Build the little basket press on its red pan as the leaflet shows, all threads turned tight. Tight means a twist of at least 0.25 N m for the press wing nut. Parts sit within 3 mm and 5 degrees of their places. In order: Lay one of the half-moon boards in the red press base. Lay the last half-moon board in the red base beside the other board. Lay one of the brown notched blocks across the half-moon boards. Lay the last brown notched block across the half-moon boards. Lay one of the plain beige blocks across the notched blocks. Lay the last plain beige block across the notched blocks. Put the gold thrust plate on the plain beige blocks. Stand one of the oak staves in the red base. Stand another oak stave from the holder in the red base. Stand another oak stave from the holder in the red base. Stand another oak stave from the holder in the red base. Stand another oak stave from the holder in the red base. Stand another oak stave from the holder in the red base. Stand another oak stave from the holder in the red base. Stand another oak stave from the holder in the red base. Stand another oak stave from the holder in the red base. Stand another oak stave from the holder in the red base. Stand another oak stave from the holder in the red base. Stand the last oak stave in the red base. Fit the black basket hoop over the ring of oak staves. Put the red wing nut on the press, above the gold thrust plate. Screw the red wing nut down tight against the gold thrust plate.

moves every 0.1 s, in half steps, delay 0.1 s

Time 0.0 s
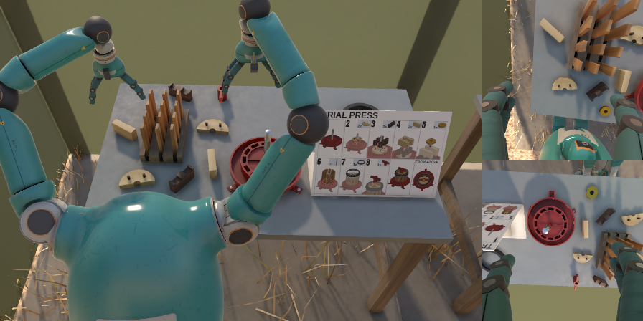C552 R512703475500600500400500492126t500425646i512574647m488574647e542679416 L411731492500600499600500507126t500575645i512426647m488426647e355690446

hold
R500494500 L500494500
R500482498e499482494 L500482498e496504511
R499466496502500500500e499466492 L502464498502500500500e495500517
R499452496e498456490 L500452498e500486512
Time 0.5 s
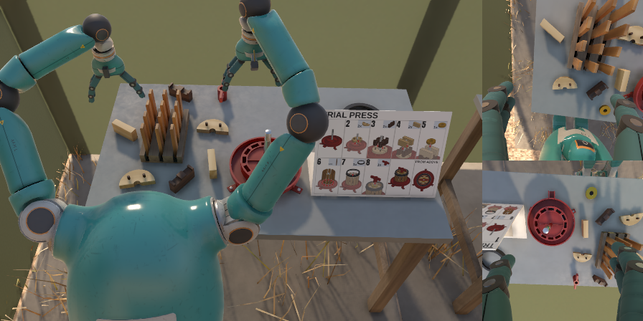C552 R512700475500600501400500492126t500425646i512574647m488574647e541678416 L411728491500600500600500507126t500575645i512426647m488426647e354690447

R501446496e493454495 L499446496e505478507
R501446496502500500500e495454495 L502444498502500500500e507470503
R500454498e499456494 L500454498e506468499
R500456498e499456494 L500456498e508466497
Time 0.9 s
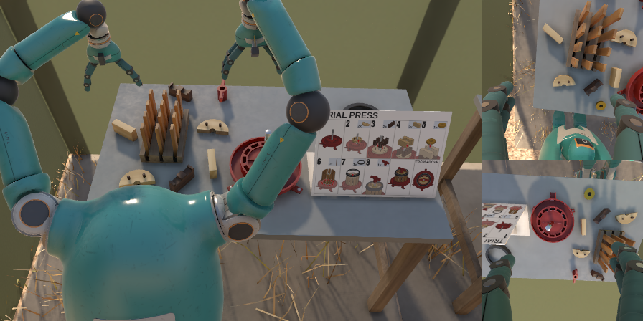C552 R512688474501600502400501492126t500425646i512574647m488574647e540667414 L411716491501600501600499507126t500575645i512426647m488426647e355685449

R500458498e501456494 L500456498e509464492
R502458498e501458496 L500458500e510462490
R502458500e502460498 L500460500e510462488
R500462502e503466504 L500462500e514464487
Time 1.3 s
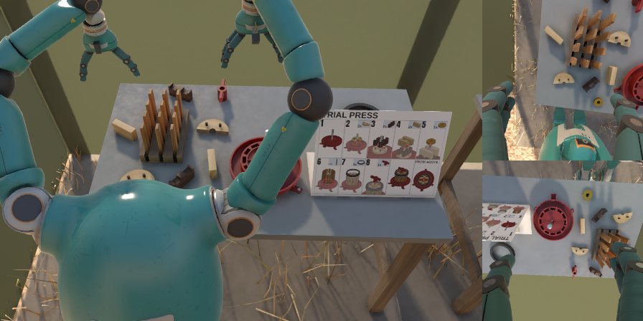C552 R512678473500600502400501492126t500425646i512574647m488574647e540658414 L411706491500600501600499507126t500575645i512426647m488426647e357677447

R499468504e504474511 L500468502e516468485
R499482506e506480509 L499482504498500500500e518476485
R501492504e505488503 L499502508496500501500e515494493
R500500502 L499512508e509506503
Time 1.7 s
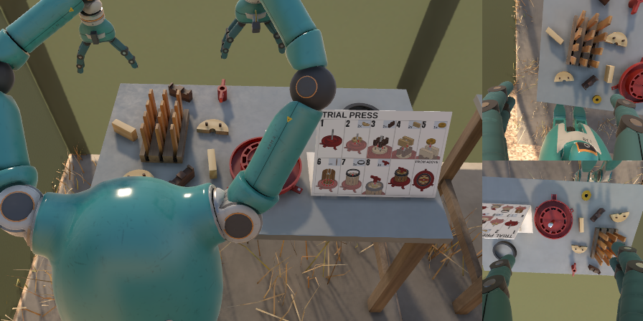C552 R512672474500600503400500492126t500425646i512574647m488574647e541651415 L411700491500600500600500507126t500575645i512426647m488426647e360670444

R500506502498500500500
hold
hold
L501494496500500500500
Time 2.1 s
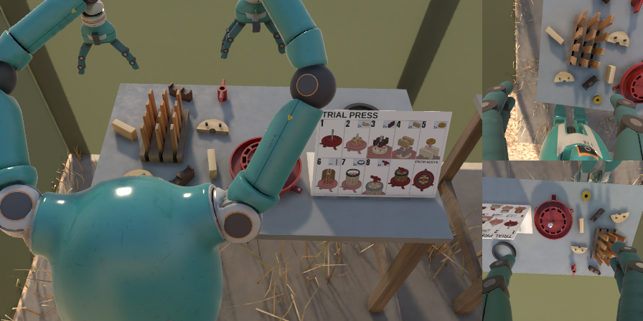C552 R512673474500600501400500492126t500425646i512574647m488574647e541651415 L411702492500600499600500507126t500575645i512426647m488426647e361671444

E491503
E467512
E436523
E411532
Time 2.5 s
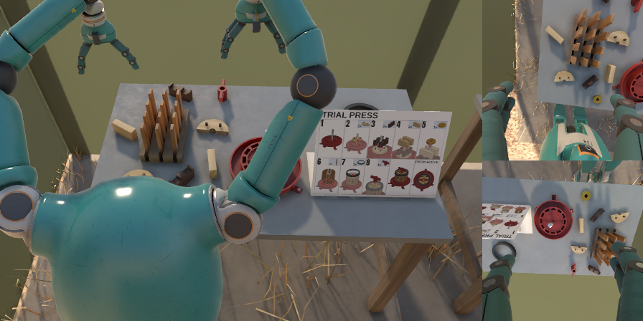C552 R512672474500600502400500492126t500425646i512574647m488574647e541651415 L411702492500600499600500507126t500575645i512426647m488426647e361671444

E404534
E420528
R500498500
hold
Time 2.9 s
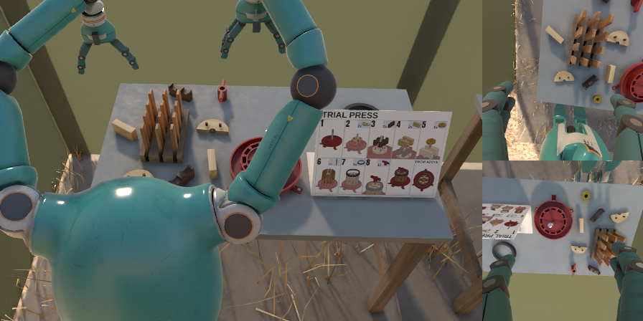C552 R512672474500600502400500492126t500425646i512574647m488574647e541651415 L411702492500600499600500507126t500575645i512426647m488426647e361671444

hold
hold
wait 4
R502498499
R506496498502502499500
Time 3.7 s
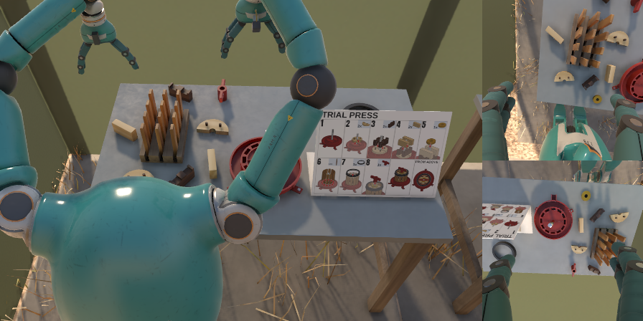C552 R512672474500600502400500492126t500425646i512574647m488574647e541651415 L411702492500600499600500507126t500575645i512426647m488426647e361671444

R512494496
R515494493503504498500
R521492491506506498500e511494481
R527490489506508498500e512492473
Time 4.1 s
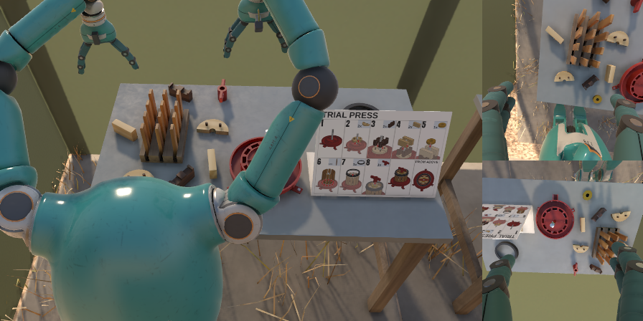C552 R514671473501600503400501494126t500425646i512574647m488574647e542651414 L411702492500600499600500507126t500575645i512426647m488426647e361671444

R530490486506510498500e513494474
R534490485506510498500e514494473
R539490482506510498500e518496471
R542488479506512498500e521498468
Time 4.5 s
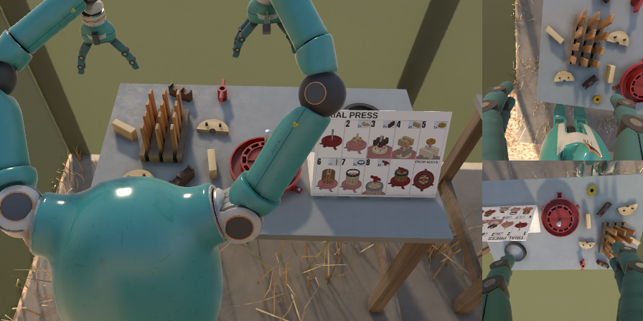C552 R521669471503600507400503501126t500425646i512574647m488574647e545650408 L411702492500600499600500507126t500575645i512426647m488426647e361671444

R547492478506514498500e522502467
R551494477507514499500e524502463
R553500476506514501500e528506462
R554500475506516501500e531510462
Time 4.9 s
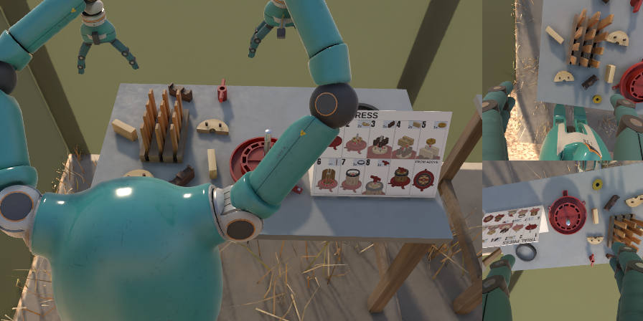C552 R531668466505599512401504511126t500425646i512574647m488574647e550650401 L411702492500600499600500507126t500575645i512426647m488426647e361671444

R554506475504516502500e528512462
R554514475504514505500e531518465
R550518476504512505500e534524465
R548522477502512506500e533526468 L500496500
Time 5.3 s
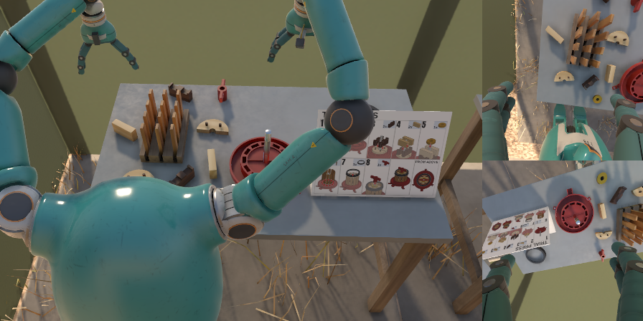C552 R543669461504599515402501522126t500425646i512574647m488574647e557653392 L411702492500600499600500507126t500575645i512426647m488426647e361671444

R545530479501510507500e533528474
R539536484501508507500e533532477
R533542489499508508500e532534482
R525544493497504510500e530536489
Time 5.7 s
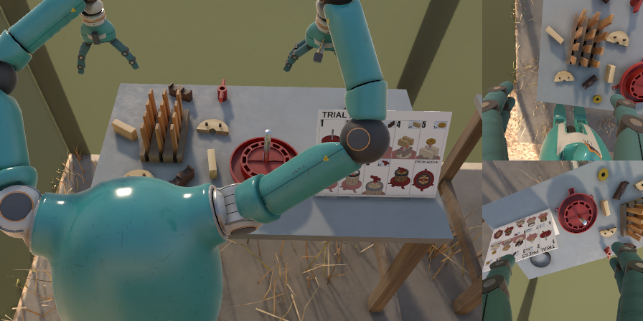C552 R552675457500599517404495529126t500425646i512574647m488574647e564659386 L411701492500600499600500507126t500575645i512426647m488426647e361671444

R517546496497502510500e529538495
R510550500496500508500e528540500
R501550504496498508500e525538506
R493552508495496507500e522536511
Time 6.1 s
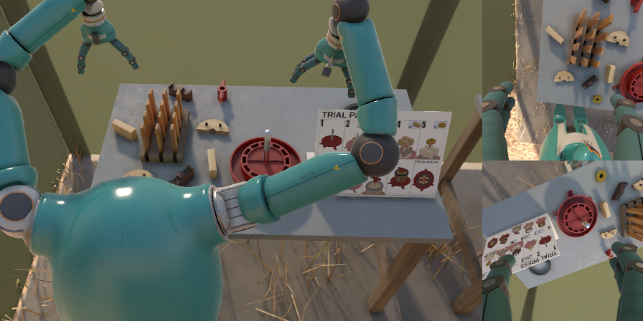C552 R556686456493599515406489531126t500425646i512574647m488574647e571668385 L411701492500600499600500507126t500575645i512426647m488426647e361671444

R486552511495494507500e519536518
R477546513495492507500e515532522
R470544514494488505500e511530527
R466540515494488502500e509526531
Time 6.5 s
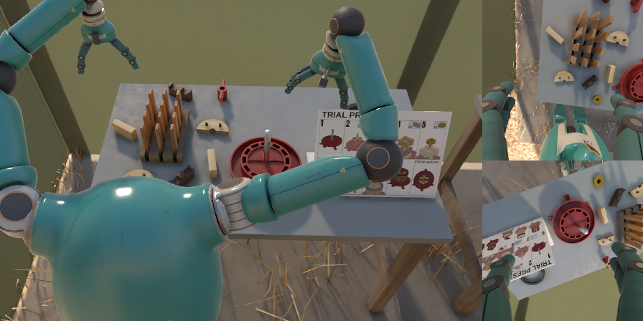C552 R553697458488599511405485527126t500425646i512574647m488574647e575676388 L411701492500600499600500507126t500575645i512426647m488426647e361671444

R461534516496488501500e507520531
R460530514497486500500
R459532512496486498500
R456526512496486498500e497508531
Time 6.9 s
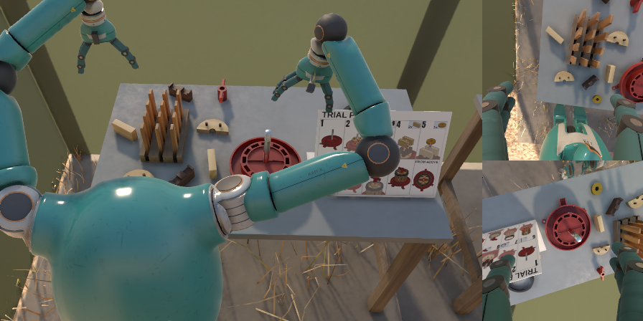C552 R544704461486599506403485518126t500425646i512574647m488574647e577680395 L411701492500600499600500507126t500575645i512426647m488426647e361671444

R456522509496486495500
R454518506498484494500
R458516505496486495500e492500529
R463512504498488494500e490492526
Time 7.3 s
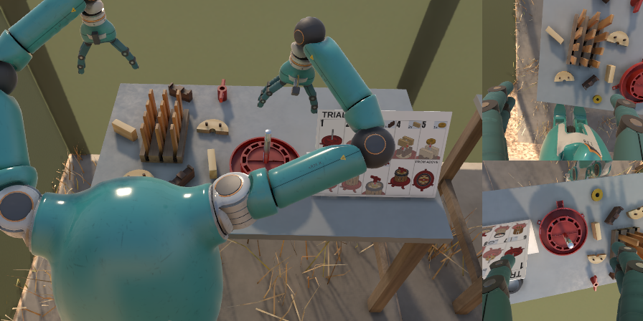C552 R535709463489599502401489508126t500425646i512574647m488574647e576682402 L411701492500600499600500507126t500575645i512426647m488426647e361671444

R466510502499488493500e491490520
R469508499499490496500e492494519
R474508500499492496500e491492517
R477506500499492493500e491490515
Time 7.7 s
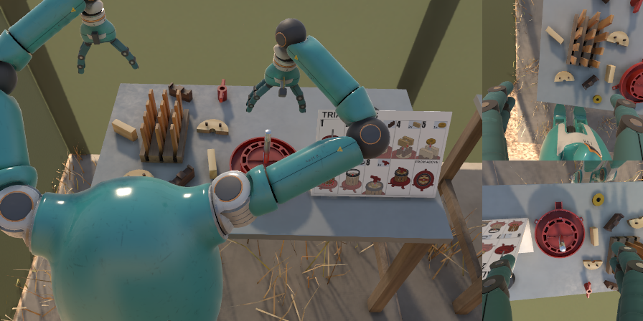C552 R527712464494600500400494499126t500425646i512574647m488574647e573680408 L411701492500600499600500507126t500575645i512426647m488426647e361671444

R482504499501492494500e492490512
R483504498499494496500e495494509
R488502497500496497500e495494507
R492502499500496497500e497494502
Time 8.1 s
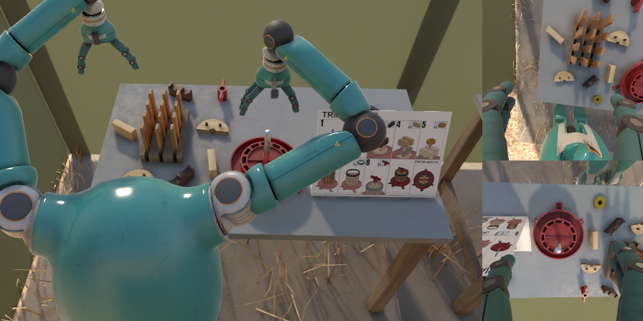C552 R523713463498600500400498494126t500425646i512574647m488574647e572678410 L411702492500600499600500507126t500575645i512426647m488426647e361671444

R494502499
hold
hold
R497502500500498500500 L498500497
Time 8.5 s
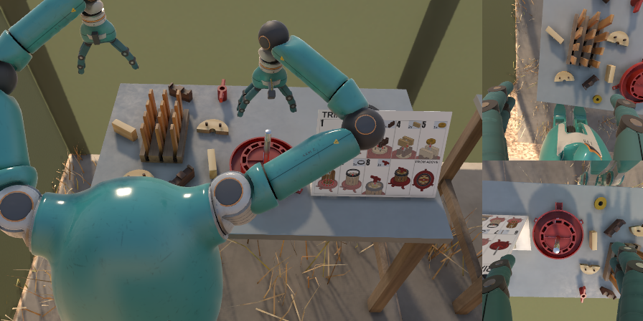C552 R522713463500600500400500492126t500425646i512574647m488574647e572677411 L411701492500600499600500507126t500575645i512426647m488426647e361671444

R482512499502490499500 L486500488e480490488
R463524502502478499500 L470500475e460482476
R438538503503462500500 L450498460e439470456
R420550502504448502500 L435500447500500500500e425468442
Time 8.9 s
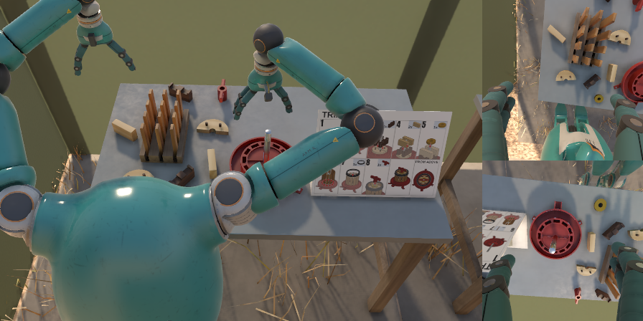C552 R518716463500600501401500484126t500425646i512574647m488574647e571677413 L408701489500600499600500507126t500575645i512426647m488426647e357669442

R410558503505436503500 L422498434e414480433
R406562504505426503500 L415500425500500500500
R408562504504422505500 L410502426
R413556503505422506500 L410498426500500500500
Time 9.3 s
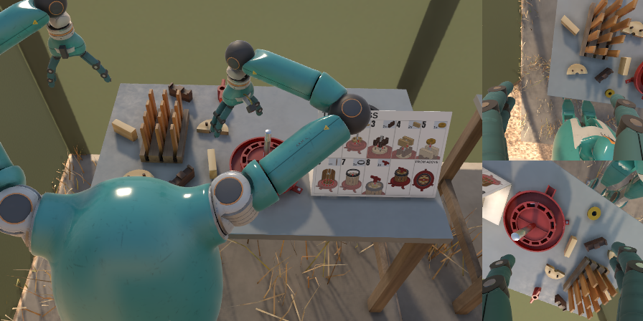C552 R499728464498600503419500441126t500425646i512574647m488574647e565678425 L392702475500600500600500507126t500575645i512426647m488426647e339665428

R418554504505422509500 L420498431
R420554502503422508500 L433500441
R424552504502422509500e455526556 L451500457
R425552506502422509500 L465500472e479502463
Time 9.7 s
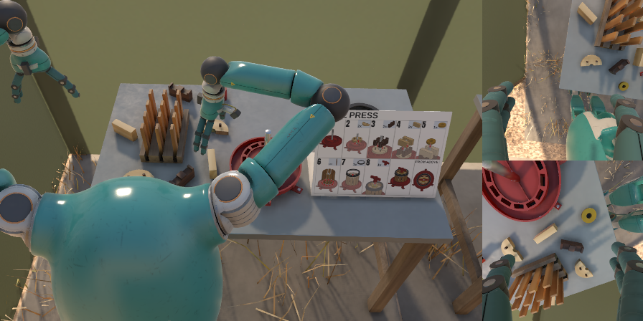C552 R481740465492600503467500406126t500425646i512574647m488574647e556684438 L374701460500600500600500507126t500575645i512426647m488426647e323668412

R427550505501422507500 L483498485
R424550504499422508500 L496498495
R424552504497422510500
R425552506498422507500
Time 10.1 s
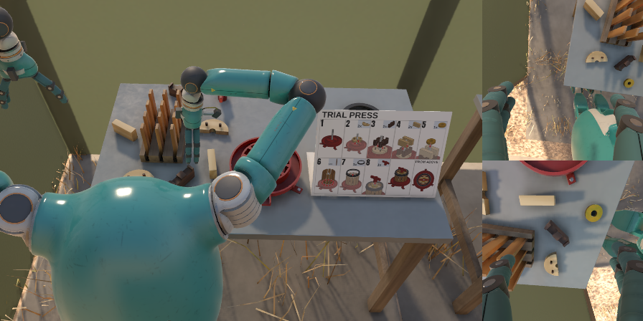C552 R464752465486599495526499403126t500425646i512574647m488574647e544692451 L370701456500600500600500507126t500575645i512426647m488426647e320669407

R423550506498422507500
R418552504495422507500
R417554505495424507500
R413558506497422505500e392542528
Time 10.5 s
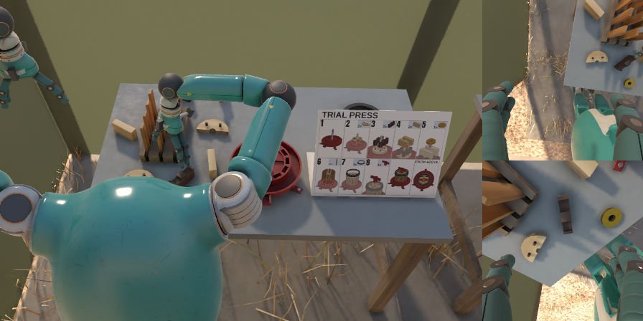C552 R446763466488598484575499434126t500425646i512574647m488574647e527702461 L370701457500600500600500507126t500575645i512426647m488426647e320669407

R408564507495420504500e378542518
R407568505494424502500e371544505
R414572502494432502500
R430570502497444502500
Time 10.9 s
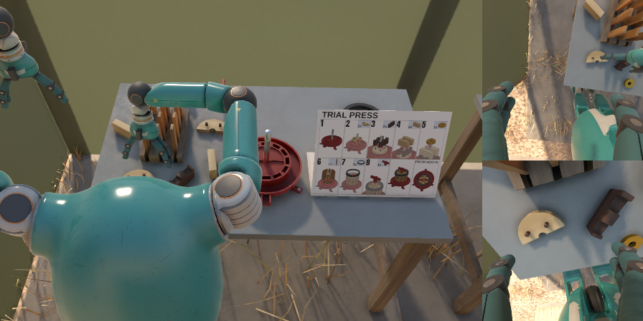C552 R427777467498597474599498487126t500425646i512574647m488574647e500712465 L370701457500600500600500507126t500575645i512426647m488426647e320668407

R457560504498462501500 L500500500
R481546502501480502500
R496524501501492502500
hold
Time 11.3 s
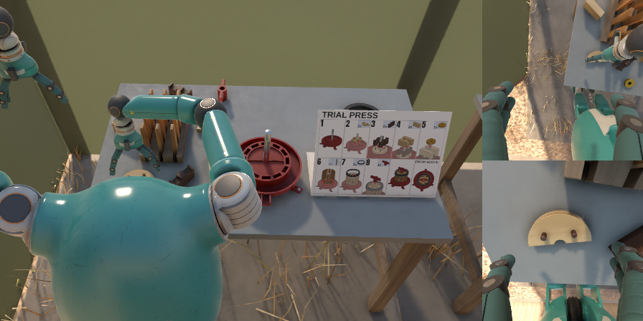C552 R416790467506596473599499517126t500425646i512574647m488574647e484720462 L370701457500600500600500507126t500575645i512426647m488426647e320668407

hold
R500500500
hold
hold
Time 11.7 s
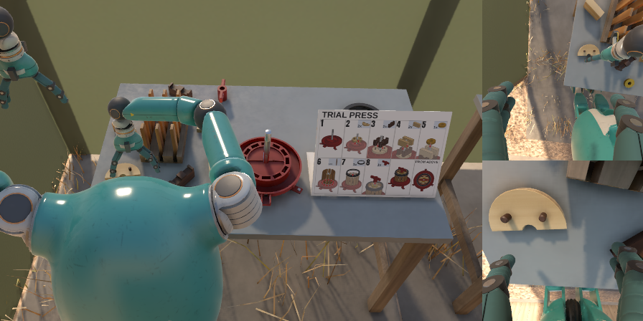C552 R416791467506596473598499518126t500425646i512574647m488574647e484721462 L370701457500600500600500507126t500575645i512426647m488426647e320668407

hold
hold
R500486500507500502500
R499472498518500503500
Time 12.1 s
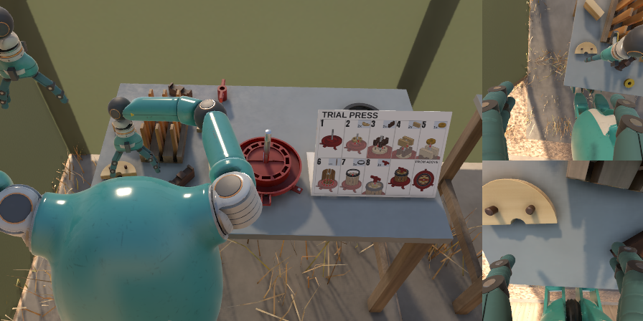C552 R416791467506596473598499518126t500425646i512574647m488574647e484721462 L370701457500600500600500507126t500575645i512426647m488426647e320668407

R500462497527500504500
R500460497529500505500
R500462497527500504500
R500472497520500502500
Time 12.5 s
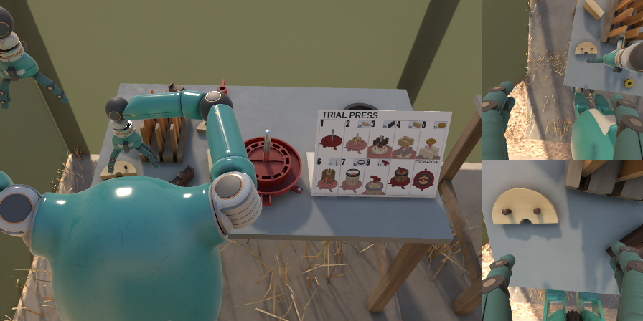C552 R416783467502600491598499518126t500425646i512574647m488574647e488713464 L370701457500600500600500507126t500575645i512426647m488426647e320668407

R500484500510500503500
hold
R500500500
hold
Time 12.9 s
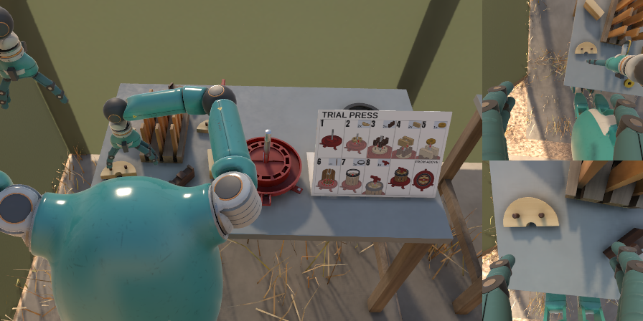C552 R416779467500600500598500518126t500425646i512574647m488574647e490709464 L370701457500600500600500507126t500575645i512426647m488426647e320668407

hold
B500500495
B500499485
B499499473
B499498463
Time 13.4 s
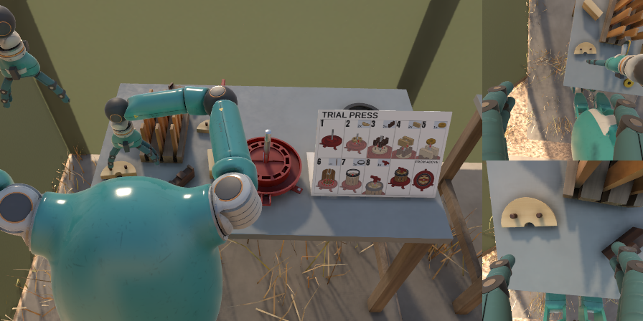C552 R418779468500600500599500516126t500425646i512574647m488574647e492709463 L371701458500600500600500505126t500575645i512426647m488426647e321668409

B499498454
B498497446
B498497438
B498497431
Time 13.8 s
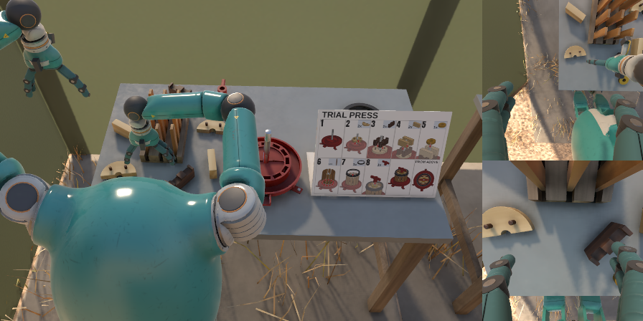C552 R432779470500600499600500503126t500425646i512574647m488574647e505709455 L385701466500600500600500492126t500575645i512426647m488426647e328668425

B498497427
B498497423
B498496422
B497496422
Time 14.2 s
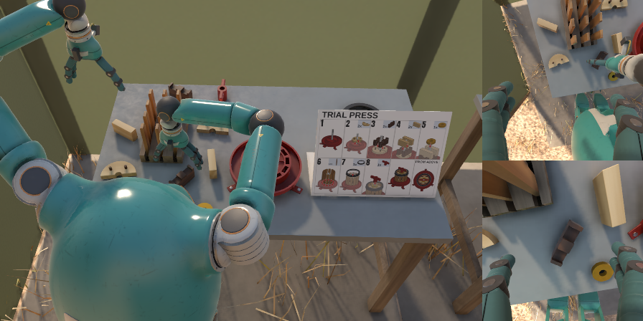C552 R456779469500600499598500480126t500425646i512574647m488574647e524709439 L409701476500600500595500470126t500575645i512426647m488426647e345668448

B497496422
B498497426
B498497431
B498497435
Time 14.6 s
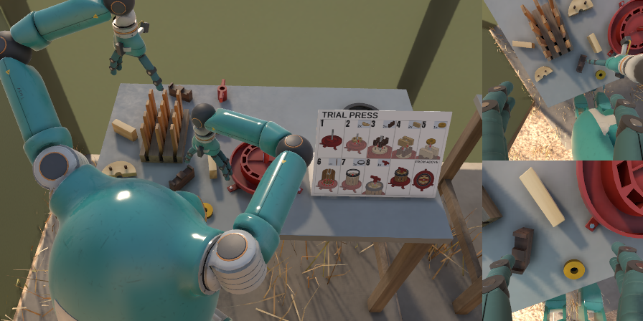C552 R480779462500600500591500458126t500425646i512574647m488574647e539709417 L436701480500600500586500449126t500575645i512426647m488426647e367668468

B498498442
B499498450
B499498459
B499498470
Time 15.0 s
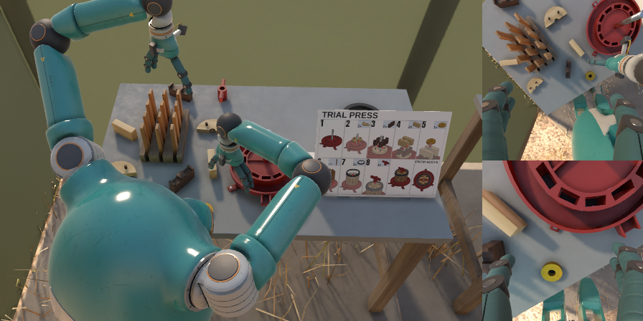C552 R497779453500600500582500443126t500425646i512574647m488574647e547709398 L457701479500600500575500434126t500575645i512426647m488426647e387668479

B499499481
B500500491
hold
hold
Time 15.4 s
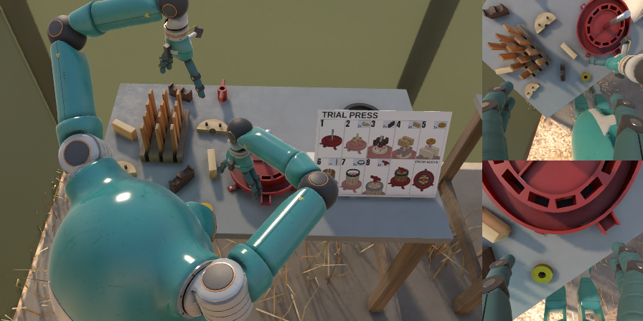C552 R503779449500600500578500437126t500425646i512574647m488574647e549709391 L465701477500600500571500429126t500575645i512426647m488426647e395668482

hold
hold
R511490486 L504518510500498500500
R525478471 L507540524498494502500
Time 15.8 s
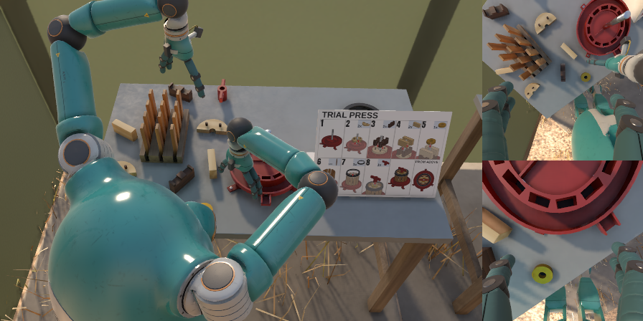C552 R503779449500600499578500437126t500425646i512574647m488574647e549709392 L465701477500600500571500429126t500575645i512426647m488426647e395668483

R542466454 L510564538496488504500
R553456440 L514582549496484504500
R561448428 L518596557494480506500
R567442421 L517604563494478506500
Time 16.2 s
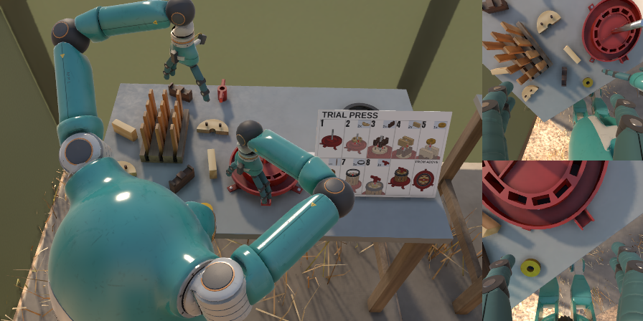C552 R511772440500600500578500437126t500425646i512574647m488574647e558705382 L467714485498600497576500435126t500575645i512426647m488426647e395673485

R571440419 L517610567492474506500e523532517
R571440419498500502500 L517610565492472506500
R569440419 L519606565492472506500
R569440419 L517608565490472504500
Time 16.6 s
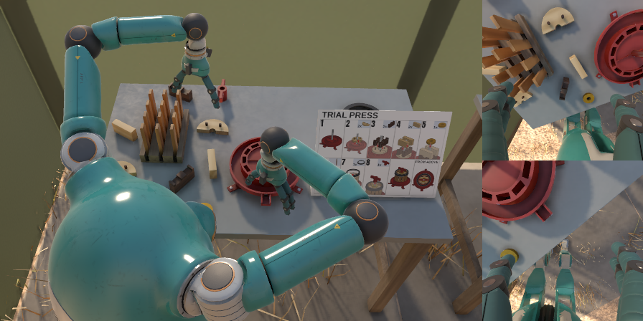C552 R527759422500600500578500438126t500425646i512574647m488574647e570697361 L471738499494599490587500451126t500575645i512426647m488426647e401681489

R571440419500500500500 L517610567490472504500
R571440419 L517610567492472504500
R569442419e501466390 L517606563492474502500
R569442421 L517606563492476502500
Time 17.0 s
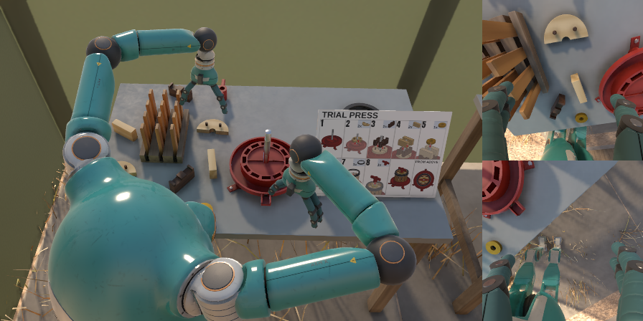C552 R542746405500600501578500438126t500425646i512574647m488574647e575690337 L475762513494598480596500471126t500575645i512426647m488426647e412693493

R563446429 L516598559492480502500
R557452438 L514586551494484500500
R542466452 L511566534498490500500
R527476467500500500500 L507546520500494500500
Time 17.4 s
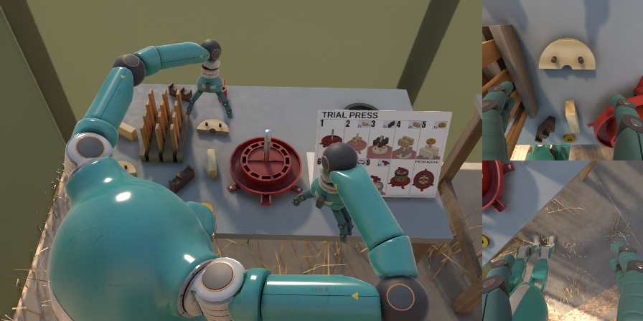C552 R556735389500600500578500438126t500425646i512574647m488574647e572685316 L478783526496596473599500486126t500575645i512426647m488426647e426709493

R515488483 L504522510
hold
hold
R500500502
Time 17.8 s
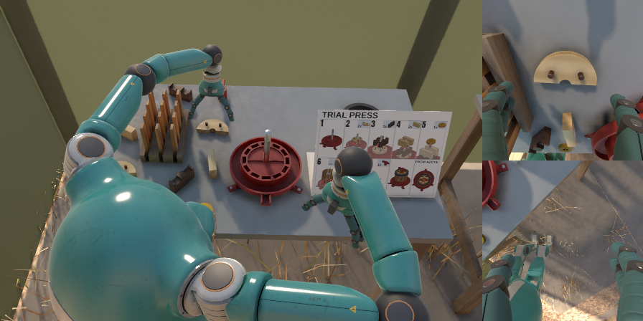C552 R560731384500600500578500438126t500425646i512574647m488574647e571684310 L479789528497596472599500489126t500575645i512426647m488426647e431714492

hold
hold
L504520498502500500500t500498501i500502501m500502501
L506542496504500500500t500493503i500506502m500506502
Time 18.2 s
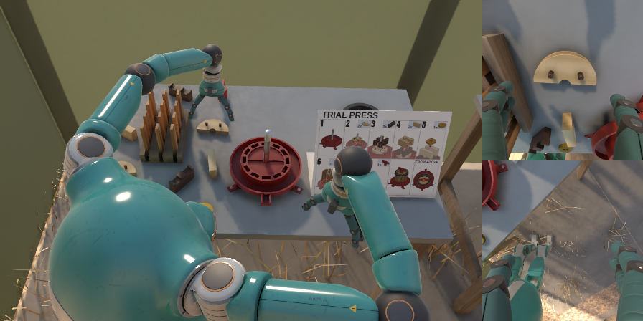C552 R560731384500600500578500438126t500425646i512574647m488574647e571684311 L479791528497596473599500489126t500575646i512426647m488426647e431715492

L504554494504502500500t500498501i500502501m500502501
L504550496t500493502i500505502m500505502
L502542496502500500500t500488503i500509503m500509503
L500532498t500501498i500500498m500500498
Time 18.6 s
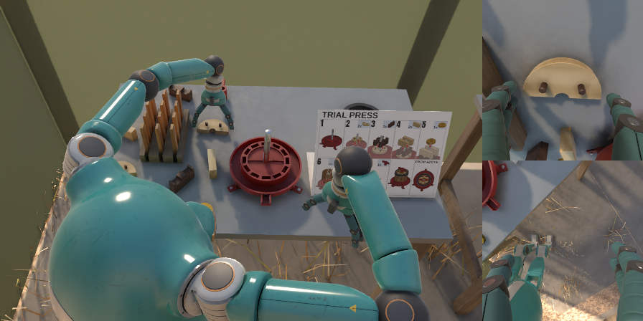C552 R560731384500600500578500438126t500425646i512574647m488574647e571684311 L480800527497597475599500488121t500569648i512431649m488431649e433719491

L500518500i500499497
Lt500508497i500497497m500495498
Li500502499
Li500504500
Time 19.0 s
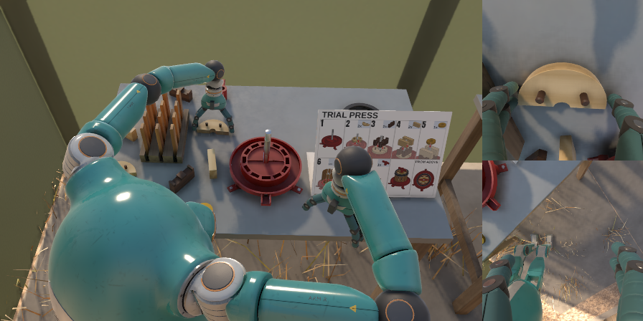C552 R560732384500600500578500438126t500425646i512574647m488574647e571684311 L480804527496597475599501488125t500572646i512432647m488428646e434722490

Li500505500
Li500504500
Li500504499
Li500504500
Li500505500
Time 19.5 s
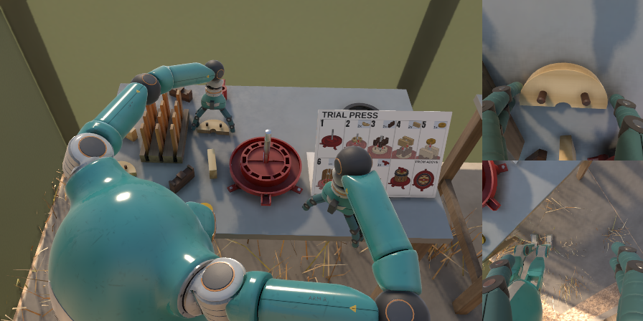C552 R560731384500600500578500438126t500425646i512574647m488574647e571684311 L480804527497597476599501488124t500574645i512439646m488426646e434722490

Li500506500
hold
Li500505500
Lt500496501i500502500m500503501
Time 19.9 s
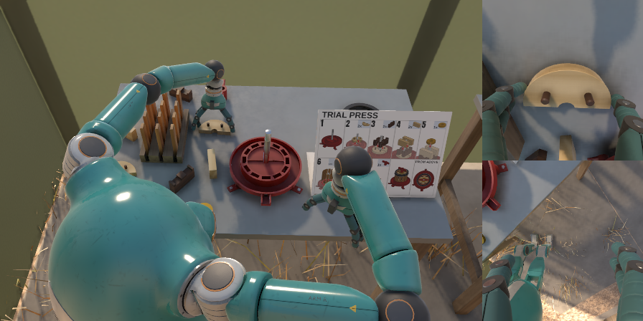C552 R560731384500600500578500438126t500425646i512574647m488574647e571684311 L480804527497597476599501488122t500575645i512445646m488426646e434722490

Lt500489503i500506501m500508503
Lt500483504i500511501m500512504
L500498500t500483504i500514501m500512503
L500488500t500486503i500517501m500510502
L500474500t500489500i500510500m500508500
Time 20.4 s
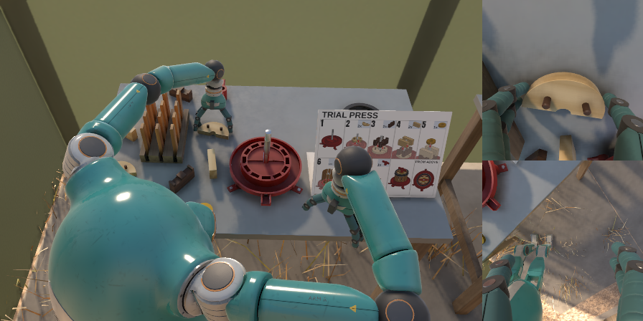C552 R560731384500600500578500438126t500425646i512574647m488574647e571684311 L480804527497597476599501488100t500561649i512451647m488437650e434722491

L504454496t500490499i500507499m500508499e492464506
L512438489498498500500t500491498i500507499m500508499
L533424471496496500500t500491498i500508499m500508499
L550430452494496502500t500506497i500503500m500492497
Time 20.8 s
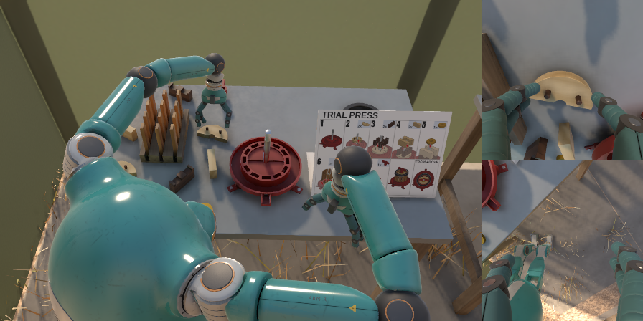C552 R560731384500600500578500438126t500425646i512574647m488574647e571684311 L481794527497597475599500489076t500548648i512463646m488448650e432715492

L537454466t500502497i500505500m500496497
Lt500499499i500504501m500497498
L500500500i500505500m500502499
Lt500495500i500505500m500504500
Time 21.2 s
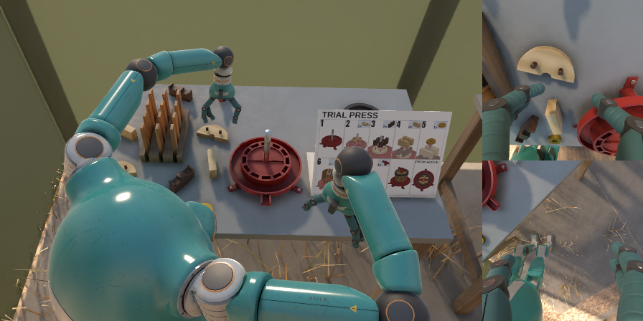C552 R560732384500600500578500438126t500425646i512574647m488574647e571684311 L488784520496596473600501491073t500548645i512469646m488446647e433709492

R500500500 L500500500t500496500i500505500m500504500
Lt500496500i500505500m500505500
Lt500495500i500505500m500505500
Lt500495500i500505500m500505500
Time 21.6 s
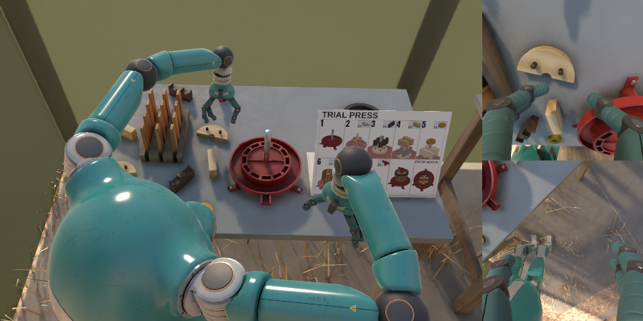C552 R560732384500600500578500438126t500425646i512574647m488574647e571684311 L488784520497596473600501491063t500542646i512475647m488450647e433709492

Lt500495500i500505500m500505500
Lt500495500i500505500m500505500
Lt500495500i500505500m500505500
Lt500495500i500505500m500505500
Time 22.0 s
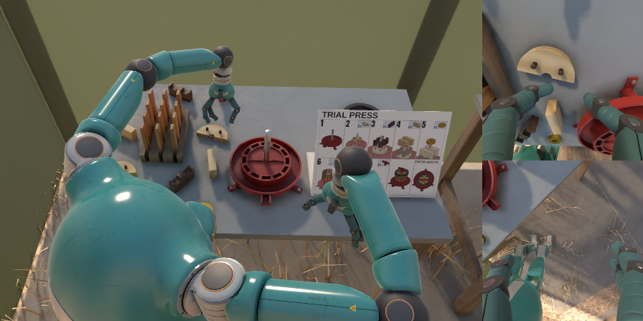C552 R560732384500600500578500438126t500425646i512574647m488574647e571684311 L488784520497596473600501491052t500537646i512480647m488456647e433709492

Lt500495500i500505500m500505500
Lt500494500i500505500m500505500
Lt500494500i500505500m500505500
Lt500494500i500505500m500505500
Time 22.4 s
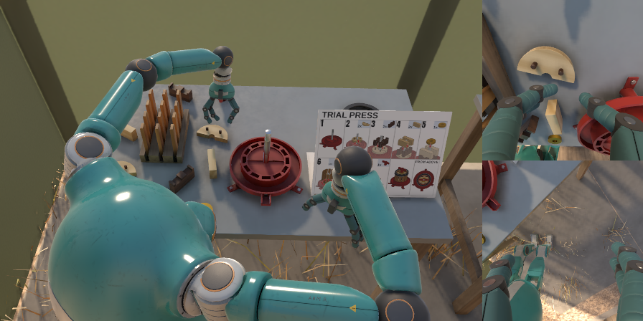C552 R560732384500600500578500438126t500425646i512574647m488574647e571684311 L488784520497596473600501491040t500530646i512486647m488461647e433709492

Lt500494500i500505500m500505500
Lt500494500i500505500m500505500
Lt500494500i500505500m500505500
Lt500494500i500504500m500505500
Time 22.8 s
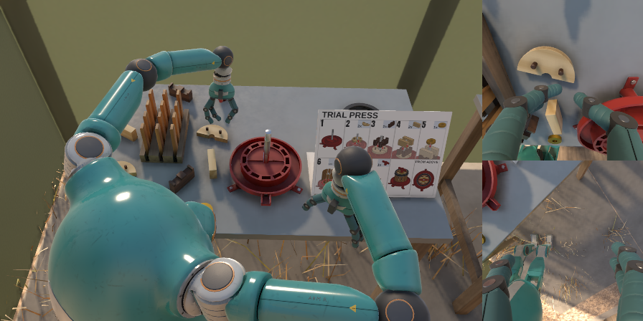C552 R560732384500600500578500438126t500425646i512574647m488574647e571684311 L488784520497596473600501491027t500523646i512492647m488467647e433709492

Lt500494500m500505500
Lt500494500m500506500
Lt500494500m500505500
Lt500494500m500505500
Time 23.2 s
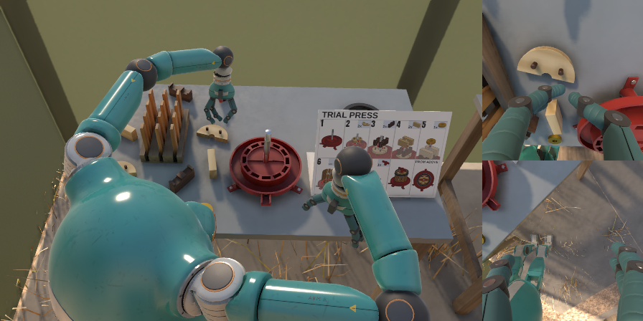C552 R560732384500600500578500438126t500425646i512574647m488574647e571684311 L488784520497596473600501491015t500516646i512495647m488473647e433709492

Lt500494500m500505500
Lt500494500m500505500
Lt500495500m500505500
Lt500506500i500491500m500508500
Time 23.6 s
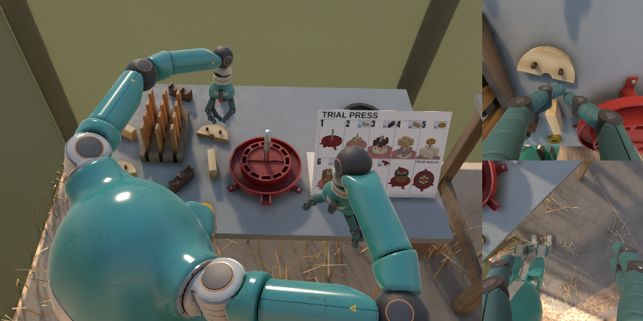C552 R560732384500600500578500438126t500425646i512574647m488574647e571684311 L488784520497596473600501491004t500508646i512496647m488479647e433709492

L490504500500506500500t500516500i500483500m500498500
L478510499500514500500t500523500i500476500m500488500
L470516501500522500500t500526500i500473500m500479500
L468518501500526498500
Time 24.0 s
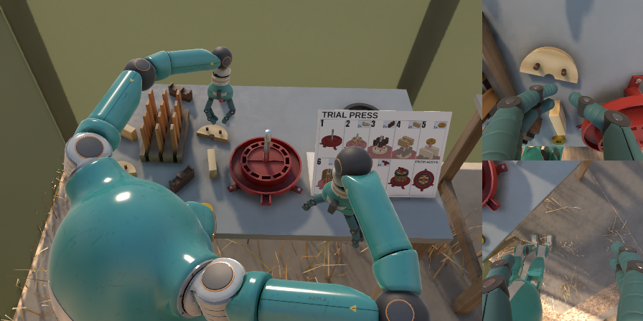C552 R560732384500600500578500438126t500425646i512574647m488574647e571684311 L486785520495596473599501486024t500521646i512481647m488479647e431709492

L472520501500522498500t500510499
L482520499500512500500t500500499i500499499m500499499
L492512500t500506500i500493500m500493500
L498504500500502500500t500515500i500485500m500485500
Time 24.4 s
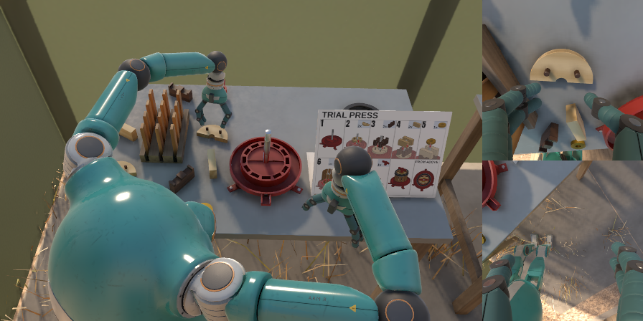C552 R560732384500600500578500438126t500425646i512574647m488574647e571684311 L480789520492596474596500471058t500538646i512463647m488464647e427711493

Lt500521500i500479500m500479500
hold
hold
hold
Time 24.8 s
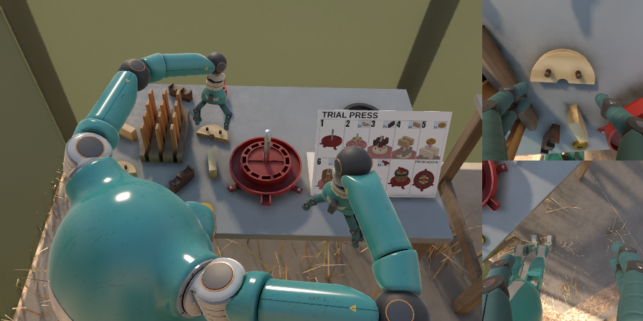C552 R560732384500600500578500438126t500425646i512574647m488574647e571684311 L480790520492596474595500470094t500556646i512445647m488445647e427711493

hold
hold
hold
Lt500502500i500498500m500498500
Lt500510500i500490500m500489500
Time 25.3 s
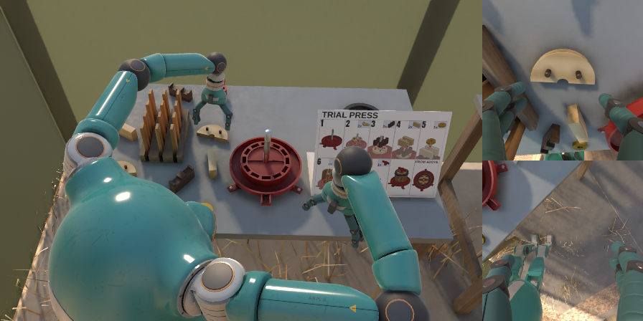C552 R560732384500600500578500438126t500425646i512574647m488574647e571684311 L480790520492596474595500470100t500559646i512442647m488443647e427711493

Lt500514501i500484500m500484500
Li500488500
Lt500507500i500494500
Lt500503499
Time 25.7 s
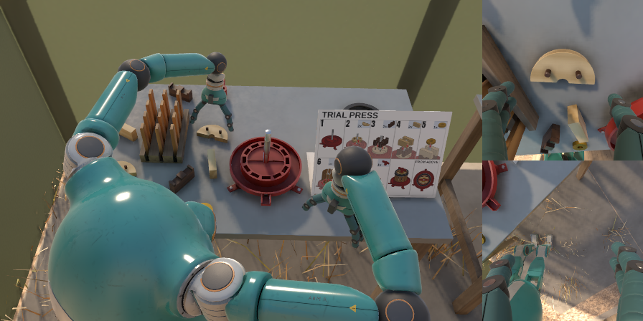C552 R560732384500600500578500438126t500425646i512574647m488574647e571684311 L480790520492596474595500470126t500573646i512427647m488427647e427711493

hold
hold
L500520500t500499500i500501500m500501500
L500540500502500500500t500493502i500505502m500505502
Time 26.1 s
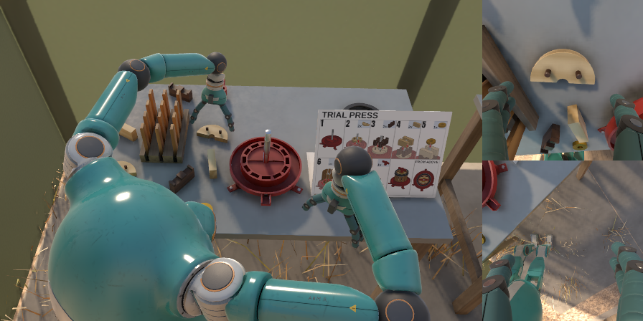C552 R560732384500600500578500438126t500425646i512574647m488574647e571684311 L480790520492596474595500470126t500575646i512426647m488426647e427711493

L500550500504500500500t500498501i500502501m500502501
L502548500504502500500t500493502i500506502m500506502
L500542500t500500499i500500499m500500499
L500530500t500494501i500504501m500504501
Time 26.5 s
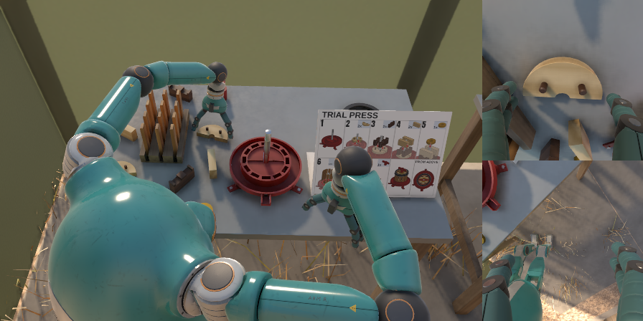C552 R560732384500600500578500438126t500425646i512574647m488574647e571684311 L480801520491597476595501470121t500569647i512431648m488431648e429716492

L500518500t500488502i500509502m500509502
Lt500504499i500498499m500498499
Lt500507498i500495498
Lt500503498i500495498
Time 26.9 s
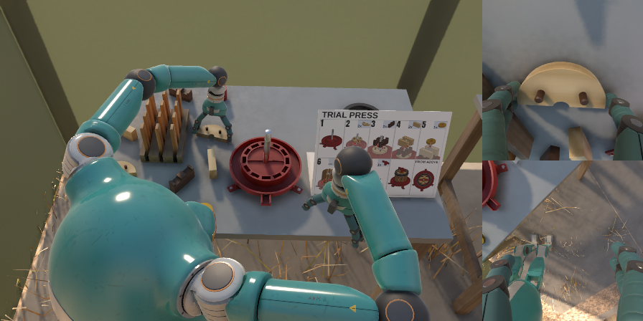C552 R560732384500600500578500438126t500425646i512574647m488574647e571684311 L480804520492597476595501470119t500568647i512434649m488431648e430719492

Lt500492501i500504501m500505501
Lt500484503i500510503m500511503
Lt500496499i500503499m500503499
Lt500504498m500498499
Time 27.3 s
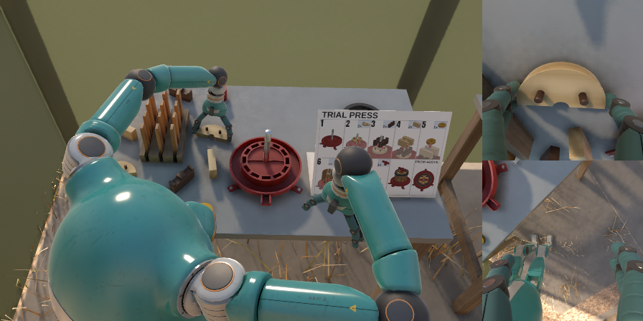C552 R560732384500600500578500438126t500425646i512574647m488574647e571684311 L480804520492597476595501469114t500565647i512436649m488431647e430719492

Lt500498500i500498499m500503501
Lt500490503i500504502m500508503
Lt500482503i500511503m500515503
hold
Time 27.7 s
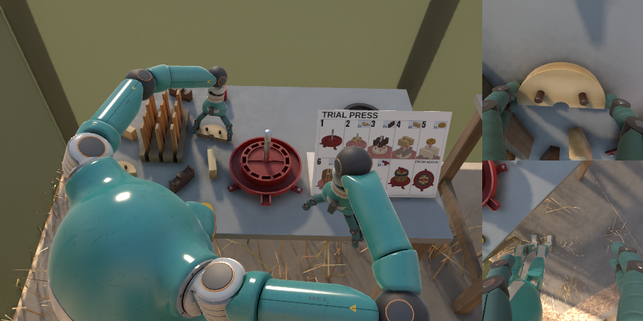C552 R560732384500600500578500438126t500425646i512574647m488574647e571684311 L480804520492597476595501469114t500564647i512436648m488431647e430719492

Lm500515503
hold
Lm500515503
hold
L500498500
L500488500
L500474500
L502454500500496500500
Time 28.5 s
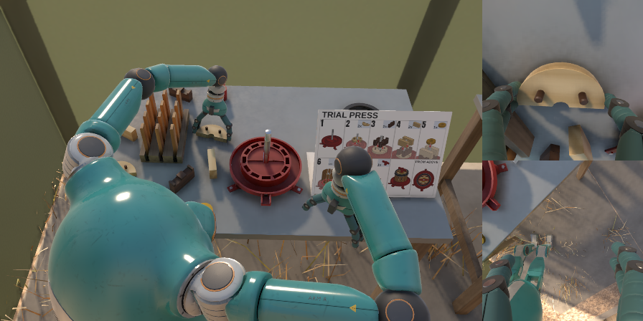C552 R560732384500600500578500438126t500425646i512574647m488574647e571684311 L480802520492597476595501469112t500564647i512437648m488432647e430718492

L502442498498494500500
L502458498
L500486500
hold
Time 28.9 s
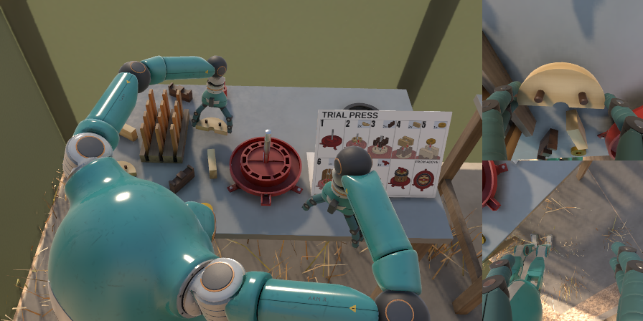C552 R560731384500600500578500438126t500425646i512574647m488574647e571684311 L480793520492597475596501472112t500564647i512437648m488432647e427712493

hold
L521456487498496502500
L543418470496490502500
L568416451496486500500
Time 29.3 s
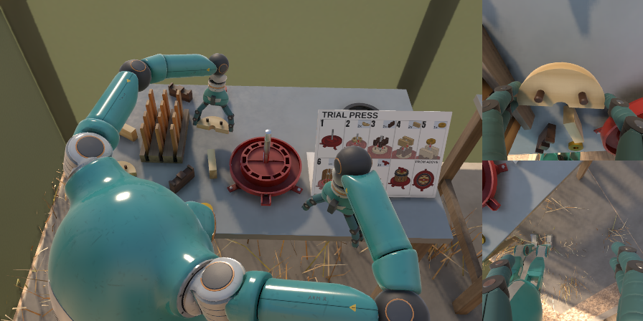C552 R560732384500600500578500438126t500425646i512574647m488574647e571684311 L483787518492596474597501474112t500564647i512437648m488432647e428711493

L581446437494484502500
L593468428492484500500e559486482
L597484428494484500500
L599494426494484500500
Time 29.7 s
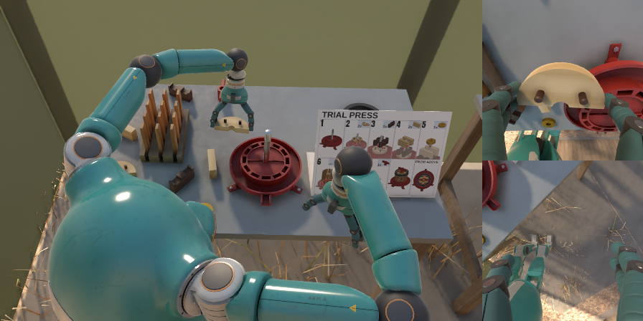C552 R560732384500600500578500438126t500425646i512574647m488574647e571684311 L501776504495595469599500486112t500564647i512437648m488432647e437705490

L597502426494486500500
L589502432496488500500
L577502441496490498500
L552508458496494498500
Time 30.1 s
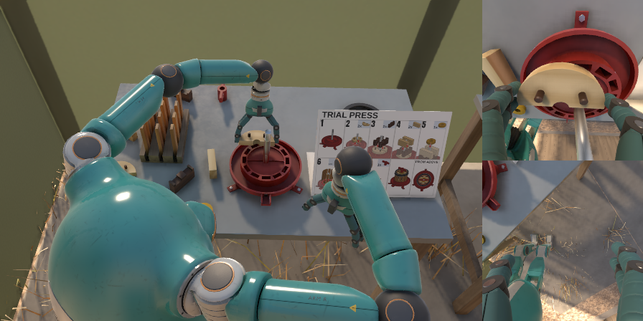C552 R560732384500600500578500438126t500425646i512574647m488574647e571684311 L522776488498594465600501496112t500564647i512437649m488432647e453707483

L531514475498496500500
L512512491
hold
hold
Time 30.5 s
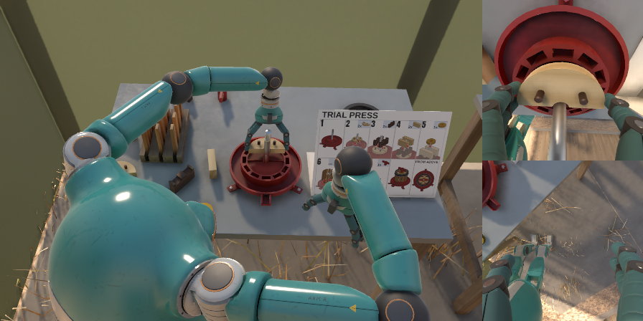C552 R560732384500600500578500438126t500425646i512574647m488574647e571684311 L528778483499593464600500498112t500564647i512437649m488432647e459710479

L500500500
hold
L500506494502500500500
L498512490504500500500
L497514488504502500500
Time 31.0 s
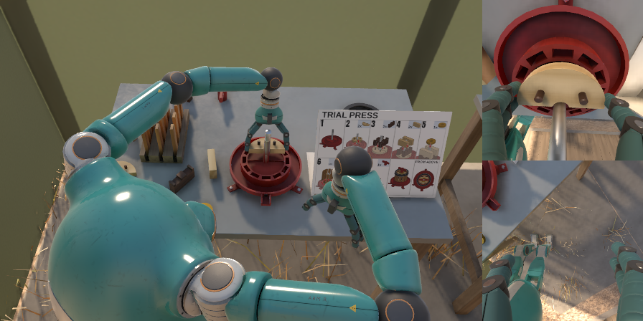C552 R560732384500600500578500438126t500425646i512574647m488574647e571684311 L528779483499593464600500498112t500564647i512437649m488432647e459710479

L499514488
L500514494502500500500
L500514498i500508501m500516503
L500510502
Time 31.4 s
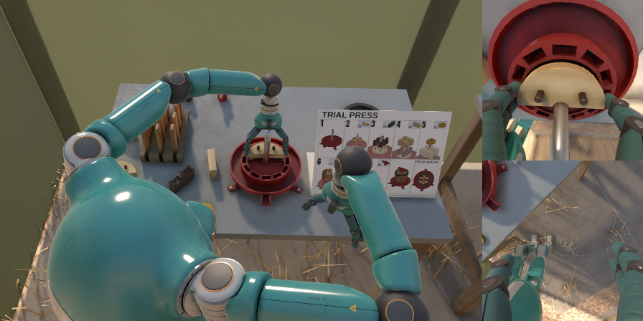C552 R560732384500600500578500438126t500425646i512574647m488574647e571684311 L527782481499594467600500498112t500564647i512437649m488432647e458711480

L500506504
L500504502504500500500
L500504498508500500500
L500504498508500498500
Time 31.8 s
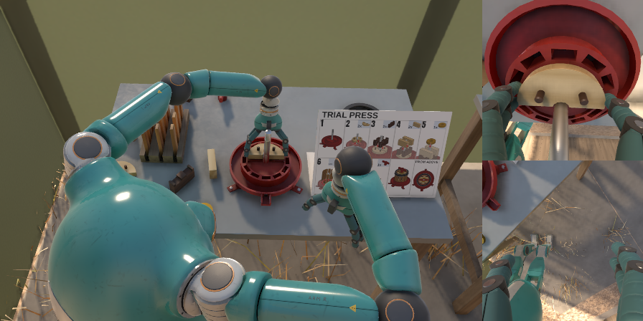C552 R560732384500600500578500438126t500425646i512574647m488574647e571684311 L527784481499595468600501498112t500564647i512437648m488432647e458711480

L500504498508500498500
hold
L502500500502500500500
hold
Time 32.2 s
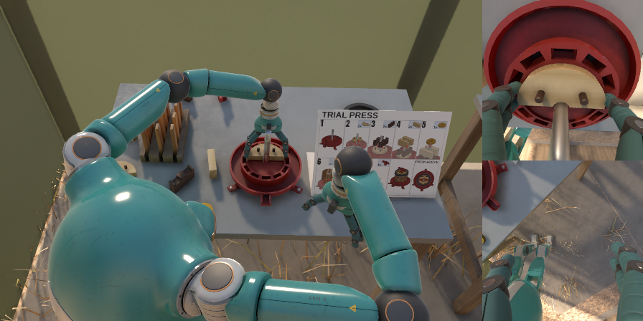C552 R560732384500600500578500438126t500425646i512574647m488574647e571684311 L527785481499596473600500498112t500564647i512437648m488433647e457710480

L500500500
Lt500489501i500506501m500512502
Lt500496500i500502500m500504501
Lt500501500i500499500m500499500
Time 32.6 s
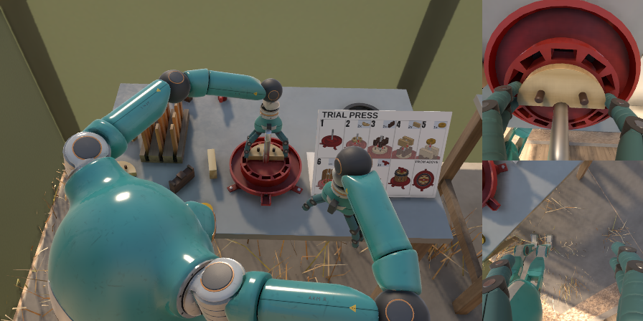C552 R560732384500600500578500438126t500425646i512574647m488574647e571684311 L527785481499596473600501498113t500564646i512437648m488432647e457710480

Lt500502500i500498500m500498500
Lt500502501i500497501m500497501
hold
Lm500501500
Lm500503500
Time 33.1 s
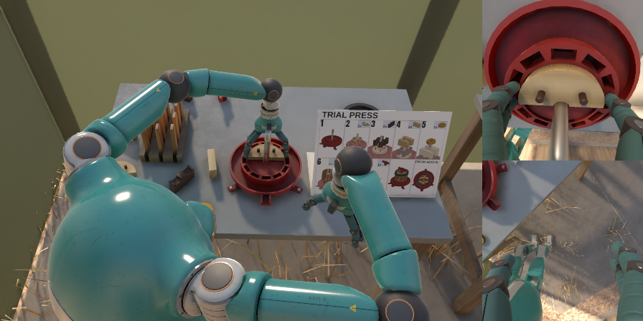C552 R560732384500600500578500438126t500425646i512574647m488574647e571684311 L527785481499596473600500498120t500567647i512433648m488428647e457710480

L500498500
L500486500
L500470502
L501448512t500502500i500500499
L501430520500498500500t500507499i500494499m500495500
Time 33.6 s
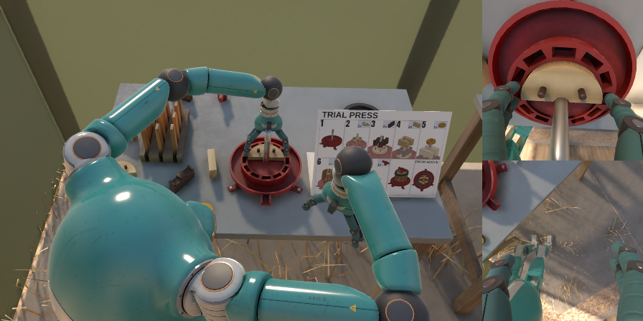C552 R560732384500600500578500438126t500425646i512574647m488574647e571684311 L527781481499596473600500498118t500567647i512434649m488431647e457708481

L499408526
L487396529500498502500i500494499
L457402528500496500500m500499500
L423426519498496500500t500501500i500499499e416444537
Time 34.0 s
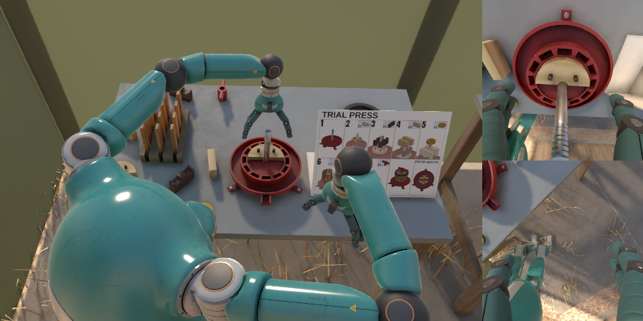C552 R560732384500600500578500438126t500425646i512574647m488574647e571684311 L526762487499596473600500499126t500574646i512427648m488426647e455699481

L396462508498496500500
L382496497500496502500
L378520489500496502500
L381532485498496500500
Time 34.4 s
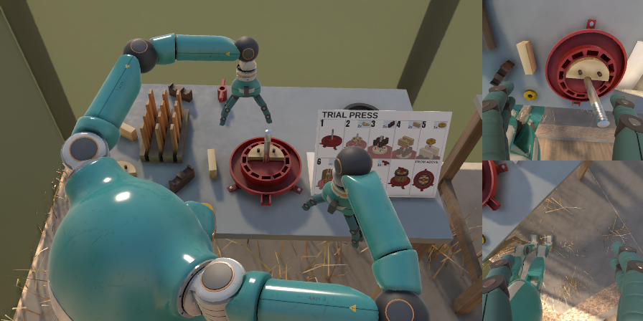C552 R560732384500600500578500438126t500425646i512574647m488574647e571684311 L505753489500596473600500502126t500575646i512427647m488426647e433689490

L383538485498496500500
L381542483498496502500
L383540481500496502500
L383540481500496502500e395494482
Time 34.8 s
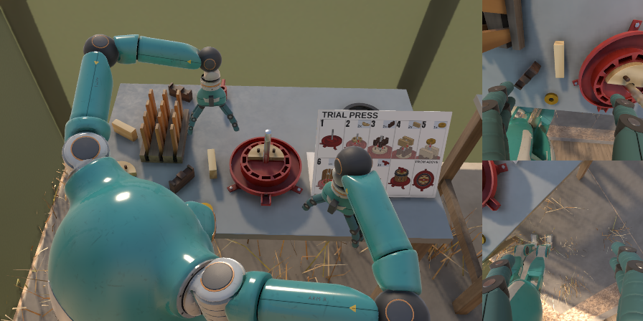C552 R560732384500600500578500438126t500425646i512574647m488574647e571684311 L479761485501596473600500506126t500575646i512426647m488426647e406690492

L383540483498496500500
L383542483498496500500
L383540485500496502500
L383540483
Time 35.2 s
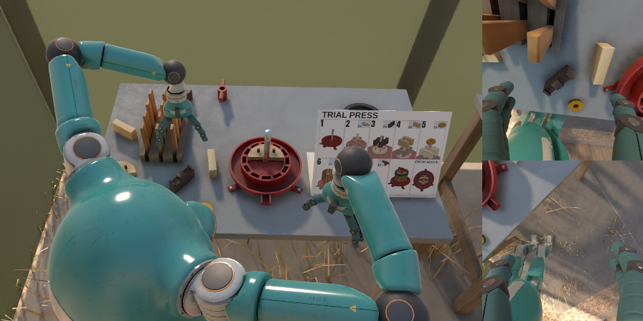C552 R560732384500600500578500438126t500425646i512574647m488574647e571684311 L454770481502596473600500509126t500575646i512426647m488426647e383689486

L383540483498496502500
L381540483
L383540483500498500500
L385540483500496502500
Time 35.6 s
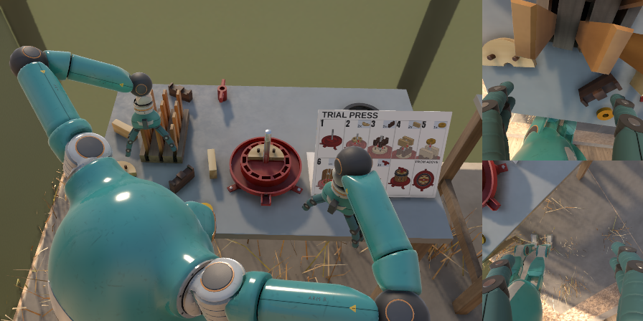C552 R560732384500600500578500438126t500425646i512574647m488574647e571684311 L428779478503596472599501512126t500575646i512426647m488426647e363687475

L393536483
L407532486e460488450
L436528491
L462522496
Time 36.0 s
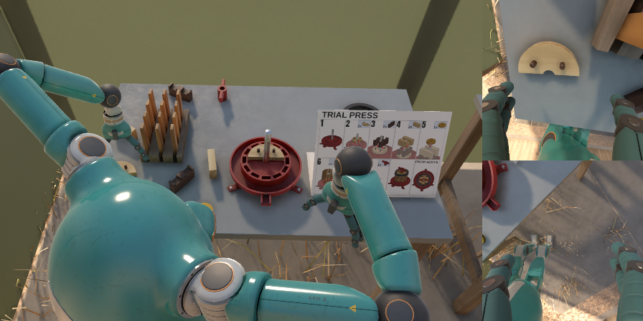C552 R560732384500600500578500438126t500425646i512574647m488574647e571684311 L405787474503596472599501514126t500575646i512426647m488426647e352684462

L482512497
L494504500500498500500
hold
hold
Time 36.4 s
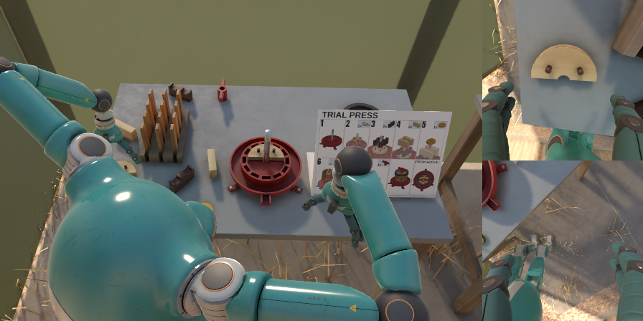C552 R560732384500600500578500438126t500425646i512574647m488574647e571684311 L400790473503596472599501515126t500575646i512426647m488426647e351683460

L502520504502500500500t500497500i500503500m500503500
L502540506504500500500t500495501i500503501m500504501
L500550508506500498500t500498500i500502500m500502500
L500550506t500496501i500504501m500503501
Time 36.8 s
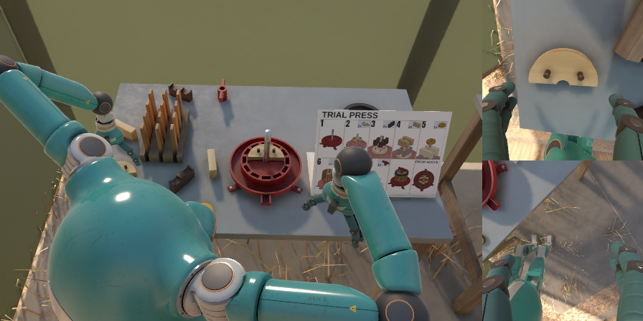C552 R560732384500600500578500438126t500425646i512574647m488574647e571684311 L400794474503596473599501515126t500572646i512429647m488429647e353684463

L500542504t500501499i500500499m500500499
L500532502t500497501i500502501m500502501
L500516500502500500500t500499499i500501499m500500499
Lt500497499i500504499m500503499
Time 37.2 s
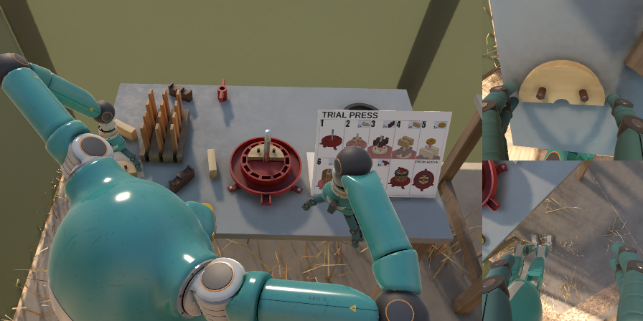C552 R560732384500600500578500438126t500425646i512574647m488574647e571684311 L400803475504597475599500515123t500571646i512431647m488430648e357687469

Lt500498499i500503499m500502499
L500500500t500497499i500504499m500503499
Lt500501500i500505500m500499500
Lt500502500i500506500
Li500506500
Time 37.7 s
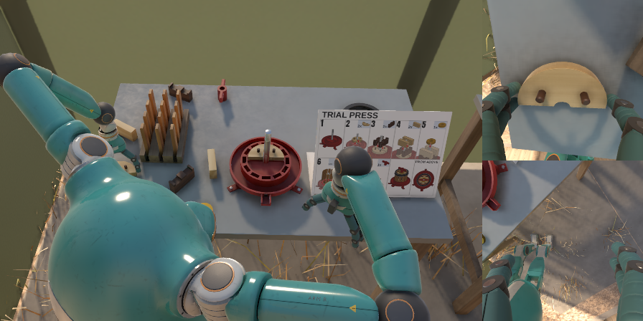C552 R560732384500600500578500438126t500425646i512574647m488574647e571684311 L400804475504597476599500515116t500568645i512437646m488432646e357688469

Lt500493501i500504501m500506501
Lt500485503i500508502m500511502
Lt500480503i500512502m500515502
Lt500483503i500514502
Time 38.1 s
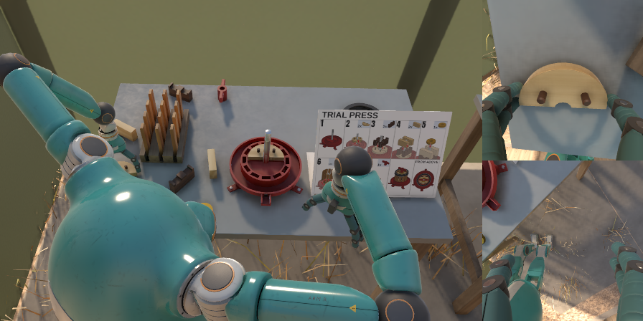C552 R560732384500600500578500438126t500425646i512574647m488574647e571684311 L400804475504597476599500515113t500567646i512440646m488434647e357688469

Lt500483502i500515501m500514502
hold
L500498500
L500488500
L500474500500502500500
L502456500500510500500
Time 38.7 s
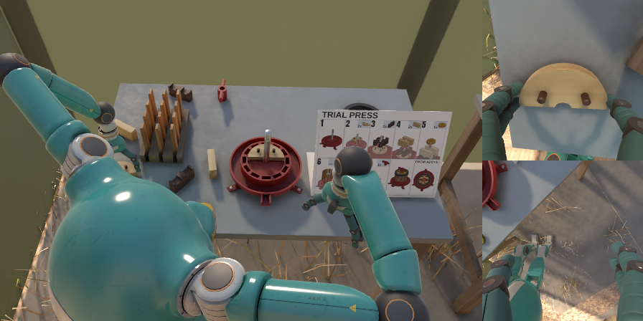C552 R560732384500600500578500438126t500425646i512574647m488574647e571684311 L400803475504597476599500515111t500566646i512441647m488435647e356687468

L508438498498520500500
L524418497498532500500
L542404494498542500500
L566406491498550502500
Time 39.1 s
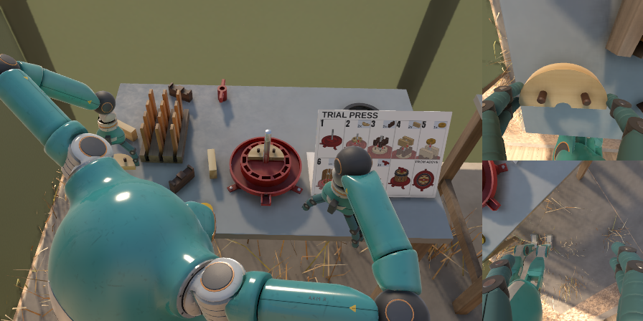C552 R560732384500600500578500438126t500425646i512574647m488574647e571684311 L402790475501597475600499500111t500566645i512441647m488435647e352683463

L587416488498556502500
L603428486496560502500
L611440485496564500500
Re500498500 L613450483498568500500e605512582
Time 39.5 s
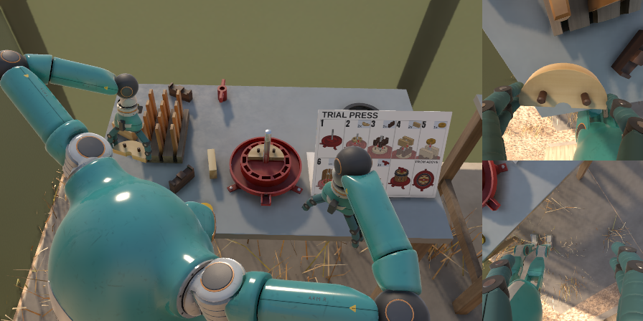C552 R560732384500600500578500438126t500425646i512574647m488574647e571684311 L419771472489596476592500460111t500566645i512441647m488435647e359685470

L615456481498570502500e625506577
L617460481498572502500e639498566
L619462479498574502500
L617462479498574502500
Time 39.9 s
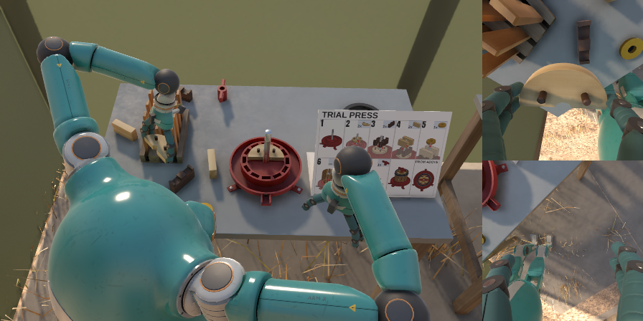C552 R560731384501600500578500438126t500425646i512574647m488574647e571683310 L443761469477596484558500418111t500566645i512441647m488435647e385686487

L617460479498574502500
L615460479500574502500
L613462479500576502500
L611462481500576502500e623486477
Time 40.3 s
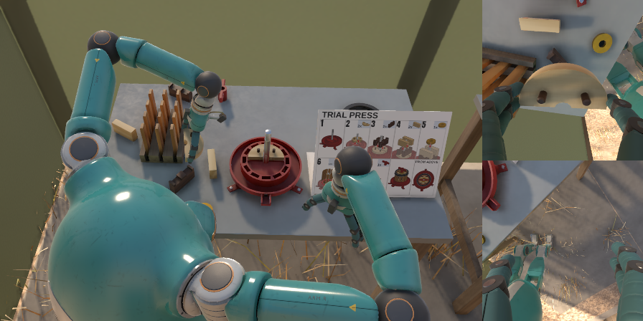C552 R560732384500600500578500438126t500425646i512574647m488574647e571683311 L468752465470595498505500400111t500566645i512441647m488435647e417686491

L613462481500576502500e615482467
L615464481502574502500i500513502e608470454
L615466481502574502500e598468446
L617482487502572500500e588488448
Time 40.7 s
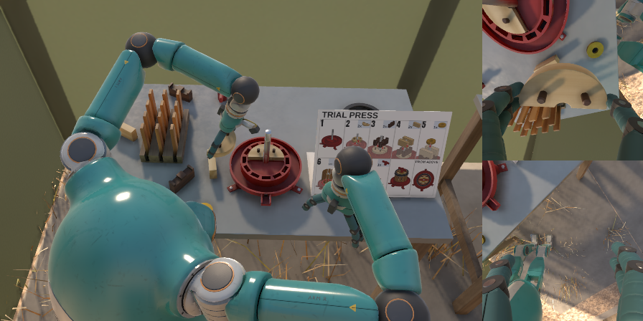C552 R560732384500600500578500438126t500425646i512574647m488574647e571683311 L493744461472595515450499413111t500566645i512441647m488435647e443681484

L614504493502570500500e580510453
L602540506502568500500e565530467
L583574517502564500500
L557598528502560500500
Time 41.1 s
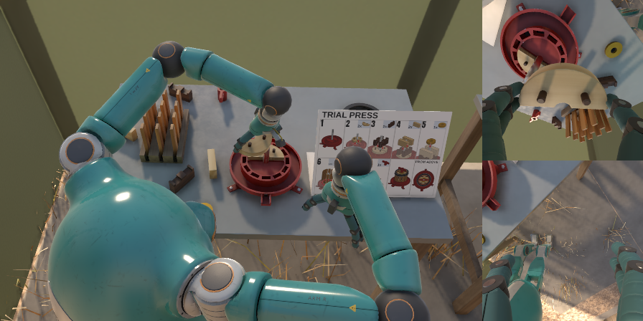C552 R560732384500600500578500438126t500425646i512574647m488574647e571683311 L518745460482594529413499450112t500566646i512441647m488435647e460682474

L531608533502556498500
L511606532502548498500
L499596528502538498500
L497572520500524500500
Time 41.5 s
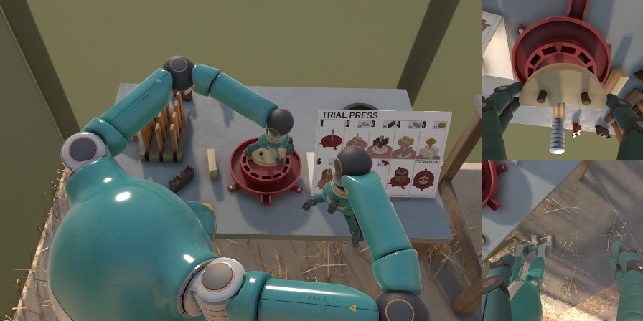C552 R560732384500600500578500438126t500425646i512574647m488574647e571683311 L527767466496594535401499489112t500566646i512441647m488435647e463695475

L497548512500514500500
L500524506
hold
hold
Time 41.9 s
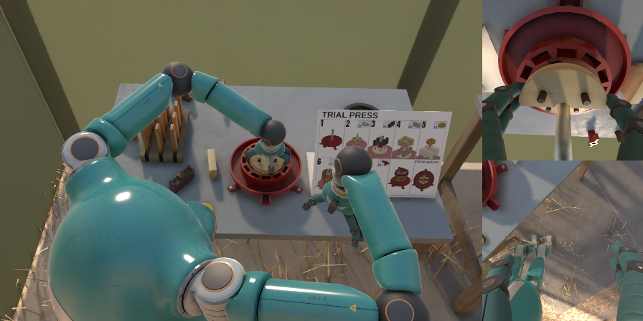C552 R560732384500600500578500438126t500425646i512574647m488574647e571683311 L527778469500594535400499502112t500566646i512441647m488435647e462701477

hold
L498508506496500500500
L498514510494500500500
L497516512492500498500
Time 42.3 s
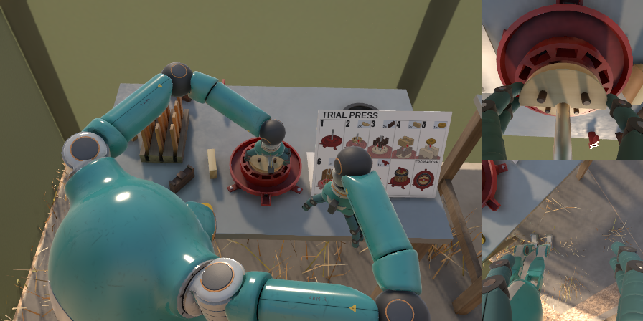C552 R560732384500600500578500438126t500425646i512574647m488574647e571683311 L526780470500594533400500502112t500566646i512441647m488435647e461702478

L500516510494500498500
L500518506496500500500
L500516502
L500510498
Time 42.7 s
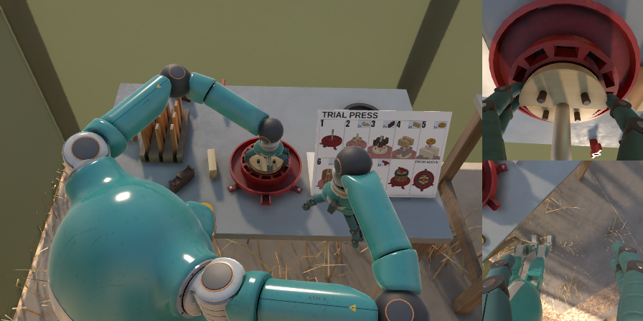C552 R560732384500600500578500438126t500425646i512574647m488574647e571683311 L526783472501595530400500502112t500566646i512441647m488435647e459704479

L500504496
L500504498496500500500
L500504500492500500500
L500504502492500500500i500512501m500515503
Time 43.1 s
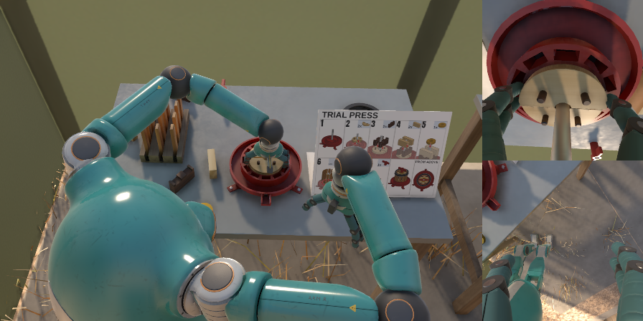C552 R560732384500600500578500438126t500425646i512574647m488574647e571683311 L526785471501596528400501502112t500566646i512441647m488435647e459705479

L500504504492500500500
hold
hold
hold
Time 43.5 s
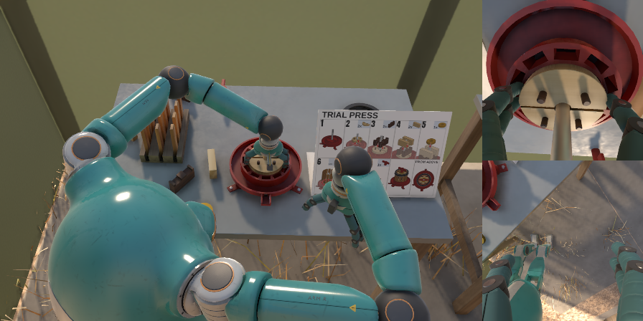C552 R560732384500600500578500438126t500425646i512574647m488574647e571683311 L526785471501597524400501502112t500566646i512441647m488435647e458706480

R486508511500496500500t500508500i500495500m500495500 Lt500491502i500506501m500507502
R467516527500490500500t500510500 Lt500499500i500500501m500501500
R444526544502484498500t500504500i500496500m500496500 Lt500502500i500499500m500499500
R428536555502478498500t500502500i500496500m500496500 Lt500503500i500498500m500498500
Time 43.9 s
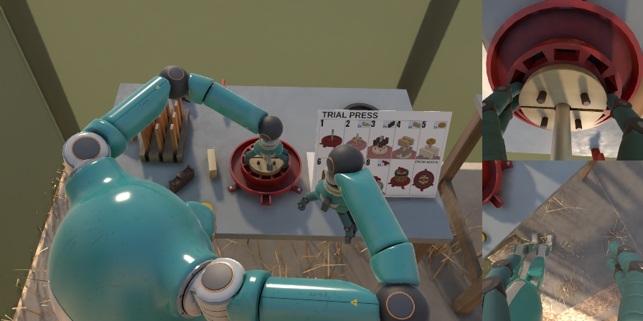C552 R555734388501600500581500442119t500433646i512569647m488569647e572684314 L526785471501597524400501502114t500567645i512439647m488434647e458706480

R417542565502470498500t500501500i500496500m500496500 Lt500503500i500497500m500496500
R409546570504464498500i500499500m500499500 L500498500t500504500i500491500m500495500
R407546574504460500500t500507501i500495501m500495501e499520612 L500486500t500502500m500498500
R407546572504458500500t500501500i500499500m500499500 L500470496500498500500m500501500
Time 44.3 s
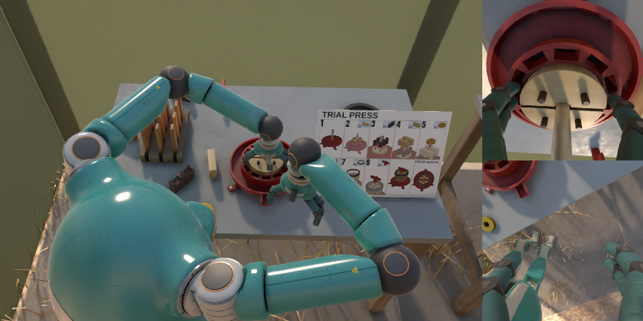C552 R537743402502600503593499462114t500435646i512566647m488566647e575688334 L526785471501597524400501502124t500572645i512433647m488429647e458706480

R405546572506456498500t500506501i500494501m500494501 L499448488498494500500
R407548572506456500500t500497499i500501499m500501499 L499432480496490502500t500499500
R409548572506454500500t500505501i500496501m500496501 L501410474496486502500
R409546572508452500500t500496499i500502499m500502499e456530600 L497394470496482500500
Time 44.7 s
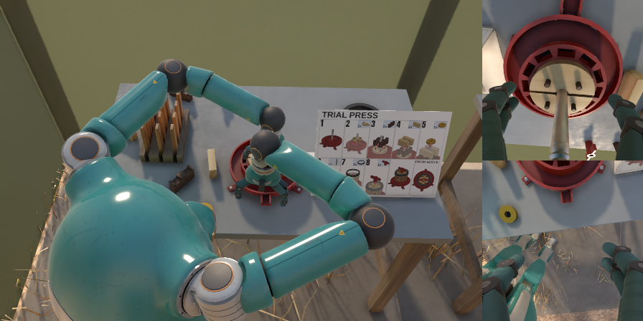C552 R516754419501600506600500495108t500437646i512562647m488562647e570694359 L526772468499597522400500497124t500571645i512430647m488431647e458700480

R409546572508454502500t500497499i500502499m500502499e448528594 L485386469496480500500
R407546572506454502500 L469388475496478500500
R407548572506454502500 L440406489496476500500
R407546574506454502500 L414424504494474500500e425450527
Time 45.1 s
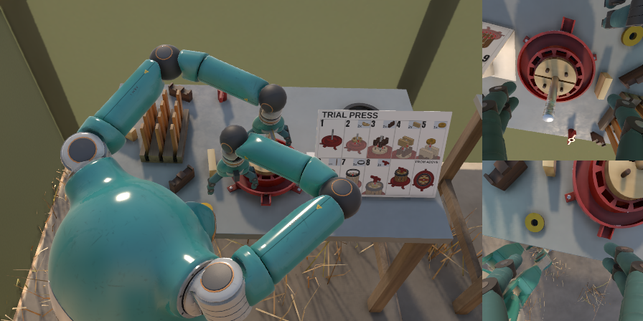C552 R495764434497599510595500530112t500435646i512564647m488564647e559701381 L521748462497598519402501481124t500571645i512430647m488431647e455687479

R409546574506456502500 L393448518494474500500
R409546574506458502500 L385464525494472498500
R419542567506464504500 L381480531494472498500
R454524538504480502500 L389490531494474500500
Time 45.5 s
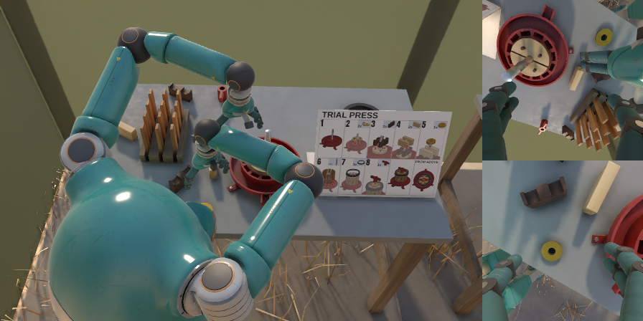C552 R475774450492599511580500560112t500435646i512564647m488564647e542709397 L498737466495599515408501462124t500571645i512430647m488431647e435679486

R488506511 L431498519496482502500
R502498500 L480500505
hold
L502500500
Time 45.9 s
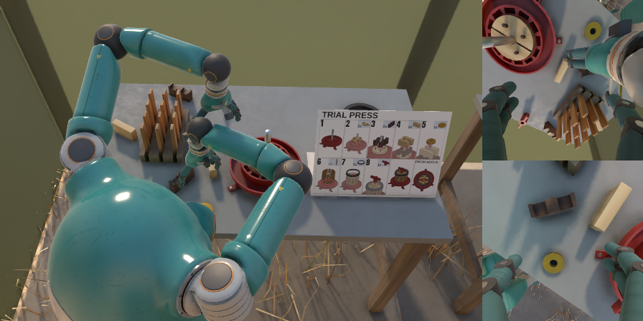C552 R471776453491599512577500564112t500435646i512564647m488564647e536711401 L486737470494599512412500452124t500571645i512430647m488431647e420679489

L496500502500500500500
L474498509498494498500
L453498516498488498500e444492500
L441498518498486498500
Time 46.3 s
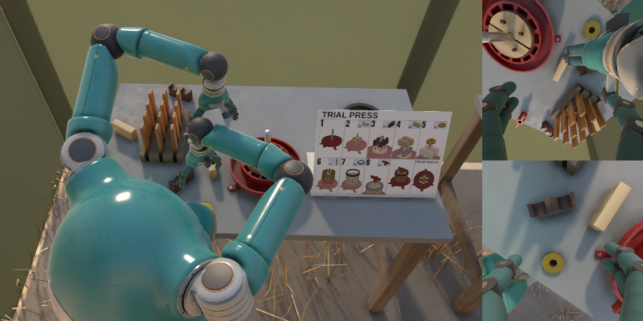C552 R471776453490599512577500564112t500435646i512564647m488564647e536711401 L482737471494599511414500449124t500571645i512430647m488431647e417679489

L435498519496484498500
L415498526496480498500
L393494534496474498500
L380494535496472498500
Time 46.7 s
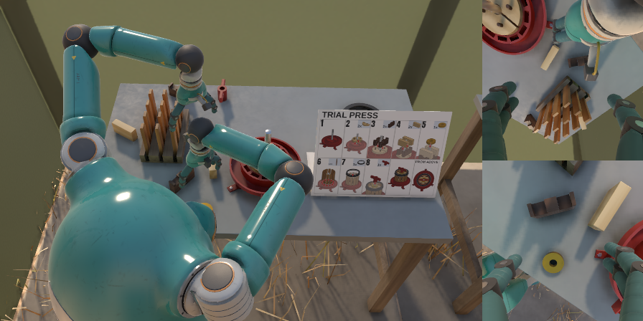C552 R471776453490599512577500564112t500435646i512564647m488564647e536711401 L466736476495600508422501438124t500571645i512430647m488431647e399679488

L376494535496472498500
L378494535496472498500
R498502502 L381494533496472498500
R486508511500496500500 L378496535496474498500
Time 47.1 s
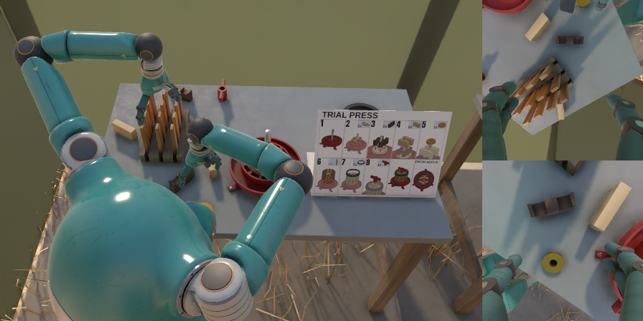C552 R471776453490599512577500564112t500435646i512564647m488564647e536711401 L439735483496600504437500423124t500571645i512430647m488431647e371681478

R471518523500490502500 L380496535496476498500e407514416
R457526534502486502500 L378494535498476496500e423518417
R448532542502484502500 L381494533498478498500e433518419
R452528540502484500500 L393494530498482498500e453512432
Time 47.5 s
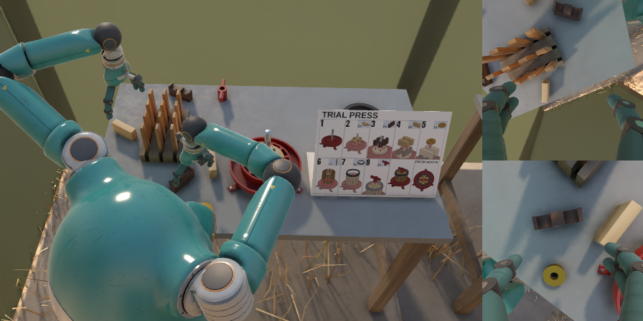C552 R464780459488599511572501570112t500435646i512564647m488564647e530714404 L413733491499600501452500412124t500571645i512430647m488431647e350684459

R461526532502486502500 L405498526498484500500e466510445
R471516525504490502500 L429496521500490500500
R479512517502494500500 L453496514500494500500
R490506510 L476498507
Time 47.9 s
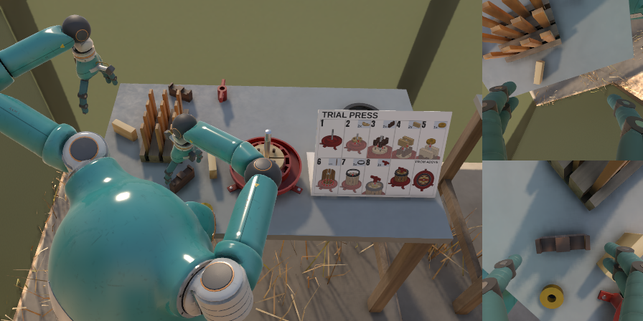C552 R456785465486598511565501576112t500435646i512564647m488564647e519718407 L395733496500600500461500408124t500571645i512430647m488431647e341686446

hold
hold
hold
hold
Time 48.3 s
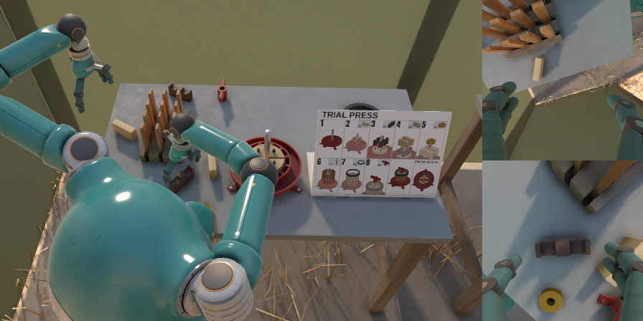C552 R455785466487599511565500576112t500435646i512564647m488564647e516718408 L393733496500600500461500408124t500571645i512430647m488431647e341686445

R498516502500498500500t500504500i500496500m500496500
R498532502t500507501i500495501m500495501
R498540502t500503500i500497500m500497500
R498538502t500506501i500495501m500495501
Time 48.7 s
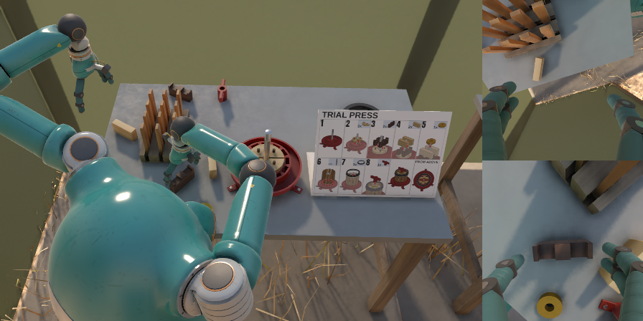C552 R455790467486599511564500577104t500439646i512560647m488560647e515720408 L393733496500600500461500408124t500571645i512430647m488431647e341686445

R498534502t500499500i500500499m500500499
R500526500t500503500i500496500m500496500
R502514500t500500499i500498499m500498499
R500504500t500503499i500495500m500495500
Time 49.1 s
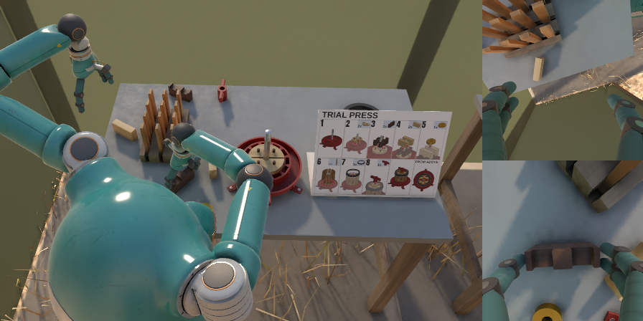C552 R454796467487599511564500577099t500442646i512557647m488557647e513724408 L393733496500600500461500408124t500571645i512430647m488431647e341686445

Rt500503499i500495500m500495500
Rt500503500i500494500m500494500
Rt500499500i500499500m500499500
Rt500509501i500493501m500493501
Rt500519501i500487501m500487501
R500498500t500525500i500482500m500482500
R500488500
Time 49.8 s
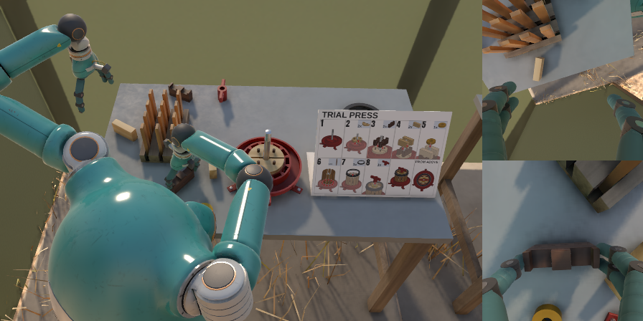C552 R454797467486599511564500577092t500444646i512552647m488553647e513724408 L393733496500600500461500408124t500571645i512430647m488431647e341686445

R502474500500504500500t500525498i500480499m500480499
R506456502500518500500
R510444500500534500500
R524436503500552500500
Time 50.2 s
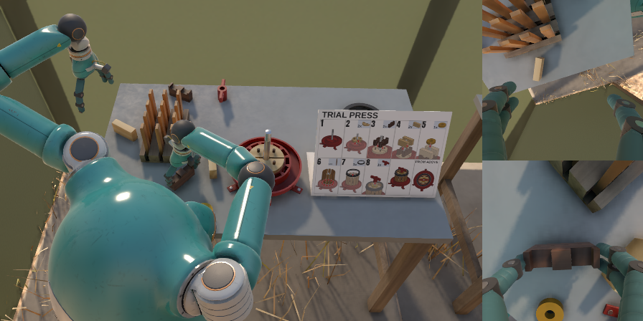C552 R455791467487598511568500573090t500445645i512552647m488552647e515721408 L393733496500600500461500408124t500571645i512430647m488431647e341686445

R540436506500566500500
R554444508500574500500
R560456509500576500500
R562468511500576500500
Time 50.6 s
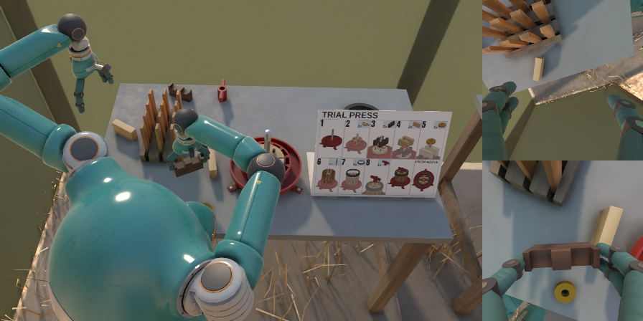C552 R463778468494598516594500535090t500445645i512552647m488552647e521712407 L393733496500600500461500408124t500571645i512430647m488431647e341686445

R562474511500576500500
R564480511498578500500
R566484511498578500500
R564488511500576498500
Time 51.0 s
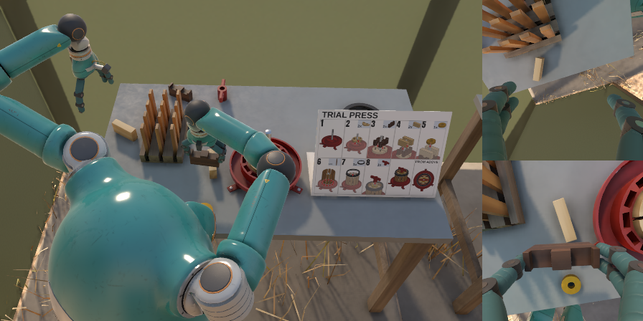C552 R477772470503599517597501477090t500445645i512552647m488552647e526708406 L393733496500600500461500408124t500571645i512430647m488431647e341686445

R566488511500576498500
R568488511500576498500
R570490511500576500500
R574490513500578500500
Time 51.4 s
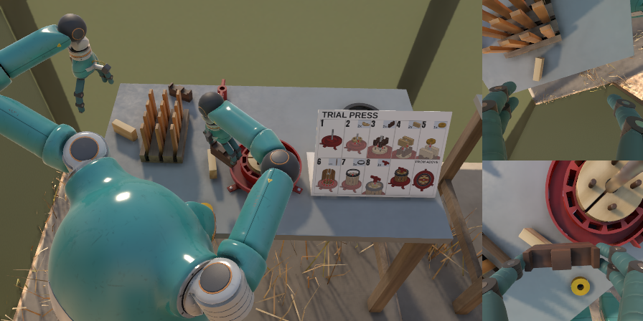C552 R492769473512599512569500428090t500445645i512552647m488552647e528706405 L393733496500600500461500408124t500571645i512430647m488431647e341686445

R576488513500576498500
R576488513500568498500
R572490513500558498500
R556496510500542500500
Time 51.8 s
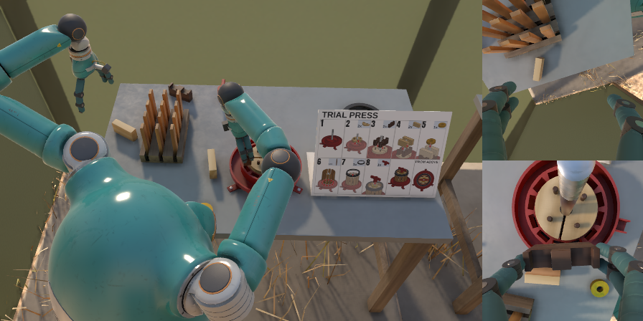C552 R508767475517599503520500402090t500445645i512552647m488552647e528705405 L393733496500600500461500408124t500571645i512430647m488431647e341686445

R534504505500524500500
R516506503
R506502500500502498500
hold
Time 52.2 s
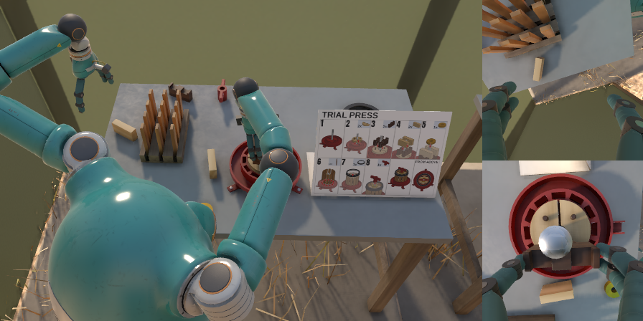C552 R517767477517599499498500400090t500445645i512552647m488552647e527706405 L393733496500600500461500408124t500571645i512430647m488431647e341686445

hold
R506504500502500500500
R510508500
R508510500
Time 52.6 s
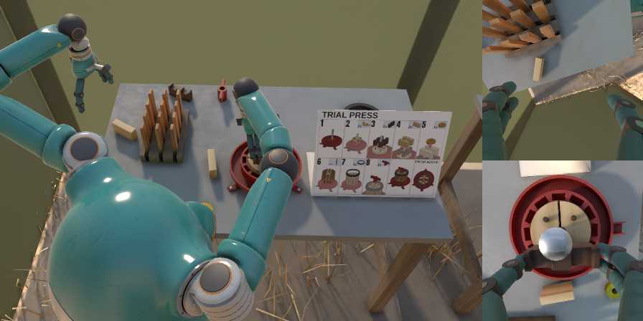C552 R517767477517598500498500400090t500445645i512552647m488552647e528706405 L393733496500600500461500408124t500571645i512430647m488431647e341686445

R502510502
R500512500
R500514500
R500514500
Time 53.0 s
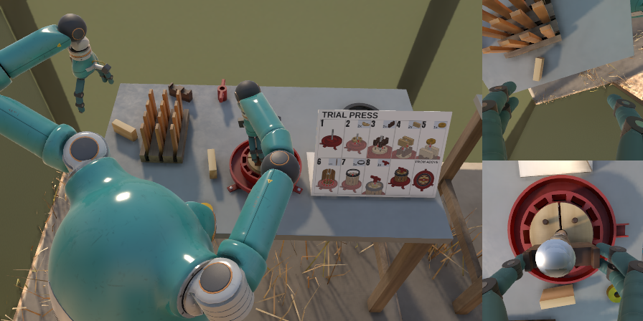C552 R518770477517599500498500400090t500445645i512552647m488552647e528707405 L393733496500600500461500408124t500571645i512430647m488431647e341686445

R500514500
R500512500
R500510500
hold
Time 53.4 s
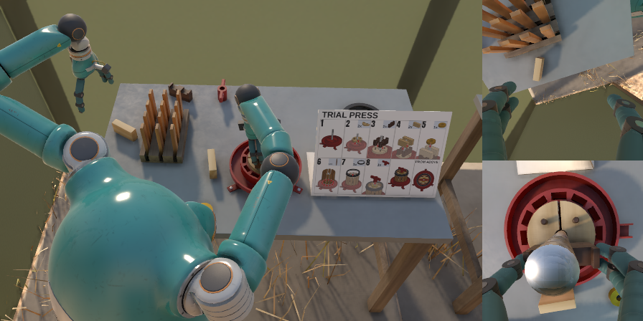C552 R519773477517599500498500400090t500445645i512552647m488552647e528709405 L393733496500600500461500408124t500571645i512430647m488431647e341686445

hold
Rt500519500i500486500m500485500 L509508516500494498500t500495500i500504500m500504500
Rt500506500i500495500m500495500 L522516537498488496500
Rt500499500i500501500m500501500 L536524558498480492500t500495500i500504500m500504500
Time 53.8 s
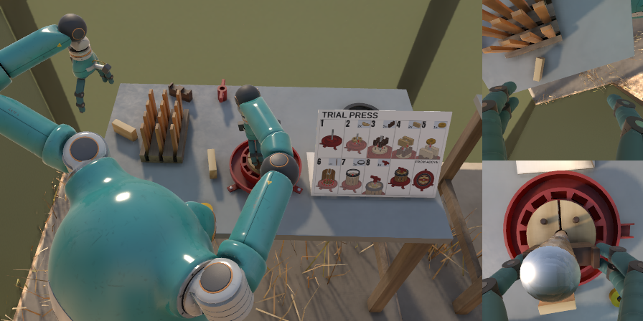C552 R518773477517599500498501400091t500445645i512552647m488552647e528709405 L394733498501600500463500407122t500570645i512431647m488432647e341686446

Rt500498500i500502500m500502500 L547530574499472488500t500500501i500499500m500501500
Rt500497500i500503500m500503500 L554534586497464486500t500495502i500504501m500504501
Rt500496500i500504500m500504500 L560538595499456482500t500500501i500501500m500501500
Rt500495500i500506500m500506500 L562540599501450480500t500493501i500506501m500506501
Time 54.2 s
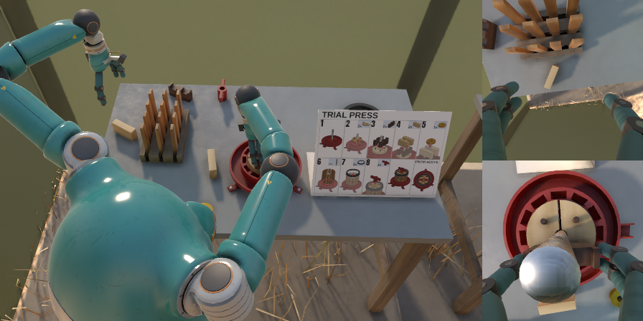C552 R518774477517599500498501400096t500442645i512554646m488555646e528709405 L404739513509600498483499401114t500566646i512434647m488436647e349684458

R500498500t500497500m500504500 L562540599503448478500t500501499i500500499m500499499
R500486500500500502500t500499500 L562540599505446478500t500497500i500502500m500502500
R498470500t500501500i500501500 L562540597507444478500t500503499i500498499m500497499
R492452500 L562540597511444478500
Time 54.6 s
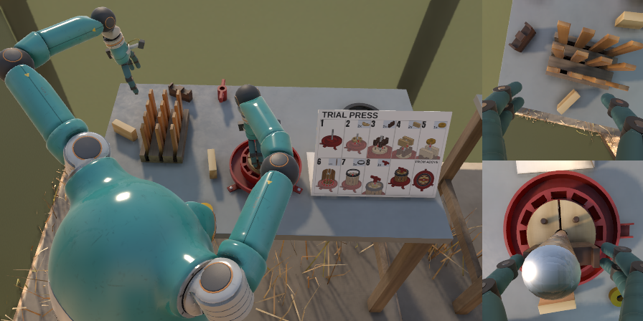C552 R518772477517599500498500400105t500438645i512560647m488559647e528709405 L418748535523597505522499402108t500563646i512437647m488438647e361685472

R484436499 L562540597513444479500t500503499
R478414493500500502500e498476502 L562542597515444479500e558512540
R481398481500500504500e512450491 L562548595515446481500
R498404454500502506500 L560560587517450485500
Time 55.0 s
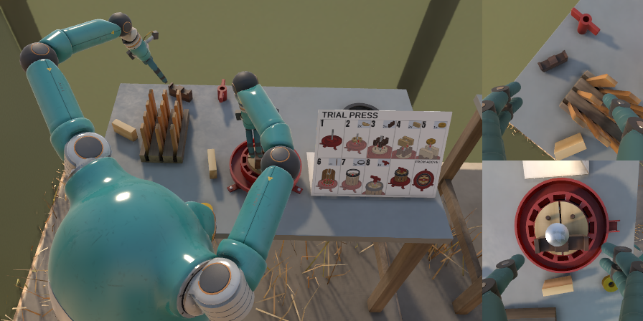C552 R515758477516599500498501400104t500439645i512560647m488559647e528703405 L431757556532592523560499420112t500565646i512436647m488436647e373688481

R517416429500502506500 L553580572516454489500
R534440409498500506500 L538586550514462491500
R544456400498500506500 L523584531512470491500
R550474394498500506500e592478412 L509570514510480494500
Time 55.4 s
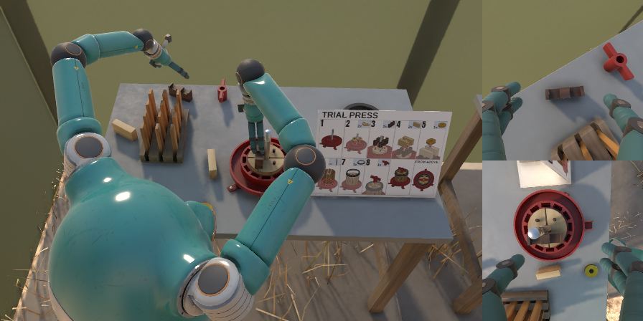C552 R518740463513599501498501400104t500439645i512560647m488559647e543692395 L442773572529586543583500444112t500565646i512436647m488436647e387695489

R555484390498500508500e586476402 L504550504506488498500
R559490390498500508500 L502524500
R559496392498500508500 L500508500
R559494392498500508500
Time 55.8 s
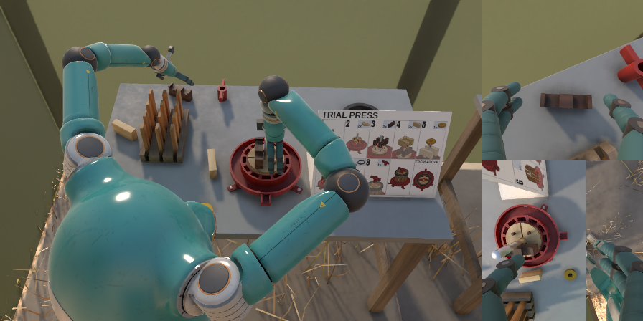C552 R530735440508600501498501400104t500439645i512560647m488559647e561688374 L443784574526583549588500453112t500565646i512436647m488436647e392699491

R559494392498500506500
R556494394498500506500
R557494392498500506500
R559492392500500506500
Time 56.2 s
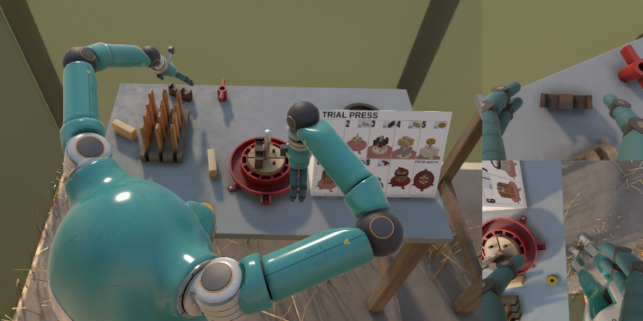C552 R542734417504600501498501400104t500439645i512560647m488559647e572689350 L443785574526583549588500453112t500565646i512436647m488436647e392699491

R556492396
R550492406498500504500
R543494420498500504500
R532496441
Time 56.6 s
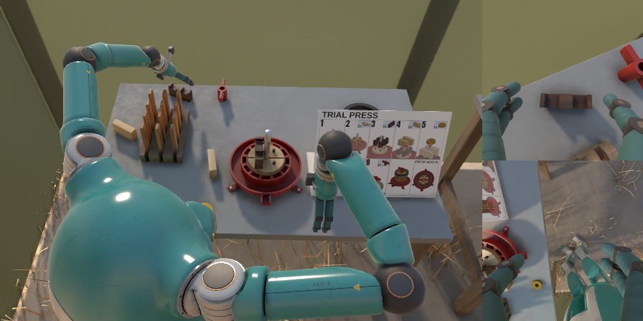C552 R555732394501600501498501400104t500439645i512560647m488559647e574689323 L443784574526583549588500453112t500565646i512436647m488436647e392699491

R522496461
R513498481
R504500494
hold
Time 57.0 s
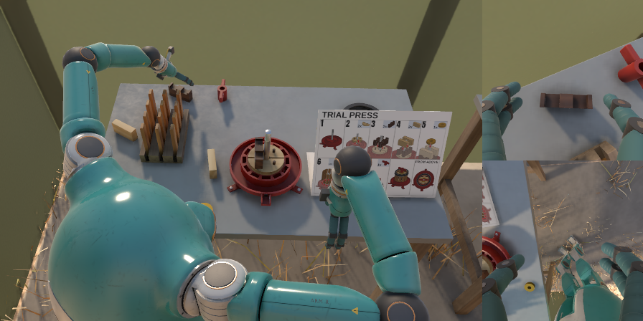C552 R560732384500600500498500400104t500439645i512560647m488559647e572688312 L443784574526583549588500453112t500565646i512436647m488436647e392699491

hold
L506518494500498498500t500497500i500501500m500501500
L510538488t500491501i500505501m500506501
R500500500500500502500 L508552490t500497500i500503500m500503500
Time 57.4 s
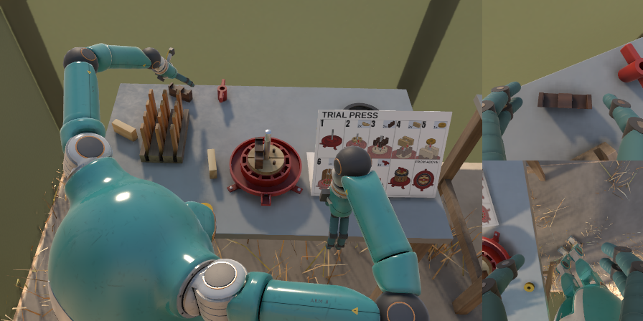C552 R560732384500600500498500400104t500439645i512560647m488559647e572688312 L444787573526583549589499454110t500563646i512436647m488437647e393700492

Re498494498 L502550498t500496501i500504501m500504501
L500544500t500488501i500510501m500510501
R500500500 L500532502t500499500i500504500m500504500
L500516500t500501499i500502499m500502499
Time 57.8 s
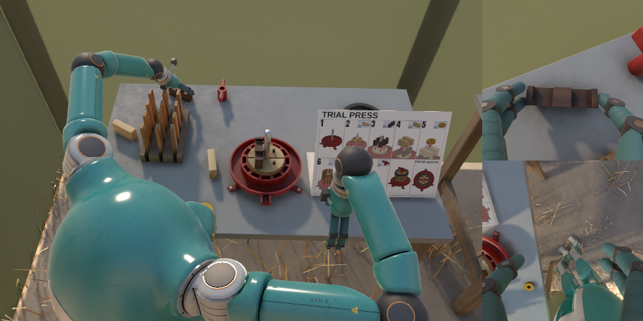C552 R560732384499600500498500400104t500439645i512560647m488559647e572687311 L445797573526583550589499454094t500555647i512444648m488444648e396705493

L500506500t500501500m500501500
Lt500488500i500509500m500510500
Lt500477499i500517500m500518500
Lt500477499i500518501m500518500
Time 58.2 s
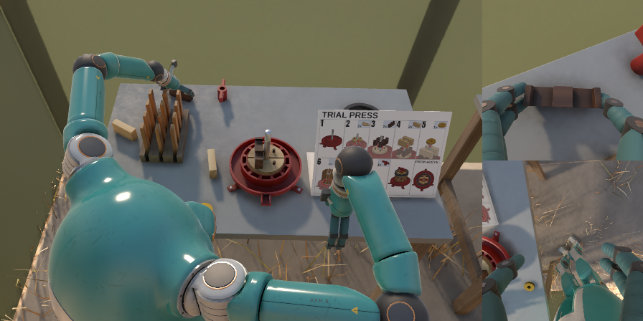C552 R560732384499600500498500400104t500439645i512560647m488559647e572687311 L445799573526583550589499454092t500555646i512446647m488446647e397707493

L500498500t500477498i500519500m500520499
L500486500
L500472500m500520500
L508454496500502500500m500519500e492468496
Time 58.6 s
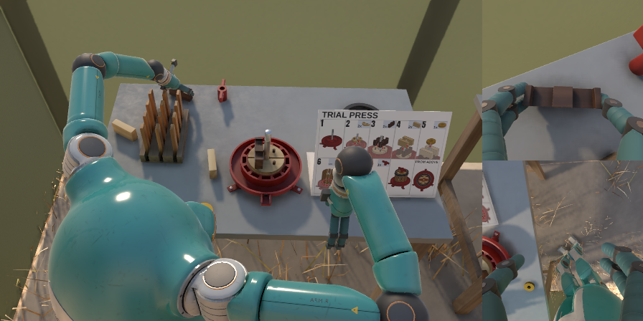C552 R560732384499600500498500400104t500439645i512560647m488559647e572687311 L445797573526583550589499454090t500554646i512447647m488447647e396706493

L520440491500508500500e490460494
L547430482500512500500
L571434473498516502500
L594440466500518500500
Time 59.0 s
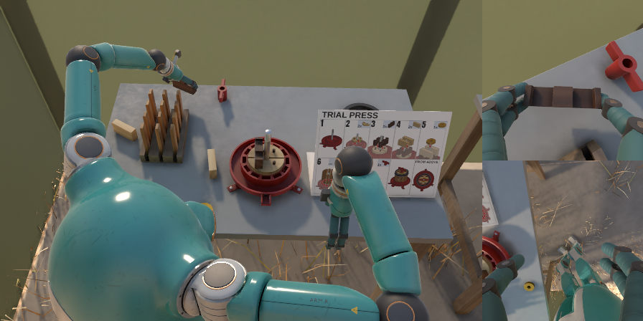C552 R560732384499600500498500400104t500439645i512560647m488559647e572687311 L455782569530583547585500447090t500554646i512447647m488447647e395697492

L606452460500520500500
L610460459500522500500
L610464457500524500500
L608464454500526500500
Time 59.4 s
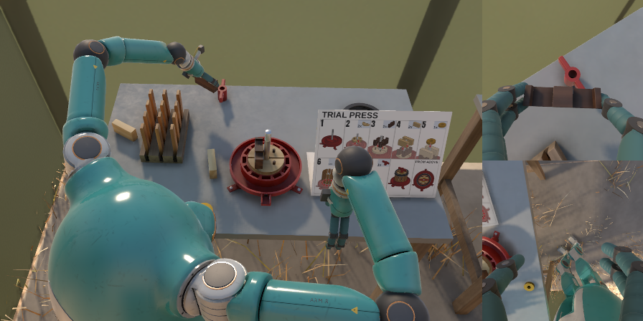C552 R560732384499600500498500400104t500439645i512560647m488559647e572687311 L475773561536583543576500435090t500554646i512447647m488447647e401694492

L610462451498526500500e552488500
L602464444498526500500e550486500
L599462436500528498500e544486498
L593464428500528500500
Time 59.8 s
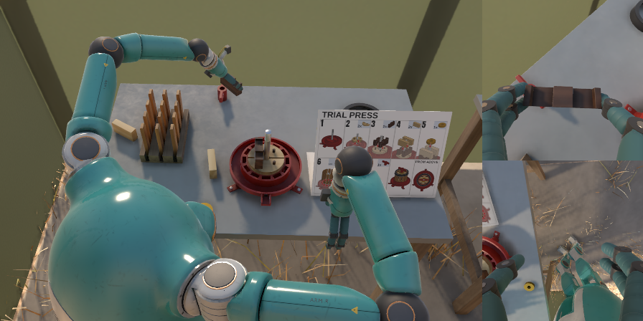C552 R560732384499600500498500400104t500439645i512560647m488559647e572687311 L498766549544583534562500421090t500554646i512447647m488447647e412692493

L587458422500528500500
L578466411500528500500
L572464407500528498500
L564462401500528498500
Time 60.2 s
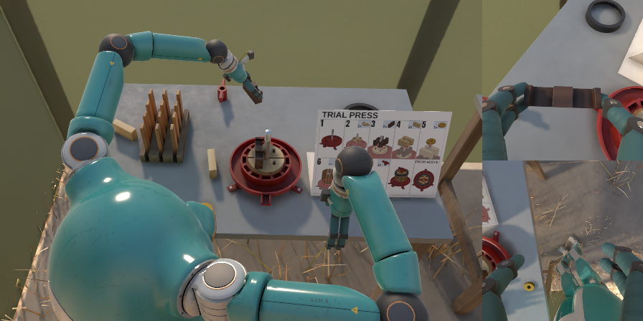C552 R560732384499600500498500400104t500439645i512560647m488559647e572687311 L517757531550583524544500410090t500554646i512447647m488447647e420689492

L556464396500528500500e524476491
L551464392500526500500e526470489
L547468392498524500500e527474487
L543478388498524500500
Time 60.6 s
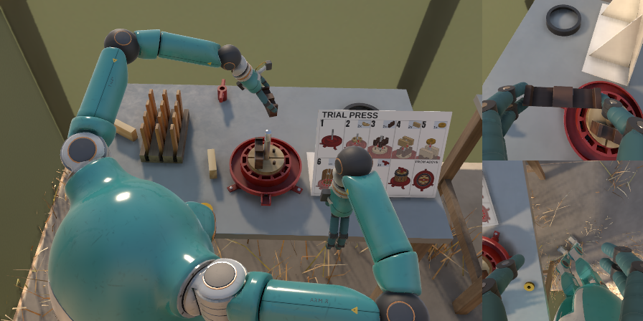C552 R560732384499600500498500400104t500439645i512560647m488559647e572687311 L529750508554583514525500403090t500554646i512447647m488447647e425683490

L539488388500524500500
L529526391500522500500
L518550403500520500500
L499574432500518500500
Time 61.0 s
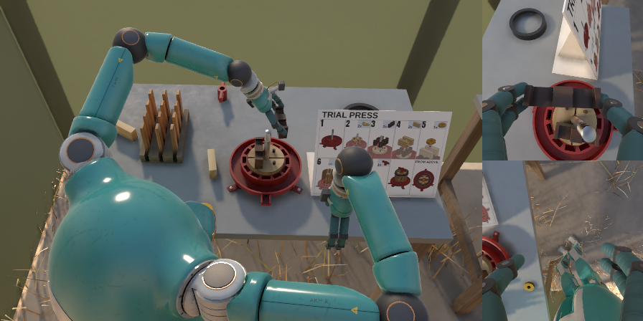C552 R560732384499600500498500400104t500439645i512560647m488559647e572687311 L536751484556583504508500400090t500554646i512447647m488447647e431680487

L487580465498514500500e510528506
L485570485498510500500
L488550496
L494524500500502500500
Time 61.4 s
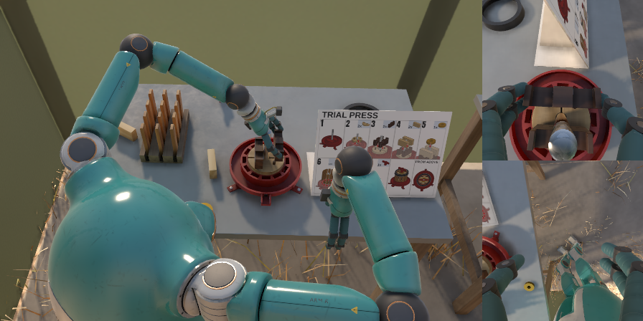C552 R560732384499600500498500400104t500439645i512560647m488559647e572687311 L534766476556583499499499400090t500554646i512447647m488447647e435686488

L498508500
hold
hold
L492506500500500498500
L486512499500502496500
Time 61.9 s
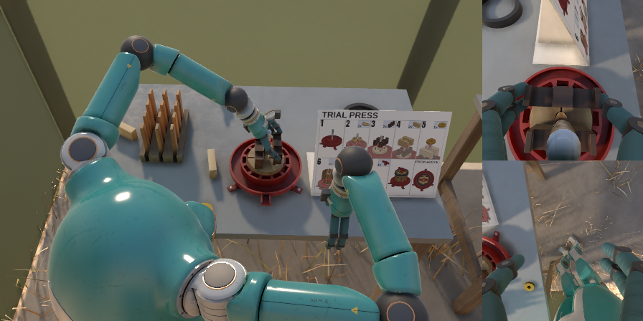C552 R560732384499600500498500400104t500439645i512560647m488559647e572687311 L534768476556583498498499400090t500554646i512447647m488447647e435688489

L488514501
L496512502
L500512500
L500514500
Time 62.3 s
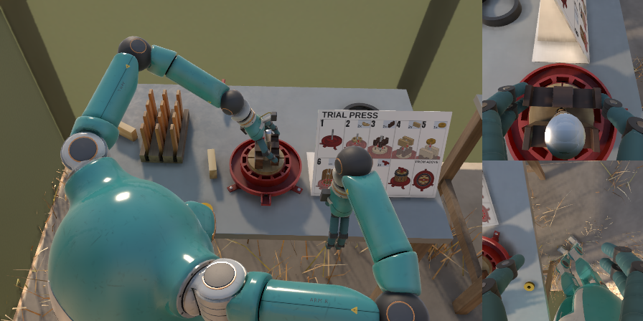C552 R560732384499600500498500400104t500439645i512560647m488559647e572687311 L532771476557582498497499400090t500554646i512447647m488447647e433689489

L500514500
L500512500
L500512500
L500510500
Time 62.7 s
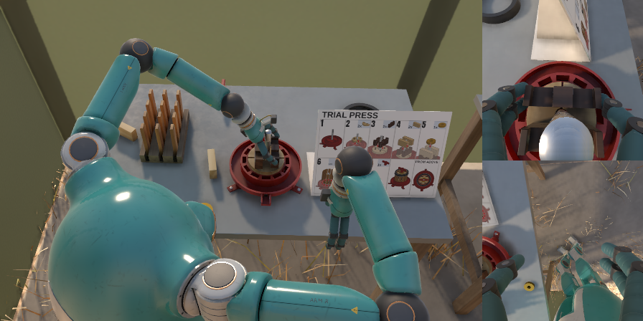C552 R560732384499600500498500400104t500439645i512560647m488559647e572687311 L532774476557582498497499400090t500554646i512447647m488447647e434691490

L500506498
hold
hold
hold
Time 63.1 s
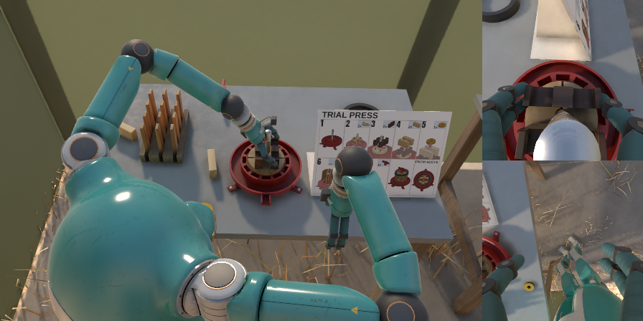C552 R560732384499600500498500400104t500439645i512560647m488559647e572687311 L532775476557582498497500400090t500554646i512447647m488447647e434692490

Lt500482500i500513500m500514500
Lt500494500i500504500m500505500
Lt500501500i500499500m500499500
Lt500502500i500498500m500498500
Lt500503500i500497500m500497500
Lt500504500i500496500m500496500
Lt500505500i500496500m500496500
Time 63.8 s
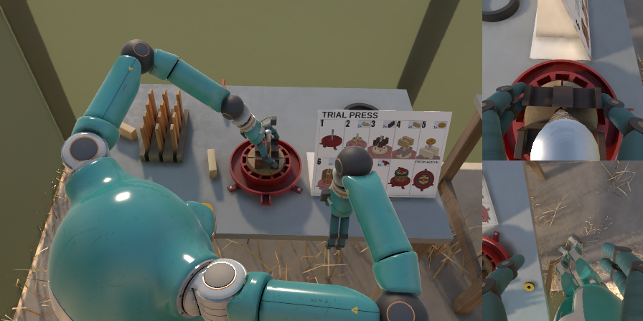C552 R560732384499600500498500400104t500439645i512560647m488559647e572687311 L532775476557582498497499400097t500557645i512443647m488444647e434692490

hold
Lt500502500
hold
L500498500
L500488500
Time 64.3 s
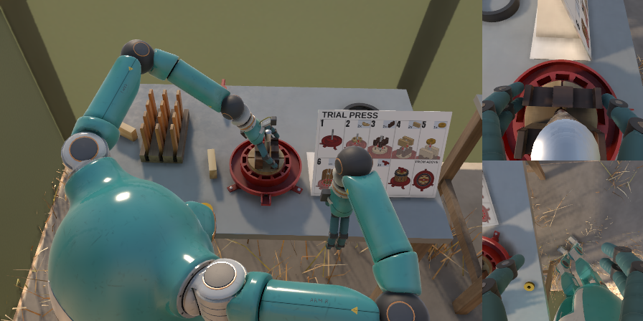C552 R560732384499600500498500400104t500439645i512560647m488559647e572687311 L532775476557582498497499400104t500561645i512440647m488441647e434692490

L500472500
L496454502500498504500
L488446503502498510500t500503500i500496500m500496500
L456456508501496518500t500504500e474456495
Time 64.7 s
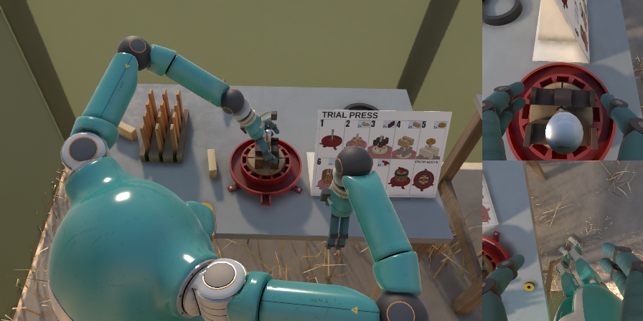C552 R560732384499600500498500400104t500439645i512560647m488559647e572687311 L531768476555583499498500400104t500562645i512440647m488440647e433689489

L417478511499494526500t500503500m500496500e456460498
L397500514499492530500e450472502
L393514514501492532500i500499500m500499500e452482502
L391524513498492536500e462488500
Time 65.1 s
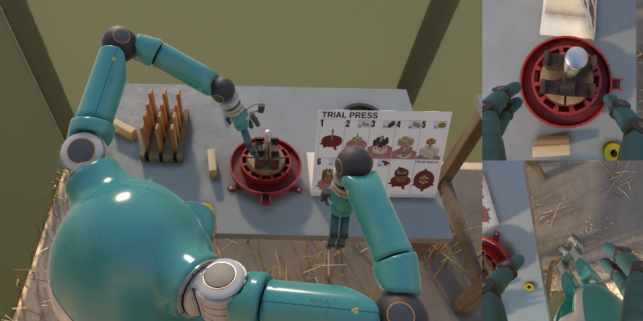C552 R560732384499600500498500400104t500439645i512560647m488559647e572687311 L513765479539592501503500400112t500565645i512437647m488436647e424680489

L393526514498492536500
L397540512499492534500
L405550510497494532500
L425558511497494528500
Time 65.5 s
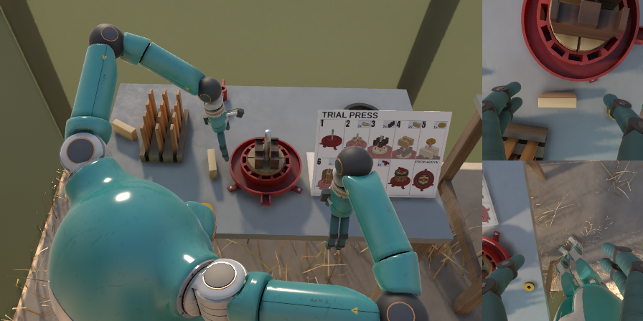C552 R560732384499600500498500400104t500439645i512560647m488559647e572687311 L489772481514599501508500400112t500565645i512436647m488436647e416679489

L450562508499496520500
L476556503499498512500
L492542500500498508500e524514503
L500524500
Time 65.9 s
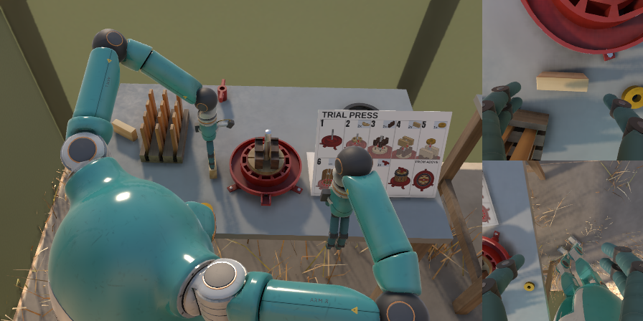C552 R560732384499600500498500400104t500439645i512560647m488559647e572687311 L479785482501600500511500401112t500565645i512436647m488436647e417684491

L502506500
hold
hold
L502518500t500497500i500501500m500501500
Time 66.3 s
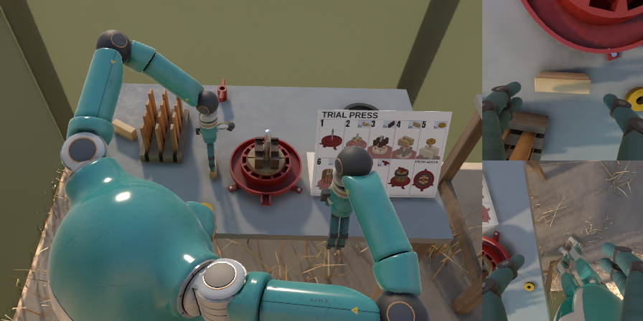C552 R560732384499600500498500400104t500439645i512560647m488559647e572687311 L479786482500600500512500401112t500565645i512436647m488436647e419685491

L502536500498498500500t500489502i500507502m500507502
L502544502t500497500i500502500m500502500
L502542502t500491501i500508501m500508501
L500538500t500503499i500500499m500500499
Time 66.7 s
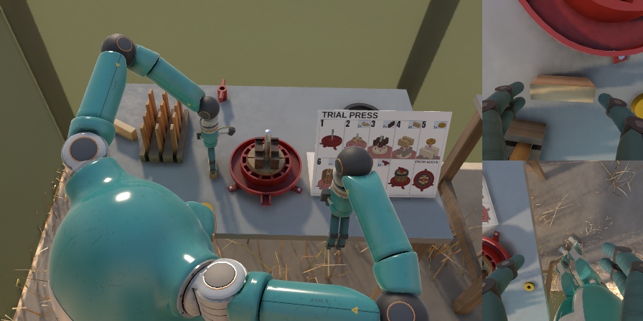C552 R560732384499600500498500400104t500439645i512560647m488559647e572687311 L480794483500600499512499401102t500559646i512440648m488440647e421689492

L500528500t500499500i500502500m500502500
L500516500t500491501i500507501m500507501
Lt500480500i500515501m500515501
Lt500503499i500500499m500500499
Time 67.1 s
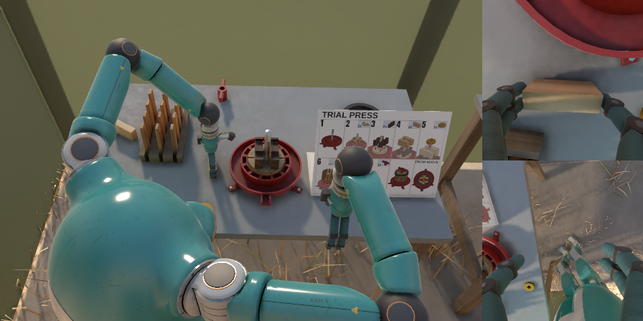C552 R560732384499600500498500400104t500439645i512560647m488559647e572687311 L480799483500600499512499401093t500554647i512445648m488445648e423693492

Lt500498500i500502500m500502500
Lt500488500i500508500m500509500
Lt500476500i500515501m500516501
Lt500478499i500515500
L500498500t500477498i500518500m500519500
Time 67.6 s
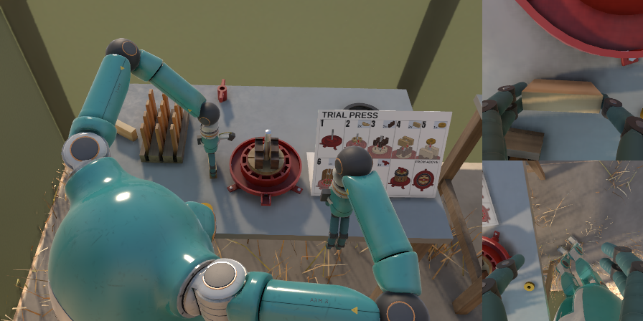C552 R560732384499600500498500400104t500439645i512560647m488559647e572687311 L480799483500600499512499401091t500553646i512445647m488445647e423693492

L500488500i500519500
L500474500500498500500
L500456500500490502500e492470494
L500440500500480504500
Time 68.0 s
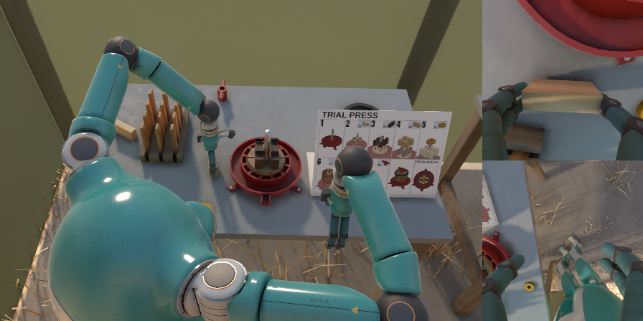C552 R560732384499600500498500400104t500439645i512560647m488559647e572687311 L480795483500600499514499401090t500553646i512446647m488446647e422691492

L502418500500468504500
L504400502498456506500
L510388508496446508500
L521388517496438510500e503450482
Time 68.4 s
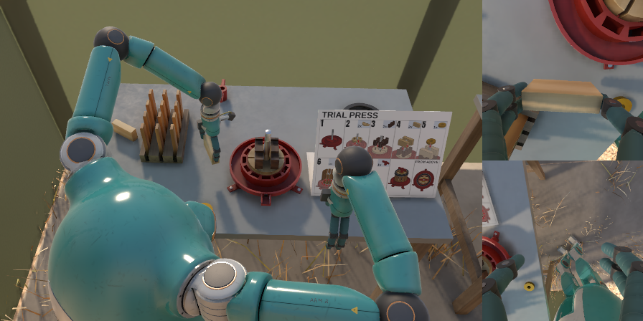C552 R560732384499600500498500400104t500439645i512560647m488559647e572687311 L480776483496600498540499408090t500553646i512446647m488446647e418682490

L547408536494434510500e531468485
L572436551492432508500e563490489
L592468552492430508500
L602490542494432506500
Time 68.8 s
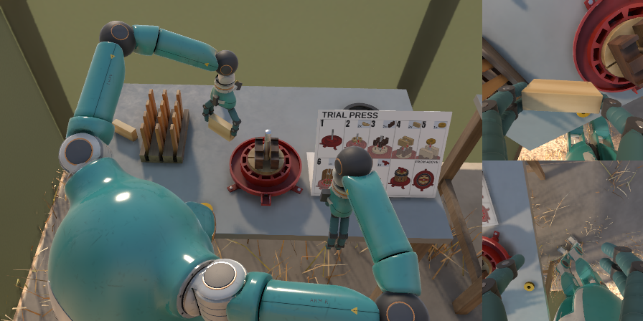C552 R560732384499600500498500400104t500439645i512560647m488559647e572687311 L492759491493599489580499439090t500553646i512446647m488446647e424675487

L610500513492436504500
L609500485492442502500
L597500468494452502500
L580502463496462500500
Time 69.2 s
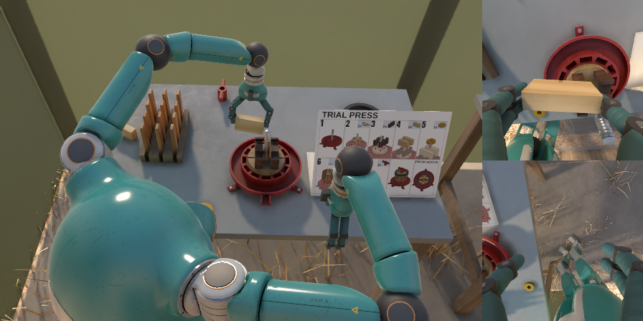C552 R560732384499600500498500400104t500439645i512560647m488559647e572687311 L516758492496598480598500482090t500553646i512446647m488446647e446682483

L553508470498476500500
L533512483500486500500
L514508495
hold
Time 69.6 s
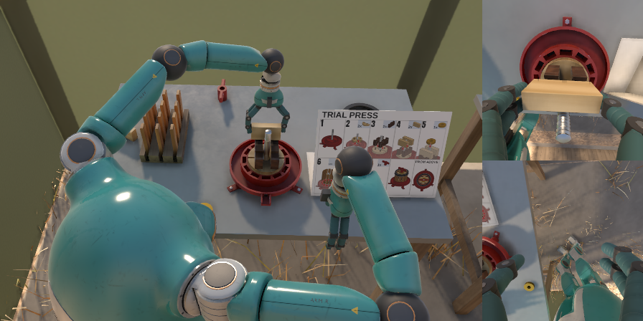C552 R560732384499600500498500400104t500439645i512560647m488559647e572687311 L526760486498598478600501498090t500553646i512446647m488446647e457687478

L500500500
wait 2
L500506494496500500500
L503512488494500498500
L502514490
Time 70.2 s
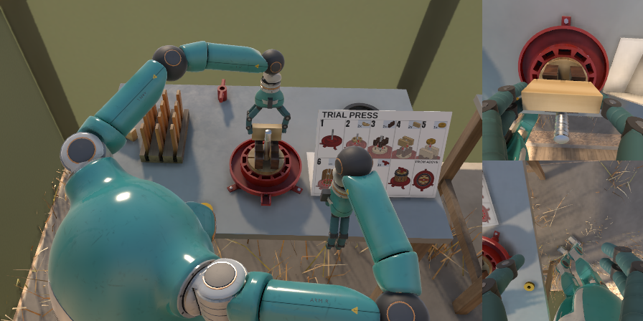C552 R560732384499600500498500400104t500439645i512560647m488559647e572687311 L527760486499597477600501498090t500553646i512446647m488446647e458687478

L502510498
L500506504
L500504504
L500502502502500500500
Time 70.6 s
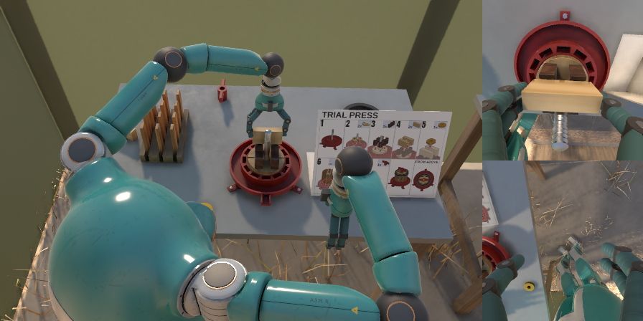C552 R560732384499600500498500400104t500439645i512560647m488559647e572687311 L527763485500597476600500498090t500553646i512446647m488446647e458689478

L500504500504500500500
L500506496512500501500e500480492
L500506492520500501500
L501506486526500499500
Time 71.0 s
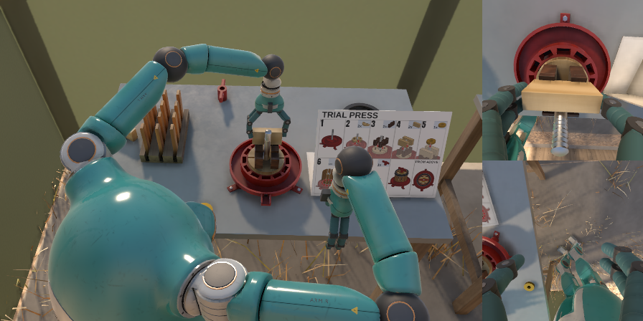C552 R560732384499600500498500400104t500439645i512560647m488559647e572687311 L527764485500598480600500498090t500553646i512446647m488446647e458687477

L501510486526500499500
L500504492
L500500496504500500500
hold
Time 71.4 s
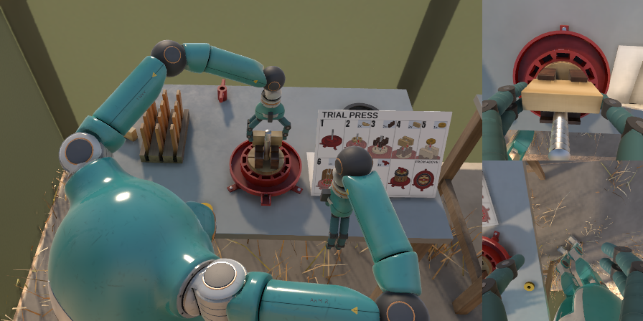C552 R560732384499600500498500400104t500439645i512560647m488559647e572687311 L527765483500600496600500498090t500553646i512446647m488446647e458681475

L500500500
Lt500483499i500513500m500514500
Lt500494500i500505500m500505500
Lt500501500i500499500m500499500
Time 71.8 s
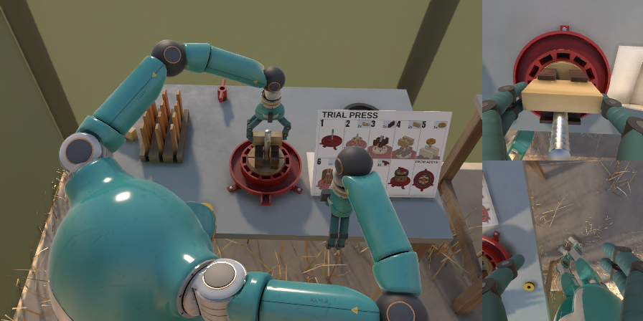C552 R560732384499600500498500400104t500439645i512560647m488559647e572687311 L527766483500600496600500498091t500554646i512446647m488446647e458681475

Lt500502500i500498500m500498500
Lt500503500i500497500m500497500
Lt500504500i500496500m500496500
Lt500505500i500496500m500496500
Li500498500m500498500
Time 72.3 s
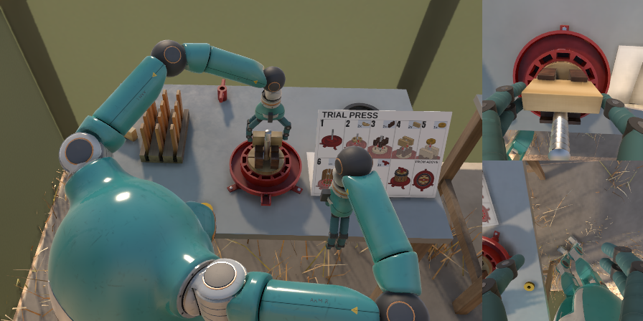C552 R560732384499600500498500400104t500439645i512560647m488559647e572687311 L527766483500600496600500498098t500557646i512442647m488442647e458681475

hold
hold
L500498500
L500486500
L500470502
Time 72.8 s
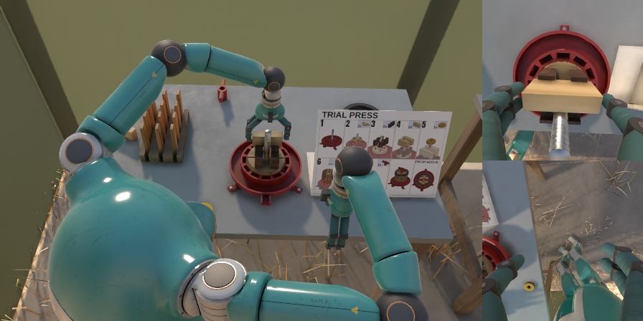C552 R560732384499600500498500400104t500439645i512560647m488559647e572687311 L527766483500600496600500498104t500561646i512440647m488440647e458681475

L494452508500502500500
L483438517500504500500t500504500i500496500m500496500
L455436530502506500500
L422444539502508500500
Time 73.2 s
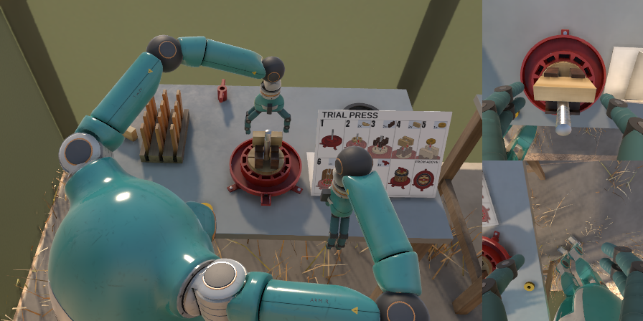C552 R560732384499600500498500400104t500439645i512560647m488559647e572687311 L525756485500600496600500497105t500562646i512440647m488440647e455676475

L398464540500510500500e403458528
L386482537500510500500
L383494533500510502500
L383496531500512502500
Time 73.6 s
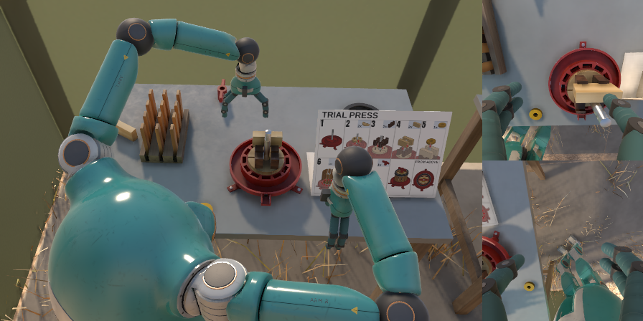C552 R560732384499600500498500400104t500439645i512560647m488559647e572688312 L505748493500600497599500490111t500565646i512437647m488437647e435668481

L383500531500514502500
L383500533502514500500e390500505
L383500533502512500500e390504497
L381500531500512502500e388518495
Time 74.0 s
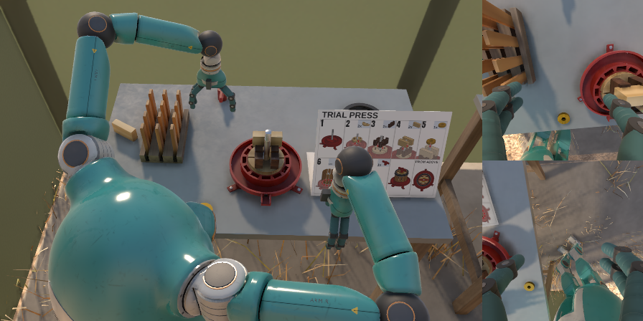C552 R560732384499600500498500400104t500439645i512560647m488559647e572688311 L479747500500600498598500480111t500565646i512437647m488437647e410667484

L381500531500514502500e386536493
L381504533500514502500e393540485
L383502533500512500500
L383498531502514500500
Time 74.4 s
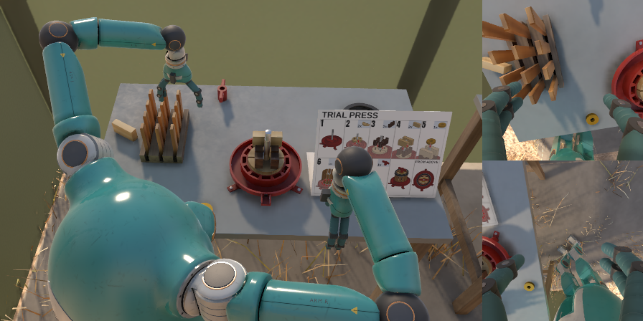C552 R560732384499600500498500400104t500439645i512560647m488559647e572687311 L453748507500600498595500470111t500565646i512437647m488437647e385673482

L381500531502514502500
L381504531500512502500
L385516531500512502500
L387530531500512502500
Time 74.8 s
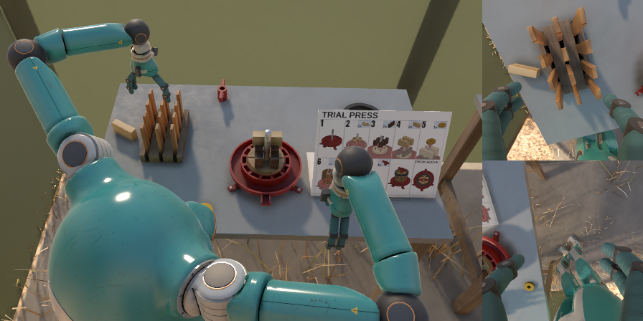C552 R560732384499600500498500400104t500439645i512560647m488559647e572687311 L428748514500600499592499461111t500565646i512437647m488437647e365682474

L395550528500512500500
L407570524502512500500
L427592519502512502500
L449602514502510502500
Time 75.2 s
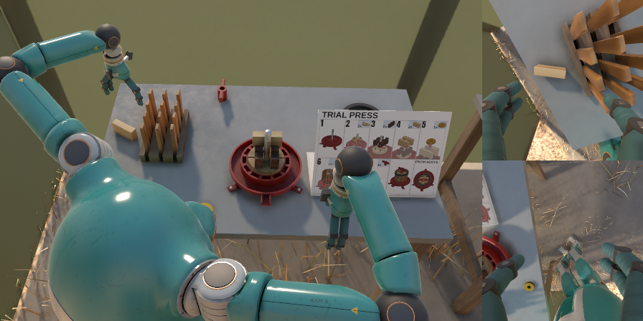C552 R560732384499600500498500400104t500439645i512560647m488559647e572687311 L405758520500600499588499453111t500565646i512437647m488437647e354689466

L470602511502508500500e517488515
L486592505500508500500e527486523
L496570502500506500500
L500548500
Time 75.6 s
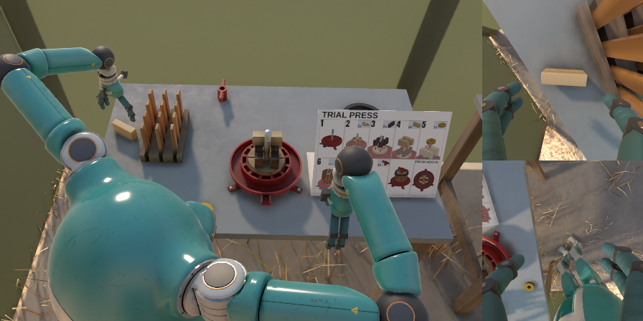C552 R560732384499600500498500400104t500439645i512560647m488559647e572687311 L397780522500600499585500447111t500565646i512437647m488437647e357688469

L500524500
hold
hold
hold
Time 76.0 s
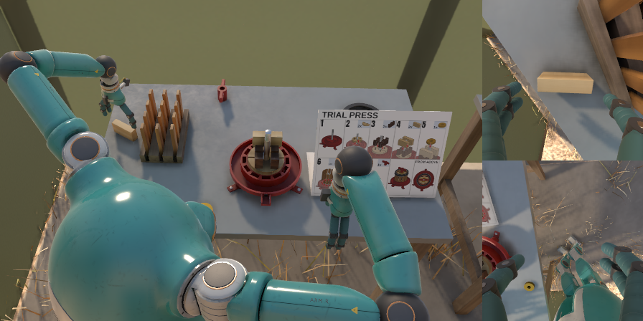C552 R560732384499600500498500400104t500439645i512560647m488559647e572687311 L397786522500600500584500446111t500565646i512437647m488437647e359688471

L504518498t500498500
L506536498502498498500t500492501i500504501m500504501
L504544500t500496500i500502500m500502500
L504544500t500495501i500503501m500503501
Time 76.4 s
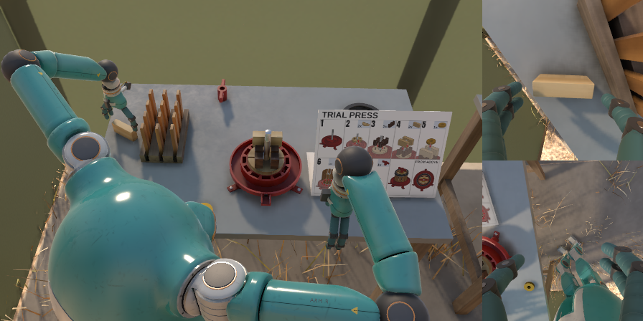C552 R560732384499600500498500400104t500439645i512560647m488559647e572687311 L398791522501600501585500447106t500561646i512438647m488438647e361688473

L502538498t500488501i500509501m500509501
L500528498500498500500t500499499i500502499m500502499
L500514500t500501499i500501499m500501499
Lt500501500
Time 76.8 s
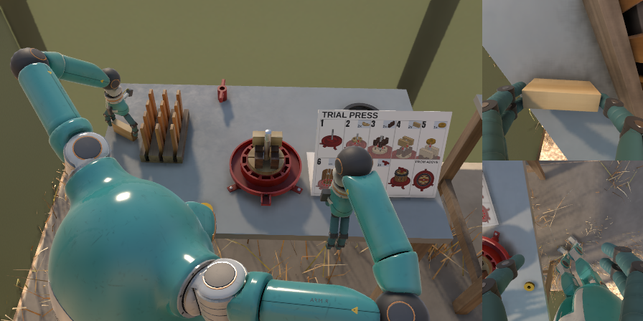C552 R560732384499600500498500400104t500439645i512560647m488559647e572687311 L398799522501600501585500448096t500556646i512443647m488443648e365689477

Lt500488501i500509501m500509501
Lt500478500i500517501m500517501
Lt500502499i500499499m500499499
L500500500t500494500i500505500m500505500
Lt500484500i500512501m500512501
L500498500t500477499i500517501m500517501
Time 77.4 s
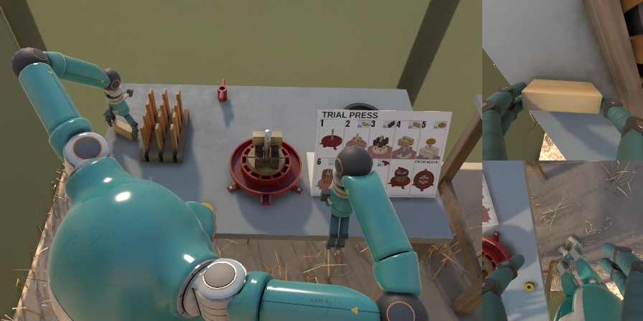C552 R560732384499600500498500400104t500439645i512560647m488559647e572687311 L398799522501600501585500448093t500554646i512445647m488444647e366689477

L500488500
L500474500500502500500t500476498i500518500m500518500
L500454500500508500500
L500436500500514500500
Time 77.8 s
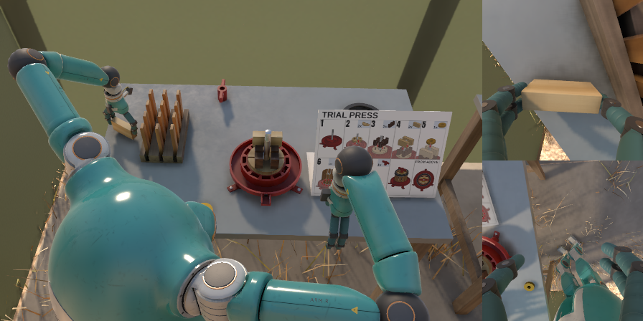C552 R560732384499600500498500400104t500439645i512560647m488559647e572687311 L398795522501600501584500446090t500553646i512445647m488445647e364689476

L500412500498522500500
L502394498498530502500
L512384495498536504500
L524384489496540504500
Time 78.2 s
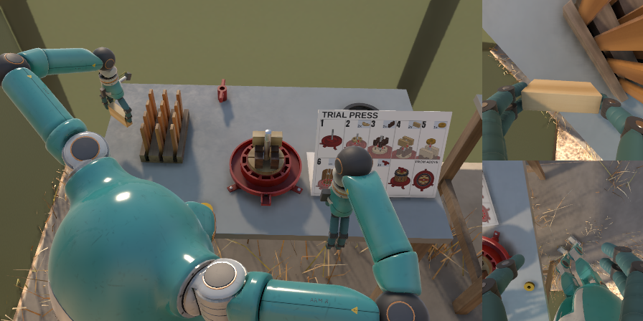C552 R560732384499600500498500400104t500439645i512560647m488559647e572687311 L398775522500600500573500432090t500552646i512445647m488445647e356687468

L549396476496544504500
L572412465496546504500
L590430456498548504500
L600448452498550504500
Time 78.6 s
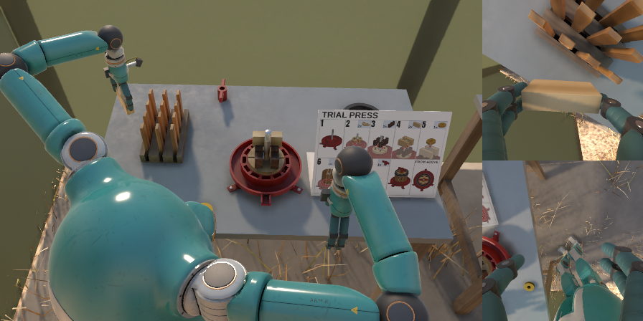C552 R560732384499600500498500400104t500439645i512560647m488559647e572687311 L410753516497600499546500411090t500552646i512445647m488445647e355686467

L606462448498552504500
L610470447498554504500
L612476445498554504500
L610478445498554504500
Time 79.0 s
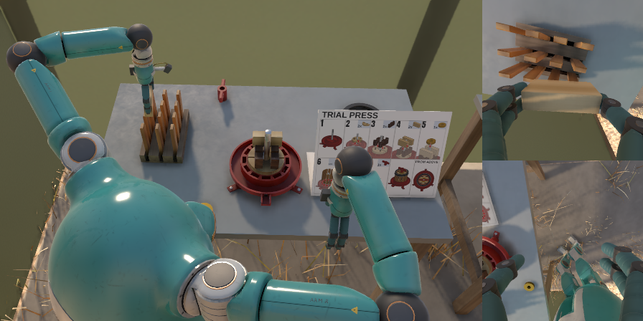C552 R560732384499600500498500400104t500439645i512560647m488559647e572687311 L433745504494600500507500400090t500552646i512445647m488445647e366683475

L610480447500556504500e590476538
L610478445500556504500e597470534
L611478443502556504500e603476528
L608480444502556504500e607482523
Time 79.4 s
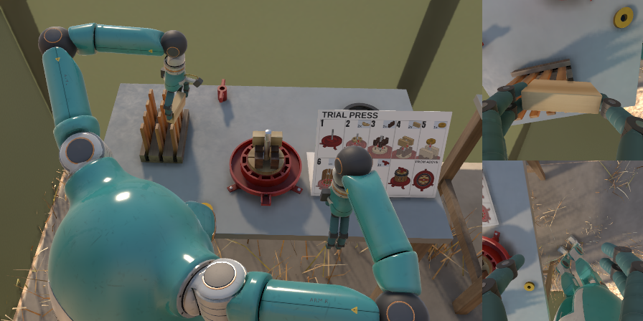C552 R560732384499600500498500400104t500439645i512560647m488559647e572687311 L457740492490599503465500406090t500552646i512445647m488445647e385678484

L608478444502556502500e608480513
L610476445502554502500e612478503
L610480445502554502500e614482495
L611480443502554502500e613486487
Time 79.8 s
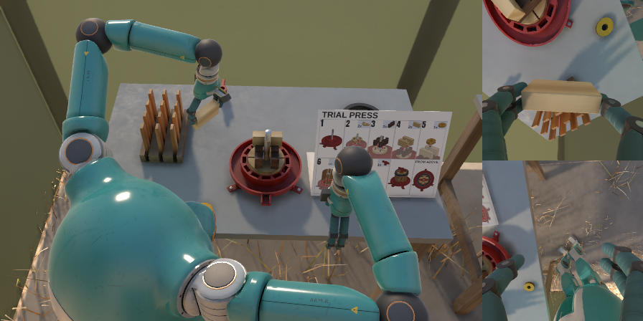C552 R560732384499600500498500400104t500439645i512560647m488559647e572687311 L481736480490599509430500429090t500552646i512445647m488445647e410673487

L608482444502550502500e609488479
L608486446504548500500
L610502451504546500500
L608518458504544500500
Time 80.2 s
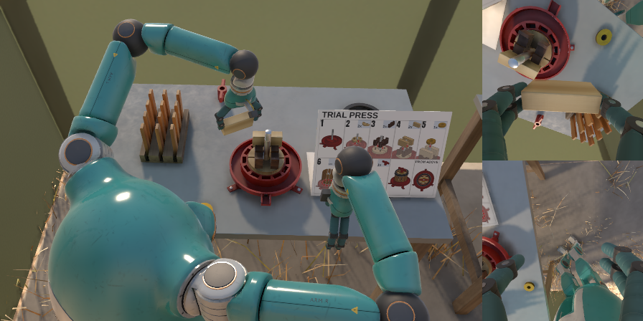C552 R560732384499600500498500400104t500439645i512560647m488559647e572687312 L508733467494599515407500464090t500552646i512445647m488445647e441672481

L595552472504542500500
L579578487504540500500
L550592506502534500500
L525588517502526498500e518544505
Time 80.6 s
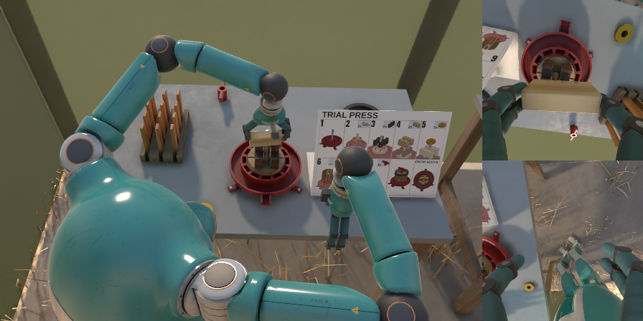C552 R560732384499600500498500400104t500439645i512560647m488559647e572687311 L524745463497598518400499490090t500552646i512445647m488445647e454678476

L509570516502516498500e504530508
L502548510502510498500
L500526506
hold
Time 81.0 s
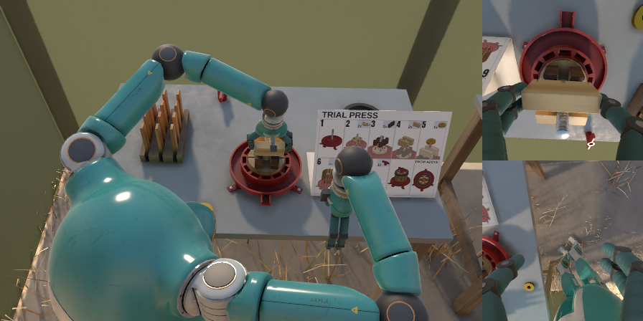C552 R560732384499600500498500400104t500439645i512560647m488559647e572687312 L527759466500598520400500502090t500552646i512445647m488445647e457686477

hold
L498500500
L498502500
L496508508502500500500
L493516514504500500500
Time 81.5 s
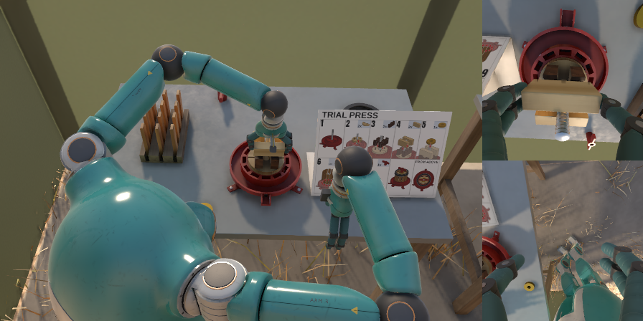C552 R560732384499600500498500400104t500439645i512560647m488559647e572687311 L526759466500598520400500502090t500552646i512445647m488445647e457687478

L494516510
L498512502
L500506496
L500504494
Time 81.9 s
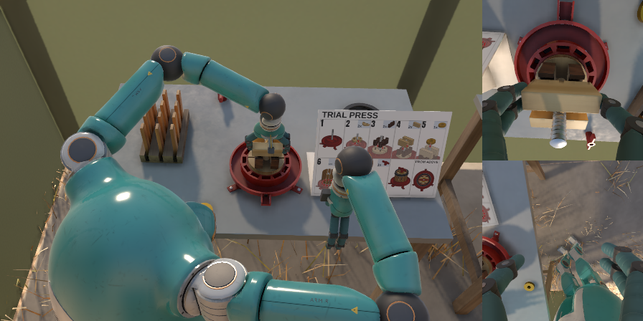C552 R560732384499600500498500400104t500439645i512560647m488559647e572687311 L525763468500598521400500502090t500552646i512445647m488445647e456688479

L500502496498500500500
L500504500494500500500
L500506506488500499500
L500508510480500499500
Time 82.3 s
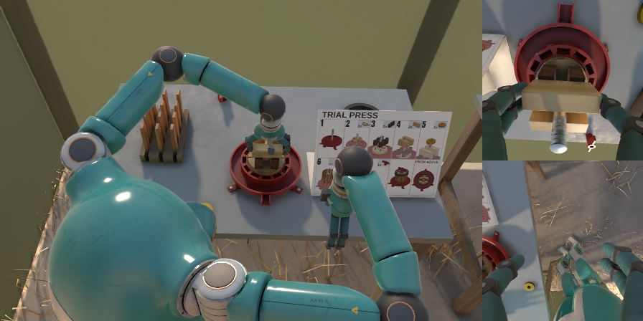C552 R560732384499600500498500400104t500439645i512560647m488559647e572687311 L525763467500598520400500502090t500552646i512445647m488445647e456689479

L499508512476500501500
L499508514476500501500
L500504508484500499500
L500502502
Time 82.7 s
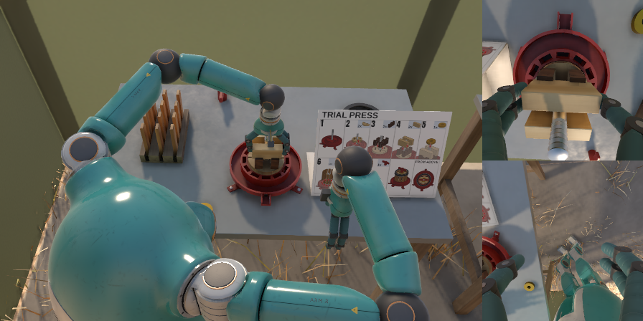C552 R560732384499600500498500400104t500439645i512560647m488559647e572687311 L525765469500600503400500502090t500552646i512445647m488445647e453693482

hold
hold
hold
R486510509500498500500t500505501i500496500m500495500 L500502500t500482499i500514500m500514500
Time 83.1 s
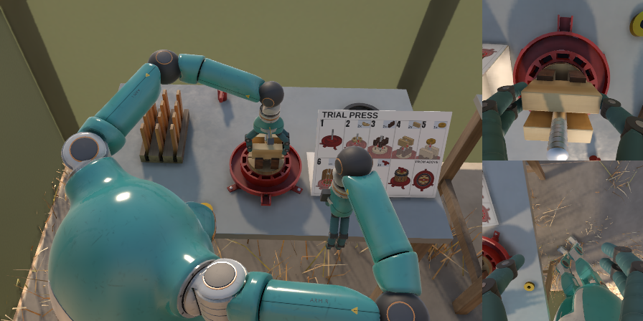C552 R560732384499600500498500400104t500439645i512560647m488559647e572687311 L525765470500600501400500502090t500552646i512445647m488445647e453694482

R471520519500494500500t500513501i500488500m500488500 Lt500494500i500505500m500505500
R455532530500486500500i500488500m500488500 Lt500501500i500499500m500499500
R438542539500480500500t500508500i500489500m500495500 Lt500502500i500498500m500498500
R426552545500476500500t500504500i500495500m500495500 Lt500503500i500497500m500497500
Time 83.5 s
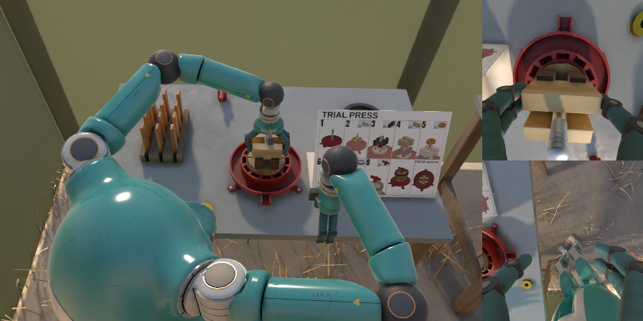C552 R553737389499600500505500400082t500450646i512549647m488549646e574689316 L526765470500600501400500502094t500554646i512444647m488444647e453694482

R418558551500472500500t500501500i500499500m500499500 L500498500t500503500i500496500m500496500
R414560552500466500500t500499500i500495500m500493500e504528596 L500484500t500503500
R414558552502464500500i500499500m500498500 L500468500t500504500i500499500m500499500
R414558554502462500500t500503500i500497500m500497500 L494446494500496500500t500504500
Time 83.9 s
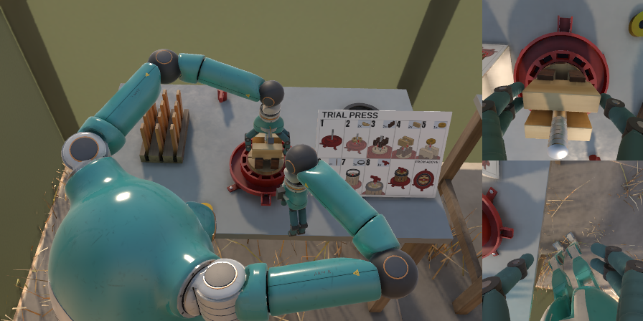C552 R535749400500600500528500404077t500451646i512545647m488545646e576695335 L526763470500600501400500502101t500558646i512440647m488440647e453693482

R416562553500462500500t500513499i500491500m500491500 L484432489500492502500
R416558553500462500500t500502500i500499500m500499500 L458418492500486500500
R416558553502462500500t500499500i500503500m500503500 L428416501498480500500
R414558552502462500500 L403434514498476500500
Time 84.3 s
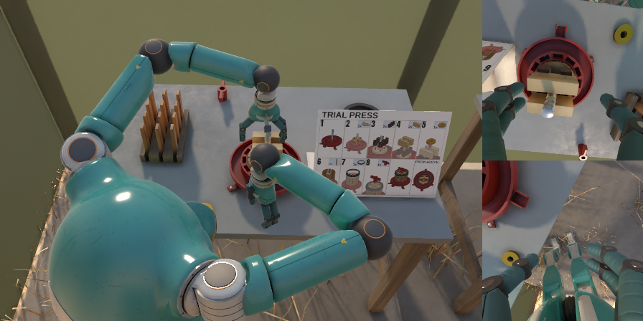C552 R516762412500600499554499416067t500457646i512540647m488540647e572704358 L519748468500600501400500494104t500561646i512441647m488440647e448685483

R414560554502460502500e450536594 L389452523500474500500e391462523
R416560555500462502500e442534588 L381470531500474500500i500499500e381472519
R416560553502464500500 L378478535498472502500e377484513
R416558553502468500500 L378482537498472502500
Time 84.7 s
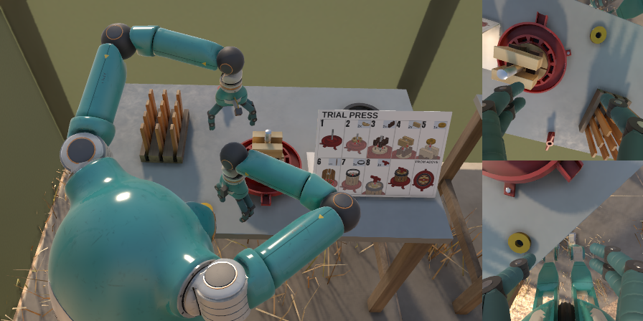C552 R497775424499600499576500435074t500454646i512545647m488545647e561713379 L495738474501600501403501475104t500561646i512440647m488440647e425678488

R416558551502470500500 L378488537498472502500
R426552547502474500500 L380488537500474502500
R438544539502480500500 L382484537500476500500
R457536528502488500500 L391486533500480500500
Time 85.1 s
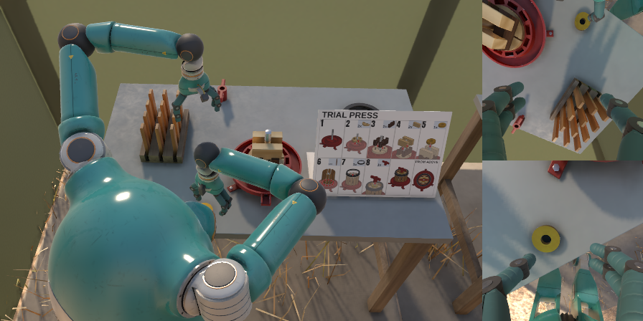C552 R479788434500600500588500453074t500454646i512545647m488545647e545720394 L468735482500600500411501455104t500561646i512440647m488440647e397677487

R475528517502494500500 L403490528500484502500
R490516506 L427492521500488502500
L451494516500492502500
L476496507
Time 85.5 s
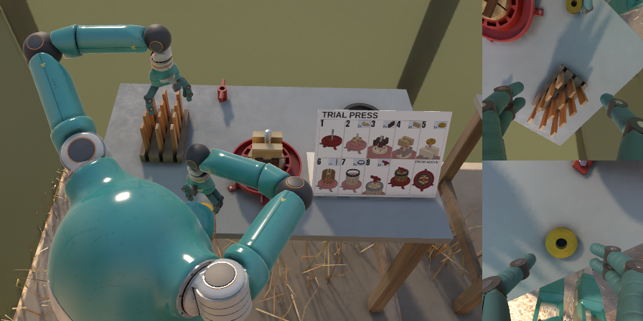C552 R474792437500600500590500457074t500454646i512545647m488545647e538724398 L449733487501600500416501445104t500561646i512440647m488440647e376680480

hold
hold
hold
hold
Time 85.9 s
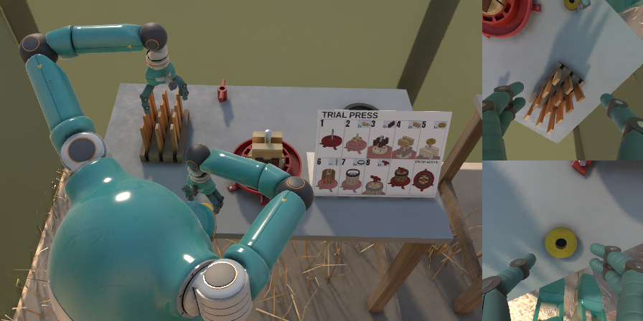C552 R475792437500600500590500456074t500454646i512545647m488545647e538724398 L448733488500600500416500445104t500561646i512440647m488440647e374680479

R500516504t500502500i500497500m500497500
R500532508t500504500i500496500m500496500
R500540506t500502500i500498500m500497500
R498538504t500506499i500495500m500495500
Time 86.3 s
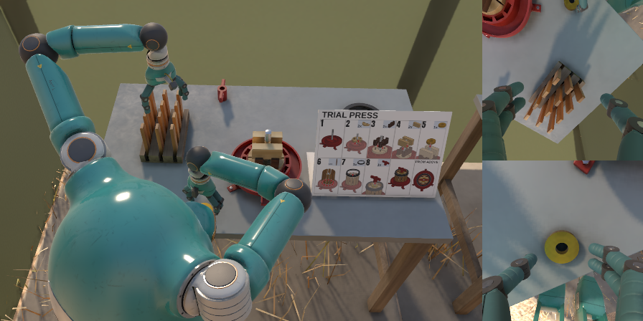C552 R475797438500600500590500456069t500457646i512542647m488542647e537726398 L448733488500600500416500445104t500561646i512440647m488440647e374680479

R498534502t500500499i500499500m500500501
R500526500t500503500i500496500m500496500
R502514500t500505500i500495500m500495500
R500504500
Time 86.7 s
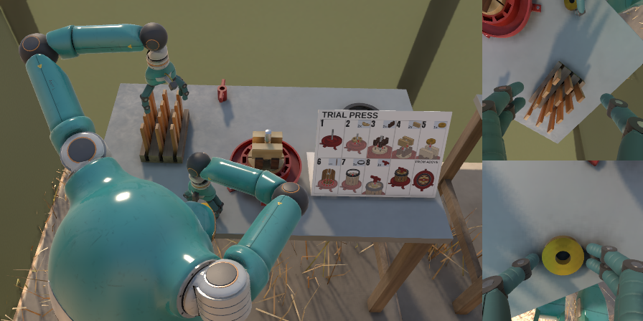C552 R474804439500600500590500456063t500460645i512539647m488539647e536730397 L448733488500600500416500445104t500561646i512440647m488440647e374680479

Rt500505500i500495500m500495500
Rt500505500i500495500m500495500
Rt500505500i500495500m500495500
Rt500501500i500499500m500499500
Rt500506499i500495499m500495499
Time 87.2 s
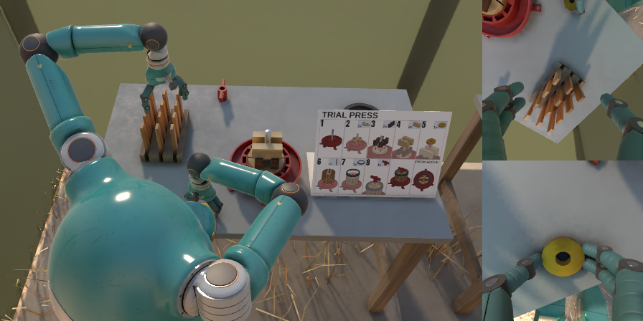C552 R474804439500600500590500456051t500466645i512533647m488534647e536730397 L448733488500600500416500445104t500561646i512440647m488440647e374680479

Rt500513497i500490498m500490498
Rt500519495i500486497m500486497
R500498500m500486497
R500488500t500518496i500486497m500485497
R500474500
R502454502500506502500
R504436504498514502500
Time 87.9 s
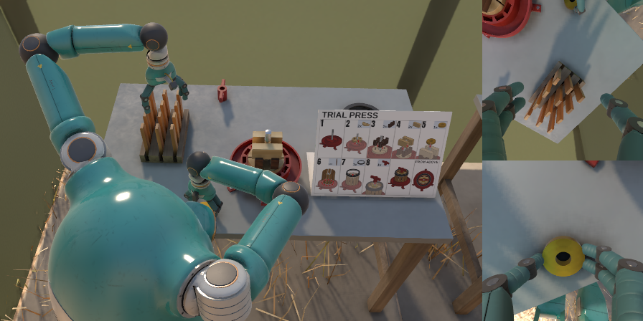C552 R474801438500600500590500456050t500467645i512533646m488533647e536729398 L448733488500600500416500445104t500561646i512440647m488440647e374680479

R514414511498522500500
R523400519500530500500
R539396530500536500500
R550398538500540500500
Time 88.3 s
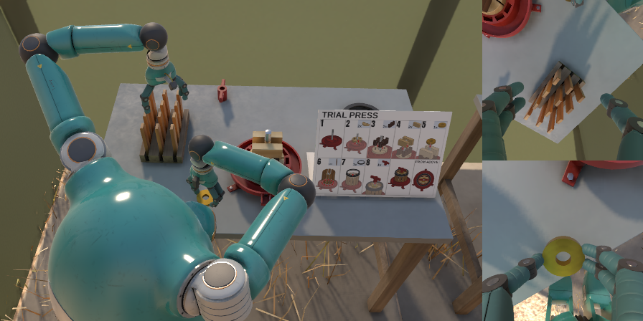C552 R477784441499600500582501443050t500467645i512533646m488533647e539719398 L448732488500600500416500445104t500561646i512440647m488440647e374680479

R562406547500544498500
R568414553500546498500
R574420557500548500500
R578426559500548500500
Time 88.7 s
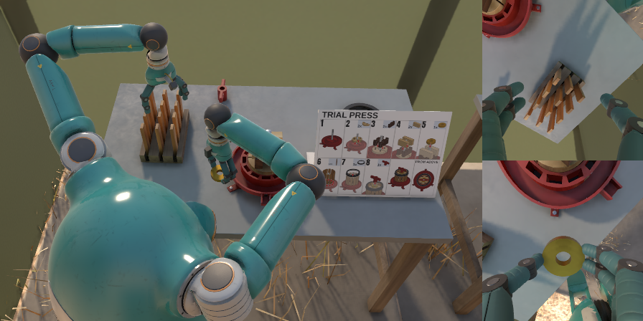C552 R490763450500600500559500419050t500467645i512533646m488533647e543707396 L448733488500600500416500445104t500561646i512440647m488440647e374680479

R581428561500548500500
R582430559500546498500
R582434559500542498500
R581438561502538498500
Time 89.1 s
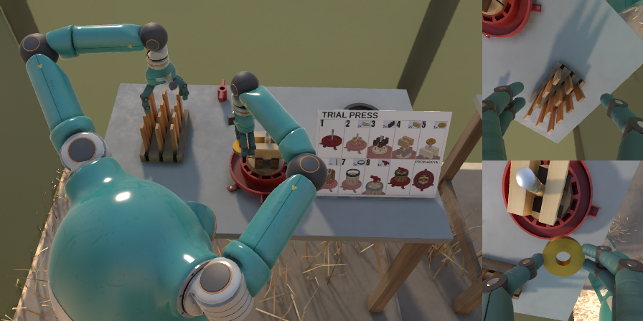C552 R508748463499600500527500404050t500467645i512533646m488533647e541698397 L448733488500600500416500445104t500561646i512440647m488440647e374680479

R576462559502532498500
R566492551502526498500
R541520530500516498500
R517532513500508498500
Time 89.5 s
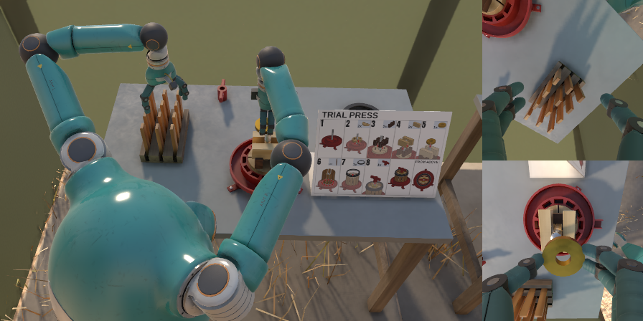C552 R523740476499600500502500400049t500467645i512533646m488533647e531693402 L448733488500600500416500445104t500561646i512440647m488440647e374680479

R504524502502504498500 L500500500
hold
hold
hold
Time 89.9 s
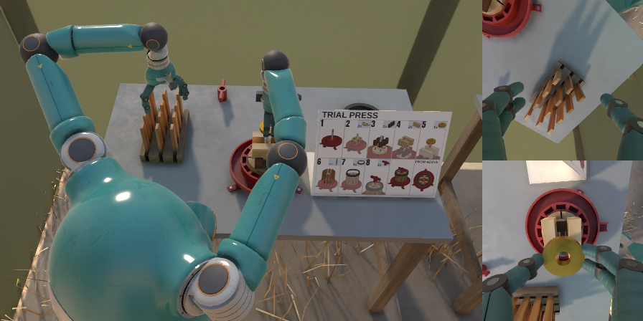C552 R526744477500600500498500400049t500467645i512533646m488533647e531696403 L448733488500600500416500445104t500561646i512440647m488440647e374680479

R498506502
R498512502
R498514502
R500514502
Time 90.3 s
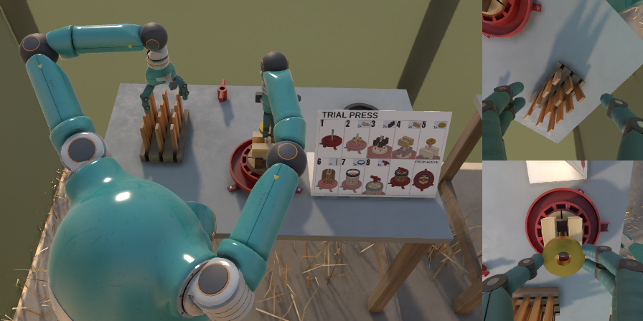C552 R525746477500600500498500400049t500467645i512533646m488533647e531696403 L448733488500600500416500445104t500561646i512440647m488440647e374680479

R500514500
R500516500
R500520500
R500526500
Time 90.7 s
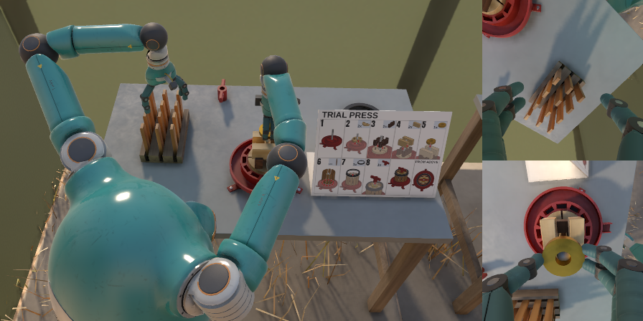C552 R525749478500600500498500400049t500467645i512533646m488533647e531698403 L448733488500600500416500445104t500561646i512440647m488440647e374680479

R500528500
R500528500
R498524498
R498518498
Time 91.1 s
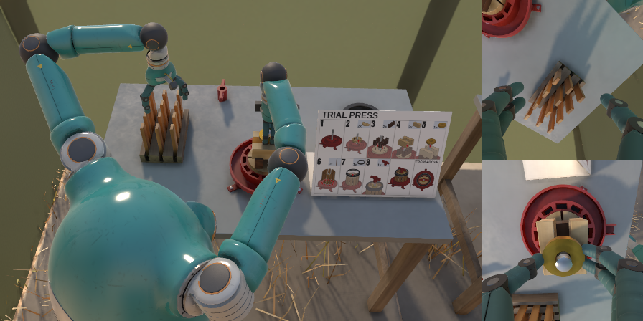C552 R526755478500600500498500400049t500467645i512533646m488533647e532702403 L448733488500600500416500445104t500561646i512440647m488440647e374680479

R500508500
hold
hold
R500500500t500514497i500489498m500489498 L500506502500488500500t500496500i500503500m500503500
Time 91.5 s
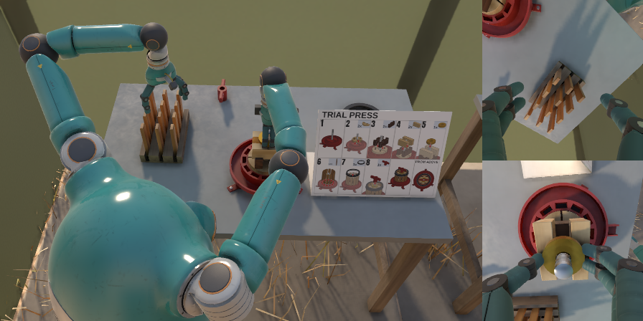C552 R525758478500600500498500400049t500467645i512533646m488533647e532703403 L448733488500600500416500445104t500561646i512440647m488440647e374680479

Rt500505499i500496499m500496499 L500514506500474500500t500488500i500511500m500511500
Rt500499500i500501500m500501500 L498522508500460500500i500511500m500511500
Rt500498500i500502500m500502500 L498524508500450498500t500492500i500511500m500511500
Rt500497500i500503500m500503500 L498526510500438498500t500496500i500511500m500511500
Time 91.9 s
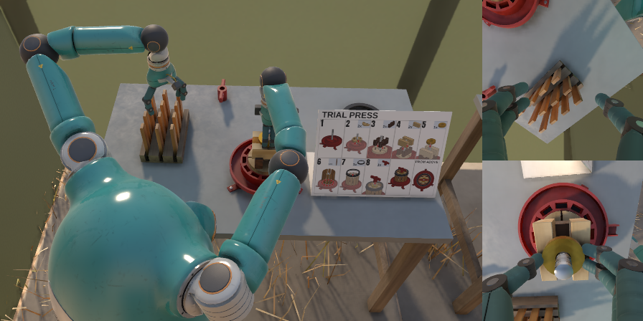C552 R525758478500600500498500400052t500466645i512534646m488534647e532703403 L448735489500600500428500431087t500552646i512448647m488449647e374680479

R500496500t500496500i500504500m500504500 L498528510500430500500t500496500i500511500m500512500
R500486500t500493500i500506500m500506500 L500528510500428500500t500495500i500512500m500512500e502500500
R500472500t500495500m500504500 L500526510500426498500t500492500i500512500m500512500e500496498
R500452500 L500522508500426498500t500492500i500512500m500512500
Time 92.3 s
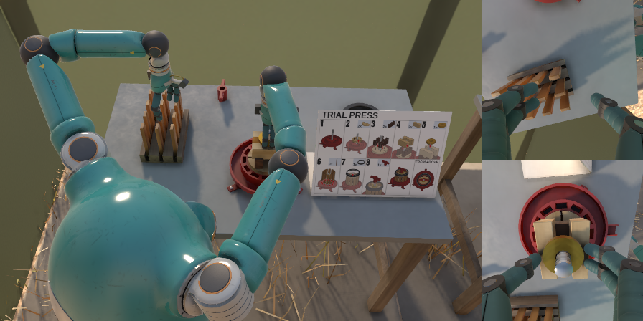C552 R525757478500600500498500400061t500461645i512538646m488538647e532702403 L447741491500600500470500405068t500547646i512461647m488462647e374681480

R500436496 L498522508500428500500t500491500i500512500m500512500
R509434470 L498526508500428500500t500489500i500513500m500513500
R522438441 L498524508500426498500t500488500i500506500m500506500
R534456415 L500522506500428498500t500488500i500506500m500505500
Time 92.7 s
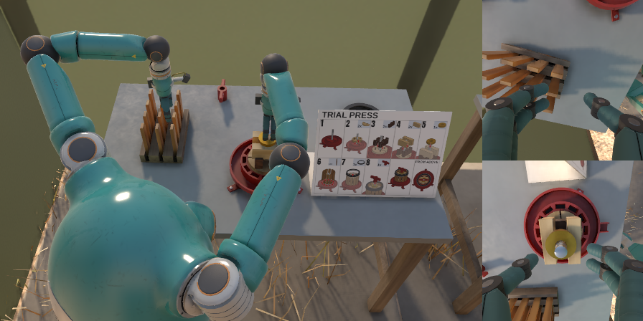C552 R526744475500600501498501400066t500458645i512541646m488540647e535696401 L447747493500600500525500403043t500536646i512475647m488476647e374682480

R538474400498500502500 L500522508500428500500t500490500i500501500m500501500
R539486392 L500524510500430500500t500495498i500507498m500507498
R539490390e584510407 L500524510500428500500t500497500i500502500m500502500
R541492388e572510403 L498526510500426500500t500495499i500504499m500503499
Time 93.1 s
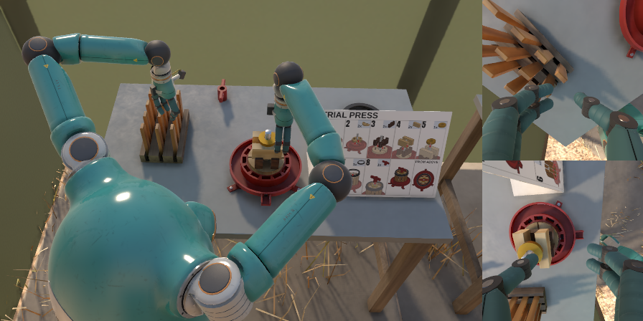C552 R534737455500600501498501400066t500458645i512541646m488540647e555693384 L447752495500600500571500429026t500523646i512480647m488481647e374683481

R541494388e560486396 L498528510502428500500t500488497i500507498m500507498
R541490388498500502500e551474392 L498526510502434498500t500499500i500501500m500499500
R541494388e543486392 L498528508500444498500t500501501i500497501
R541492390 L500524508500460500500
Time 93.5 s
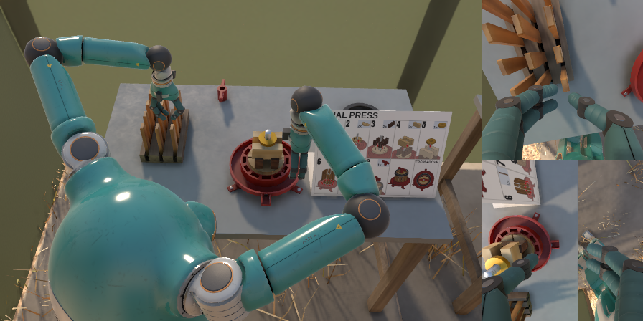C552 R543735430500600501498501400066t500458645i512541646m488540647e569691361 L446758497500600500597500475013t500516644i512486645m488486645e375684481

R539490390498500502500 L500522504500476500500
R541490390 L500514500500488500500
R541490392
R536492401 L500500500
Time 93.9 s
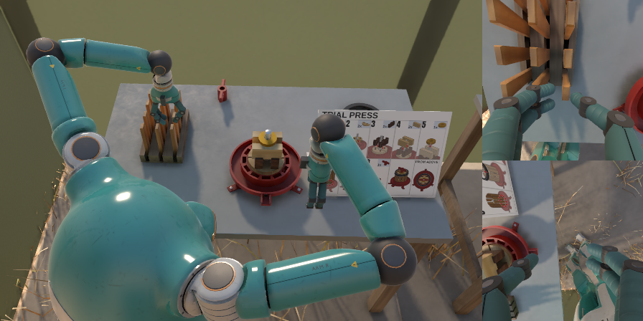C552 R552733406500600501498501400066t500458645i512541646m488540647e575690336 L446762498500600500600500497020t500519645i512482647m488482646e375685482

R532494415
R523494437
R516496457
R509498476
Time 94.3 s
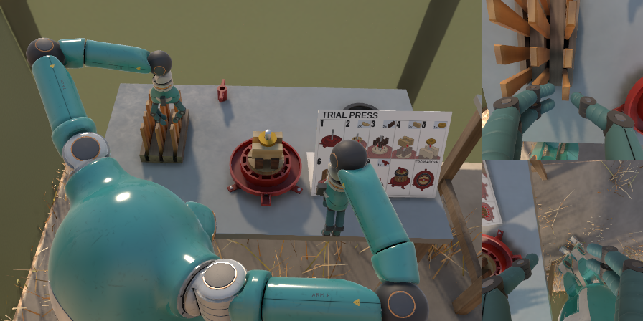C552 R559732388500600500498500400066t500458645i512541646m488540647e573689315 L446762498500600500600500497020t500519645i512482647m488482646e375685482

hold
hold
hold
hold
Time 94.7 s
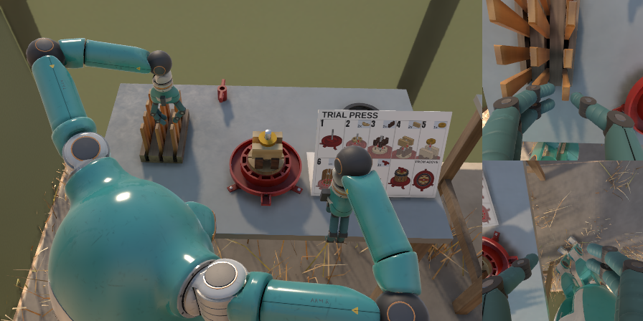C552 R560732384500600500498500400066t500458645i512541646m488540647e573688312 L446762498500600500600500497020t500519645i512482647m488482646e375685482

L504508494498500500500
L508518488e512498506
L506524490e512500506
L504524496e506502506
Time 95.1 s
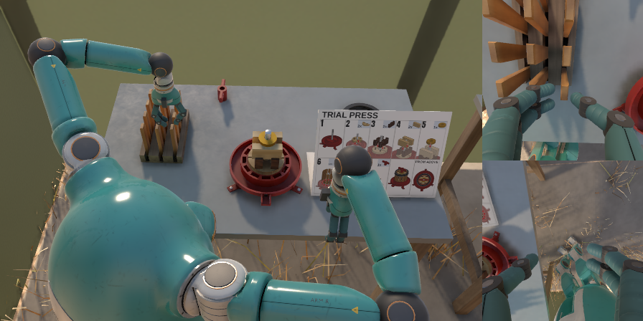C552 R560732385500600500498500400066t500458645i512541646m488540647e572688312 L447764496500600499600500497020t500519645i512482647m488482646e377685483

L500528498e506506506
L500518500t500496500i500504500m500503500
L500510500t500495500i500505500m500504500
Lt500495500i500505500m500504500
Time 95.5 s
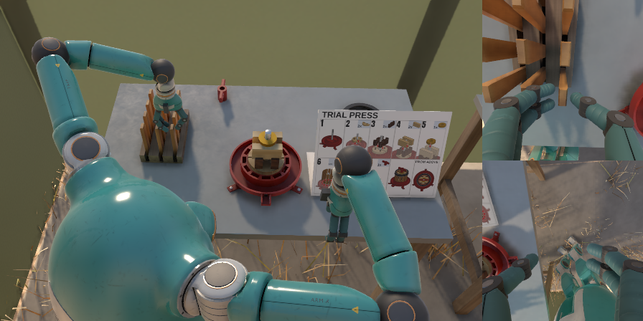C552 R560732385500600500498500400066t500458645i512541646m488540647e573688312 L448769496500600499600500497019t500518645i512482647m488482646e378686484

Lt500495500i500505500m500504500
Lt500495500i500505500m500504500
Lt500500499i500502500m500504500
Lt500496498i500503498m500502499
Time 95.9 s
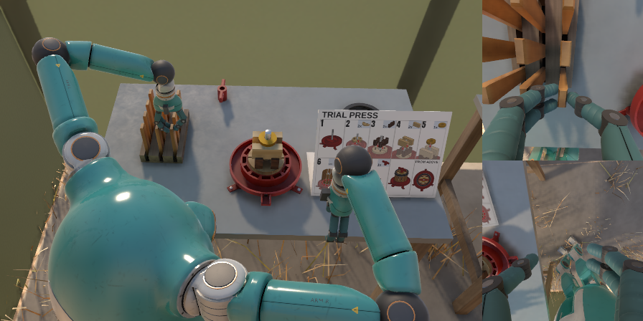C552 R560732385500600500498500400066t500458645i512541646m488540647e573688312 L448770496500600499600500497010t500513646i512487647m488486647e378686484

Lt500490496i500507497m500506498
Lt500484493i500510495m500509496
Li500511495m500510495
L500496500i500512495m500511495
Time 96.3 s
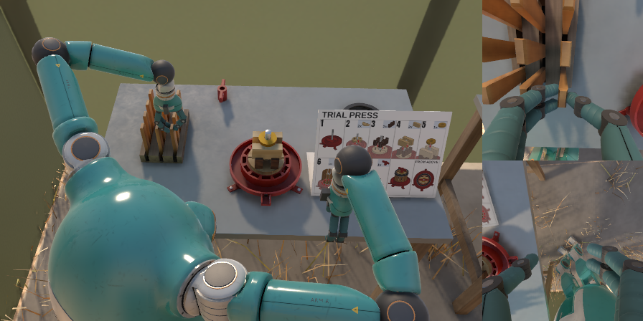C552 R560732385500600500498500400066t500458645i512541646m488540647e573688312 L447770496500600499600500497008t500512645i512488646m488487646e378686484

L500486500
L500474500
L500454500
L502434500
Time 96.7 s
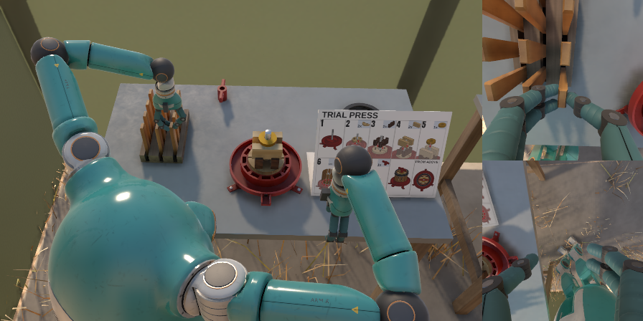C552 R560732385500600500498500400066t500458645i512541646m488540647e573688312 L447767496500600499600500497007t500512645i512488646m488488646e377686483

L514412507
L532400511
L559406522498500500500
L583422531e581476525
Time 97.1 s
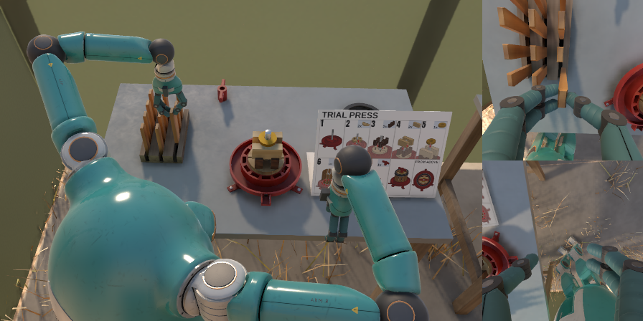C552 R560731385500600500498500400066t500458645i512541646m488540647e573688312 L451749497501600499600499497007t500512645i512488646m488488646e378682482

L600440538500498500500e601478526
L608454541e613482523
L612466539e619486515
L615472535
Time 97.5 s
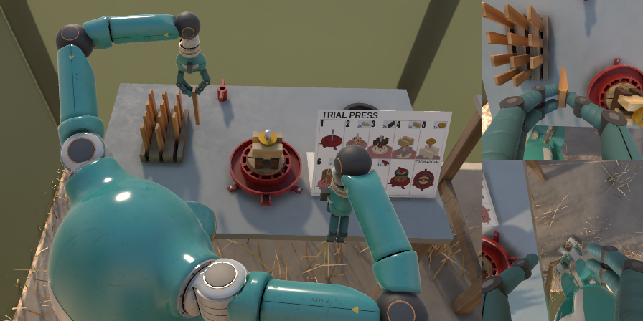C552 R560732385500600500498500400066t500458645i512541646m488540647e573688312 L471735505501600498600499497007t500512645i512488646m488488646e399678488

L619472523
L622476507
L621474489
L619472475
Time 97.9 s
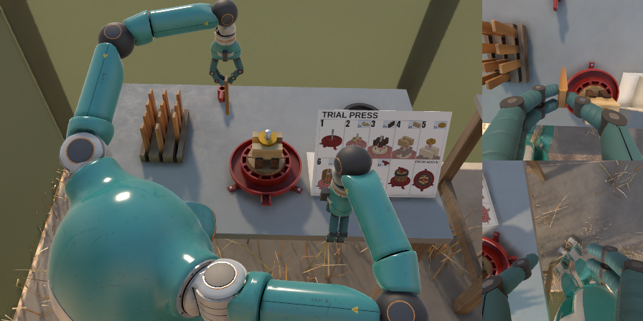C552 R560732385500600500498500400066t500458645i512541646m488540647e573688312 L497729510500600498600500497007t500512645i512488646m488488646e426677487

L612472459502498500500
L608474444
L603478436
L595482432
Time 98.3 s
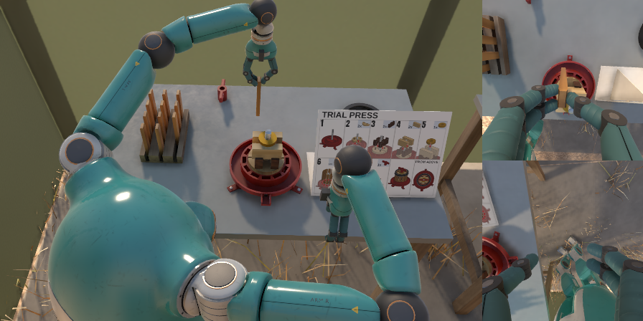C552 R560732385500600500498500400066t500458645i512541646m488540647e573688312 L522723502500600499600500498007t500512645i512488646m488488646e453677477

L568492445
L542502464
L529506475
L529506475
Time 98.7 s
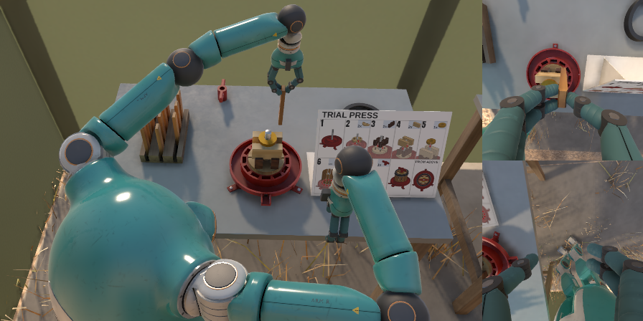C552 R560732384500600500498500400066t500458645i512541646m488540647e573688312 L538721490500600499600500498007t500512645i512488646m488488646e470679463

L529506475
L529508473e555526432
L523518475e531518465
L517532477e493504514
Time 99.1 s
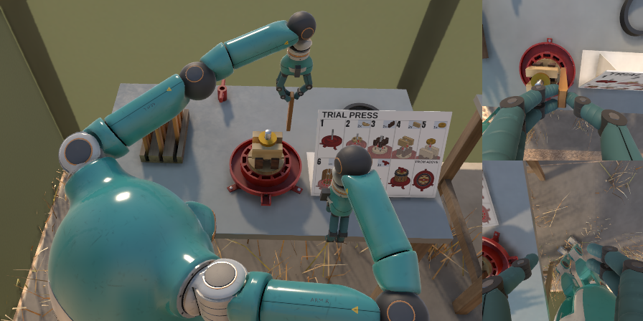C552 R560732385500600500498500400066t500458645i512541646m488540647e573688312 L544722484501600499600499498007t500512645i512488646m488488646e479683452

L511536482e483500531
L511540480e491508522
L515536481e497510512
L509550482
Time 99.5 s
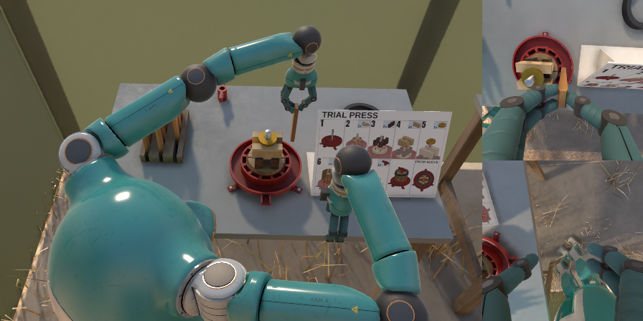C552 R560732385500600500498500400066t500458645i512541646m488540647e572688312 L547730479500600499600500498007t500512645i512488646m488488646e478685455

L497576486
L488578494
L488560498
L492534498
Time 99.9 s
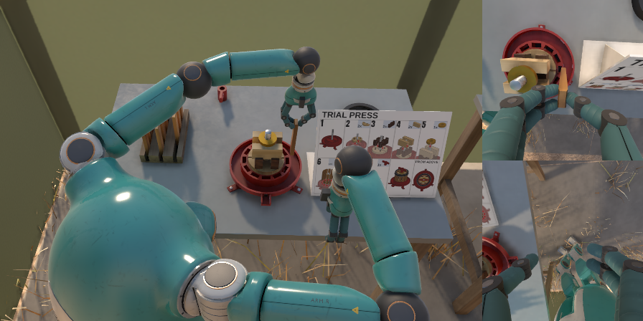C552 R560732385500600500498500400066t500458645i512541646m488540647e573688312 L547744476500600499600500498007t500512645i512488646m488488646e474688463

L496516498
hold
hold
L498506498500500502500
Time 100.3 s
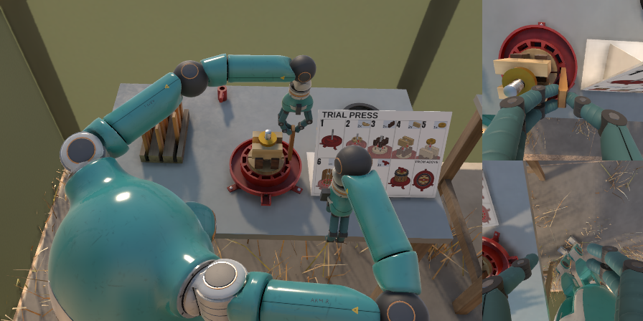C552 R560732385500600500498500400066t500458645i512541646m488540647e573688312 L546749476500600499600500498007t500512645i512488646m488488646e472690465

L494514496
L494516496
L498512500500498500500
L500512500
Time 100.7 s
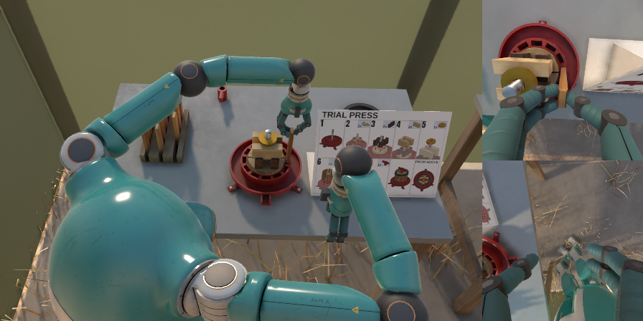C552 R560732385500600500498500400066t500458645i512541646m488540647e573688312 L545751475499600499600501498007t500512645i512488646m488488646e471690466

L500516500
L500520500
L500524500
L500528500
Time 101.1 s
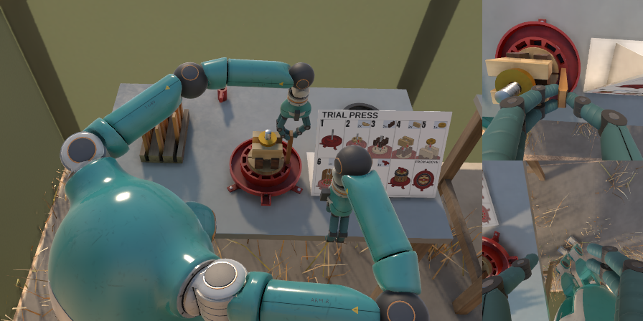C552 R560732385500600500498500400066t500458645i512541646m488540647e573688312 L545755476499600499600501499007t500512645i512488646m488488646e471692467

L500526500
L500516500
hold
hold
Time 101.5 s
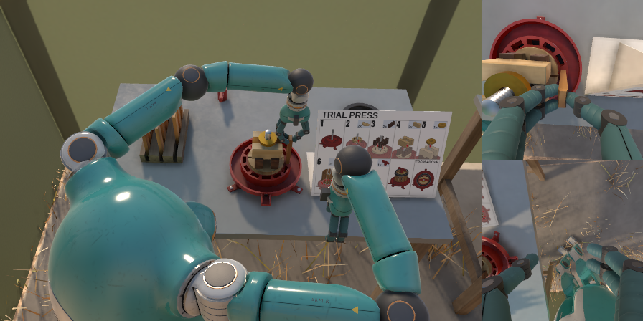C552 R560732385500600500498500400066t500458645i512541646m488540647e573688312 L545760476499600499600501499007t500512645i512488646m488488646e472695467

Lt500489496i500508497m500508497
Lt500496499i500503499m500503499
Lt500501500i500499500m500499500
L500500500t500502500i500498500m500498500
Lt500503500i500497500m500497500
hold
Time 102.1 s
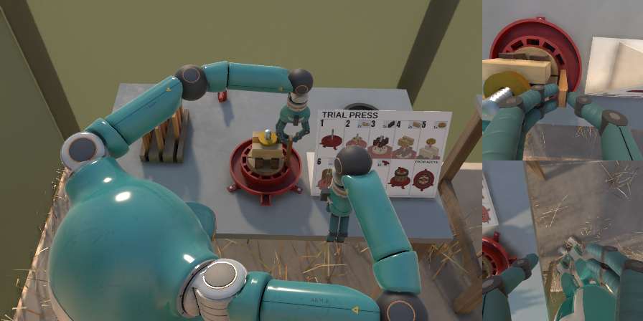C552 R560732385500600500498500400066t500458645i512541646m488540647e573688312 L545760475499600499600501499011t500514646i512486647m488486646e471695467

Lt500502500
Lt500502500i500499500
L500498500i500499500
L500486500i500499500m500499500
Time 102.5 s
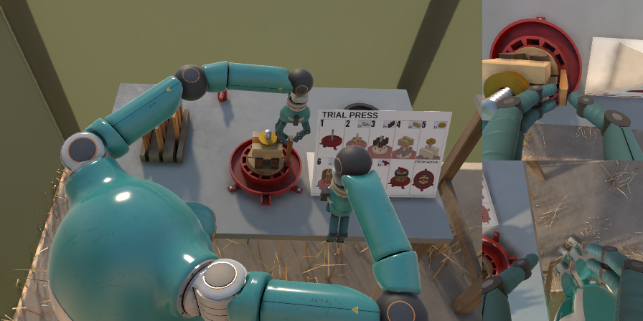C552 R560732385500600500498500400066t500458645i512541646m488540647e573688312 L545760475499600499600501499015t500516646i512484647m488484646e471695467

L500470500t500501500
L498450506
L489438518t500502500i500498500m500498500
L460448540
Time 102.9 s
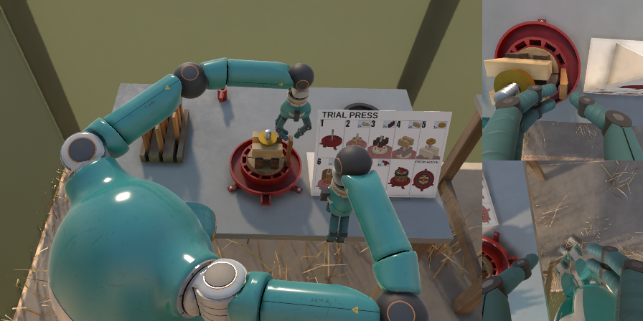C552 R560732385500600500498500400066t500458645i512541646m488540647e573688312 L545754476499600499600501499017t500518646i512484647m488483646e471692467

L425468559
L405490570
L397504570500502500500
L395514566
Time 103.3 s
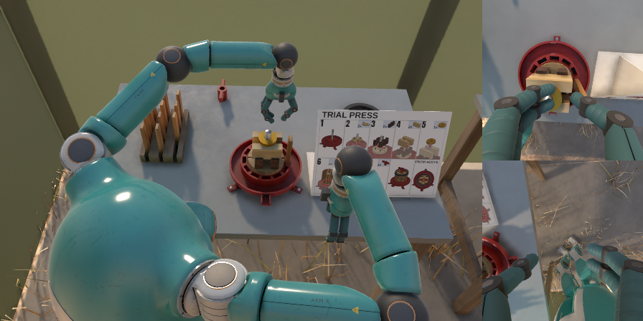C552 R560732385500600500498500400066t500458645i512541646m488540647e573688312 L531746487499600499600501499021t500519646i512482647m488482646e457685477

L393514560
L390514553
L388514547
L384514539
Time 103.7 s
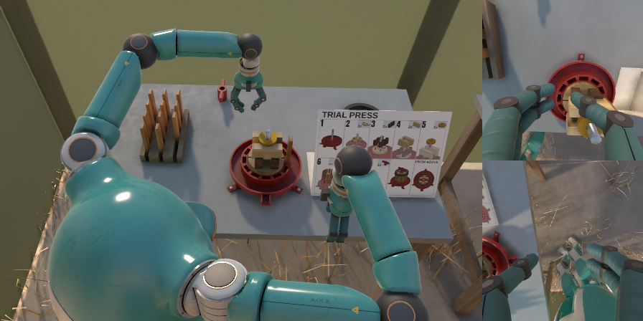C552 R560732385500600500498500400066t500458645i512541646m488540647e573688312 L507749500500600500600500498021t500519646i512482647m488482646e434685488

L381514531498502500500
L379514523
L377516517
L379516511500500500500
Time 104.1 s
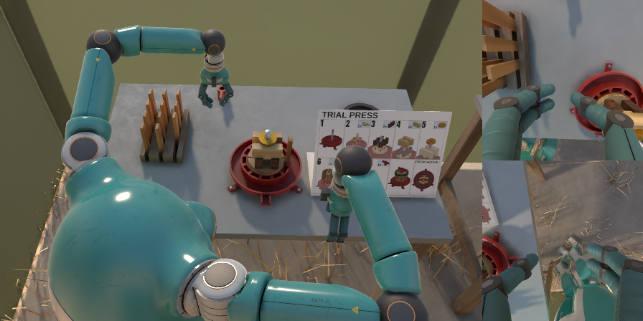C552 R560732385500600500498500400066t500458645i512541646m488540647e573688312 L481752508500600499600500497021t500519646i512482647m488482646e409685491

L382520507
L394526506
L412534504
L444538504
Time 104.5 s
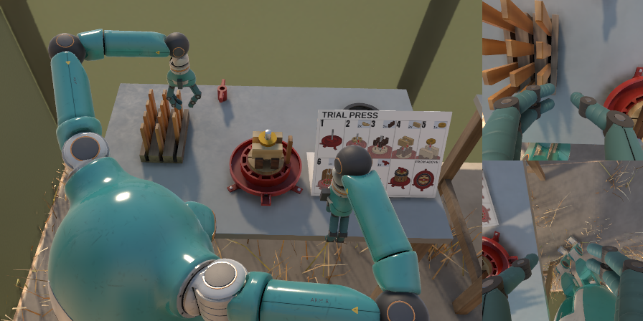C552 R560732385500600500498500400066t500458645i512541646m488540647e573688312 L456756509501600499600499497021t500519646i512482647m488482646e386686487

L474536503
L492524502
hold
hold
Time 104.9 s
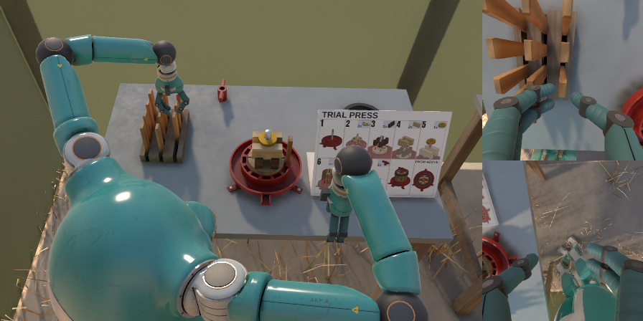C552 R560732385500600500498500400066t500458645i512541646m488540647e573688312 L448764510500600499600500497021t500519646i512482647m488482646e380687485

hold
hold
L502502500500502500500
L500512500
L498524502
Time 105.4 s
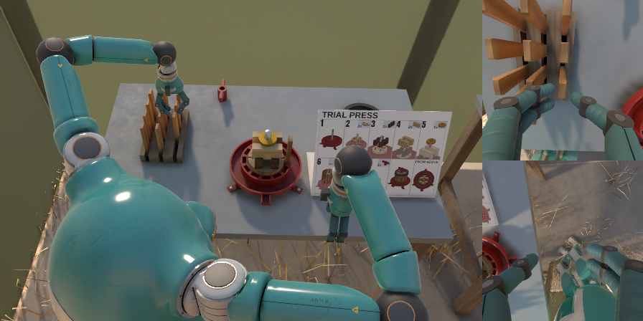C552 R560732385500600500498500400066t500458645i512541646m488540647e573688312 L448764510500600499600500497021t500519646i512482647m488482646e380687485

L498530502
L500526500t500495500i500504500m500504500e506498502
L502514500i500505500e508496502
L502504500t500494500i500505500m500505500
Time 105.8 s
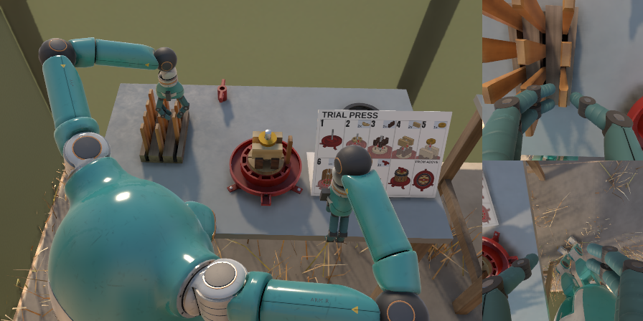C552 R560731385500600500498500400066t500458645i512541646m488540647e573688312 L448769510500600499600500497017t500517646i512483647m488483646e381688486

Lt500494500i500505500m500505500
Lt500495500i500505500m500505500
Lt500498500i500501500m500501500
Lt500493497i500505498m500504498
Lt500488494i500509496m500508496
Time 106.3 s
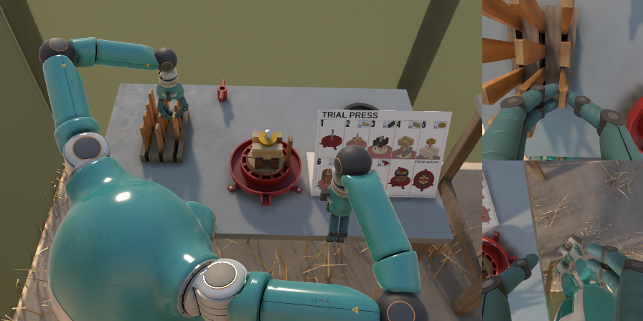C552 R560731385500600500498500400066t500458645i512541646m488540647e573688312 L448770510500600499600500497009t500513647i512487648m488487647e382688486

L500498500t500484492i500512494m500512495
L500488500
L500474500i500513495
L500458500
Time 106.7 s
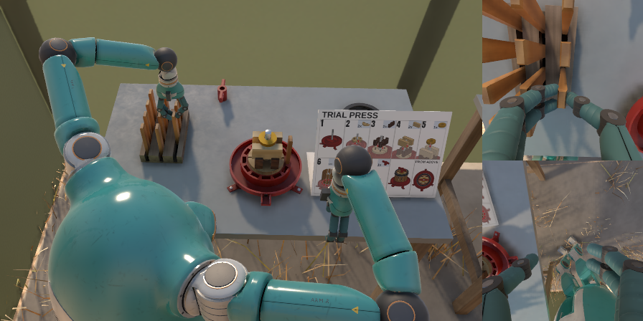C552 R560732385500600500498500400066t500458645i512541646m488540647e573688312 L448769510500600499600500497007t500511645i512488646m488487646e381688486

L502442500m500512495
L516422505500496500500
L536414511500492500500
L567428523500490500500
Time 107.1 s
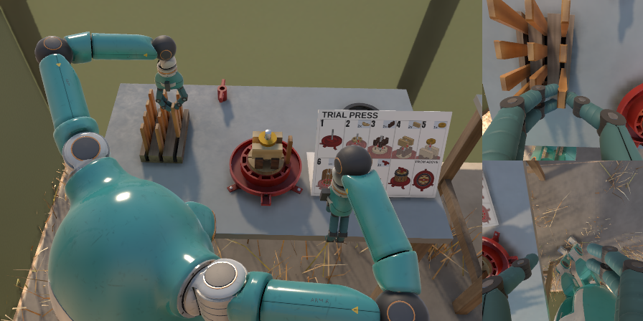C552 R560732385500600500498500400066t500458645i512541646m488540647e573688312 L449757511501600499600499498007t500511645i512488647m488487646e381685485

L593450532500488502500
L609468537500486502500e611492525
L613480537500486500500e617498519
L615484533502484500500e622502509
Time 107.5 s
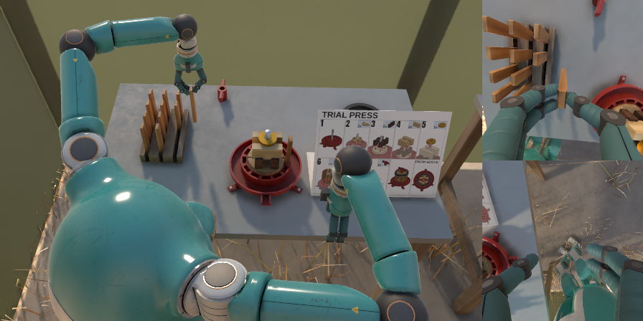C552 R560732385500600500498500400066t500458645i512541646m488540647e573688312 L468744517500600499600500506007t500511645i512488647m488487646e399683489

L613490525502484500500e624506501
L616484513502484498500
L616488497502482500500
L615486481502482500500
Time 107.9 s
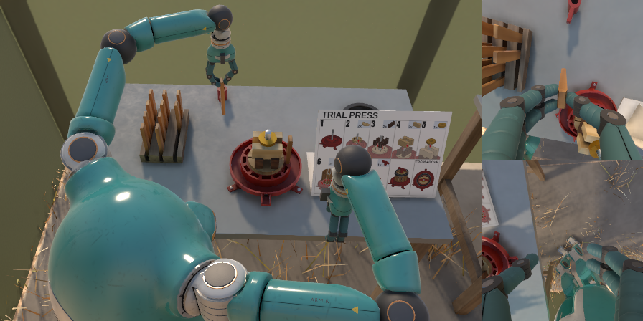C552 R560732385500600500498500400066t500458645i512541646m488540647e573688312 L493741522500600499598500518007t500511645i512488647m488487646e426684490

L610486465502482498500
L602486448502484498500
L597486436500484500500
L593488426500484500500
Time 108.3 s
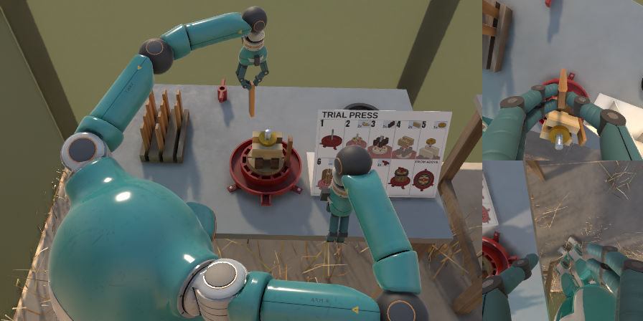C552 R560732385500600500498500400066t500458645i512541646m488540647e573688312 L517738515500600499595500531007t500511645i512488647m488487646e450686481

L587490422502484500500
L582498417502486498500
L576512417500488498500
L555534428500490500500
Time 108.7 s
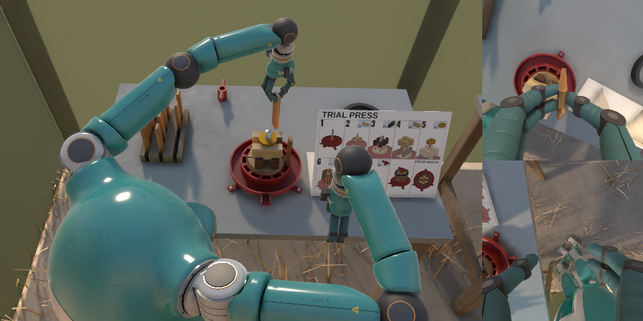C552 R560732385500600500498500400066t500458645i512541646m488540647e573688312 L536736498500600500591500542007t500511645i512488647m488487646e468687468

L532554447500490500500
L511554472
L499542488
L496522498
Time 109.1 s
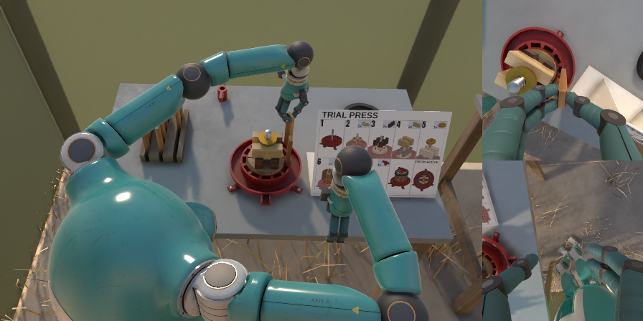C552 R560732385500600500498500400066t500458645i512541646m488540647e573688312 L544746486500600500588500548007t500511645i512488647m488487646e473691465

hold
hold
L496508498500500502500
L492516496498500504500
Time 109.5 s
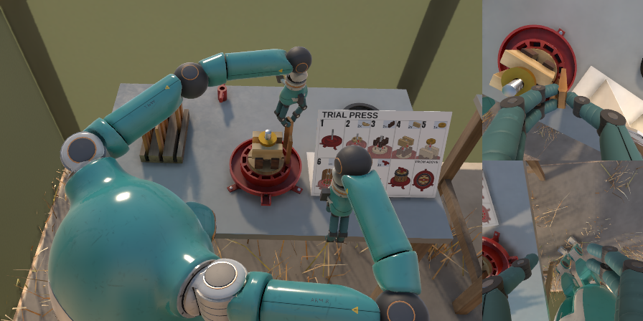C552 R560732385500600500498500400066t500458645i512541646m488540647e573688312 L544749485500600500588500548007t500511645i512488647m488487646e472692466

L494516498
L498512498
L500512500
L500514500
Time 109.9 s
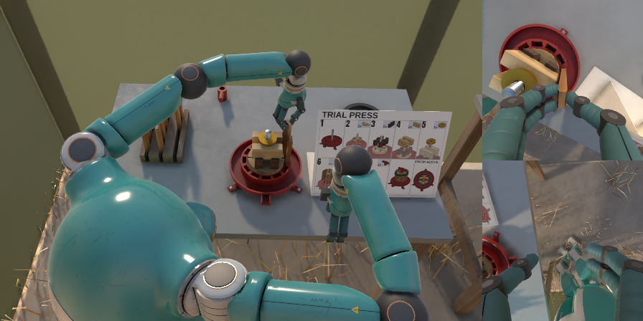C552 R560732385500600500498500400066t500458645i512541646m488540647e573688312 L543752485498600499588502548007t500511645i512488647m488487646e471693467

L500520500
L500524500
L500524500
L500520500
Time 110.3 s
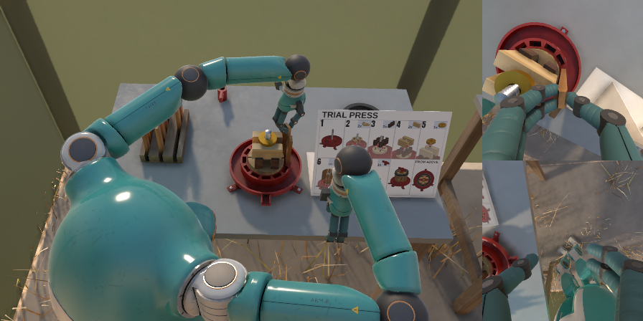C552 R560732385500600500498500400066t500458645i512541646m488540647e573688312 L543756485498600499588502548007t500511645i512488647m488487646e471695467

L500512500
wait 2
Lt500489495i500510496m500509497
Lt500496499i500503499m500503499
Lt500501500i500499500m500499500
Lt500502500i500498500m500498500
Lt500503500i500497500m500497500
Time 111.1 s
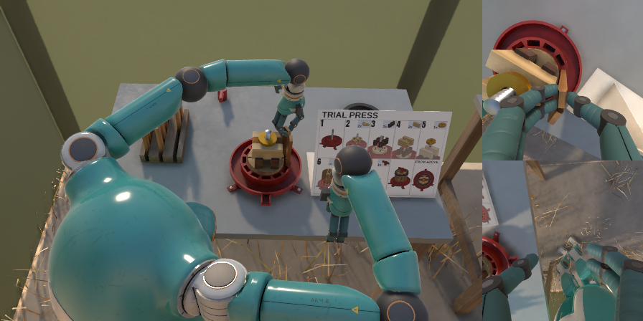C552 R560732385500600500498500400066t500458645i512541646m488540647e573688312 L543759485498600499588502548009t500512646i512487647m488486647e471697468

Lt500503500i500497500m500496500
Lt500504500m500498500
hold
hold
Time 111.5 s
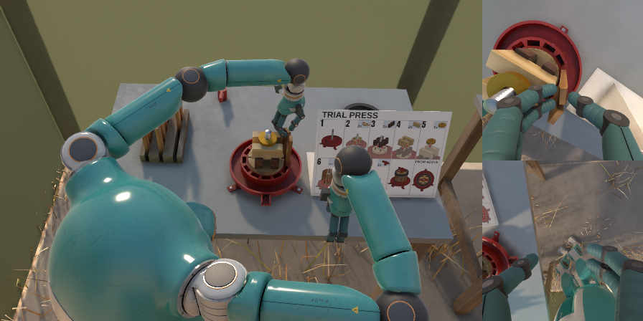C552 R560732385500600500498500400066t500458645i512541646m488540647e573688312 L543759485498600499588502548016t500516646i512484647m488483647e471697468

hold
L500498500
L500486500
L498474502
L484464509500502500500
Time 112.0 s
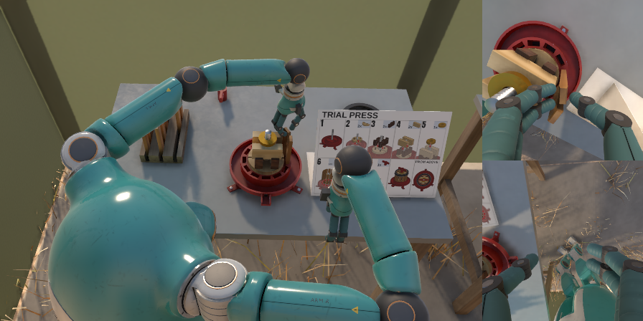C552 R560732385500600500498500400066t500458645i512541646m488540647e573688312 L543758485498600499588502548018t500518646i512483647m488483647e471696468

L463462520500504500500t500502500i500498500m500499500
L432470535500508500500e430460553
L408484542500512500500
L394494546500516500500
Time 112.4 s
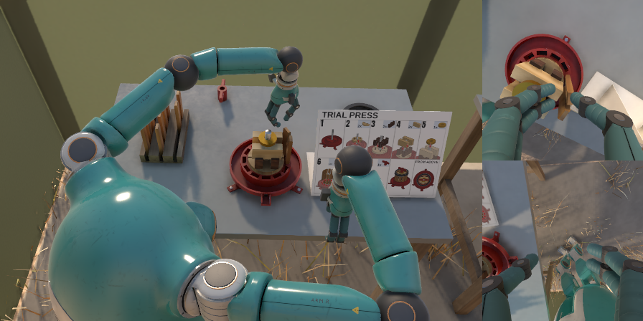C552 R560732385500600500498500400066t500458645i512541646m488540647e573688312 L535750489498600499589502545020t500519646i512482647m488482647e462689474

L390498545500518500500
L390500543498518500500
L388500545498518500500
L390500543500520500500
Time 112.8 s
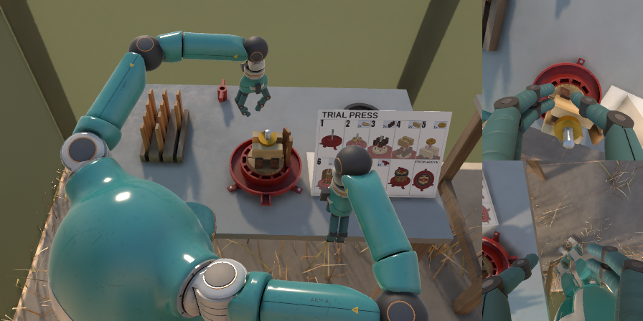C552 R560732385500600500498500400066t500458645i512541646m488540647e573688312 L511750499499600499594501533021t500520646i512481647m488482647e438685487

L388500543500520500500
L388500545500520502500
L390500545500520502500
L390500543498518500500e406494494
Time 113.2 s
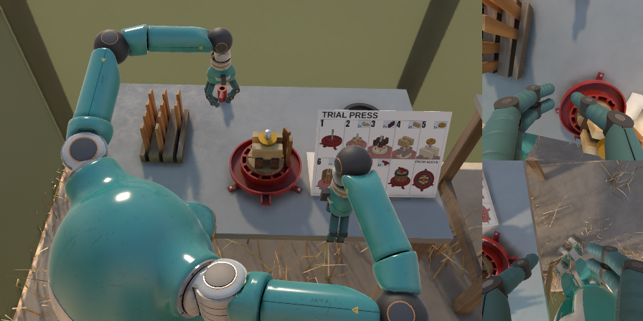C552 R560732385500600500498500400066t500458645i512541646m488540647e573688312 L487749509500600500598500519021t500520646i512481647m488482647e415685491

L388502545498518500500
L390510545500516500500
L396524542500516500500
L415540532500514500500
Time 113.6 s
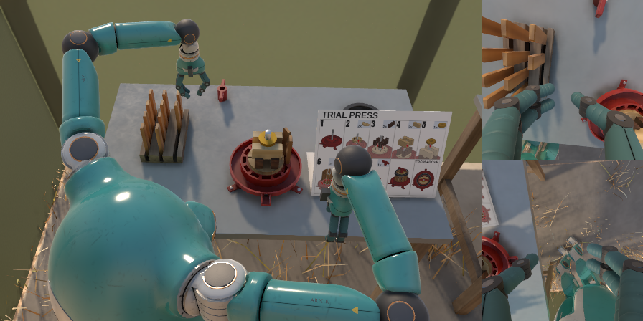C552 R560732385500600500498500400066t500458645i512541646m488540647e572688312 L463751518500600499600500505021t500520646i512481647m488482647e395685489

L441554524500510502500
L467554513500506502500
L488542505
L498524502
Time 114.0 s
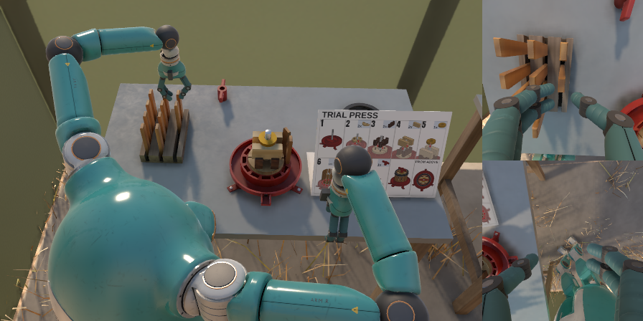C552 R560732385500600500498500400066t500458645i512541646m488540647e573688312 L449761524500600499600500497021t500520646i512481647m488482647e386688487

hold
hold
hold
L502512500
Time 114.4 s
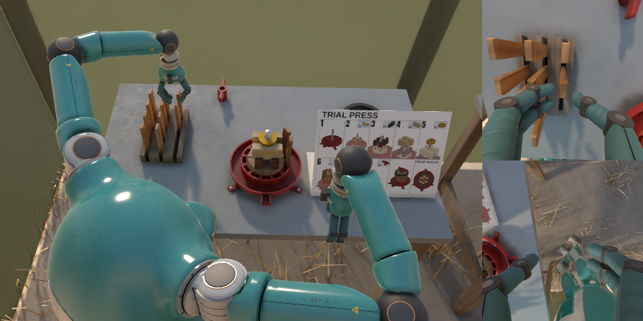C552 R560732385500600500498500400066t500458645i512541646m488540647e573688312 L449764524500600499600500497021t500520646i512481647m488482647e386689488

L502526500500500498500
L500530500
L500524500t500495500i500506500m500504500
L500514500t500494500m500505500
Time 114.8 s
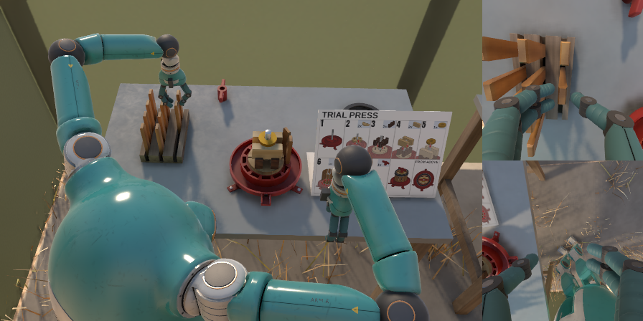C552 R560732385500600500498500400066t500458645i512541646m488540647e573688312 L449769524501600499600499497021t500520646i512481647m488482647e386690488

Lt500494500i500506500m500505500
Lt500494500i500507500m500505500
Lt500494500i500506500m500505500
Lt500498499i500502499m500501500
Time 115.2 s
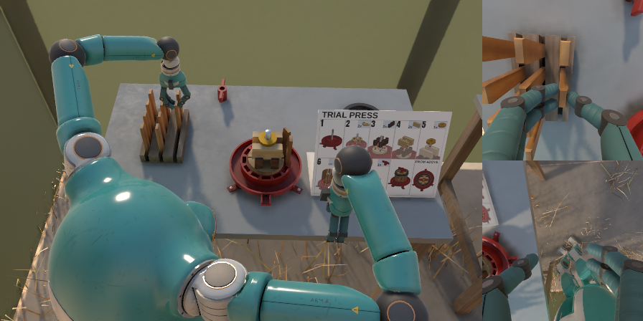C552 R560732385500600500498500400066t500458645i512541646m488540647e573688312 L449770524501600499600499497009t500514646i512488648m488487647e387691488

Lt500492496i500506497m500505498
Lt500487494i500510495m500509496
L500498500t500484492i500513494m500512494
L500488500
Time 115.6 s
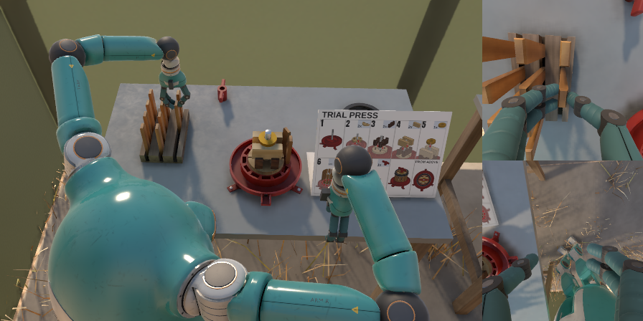C552 R560732385500600500498500400066t500458645i512541646m488540647e573688312 L449770524501600499600499497007t500513646i512489647m488488647e387691488

L500472500t500484492m500512495
L500452500t500484493i500513495
L510442498e504478496
L552452498500488500500
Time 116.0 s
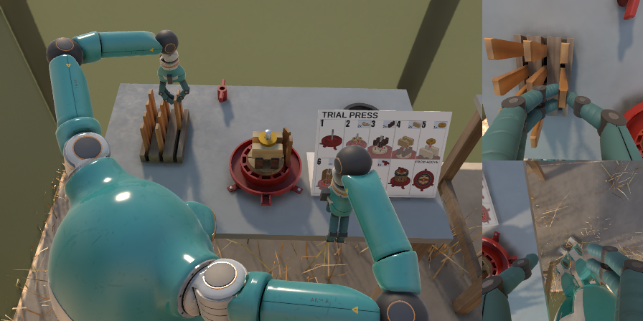C552 R560732385500600500498500400066t500458645i512541646m488540647e573688312 L449762524501600499600499497007t500512645i512489647m488488646e386689488

L598474498500476500500
L622484497500468500500
L626484493500462502500
L627484487500458500500
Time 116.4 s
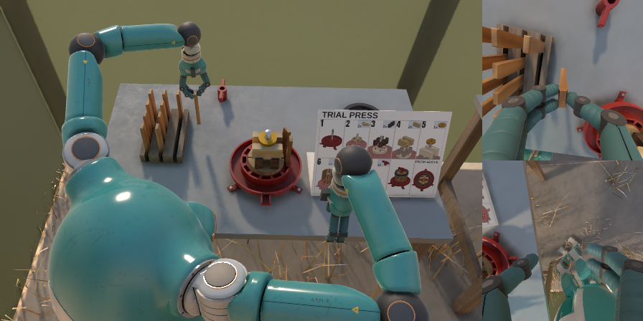C552 R560732385500600500498500400066t500458645i512541646m488540647e573688312 L470756524501600499599500516007t500512645i512489647m488488646e400687491

L627482481500456500500
L623484473500454500500e615496487
L620484463502452500500
L614482451502452500500
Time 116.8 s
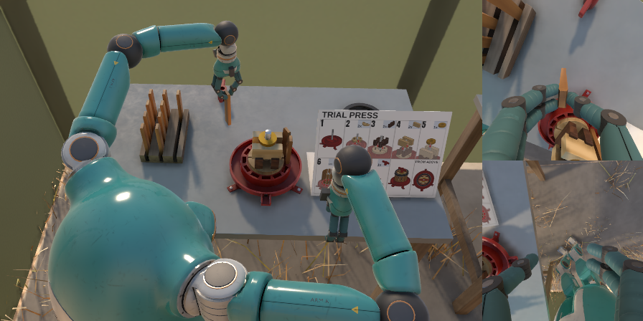C552 R560731385500600500498500400066t500458645i512541646m488540647e573688312 L497752519500600499588501548007t500512645i512489647m488488646e426688491

L611484441500454500500
L607484430500458498500
L601484428500460498500
L591488432500466500500
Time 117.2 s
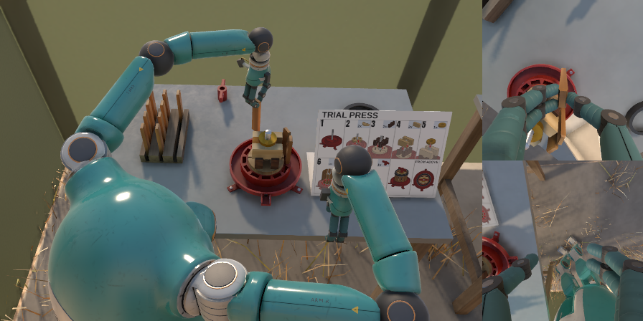C552 R560732385500600500498500400066t500458645i512541646m488540647e573688312 L521749505500600499567501574007t500512645i512489647m488488646e448688483

L579492439500474500500
L554504456500484500500
L531510475500490498500
L512510491
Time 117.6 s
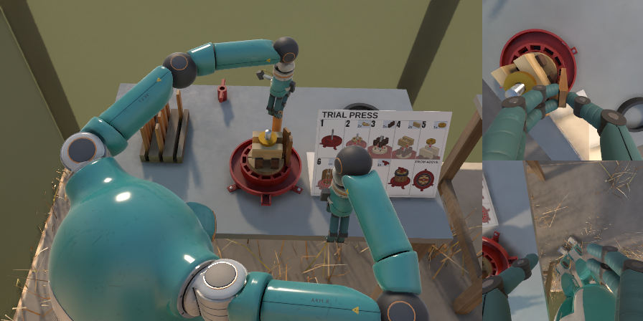C552 R560732384500600500498500400066t500458645i512541646m488540647e573688312 L536748494500600499553501585007t500512645i512489647m488488646e464689473

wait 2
L500500500
hold
L498506496500500502500
L496512490
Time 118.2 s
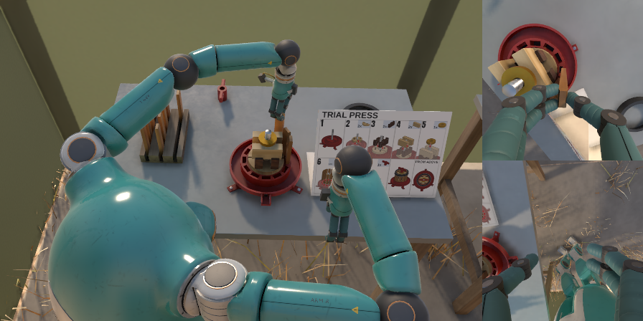C552 R560732385500600500498500400066t500458645i512541646m488540647e573688312 L537749493501600499552501585007t500512645i512489647m488488646e465690472

L496514492500500502500
L498512498
L500512500
L500514500
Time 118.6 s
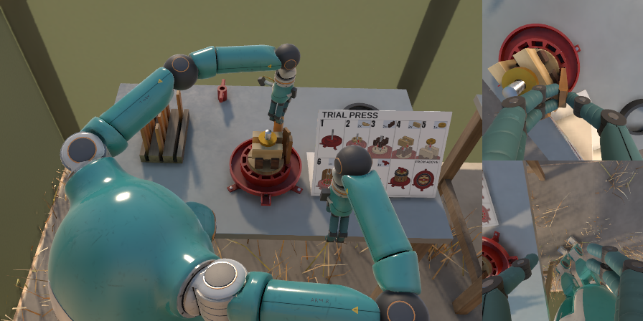C552 R560732385500600500498500400066t500458645i512541646m488540647e573688312 L536752491499600499552501585007t500512645i512489647m488488646e465691473

L500520500
L500524500
L500524500
L500522500
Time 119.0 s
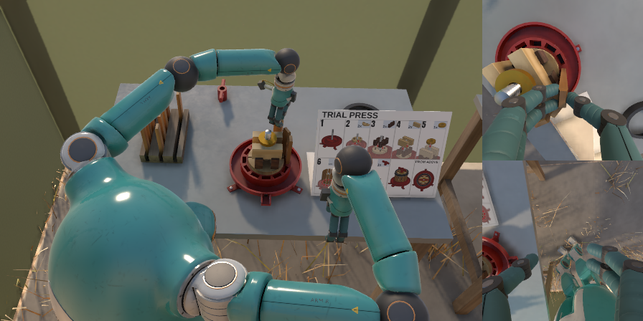C552 R560732385500600500498500400066t500458645i512541646m488540647e573688312 L536756491499600499552501585007t500512645i512489647m488488646e465693473

L500514500
hold
hold
Lt500489495i500510496m500509497
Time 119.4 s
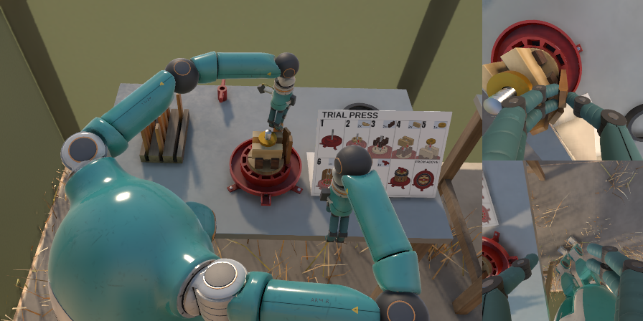C552 R560732385500600500498500400066t500458645i512541646m488540647e573688312 L536759491499600499552501585008t500513646i512488647m488487647e465694473

Lt500496499i500504499m500503499
Lt500501500i500499500m500499500
Lt500502500i500498500m500498500
Lt500503500i500497500m500497500
Lt500504500i500496500m500496500
Li500496500m500497500
Lm500499500
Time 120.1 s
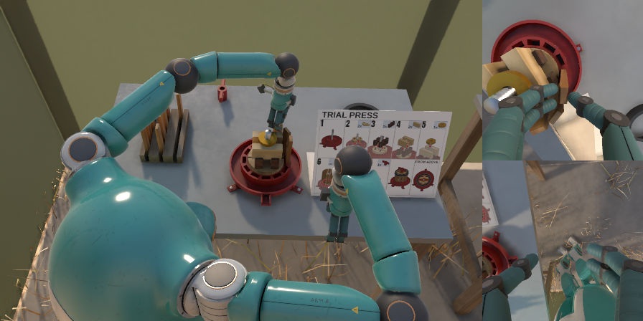C552 R560732385500600500498500400066t500458645i512541646m488540647e573688312 L536759491499600499552501585016t500517646i512484647m488484647e465694473

hold
Li500500499
L500498500
L500486500
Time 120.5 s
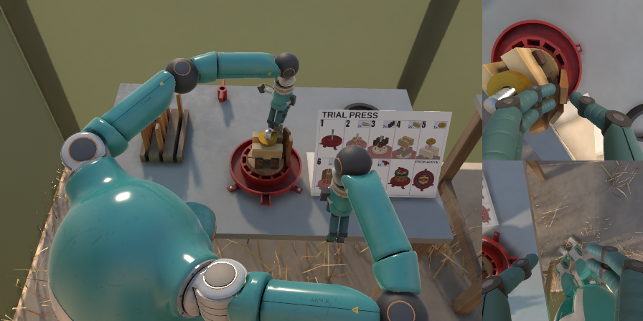C552 R560732385500600500498500400066t500458645i512541646m488540647e573688312 L536759491499600499552501585018t500518646i512483647m488483647e465694473

L500472502
L496456510500490500500
L485448521500478500500t500502499i500498500m500498500
L456454538500462500500
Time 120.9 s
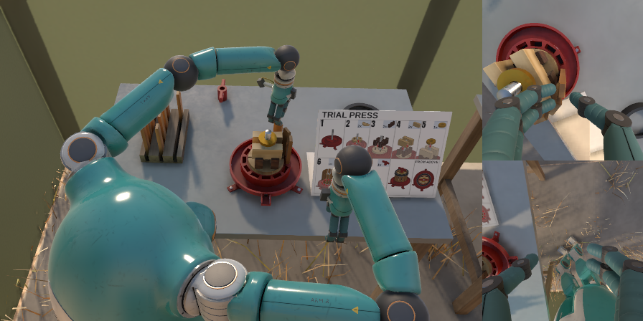C552 R560732385500600500498500400066t500458645i512541646m488540647e573688312 L536751493499600499547501588018t500518646i512483646m488483647e465692473

L426472551500450500500i500499500
L405492558500440500500e408468550
L400510556500434500500
L398518550500430500500
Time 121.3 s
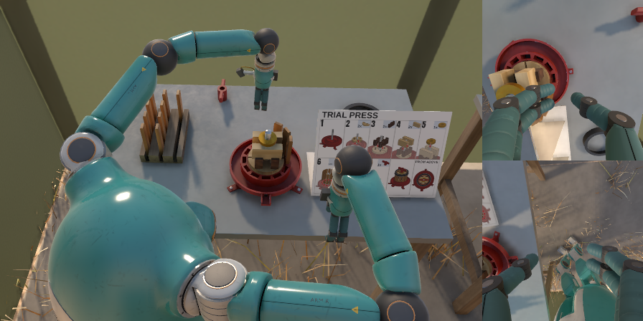C552 R560732385500600500498500400066t500458645i512541646m488540647e573688312 L519747504500600499510501600022t500520645i512482647m488481647e451685481

L402520548500428500500
L402520548500426500500
L404520546500428500500
L404520546500428500500
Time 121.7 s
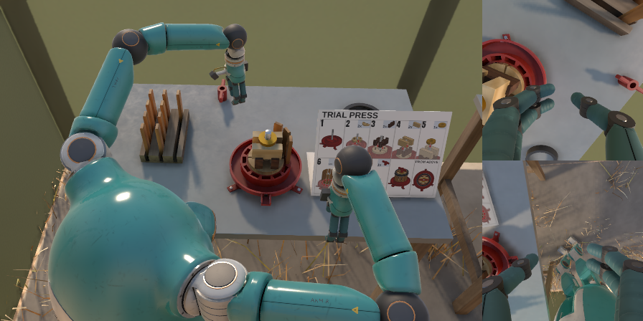C552 R560732385500600500498500400066t500458645i512541646m488540647e573688312 L498751514500600499457501590022t500520645i512482647m488481647e431682488

L404520548500426500500
L404520548500428500500e432496503
L398522550500428502500
L398520550500432500500
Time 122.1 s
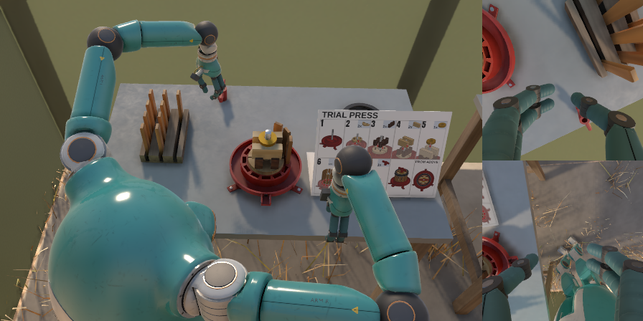C552 R560731385500600500498500400066t500458645i512541646m488540647e573688312 L476756525500600499416501554022t500520645i512482647m488481647e414682490

L396522550498436500500
L408518546500448500500
L422518539500460502500
L447518526500474502500
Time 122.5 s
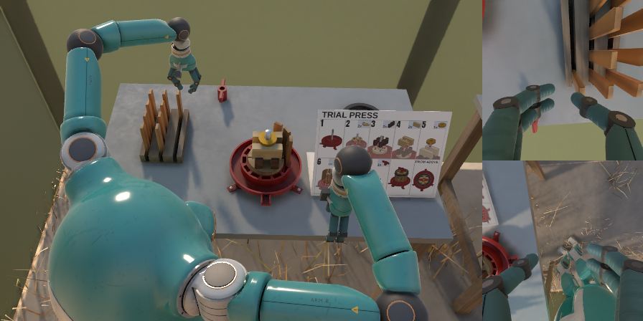C552 R560732385500600500498500400066t500458645i512541646m488540647e573688312 L455760535501600499401501513022t500520645i512482647m488481647e400684490

L469516515500486500500
L486510507
hold
hold
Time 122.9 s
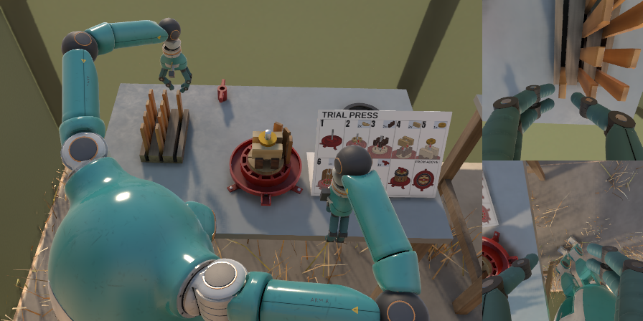C552 R560732385500600500498500400066t500458645i512541646m488540647e573688312 L449763538501600499400501503022t500520645i512482647m488481647e396685490

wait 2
L502514500
L504528502
L502532502
L500526500502498500500t500497500i500504500m500505500
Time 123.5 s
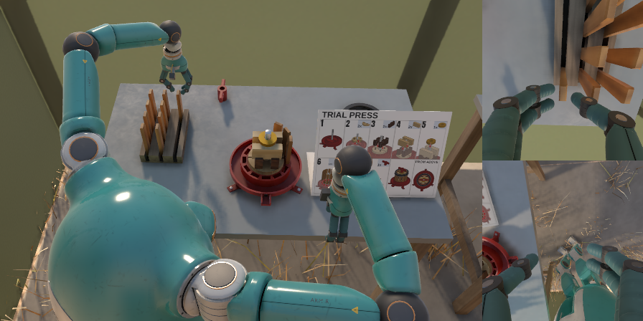C552 R560732385500600500498500400066t500458645i512541646m488540647e572688312 L450766538500600499400500504022t500520645i512482647m488481647e397686490

L498516500t500496500i500505500
L500504500500500500500t500496500i500505500m500505500
L500500500t500496500i500505500m500506500
Lt500496500i500505500m500506500
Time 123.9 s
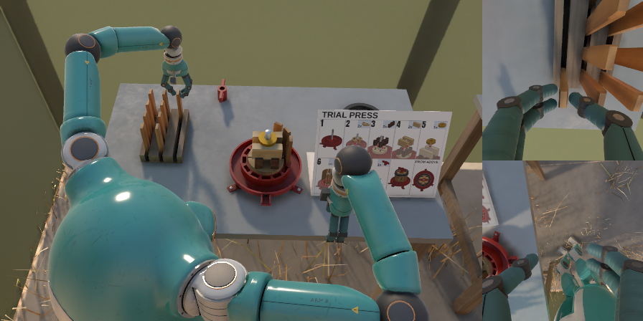C552 R560732385500600500498500400066t500458645i512541646m488540647e573688312 L450770538500600500400500503014t500517645i512486647m488486647e398688490

Lt500496501i500505500m500506500
Lt500498499i500502499m500502499
Lt500492497i500505498m500506497
Lt500487493i500509495m500510495
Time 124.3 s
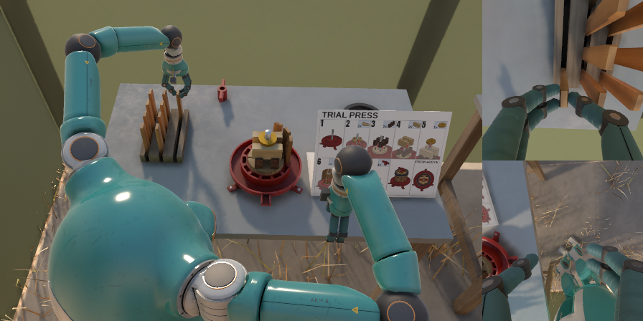C552 R560732385500600500498500400066t500458645i512541646m488540647e572688312 L450770538500600499400500503009t500515646i512489647m488489647e398688490

Lt500485493i500511495m500511495
L500498500t500485493i500511495m500512495
L500488500i500511496
L500474500
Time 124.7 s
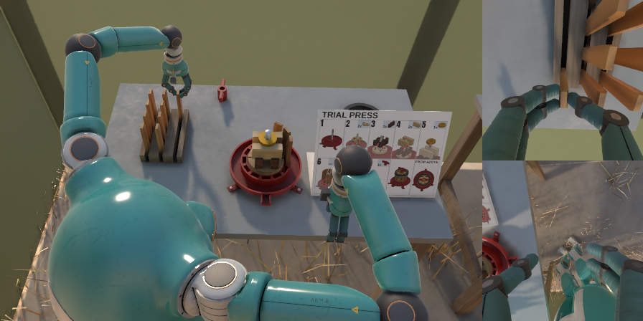C552 R560732385500600500498500400066t500458645i512541646m488540647e573688312 L450769538500600499400500503007t500514645i512489646m488490647e398688490

L500456500
L506444496500502500500e498474492
L537454480500516500500
L574470461500532500500
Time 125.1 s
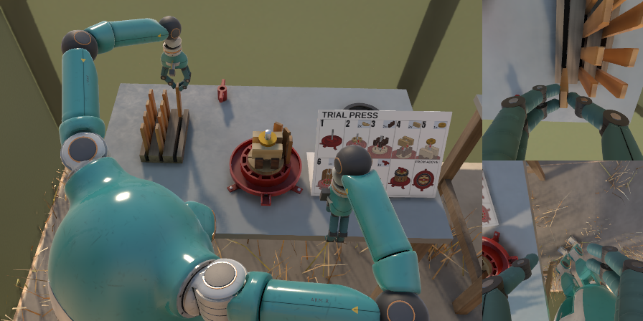C552 R560731385500600500498500400066t500458645i512541646m488540647e572688312 L451760538501600500400501505007t500513645i512489646m488490647e397684489

L594482450500544502500
L604484444500554500500
L607484442500562500500
L605484442500568500500
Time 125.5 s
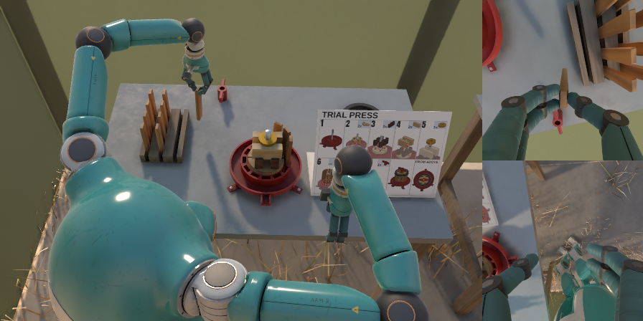C552 R560732385500600500498500400066t500458645i512541646m488540647e573688312 L472756526500600500408500540007t500513645i512489646m488490647e406682490

L605484442500570500500
L604486444500572500500e582496491
L604486444500570500500
L607484442500568500500
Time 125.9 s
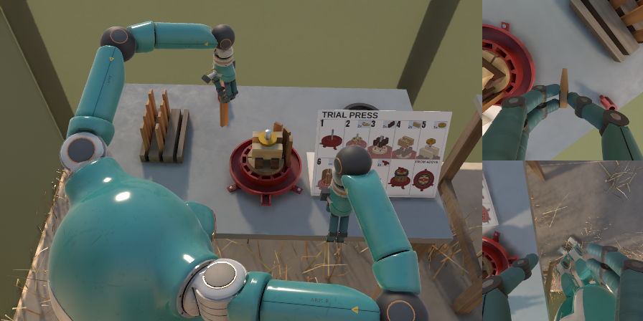C552 R560731385500600500498500400066t500458645i512541646m488540647e572688312 L494752514500600500442500581007t500513645i512489646m488490647e423681489

L605486442498566500500
L600486444498560500500
L592488450500550498500
L578490457500538498500
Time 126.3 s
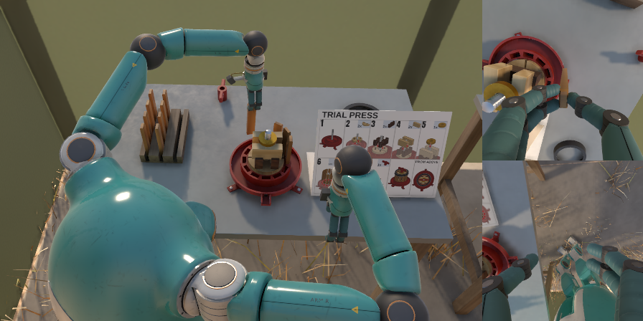C552 R560732385500600500498500400066t500458645i512541646m488540647e572688312 L517749502500600499486501599007t500513645i512489646m488490647e443683484

L553496470500524500500
L533506481500514500500
hold
L502502500
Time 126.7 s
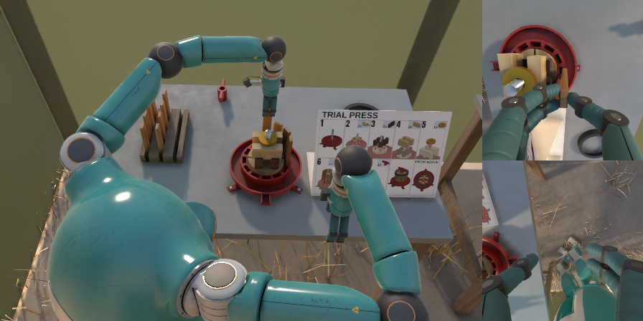C552 R560732385500600500498500400066t500458645i512541646m488540647e572688312 L527749496500600499503501600007t500513645i512489646m488490647e455685479

hold
hold
L498504494498504500500
L496510490494506500500
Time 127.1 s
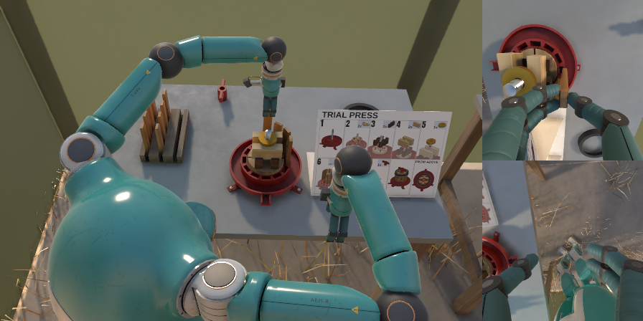C552 R560732385500600500498500400066t500458645i512541646m488540647e572688312 L527749496500600499503501600007t500513645i512489646m488490647e455686478

L496512492
L498512498
L500512500
L500514500
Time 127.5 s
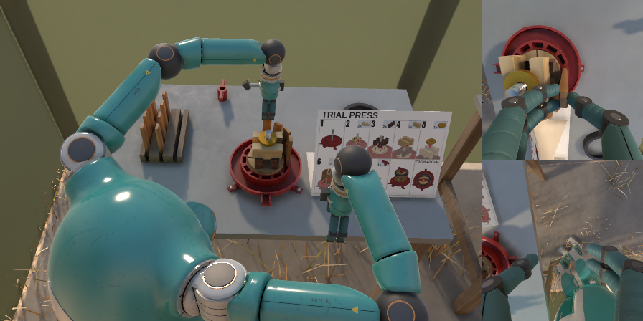C552 R560732385500600500498500400066t500458645i512541646m488540647e572688312 L527751494500600496505504600007t500513645i512489646m488490647e454687479

L502520500
L500526500
L500528500
L500524500
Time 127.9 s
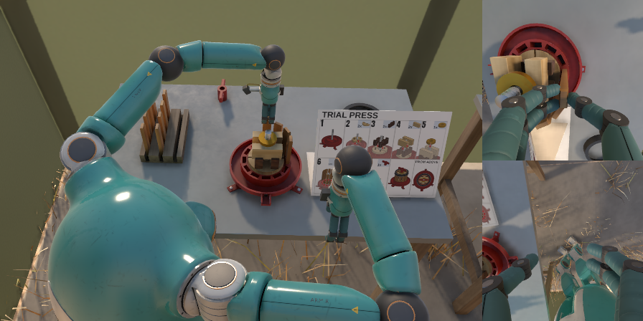C552 R560732385500600500498500400066t500458645i512541646m488540647e572688312 L527756494500600496505504600007t500513645i512489646m488490647e455689480

L500520500
L500516500
hold
L500502500
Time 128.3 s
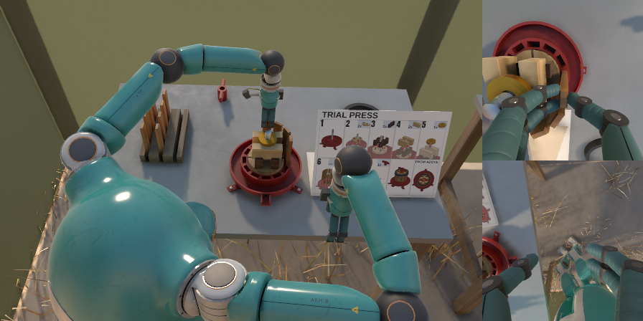C552 R560732385500600500498500400066t500458645i512541646m488540647e572688312 L527760494500600496505504600007t500513645i512489646m488490647e455691480

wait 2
Lt500493497i500506498m500506498
Lt500499500i500501500m500501500
Lt500502500i500499500m500499500
Lt500502500i500497500m500497500
Lt500503500i500496500m500496500
hold
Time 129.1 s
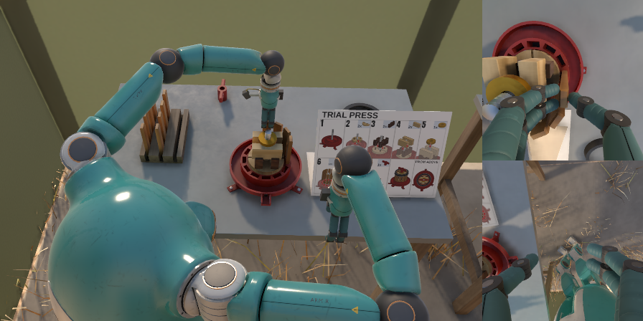C552 R560732385500600500498500400066t500458645i512541646m488540647e572688312 L527760494500600496505504600012t500516645i512487647m488488647e455691480

Lt500501500i500497500m500496500
hold
L500492500
L500478500i500499500
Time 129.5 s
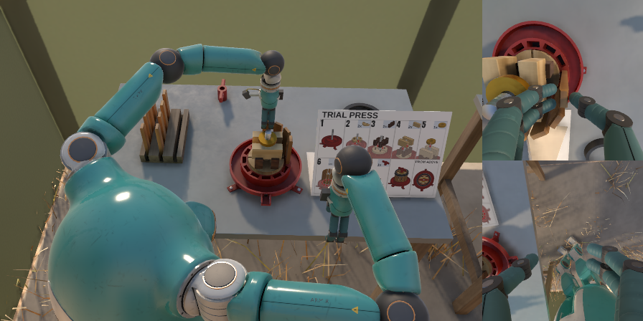C552 R560732385500600500498500400066t500458645i512541646m488540647e572688312 L527760494500600496505504600017t500518645i512484647m488484647e455691480

L482472501500508500500
L450480502500518500500
L416490504500532500500t500502500i500498500m500498500
L392496505500546500500e392472538
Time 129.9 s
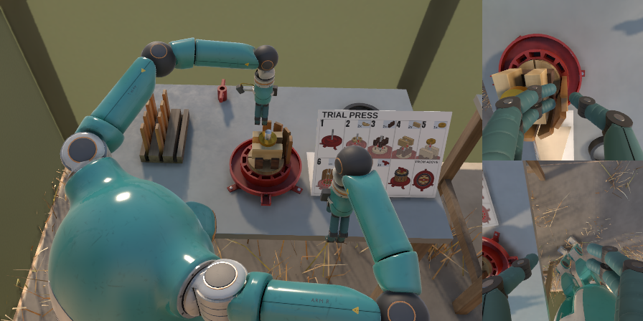C552 R560732385500600500498500400066t500458645i512541646m488540647e572688312 L520756494500600497515503599018t500518645i512483647m488483647e449688483

L378498505500556500500
L372500503502562500500
L370500503502568500500
L372500503502572502500
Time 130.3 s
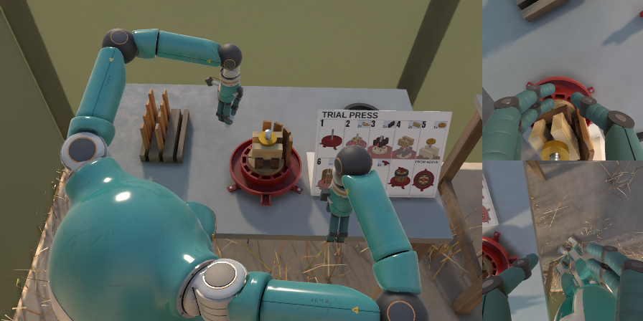C552 R560732385500600500498500400066t500458645i512541646m488540647e572688312 L493755495500600498555502584021t500520645i512482647m488481647e424683490

L372500503500572502500
L372502503500572500500
L372502503500570500500
L370502503500566500500
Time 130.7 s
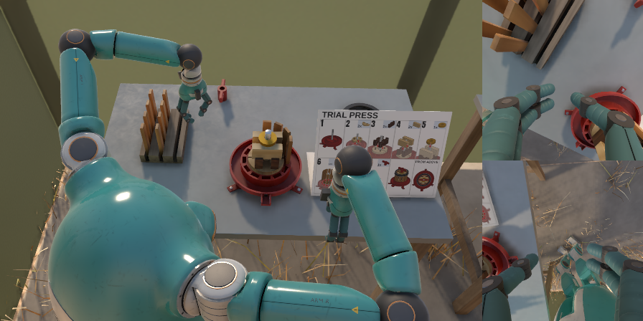C552 R560732385500600500498500400066t500458645i512541646m488540647e572688312 L465755496500600500590500543021t500520645i512482647m488481647e395683489

L378508503500558500500
L392518503500548500500
L418528503500536502500
L456534502500522502500
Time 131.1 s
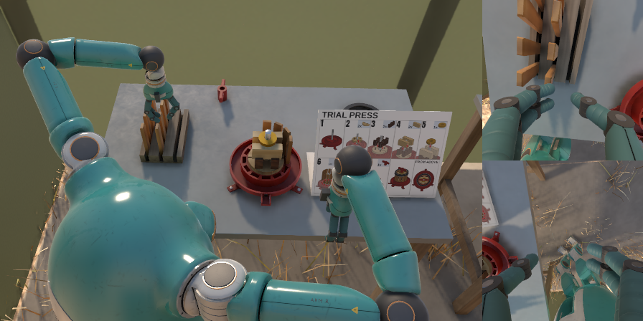C552 R560732385500600500498500400066t500458645i512541646m488540647e572688312 L440758497501600500600499504021t500520645i512482647m488481647e370684479

L484530501500510500500
L496516500500504500500
hold
hold
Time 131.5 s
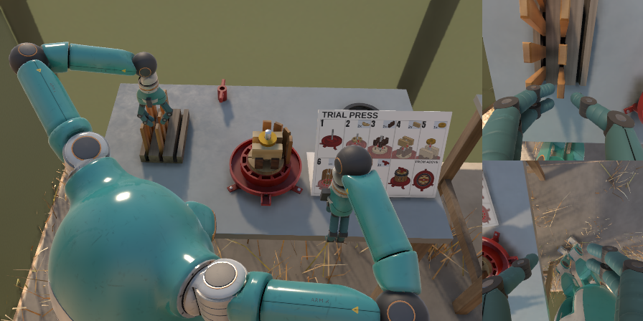C552 R560732385500600500498500400066t500458645i512541646m488540647e573688312 L436763497501600500600499497021t500520645i512482647m488481647e366685476

L498514500
L494528498498500502500
L496532498
L498528500t500496500i500505500m500505500
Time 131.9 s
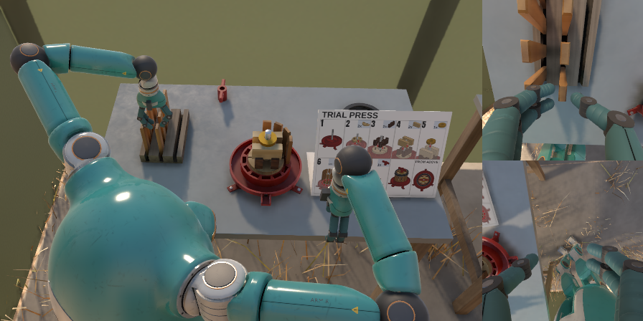C552 R560732385500600500498500400066t500458645i512541646m488540647e572688312 L435767496500600499600500497021t500520645i512482647m488481647e367685477

L500516500t500495500i500506500m500506500
Lm500506499
Lt500495500i500506499m500506499
Lt500495500i500506500m500506500
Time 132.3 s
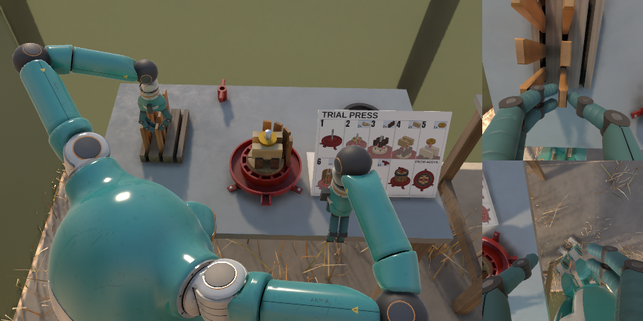C552 R560732385500600500498500400066t500458645i512541646m488540647e572688312 L435770496500600499600500497011t500515645i512487647m488487647e368686478

Lt500501500i500503500m500502500
Lt500495497i500504498m500504498
Lt500488495i500508496m500507496
L500498500t500483493i500510495m500510495
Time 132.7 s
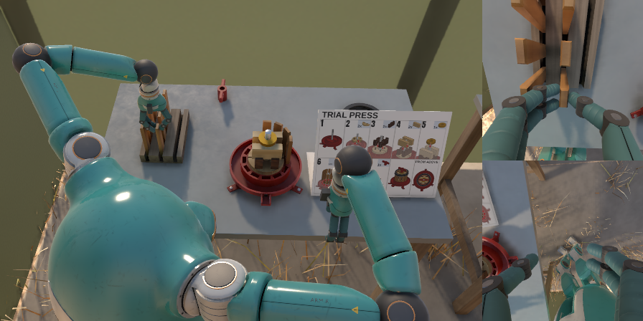C552 R560732385500600500498500400066t500458645i512541646m488540647e572688312 L435770496500600499600500497009t500515645i512489647m488489647e368686477

L500488500
L500472500i500511495m500511495
L500452500
L504434498500498500500
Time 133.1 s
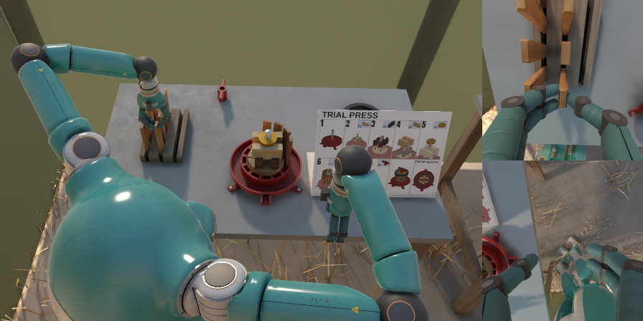C552 R560732385500600500498500400066t500458645i512541646m488540647e573688312 L435766496500600499600500497007t500513645i512489646m488489646e367686477

L518414489500484500500
L539404478500468500500
L566412463500458500500e541478520
L586428452500452500500
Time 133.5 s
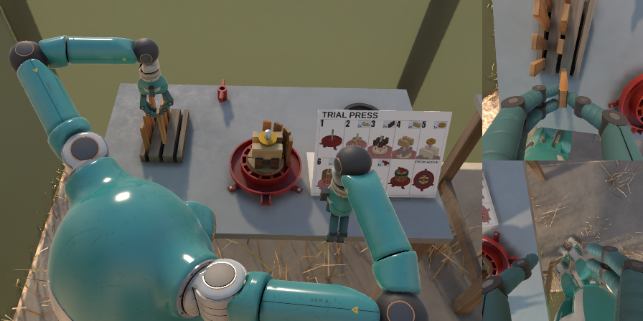C552 R560731385500600500498500400066t500458645i512541646m488540647e572688312 L441747493500600499599500513007t500513645i512489646m488489646e367683476

L598442444500448500500
L603452440498444500500
L605454442498440498500e605464524
L606456446500438498500
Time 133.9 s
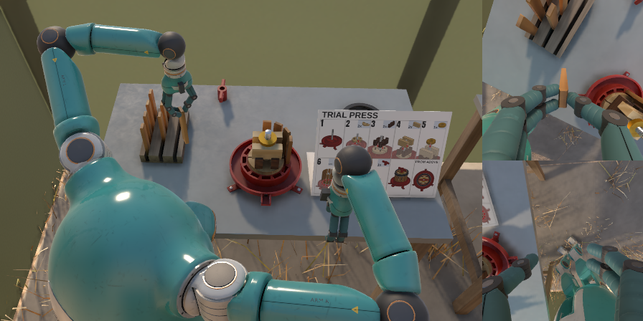C552 R560732385500600500498500400066t500458645i512541646m488540647e572688312 L462734481500600499586500550007t500513645i512489646m488489646e385677484

L608458450500434498500
L610458455498432500500
L612458461498432500500e615460483
L616458465500430498500
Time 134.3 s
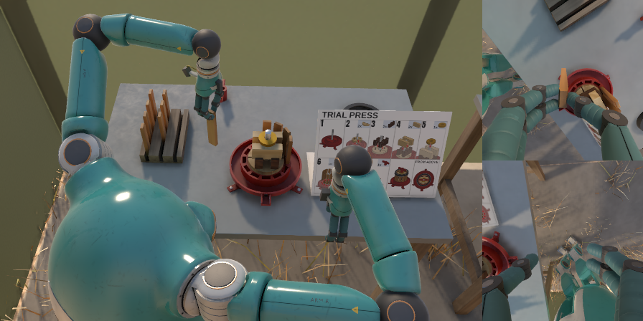C552 R560732385500600500498500400066t500458645i512541646m488540647e573688312 L486725470499600499552501585007t500513645i512489646m488489646e410669485

L617460471500430498500
L617462477500432500500
L619462481500432500500
L619464485500432498500
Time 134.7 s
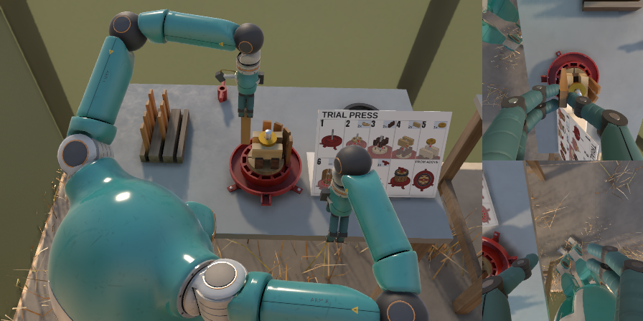C552 R560732385500600500498500400066t500458645i512541646m488540647e573688312 L512716464499600499503501600007t500513645i512489646m488489646e435662477

L613474489500438498500
L606484492500444498500
L600512496500444498500
L594550502500444498500
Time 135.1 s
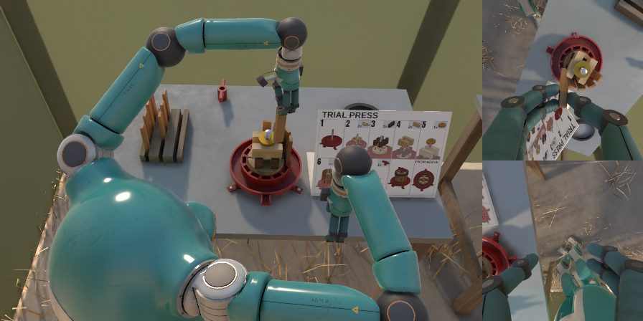C552 R560732385500600500498500400066t500458645i512541646m488540647e573688312 L536711462500600499458501591007t500513645i512489646m488489646e460663463

L566588511500444500500
L527610517502446498500
L497614522502454498500
L481604521500462498500
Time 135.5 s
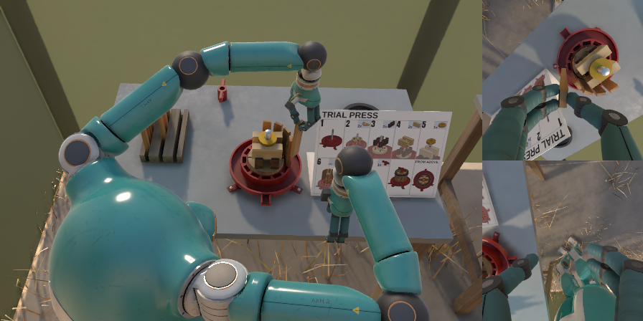C552 R560732385500600500498500400066t500458645i512541646m488540647e573688312 L547731464500600499425500567007t500513645i512489646m488489646e473675456

L481582513500472498500
L488562507500484498500
L494534504500492500500
L496514502
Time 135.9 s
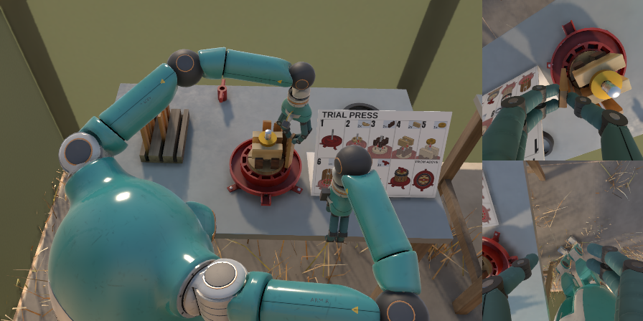C552 R560732385500600500498500400066t500458645i512541646m488540647e573688312 L544748466500600499414501552007t500513645i512489646m488489646e469680464

hold
hold
L500502500
L496508502498502500500
L490514504
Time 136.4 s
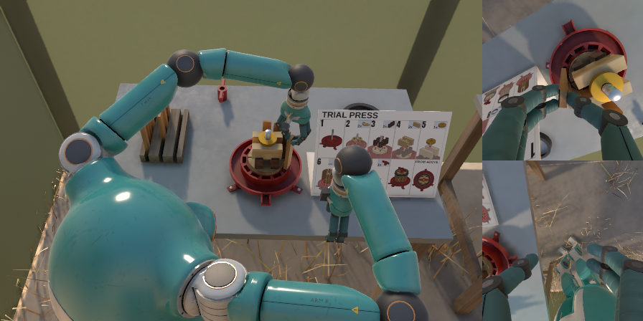C552 R560732385500600500498500400066t500458645i512541646m488540647e573688312 L543749466500600499414501551007t500513645i512489646m488489646e469680464

L492514504
L498512504
L500512500
L500514500
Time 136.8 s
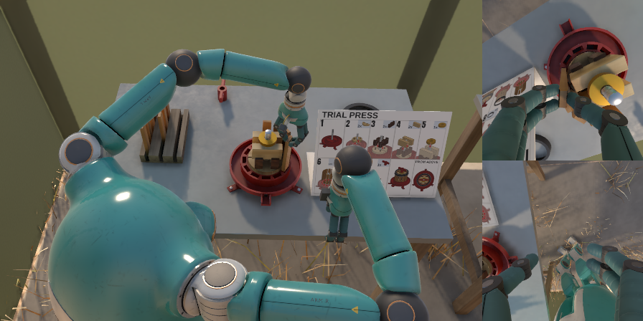C552 R560732385500600500498500400066t500458645i512541646m488540647e573688312 L542752467500600498415501552007t500513645i512489646m488489646e468682466

L500518500
L500524500
L500526500e502506500
L500524500e502504500
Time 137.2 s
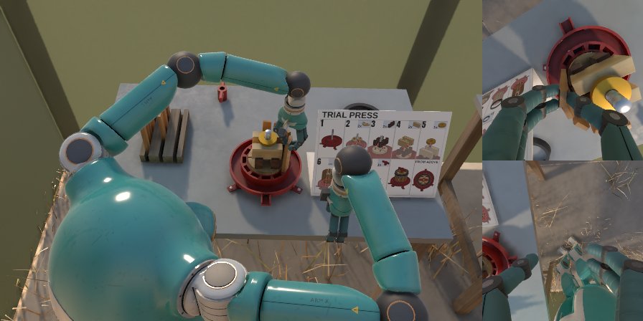C552 R560732385500600500498500400066t500458645i512541646m488540647e573688312 L542756467500600498415501552007t500513645i512489646m488489646e469683466

L500514500e500504500
hold
hold
hold
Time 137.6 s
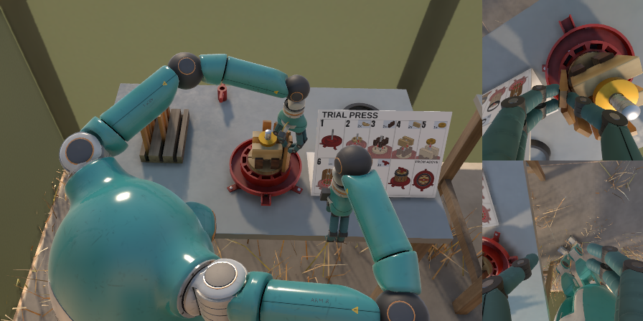C552 R560731385500600500498500400066t500458645i512541646m488540647e573688312 L542759467500600498415501552007t500513645i512489646m488489646e469684466

Lt500489495i500509496m500508497
Lt500496499i500503499m500503499
Lt500501500i500499500m500499500
Lt500502500i500498500m500498500
Lt500503500i500497500m500497500
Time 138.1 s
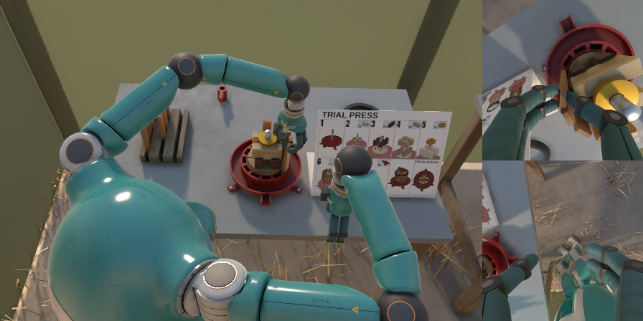C552 R560732385500600500498500400066t500458645i512541646m488540647e573688312 L542759467500600498415501552009t500514646i512488647m488488646e469684466

Lt500503500i500497500m500497500
Lt500502500i500497500
Lm500498500
L500498500t500501500
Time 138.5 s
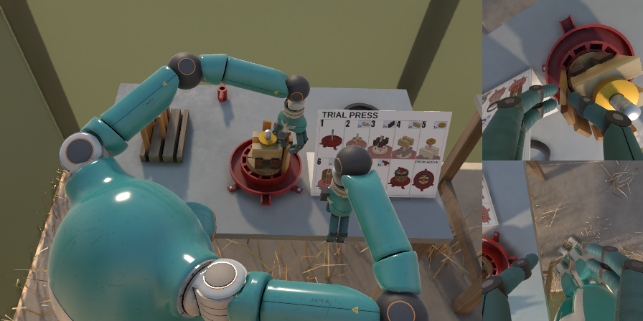C552 R560732385500600500498500400066t500458645i512541646m488540647e573688312 L542759467500600498415501552016t500517646i512485647m488485647e469684466

L500486500i500499500
L500470500
L502448498500498500500
L494434498500496500500t500502500i500498500m500498500
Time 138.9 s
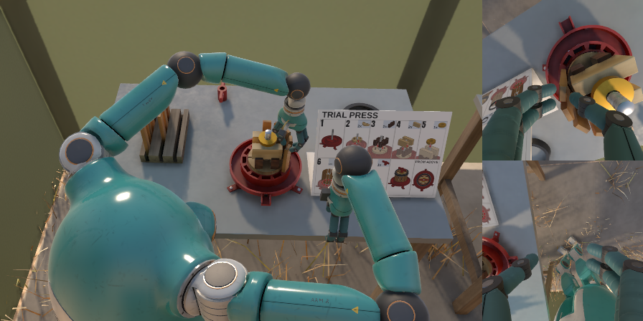C552 R560732385500600500498500400066t500458645i512541646m488540647e573688312 L542756467500600498415501552018t500518646i512483647m488484647e469682466

L462438510500492500500
L425452529500490500500
L400478542500488500500
L390502545500486500500
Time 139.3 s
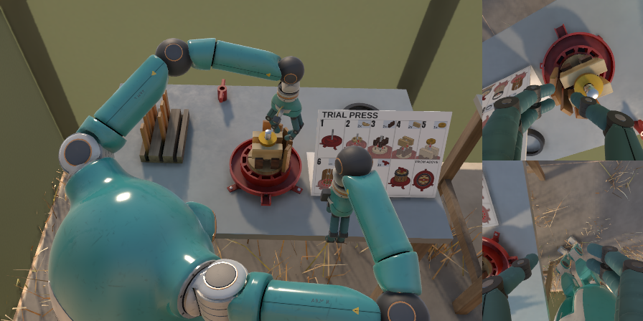C552 R560732384500600500498500400066t500458645i512541646m488540647e573688312 L534743470501600499412501547021t500520646i512482647m488482647e460673470

L388518545500486502500
L390522545500484502500
L390526547500484502500
L390526547500484500500
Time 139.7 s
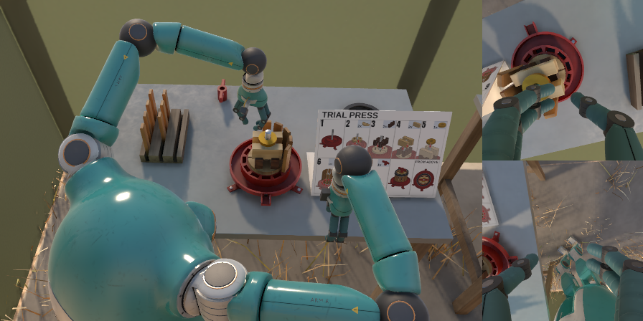C552 R560732385500600500498500400066t500458645i512541646m488540647e573688312 L510745479501600499407501537021t500520646i512481647m488482647e437669480

L388526545500484502500e399500518
L388524545500482502500e399504512
L390522547500484502500e402512508
L390526547498484502500e402518504
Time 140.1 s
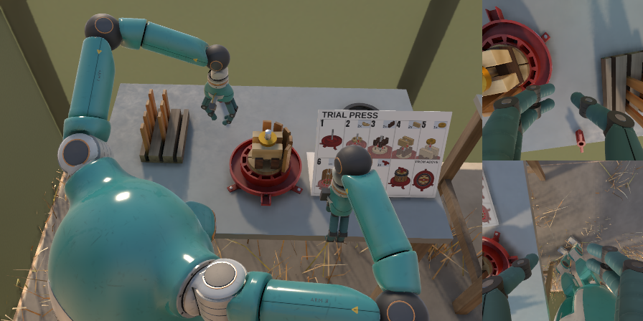C552 R560731385500600500498500400066t500458645i512541646m488540647e572688312 L485751490501600499403501525021t500520646i512481647m488482647e414669485

L390524545500484500500e400520496
L388526545500484502500e402524492
L390520547500486502500e407524484
L390526545500488502500e415528480
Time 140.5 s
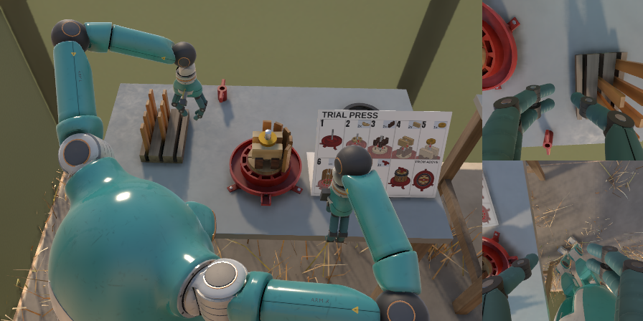C552 R560731385500600500498500400066t500458645i512541646m488540647e572688312 L461756500501600499401501513021t500520646i512481647m488482647e392674484

L400524542502490502500
L414522534500492502500
L441518524500494500500
L463516514
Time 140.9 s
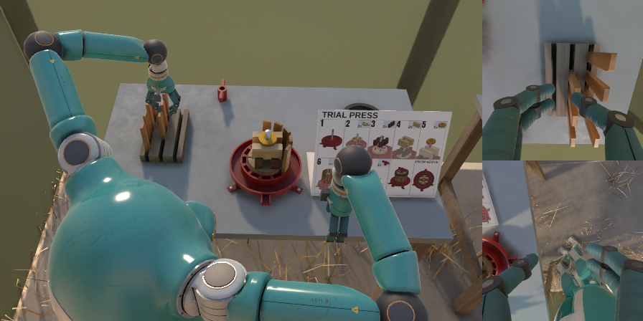C552 R560732385500600500498500400066t500458645i512541646m488540647e572688312 L440761509500600498400500505021t500520646i512481647m488482647e375680480

L484512507
hold
hold
hold
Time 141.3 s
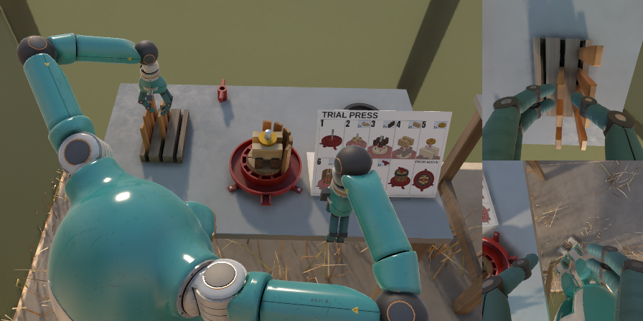C552 R560732385500600500498500400066t500458645i512541646m488540647e572688312 L435764511501600499400501504021t500520646i512481647m488482647e372681479

L504510500500498500500
L506522500
L506528500
L502526500502500500500t500495500i500505500m500504500
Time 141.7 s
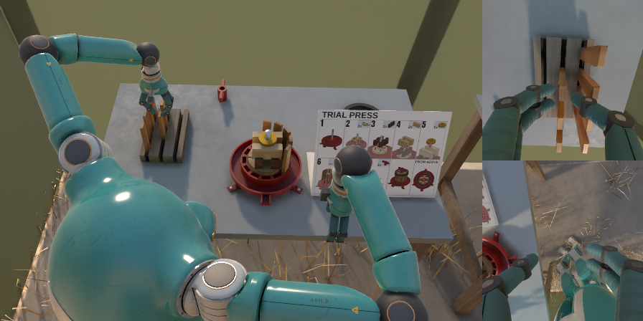C552 R560732385500600500498500400066t500458645i512541646m488540647e572688312 L436766511500600499400501503021t500520646i512481647m488482647e373681479

L500514500m500505500
Lt500495500i500506500m500505500
L500500500t500495500i500506500m500505500
Lt500495500i500506500m500505500
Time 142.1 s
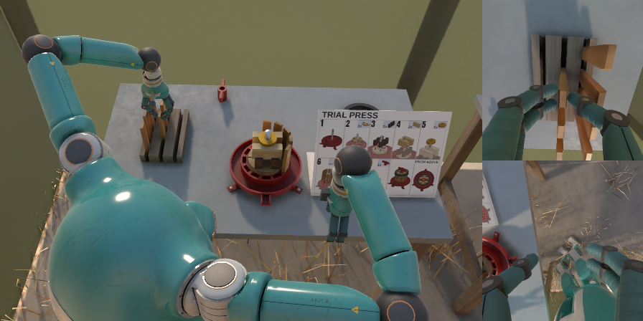C552 R560732385500600500498500400066t500458645i512541646m488540647e572688312 L436770511500600499400500503012t500515646i512486647m488486647e374682480

Lt500499500i500501500m500502500
Lt500494497i500505498m500504498
Lt500488494i500509495m500508496
L500498500t500484492i500512494m500511495
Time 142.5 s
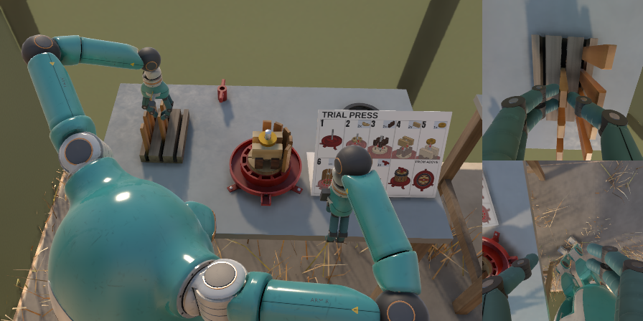C552 R560732385500600500498500400066t500458645i512541646m488540647e572688312 L436770511500600499400500503008t500513646i512488647m488488647e374682480

L500486500t500485493
L502472500
L500452500
L502434496
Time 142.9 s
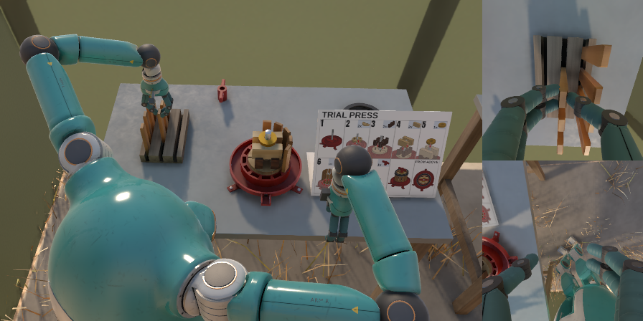C552 R560732385500600500498500400066t500458645i512541646m488540647e572688312 L436765511500600500400501503007t500512645i512489646m488488646e373681480

L515418477500506500500
L530414453500514500500
L549430426500522502500
L564456407498524502500
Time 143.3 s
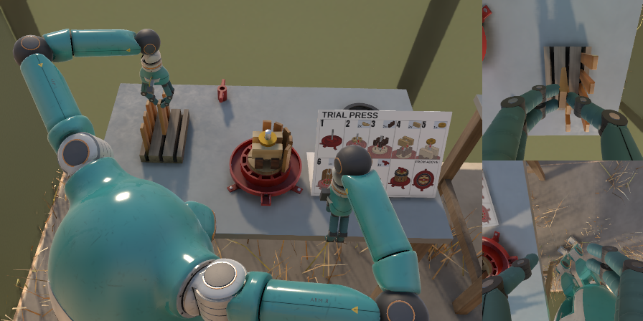C552 R560732385500600500498500400066t500458645i512541646m488540647e572688312 L440748504501600500401501511007t500512645i512489646m488488646e371680477

L568476397498526500500
L573484393500528500500
L576488397500530500500e571460515
L582488401498530498500e588454512
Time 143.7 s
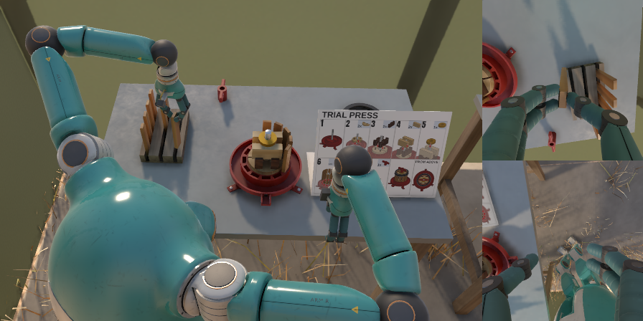C552 R560732385500600500498500400066t500458645i512541646m488540647e573688312 L455743481500600500405500531007t500512645i512489646m488488646e380674480

L592486414498530498500
L601484424498532500500
L609488437498534500500
L616488449498532498500
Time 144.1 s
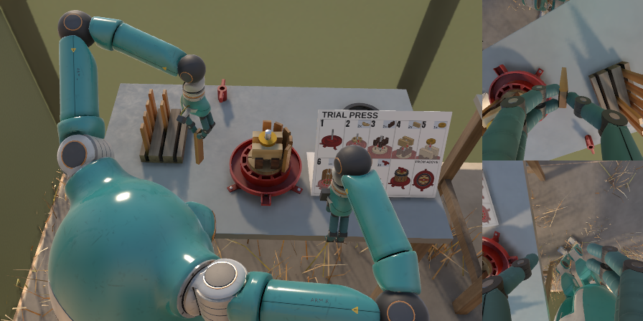C552 R560731385500600500498500400066t500458645i512541646m488540647e573688312 L476740463499600500415500553007t500512645i512489646m488488646e402665482

L622488465498532498500
L623486477500532500500e619496477
L627488489500530500500e615504471
L626490495500528498500
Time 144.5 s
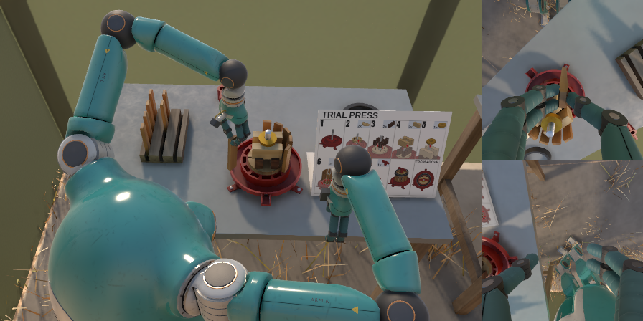C552 R560731385500600500498500400066t500458645i512541646m488540647e573688312 L502737456499600499430500571007t500512645i512489646m488488646e430662479

L624498501500526498500
L620506505500524498500
L600530512500522498500
L571554517502516498500
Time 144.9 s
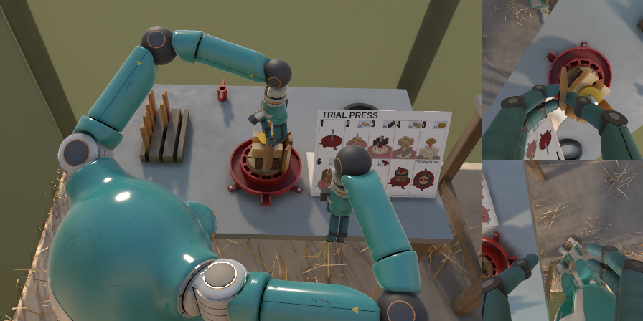C552 R560732385500600500498500400066t500458645i512541646m488540647e573688312 L529737456499600498445501584007t500512645i512489646m488488646e454668471

L537556518502510498500
L511546514502506498500
L498526508
hold
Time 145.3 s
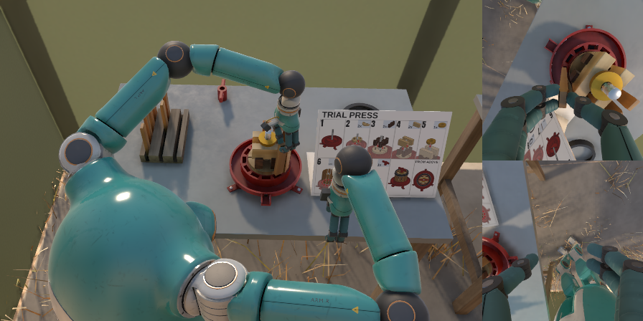C552 R560732385500600500498500400066t500458645i512541646m488540647e573688312 L536748459500600499451501587007t500512645i512489646m488488646e463677469

hold
hold
L498506506498500498500
L494514512498500496500
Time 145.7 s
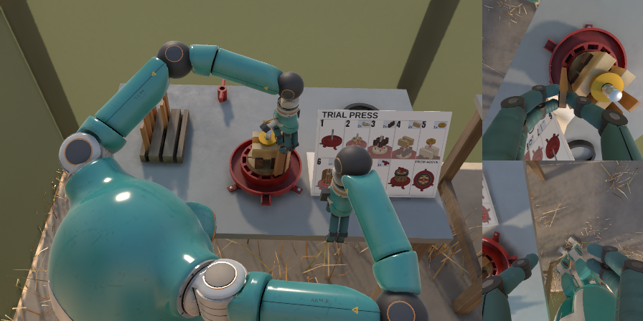C552 R560732385500600500498500400066t500458645i512541646m488540647e573688312 L536749459500600499451501587007t500512645i512489646m488488646e463678469

L494516508
L498512502
L500512500
L500514500
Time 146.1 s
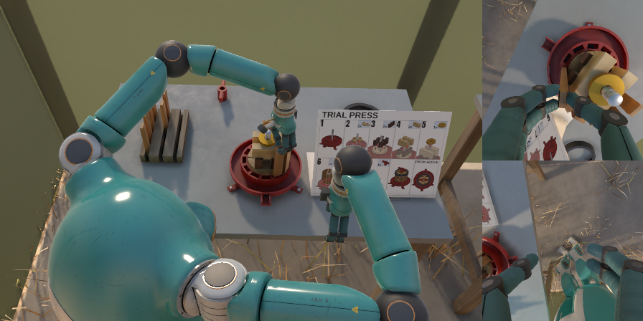C552 R560732385500600500498500400066t500458645i512541646m488540647e573688312 L535752460502600499451502587007t500512645i512489646m488488646e461679471

L500520500
L500524500
L500526500
L500526500
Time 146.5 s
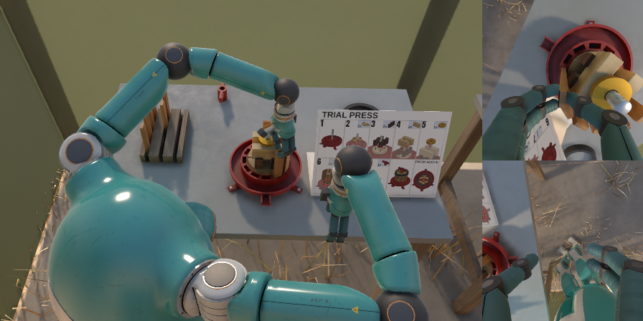C552 R560732385500600500498500400066t500458645i512541646m488540647e573688312 L535756461502600499451502587007t500512645i512489646m488488646e462681472

L500520498
L500512498
L500506500
Li500511496m500512495
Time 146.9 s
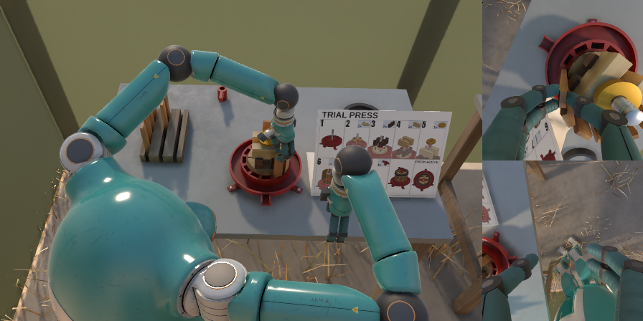C552 R560732385500600500498500400066t500458645i512541646m488540647e573688312 L535760460502600499451502587007t500512645i512489646m488488646e462683472

hold
hold
Lt500493497i500506498m500506498
Lt500501500i500501500m500500501
Lt500502500i500499500m500498500
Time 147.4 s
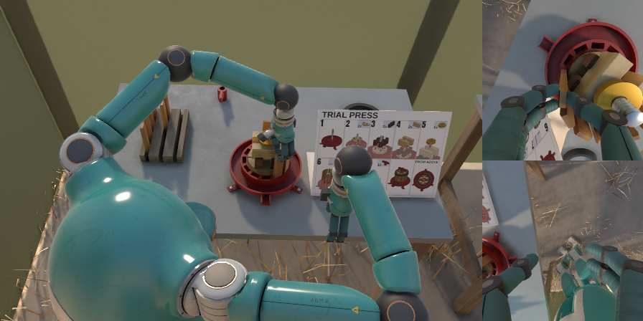C552 R560732385500600500498500400066t500458645i512541646m488540647e573688312 L535760460502600499451502587007t500513645i512489647m488488646e463683472

Lt500502500i500497500m500497500
Lt500503499i500496499m500496499
Lt500502500
Li500497500m500498500
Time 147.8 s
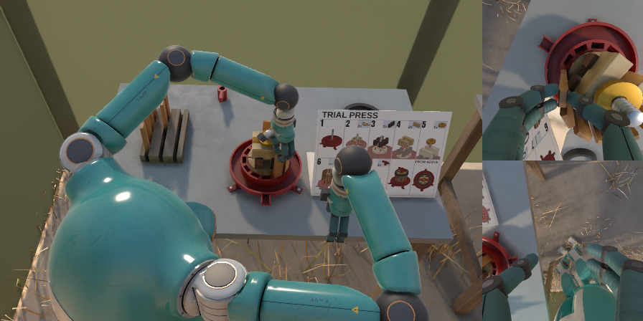C552 R560732385500600500498500400066t500458645i512541646m488540647e573688312 L535760460502600499451502587013t500516645i512486647m488485647e463683472

hold
L500492500t500501500
L500478500
L498460500500498500500
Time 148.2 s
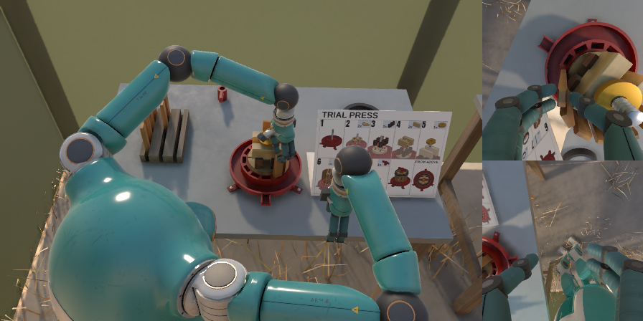C552 R560732385500600500498500400066t500458645i512541646m488540647e573688312 L535760460502600499451502587017t500517645i512484646m488483646e462683472

L492442498500494500500
L470440509500488500500t500502500i500498500m500498500
L434452535500482500500
L408476556498476502500
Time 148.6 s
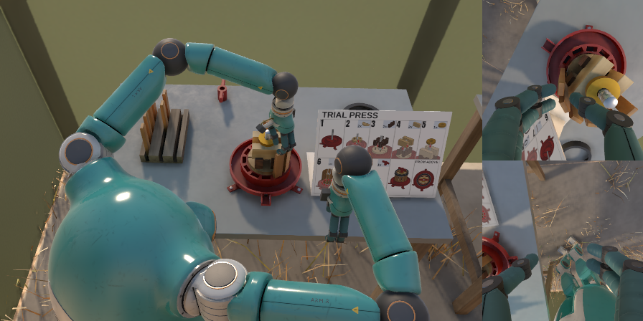C552 R560732384500600500498500400066t500458645i512541646m488540647e573688312 L532749461502600499447502585018t500518645i512483647m488483646e458676473

L399494566498472502500
L397508570500470502500e400486538
L399512568500470502500e403490530
L399512568500468502500e403496524
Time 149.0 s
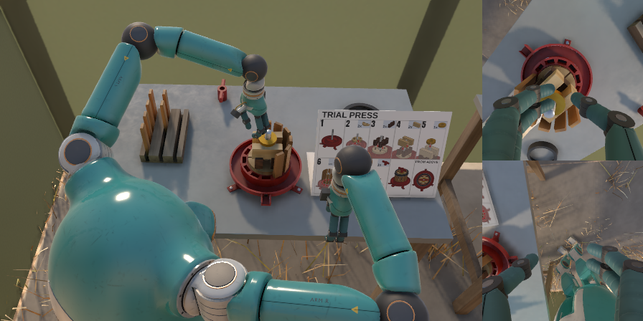C552 R560732385500600500498500400066t500458645i512541646m488540647e573688312 L511746475502600499431502573021t500520645i512482647m488482646e438672482

L399512570500468502500
L399514570500468502500
L395516570500466502500
L397512568500466502500
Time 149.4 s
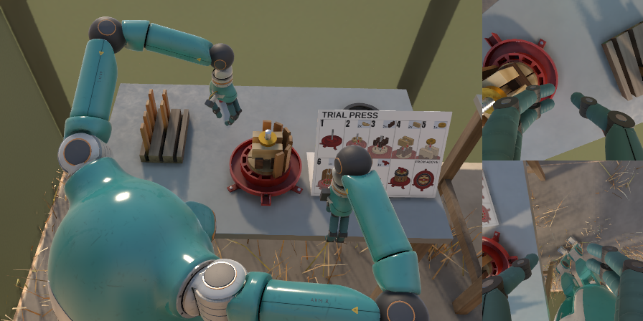C552 R560732385500600500498500400066t500458645i512541646m488540647e572688312 L489749490501600499416502554021t500520645i512482647m488481646e416672486

L397510570502466502500
L397512568500468502500
L399512568500470502500e424512489
L397514570500470502500e431512485
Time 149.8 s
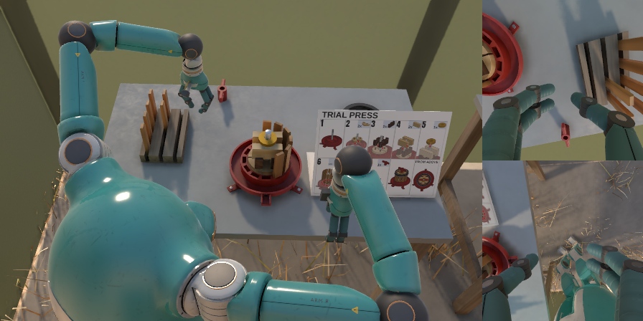C552 R560732385500600500498500400066t500458645i512541646m488540647e572688312 L467752504501600499405501531021t500520645i512482647m488481646e396676486

L399516568500472500500
L405520564500476500500
L418530555500482502500
L440536542502486502500
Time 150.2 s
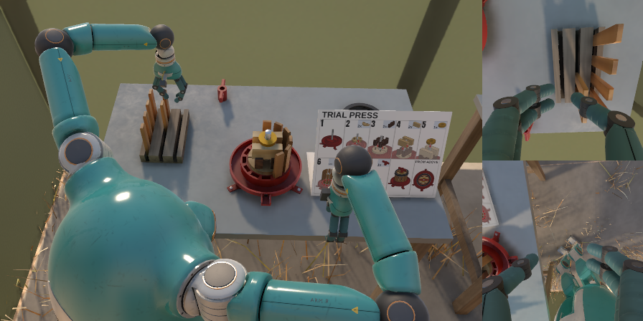C552 R560731385500600500498500400066t500458645i512541646m488540647e572688312 L445756519501600499401501510021t500520645i512482647m488481646e382679483

L469538523502492502500
L488530507500496500500
hold
L500502500
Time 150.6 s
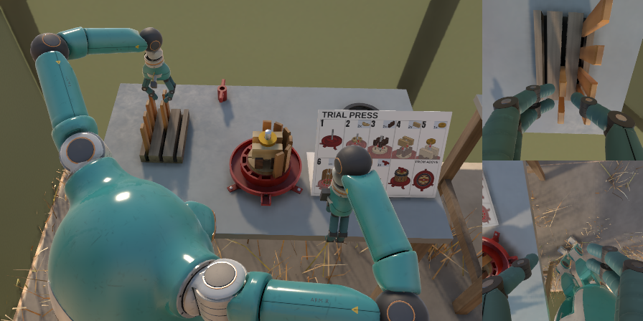C552 R560732385500600500498500400066t500458645i512541646m488540647e572688312 L436763525500600499400500503021t500520645i512482647m488481646e379682483

hold
hold
L502514500
L504526500
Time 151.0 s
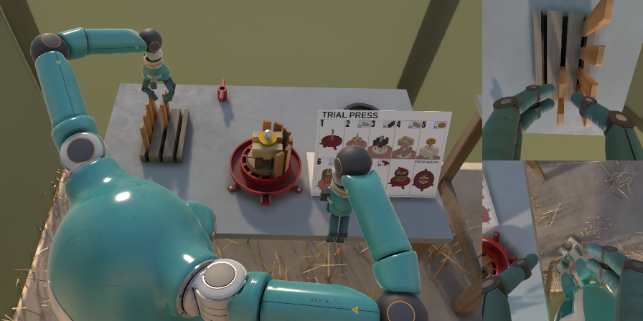C552 R560732385500600500498500400066t500458645i512541646m488540647e572688312 L436764525501600499400501503021t500520645i512482647m488481646e379682483

L502530500
L500526500t500496500i500504500m500504500
L500514498t500495500i500505500m500505500
L500504498i500505500
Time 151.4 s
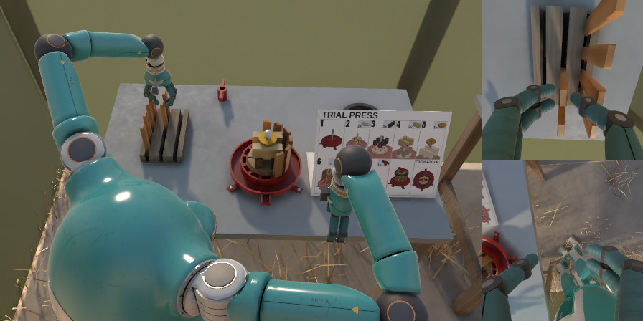C552 R560732385500600500498500400066t500458645i512541646m488540647e572688312 L437770525500600499400500503018t500518645i512483647m488483647e381683484

Lt500495500i500505500m500505500
Lt500495500i500505500m500505500
Lt500498500i500505500m500505500
Lt500497499i500502499m500502499
Lt500491496i500506497m500506497
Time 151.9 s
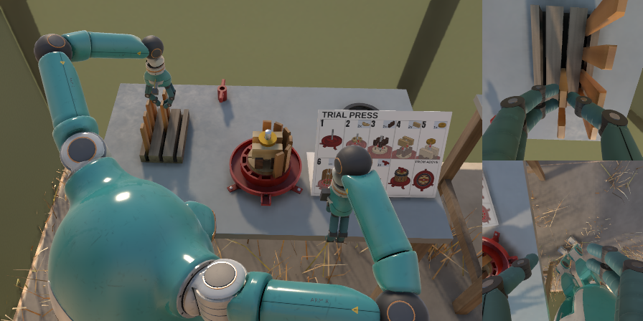C552 R560732385500600500498500400066t500458645i512541646m488540647e572688312 L437770525501600499400501503009t500514646i512488647m488488647e381684484

Lt500485493i500510495m500509495
Lt500485493i500511495m500510495
L500498500t500485493m500511495
L500488500m500511496
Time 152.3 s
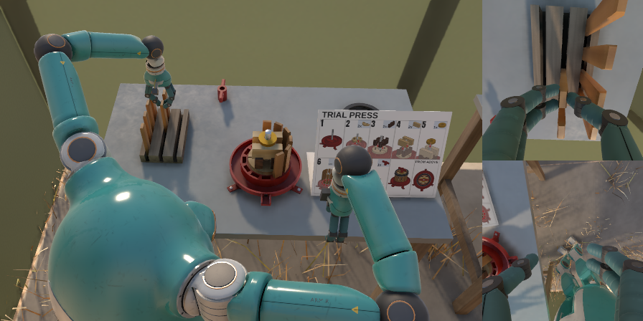C552 R560732385500600500498500400066t500458645i512541646m488540647e572688312 L437770525501600499400501503007t500513645i512489646m488489646e381684484

L500474500
L500456500
L504440496500502500500
L521430475500510500500
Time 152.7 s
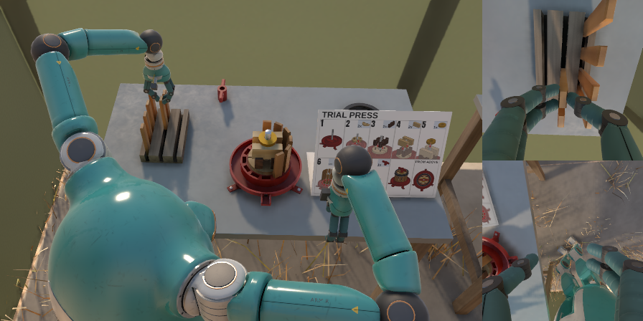C552 R560732385500600500498500400066t500458645i512541646m488540647e572688312 L437762525501600499400501503007t500513645i512489646m488489646e379683483

L540432450500520502500e500478490
L557444428500530502500e512476497
L570460415500536500500e522478501
L574470407500540500500
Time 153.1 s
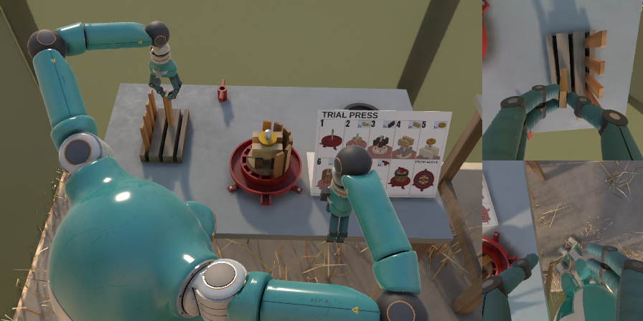C552 R560732385500600500498500400066t500458645i512541646m488540647e573688312 L446749513500600500402500521007t500513645i512489646m488488646e379678481

L576474407500542500500
L578474409498544500500
L582474411498546500500
L586474416498548500500e576468507
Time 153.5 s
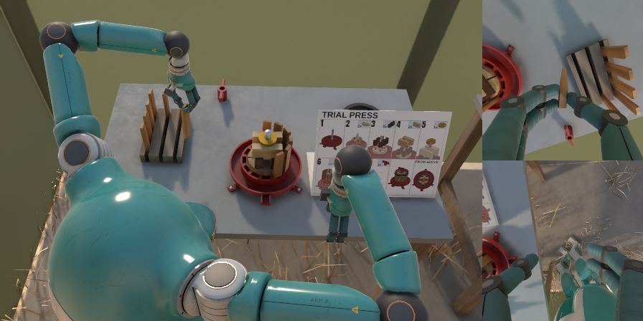C552 R560732385500600500498500400066t500458645i512541646m488540647e573688312 L463743492500600500414500551007t500513645i512489646m488489646e388674483

L589474420500548498500e586468502
L593476424500548498500e592470498
L597474428498550500500
L599476434498548500500
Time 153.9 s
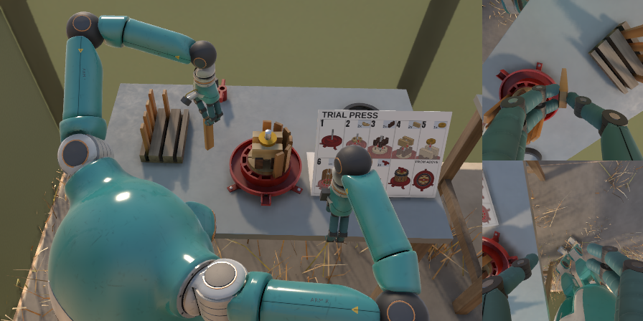C552 R560732385500600500498500400066t500458645i512541646m488540647e573688312 L482738475500600500438500579007t500513645i512489646m488489646e407667484

L603476438500548498500
L607480442500546498500
L606486446500544500500
L606504452500542500500
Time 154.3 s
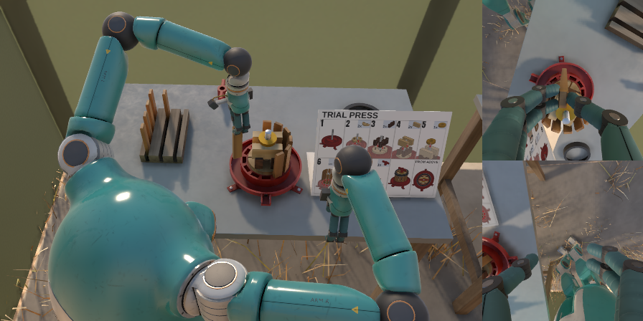C552 R560732385500600500498500400066t500458645i512541646m488540647e573688312 L505733462500600500470500595007t500513645i512489646m488489646e430665480

L602526460500538500500e600522466
L579552481500530498500e577534477
L550568500500524498500e548540492
L522562509500516498500
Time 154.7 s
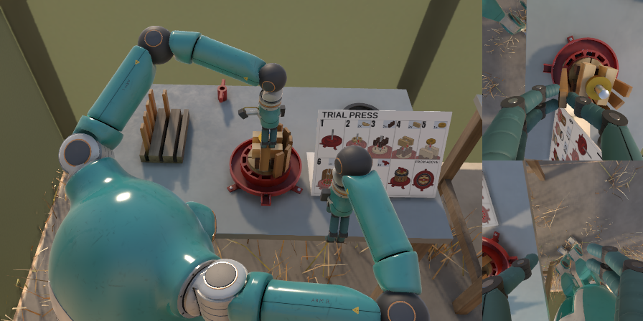C552 R560732384500600500498500400066t500458645i512541646m488540647e573688312 L524741455499600499496500600007t500513645i512489646m488489646e452670474

L506548508500508500500
L500522506
L500508502500500498500
hold
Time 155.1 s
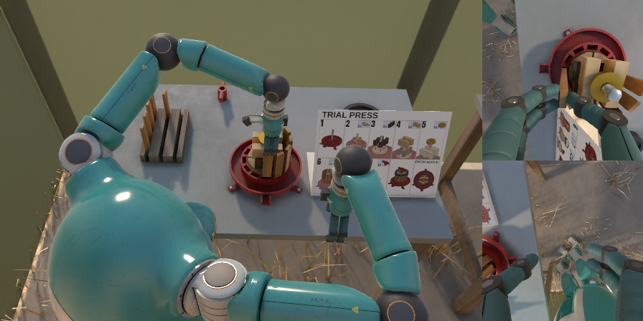C552 R560732385500600500498500400066t500458645i512541646m488540647e573688312 L526749457499600499502501600007t500513645i512489646m488489646e455675474

hold
L498504506498502500500
L498510510494502500500
L498512508
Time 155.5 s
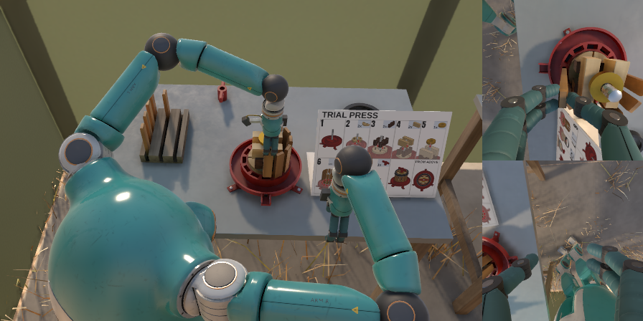C552 R560732385500600500498500400066t500458645i512541646m488540647e573688312 L526750457500600498502502600007t500513645i512489646m488489646e455676475

L500512502
L500512500
L500514498
L500520500
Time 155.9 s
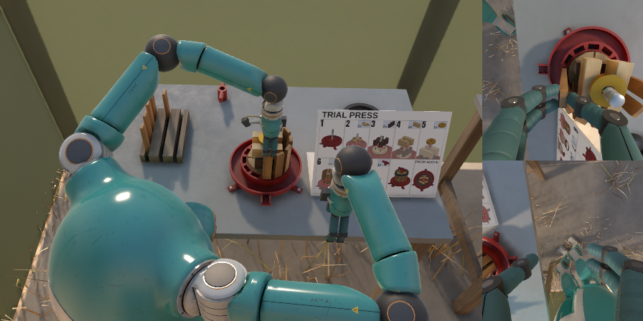C552 R560732385500600500498500400066t500458645i512541646m488540647e573688312 L526752458500600497502503600007t500513645i512489646m488489646e455678476

L500526500
L500528500
L500526500
L500520500
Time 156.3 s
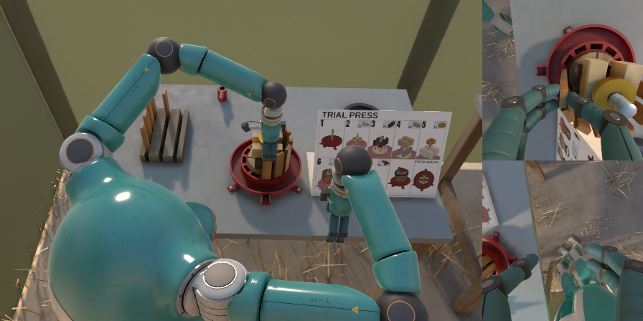C552 R560732385500600500498500400066t500458645i512541646m488540647e573688312 L526758458500600497502503600007t500513645i512489646m488488646e455680476

L500514500
L500508500
hold
hold
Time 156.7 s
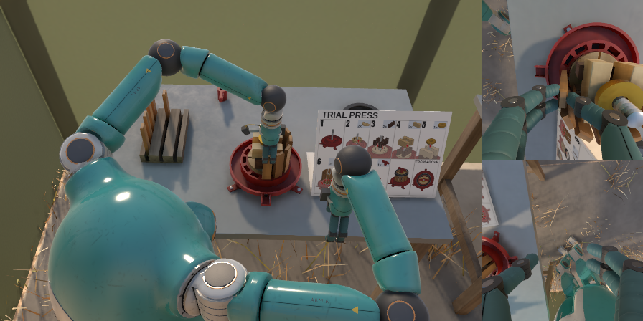C552 R560732385500600500498500400066t500458645i512541646m488540647e573688312 L526760458500600497502503600008t500513645i512488647m488488646e456682477

Lt500489496i500509497m500508497
Lt500496499i500503499m500503499
Lt500501500i500499500m500499500
Lt500502500i500498500m500498500
L500502500t500503500i500497500m500497500
Li500497500m500497500
hold
Lt500501500i500498500m500498500
L500496500t500501500
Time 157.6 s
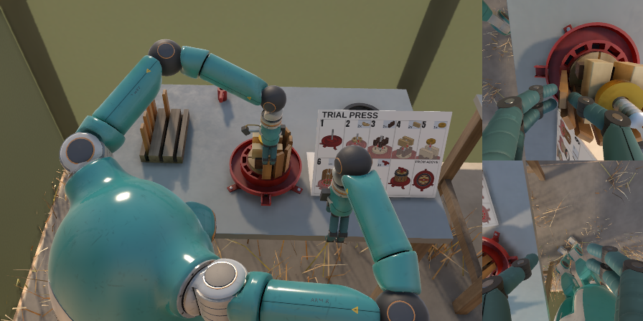C552 R560732385500600500498500400066t500458645i512541646m488540647e573688312 L526761458500600497502503600015t500516646i512485647m488484647e456682477

L500486500t500501500i500499500
L496474500500502500500t500501500i500499500
L470474501500508500500
L440482503500518500500t500502500i500498500m500498500
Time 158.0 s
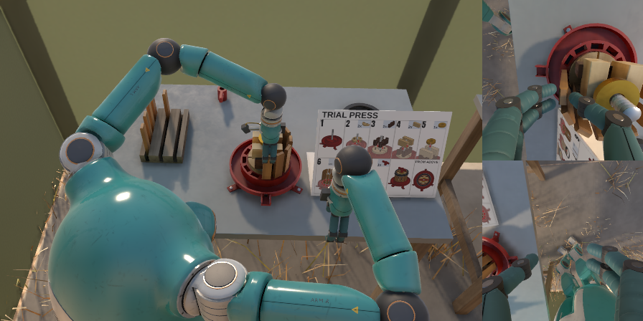C552 R560732385500600500498500400066t500458645i512541646m488540647e573688312 L525758458500600497503503600017t500517646i512484647m488483647e455680477

L412490508500528500500
L391496511500536500500
L381500513502544500500
L379500515502550502500
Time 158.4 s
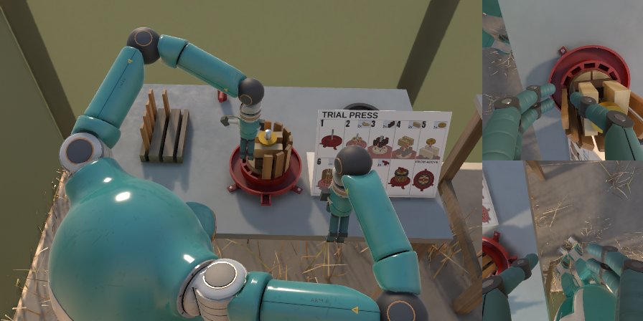C552 R560732385500600500498500400066t500458645i512541646m488540647e573688312 L508755459500600497522503597020t500519646i512482647m488482647e439677483

L379500519502552502500
L379500525500554502500e379498511
L381500533500556502500
L384500541502558500500
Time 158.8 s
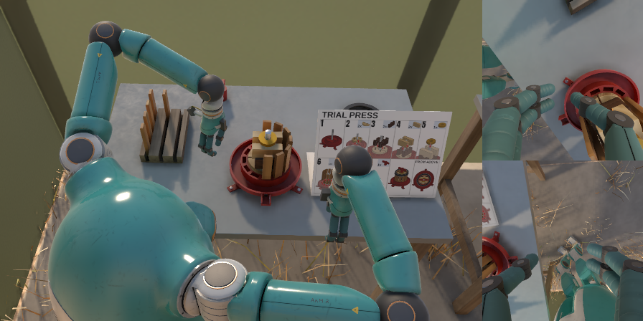C552 R560732385500600500498500400066t500458645i512541646m488540647e573688312 L481755464500600498558502582021t500519646i512482647m488482647e414676488

L388500549502558500500
L390500555502556502500
L393500562500556502500
L395500568500554502500
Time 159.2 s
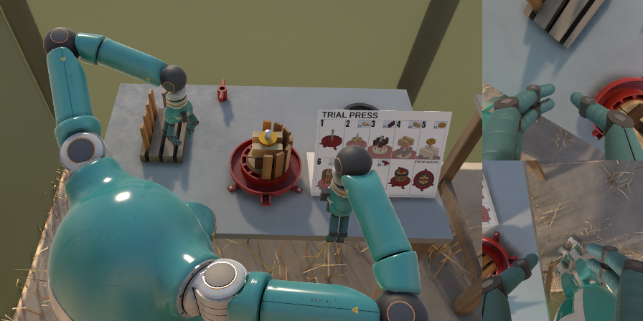C552 R560732385500600500498500400066t500458645i512541646m488540647e572688312 L456755474500600499587500550021t500519646i512482647m488482647e384680484

L399502572500550500500
L401506570502548500500
L411514564502540502500
L428522553500532502500
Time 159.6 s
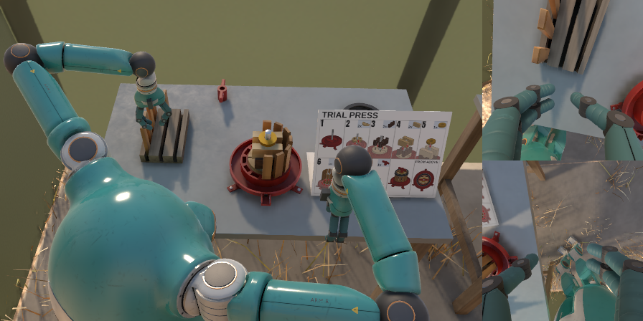C552 R560732385500600500498500400066t500458645i512541646m488540647e573688312 L434756489501600499599499514021t500519646i512482647m488482647e362684473

L457532534500520500500
L479534515502512500500
R500500500 L494522504
hold
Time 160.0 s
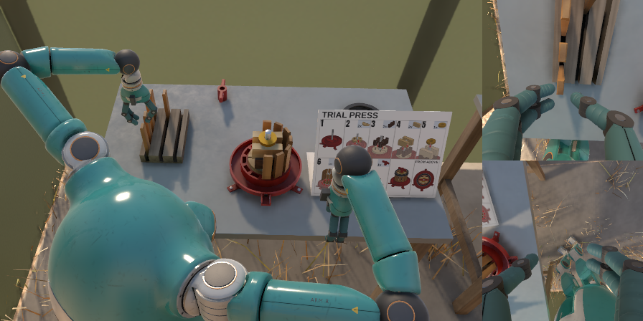C552 R560732385500600500498500400066t500458645i512541646m488540647e573688312 L423762497501600499600499498021t500519646i512482647m488481647e357685468

hold
L500500500
L500502500
L498516500498500502500
L496528500
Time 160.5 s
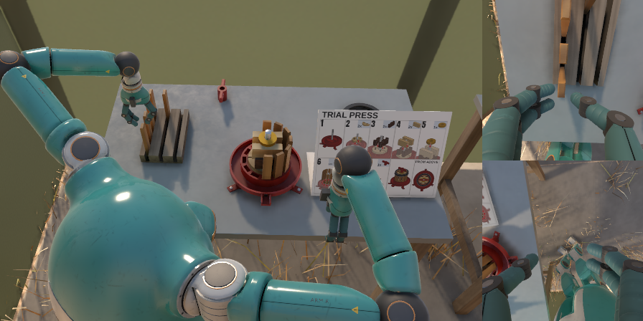C552 R560732385500600500498500400066t500458645i512541646m488540647e573688312 L423763497501600500600499497021t500519646i512482647m488481647e357685468

L498532500
L500526500t500496500i500504500m500504500
L500516498t500495500i500505500m500505500
Lt500495500i500505500m500505500
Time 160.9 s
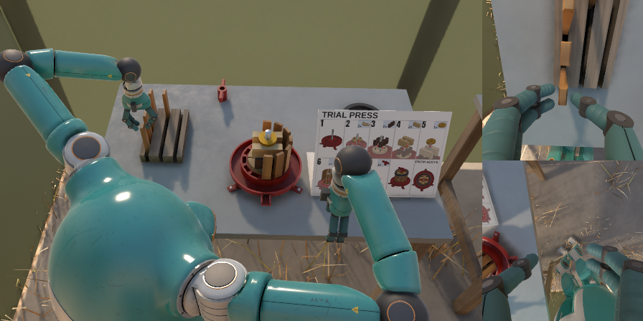C552 R560732385500600500498500400066t500458645i512541646m488540647e573688312 L423769497500600499600500497019t500519646i512482647m488482647e358685470

Lt500495500i500505500m500505500
Lt500495500i500505500m500505500
Lt500499500i500503500m500502500
Lt500494497i500504498m500504498
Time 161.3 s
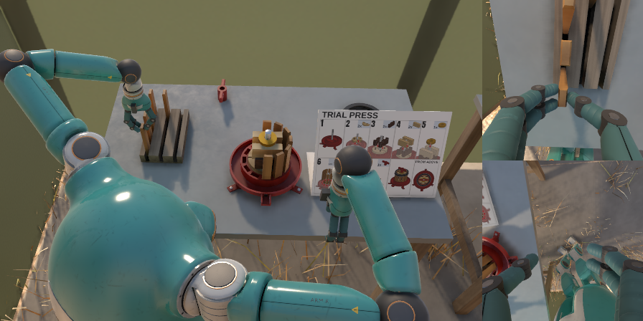C552 R560732385500600500498500400066t500458645i512541646m488540647e573688312 L423770497500600499600500497009t500514646i512487647m488487647e358685470

Lt500489494i500508496m500508496
L500498502t500484492i500511495m500511495
L500488500
L500476500t500486494
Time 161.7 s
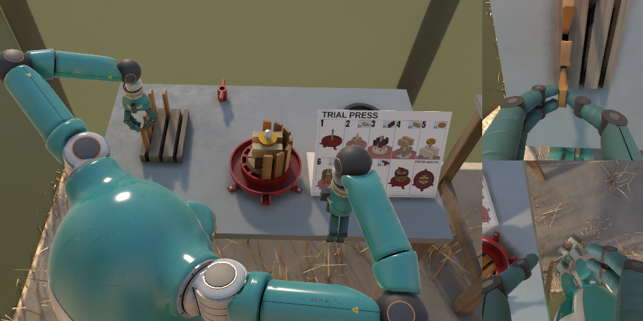C552 R560732385500600500498500400066t500458645i512541646m488540647e573688312 L423769497500600499600500497007t500512645i512488647m488488646e358685470

L500458500m500511496
L508446498500498500500
L539454486500490500500
L573470471500482500500
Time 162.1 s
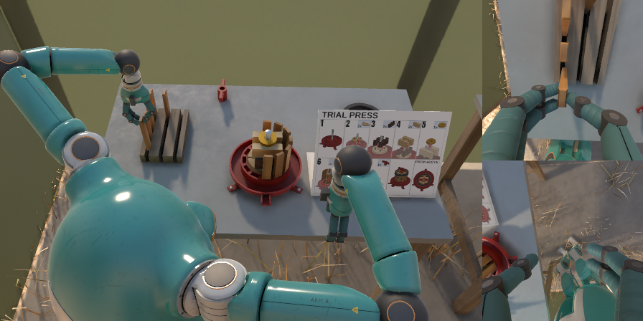C552 R560731385500600500498500400066t500458645i512541646m488540647e573688312 L424760496500600499600500499007t500512645i512488647m488488646e357685468

L598482462500476500500
L608484458500470500500e584484554
L612484455500464498500e596474550
L612484455500460498500e602474544
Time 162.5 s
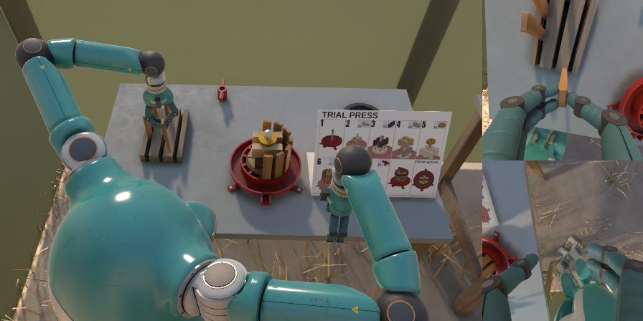C552 R560732385500600500498500400066t500458645i512541646m488540647e573688312 L445756488500600499598500518007t500512645i512488647m488488646e370683478

L610488455498458498500
L610486457500458498500
L610484455500456498500
L612484455498456500500
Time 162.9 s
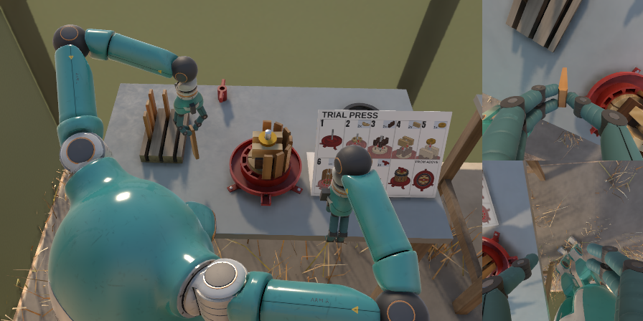C552 R560732385500600500498500400066t500458645i512541646m488540647e573688312 L469753478500600499588500547007t500512645i512488647m488488646e394678487

L610486455498458500500e620480499
L610486457500460498500
L608484456500462498500
L606486456500466498500
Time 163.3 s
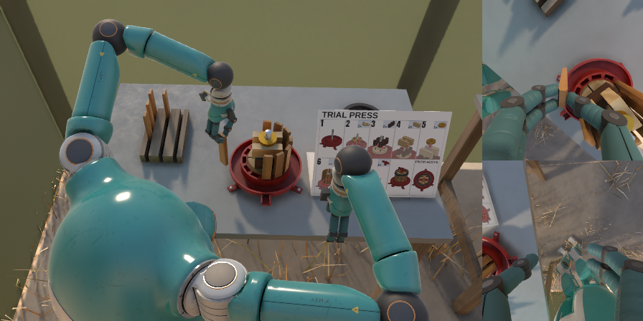C552 R560732385500600500498500400066t500458645i512541646m488540647e573688312 L493749468500600499569501572007t500512645i512488647m488488646e420674487

L598488460500472498500
L581494467500478498500
L557504478500486500500
L532510489500492500500
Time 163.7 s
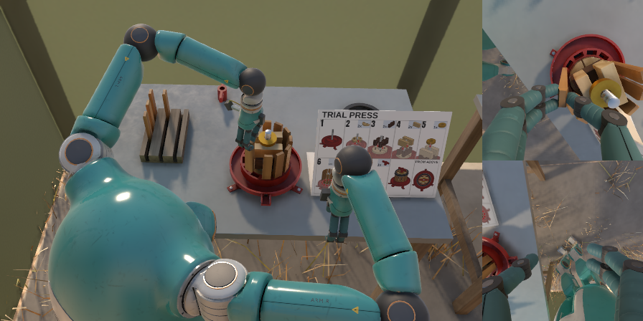C552 R560732385500600500498500400066t500458645i512541646m488540647e573688312 L513748460500600499554501584007t500512645i512488647m488488646e441674481

L514508497
L504504498
L500500500500500498500
Li500512495m500511495
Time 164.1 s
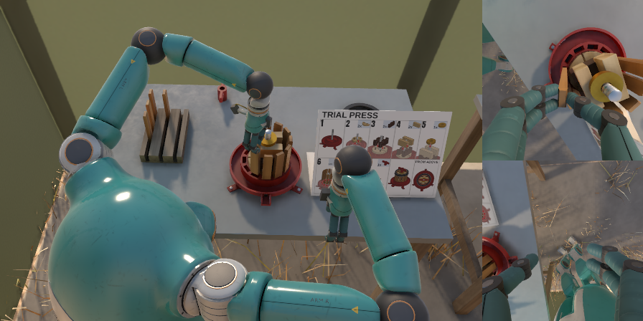C552 R560732385500600500498500400066t500458645i512541646m488540647e573688312 L516749459500600499552501586007t500512645i512488647m488488646e446675480

L500500502
L502508504498500502500
L504516506496500504500
L504516504
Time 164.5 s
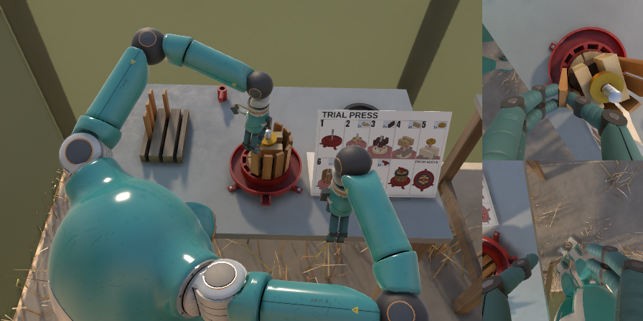C552 R560732385500600500498500400066t500458645i512541646m488540647e573688312 L516750460500600498551502586007t500512645i512488646m488488646e446675480

L500512502
L500512500
L500514500
L500520500e504504500
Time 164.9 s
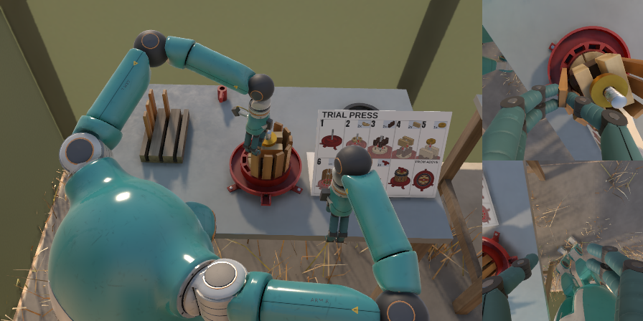C552 R560732385500600500498500400066t500458645i512541646m488540647e573688312 L517753460499600497552503586007t500512645i512488646m488488646e447678480

L500526500e504506500
L500526500e504510502
L500524500e504510502
L500522498e504510502
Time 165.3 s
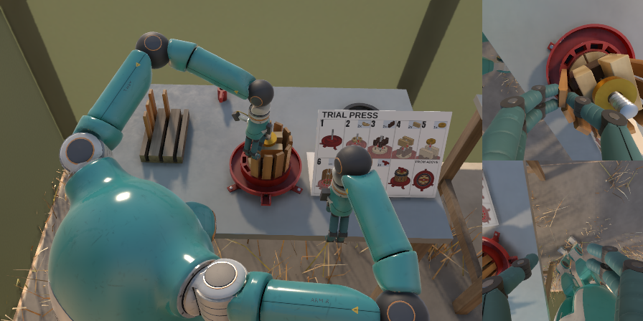C552 R560732385500600500498500400066t500458645i512541646m488540647e573688312 L517758460499600497552503586007t500512645i512488646m488488646e448679481

L500516500e502506500
hold
hold
hold
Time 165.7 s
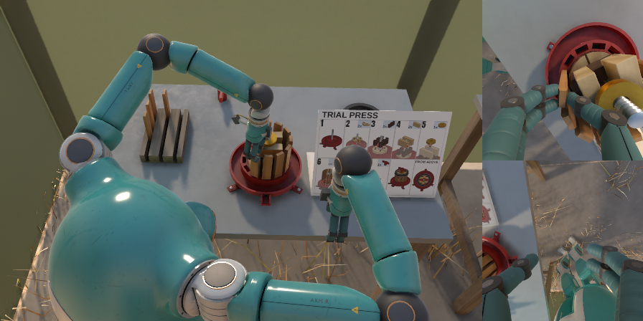C552 R560731385500600500498500400066t500458645i512541646m488540647e572688312 L517761460499600497551503586007t500512645i512488646m488488646e448680481

hold
Lt500490496i500509497m500508497
Lt500497499i500503499m500503499
Lt500501500i500499500m500499500
Lt500502500i500498500m500498500
Lt500503500i500497500m500497500
Li500497500m500497500
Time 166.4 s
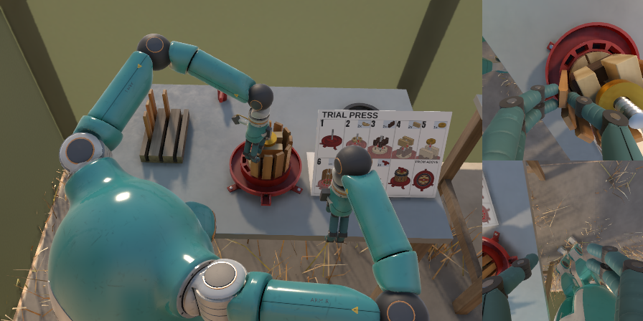C552 R560732385500600500498500400066t500458645i512541646m488540647e573688312 L517761460499600497551503586011t500514645i512487647m488487646e449681481

hold
Lt500502500i500498500
L500498500
L500486500m500499500
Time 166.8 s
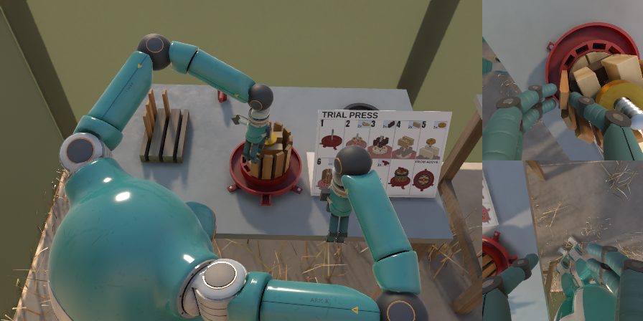C552 R560732385500600500498500400066t500458645i512541646m488540647e572688312 L517761460499600497551503586016t500517645i512484647m488484646e448681481

L496474502
L476474511500490500500
L449484524500478500500t500502500i500498500m500498500
L424492541500464500500
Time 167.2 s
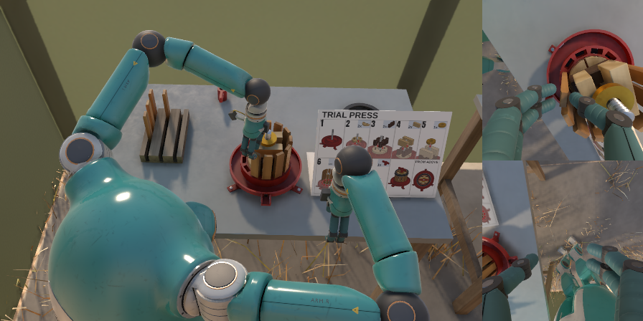C552 R560732384500600500498500400066t500458645i512541646m488540647e572688312 L513757462499600497547503588018t500518645i512483647m488483646e446678481

L408496550500452500500
L398498556500440500500
L396500556500434500500
L393500558500430502500e392490505
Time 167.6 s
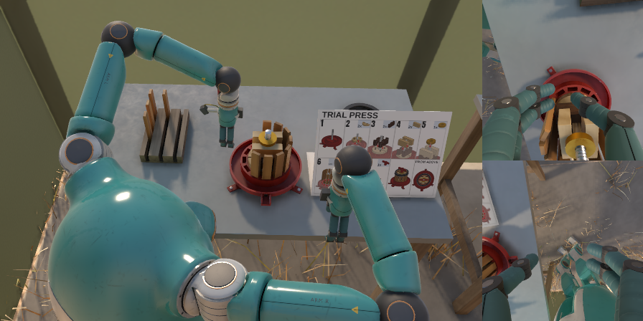C552 R560732385500600500498500400066t500458645i512541646m488540647e572688312 L493756473501600498510502599021t500519645i512482647m488482646e426675487

L396500556500428502500e396494498
L400500554500426502500e396498492
L400500556502426502500
L400498554502426502500
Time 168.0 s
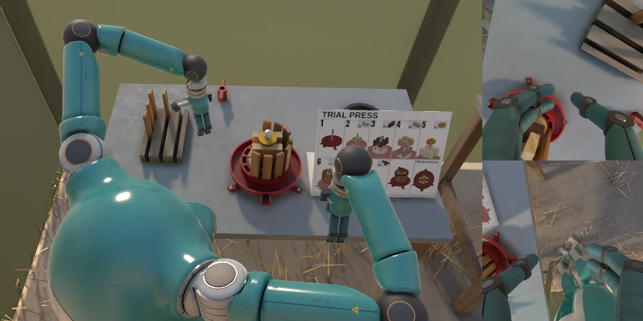C552 R560731385500600500498500400066t500458645i512541646m488540647e573688312 L470756485501600498456502590021t500519645i512481647m488481646e401674487

L398502554500426502500
L398500556500428502500
L395502558500428502500
L395502558500432502500
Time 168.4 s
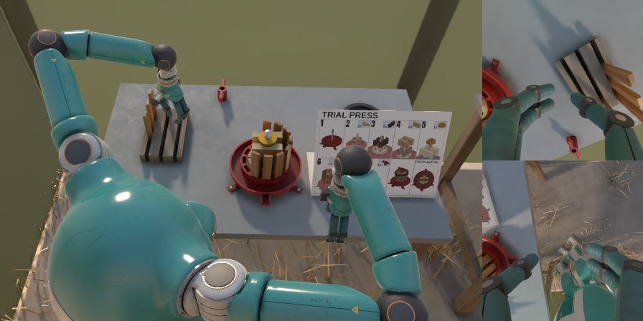C552 R560732385500600500498500400066t500458645i512541646m488540647e572688312 L448756497501600499416501553021t500519645i512481647m488481646e380678482

L396506556500438502500
L410514548500450502500
L426524539500460502500
L453532526500474502500
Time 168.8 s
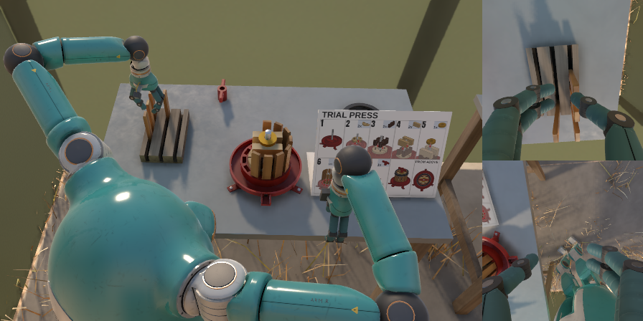C552 R560732385500600500498500400066t500458645i512541646m488540647e572688312 L427758508501600498401501513021t500520645i512481647m488481646e364684474

L479532513502486502500
L494522504
hold
hold
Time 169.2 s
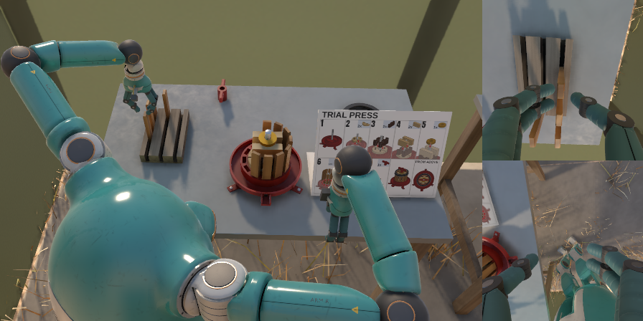C552 R560732385500600500498500400066t500458645i512541646m488540647e572688312 L423764511500600499400500503021t500520645i512481647m488481646e362685473

hold
L504512500
L506526502500502498500
L504530502
L502526500t500496500i500504500m500504500
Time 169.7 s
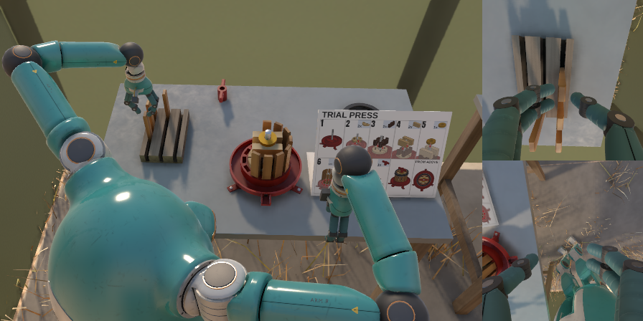C552 R560732385500600500498500400066t500458645i512541646m488540647e572688312 L423766511500600499400500503021t500520645i512481647m488481646e363685474

L500516500t500495500i500505500m500505500
Lt500495500i500505500
Lt500495500i500505500m500505500
Lt500495500i500505500m500505500
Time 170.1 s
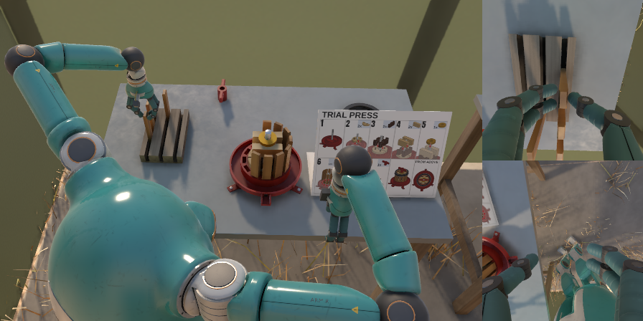C552 R560732385500600500498500400066t500458645i512541646m488540647e572688312 L424770511501600499400501504013t500515645i512486647m488485647e364685474

Lt500499500i500506500m500505500
Lt500496499i500503499m500502499
Lt500490496i500506497m500506497
Lt500484492i500510495m500509495
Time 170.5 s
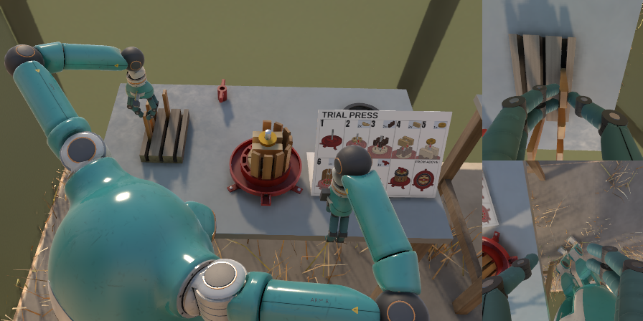C552 R560732385500600500498500400066t500458645i512541646m488540647e572688312 L424770511501600499400501504009t500514646i512489648m488488647e364685474

Li500511495m500511495
L500498500t500485493i500512495m500512496
L500488500m500512496
L500472500
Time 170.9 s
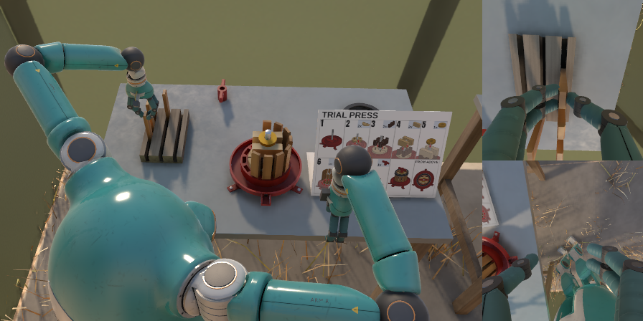C552 R560732385500600500498500400066t500458645i512541646m488540647e572688312 L424770511501600499400501504007t500512645i512488647m488488646e364685474

L500452500
L508440498
L548454490500510500500
L595472484500522500500e563476537
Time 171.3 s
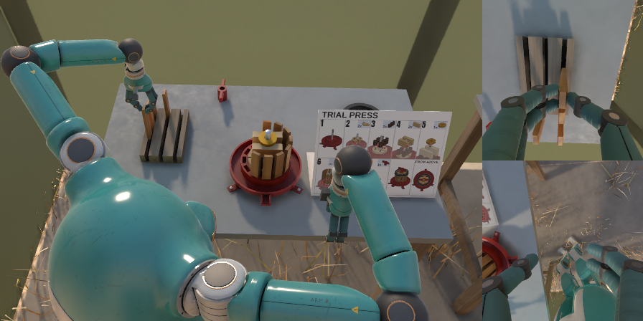C552 R560732385500600500498500400066t500458645i512541646m488540647e572688312 L424761511501600499400501504007t500512645i512488647m488488647e362685473

L619484479500532502500e588468546
L623484479500538500500e596466542
L623484475500542500500
L623480475500544498500
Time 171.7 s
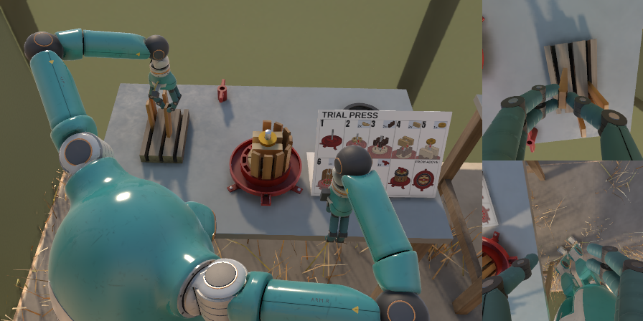C552 R560732385500600499498499400066t500458645i512541646m488540647e573689312 L447756507500600499403500526007t500512645i512488647m488488647e379679482

L623486475500546500500
L623484477500546498500
L623484477500546498500
L621484477500544498500e614492501
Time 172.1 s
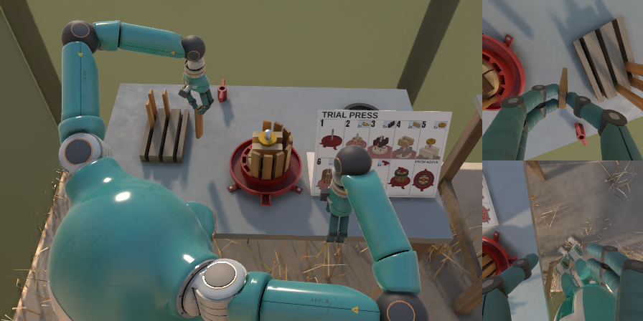C552 R560732385500600500498500400066t500458645i512541646m488540647e573688312 L474752502500600499418501557007t500512645i512488647m488488647e403675487

L621484477500542500500
L621482477500540500500
L611486477500534498500
L595492480500526498500
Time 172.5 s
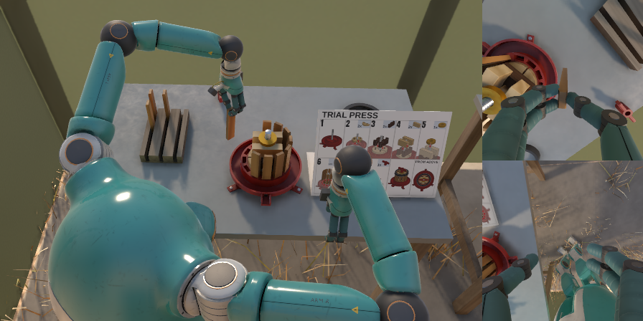C552 R560732385500600500498500400066t500458645i512541646m488540647e573688312 L500749497500600499440501580007t500512645i512488647m488488647e428675486

L565502487502516498500
L538512492502508498500
L516510497
hold
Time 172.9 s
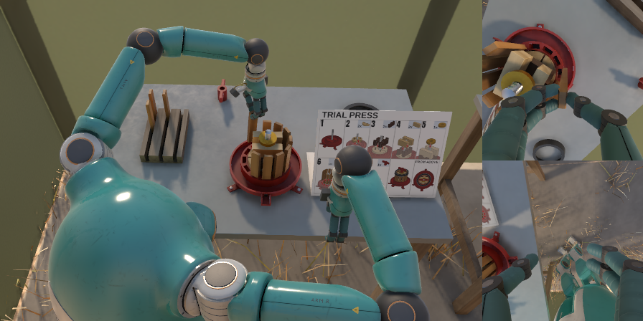C552 R560732385500600500498500400066t500458645i512541646m488540647e573688312 L516749493501600499452501588007t500512645i512488647m488488647e443678483

L500498500500500500500
hold
L500500500
hold
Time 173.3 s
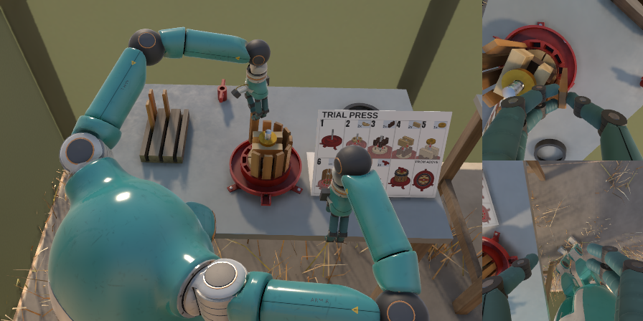C552 R560732385500600500498500400066t500458645i512541646m488540647e573688312 L516749493501600499452501588007t500512645i512488647m488488647e443678483

L502506498496500496500
L504510494492500494500
L502512494
L502512498
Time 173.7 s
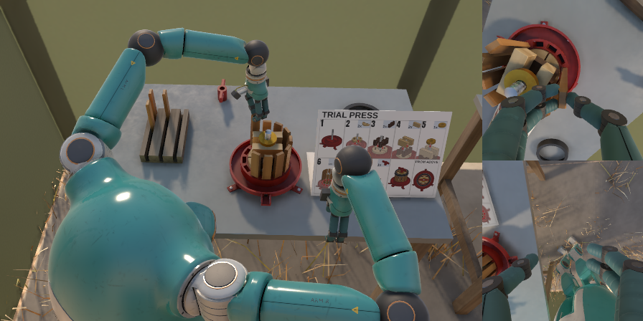C552 R560732385500600500498500400066t500458645i512541646m488540647e573688312 L517750492503600496452505588007t500512645i512488647m488488647e442679483

L500512500
L500514500
L500520500
L500526500
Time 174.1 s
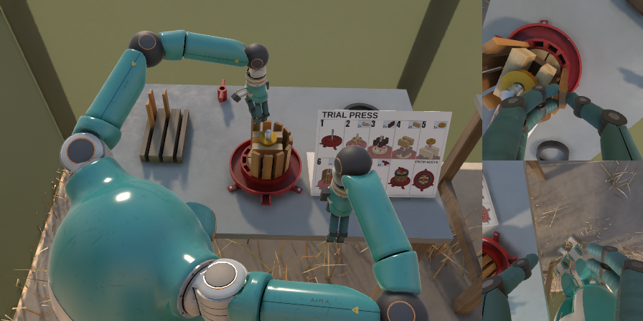C552 R560732385500600500498500400066t500458645i512541646m488540647e573688312 L517753492503600496452505588007t500512645i512488647m488488647e443681484

L500526500
L500524500
L500514500
hold
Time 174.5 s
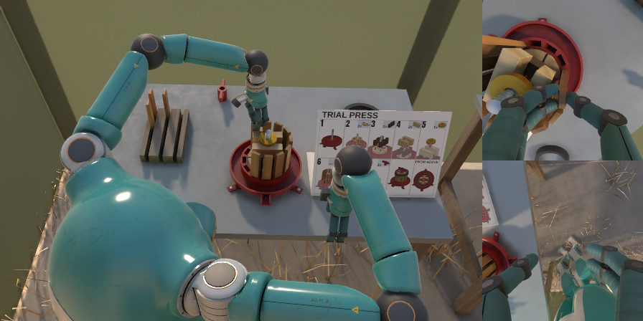C552 R560732385500600500498500400066t500458645i512541646m488540647e573688312 L517759492503600496452505588007t500512645i512488647m488488647e443683484

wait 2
L500500500
Lt500493497i500506497m500506497
Lt500501500i500501500m500501500
Lt500502500i500499500m500499500
Lt500502500i500497500m500497500
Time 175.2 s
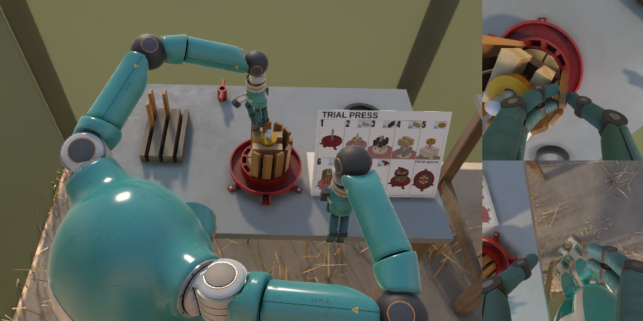C552 R560732385500600500498500400066t500458645i512541646m488540647e573688312 L517759492503600496452505588009t500514646i512488647m488488647e443683484

Lt500503500i500496500m500496500
Lm500496500
Li500497500
Lt500501500
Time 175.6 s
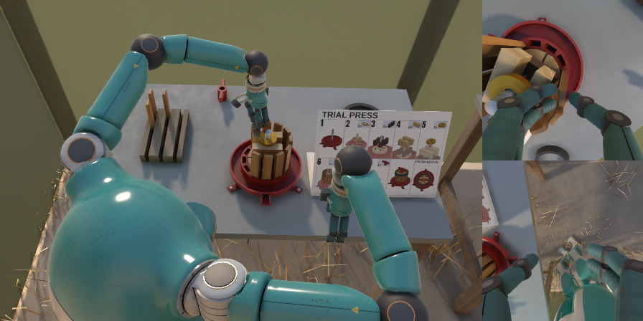C552 R560732385500600500498500400066t500458645i512541646m488540647e573688312 L517759492503600496452505588016t500517646i512484647m488484647e443683484

L500492500t500501500
L500480500
L492470506500496500500
L475466519500490500500
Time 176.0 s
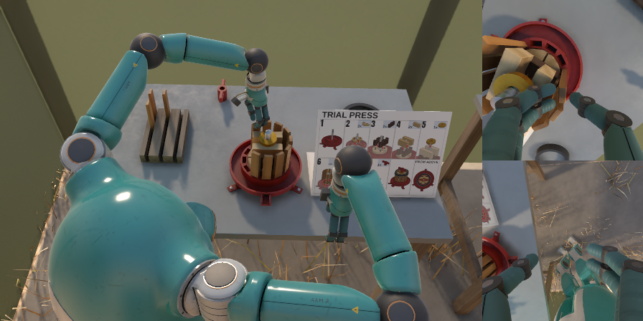C552 R560732385500600500498500400066t500458645i512541646m488540647e573688312 L517756492504600496452505587018t500518646i512483647m488483647e443683484

L451472534500484500500t500502500i500499500m500499500
L424486547500476500500
L408500554500470502500
L401508558500464502500e419490513
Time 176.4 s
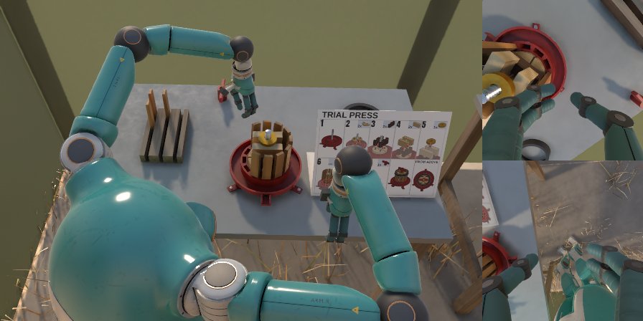C552 R560732385500600500498500400066t500458645i512541646m488540647e573688312 L504752500504600497439505579021t500519646i512482647m488482647e433679487

L402514556500462502500
L400514556502460502500
L397518558502456504500
L399516558500456502500
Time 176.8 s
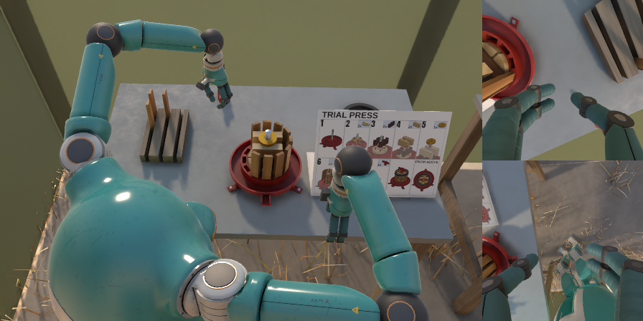C552 R560732385500600500498500400066t500458645i512541646m488540647e573688312 L483754513503600499419504558021t500520646i512482647m488482647e415678489

L397516558500458502500
L399516558500458504500
L399516558500460504500
L400516556500462502500e450506492
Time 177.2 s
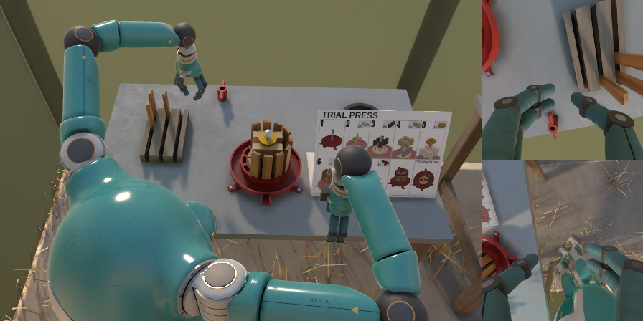C552 R560732385500600500498500400066t500458645i512541646m488540647e573688312 L461758525502600499404502529021t500520646i512482647m488482647e399680489

L406514552500468502500
L418512547500474502500
L438514535500482502500
L459516522500490502500
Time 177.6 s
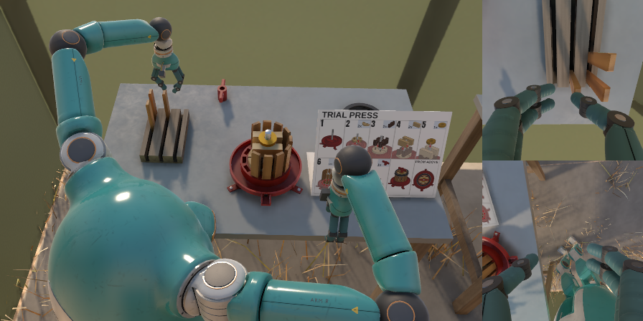C552 R560732385500600500498500400066t500458645i512541646m488540647e573688312 L441761536501600499400501507021t500520646i512482647m488482647e390682487

L480512511502496500500
L494506504
hold
hold
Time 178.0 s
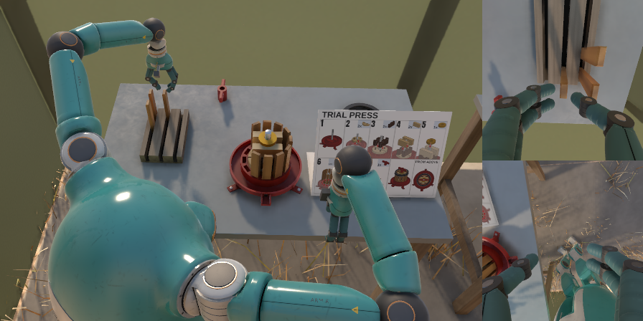C552 R560732385500600500498500400066t500458645i512541646m488540647e573688312 L437763539501600500400501504021t500520646i512482647m488482647e388683487

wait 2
L498514502
L496528502
L498532502498498500500
L500528500t500495500i500505500m500505500
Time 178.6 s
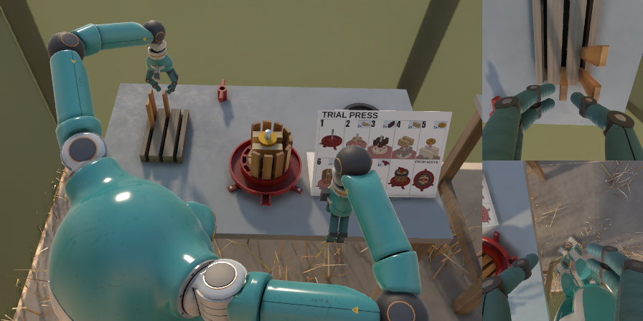C552 R560732385500600500498500400066t500458645i512541646m488540647e573688312 L437766539501600500400501504021t500520646i512482647m488482647e388684487

L500516500500500500500i500506500m500506500
Lt500495500i500506500m500506500
Lt500495500i500506500m500506500
Lt500495500i500506500m500506500
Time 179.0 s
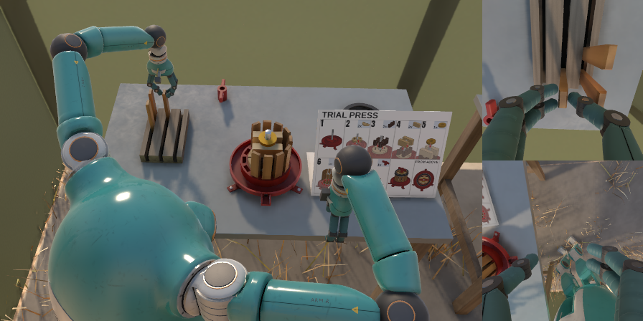C552 R560732385500600500498500400066t500458645i512541646m488540647e573688312 L437770539501600499400501503012t500515646i512487647m488487647e389686488

Lt500498499i500502499m500502499
Lt500493497i500505497m500505497
Lt500487494i500509495m500509495
L500498500t500484493i500512495m500512495
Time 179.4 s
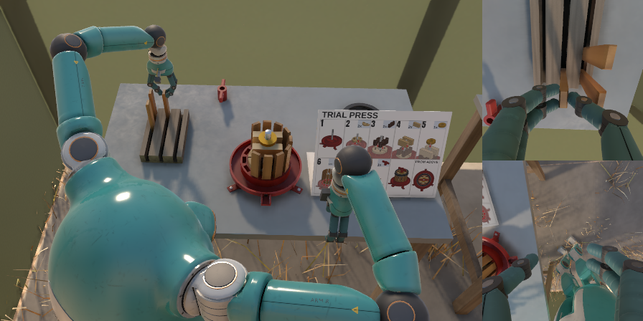C552 R560732385500600500498500400066t500458645i512541646m488540647e573688312 L437770539501600499400501503008t500514646i512489647m488489647e389686488

L500488500t500485493
L500472500t500485493
L500452500m500512495
L506436494500504500500i500512495
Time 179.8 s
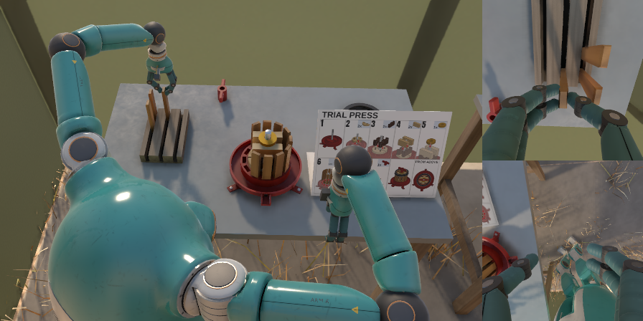C552 R560732385500600500498500400066t500458645i512541646m488540647e573688312 L437766539501600499400501503007t500513645i512489647m488489647e388685487

L531434471500528500500
L558444444500552500500
L573464429500568502500e514476497
L579480423500576502500e526480501
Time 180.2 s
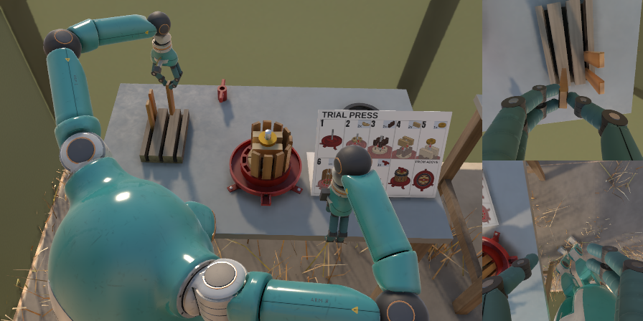C552 R560732385500600500498500400066t500458645i512541646m488540647e573688312 L445753531501600499404501529007t500513645i512489647m488489647e387681486

L577490423500578500500e528486503
L573494427500578500500
L569494431500578500500
L567498433500578500500
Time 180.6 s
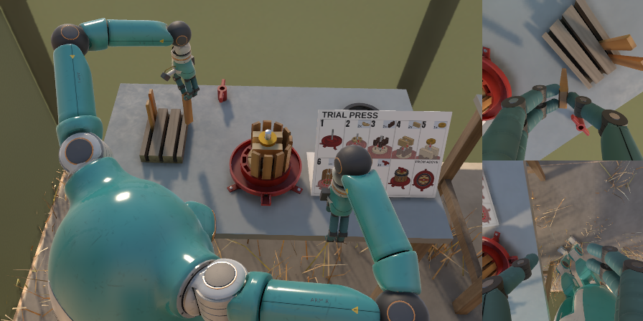C552 R560731385500600500498500400066t500458645i512541646m488540647e572688312 L462750514500600500437500578007t500513645i512489647m488489647e393677486

L567496435500578498500
L567494437498578500500
L567494437498578500500e552488502
L565496435500578498500
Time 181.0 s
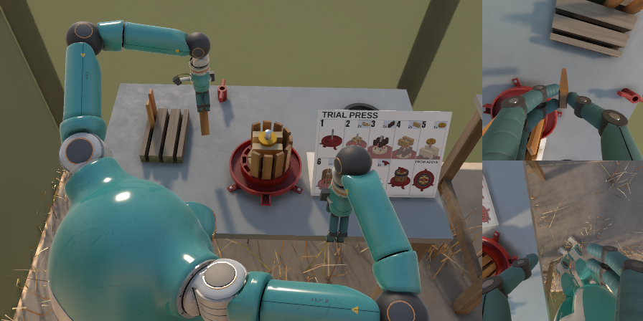C552 R560732385500600500498500400066t500458645i512541646m488540647e573688312 L476749500500600500492500600007t500513645i512489647m488489647e402676488

L567494433500578498500
L569492431500578500500
L575494425500580500500
L577496423498576500500
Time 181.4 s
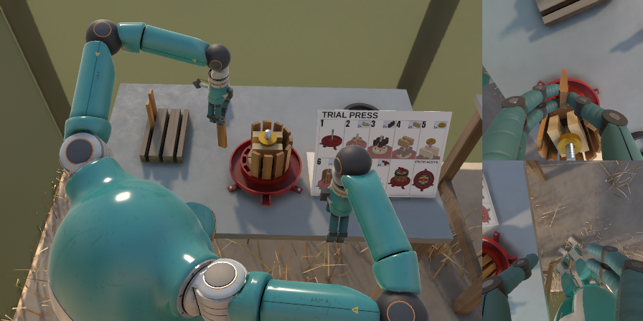C552 R560731385500600500498500400066t500458645i512541646m488540647e573688312 L491748485501600500550500587007t500513645i512489647m488489647e415675488

L575496425498568500500
L569496431500558498500e575498481
L550502450500538498500
L529506471500520498500
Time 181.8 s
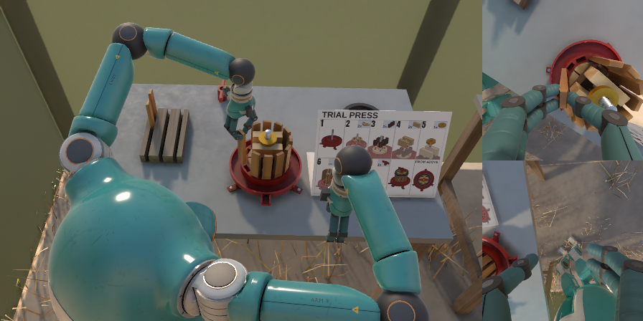C552 R560731385500600500498500400066t500458645i512541646m488540647e573688312 L507747469501600499584500554007t500513645i512489647m488489647e433675485

L513510487498510500500
hold
hold
hold
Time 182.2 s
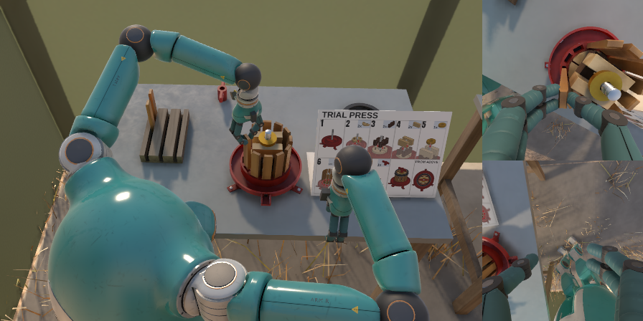C552 R560732385500600500498500400066t500458645i512541646m488540647e572688312 L509749467501600498588500548007t500513645i512489647m488489647e437676484

L502508504500498502500
L504516506500498504500
L504518504500500504500
L502514500
L500512500
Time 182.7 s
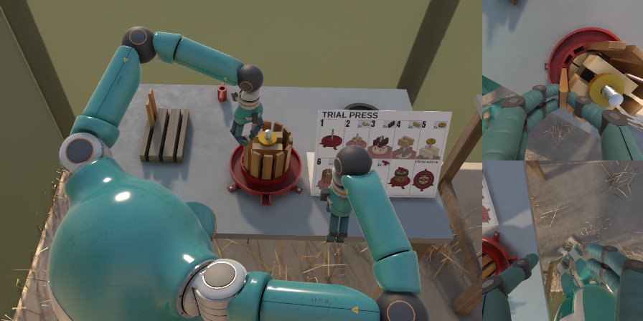C552 R560732385500600500498500400066t500458645i512541646m488540647e572688312 L510751467499600498587502549007t500513645i512489647m488489647e439678484

L500514500
L500518500
L500524500
L500524500
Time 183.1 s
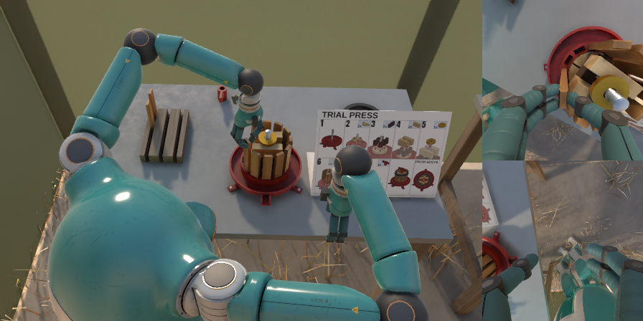C552 R560732385500600500498500400066t500458645i512541646m488540647e572688312 L510754467499600498587502549007t500513645i512489647m488489647e440679484

L500522500
L500512500
L500504500
hold
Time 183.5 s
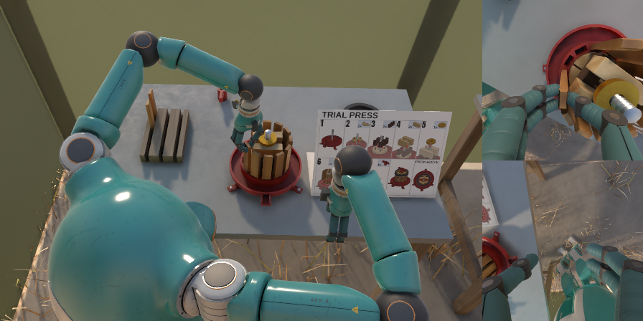C552 R560732385500600500498500400066t500458645i512541646m488540647e572688312 L510759467498600498587502549007t500513645i512489647m488489647e440681485

hold
Lt500493497i500506498m500506498
Lt500500499i500501500m500501500
Lt500501500i500498500m500498500
Lt500502500i500497500m500497500
Lt500503500i500496500m500496500
hold
Li500497500m500497500
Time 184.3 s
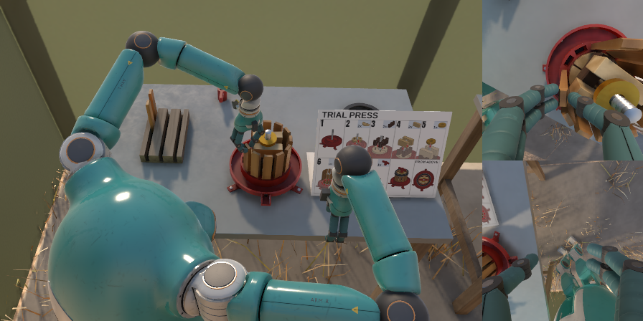C552 R560732385500600500498500400066t500458645i512541646m488540647e572688312 L510759467499600498587502549014t500517645i512485647m488485647e440681485

hold
L500492500
L500480500
L488468505
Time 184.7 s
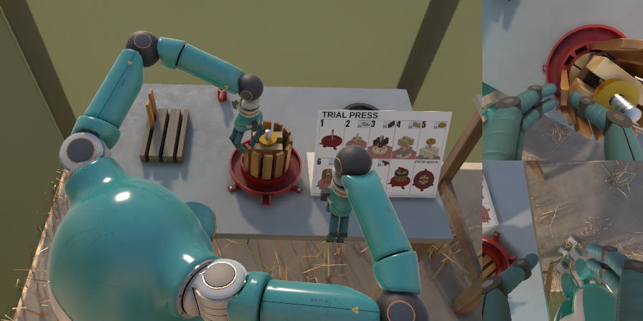C552 R560732385500600500498500400066t500458645i512541646m488540647e572688312 L510758467498600498587502549018t500518645i512483647m488483647e440681485

L469462513500504500500
L443468530500508500500t500502500i500498500m500498500
L420478549500512500500e413484516
L405488562500514500500
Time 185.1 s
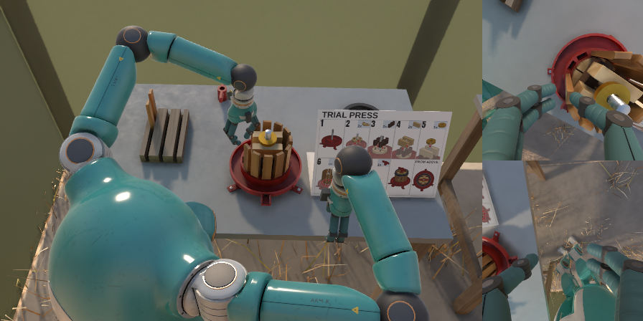C552 R560732384500600500498500400066t500458645i512541646m488540647e572688312 L503751471499600498589502546018t500518645i512483647m488483647e432678486

L401496566500516500500
L399500568500516500500
L399500568502518500500
L399500568502520500500
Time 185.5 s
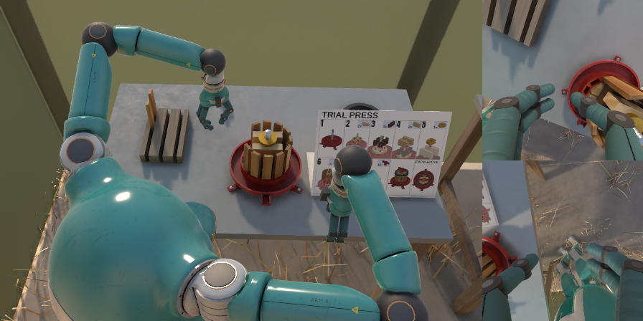C552 R560732385500600500498500400066t500458645i512541646m488540647e572688312 L482750485500600498593501535021t500520646i512481647m488481647e409678489

L401500568500520502500
L399500570500520502500e415508480
L401500568500520500500e421506475
L399500568502518500500e425508473
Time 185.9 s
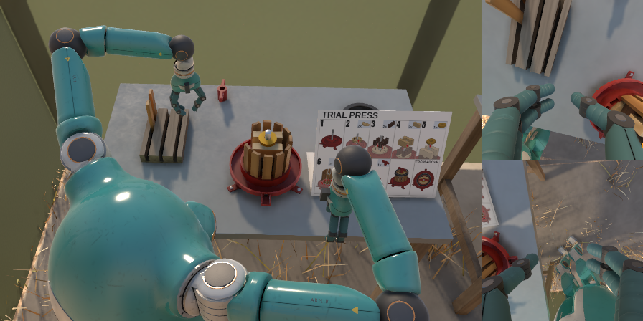C552 R560732385500600500498500400066t500458645i512541646m488540647e573688312 L460750500500600499598501521022t500520646i512481647m488481647e388680486

L399500570502518500500
L401506568500518500500
L403516566500518500500
L413530558500516500500
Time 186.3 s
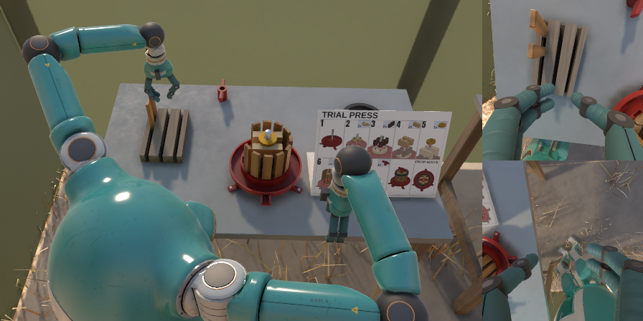C552 R560732385500600500498500400066t500458645i512541646m488540647e572688312 L439750515501600499600499508022t500520646i512481647m488481647e373683480

L434548545500512502500
L459556528502508502500
L481550513502506500500
L494534504
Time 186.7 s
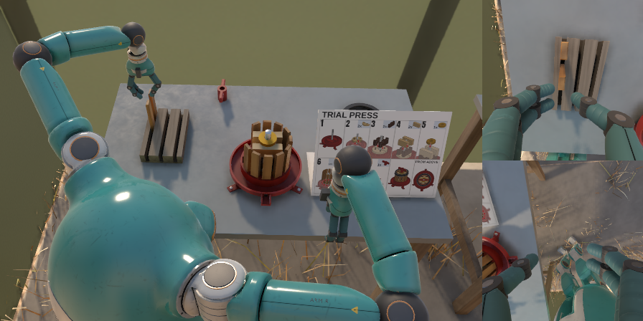C552 R560732385500600500498500400066t500458645i512541646m488540647e572688312 L424759525501600499600499498022t500520646i512481647m488481647e368685478

hold
hold
hold
hold
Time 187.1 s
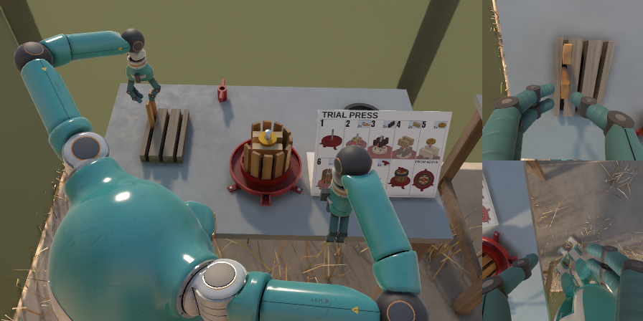C552 R560732385500600500498500400066t500458645i512541646m488540647e572688312 L423764525501600499600499497022t500520646i512481647m488481647e368686478

L504512498
L506524498
L504528500
L500526500t500496500i500505500m500505500
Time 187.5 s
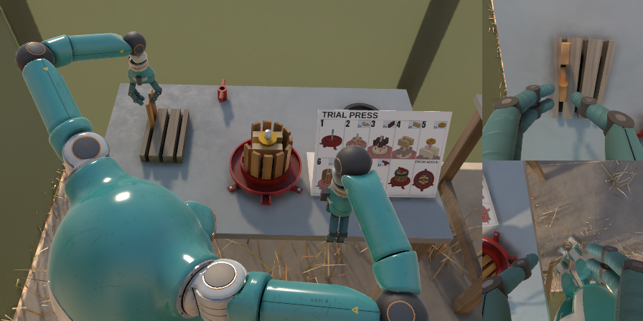C552 R560732385500600500498500400066t500458645i512541646m488540647e572688312 L424767525501600499600499497022t500520646i512481647m488481647e369686479

Lt500495500i500506500m500506500
L500506498t500495500i500506500m500506500
Lt500495500i500506500m500506500
Lt500495500i500506500m500506500
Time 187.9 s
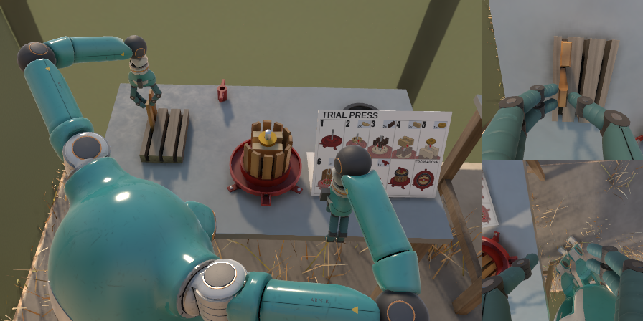C552 R560732385500600500498500400066t500458645i512541646m488540647e572688312 L424770525501600499600499497011t500515646i512487647m488487647e370687479

Lt500499499i500502499m500502499
Lt500494497i500505497m500505497
Lt500488494i500509495m500509495
L500498500t500484493i500511495m500511495
L500486500
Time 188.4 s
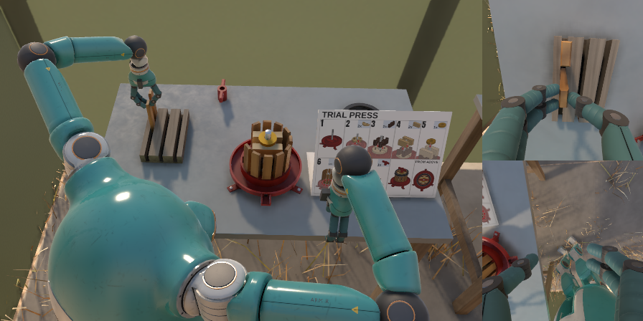C552 R560732385500600500498500400066t500458645i512541646m488540647e572688312 L424770525501600499600499497008t500514645i512489646m488489646e370687479

L500472500
L500452500
L508440496
L543452476
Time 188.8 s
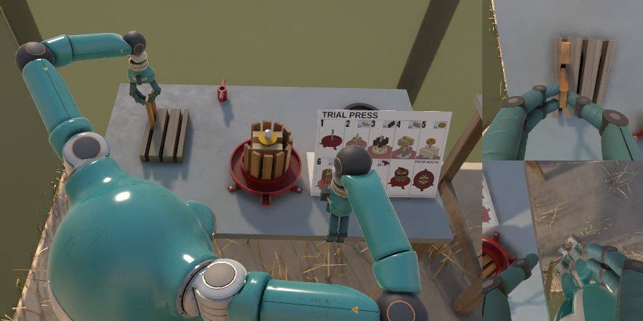C552 R560732385500600500498500400066t500458645i512541646m488540647e572688312 L424764525501600499600499497007t500513645i512489646m488489646e369686478

L582474453e533490515
L605484440e551488526
L611482437e559488528
L609482436e567488529
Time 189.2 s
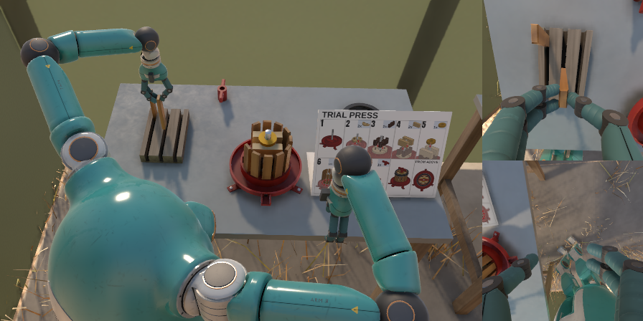C552 R560732385500600500498500400066t500458645i512541646m488540647e573688312 L439756516500600500600500497007t500513645i512489646m488489646e374684481

L609486436498498500500e573488527
L611486437e583488525
L611482437e587486520
L609482434e593484514
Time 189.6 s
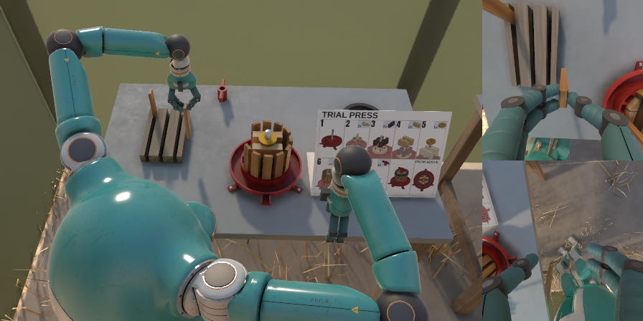C552 R560732385500600500498500400066t500458645i512541646m488540647e573688312 L462753502500600499600500498007t500513645i512489646m488489646e391681487

L609482436
L607486436
L609484437
L598486444500498498500
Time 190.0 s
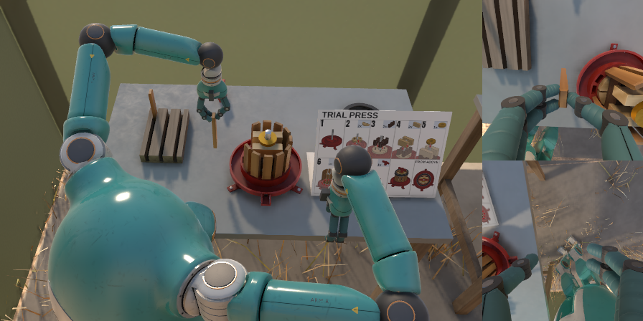C552 R560732385500600500498500400066t500458645i512541646m488540647e573688312 L486749488499600499600501498007t500513645i512489646m488489646e413678489

L584492451e583492483
L559504466
L537512480
L514512493
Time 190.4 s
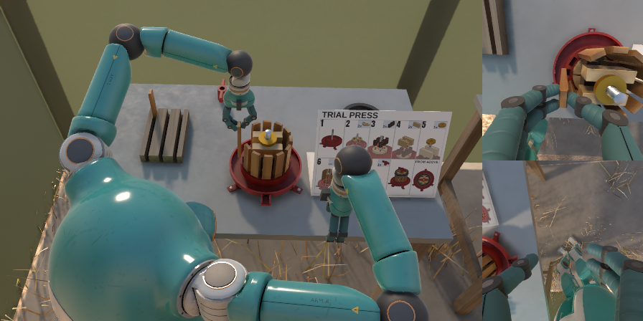C552 R560731385500600500498500400066t500458645i512541646m488540647e572688312 L504747478500600499600500499007t500513645i512489646m488489646e431677486

hold
hold
hold
L506506500
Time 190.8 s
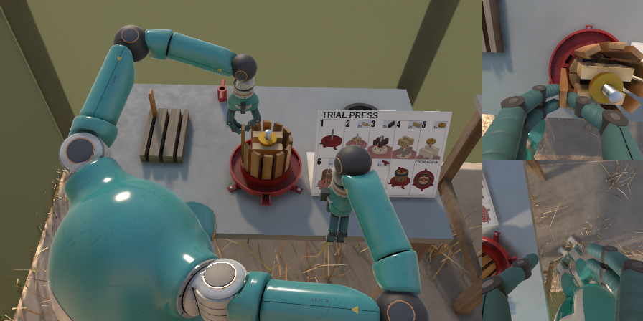C552 R560732385500600500498500400066t500458645i512541646m488540647e572688312 L506749477500600499600500499007t500513645i512489646m488489646e433678486

L510510500498502500500
L506512500
L502512500500500500500
L500514500
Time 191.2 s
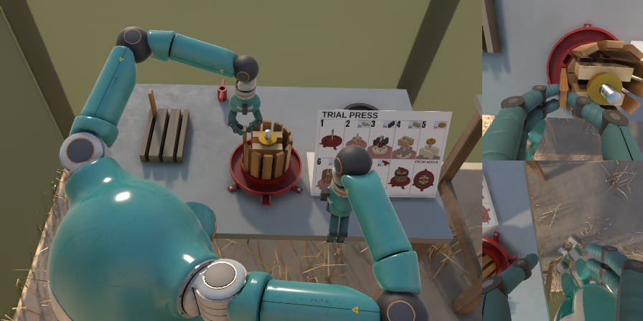C552 R560732385500600500498500400066t500458645i512541646m488540647e572688312 L508751477500600498600500498007t500513645i512489646m488489646e434679486

L500514500
L500518498
L500524498
L500528500
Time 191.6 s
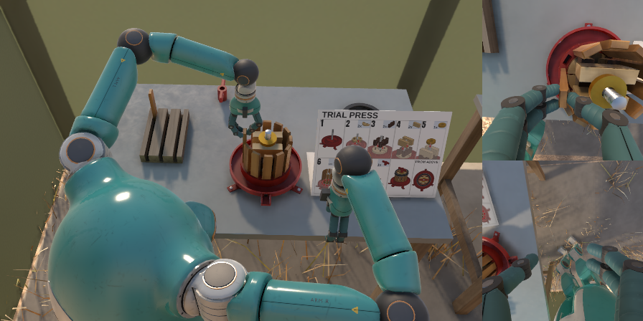C552 R560732385500600500498500400066t500458645i512541646m488540647e572688312 L508754477500600498600500498007t500513645i512489646m488489646e435681486

L500526500
L500520500
L500514500
L500508500
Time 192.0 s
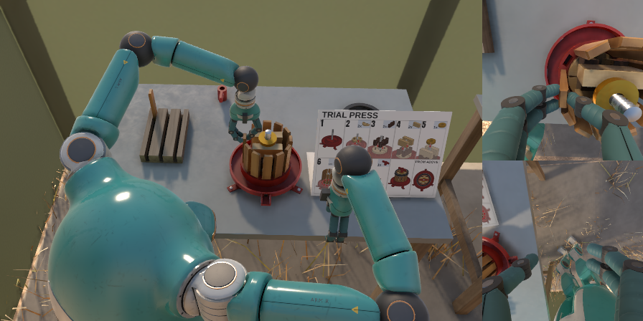C552 R560732385500600500498500400066t500458645i512541646m488540647e572688312 L508759476500600498600500498007t500513645i512489646m488489646e436683487

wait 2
Lt500489495i500508497m500508497
Lt500496499i500503499m500503499
Lt500501500i500499500m500499500
Lt500502500i500498500m500498500
Lt500503500i500497500m500497500
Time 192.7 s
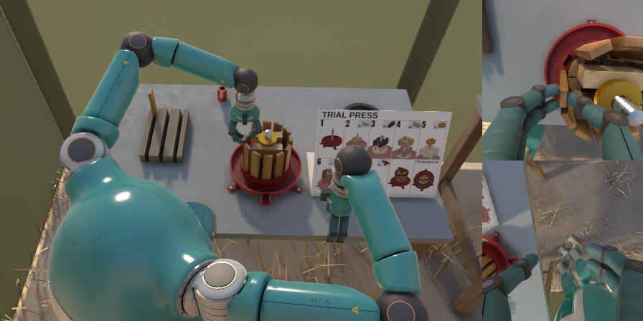C552 R560732385500600500498500400066t500458645i512541646m488540647e572688312 L508760476500600498600500498010t500515646i512488647m488488647e436684487

Li500497500m500497500
Li500497500m500497500
hold
L500498500t500501500i500498500m500498500
L500486500
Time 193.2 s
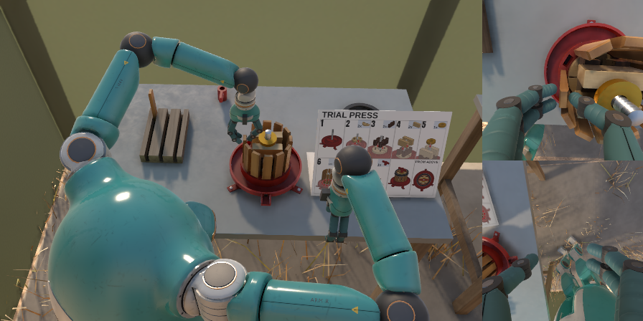C552 R560732385500600500498500400066t500458645i512541646m488540647e572688312 L508760476500600498600500498016t500517646i512484647m488484647e436684487

L498472502
L482460509
L461456520t500502500i500498500m500498500
L434462541
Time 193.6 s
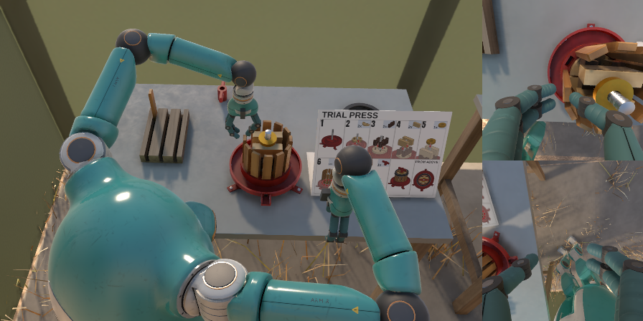C552 R560732385500600500498500400066t500458645i512541646m488540647e572688312 L505754478500600499600500498018t500518646i512483647m488483647e433681487

L415476561e413486510
L405488570e406492508
L405496572e406502504
L403498574e406510500
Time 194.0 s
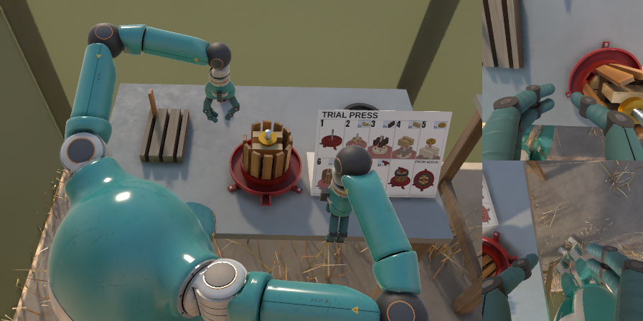C552 R560732385500600500498500400066t500458645i512541646m488540647e573688312 L487749491501600498600499498021t500520646i512481647m488481647e416678489

L403498574e416508494
L401504574e422508491
L403500574
L403498574502502500500
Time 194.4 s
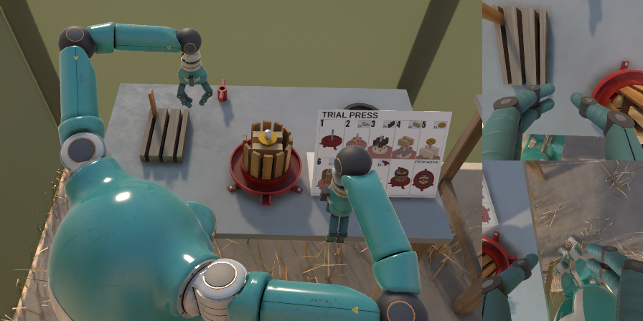C552 R560732385500600500498500400066t500458645i512541646m488540647e573688312 L466749507501600498600499498021t500520646i512481647m488481647e396680488

L403500574
L405502572
L405502572
L405508572
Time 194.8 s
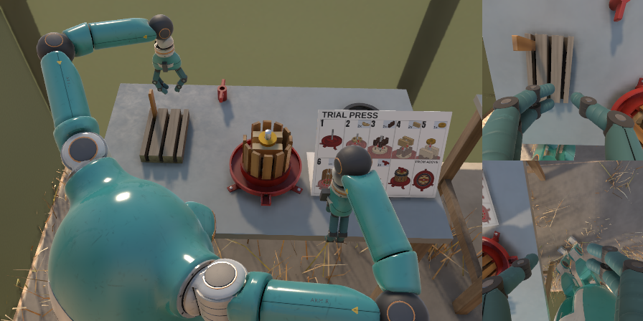C552 R560732385500600500498500400066t500458645i512541646m488540647e573688312 L442749525501600499600499497021t500520646i512481647m488481647e380683484

L407520568
L424540557
L446554542e498510504
L471554523e502506506
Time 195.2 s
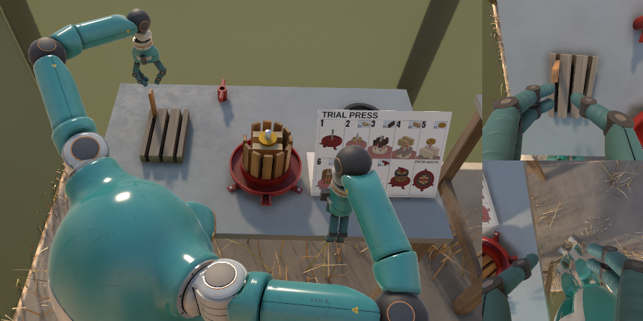C552 R560732385500600500498500400066t500458645i512541646m488540647e573688312 L427756537502600499600498497021t500520646i512481647m488481647e376686483

L492542510
L500526500
hold
L500500500
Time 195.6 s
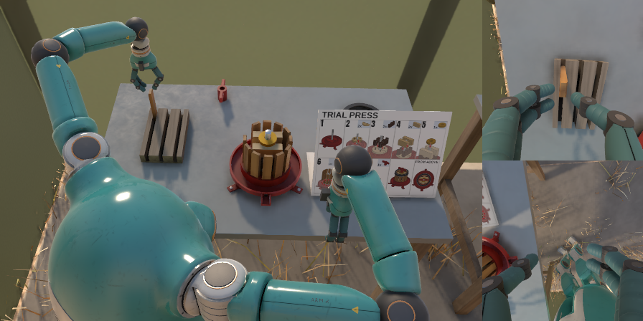C552 R560732385500600500498500400066t500458645i512541646m488540647e573688312 L424763539501600499600499497021t500520646i512481647m488481647e377687484

hold
L500502500
L502514500
L502528500500502502500
L502532500
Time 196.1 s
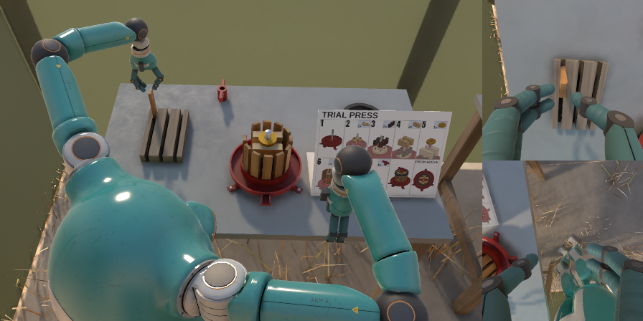C552 R560732385500600500498500400066t500458645i512541646m488540647e572688312 L424764539501600499600499497021t500520646i512481647m488481647e377687484

L500528500t500496500i500505500m500505500
L500516500t500495500
Lt500495500i500505500m500505500
Lt500495500i500506500m500506500
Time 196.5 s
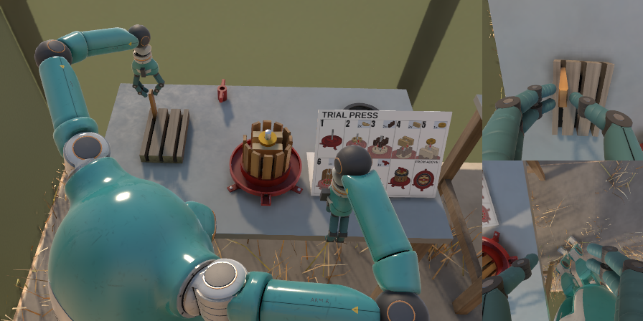C552 R560732385500600500498500400066t500458645i512541646m488540647e573688312 L424770539500600499600500496016t500517646i512484647m488484647e379689485

Lt500495500i500505500m500506500
Lt500499500i500503500m500503500
Lt500494497i500504498m500504498
Lt500488494i500508496m500508496
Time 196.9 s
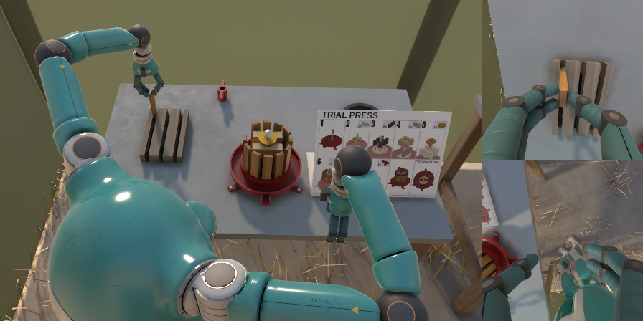C552 R560732385500600500498500400066t500458645i512541646m488540647e572688312 L425770539500600499600499496009t500514646i512488647m488488648e379689485

L500498500t500484492i500511494m500511494
L500488500t500485493i500511495m500511495
L500476500m500511495
L500460500i500511496
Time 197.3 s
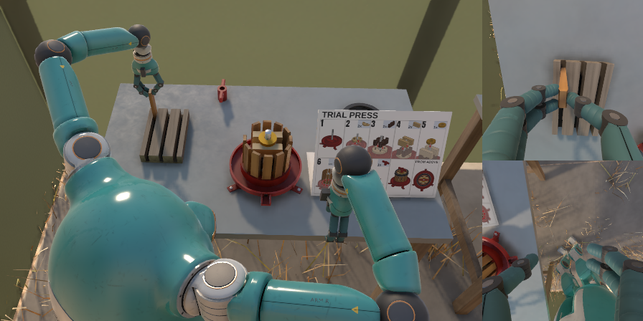C552 R560732385500600500498500400066t500458645i512541646m488540647e573688312 L424768539500600499600500496007t500512645i512489646m488489646e378688484

L506448496
L533454481500504500500
L564468463500508500500
L586478448500512500500
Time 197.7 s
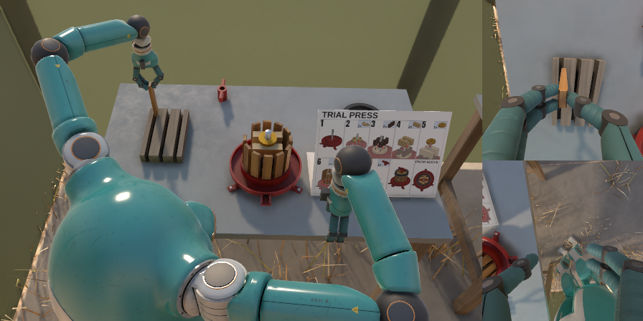C552 R560731385500600500498500400066t500458645i512541646m488540647e572688312 L427760537501600499600499495007t500512645i512488646m488489646e378686484

L597482442500514500500e536486511
L599486440498516500500e545486514
L601484438498518498500e553488516
L601486438500520498500
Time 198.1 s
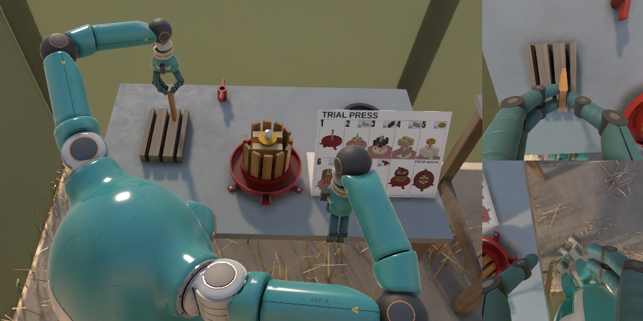C552 R560731385500600500498500400066t500458645i512541646m488540647e572688312 L447755525500600499599499485007t500512645i512488646m488489646e385684486

L601486440500520500500
L601484440498520500500
L599484438498520500500
L599486438500520498500e578488505
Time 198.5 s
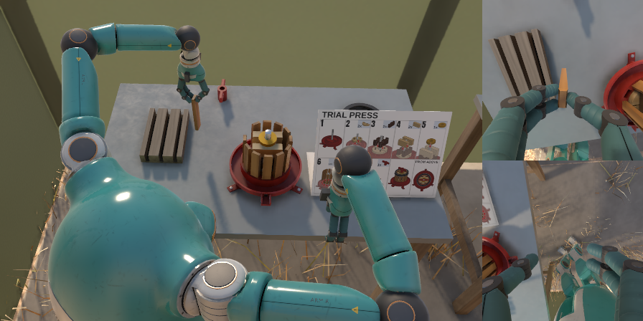C552 R560732385500600500498500400066t500458645i512541646m488540647e573688312 L469752512500600499595499470007t500512645i512489646m488489646e399682489

L599486440500520498500e582486499
L599484440500518500500
L597484440500516498500
L586492446498514498500
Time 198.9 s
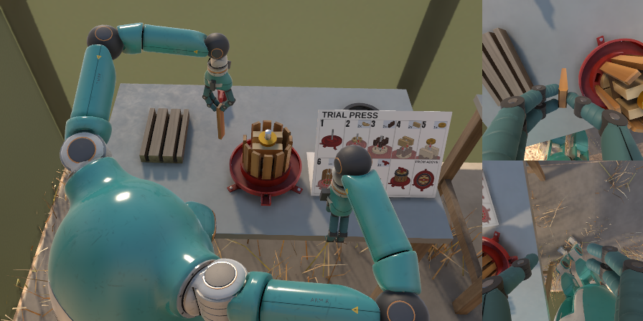C552 R560731385500600500498500400066t500458645i512541646m488540647e572688312 L491749498500600499590499456007t500512645i512489646m488489646e417680489

L574494455498510500500
L551502468500506500500
L529510481500504498500
L512508493
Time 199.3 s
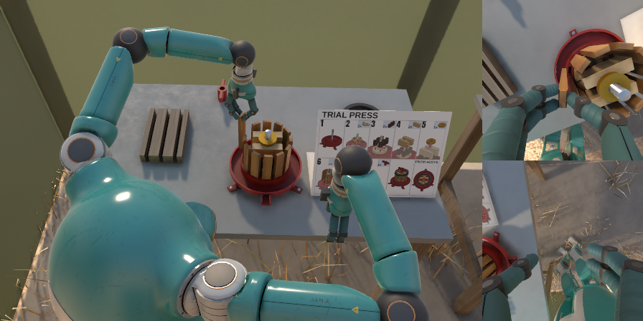C552 R560732385500600500498500400066t500458645i512541646m488540647e572688312 L506748488500600498586499449007t500512645i512489646m488489646e432681487

hold
hold
hold
L508506494502502502500
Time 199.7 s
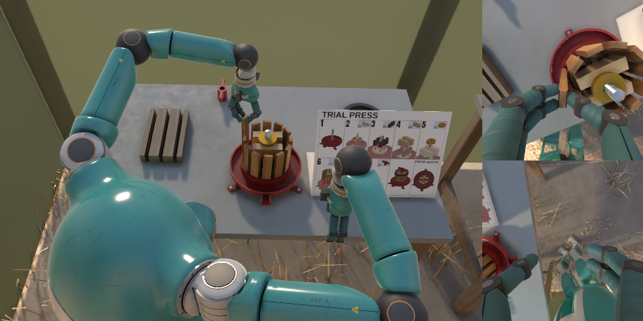C552 R560732385500600500498500400066t500458645i512541646m488540647e572688312 L508749487501600498586498449007t500512645i512489646m488489646e434681487

L516512489504504504500
L514514491
L506512498
L500512502
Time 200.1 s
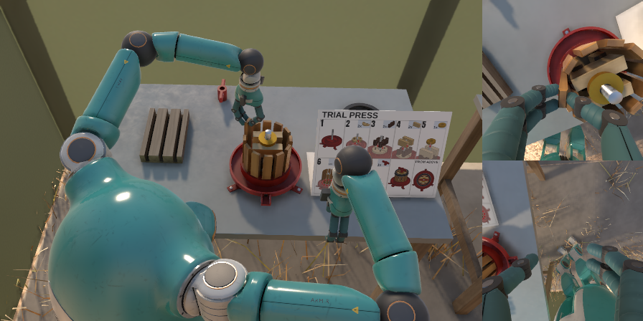C552 R560732385500600500498500400066t500458645i512541646m488540647e572688312 L511751486499600500585501447007t500512645i512489646m488489646e437682486

L500514500
L500520498e504502500
L500524498
L500524500
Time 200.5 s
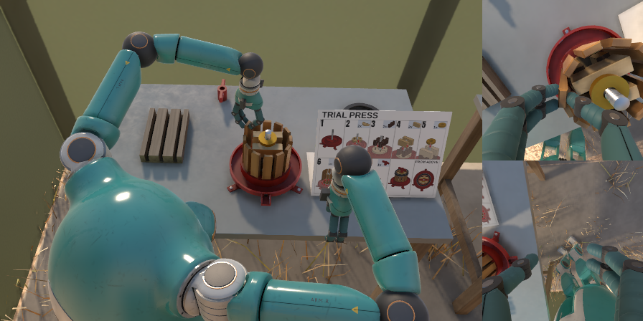C552 R560732385500600500498500400066t500458645i512541646m488540647e572688312 L510755486499600500585501447007t500512645i512489646m488489646e438683486

L500520500
L500512500
hold
hold
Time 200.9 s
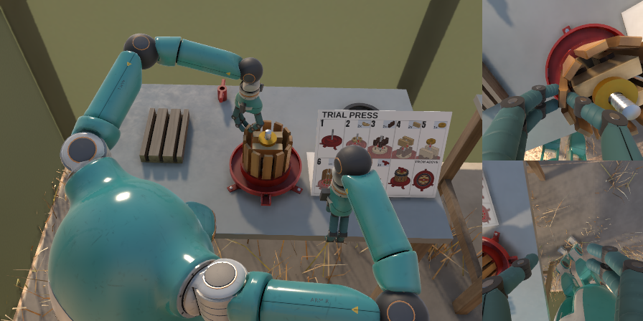C552 R560732385500600500498500400066t500458645i512541646m488540647e573688312 L511759486499600500585501447007t500512645i512489646m488489646e438685487

L500500500t500489496i500509497m500508497
Lt500496499i500503499m500503499
Lt500501500i500499500m500499500
Lt500502500i500498500m500498500
Lt500503500i500497500m500497500
Li500497500m500497500
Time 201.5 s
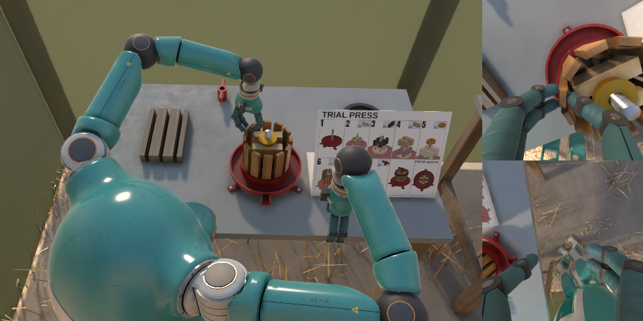C552 R560732385500600500498500400066t500458645i512541646m488540647e573688312 L511759486499600500585501447011t500514646i512487647m488487647e438685487

Li500497500
Lt500501500m500498500
Lt500501500
Lt500501500
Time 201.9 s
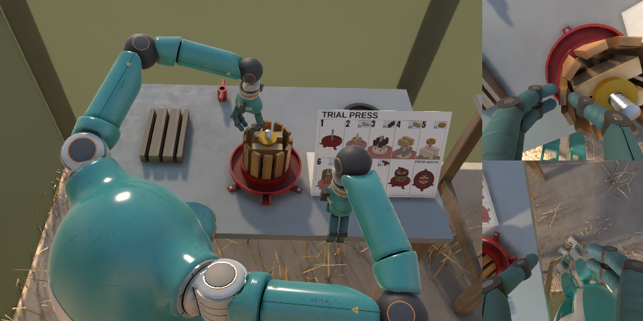C552 R560732385500600500498500400066t500458645i512541646m488540647e573688312 L511759486499600500585501447016t500517646i512484647m488484647e438685487

L500498500t500501500
L500486500
L500472500
L496454502
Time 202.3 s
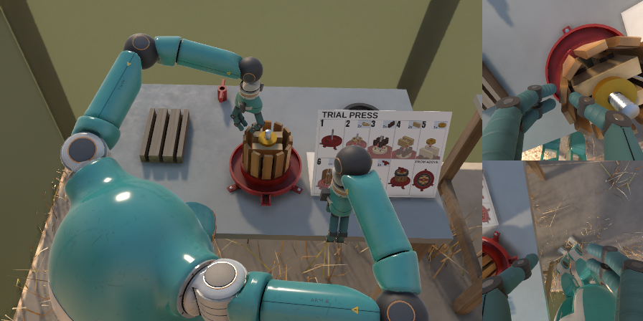C552 R560732385500600500498500400066t500458645i512541646m488540647e573688312 L511757486499600500585501447017t500518646i512483647m488483647e438684487

L494442502
L498444500
L504458498500500498500
L506476498
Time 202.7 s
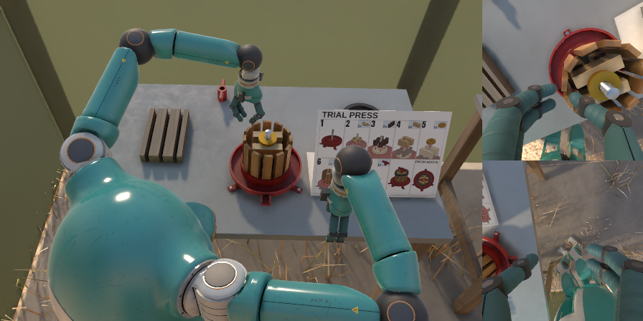C552 R560731385500600500498500400066t500458645i512541646m488540647e573688312 L510746486499600500585500447017t500518646i512483647m488483647e436680486

hold
hold
hold
hold
B503499500
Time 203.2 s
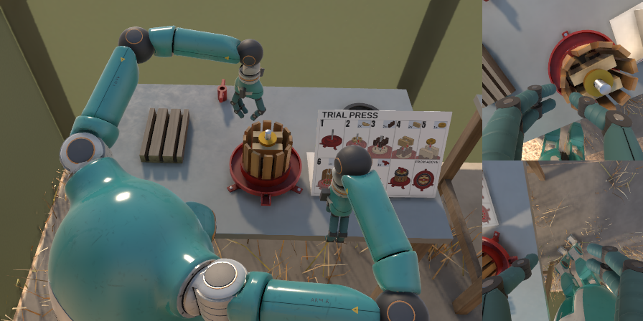C552 R560732385500600500498500400066t500458645i512541646m488540647e573688312 L511743486500600500585500447017t500518646i512483647m488483647e436679485

B512496500
B523491500
B534487500
B544484501
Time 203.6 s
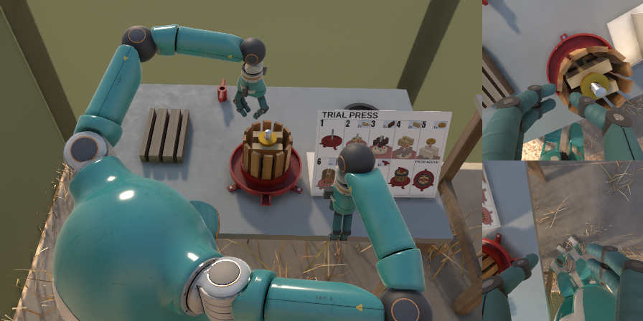C552 R564731386500600500498500400066t500458645i512541646m488540647e577688314 L514743487501600500585499447017t500518646i512483647m488483647e441679487

L504502502 B552482501
B556480501
B559478500
B560478500
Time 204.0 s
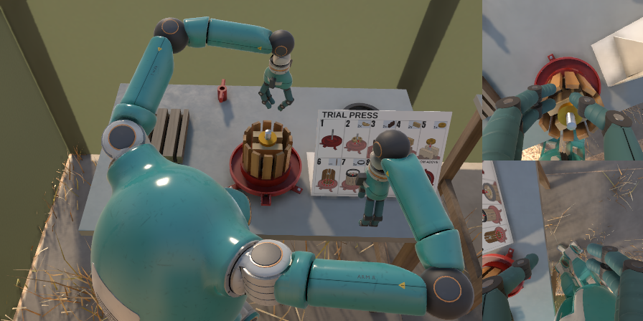C552 R585732397500600500498500400066t500458645i512541646m488540647e598688325 L535743498500600500585500447017t500518646i512483647m488483647e461679497

B559478501
B555480501
B549482501
B541485500
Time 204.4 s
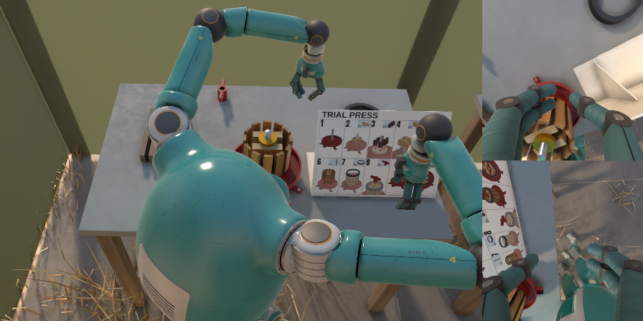C552 R611732409500600500498500400066t500458645i512541646m488540647e623688336 L561744510500600500585500447017t500518646i512483647m488483647e486679509

B532489500
B521493500
B509497500
hold
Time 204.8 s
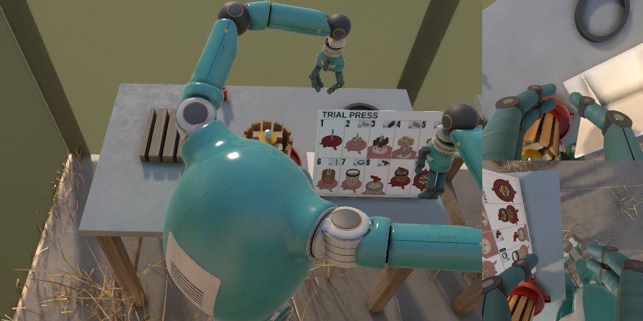C552 R625732416500600500498500400066t500458645i512541646m488540647e637688343 L575744517500600500585500447017t500518646i512483647m488483647e500679516

hold
hold
hold
hold
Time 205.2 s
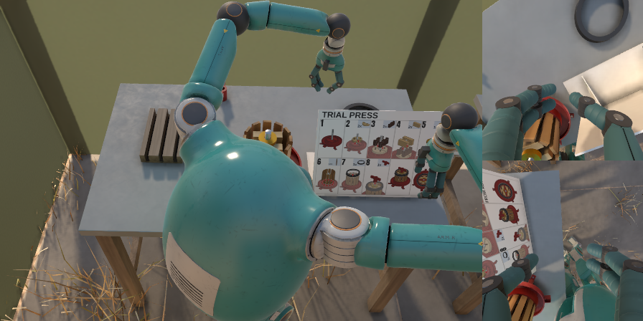C552 R624731415500600500498500400066t500458645i512541646m488540647e637688343 L574743516500600500585500447017t500518646i512483647m488483647e500679516

hold
hold
L510516506500496498500t500506500i500494500m500494500
L523538517498490496500t500509500i500491500m500491500
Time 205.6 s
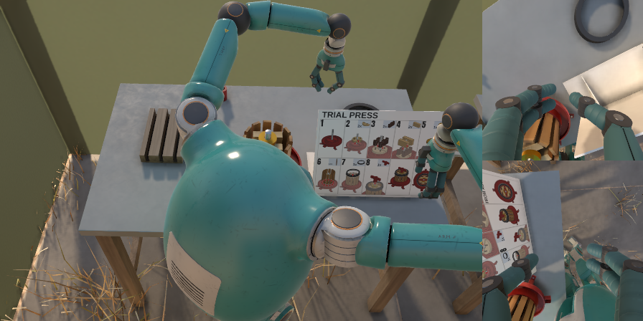C552 R624732416500600500498500400066t500458645i512541646m488540647e637688343 L574743517500600500585500447017t500518646i512483647m488483647e500679516

L537562528496480494500t500508500
L546576534496472492500m500495500
L554590541495464488500
R500500500 L560598543495458484500
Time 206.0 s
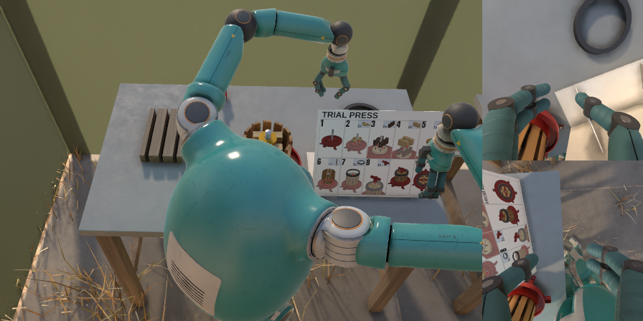C552 R624732416500600500498500400066t500458645i512541646m488540647e637688343 L582755522504600498591495460034t500526646i512475647m488475647e506686516

L560600545497456484500
L560600545499456484500
L556594541501462484500
L548580534503470488500
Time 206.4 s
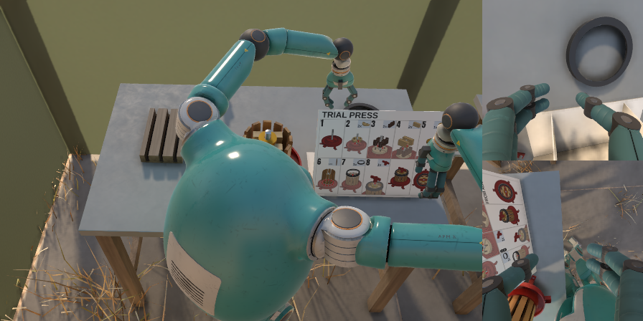C552 R624732416500600500498500400066t500458645i512541646m488540647e637688343 L595777531516599498598484491036t500527646i512474647m488474647e516702515

L535562524502480492500
L523544515500490494500
L512522509500496496500
hold
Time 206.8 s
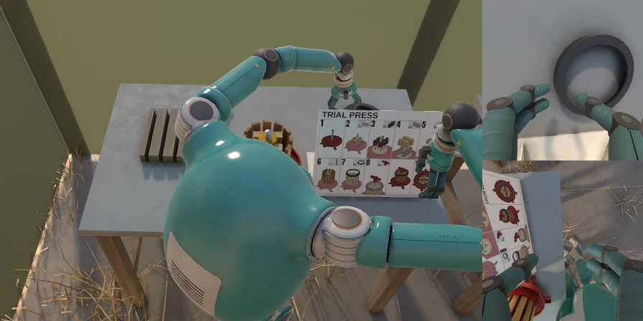C552 R624732416500600500498500400066t500458645i512541646m488540647e637688343 L603791537522598501597478507036t500527646i512474647m488474647e524714509

L500498500502500500500
hold
L500502500t500499500i500501500m500501500
L502516502t500495499i500504499m500503499
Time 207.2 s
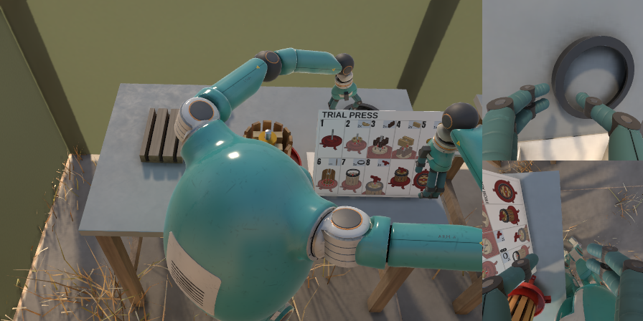C552 R624732416500600500498500400066t500458645i512541646m488540647e637688343 L604792537522597502597477507036t500527646i512474647m488474647e524715509

L502532504498500500500t500499500i500501500m500501500
L502540502m500501500
L500540502t500501500
L502534500
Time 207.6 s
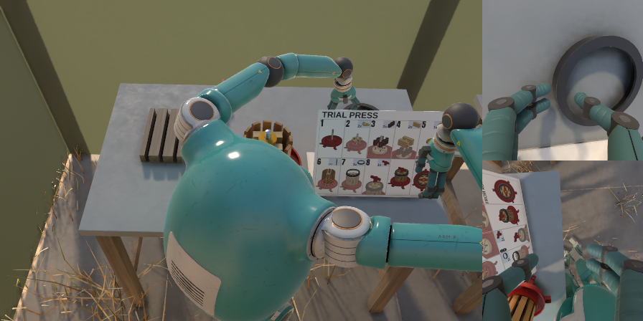C552 R624732416500600500498500400066t500458645i512541646m488540647e637688343 L604798538522597501597478507032t500525645i512476647m488476647e526719507

L500528500t500496500i500505500m500504500
L500514500t500495500m500505500
Lt500495500i500506500m500505500
L500500500t500495500i500506500m500505500
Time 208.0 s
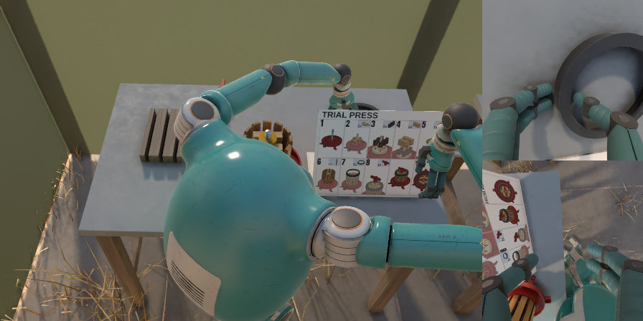C552 R624732416500600500498500400066t500458645i512541646m488540647e637688343 L604803538523597501597477507027t500522645i512479647m488478647e528724504

Lt500495500i500506500m500505500
Lt500495500i500506500m500505500
Lt500495500i500506500m500505500
Lt500501500i500501500m500505500
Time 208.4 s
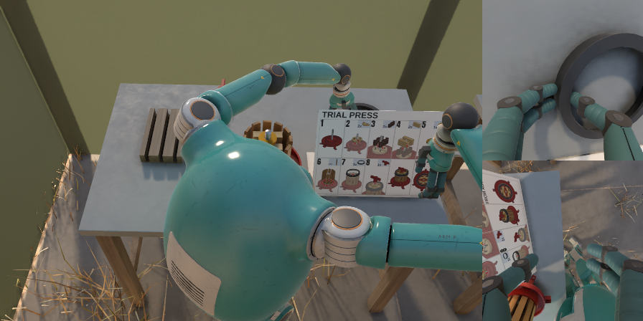C552 R624732416500600500498500400066t500458645i512541646m488540647e637688343 L604803538523597501597477507015t500517646i512485647m488484647e528724504

Lm500505500
Lt500491497i500507497m500505498
Lt500477490i500517493m500513494
Lt500467482i500525488m500522489
Lt500466479i500527486m500524487
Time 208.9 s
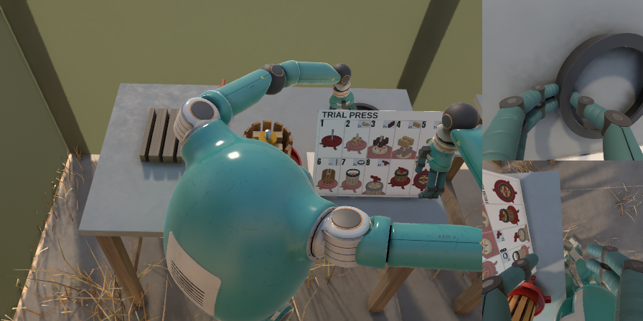C552 R624732416500600500498500400066t500458645i512541646m488540647e637688343 L604803538523597501597477507011t500516646i512487647m488488647e528724504

Lm500525487
L500498500t500467480
L502486500
L502472502
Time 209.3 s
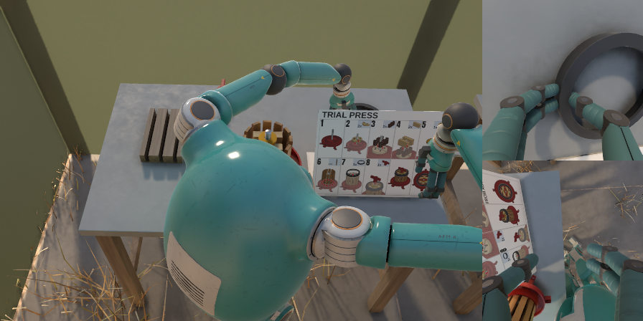C552 R624732416500600500498500400066t500458645i512541646m488540647e637688343 L604803538522598501597478507010t500515645i512488646m488488646e528724504

L502448502500504498500
L500430502500512498500
L502404500500524498500
L500386500500536500500
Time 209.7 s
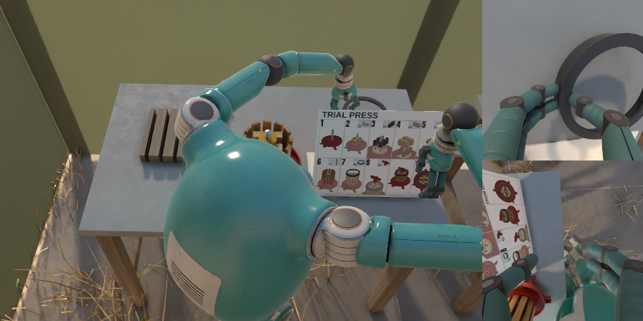C552 R624732416500600500498500400066t500458645i512541646m488540647e637688343 L604791538522598500598478501010t500515645i512488646m488488646e526717507

L502376500500544500500
L500376502500550500500
L500382500500552500500
L498390500500550500500
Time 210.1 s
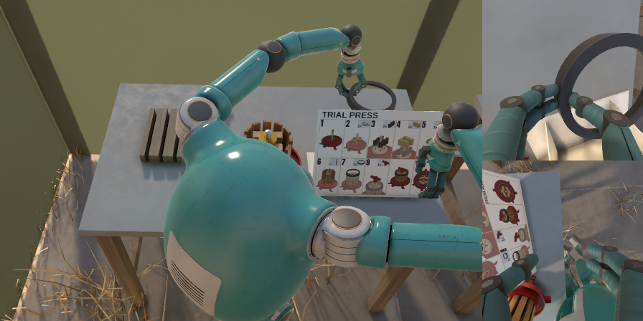C552 R624732416500600500498500400066t500458645i512541646m488540647e637688343 L604765538519598493592479468010t500515645i512488646m488488646e526705508

L486392495498554500500
L470388491498560500500
L457406486500558500500
L445436485500548498500
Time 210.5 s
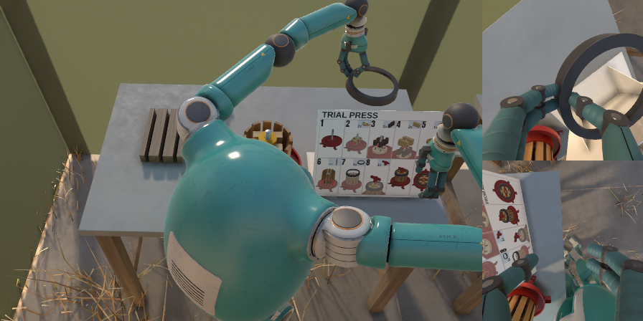C552 R625732416500600500498500400066t500458645i512541646m488540647e637688343 L600741537514598486571480433010t500515645i512488646m488488646e532695502

L437458485500542498500
L431464481500544500500e414464544
L417470470500552500500e406468540
L402476459498560500500e396478539
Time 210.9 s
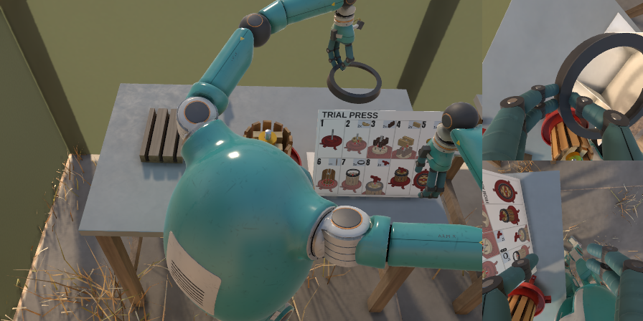C552 R624732416500600500498500400066t500458645i512541646m488540647e637688343 L585732533508598484544482412010t500515645i512488646m488488646e514685512

L396476449498564500500e394482531
L397482437498566500500e403486522
L406480422498566500500e413486512
L416478410498564500500e428486505
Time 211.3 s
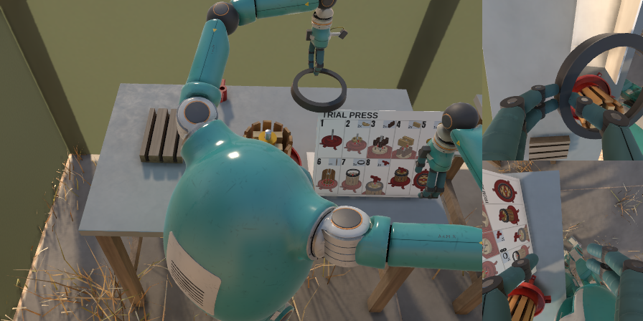C552 R624731416500600500498500400066t500458645i512541646m488540647e637688343 L562728520500599483498483401010t500515645i512488646m488488646e492681519

L427490400498560502500e446492503
L435500399498558500500e458492500
L444534407498556500500
L456564422498550500500
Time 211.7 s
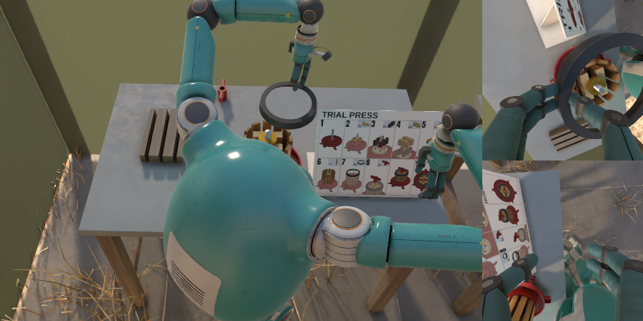C552 R624732416500600500498500400066t500458645i512541646m488540647e637689344 L546727499493599486454484412010t500515645i512488646m488488646e478678520

L472588449498542502500
L485588473498532502500
L496570490496520502500
L500548496496512502500i500526487m500525486e508518504
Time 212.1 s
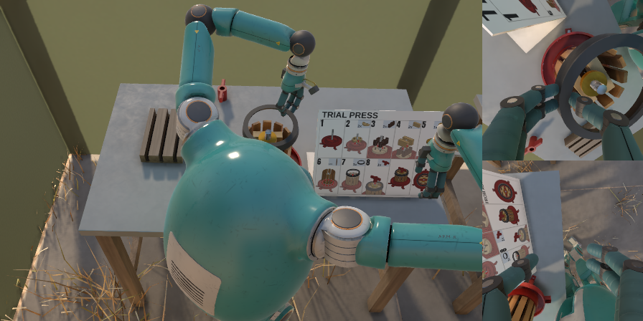C552 R624732416500600500498500400066t500458645i512541646m488540647e637688343 L540745490490599489431484429010t500515645i512488646m488488646e476685522

L500522500
hold
hold
L500498500
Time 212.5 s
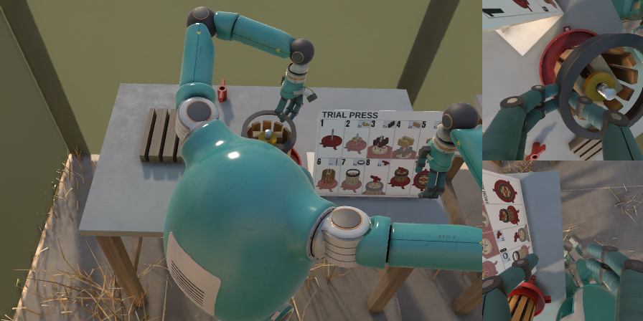C552 R624732416500600500498500400066t500458645i512541646m488540647e637688343 L540750490489599488429484432010t500515645i512488646m488488646e477687522

L500500500498500502500
L500508502494500506500
L498516502490500510500
L498520502492500508500
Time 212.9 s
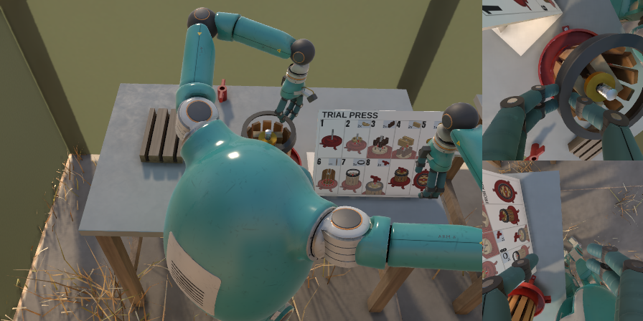C552 R624732416500600500498500400066t500458645i512541646m488540647e637688343 L540751490487598486429481432010t500515645i512488646m488488646e477688522

L500518502
L500514500
L500514498
L500514498
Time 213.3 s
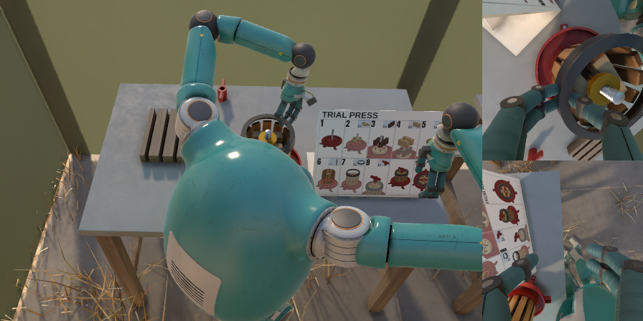C552 R624732416500600500498500400066t500458645i512541646m488540647e637688343 L540755490485598484430478433010t500515645i512488646m488488646e478690523

L500514500
L500512502
L500510500
hold
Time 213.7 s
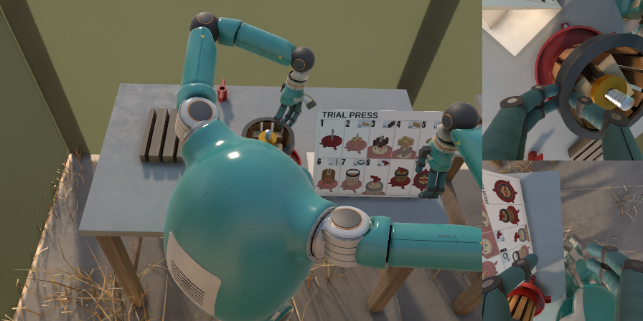C552 R624732416500600500498500400066t500458645i512541646m488540647e637688343 L540759490485598484430478432010t500515645i512488646m488488646e479692523

hold
L500498500
L500498500498500502500
hold
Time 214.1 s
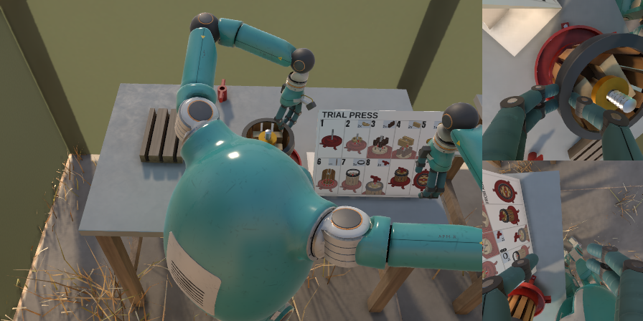C552 R624732416500600500498500400066t500458645i512541646m488540647e637688343 L540759490485598484430478433010t500515645i512488646m488488646e479693523

hold
hold
hold
hold
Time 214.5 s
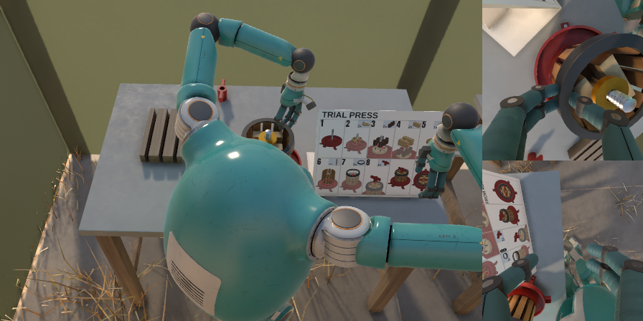C552 R624732416500600500498500400066t500458645i512541646m488540647e637688343 L540759490485597483430478433010t500515645i512488646m488488646e479693523

hold
hold
hold
hold
L500500500500500500500t500476487i500518492m500519491
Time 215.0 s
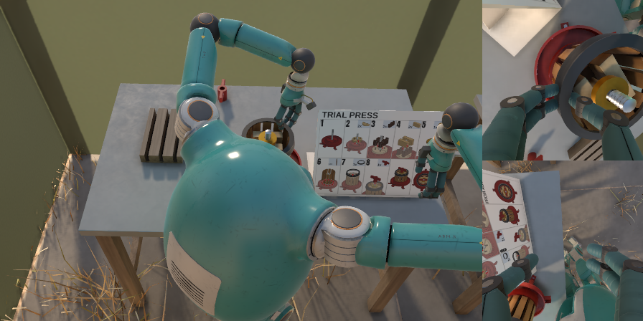C552 R624732416500600500498500400066t500458645i512541646m488540647e637688343 L540759490485597483430478433010t500515645i512488646m488488646e479693523

Lt500493497i500506498m500506498
Lt500501500i500499500m500499500
Lt500502500i500498500m500497500
L500498500t500503500i500497500m500496500
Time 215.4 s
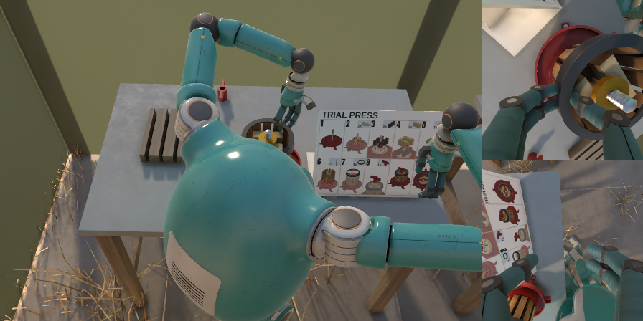C552 R624732416500600500498500400066t500458645i512541646m488540647e637688343 L540759490485598484430478432013t500517646i512486647m488487647e479693523

Lt500504500i500495500m500495500
Lt500505500i500493500m500494500
Lt500503500i500495500
hold
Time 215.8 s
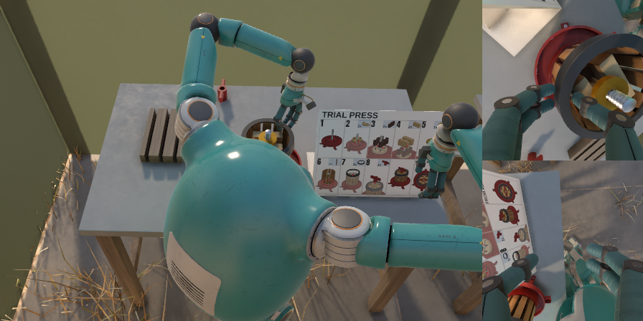C552 R624732416500600500498500400066t500458645i512541646m488540647e637688343 L540759490485597483430478433024t500521646i512481647m488481646e479693523

hold
L500498500
L500488500
L500474502
L498462508504500496500
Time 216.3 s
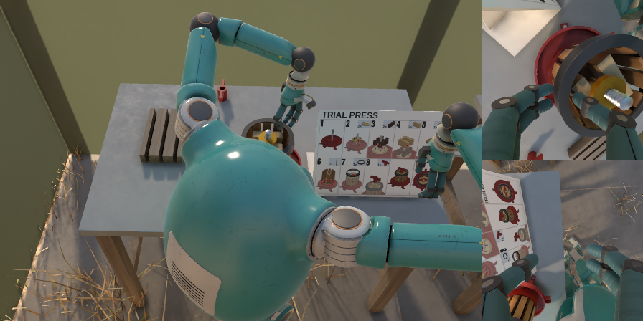C552 R624732416500600500498500400066t500458645i512541646m488540647e637688343 L540757490485597483430478433026t500522646i512479647m488479646e479692523

L493456516510500492500
L489450526517500485500
L486450533521500481500e446466490
L489458530519500485500e456470490
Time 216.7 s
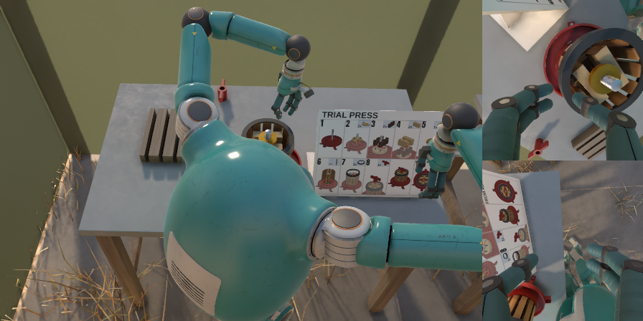C552 R624732416500600500498500400066t500458645i512541646m488540647e637688343 L539748495493600492428490431026t500522646i512479647m488479646e473687522

L493472520512500491500
L498486510
hold
L500500500500500500500
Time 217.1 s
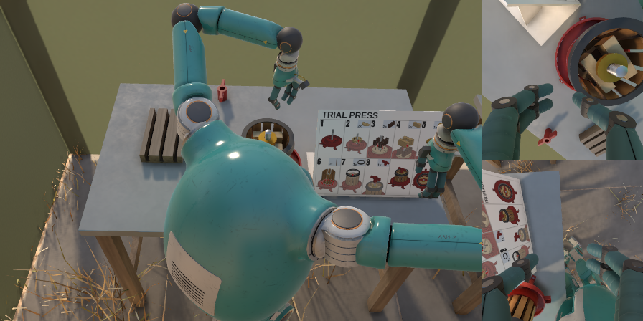C552 R624732416500600500498500400066t500458645i512541646m488540647e637688344 L538742499500600500428500431026t500522646i512479647m488479646e466683521

hold
B498501500
B491504500
B479510500
B465516499
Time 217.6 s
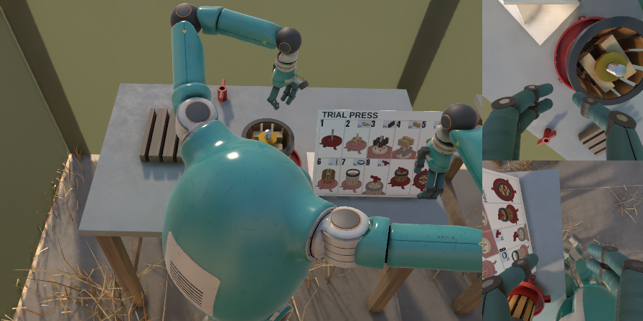C552 R623732415499600500498500400066t500458645i512541646m488540647e636688343 L536743498499600500428500431026t500522646i512479647m488479646e465683520

B454521499
B449524499
B449524499
B453522499
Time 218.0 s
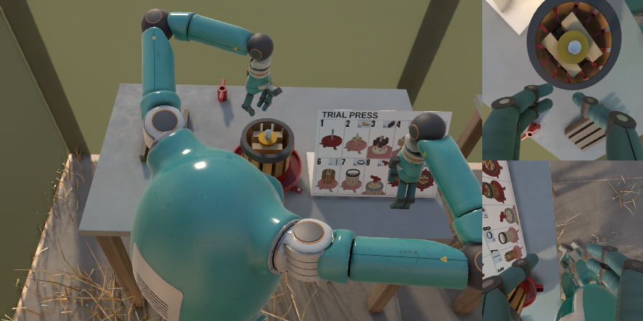C552 R601731407500600500498500400066t500458645i512541646m488540647e617688336 L514742489500600500428500431026t500522646i512479647m488479646e447683513

B462517499
B474512499
B488506500
hold
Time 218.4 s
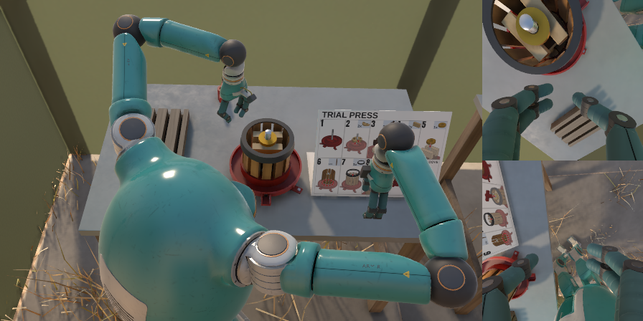C552 R585731400500600500498500400066t500458645i512541646m488540647e599688329 L498742483500600500428500431026t500522646i512479647m488479646e429683507

hold
hold
hold
hold
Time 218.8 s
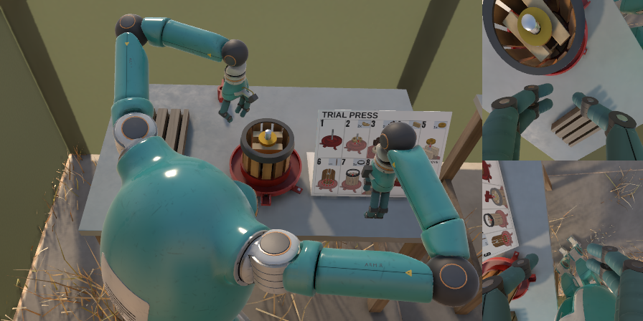C552 R586732401500600500498500400066t500458645i512541646m488540647e599689329 L500743484500600500428500431026t500522646i512479647m488479646e429683507

hold
hold
hold
hold
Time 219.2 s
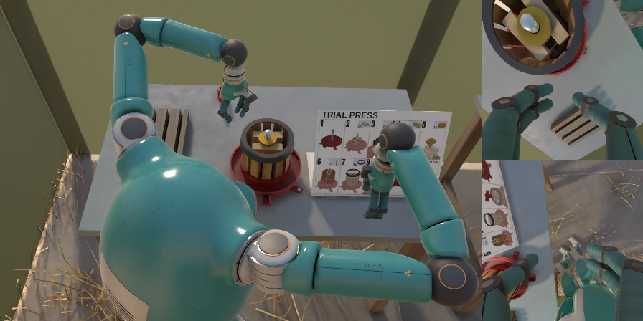C552 R586732401500600500498500400066t500458645i512541646m488540647e599688329 L500742484500600500428500431026t500522646i512479647m488479646e429683506

L495508518500490500500t500502500i500498500m500498500
L492520542500480500500t500511500i500489500m500489500
L489532566500464500500t500514500i500486500m500486500
L489538584500448500500
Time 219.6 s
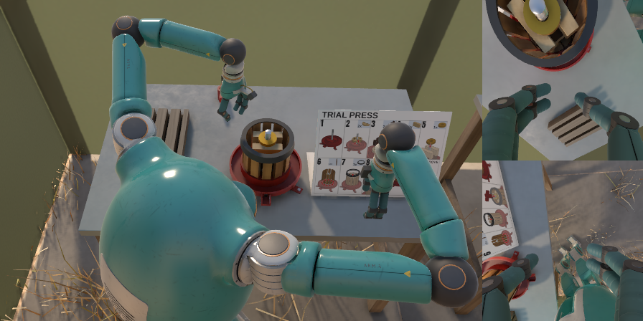C552 R586732401500600500498500400066t500458645i512541646m488540647e598688329 L499745490500600500435500424037t500528646i512474647m488474647e427684506

L486544596500434500500
L484546597500428498500
L482546595502424498500
L484542591502424500500e496512502
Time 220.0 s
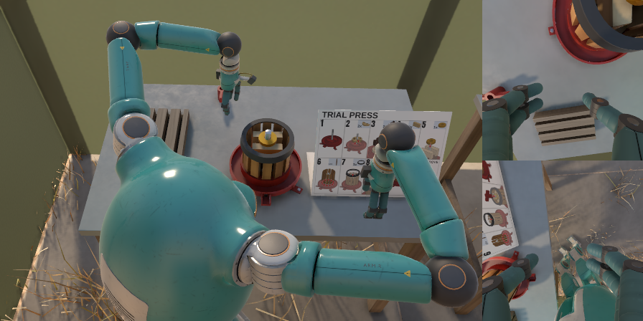C552 R586732401500600500498500400066t500458645i512541646m488540647e598688329 L496755510500600499481499402054t500536646i512465647m488465646e422689507

L486540588502424500500e502508502
L486540586502424500500
L486542586500422500500
L486540586500422498500
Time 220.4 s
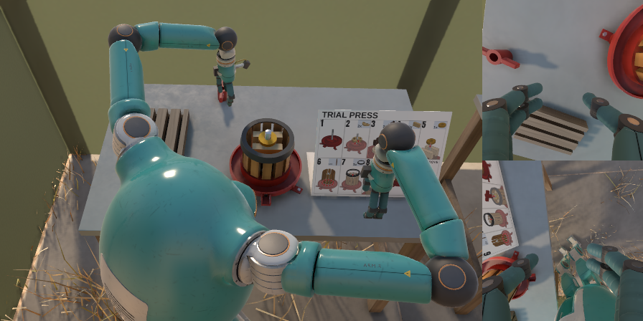C552 R586732401500600500498500400066t500458645i512541646m488540647e598688328 L493764530499600499538500408054t500536646i512465647m488465646e422692508

L486540588502424498500
L486544590502424500500
L484546593502424500500
L484546597502426500500
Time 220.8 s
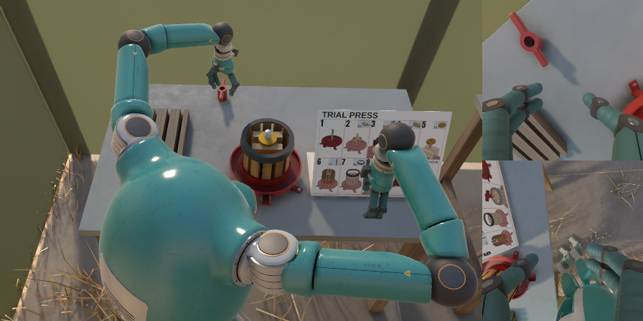C552 R586732401500600500498500400066t500458645i512541646m488540647e598688329 L490773549500600499583499444054t500536646i512465647m488465646e427698509

L484544591502436500500
L487540582502448500500
L491532562502466500500
L494526540502480500500
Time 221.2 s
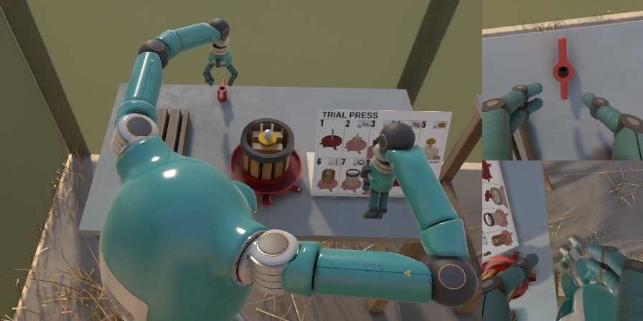C552 R586732401500600500498500400066t500458645i512541646m488540647e598688329 L487782568500600499599500486054t500536646i512465647m488465646e440707511

L497516518502490500500
L500506506
hold
hold
L504518500500502500500t500497500i500503500m500502500
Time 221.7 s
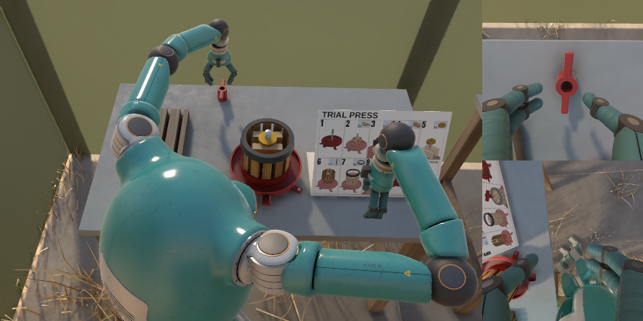C552 R586732401500600500498500400066t500458645i512541646m488540647e598688328 L486785572500600500600500493054t500536646i512465647m488465646e446712510

L508534502t500496499i500503499
L510542500498502500500t500490498i500508498m500507499
L508538500t500497500i500502500m500502500
L504534500t500502500i500499500
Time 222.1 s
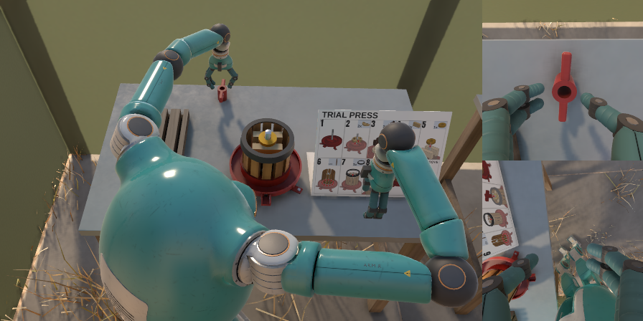C552 R586732401500600500498500400066t500458645i512541646m488540647e598688329 L487791572500600499600500492047t500532645i512469646m488468646e451716509

L500528500t500498501i500502501m500503501
L500516500t500496500i500504500m500504500
Lm500505500
Lt500495500i500505500m500505500
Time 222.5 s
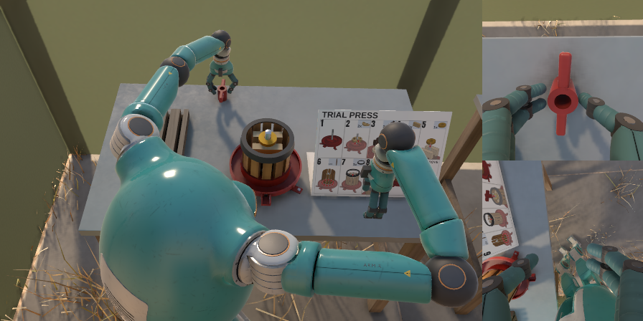C552 R586732401500600500498500400066t500458645i512541646m488540647e598688329 L488797572500600499600500492041t500529645i512471646m488471647e454721508

Lt500496500i500505500m500505500
Lt500499500m500505500
Lt500501500i500501500m500505500
Lt500499500m500501500
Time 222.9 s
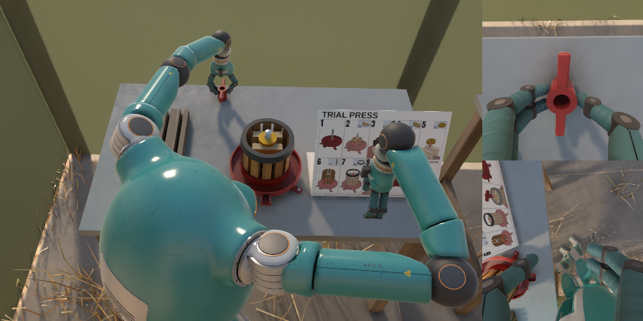C552 R586732401500600500498500400066t500458645i512541646m488540647e598688328 L488797572500600499600500492033t500526645i512476647m488476647e454721508

Lt500486496i500509498m500508498
Lt500473490i500519494m500517494
Lm500518493
Lt500475490i500520493m500519493
hold
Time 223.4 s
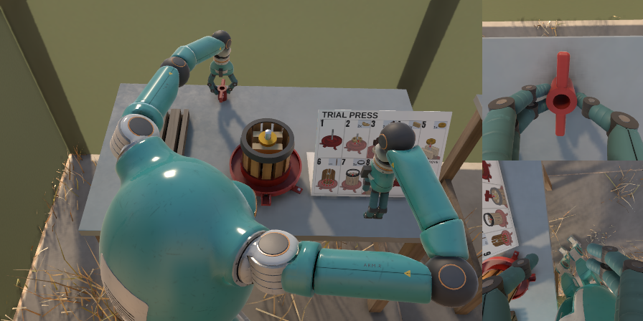C552 R586732401500600500498500400066t500458645i512541646m488540647e598688329 L488797572500600499600500492029t500523645i512477646m488478646e454721508

hold
L498498500
L498488500
L500474500
L504452500500504498500t500473488i500523492m500521493
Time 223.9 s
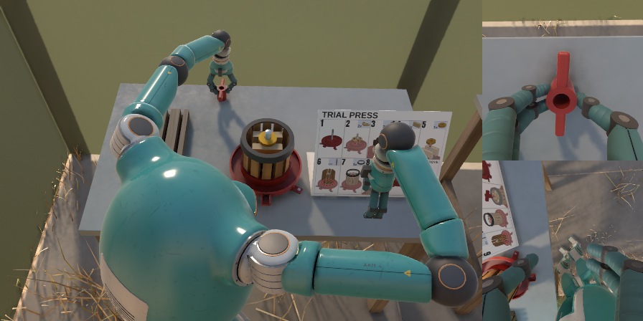C552 R586732401500600500498500400066t500458645i512541646m488540647e598688329 L488796572500600499600500492028t500523645i512477646m488479646e453720509

L502432500500508498500t500470485i500525490m500523491
L500410498500514500500t500467483i500528489m500525489
L502396494500518500500
L509390480500520500500
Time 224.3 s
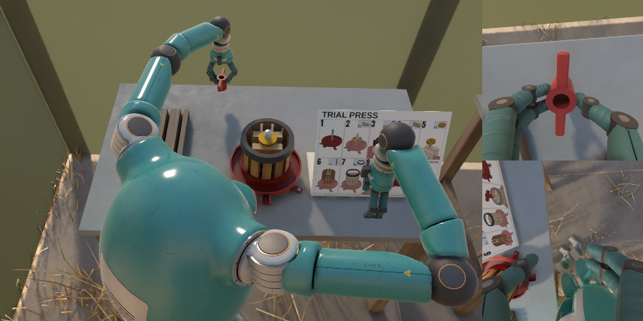C552 R586732401500600500498500400066t500458645i512541646m488540647e598688328 L488780572501600499599499484028t500523645i512477646m488479646e448712510

L518390461500524500500e462428500
L527402439500526500500e458432496
L531418421498528500500e458442492
L538436407498528500500
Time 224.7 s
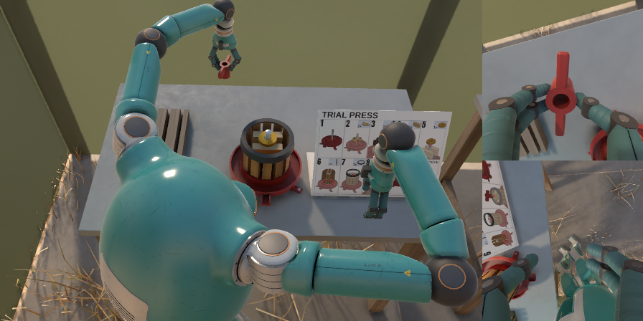C552 R586732401500600500498500400066t500458645i512541646m488540647e598688329 L492758562501600500594499466028t500522645i512477646m488479646e440697510

L542450400500528500500
L542458396500530500500
L545464392498530500500
L545468392498530500500
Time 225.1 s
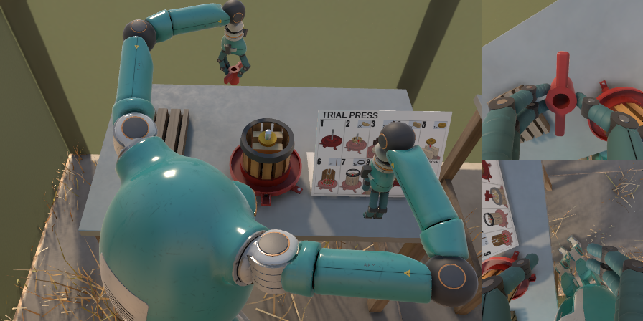C552 R586732401500600500498500400066t500458645i512541646m488540647e599688329 L500748540500600500584500446028t500522645i512477646m488479646e433689508

L547470390498532500500
L547470392498530500500
L547470392500528500500e530478495
L545468392500528500500e538476494
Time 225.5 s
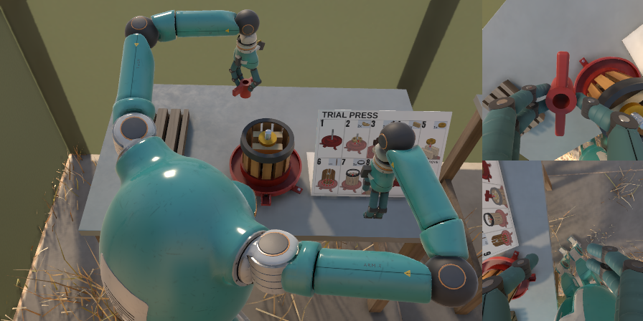C552 R586732401500600500498500400066t500458645i512541646m488540647e599688329 L510742516500600499570500428028t500522645i512477646m488479646e435685508

L545470392498528500500e544478492
L545468390498526500500e552480490
L543472392500522500500e559482488
L538482403500518500500e557484486
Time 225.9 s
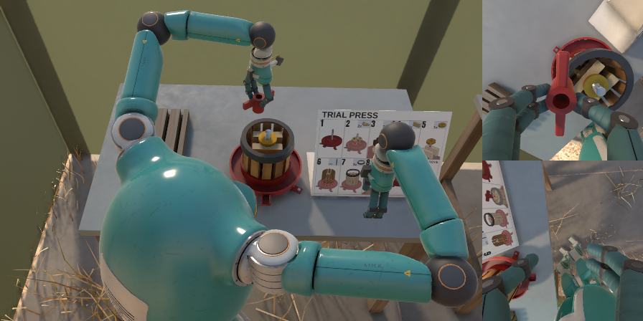C552 R586732401500600500498500400066t500458645i512541646m488540647e598688328 L520736492499600500554500416028t500522645i512477646m488479646e445680506

L535488417498514500500e551486486
L522502445498510500500e536496492
L511516468e522506497
L504512488e508504500
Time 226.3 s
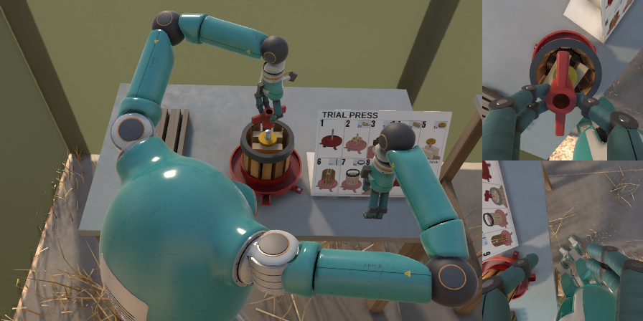C552 R586732401500600500498500400066t500458645i512541646m488540647e599689329 L526736477499600500546500411028t500522645i512477646m488479646e456678503

hold
hold
hold
L500498500
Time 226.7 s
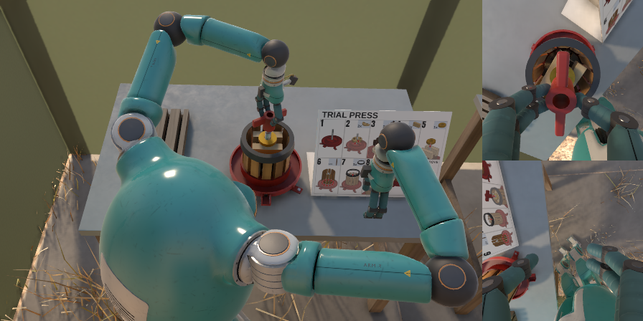C552 R586732401500600500498500400066t500458645i512541646m488540647e599689329 L526737476499600499546500411028t500522645i512477646m488479646e457679503

hold
hold
L500498500
hold
L500498500
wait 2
L498506496504502498500
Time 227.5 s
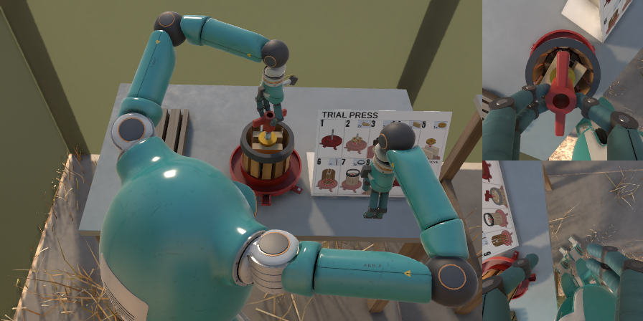C552 R586732401500600500498500400066t500458645i512541646m488540647e599689329 L526737476499600499546500411028t500522645i512477646m488479646e457679503

L496516494506500498500
L498516496504500500500
L500512498
L500512498t500468484i500529487
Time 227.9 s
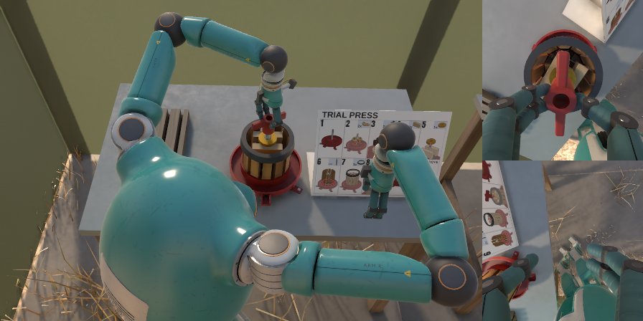C552 R586732401500600500498500400066t500458645i512541646m488540647e599689329 L526740476500600502545502411028t500522645i512477646m488479646e457680504

L500512500
L500512500
L498510500500506500500
L498506500500536500500
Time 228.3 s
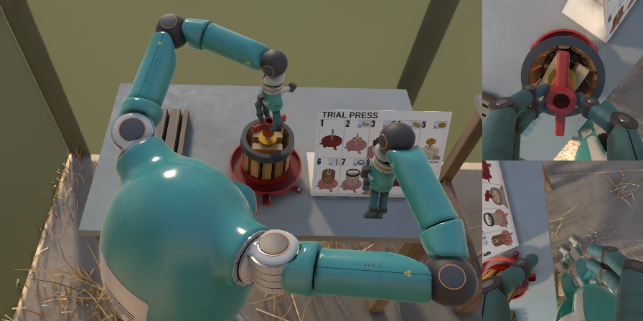C552 R586732401500600500498500400066t500458645i512541646m488540647e599689329 L526743475500600502545502411028t500522645i512477646m488479646e458681504

L496504500500568500500
L496502500500582500500e494508504
L498502500502586500500
L498504500502588500500
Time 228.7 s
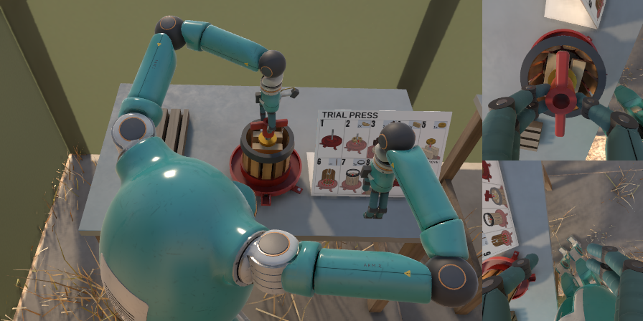C552 R586732401500600500498500400066t500458645i512541646m488540647e599689329 L525744476501600502506502400027t500522645i512477646m488479646e456683505

L498502500500588502500
L498502502500588502500
L498502502500582500500e496510504
L498502500500550500500
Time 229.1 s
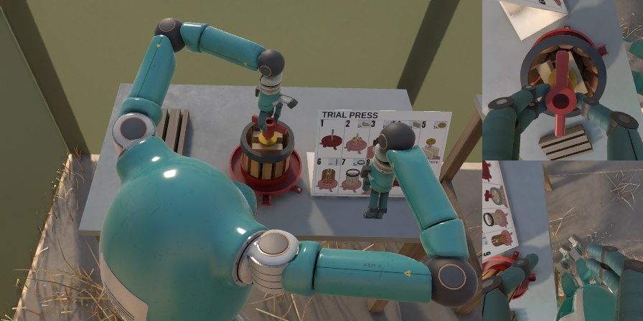C552 R586732401500600500498500400066t500458645i512541646m488540647e599689329 L525744476502600501444502417027t500522645i512477646m488479646e456686506

L498502498500518500500
hold
hold
L498504498t500476490i500523492m500520493
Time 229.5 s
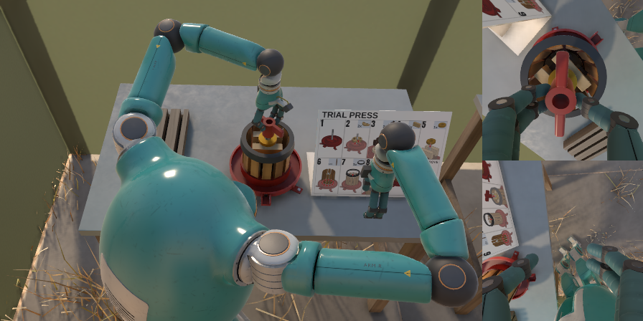C552 R586732401500600500498500400066t500458645i512541646m488540647e599689329 L525744476503600500426502433028t500522645i512476646m488479646e455686506

Lt500492497i500508498m500507498
Lt500501500i500499500m500499500
Lt500502500i500498500m500498500
Lt500503500i500498500m500498500
Lt500504500i500497500m500497500
Lt500511501i500490500m500489500
L500500500m500488500
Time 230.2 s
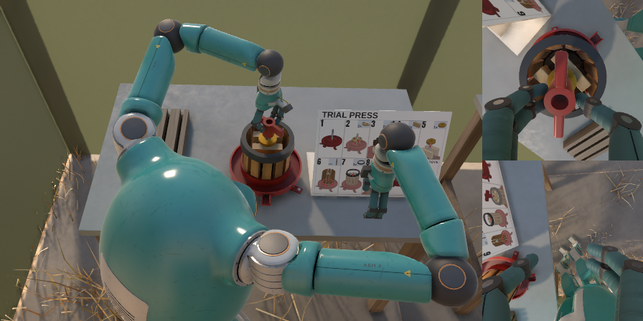C552 R586732401500600500498500400066t500458645i512541646m488540647e599689329 L525744476503600500426502433036t500526645i512472647m488474647e455687506

Li500495500m500492500
Lt500503500m500497500
L502498500502500498500
L502488498514498489500m500501500
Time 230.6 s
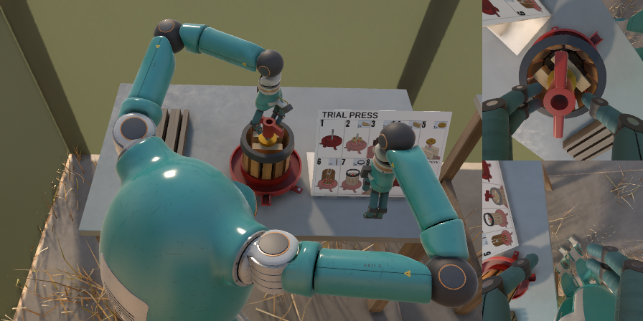C552 R586732401500600500498500400066t500458645i512541646m488540647e599689329 L525744476503600500426502432054t500535645i512465647m488464647e455687506

L500480496527498475500
L494478496533498467500
L484482501533498465500
L473490527521492479500
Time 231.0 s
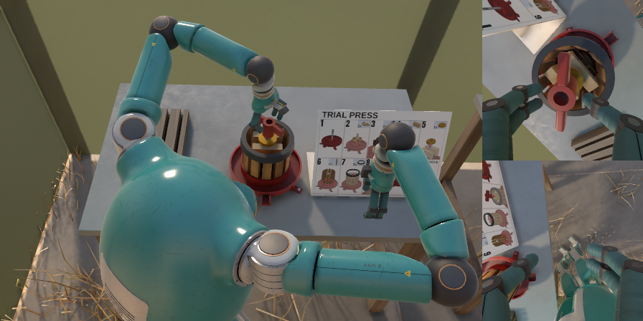C552 R586732401500600500498500400066t500458645i512541646m488540647e599689329 L525741476518597517429525434054t500536645i512465647m488465647e452683506

L470498557506484492500e444496504
L495502578500480500500
L527500579500480500500
L556502558500480502500
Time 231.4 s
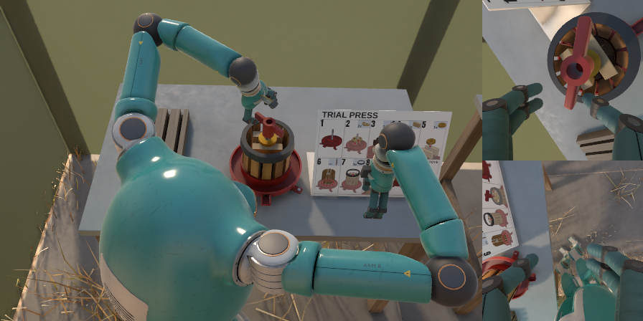C552 R586732401500600500498500400066t500458645i512541646m488540647e599689329 L521740487525593528439538430054t500536645i512465647m488465647e442682507

L575502531500480500500
L580502495500480500500
L570502463500480500500
L547502434502480498500
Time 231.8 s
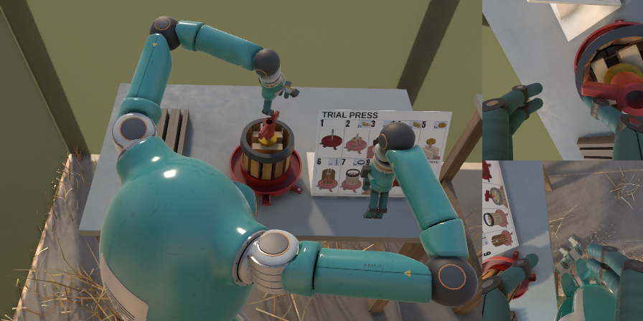C552 R586732401500600500498500400066t500458645i512541646m488540647e599689329 L535740494520593531450537422055t500537645i512465647m488465647e455684506

L517502419502480498500e561484473
L479502419500480500500
L449502430500480500500
L424504459500480500500
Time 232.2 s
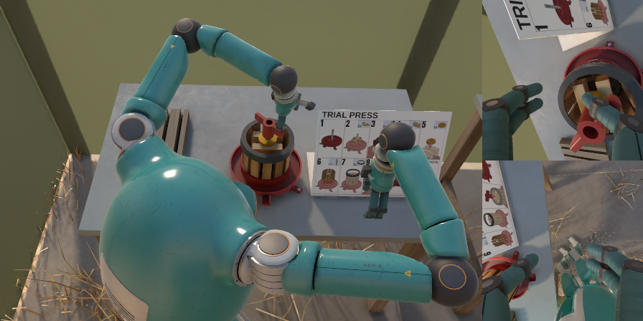C552 R586732401500600500498500400066t500458645i512541646m488540647e598688328 L539740479515593535463538415053t500535645i512465647m488465647e469682500

L410500490500480500500
L415500526498480500500
L428502555498480500500t500502501
L457504576500480502500
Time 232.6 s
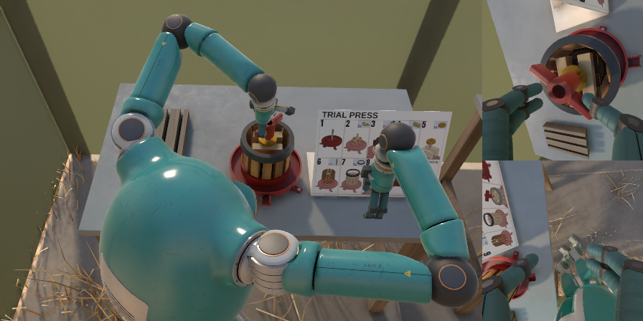C552 R586732401500600500498500400066t500458645i512541646m488540647e598688328 L522741476510593537476538411054t500536645i512465647m488465647e460680503

L488502586500480502500e456504510
L525502579500480502500t500499500
L553500562502480500500
L573502529502480500500t500498499
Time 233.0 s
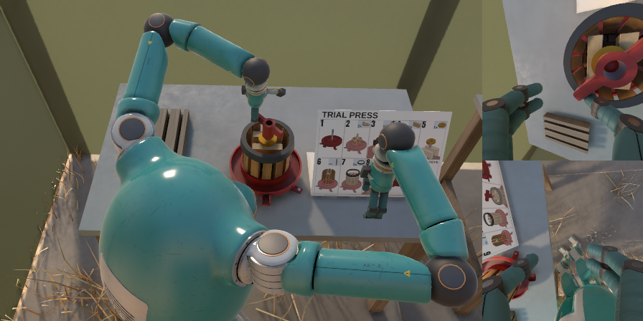C552 R586732401500600500498500400066t500458645i512541646m488540647e599689329 L518741492504593537490537408056t500538646i512465647m488465647e450682506

L580502497502480500500t500497499
L570502461500480500500
L551502434500480498500
L517502417502480498500
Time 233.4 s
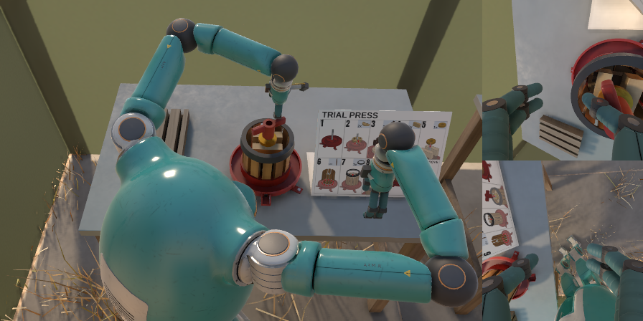C552 R586732401500600500498500400066t500458645i512541646m488540647e599688329 L533741493497593537503537407053t500535645i512465647m488465647e467683502

L486502413502482500500t500501500e535482475
L451502428500482500500t500502500e503462484
L426500451500480500500e474462499
L413502484498478500500t500502500e451480516
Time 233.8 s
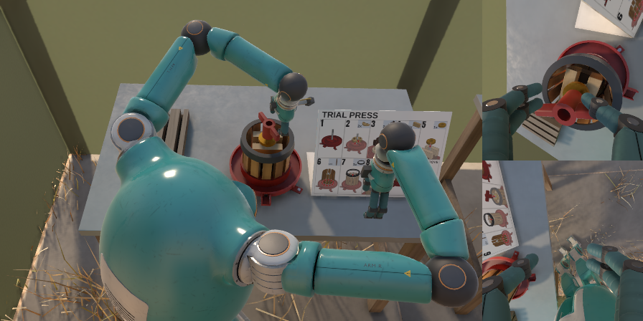C552 R586732401500600500498500400066t500458645i512541646m488540647e598688328 L531742476493592538517538409052t500534645i512465647m488465647e475679497

L411502518498480500500t500502500
L428502551500480500500
L453502572500480502500
L487502582500480502500t500499501
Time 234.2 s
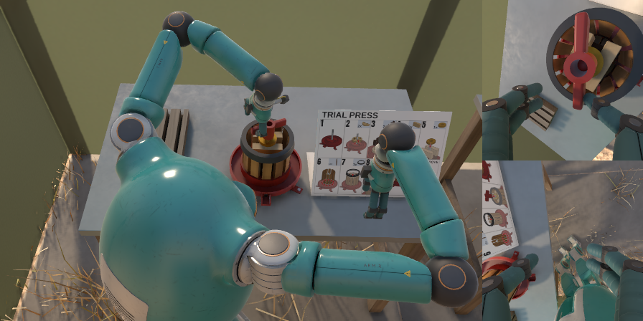C552 R586732401500600500498500400066t500458645i512541646m488540647e599688328 L514742478488593536531538413056t500538645i512465647m488465647e461677501

L521502579500480500500
L552502560500480500500
L573502533500480500500t500498500
L580502495502480500500e581502473
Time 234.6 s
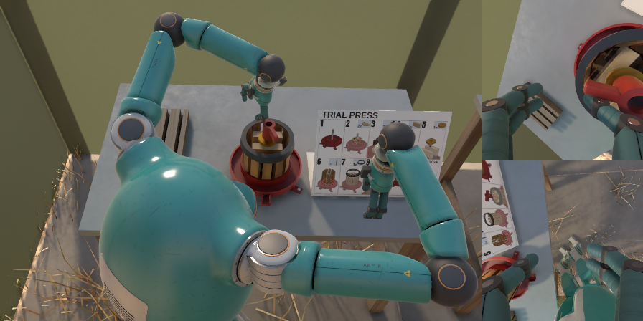C552 R586732401500600500498500400066t500458645i512541646m488540647e598688329 L516742494482593532544537418055t500537646i512465647m488465647e458680503

L574502463502480500500
L553502434502482500500e572488461
L524502415500482500500e552474460
L486500411500480498500e523474475
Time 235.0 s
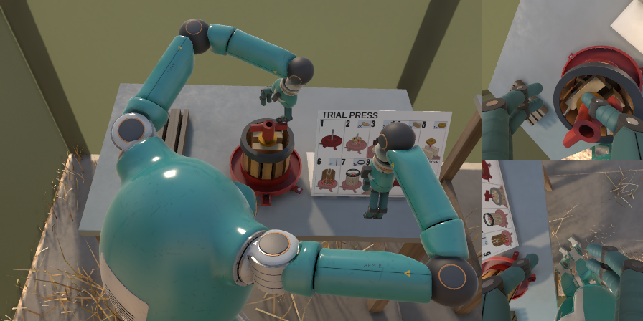C552 R586732401500600500498500400066t500458645i512541646m488540647e599689329 L531743488476593530555538426053t500535646i512465647m488465647e475680496

L455502420500480498500e498482492
L430502449500480500500t500501499
L415500476500480500500t500501499
L413502512498480500500
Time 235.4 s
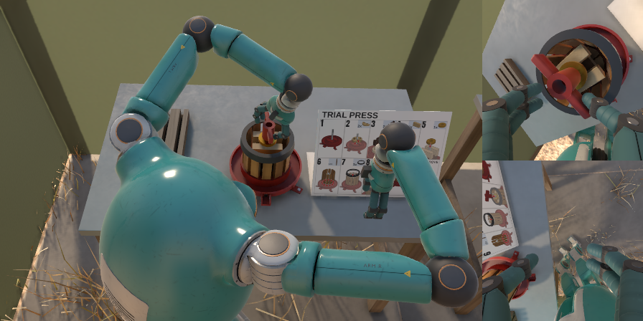C552 R586732401500600500498500400066t500458645i512541646m488540647e598688328 L523743472473592527566538435054t500536646i512465647m488465647e476675494

L424502545498480502500
L451502570500480502500
L483502581500480502500t500499500
L521502575500478502500
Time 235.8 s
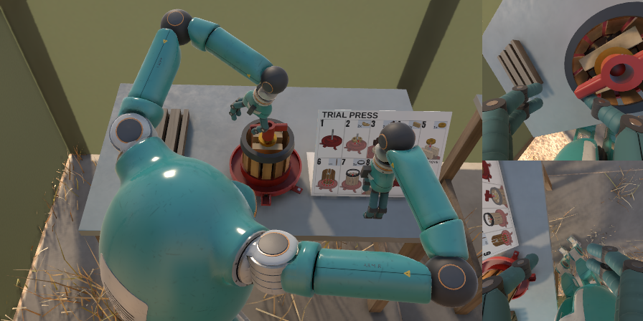C552 R586732401500600500498500400066t500458645i512541646m488540647e598688328 L507743479469593522575538446055t500537645i512465647m488465647e461675501

L552502560500480500500e530510495
L573504531502480500500t500499501e561508483
L582502499502480500500
L576502463500480500500
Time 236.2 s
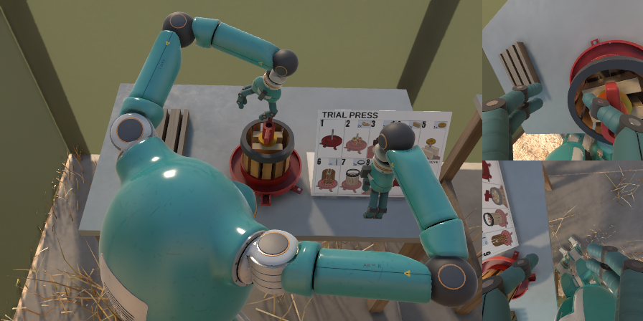C552 R586732401500600500498500400066t500458645i512541646m488540647e599689329 L516744491466592516582538458054t500536645i512465647m488465647e465678500

L559502434500482500500
L527502417502482500500
L496500410502480498500
L459502420500480498500
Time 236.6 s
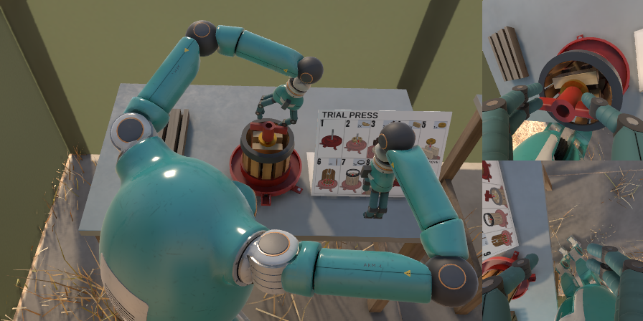C552 R586732401500600500498500400066t500458645i512541646m488540647e599688329 L529744479463592512587539471053t500535646i512465647m488465647e479679494

L444502442498482500500t500501500e472482509
L481500487498488500500
L531500529498496498500
L534506547496500490500
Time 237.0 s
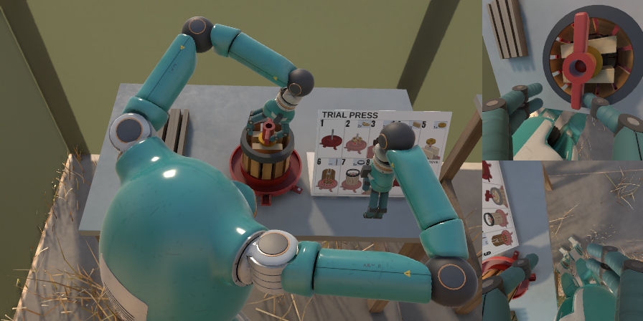C552 R586731401500600500498500400066t500458645i512541646m488540647e598688328 L522744468463593507591538482054t500536646i512465647m488465647e477676494

L514510545495500476500
L497512530493500464500
L490512512492500458500e416514543
L492512502494500462500
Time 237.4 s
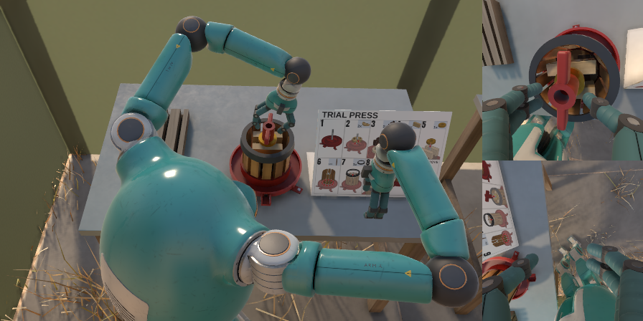C552 R586732401500600500498500400066t500458645i512541646m488540647e598688328 L526746476478598504596522481054t500536646i512465647m488465647e469679499

L498510500495500472500
L502502500497500486500
L500502500
L500502500500500500500
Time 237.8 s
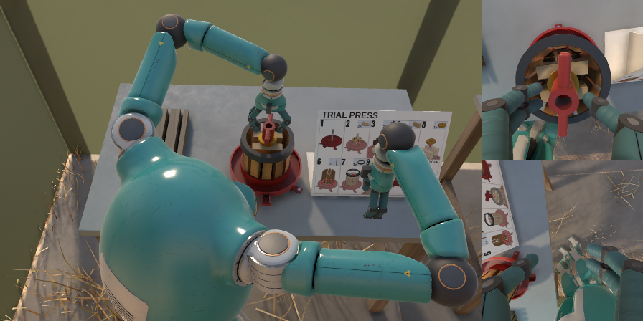C552 R586732401500600500498500400066t500458645i512541646m488540647e599689329 L526748476499600500598500481054t500536646i512465647m488465647e457681504

hold
L500500500500506500500
L500500500500538500500
L500498500500570500500
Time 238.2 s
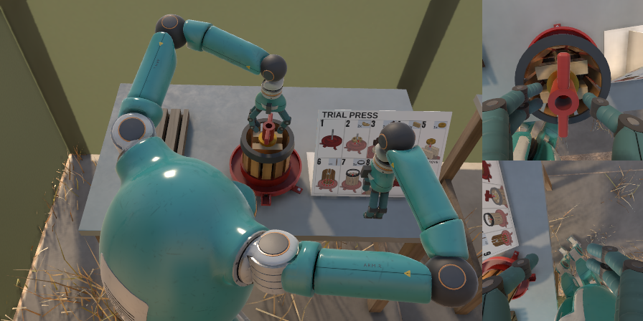C552 R586732401500600500498500400066t500458645i512541646m488540647e599689329 L526748476500600500597500476054t500536646i512465647m488465647e457681504

L500500500500586500500
L500500500500588500500
L500500500500588500500
L500500500500590500500e502508502
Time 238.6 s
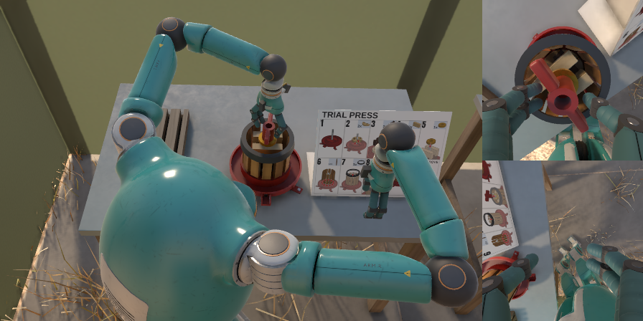C552 R586732401500600500498500400066t500458645i512541646m488540647e599689329 L526748476500600499563500423054t500536646i512465647m488465647e457684505

L500500500500590500500
L502500500500590500500
L502500500500590500500
L502500500500588500500
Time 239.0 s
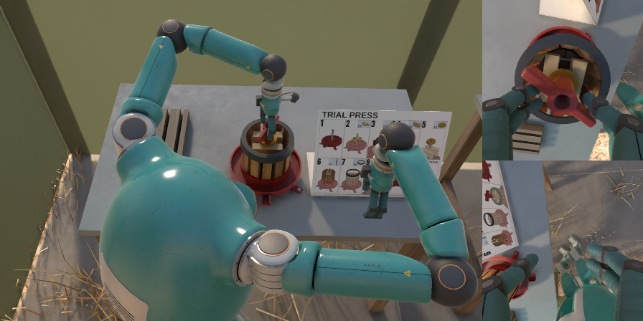C552 R586732401500600500498500400066t500458645i512541646m488540647e599689329 L526748476500600499501499400055t500536646i512464647m488465647e457687506

L500500500500590500500e500506500
L500500500500586500500
L500500500500576500500i500502499
L500502498500564500500
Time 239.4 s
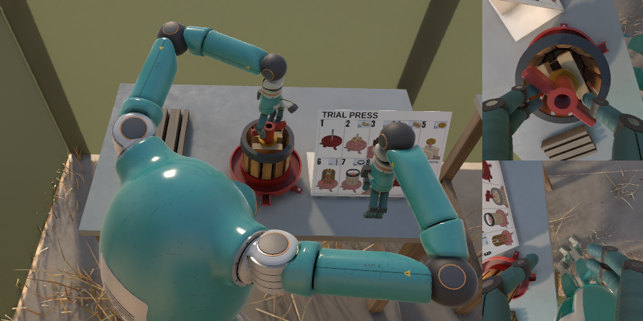C552 R586731401500600500498500400066t500458645i512541646m488540647e598688328 L526748476500600499441499419055t500536646i512464647m488465647e457689506

L502500498500556500500
L502500496500548500500
L502500492500530500500i500504500
Lt500499499i500505500
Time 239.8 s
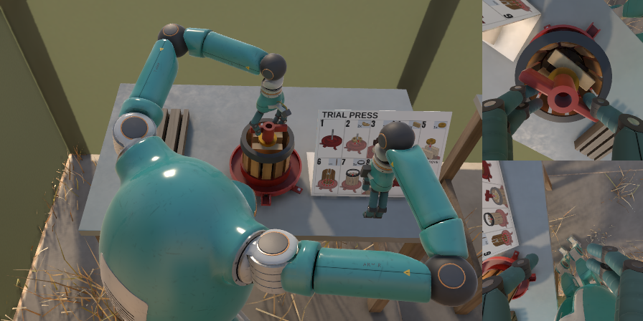C552 R586732401500600500498500400066t500458645i512541646m488540647e598688329 L526748477499600500415499447056t500537646i512463646m488465647e457691507

hold
L502500492498504500500i500506500
Li500506500
Li500507500
L502498492500500500500t500504500i500502500m500495500
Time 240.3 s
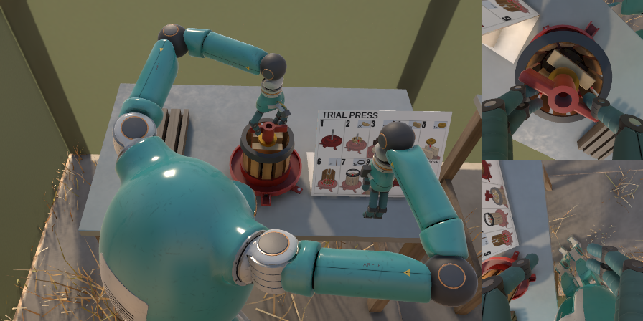C552 R586732401500600500498500400066t500458645i512541646m488540647e598688329 L526748477500600499415499448056t500537645i512463647m488465647e457691507

L502498492500478500500t500506500i500500499m500494500
L502500492498452500500t500506500i500499500e502488496
L502496494498438500500t500503500i500498500
L500492498500438500500i500497500
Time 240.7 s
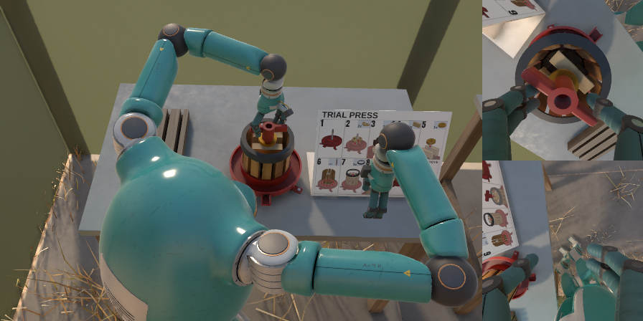C552 R586732401500600500498500400066t500458645i512541646m488540647e598688328 L526748476500600499426499433063t500542645i512463646m488460647e458690506

L498484500500462502500t500499500i500497500
L496474502500486500500
L488466507
L471462515t500504500i500495500m500496500
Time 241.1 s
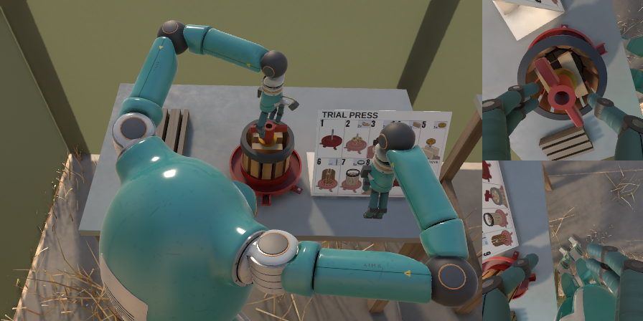C552 R586732401500600500498500400066t500458645i512541646m488540647e598688328 L526745476500600499449499414066t500542645i512460647m488460647e457687506

L445466532t500512500i500487500m500487500
L418476545t500516500i500483500m500483500
L404480552
L402480554502500500500t500507500e388490495
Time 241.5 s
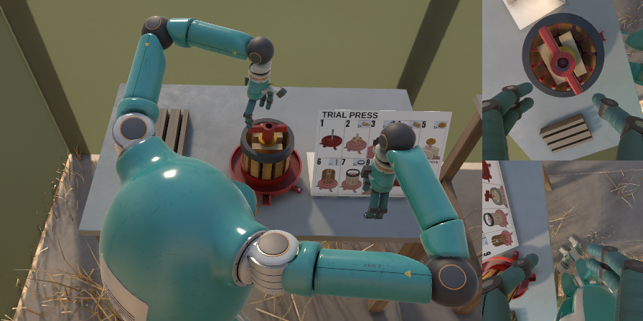C552 R586732401500600500498500400066t500458645i512541646m488540647e598688328 L515738482500600499449499414086t500552646i512449647m488449647e444684507

L412482548e400488488
L426484539e423494485
L445486530e443496486
L463490520
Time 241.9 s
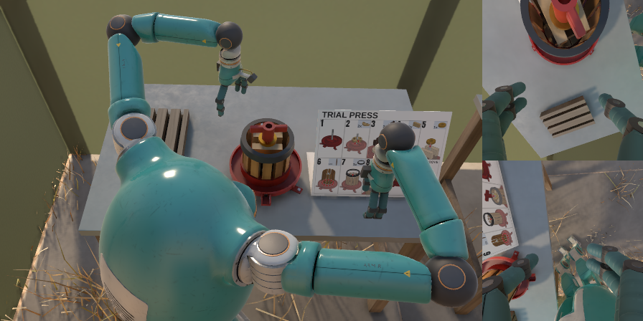C552 R586732401500600500498500400066t500458645i512541646m488540647e599689329 L495734493501600500449500414100t500559646i512442647m488442647e422683505

L480498511
hold
hold
hold
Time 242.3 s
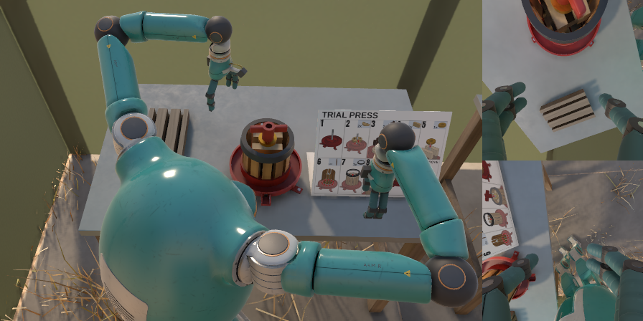C552 R586732401500600500498500400066t500458645i512541646m488540647e598688329 L490733496501600500449500414100t500559646i512442647m488442647e416682503

hold
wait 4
L500498500
hold
hold
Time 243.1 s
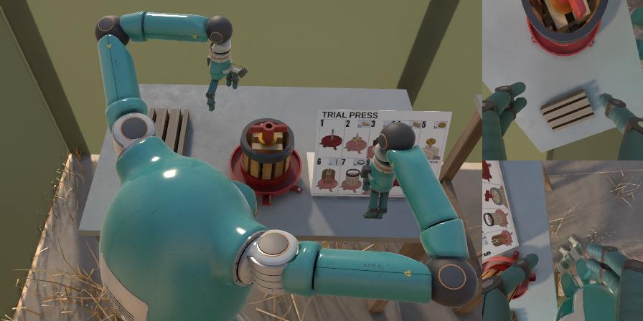C552 R586732401500600500498500400066t500458645i512541646m488540647e598688329 L490732496500600500449500414100t500559646i512442647m488442647e416682504

hold
hold
hold
hold
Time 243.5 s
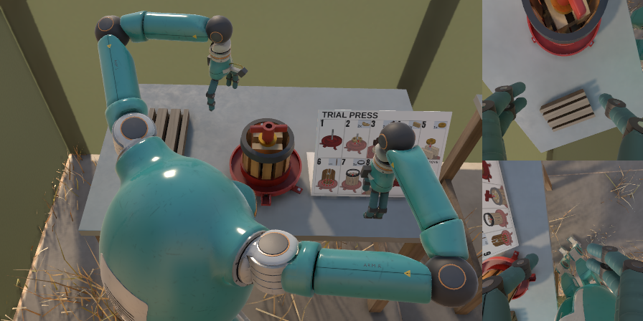C552 R586732401500600500498500400066t500458645i512541646m488540647e598688329 L490732496500600500449500414100t500559646i512442647m488442647e416682504

hold
hold
hold
hold
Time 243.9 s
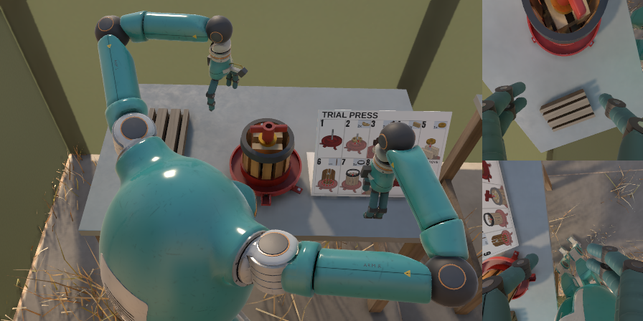C552 R586732401500600500498500400066t500458645i512541646m488540647e598688329 L490732496500600500449500414100t500559646i512442647m488442647e416682504

done
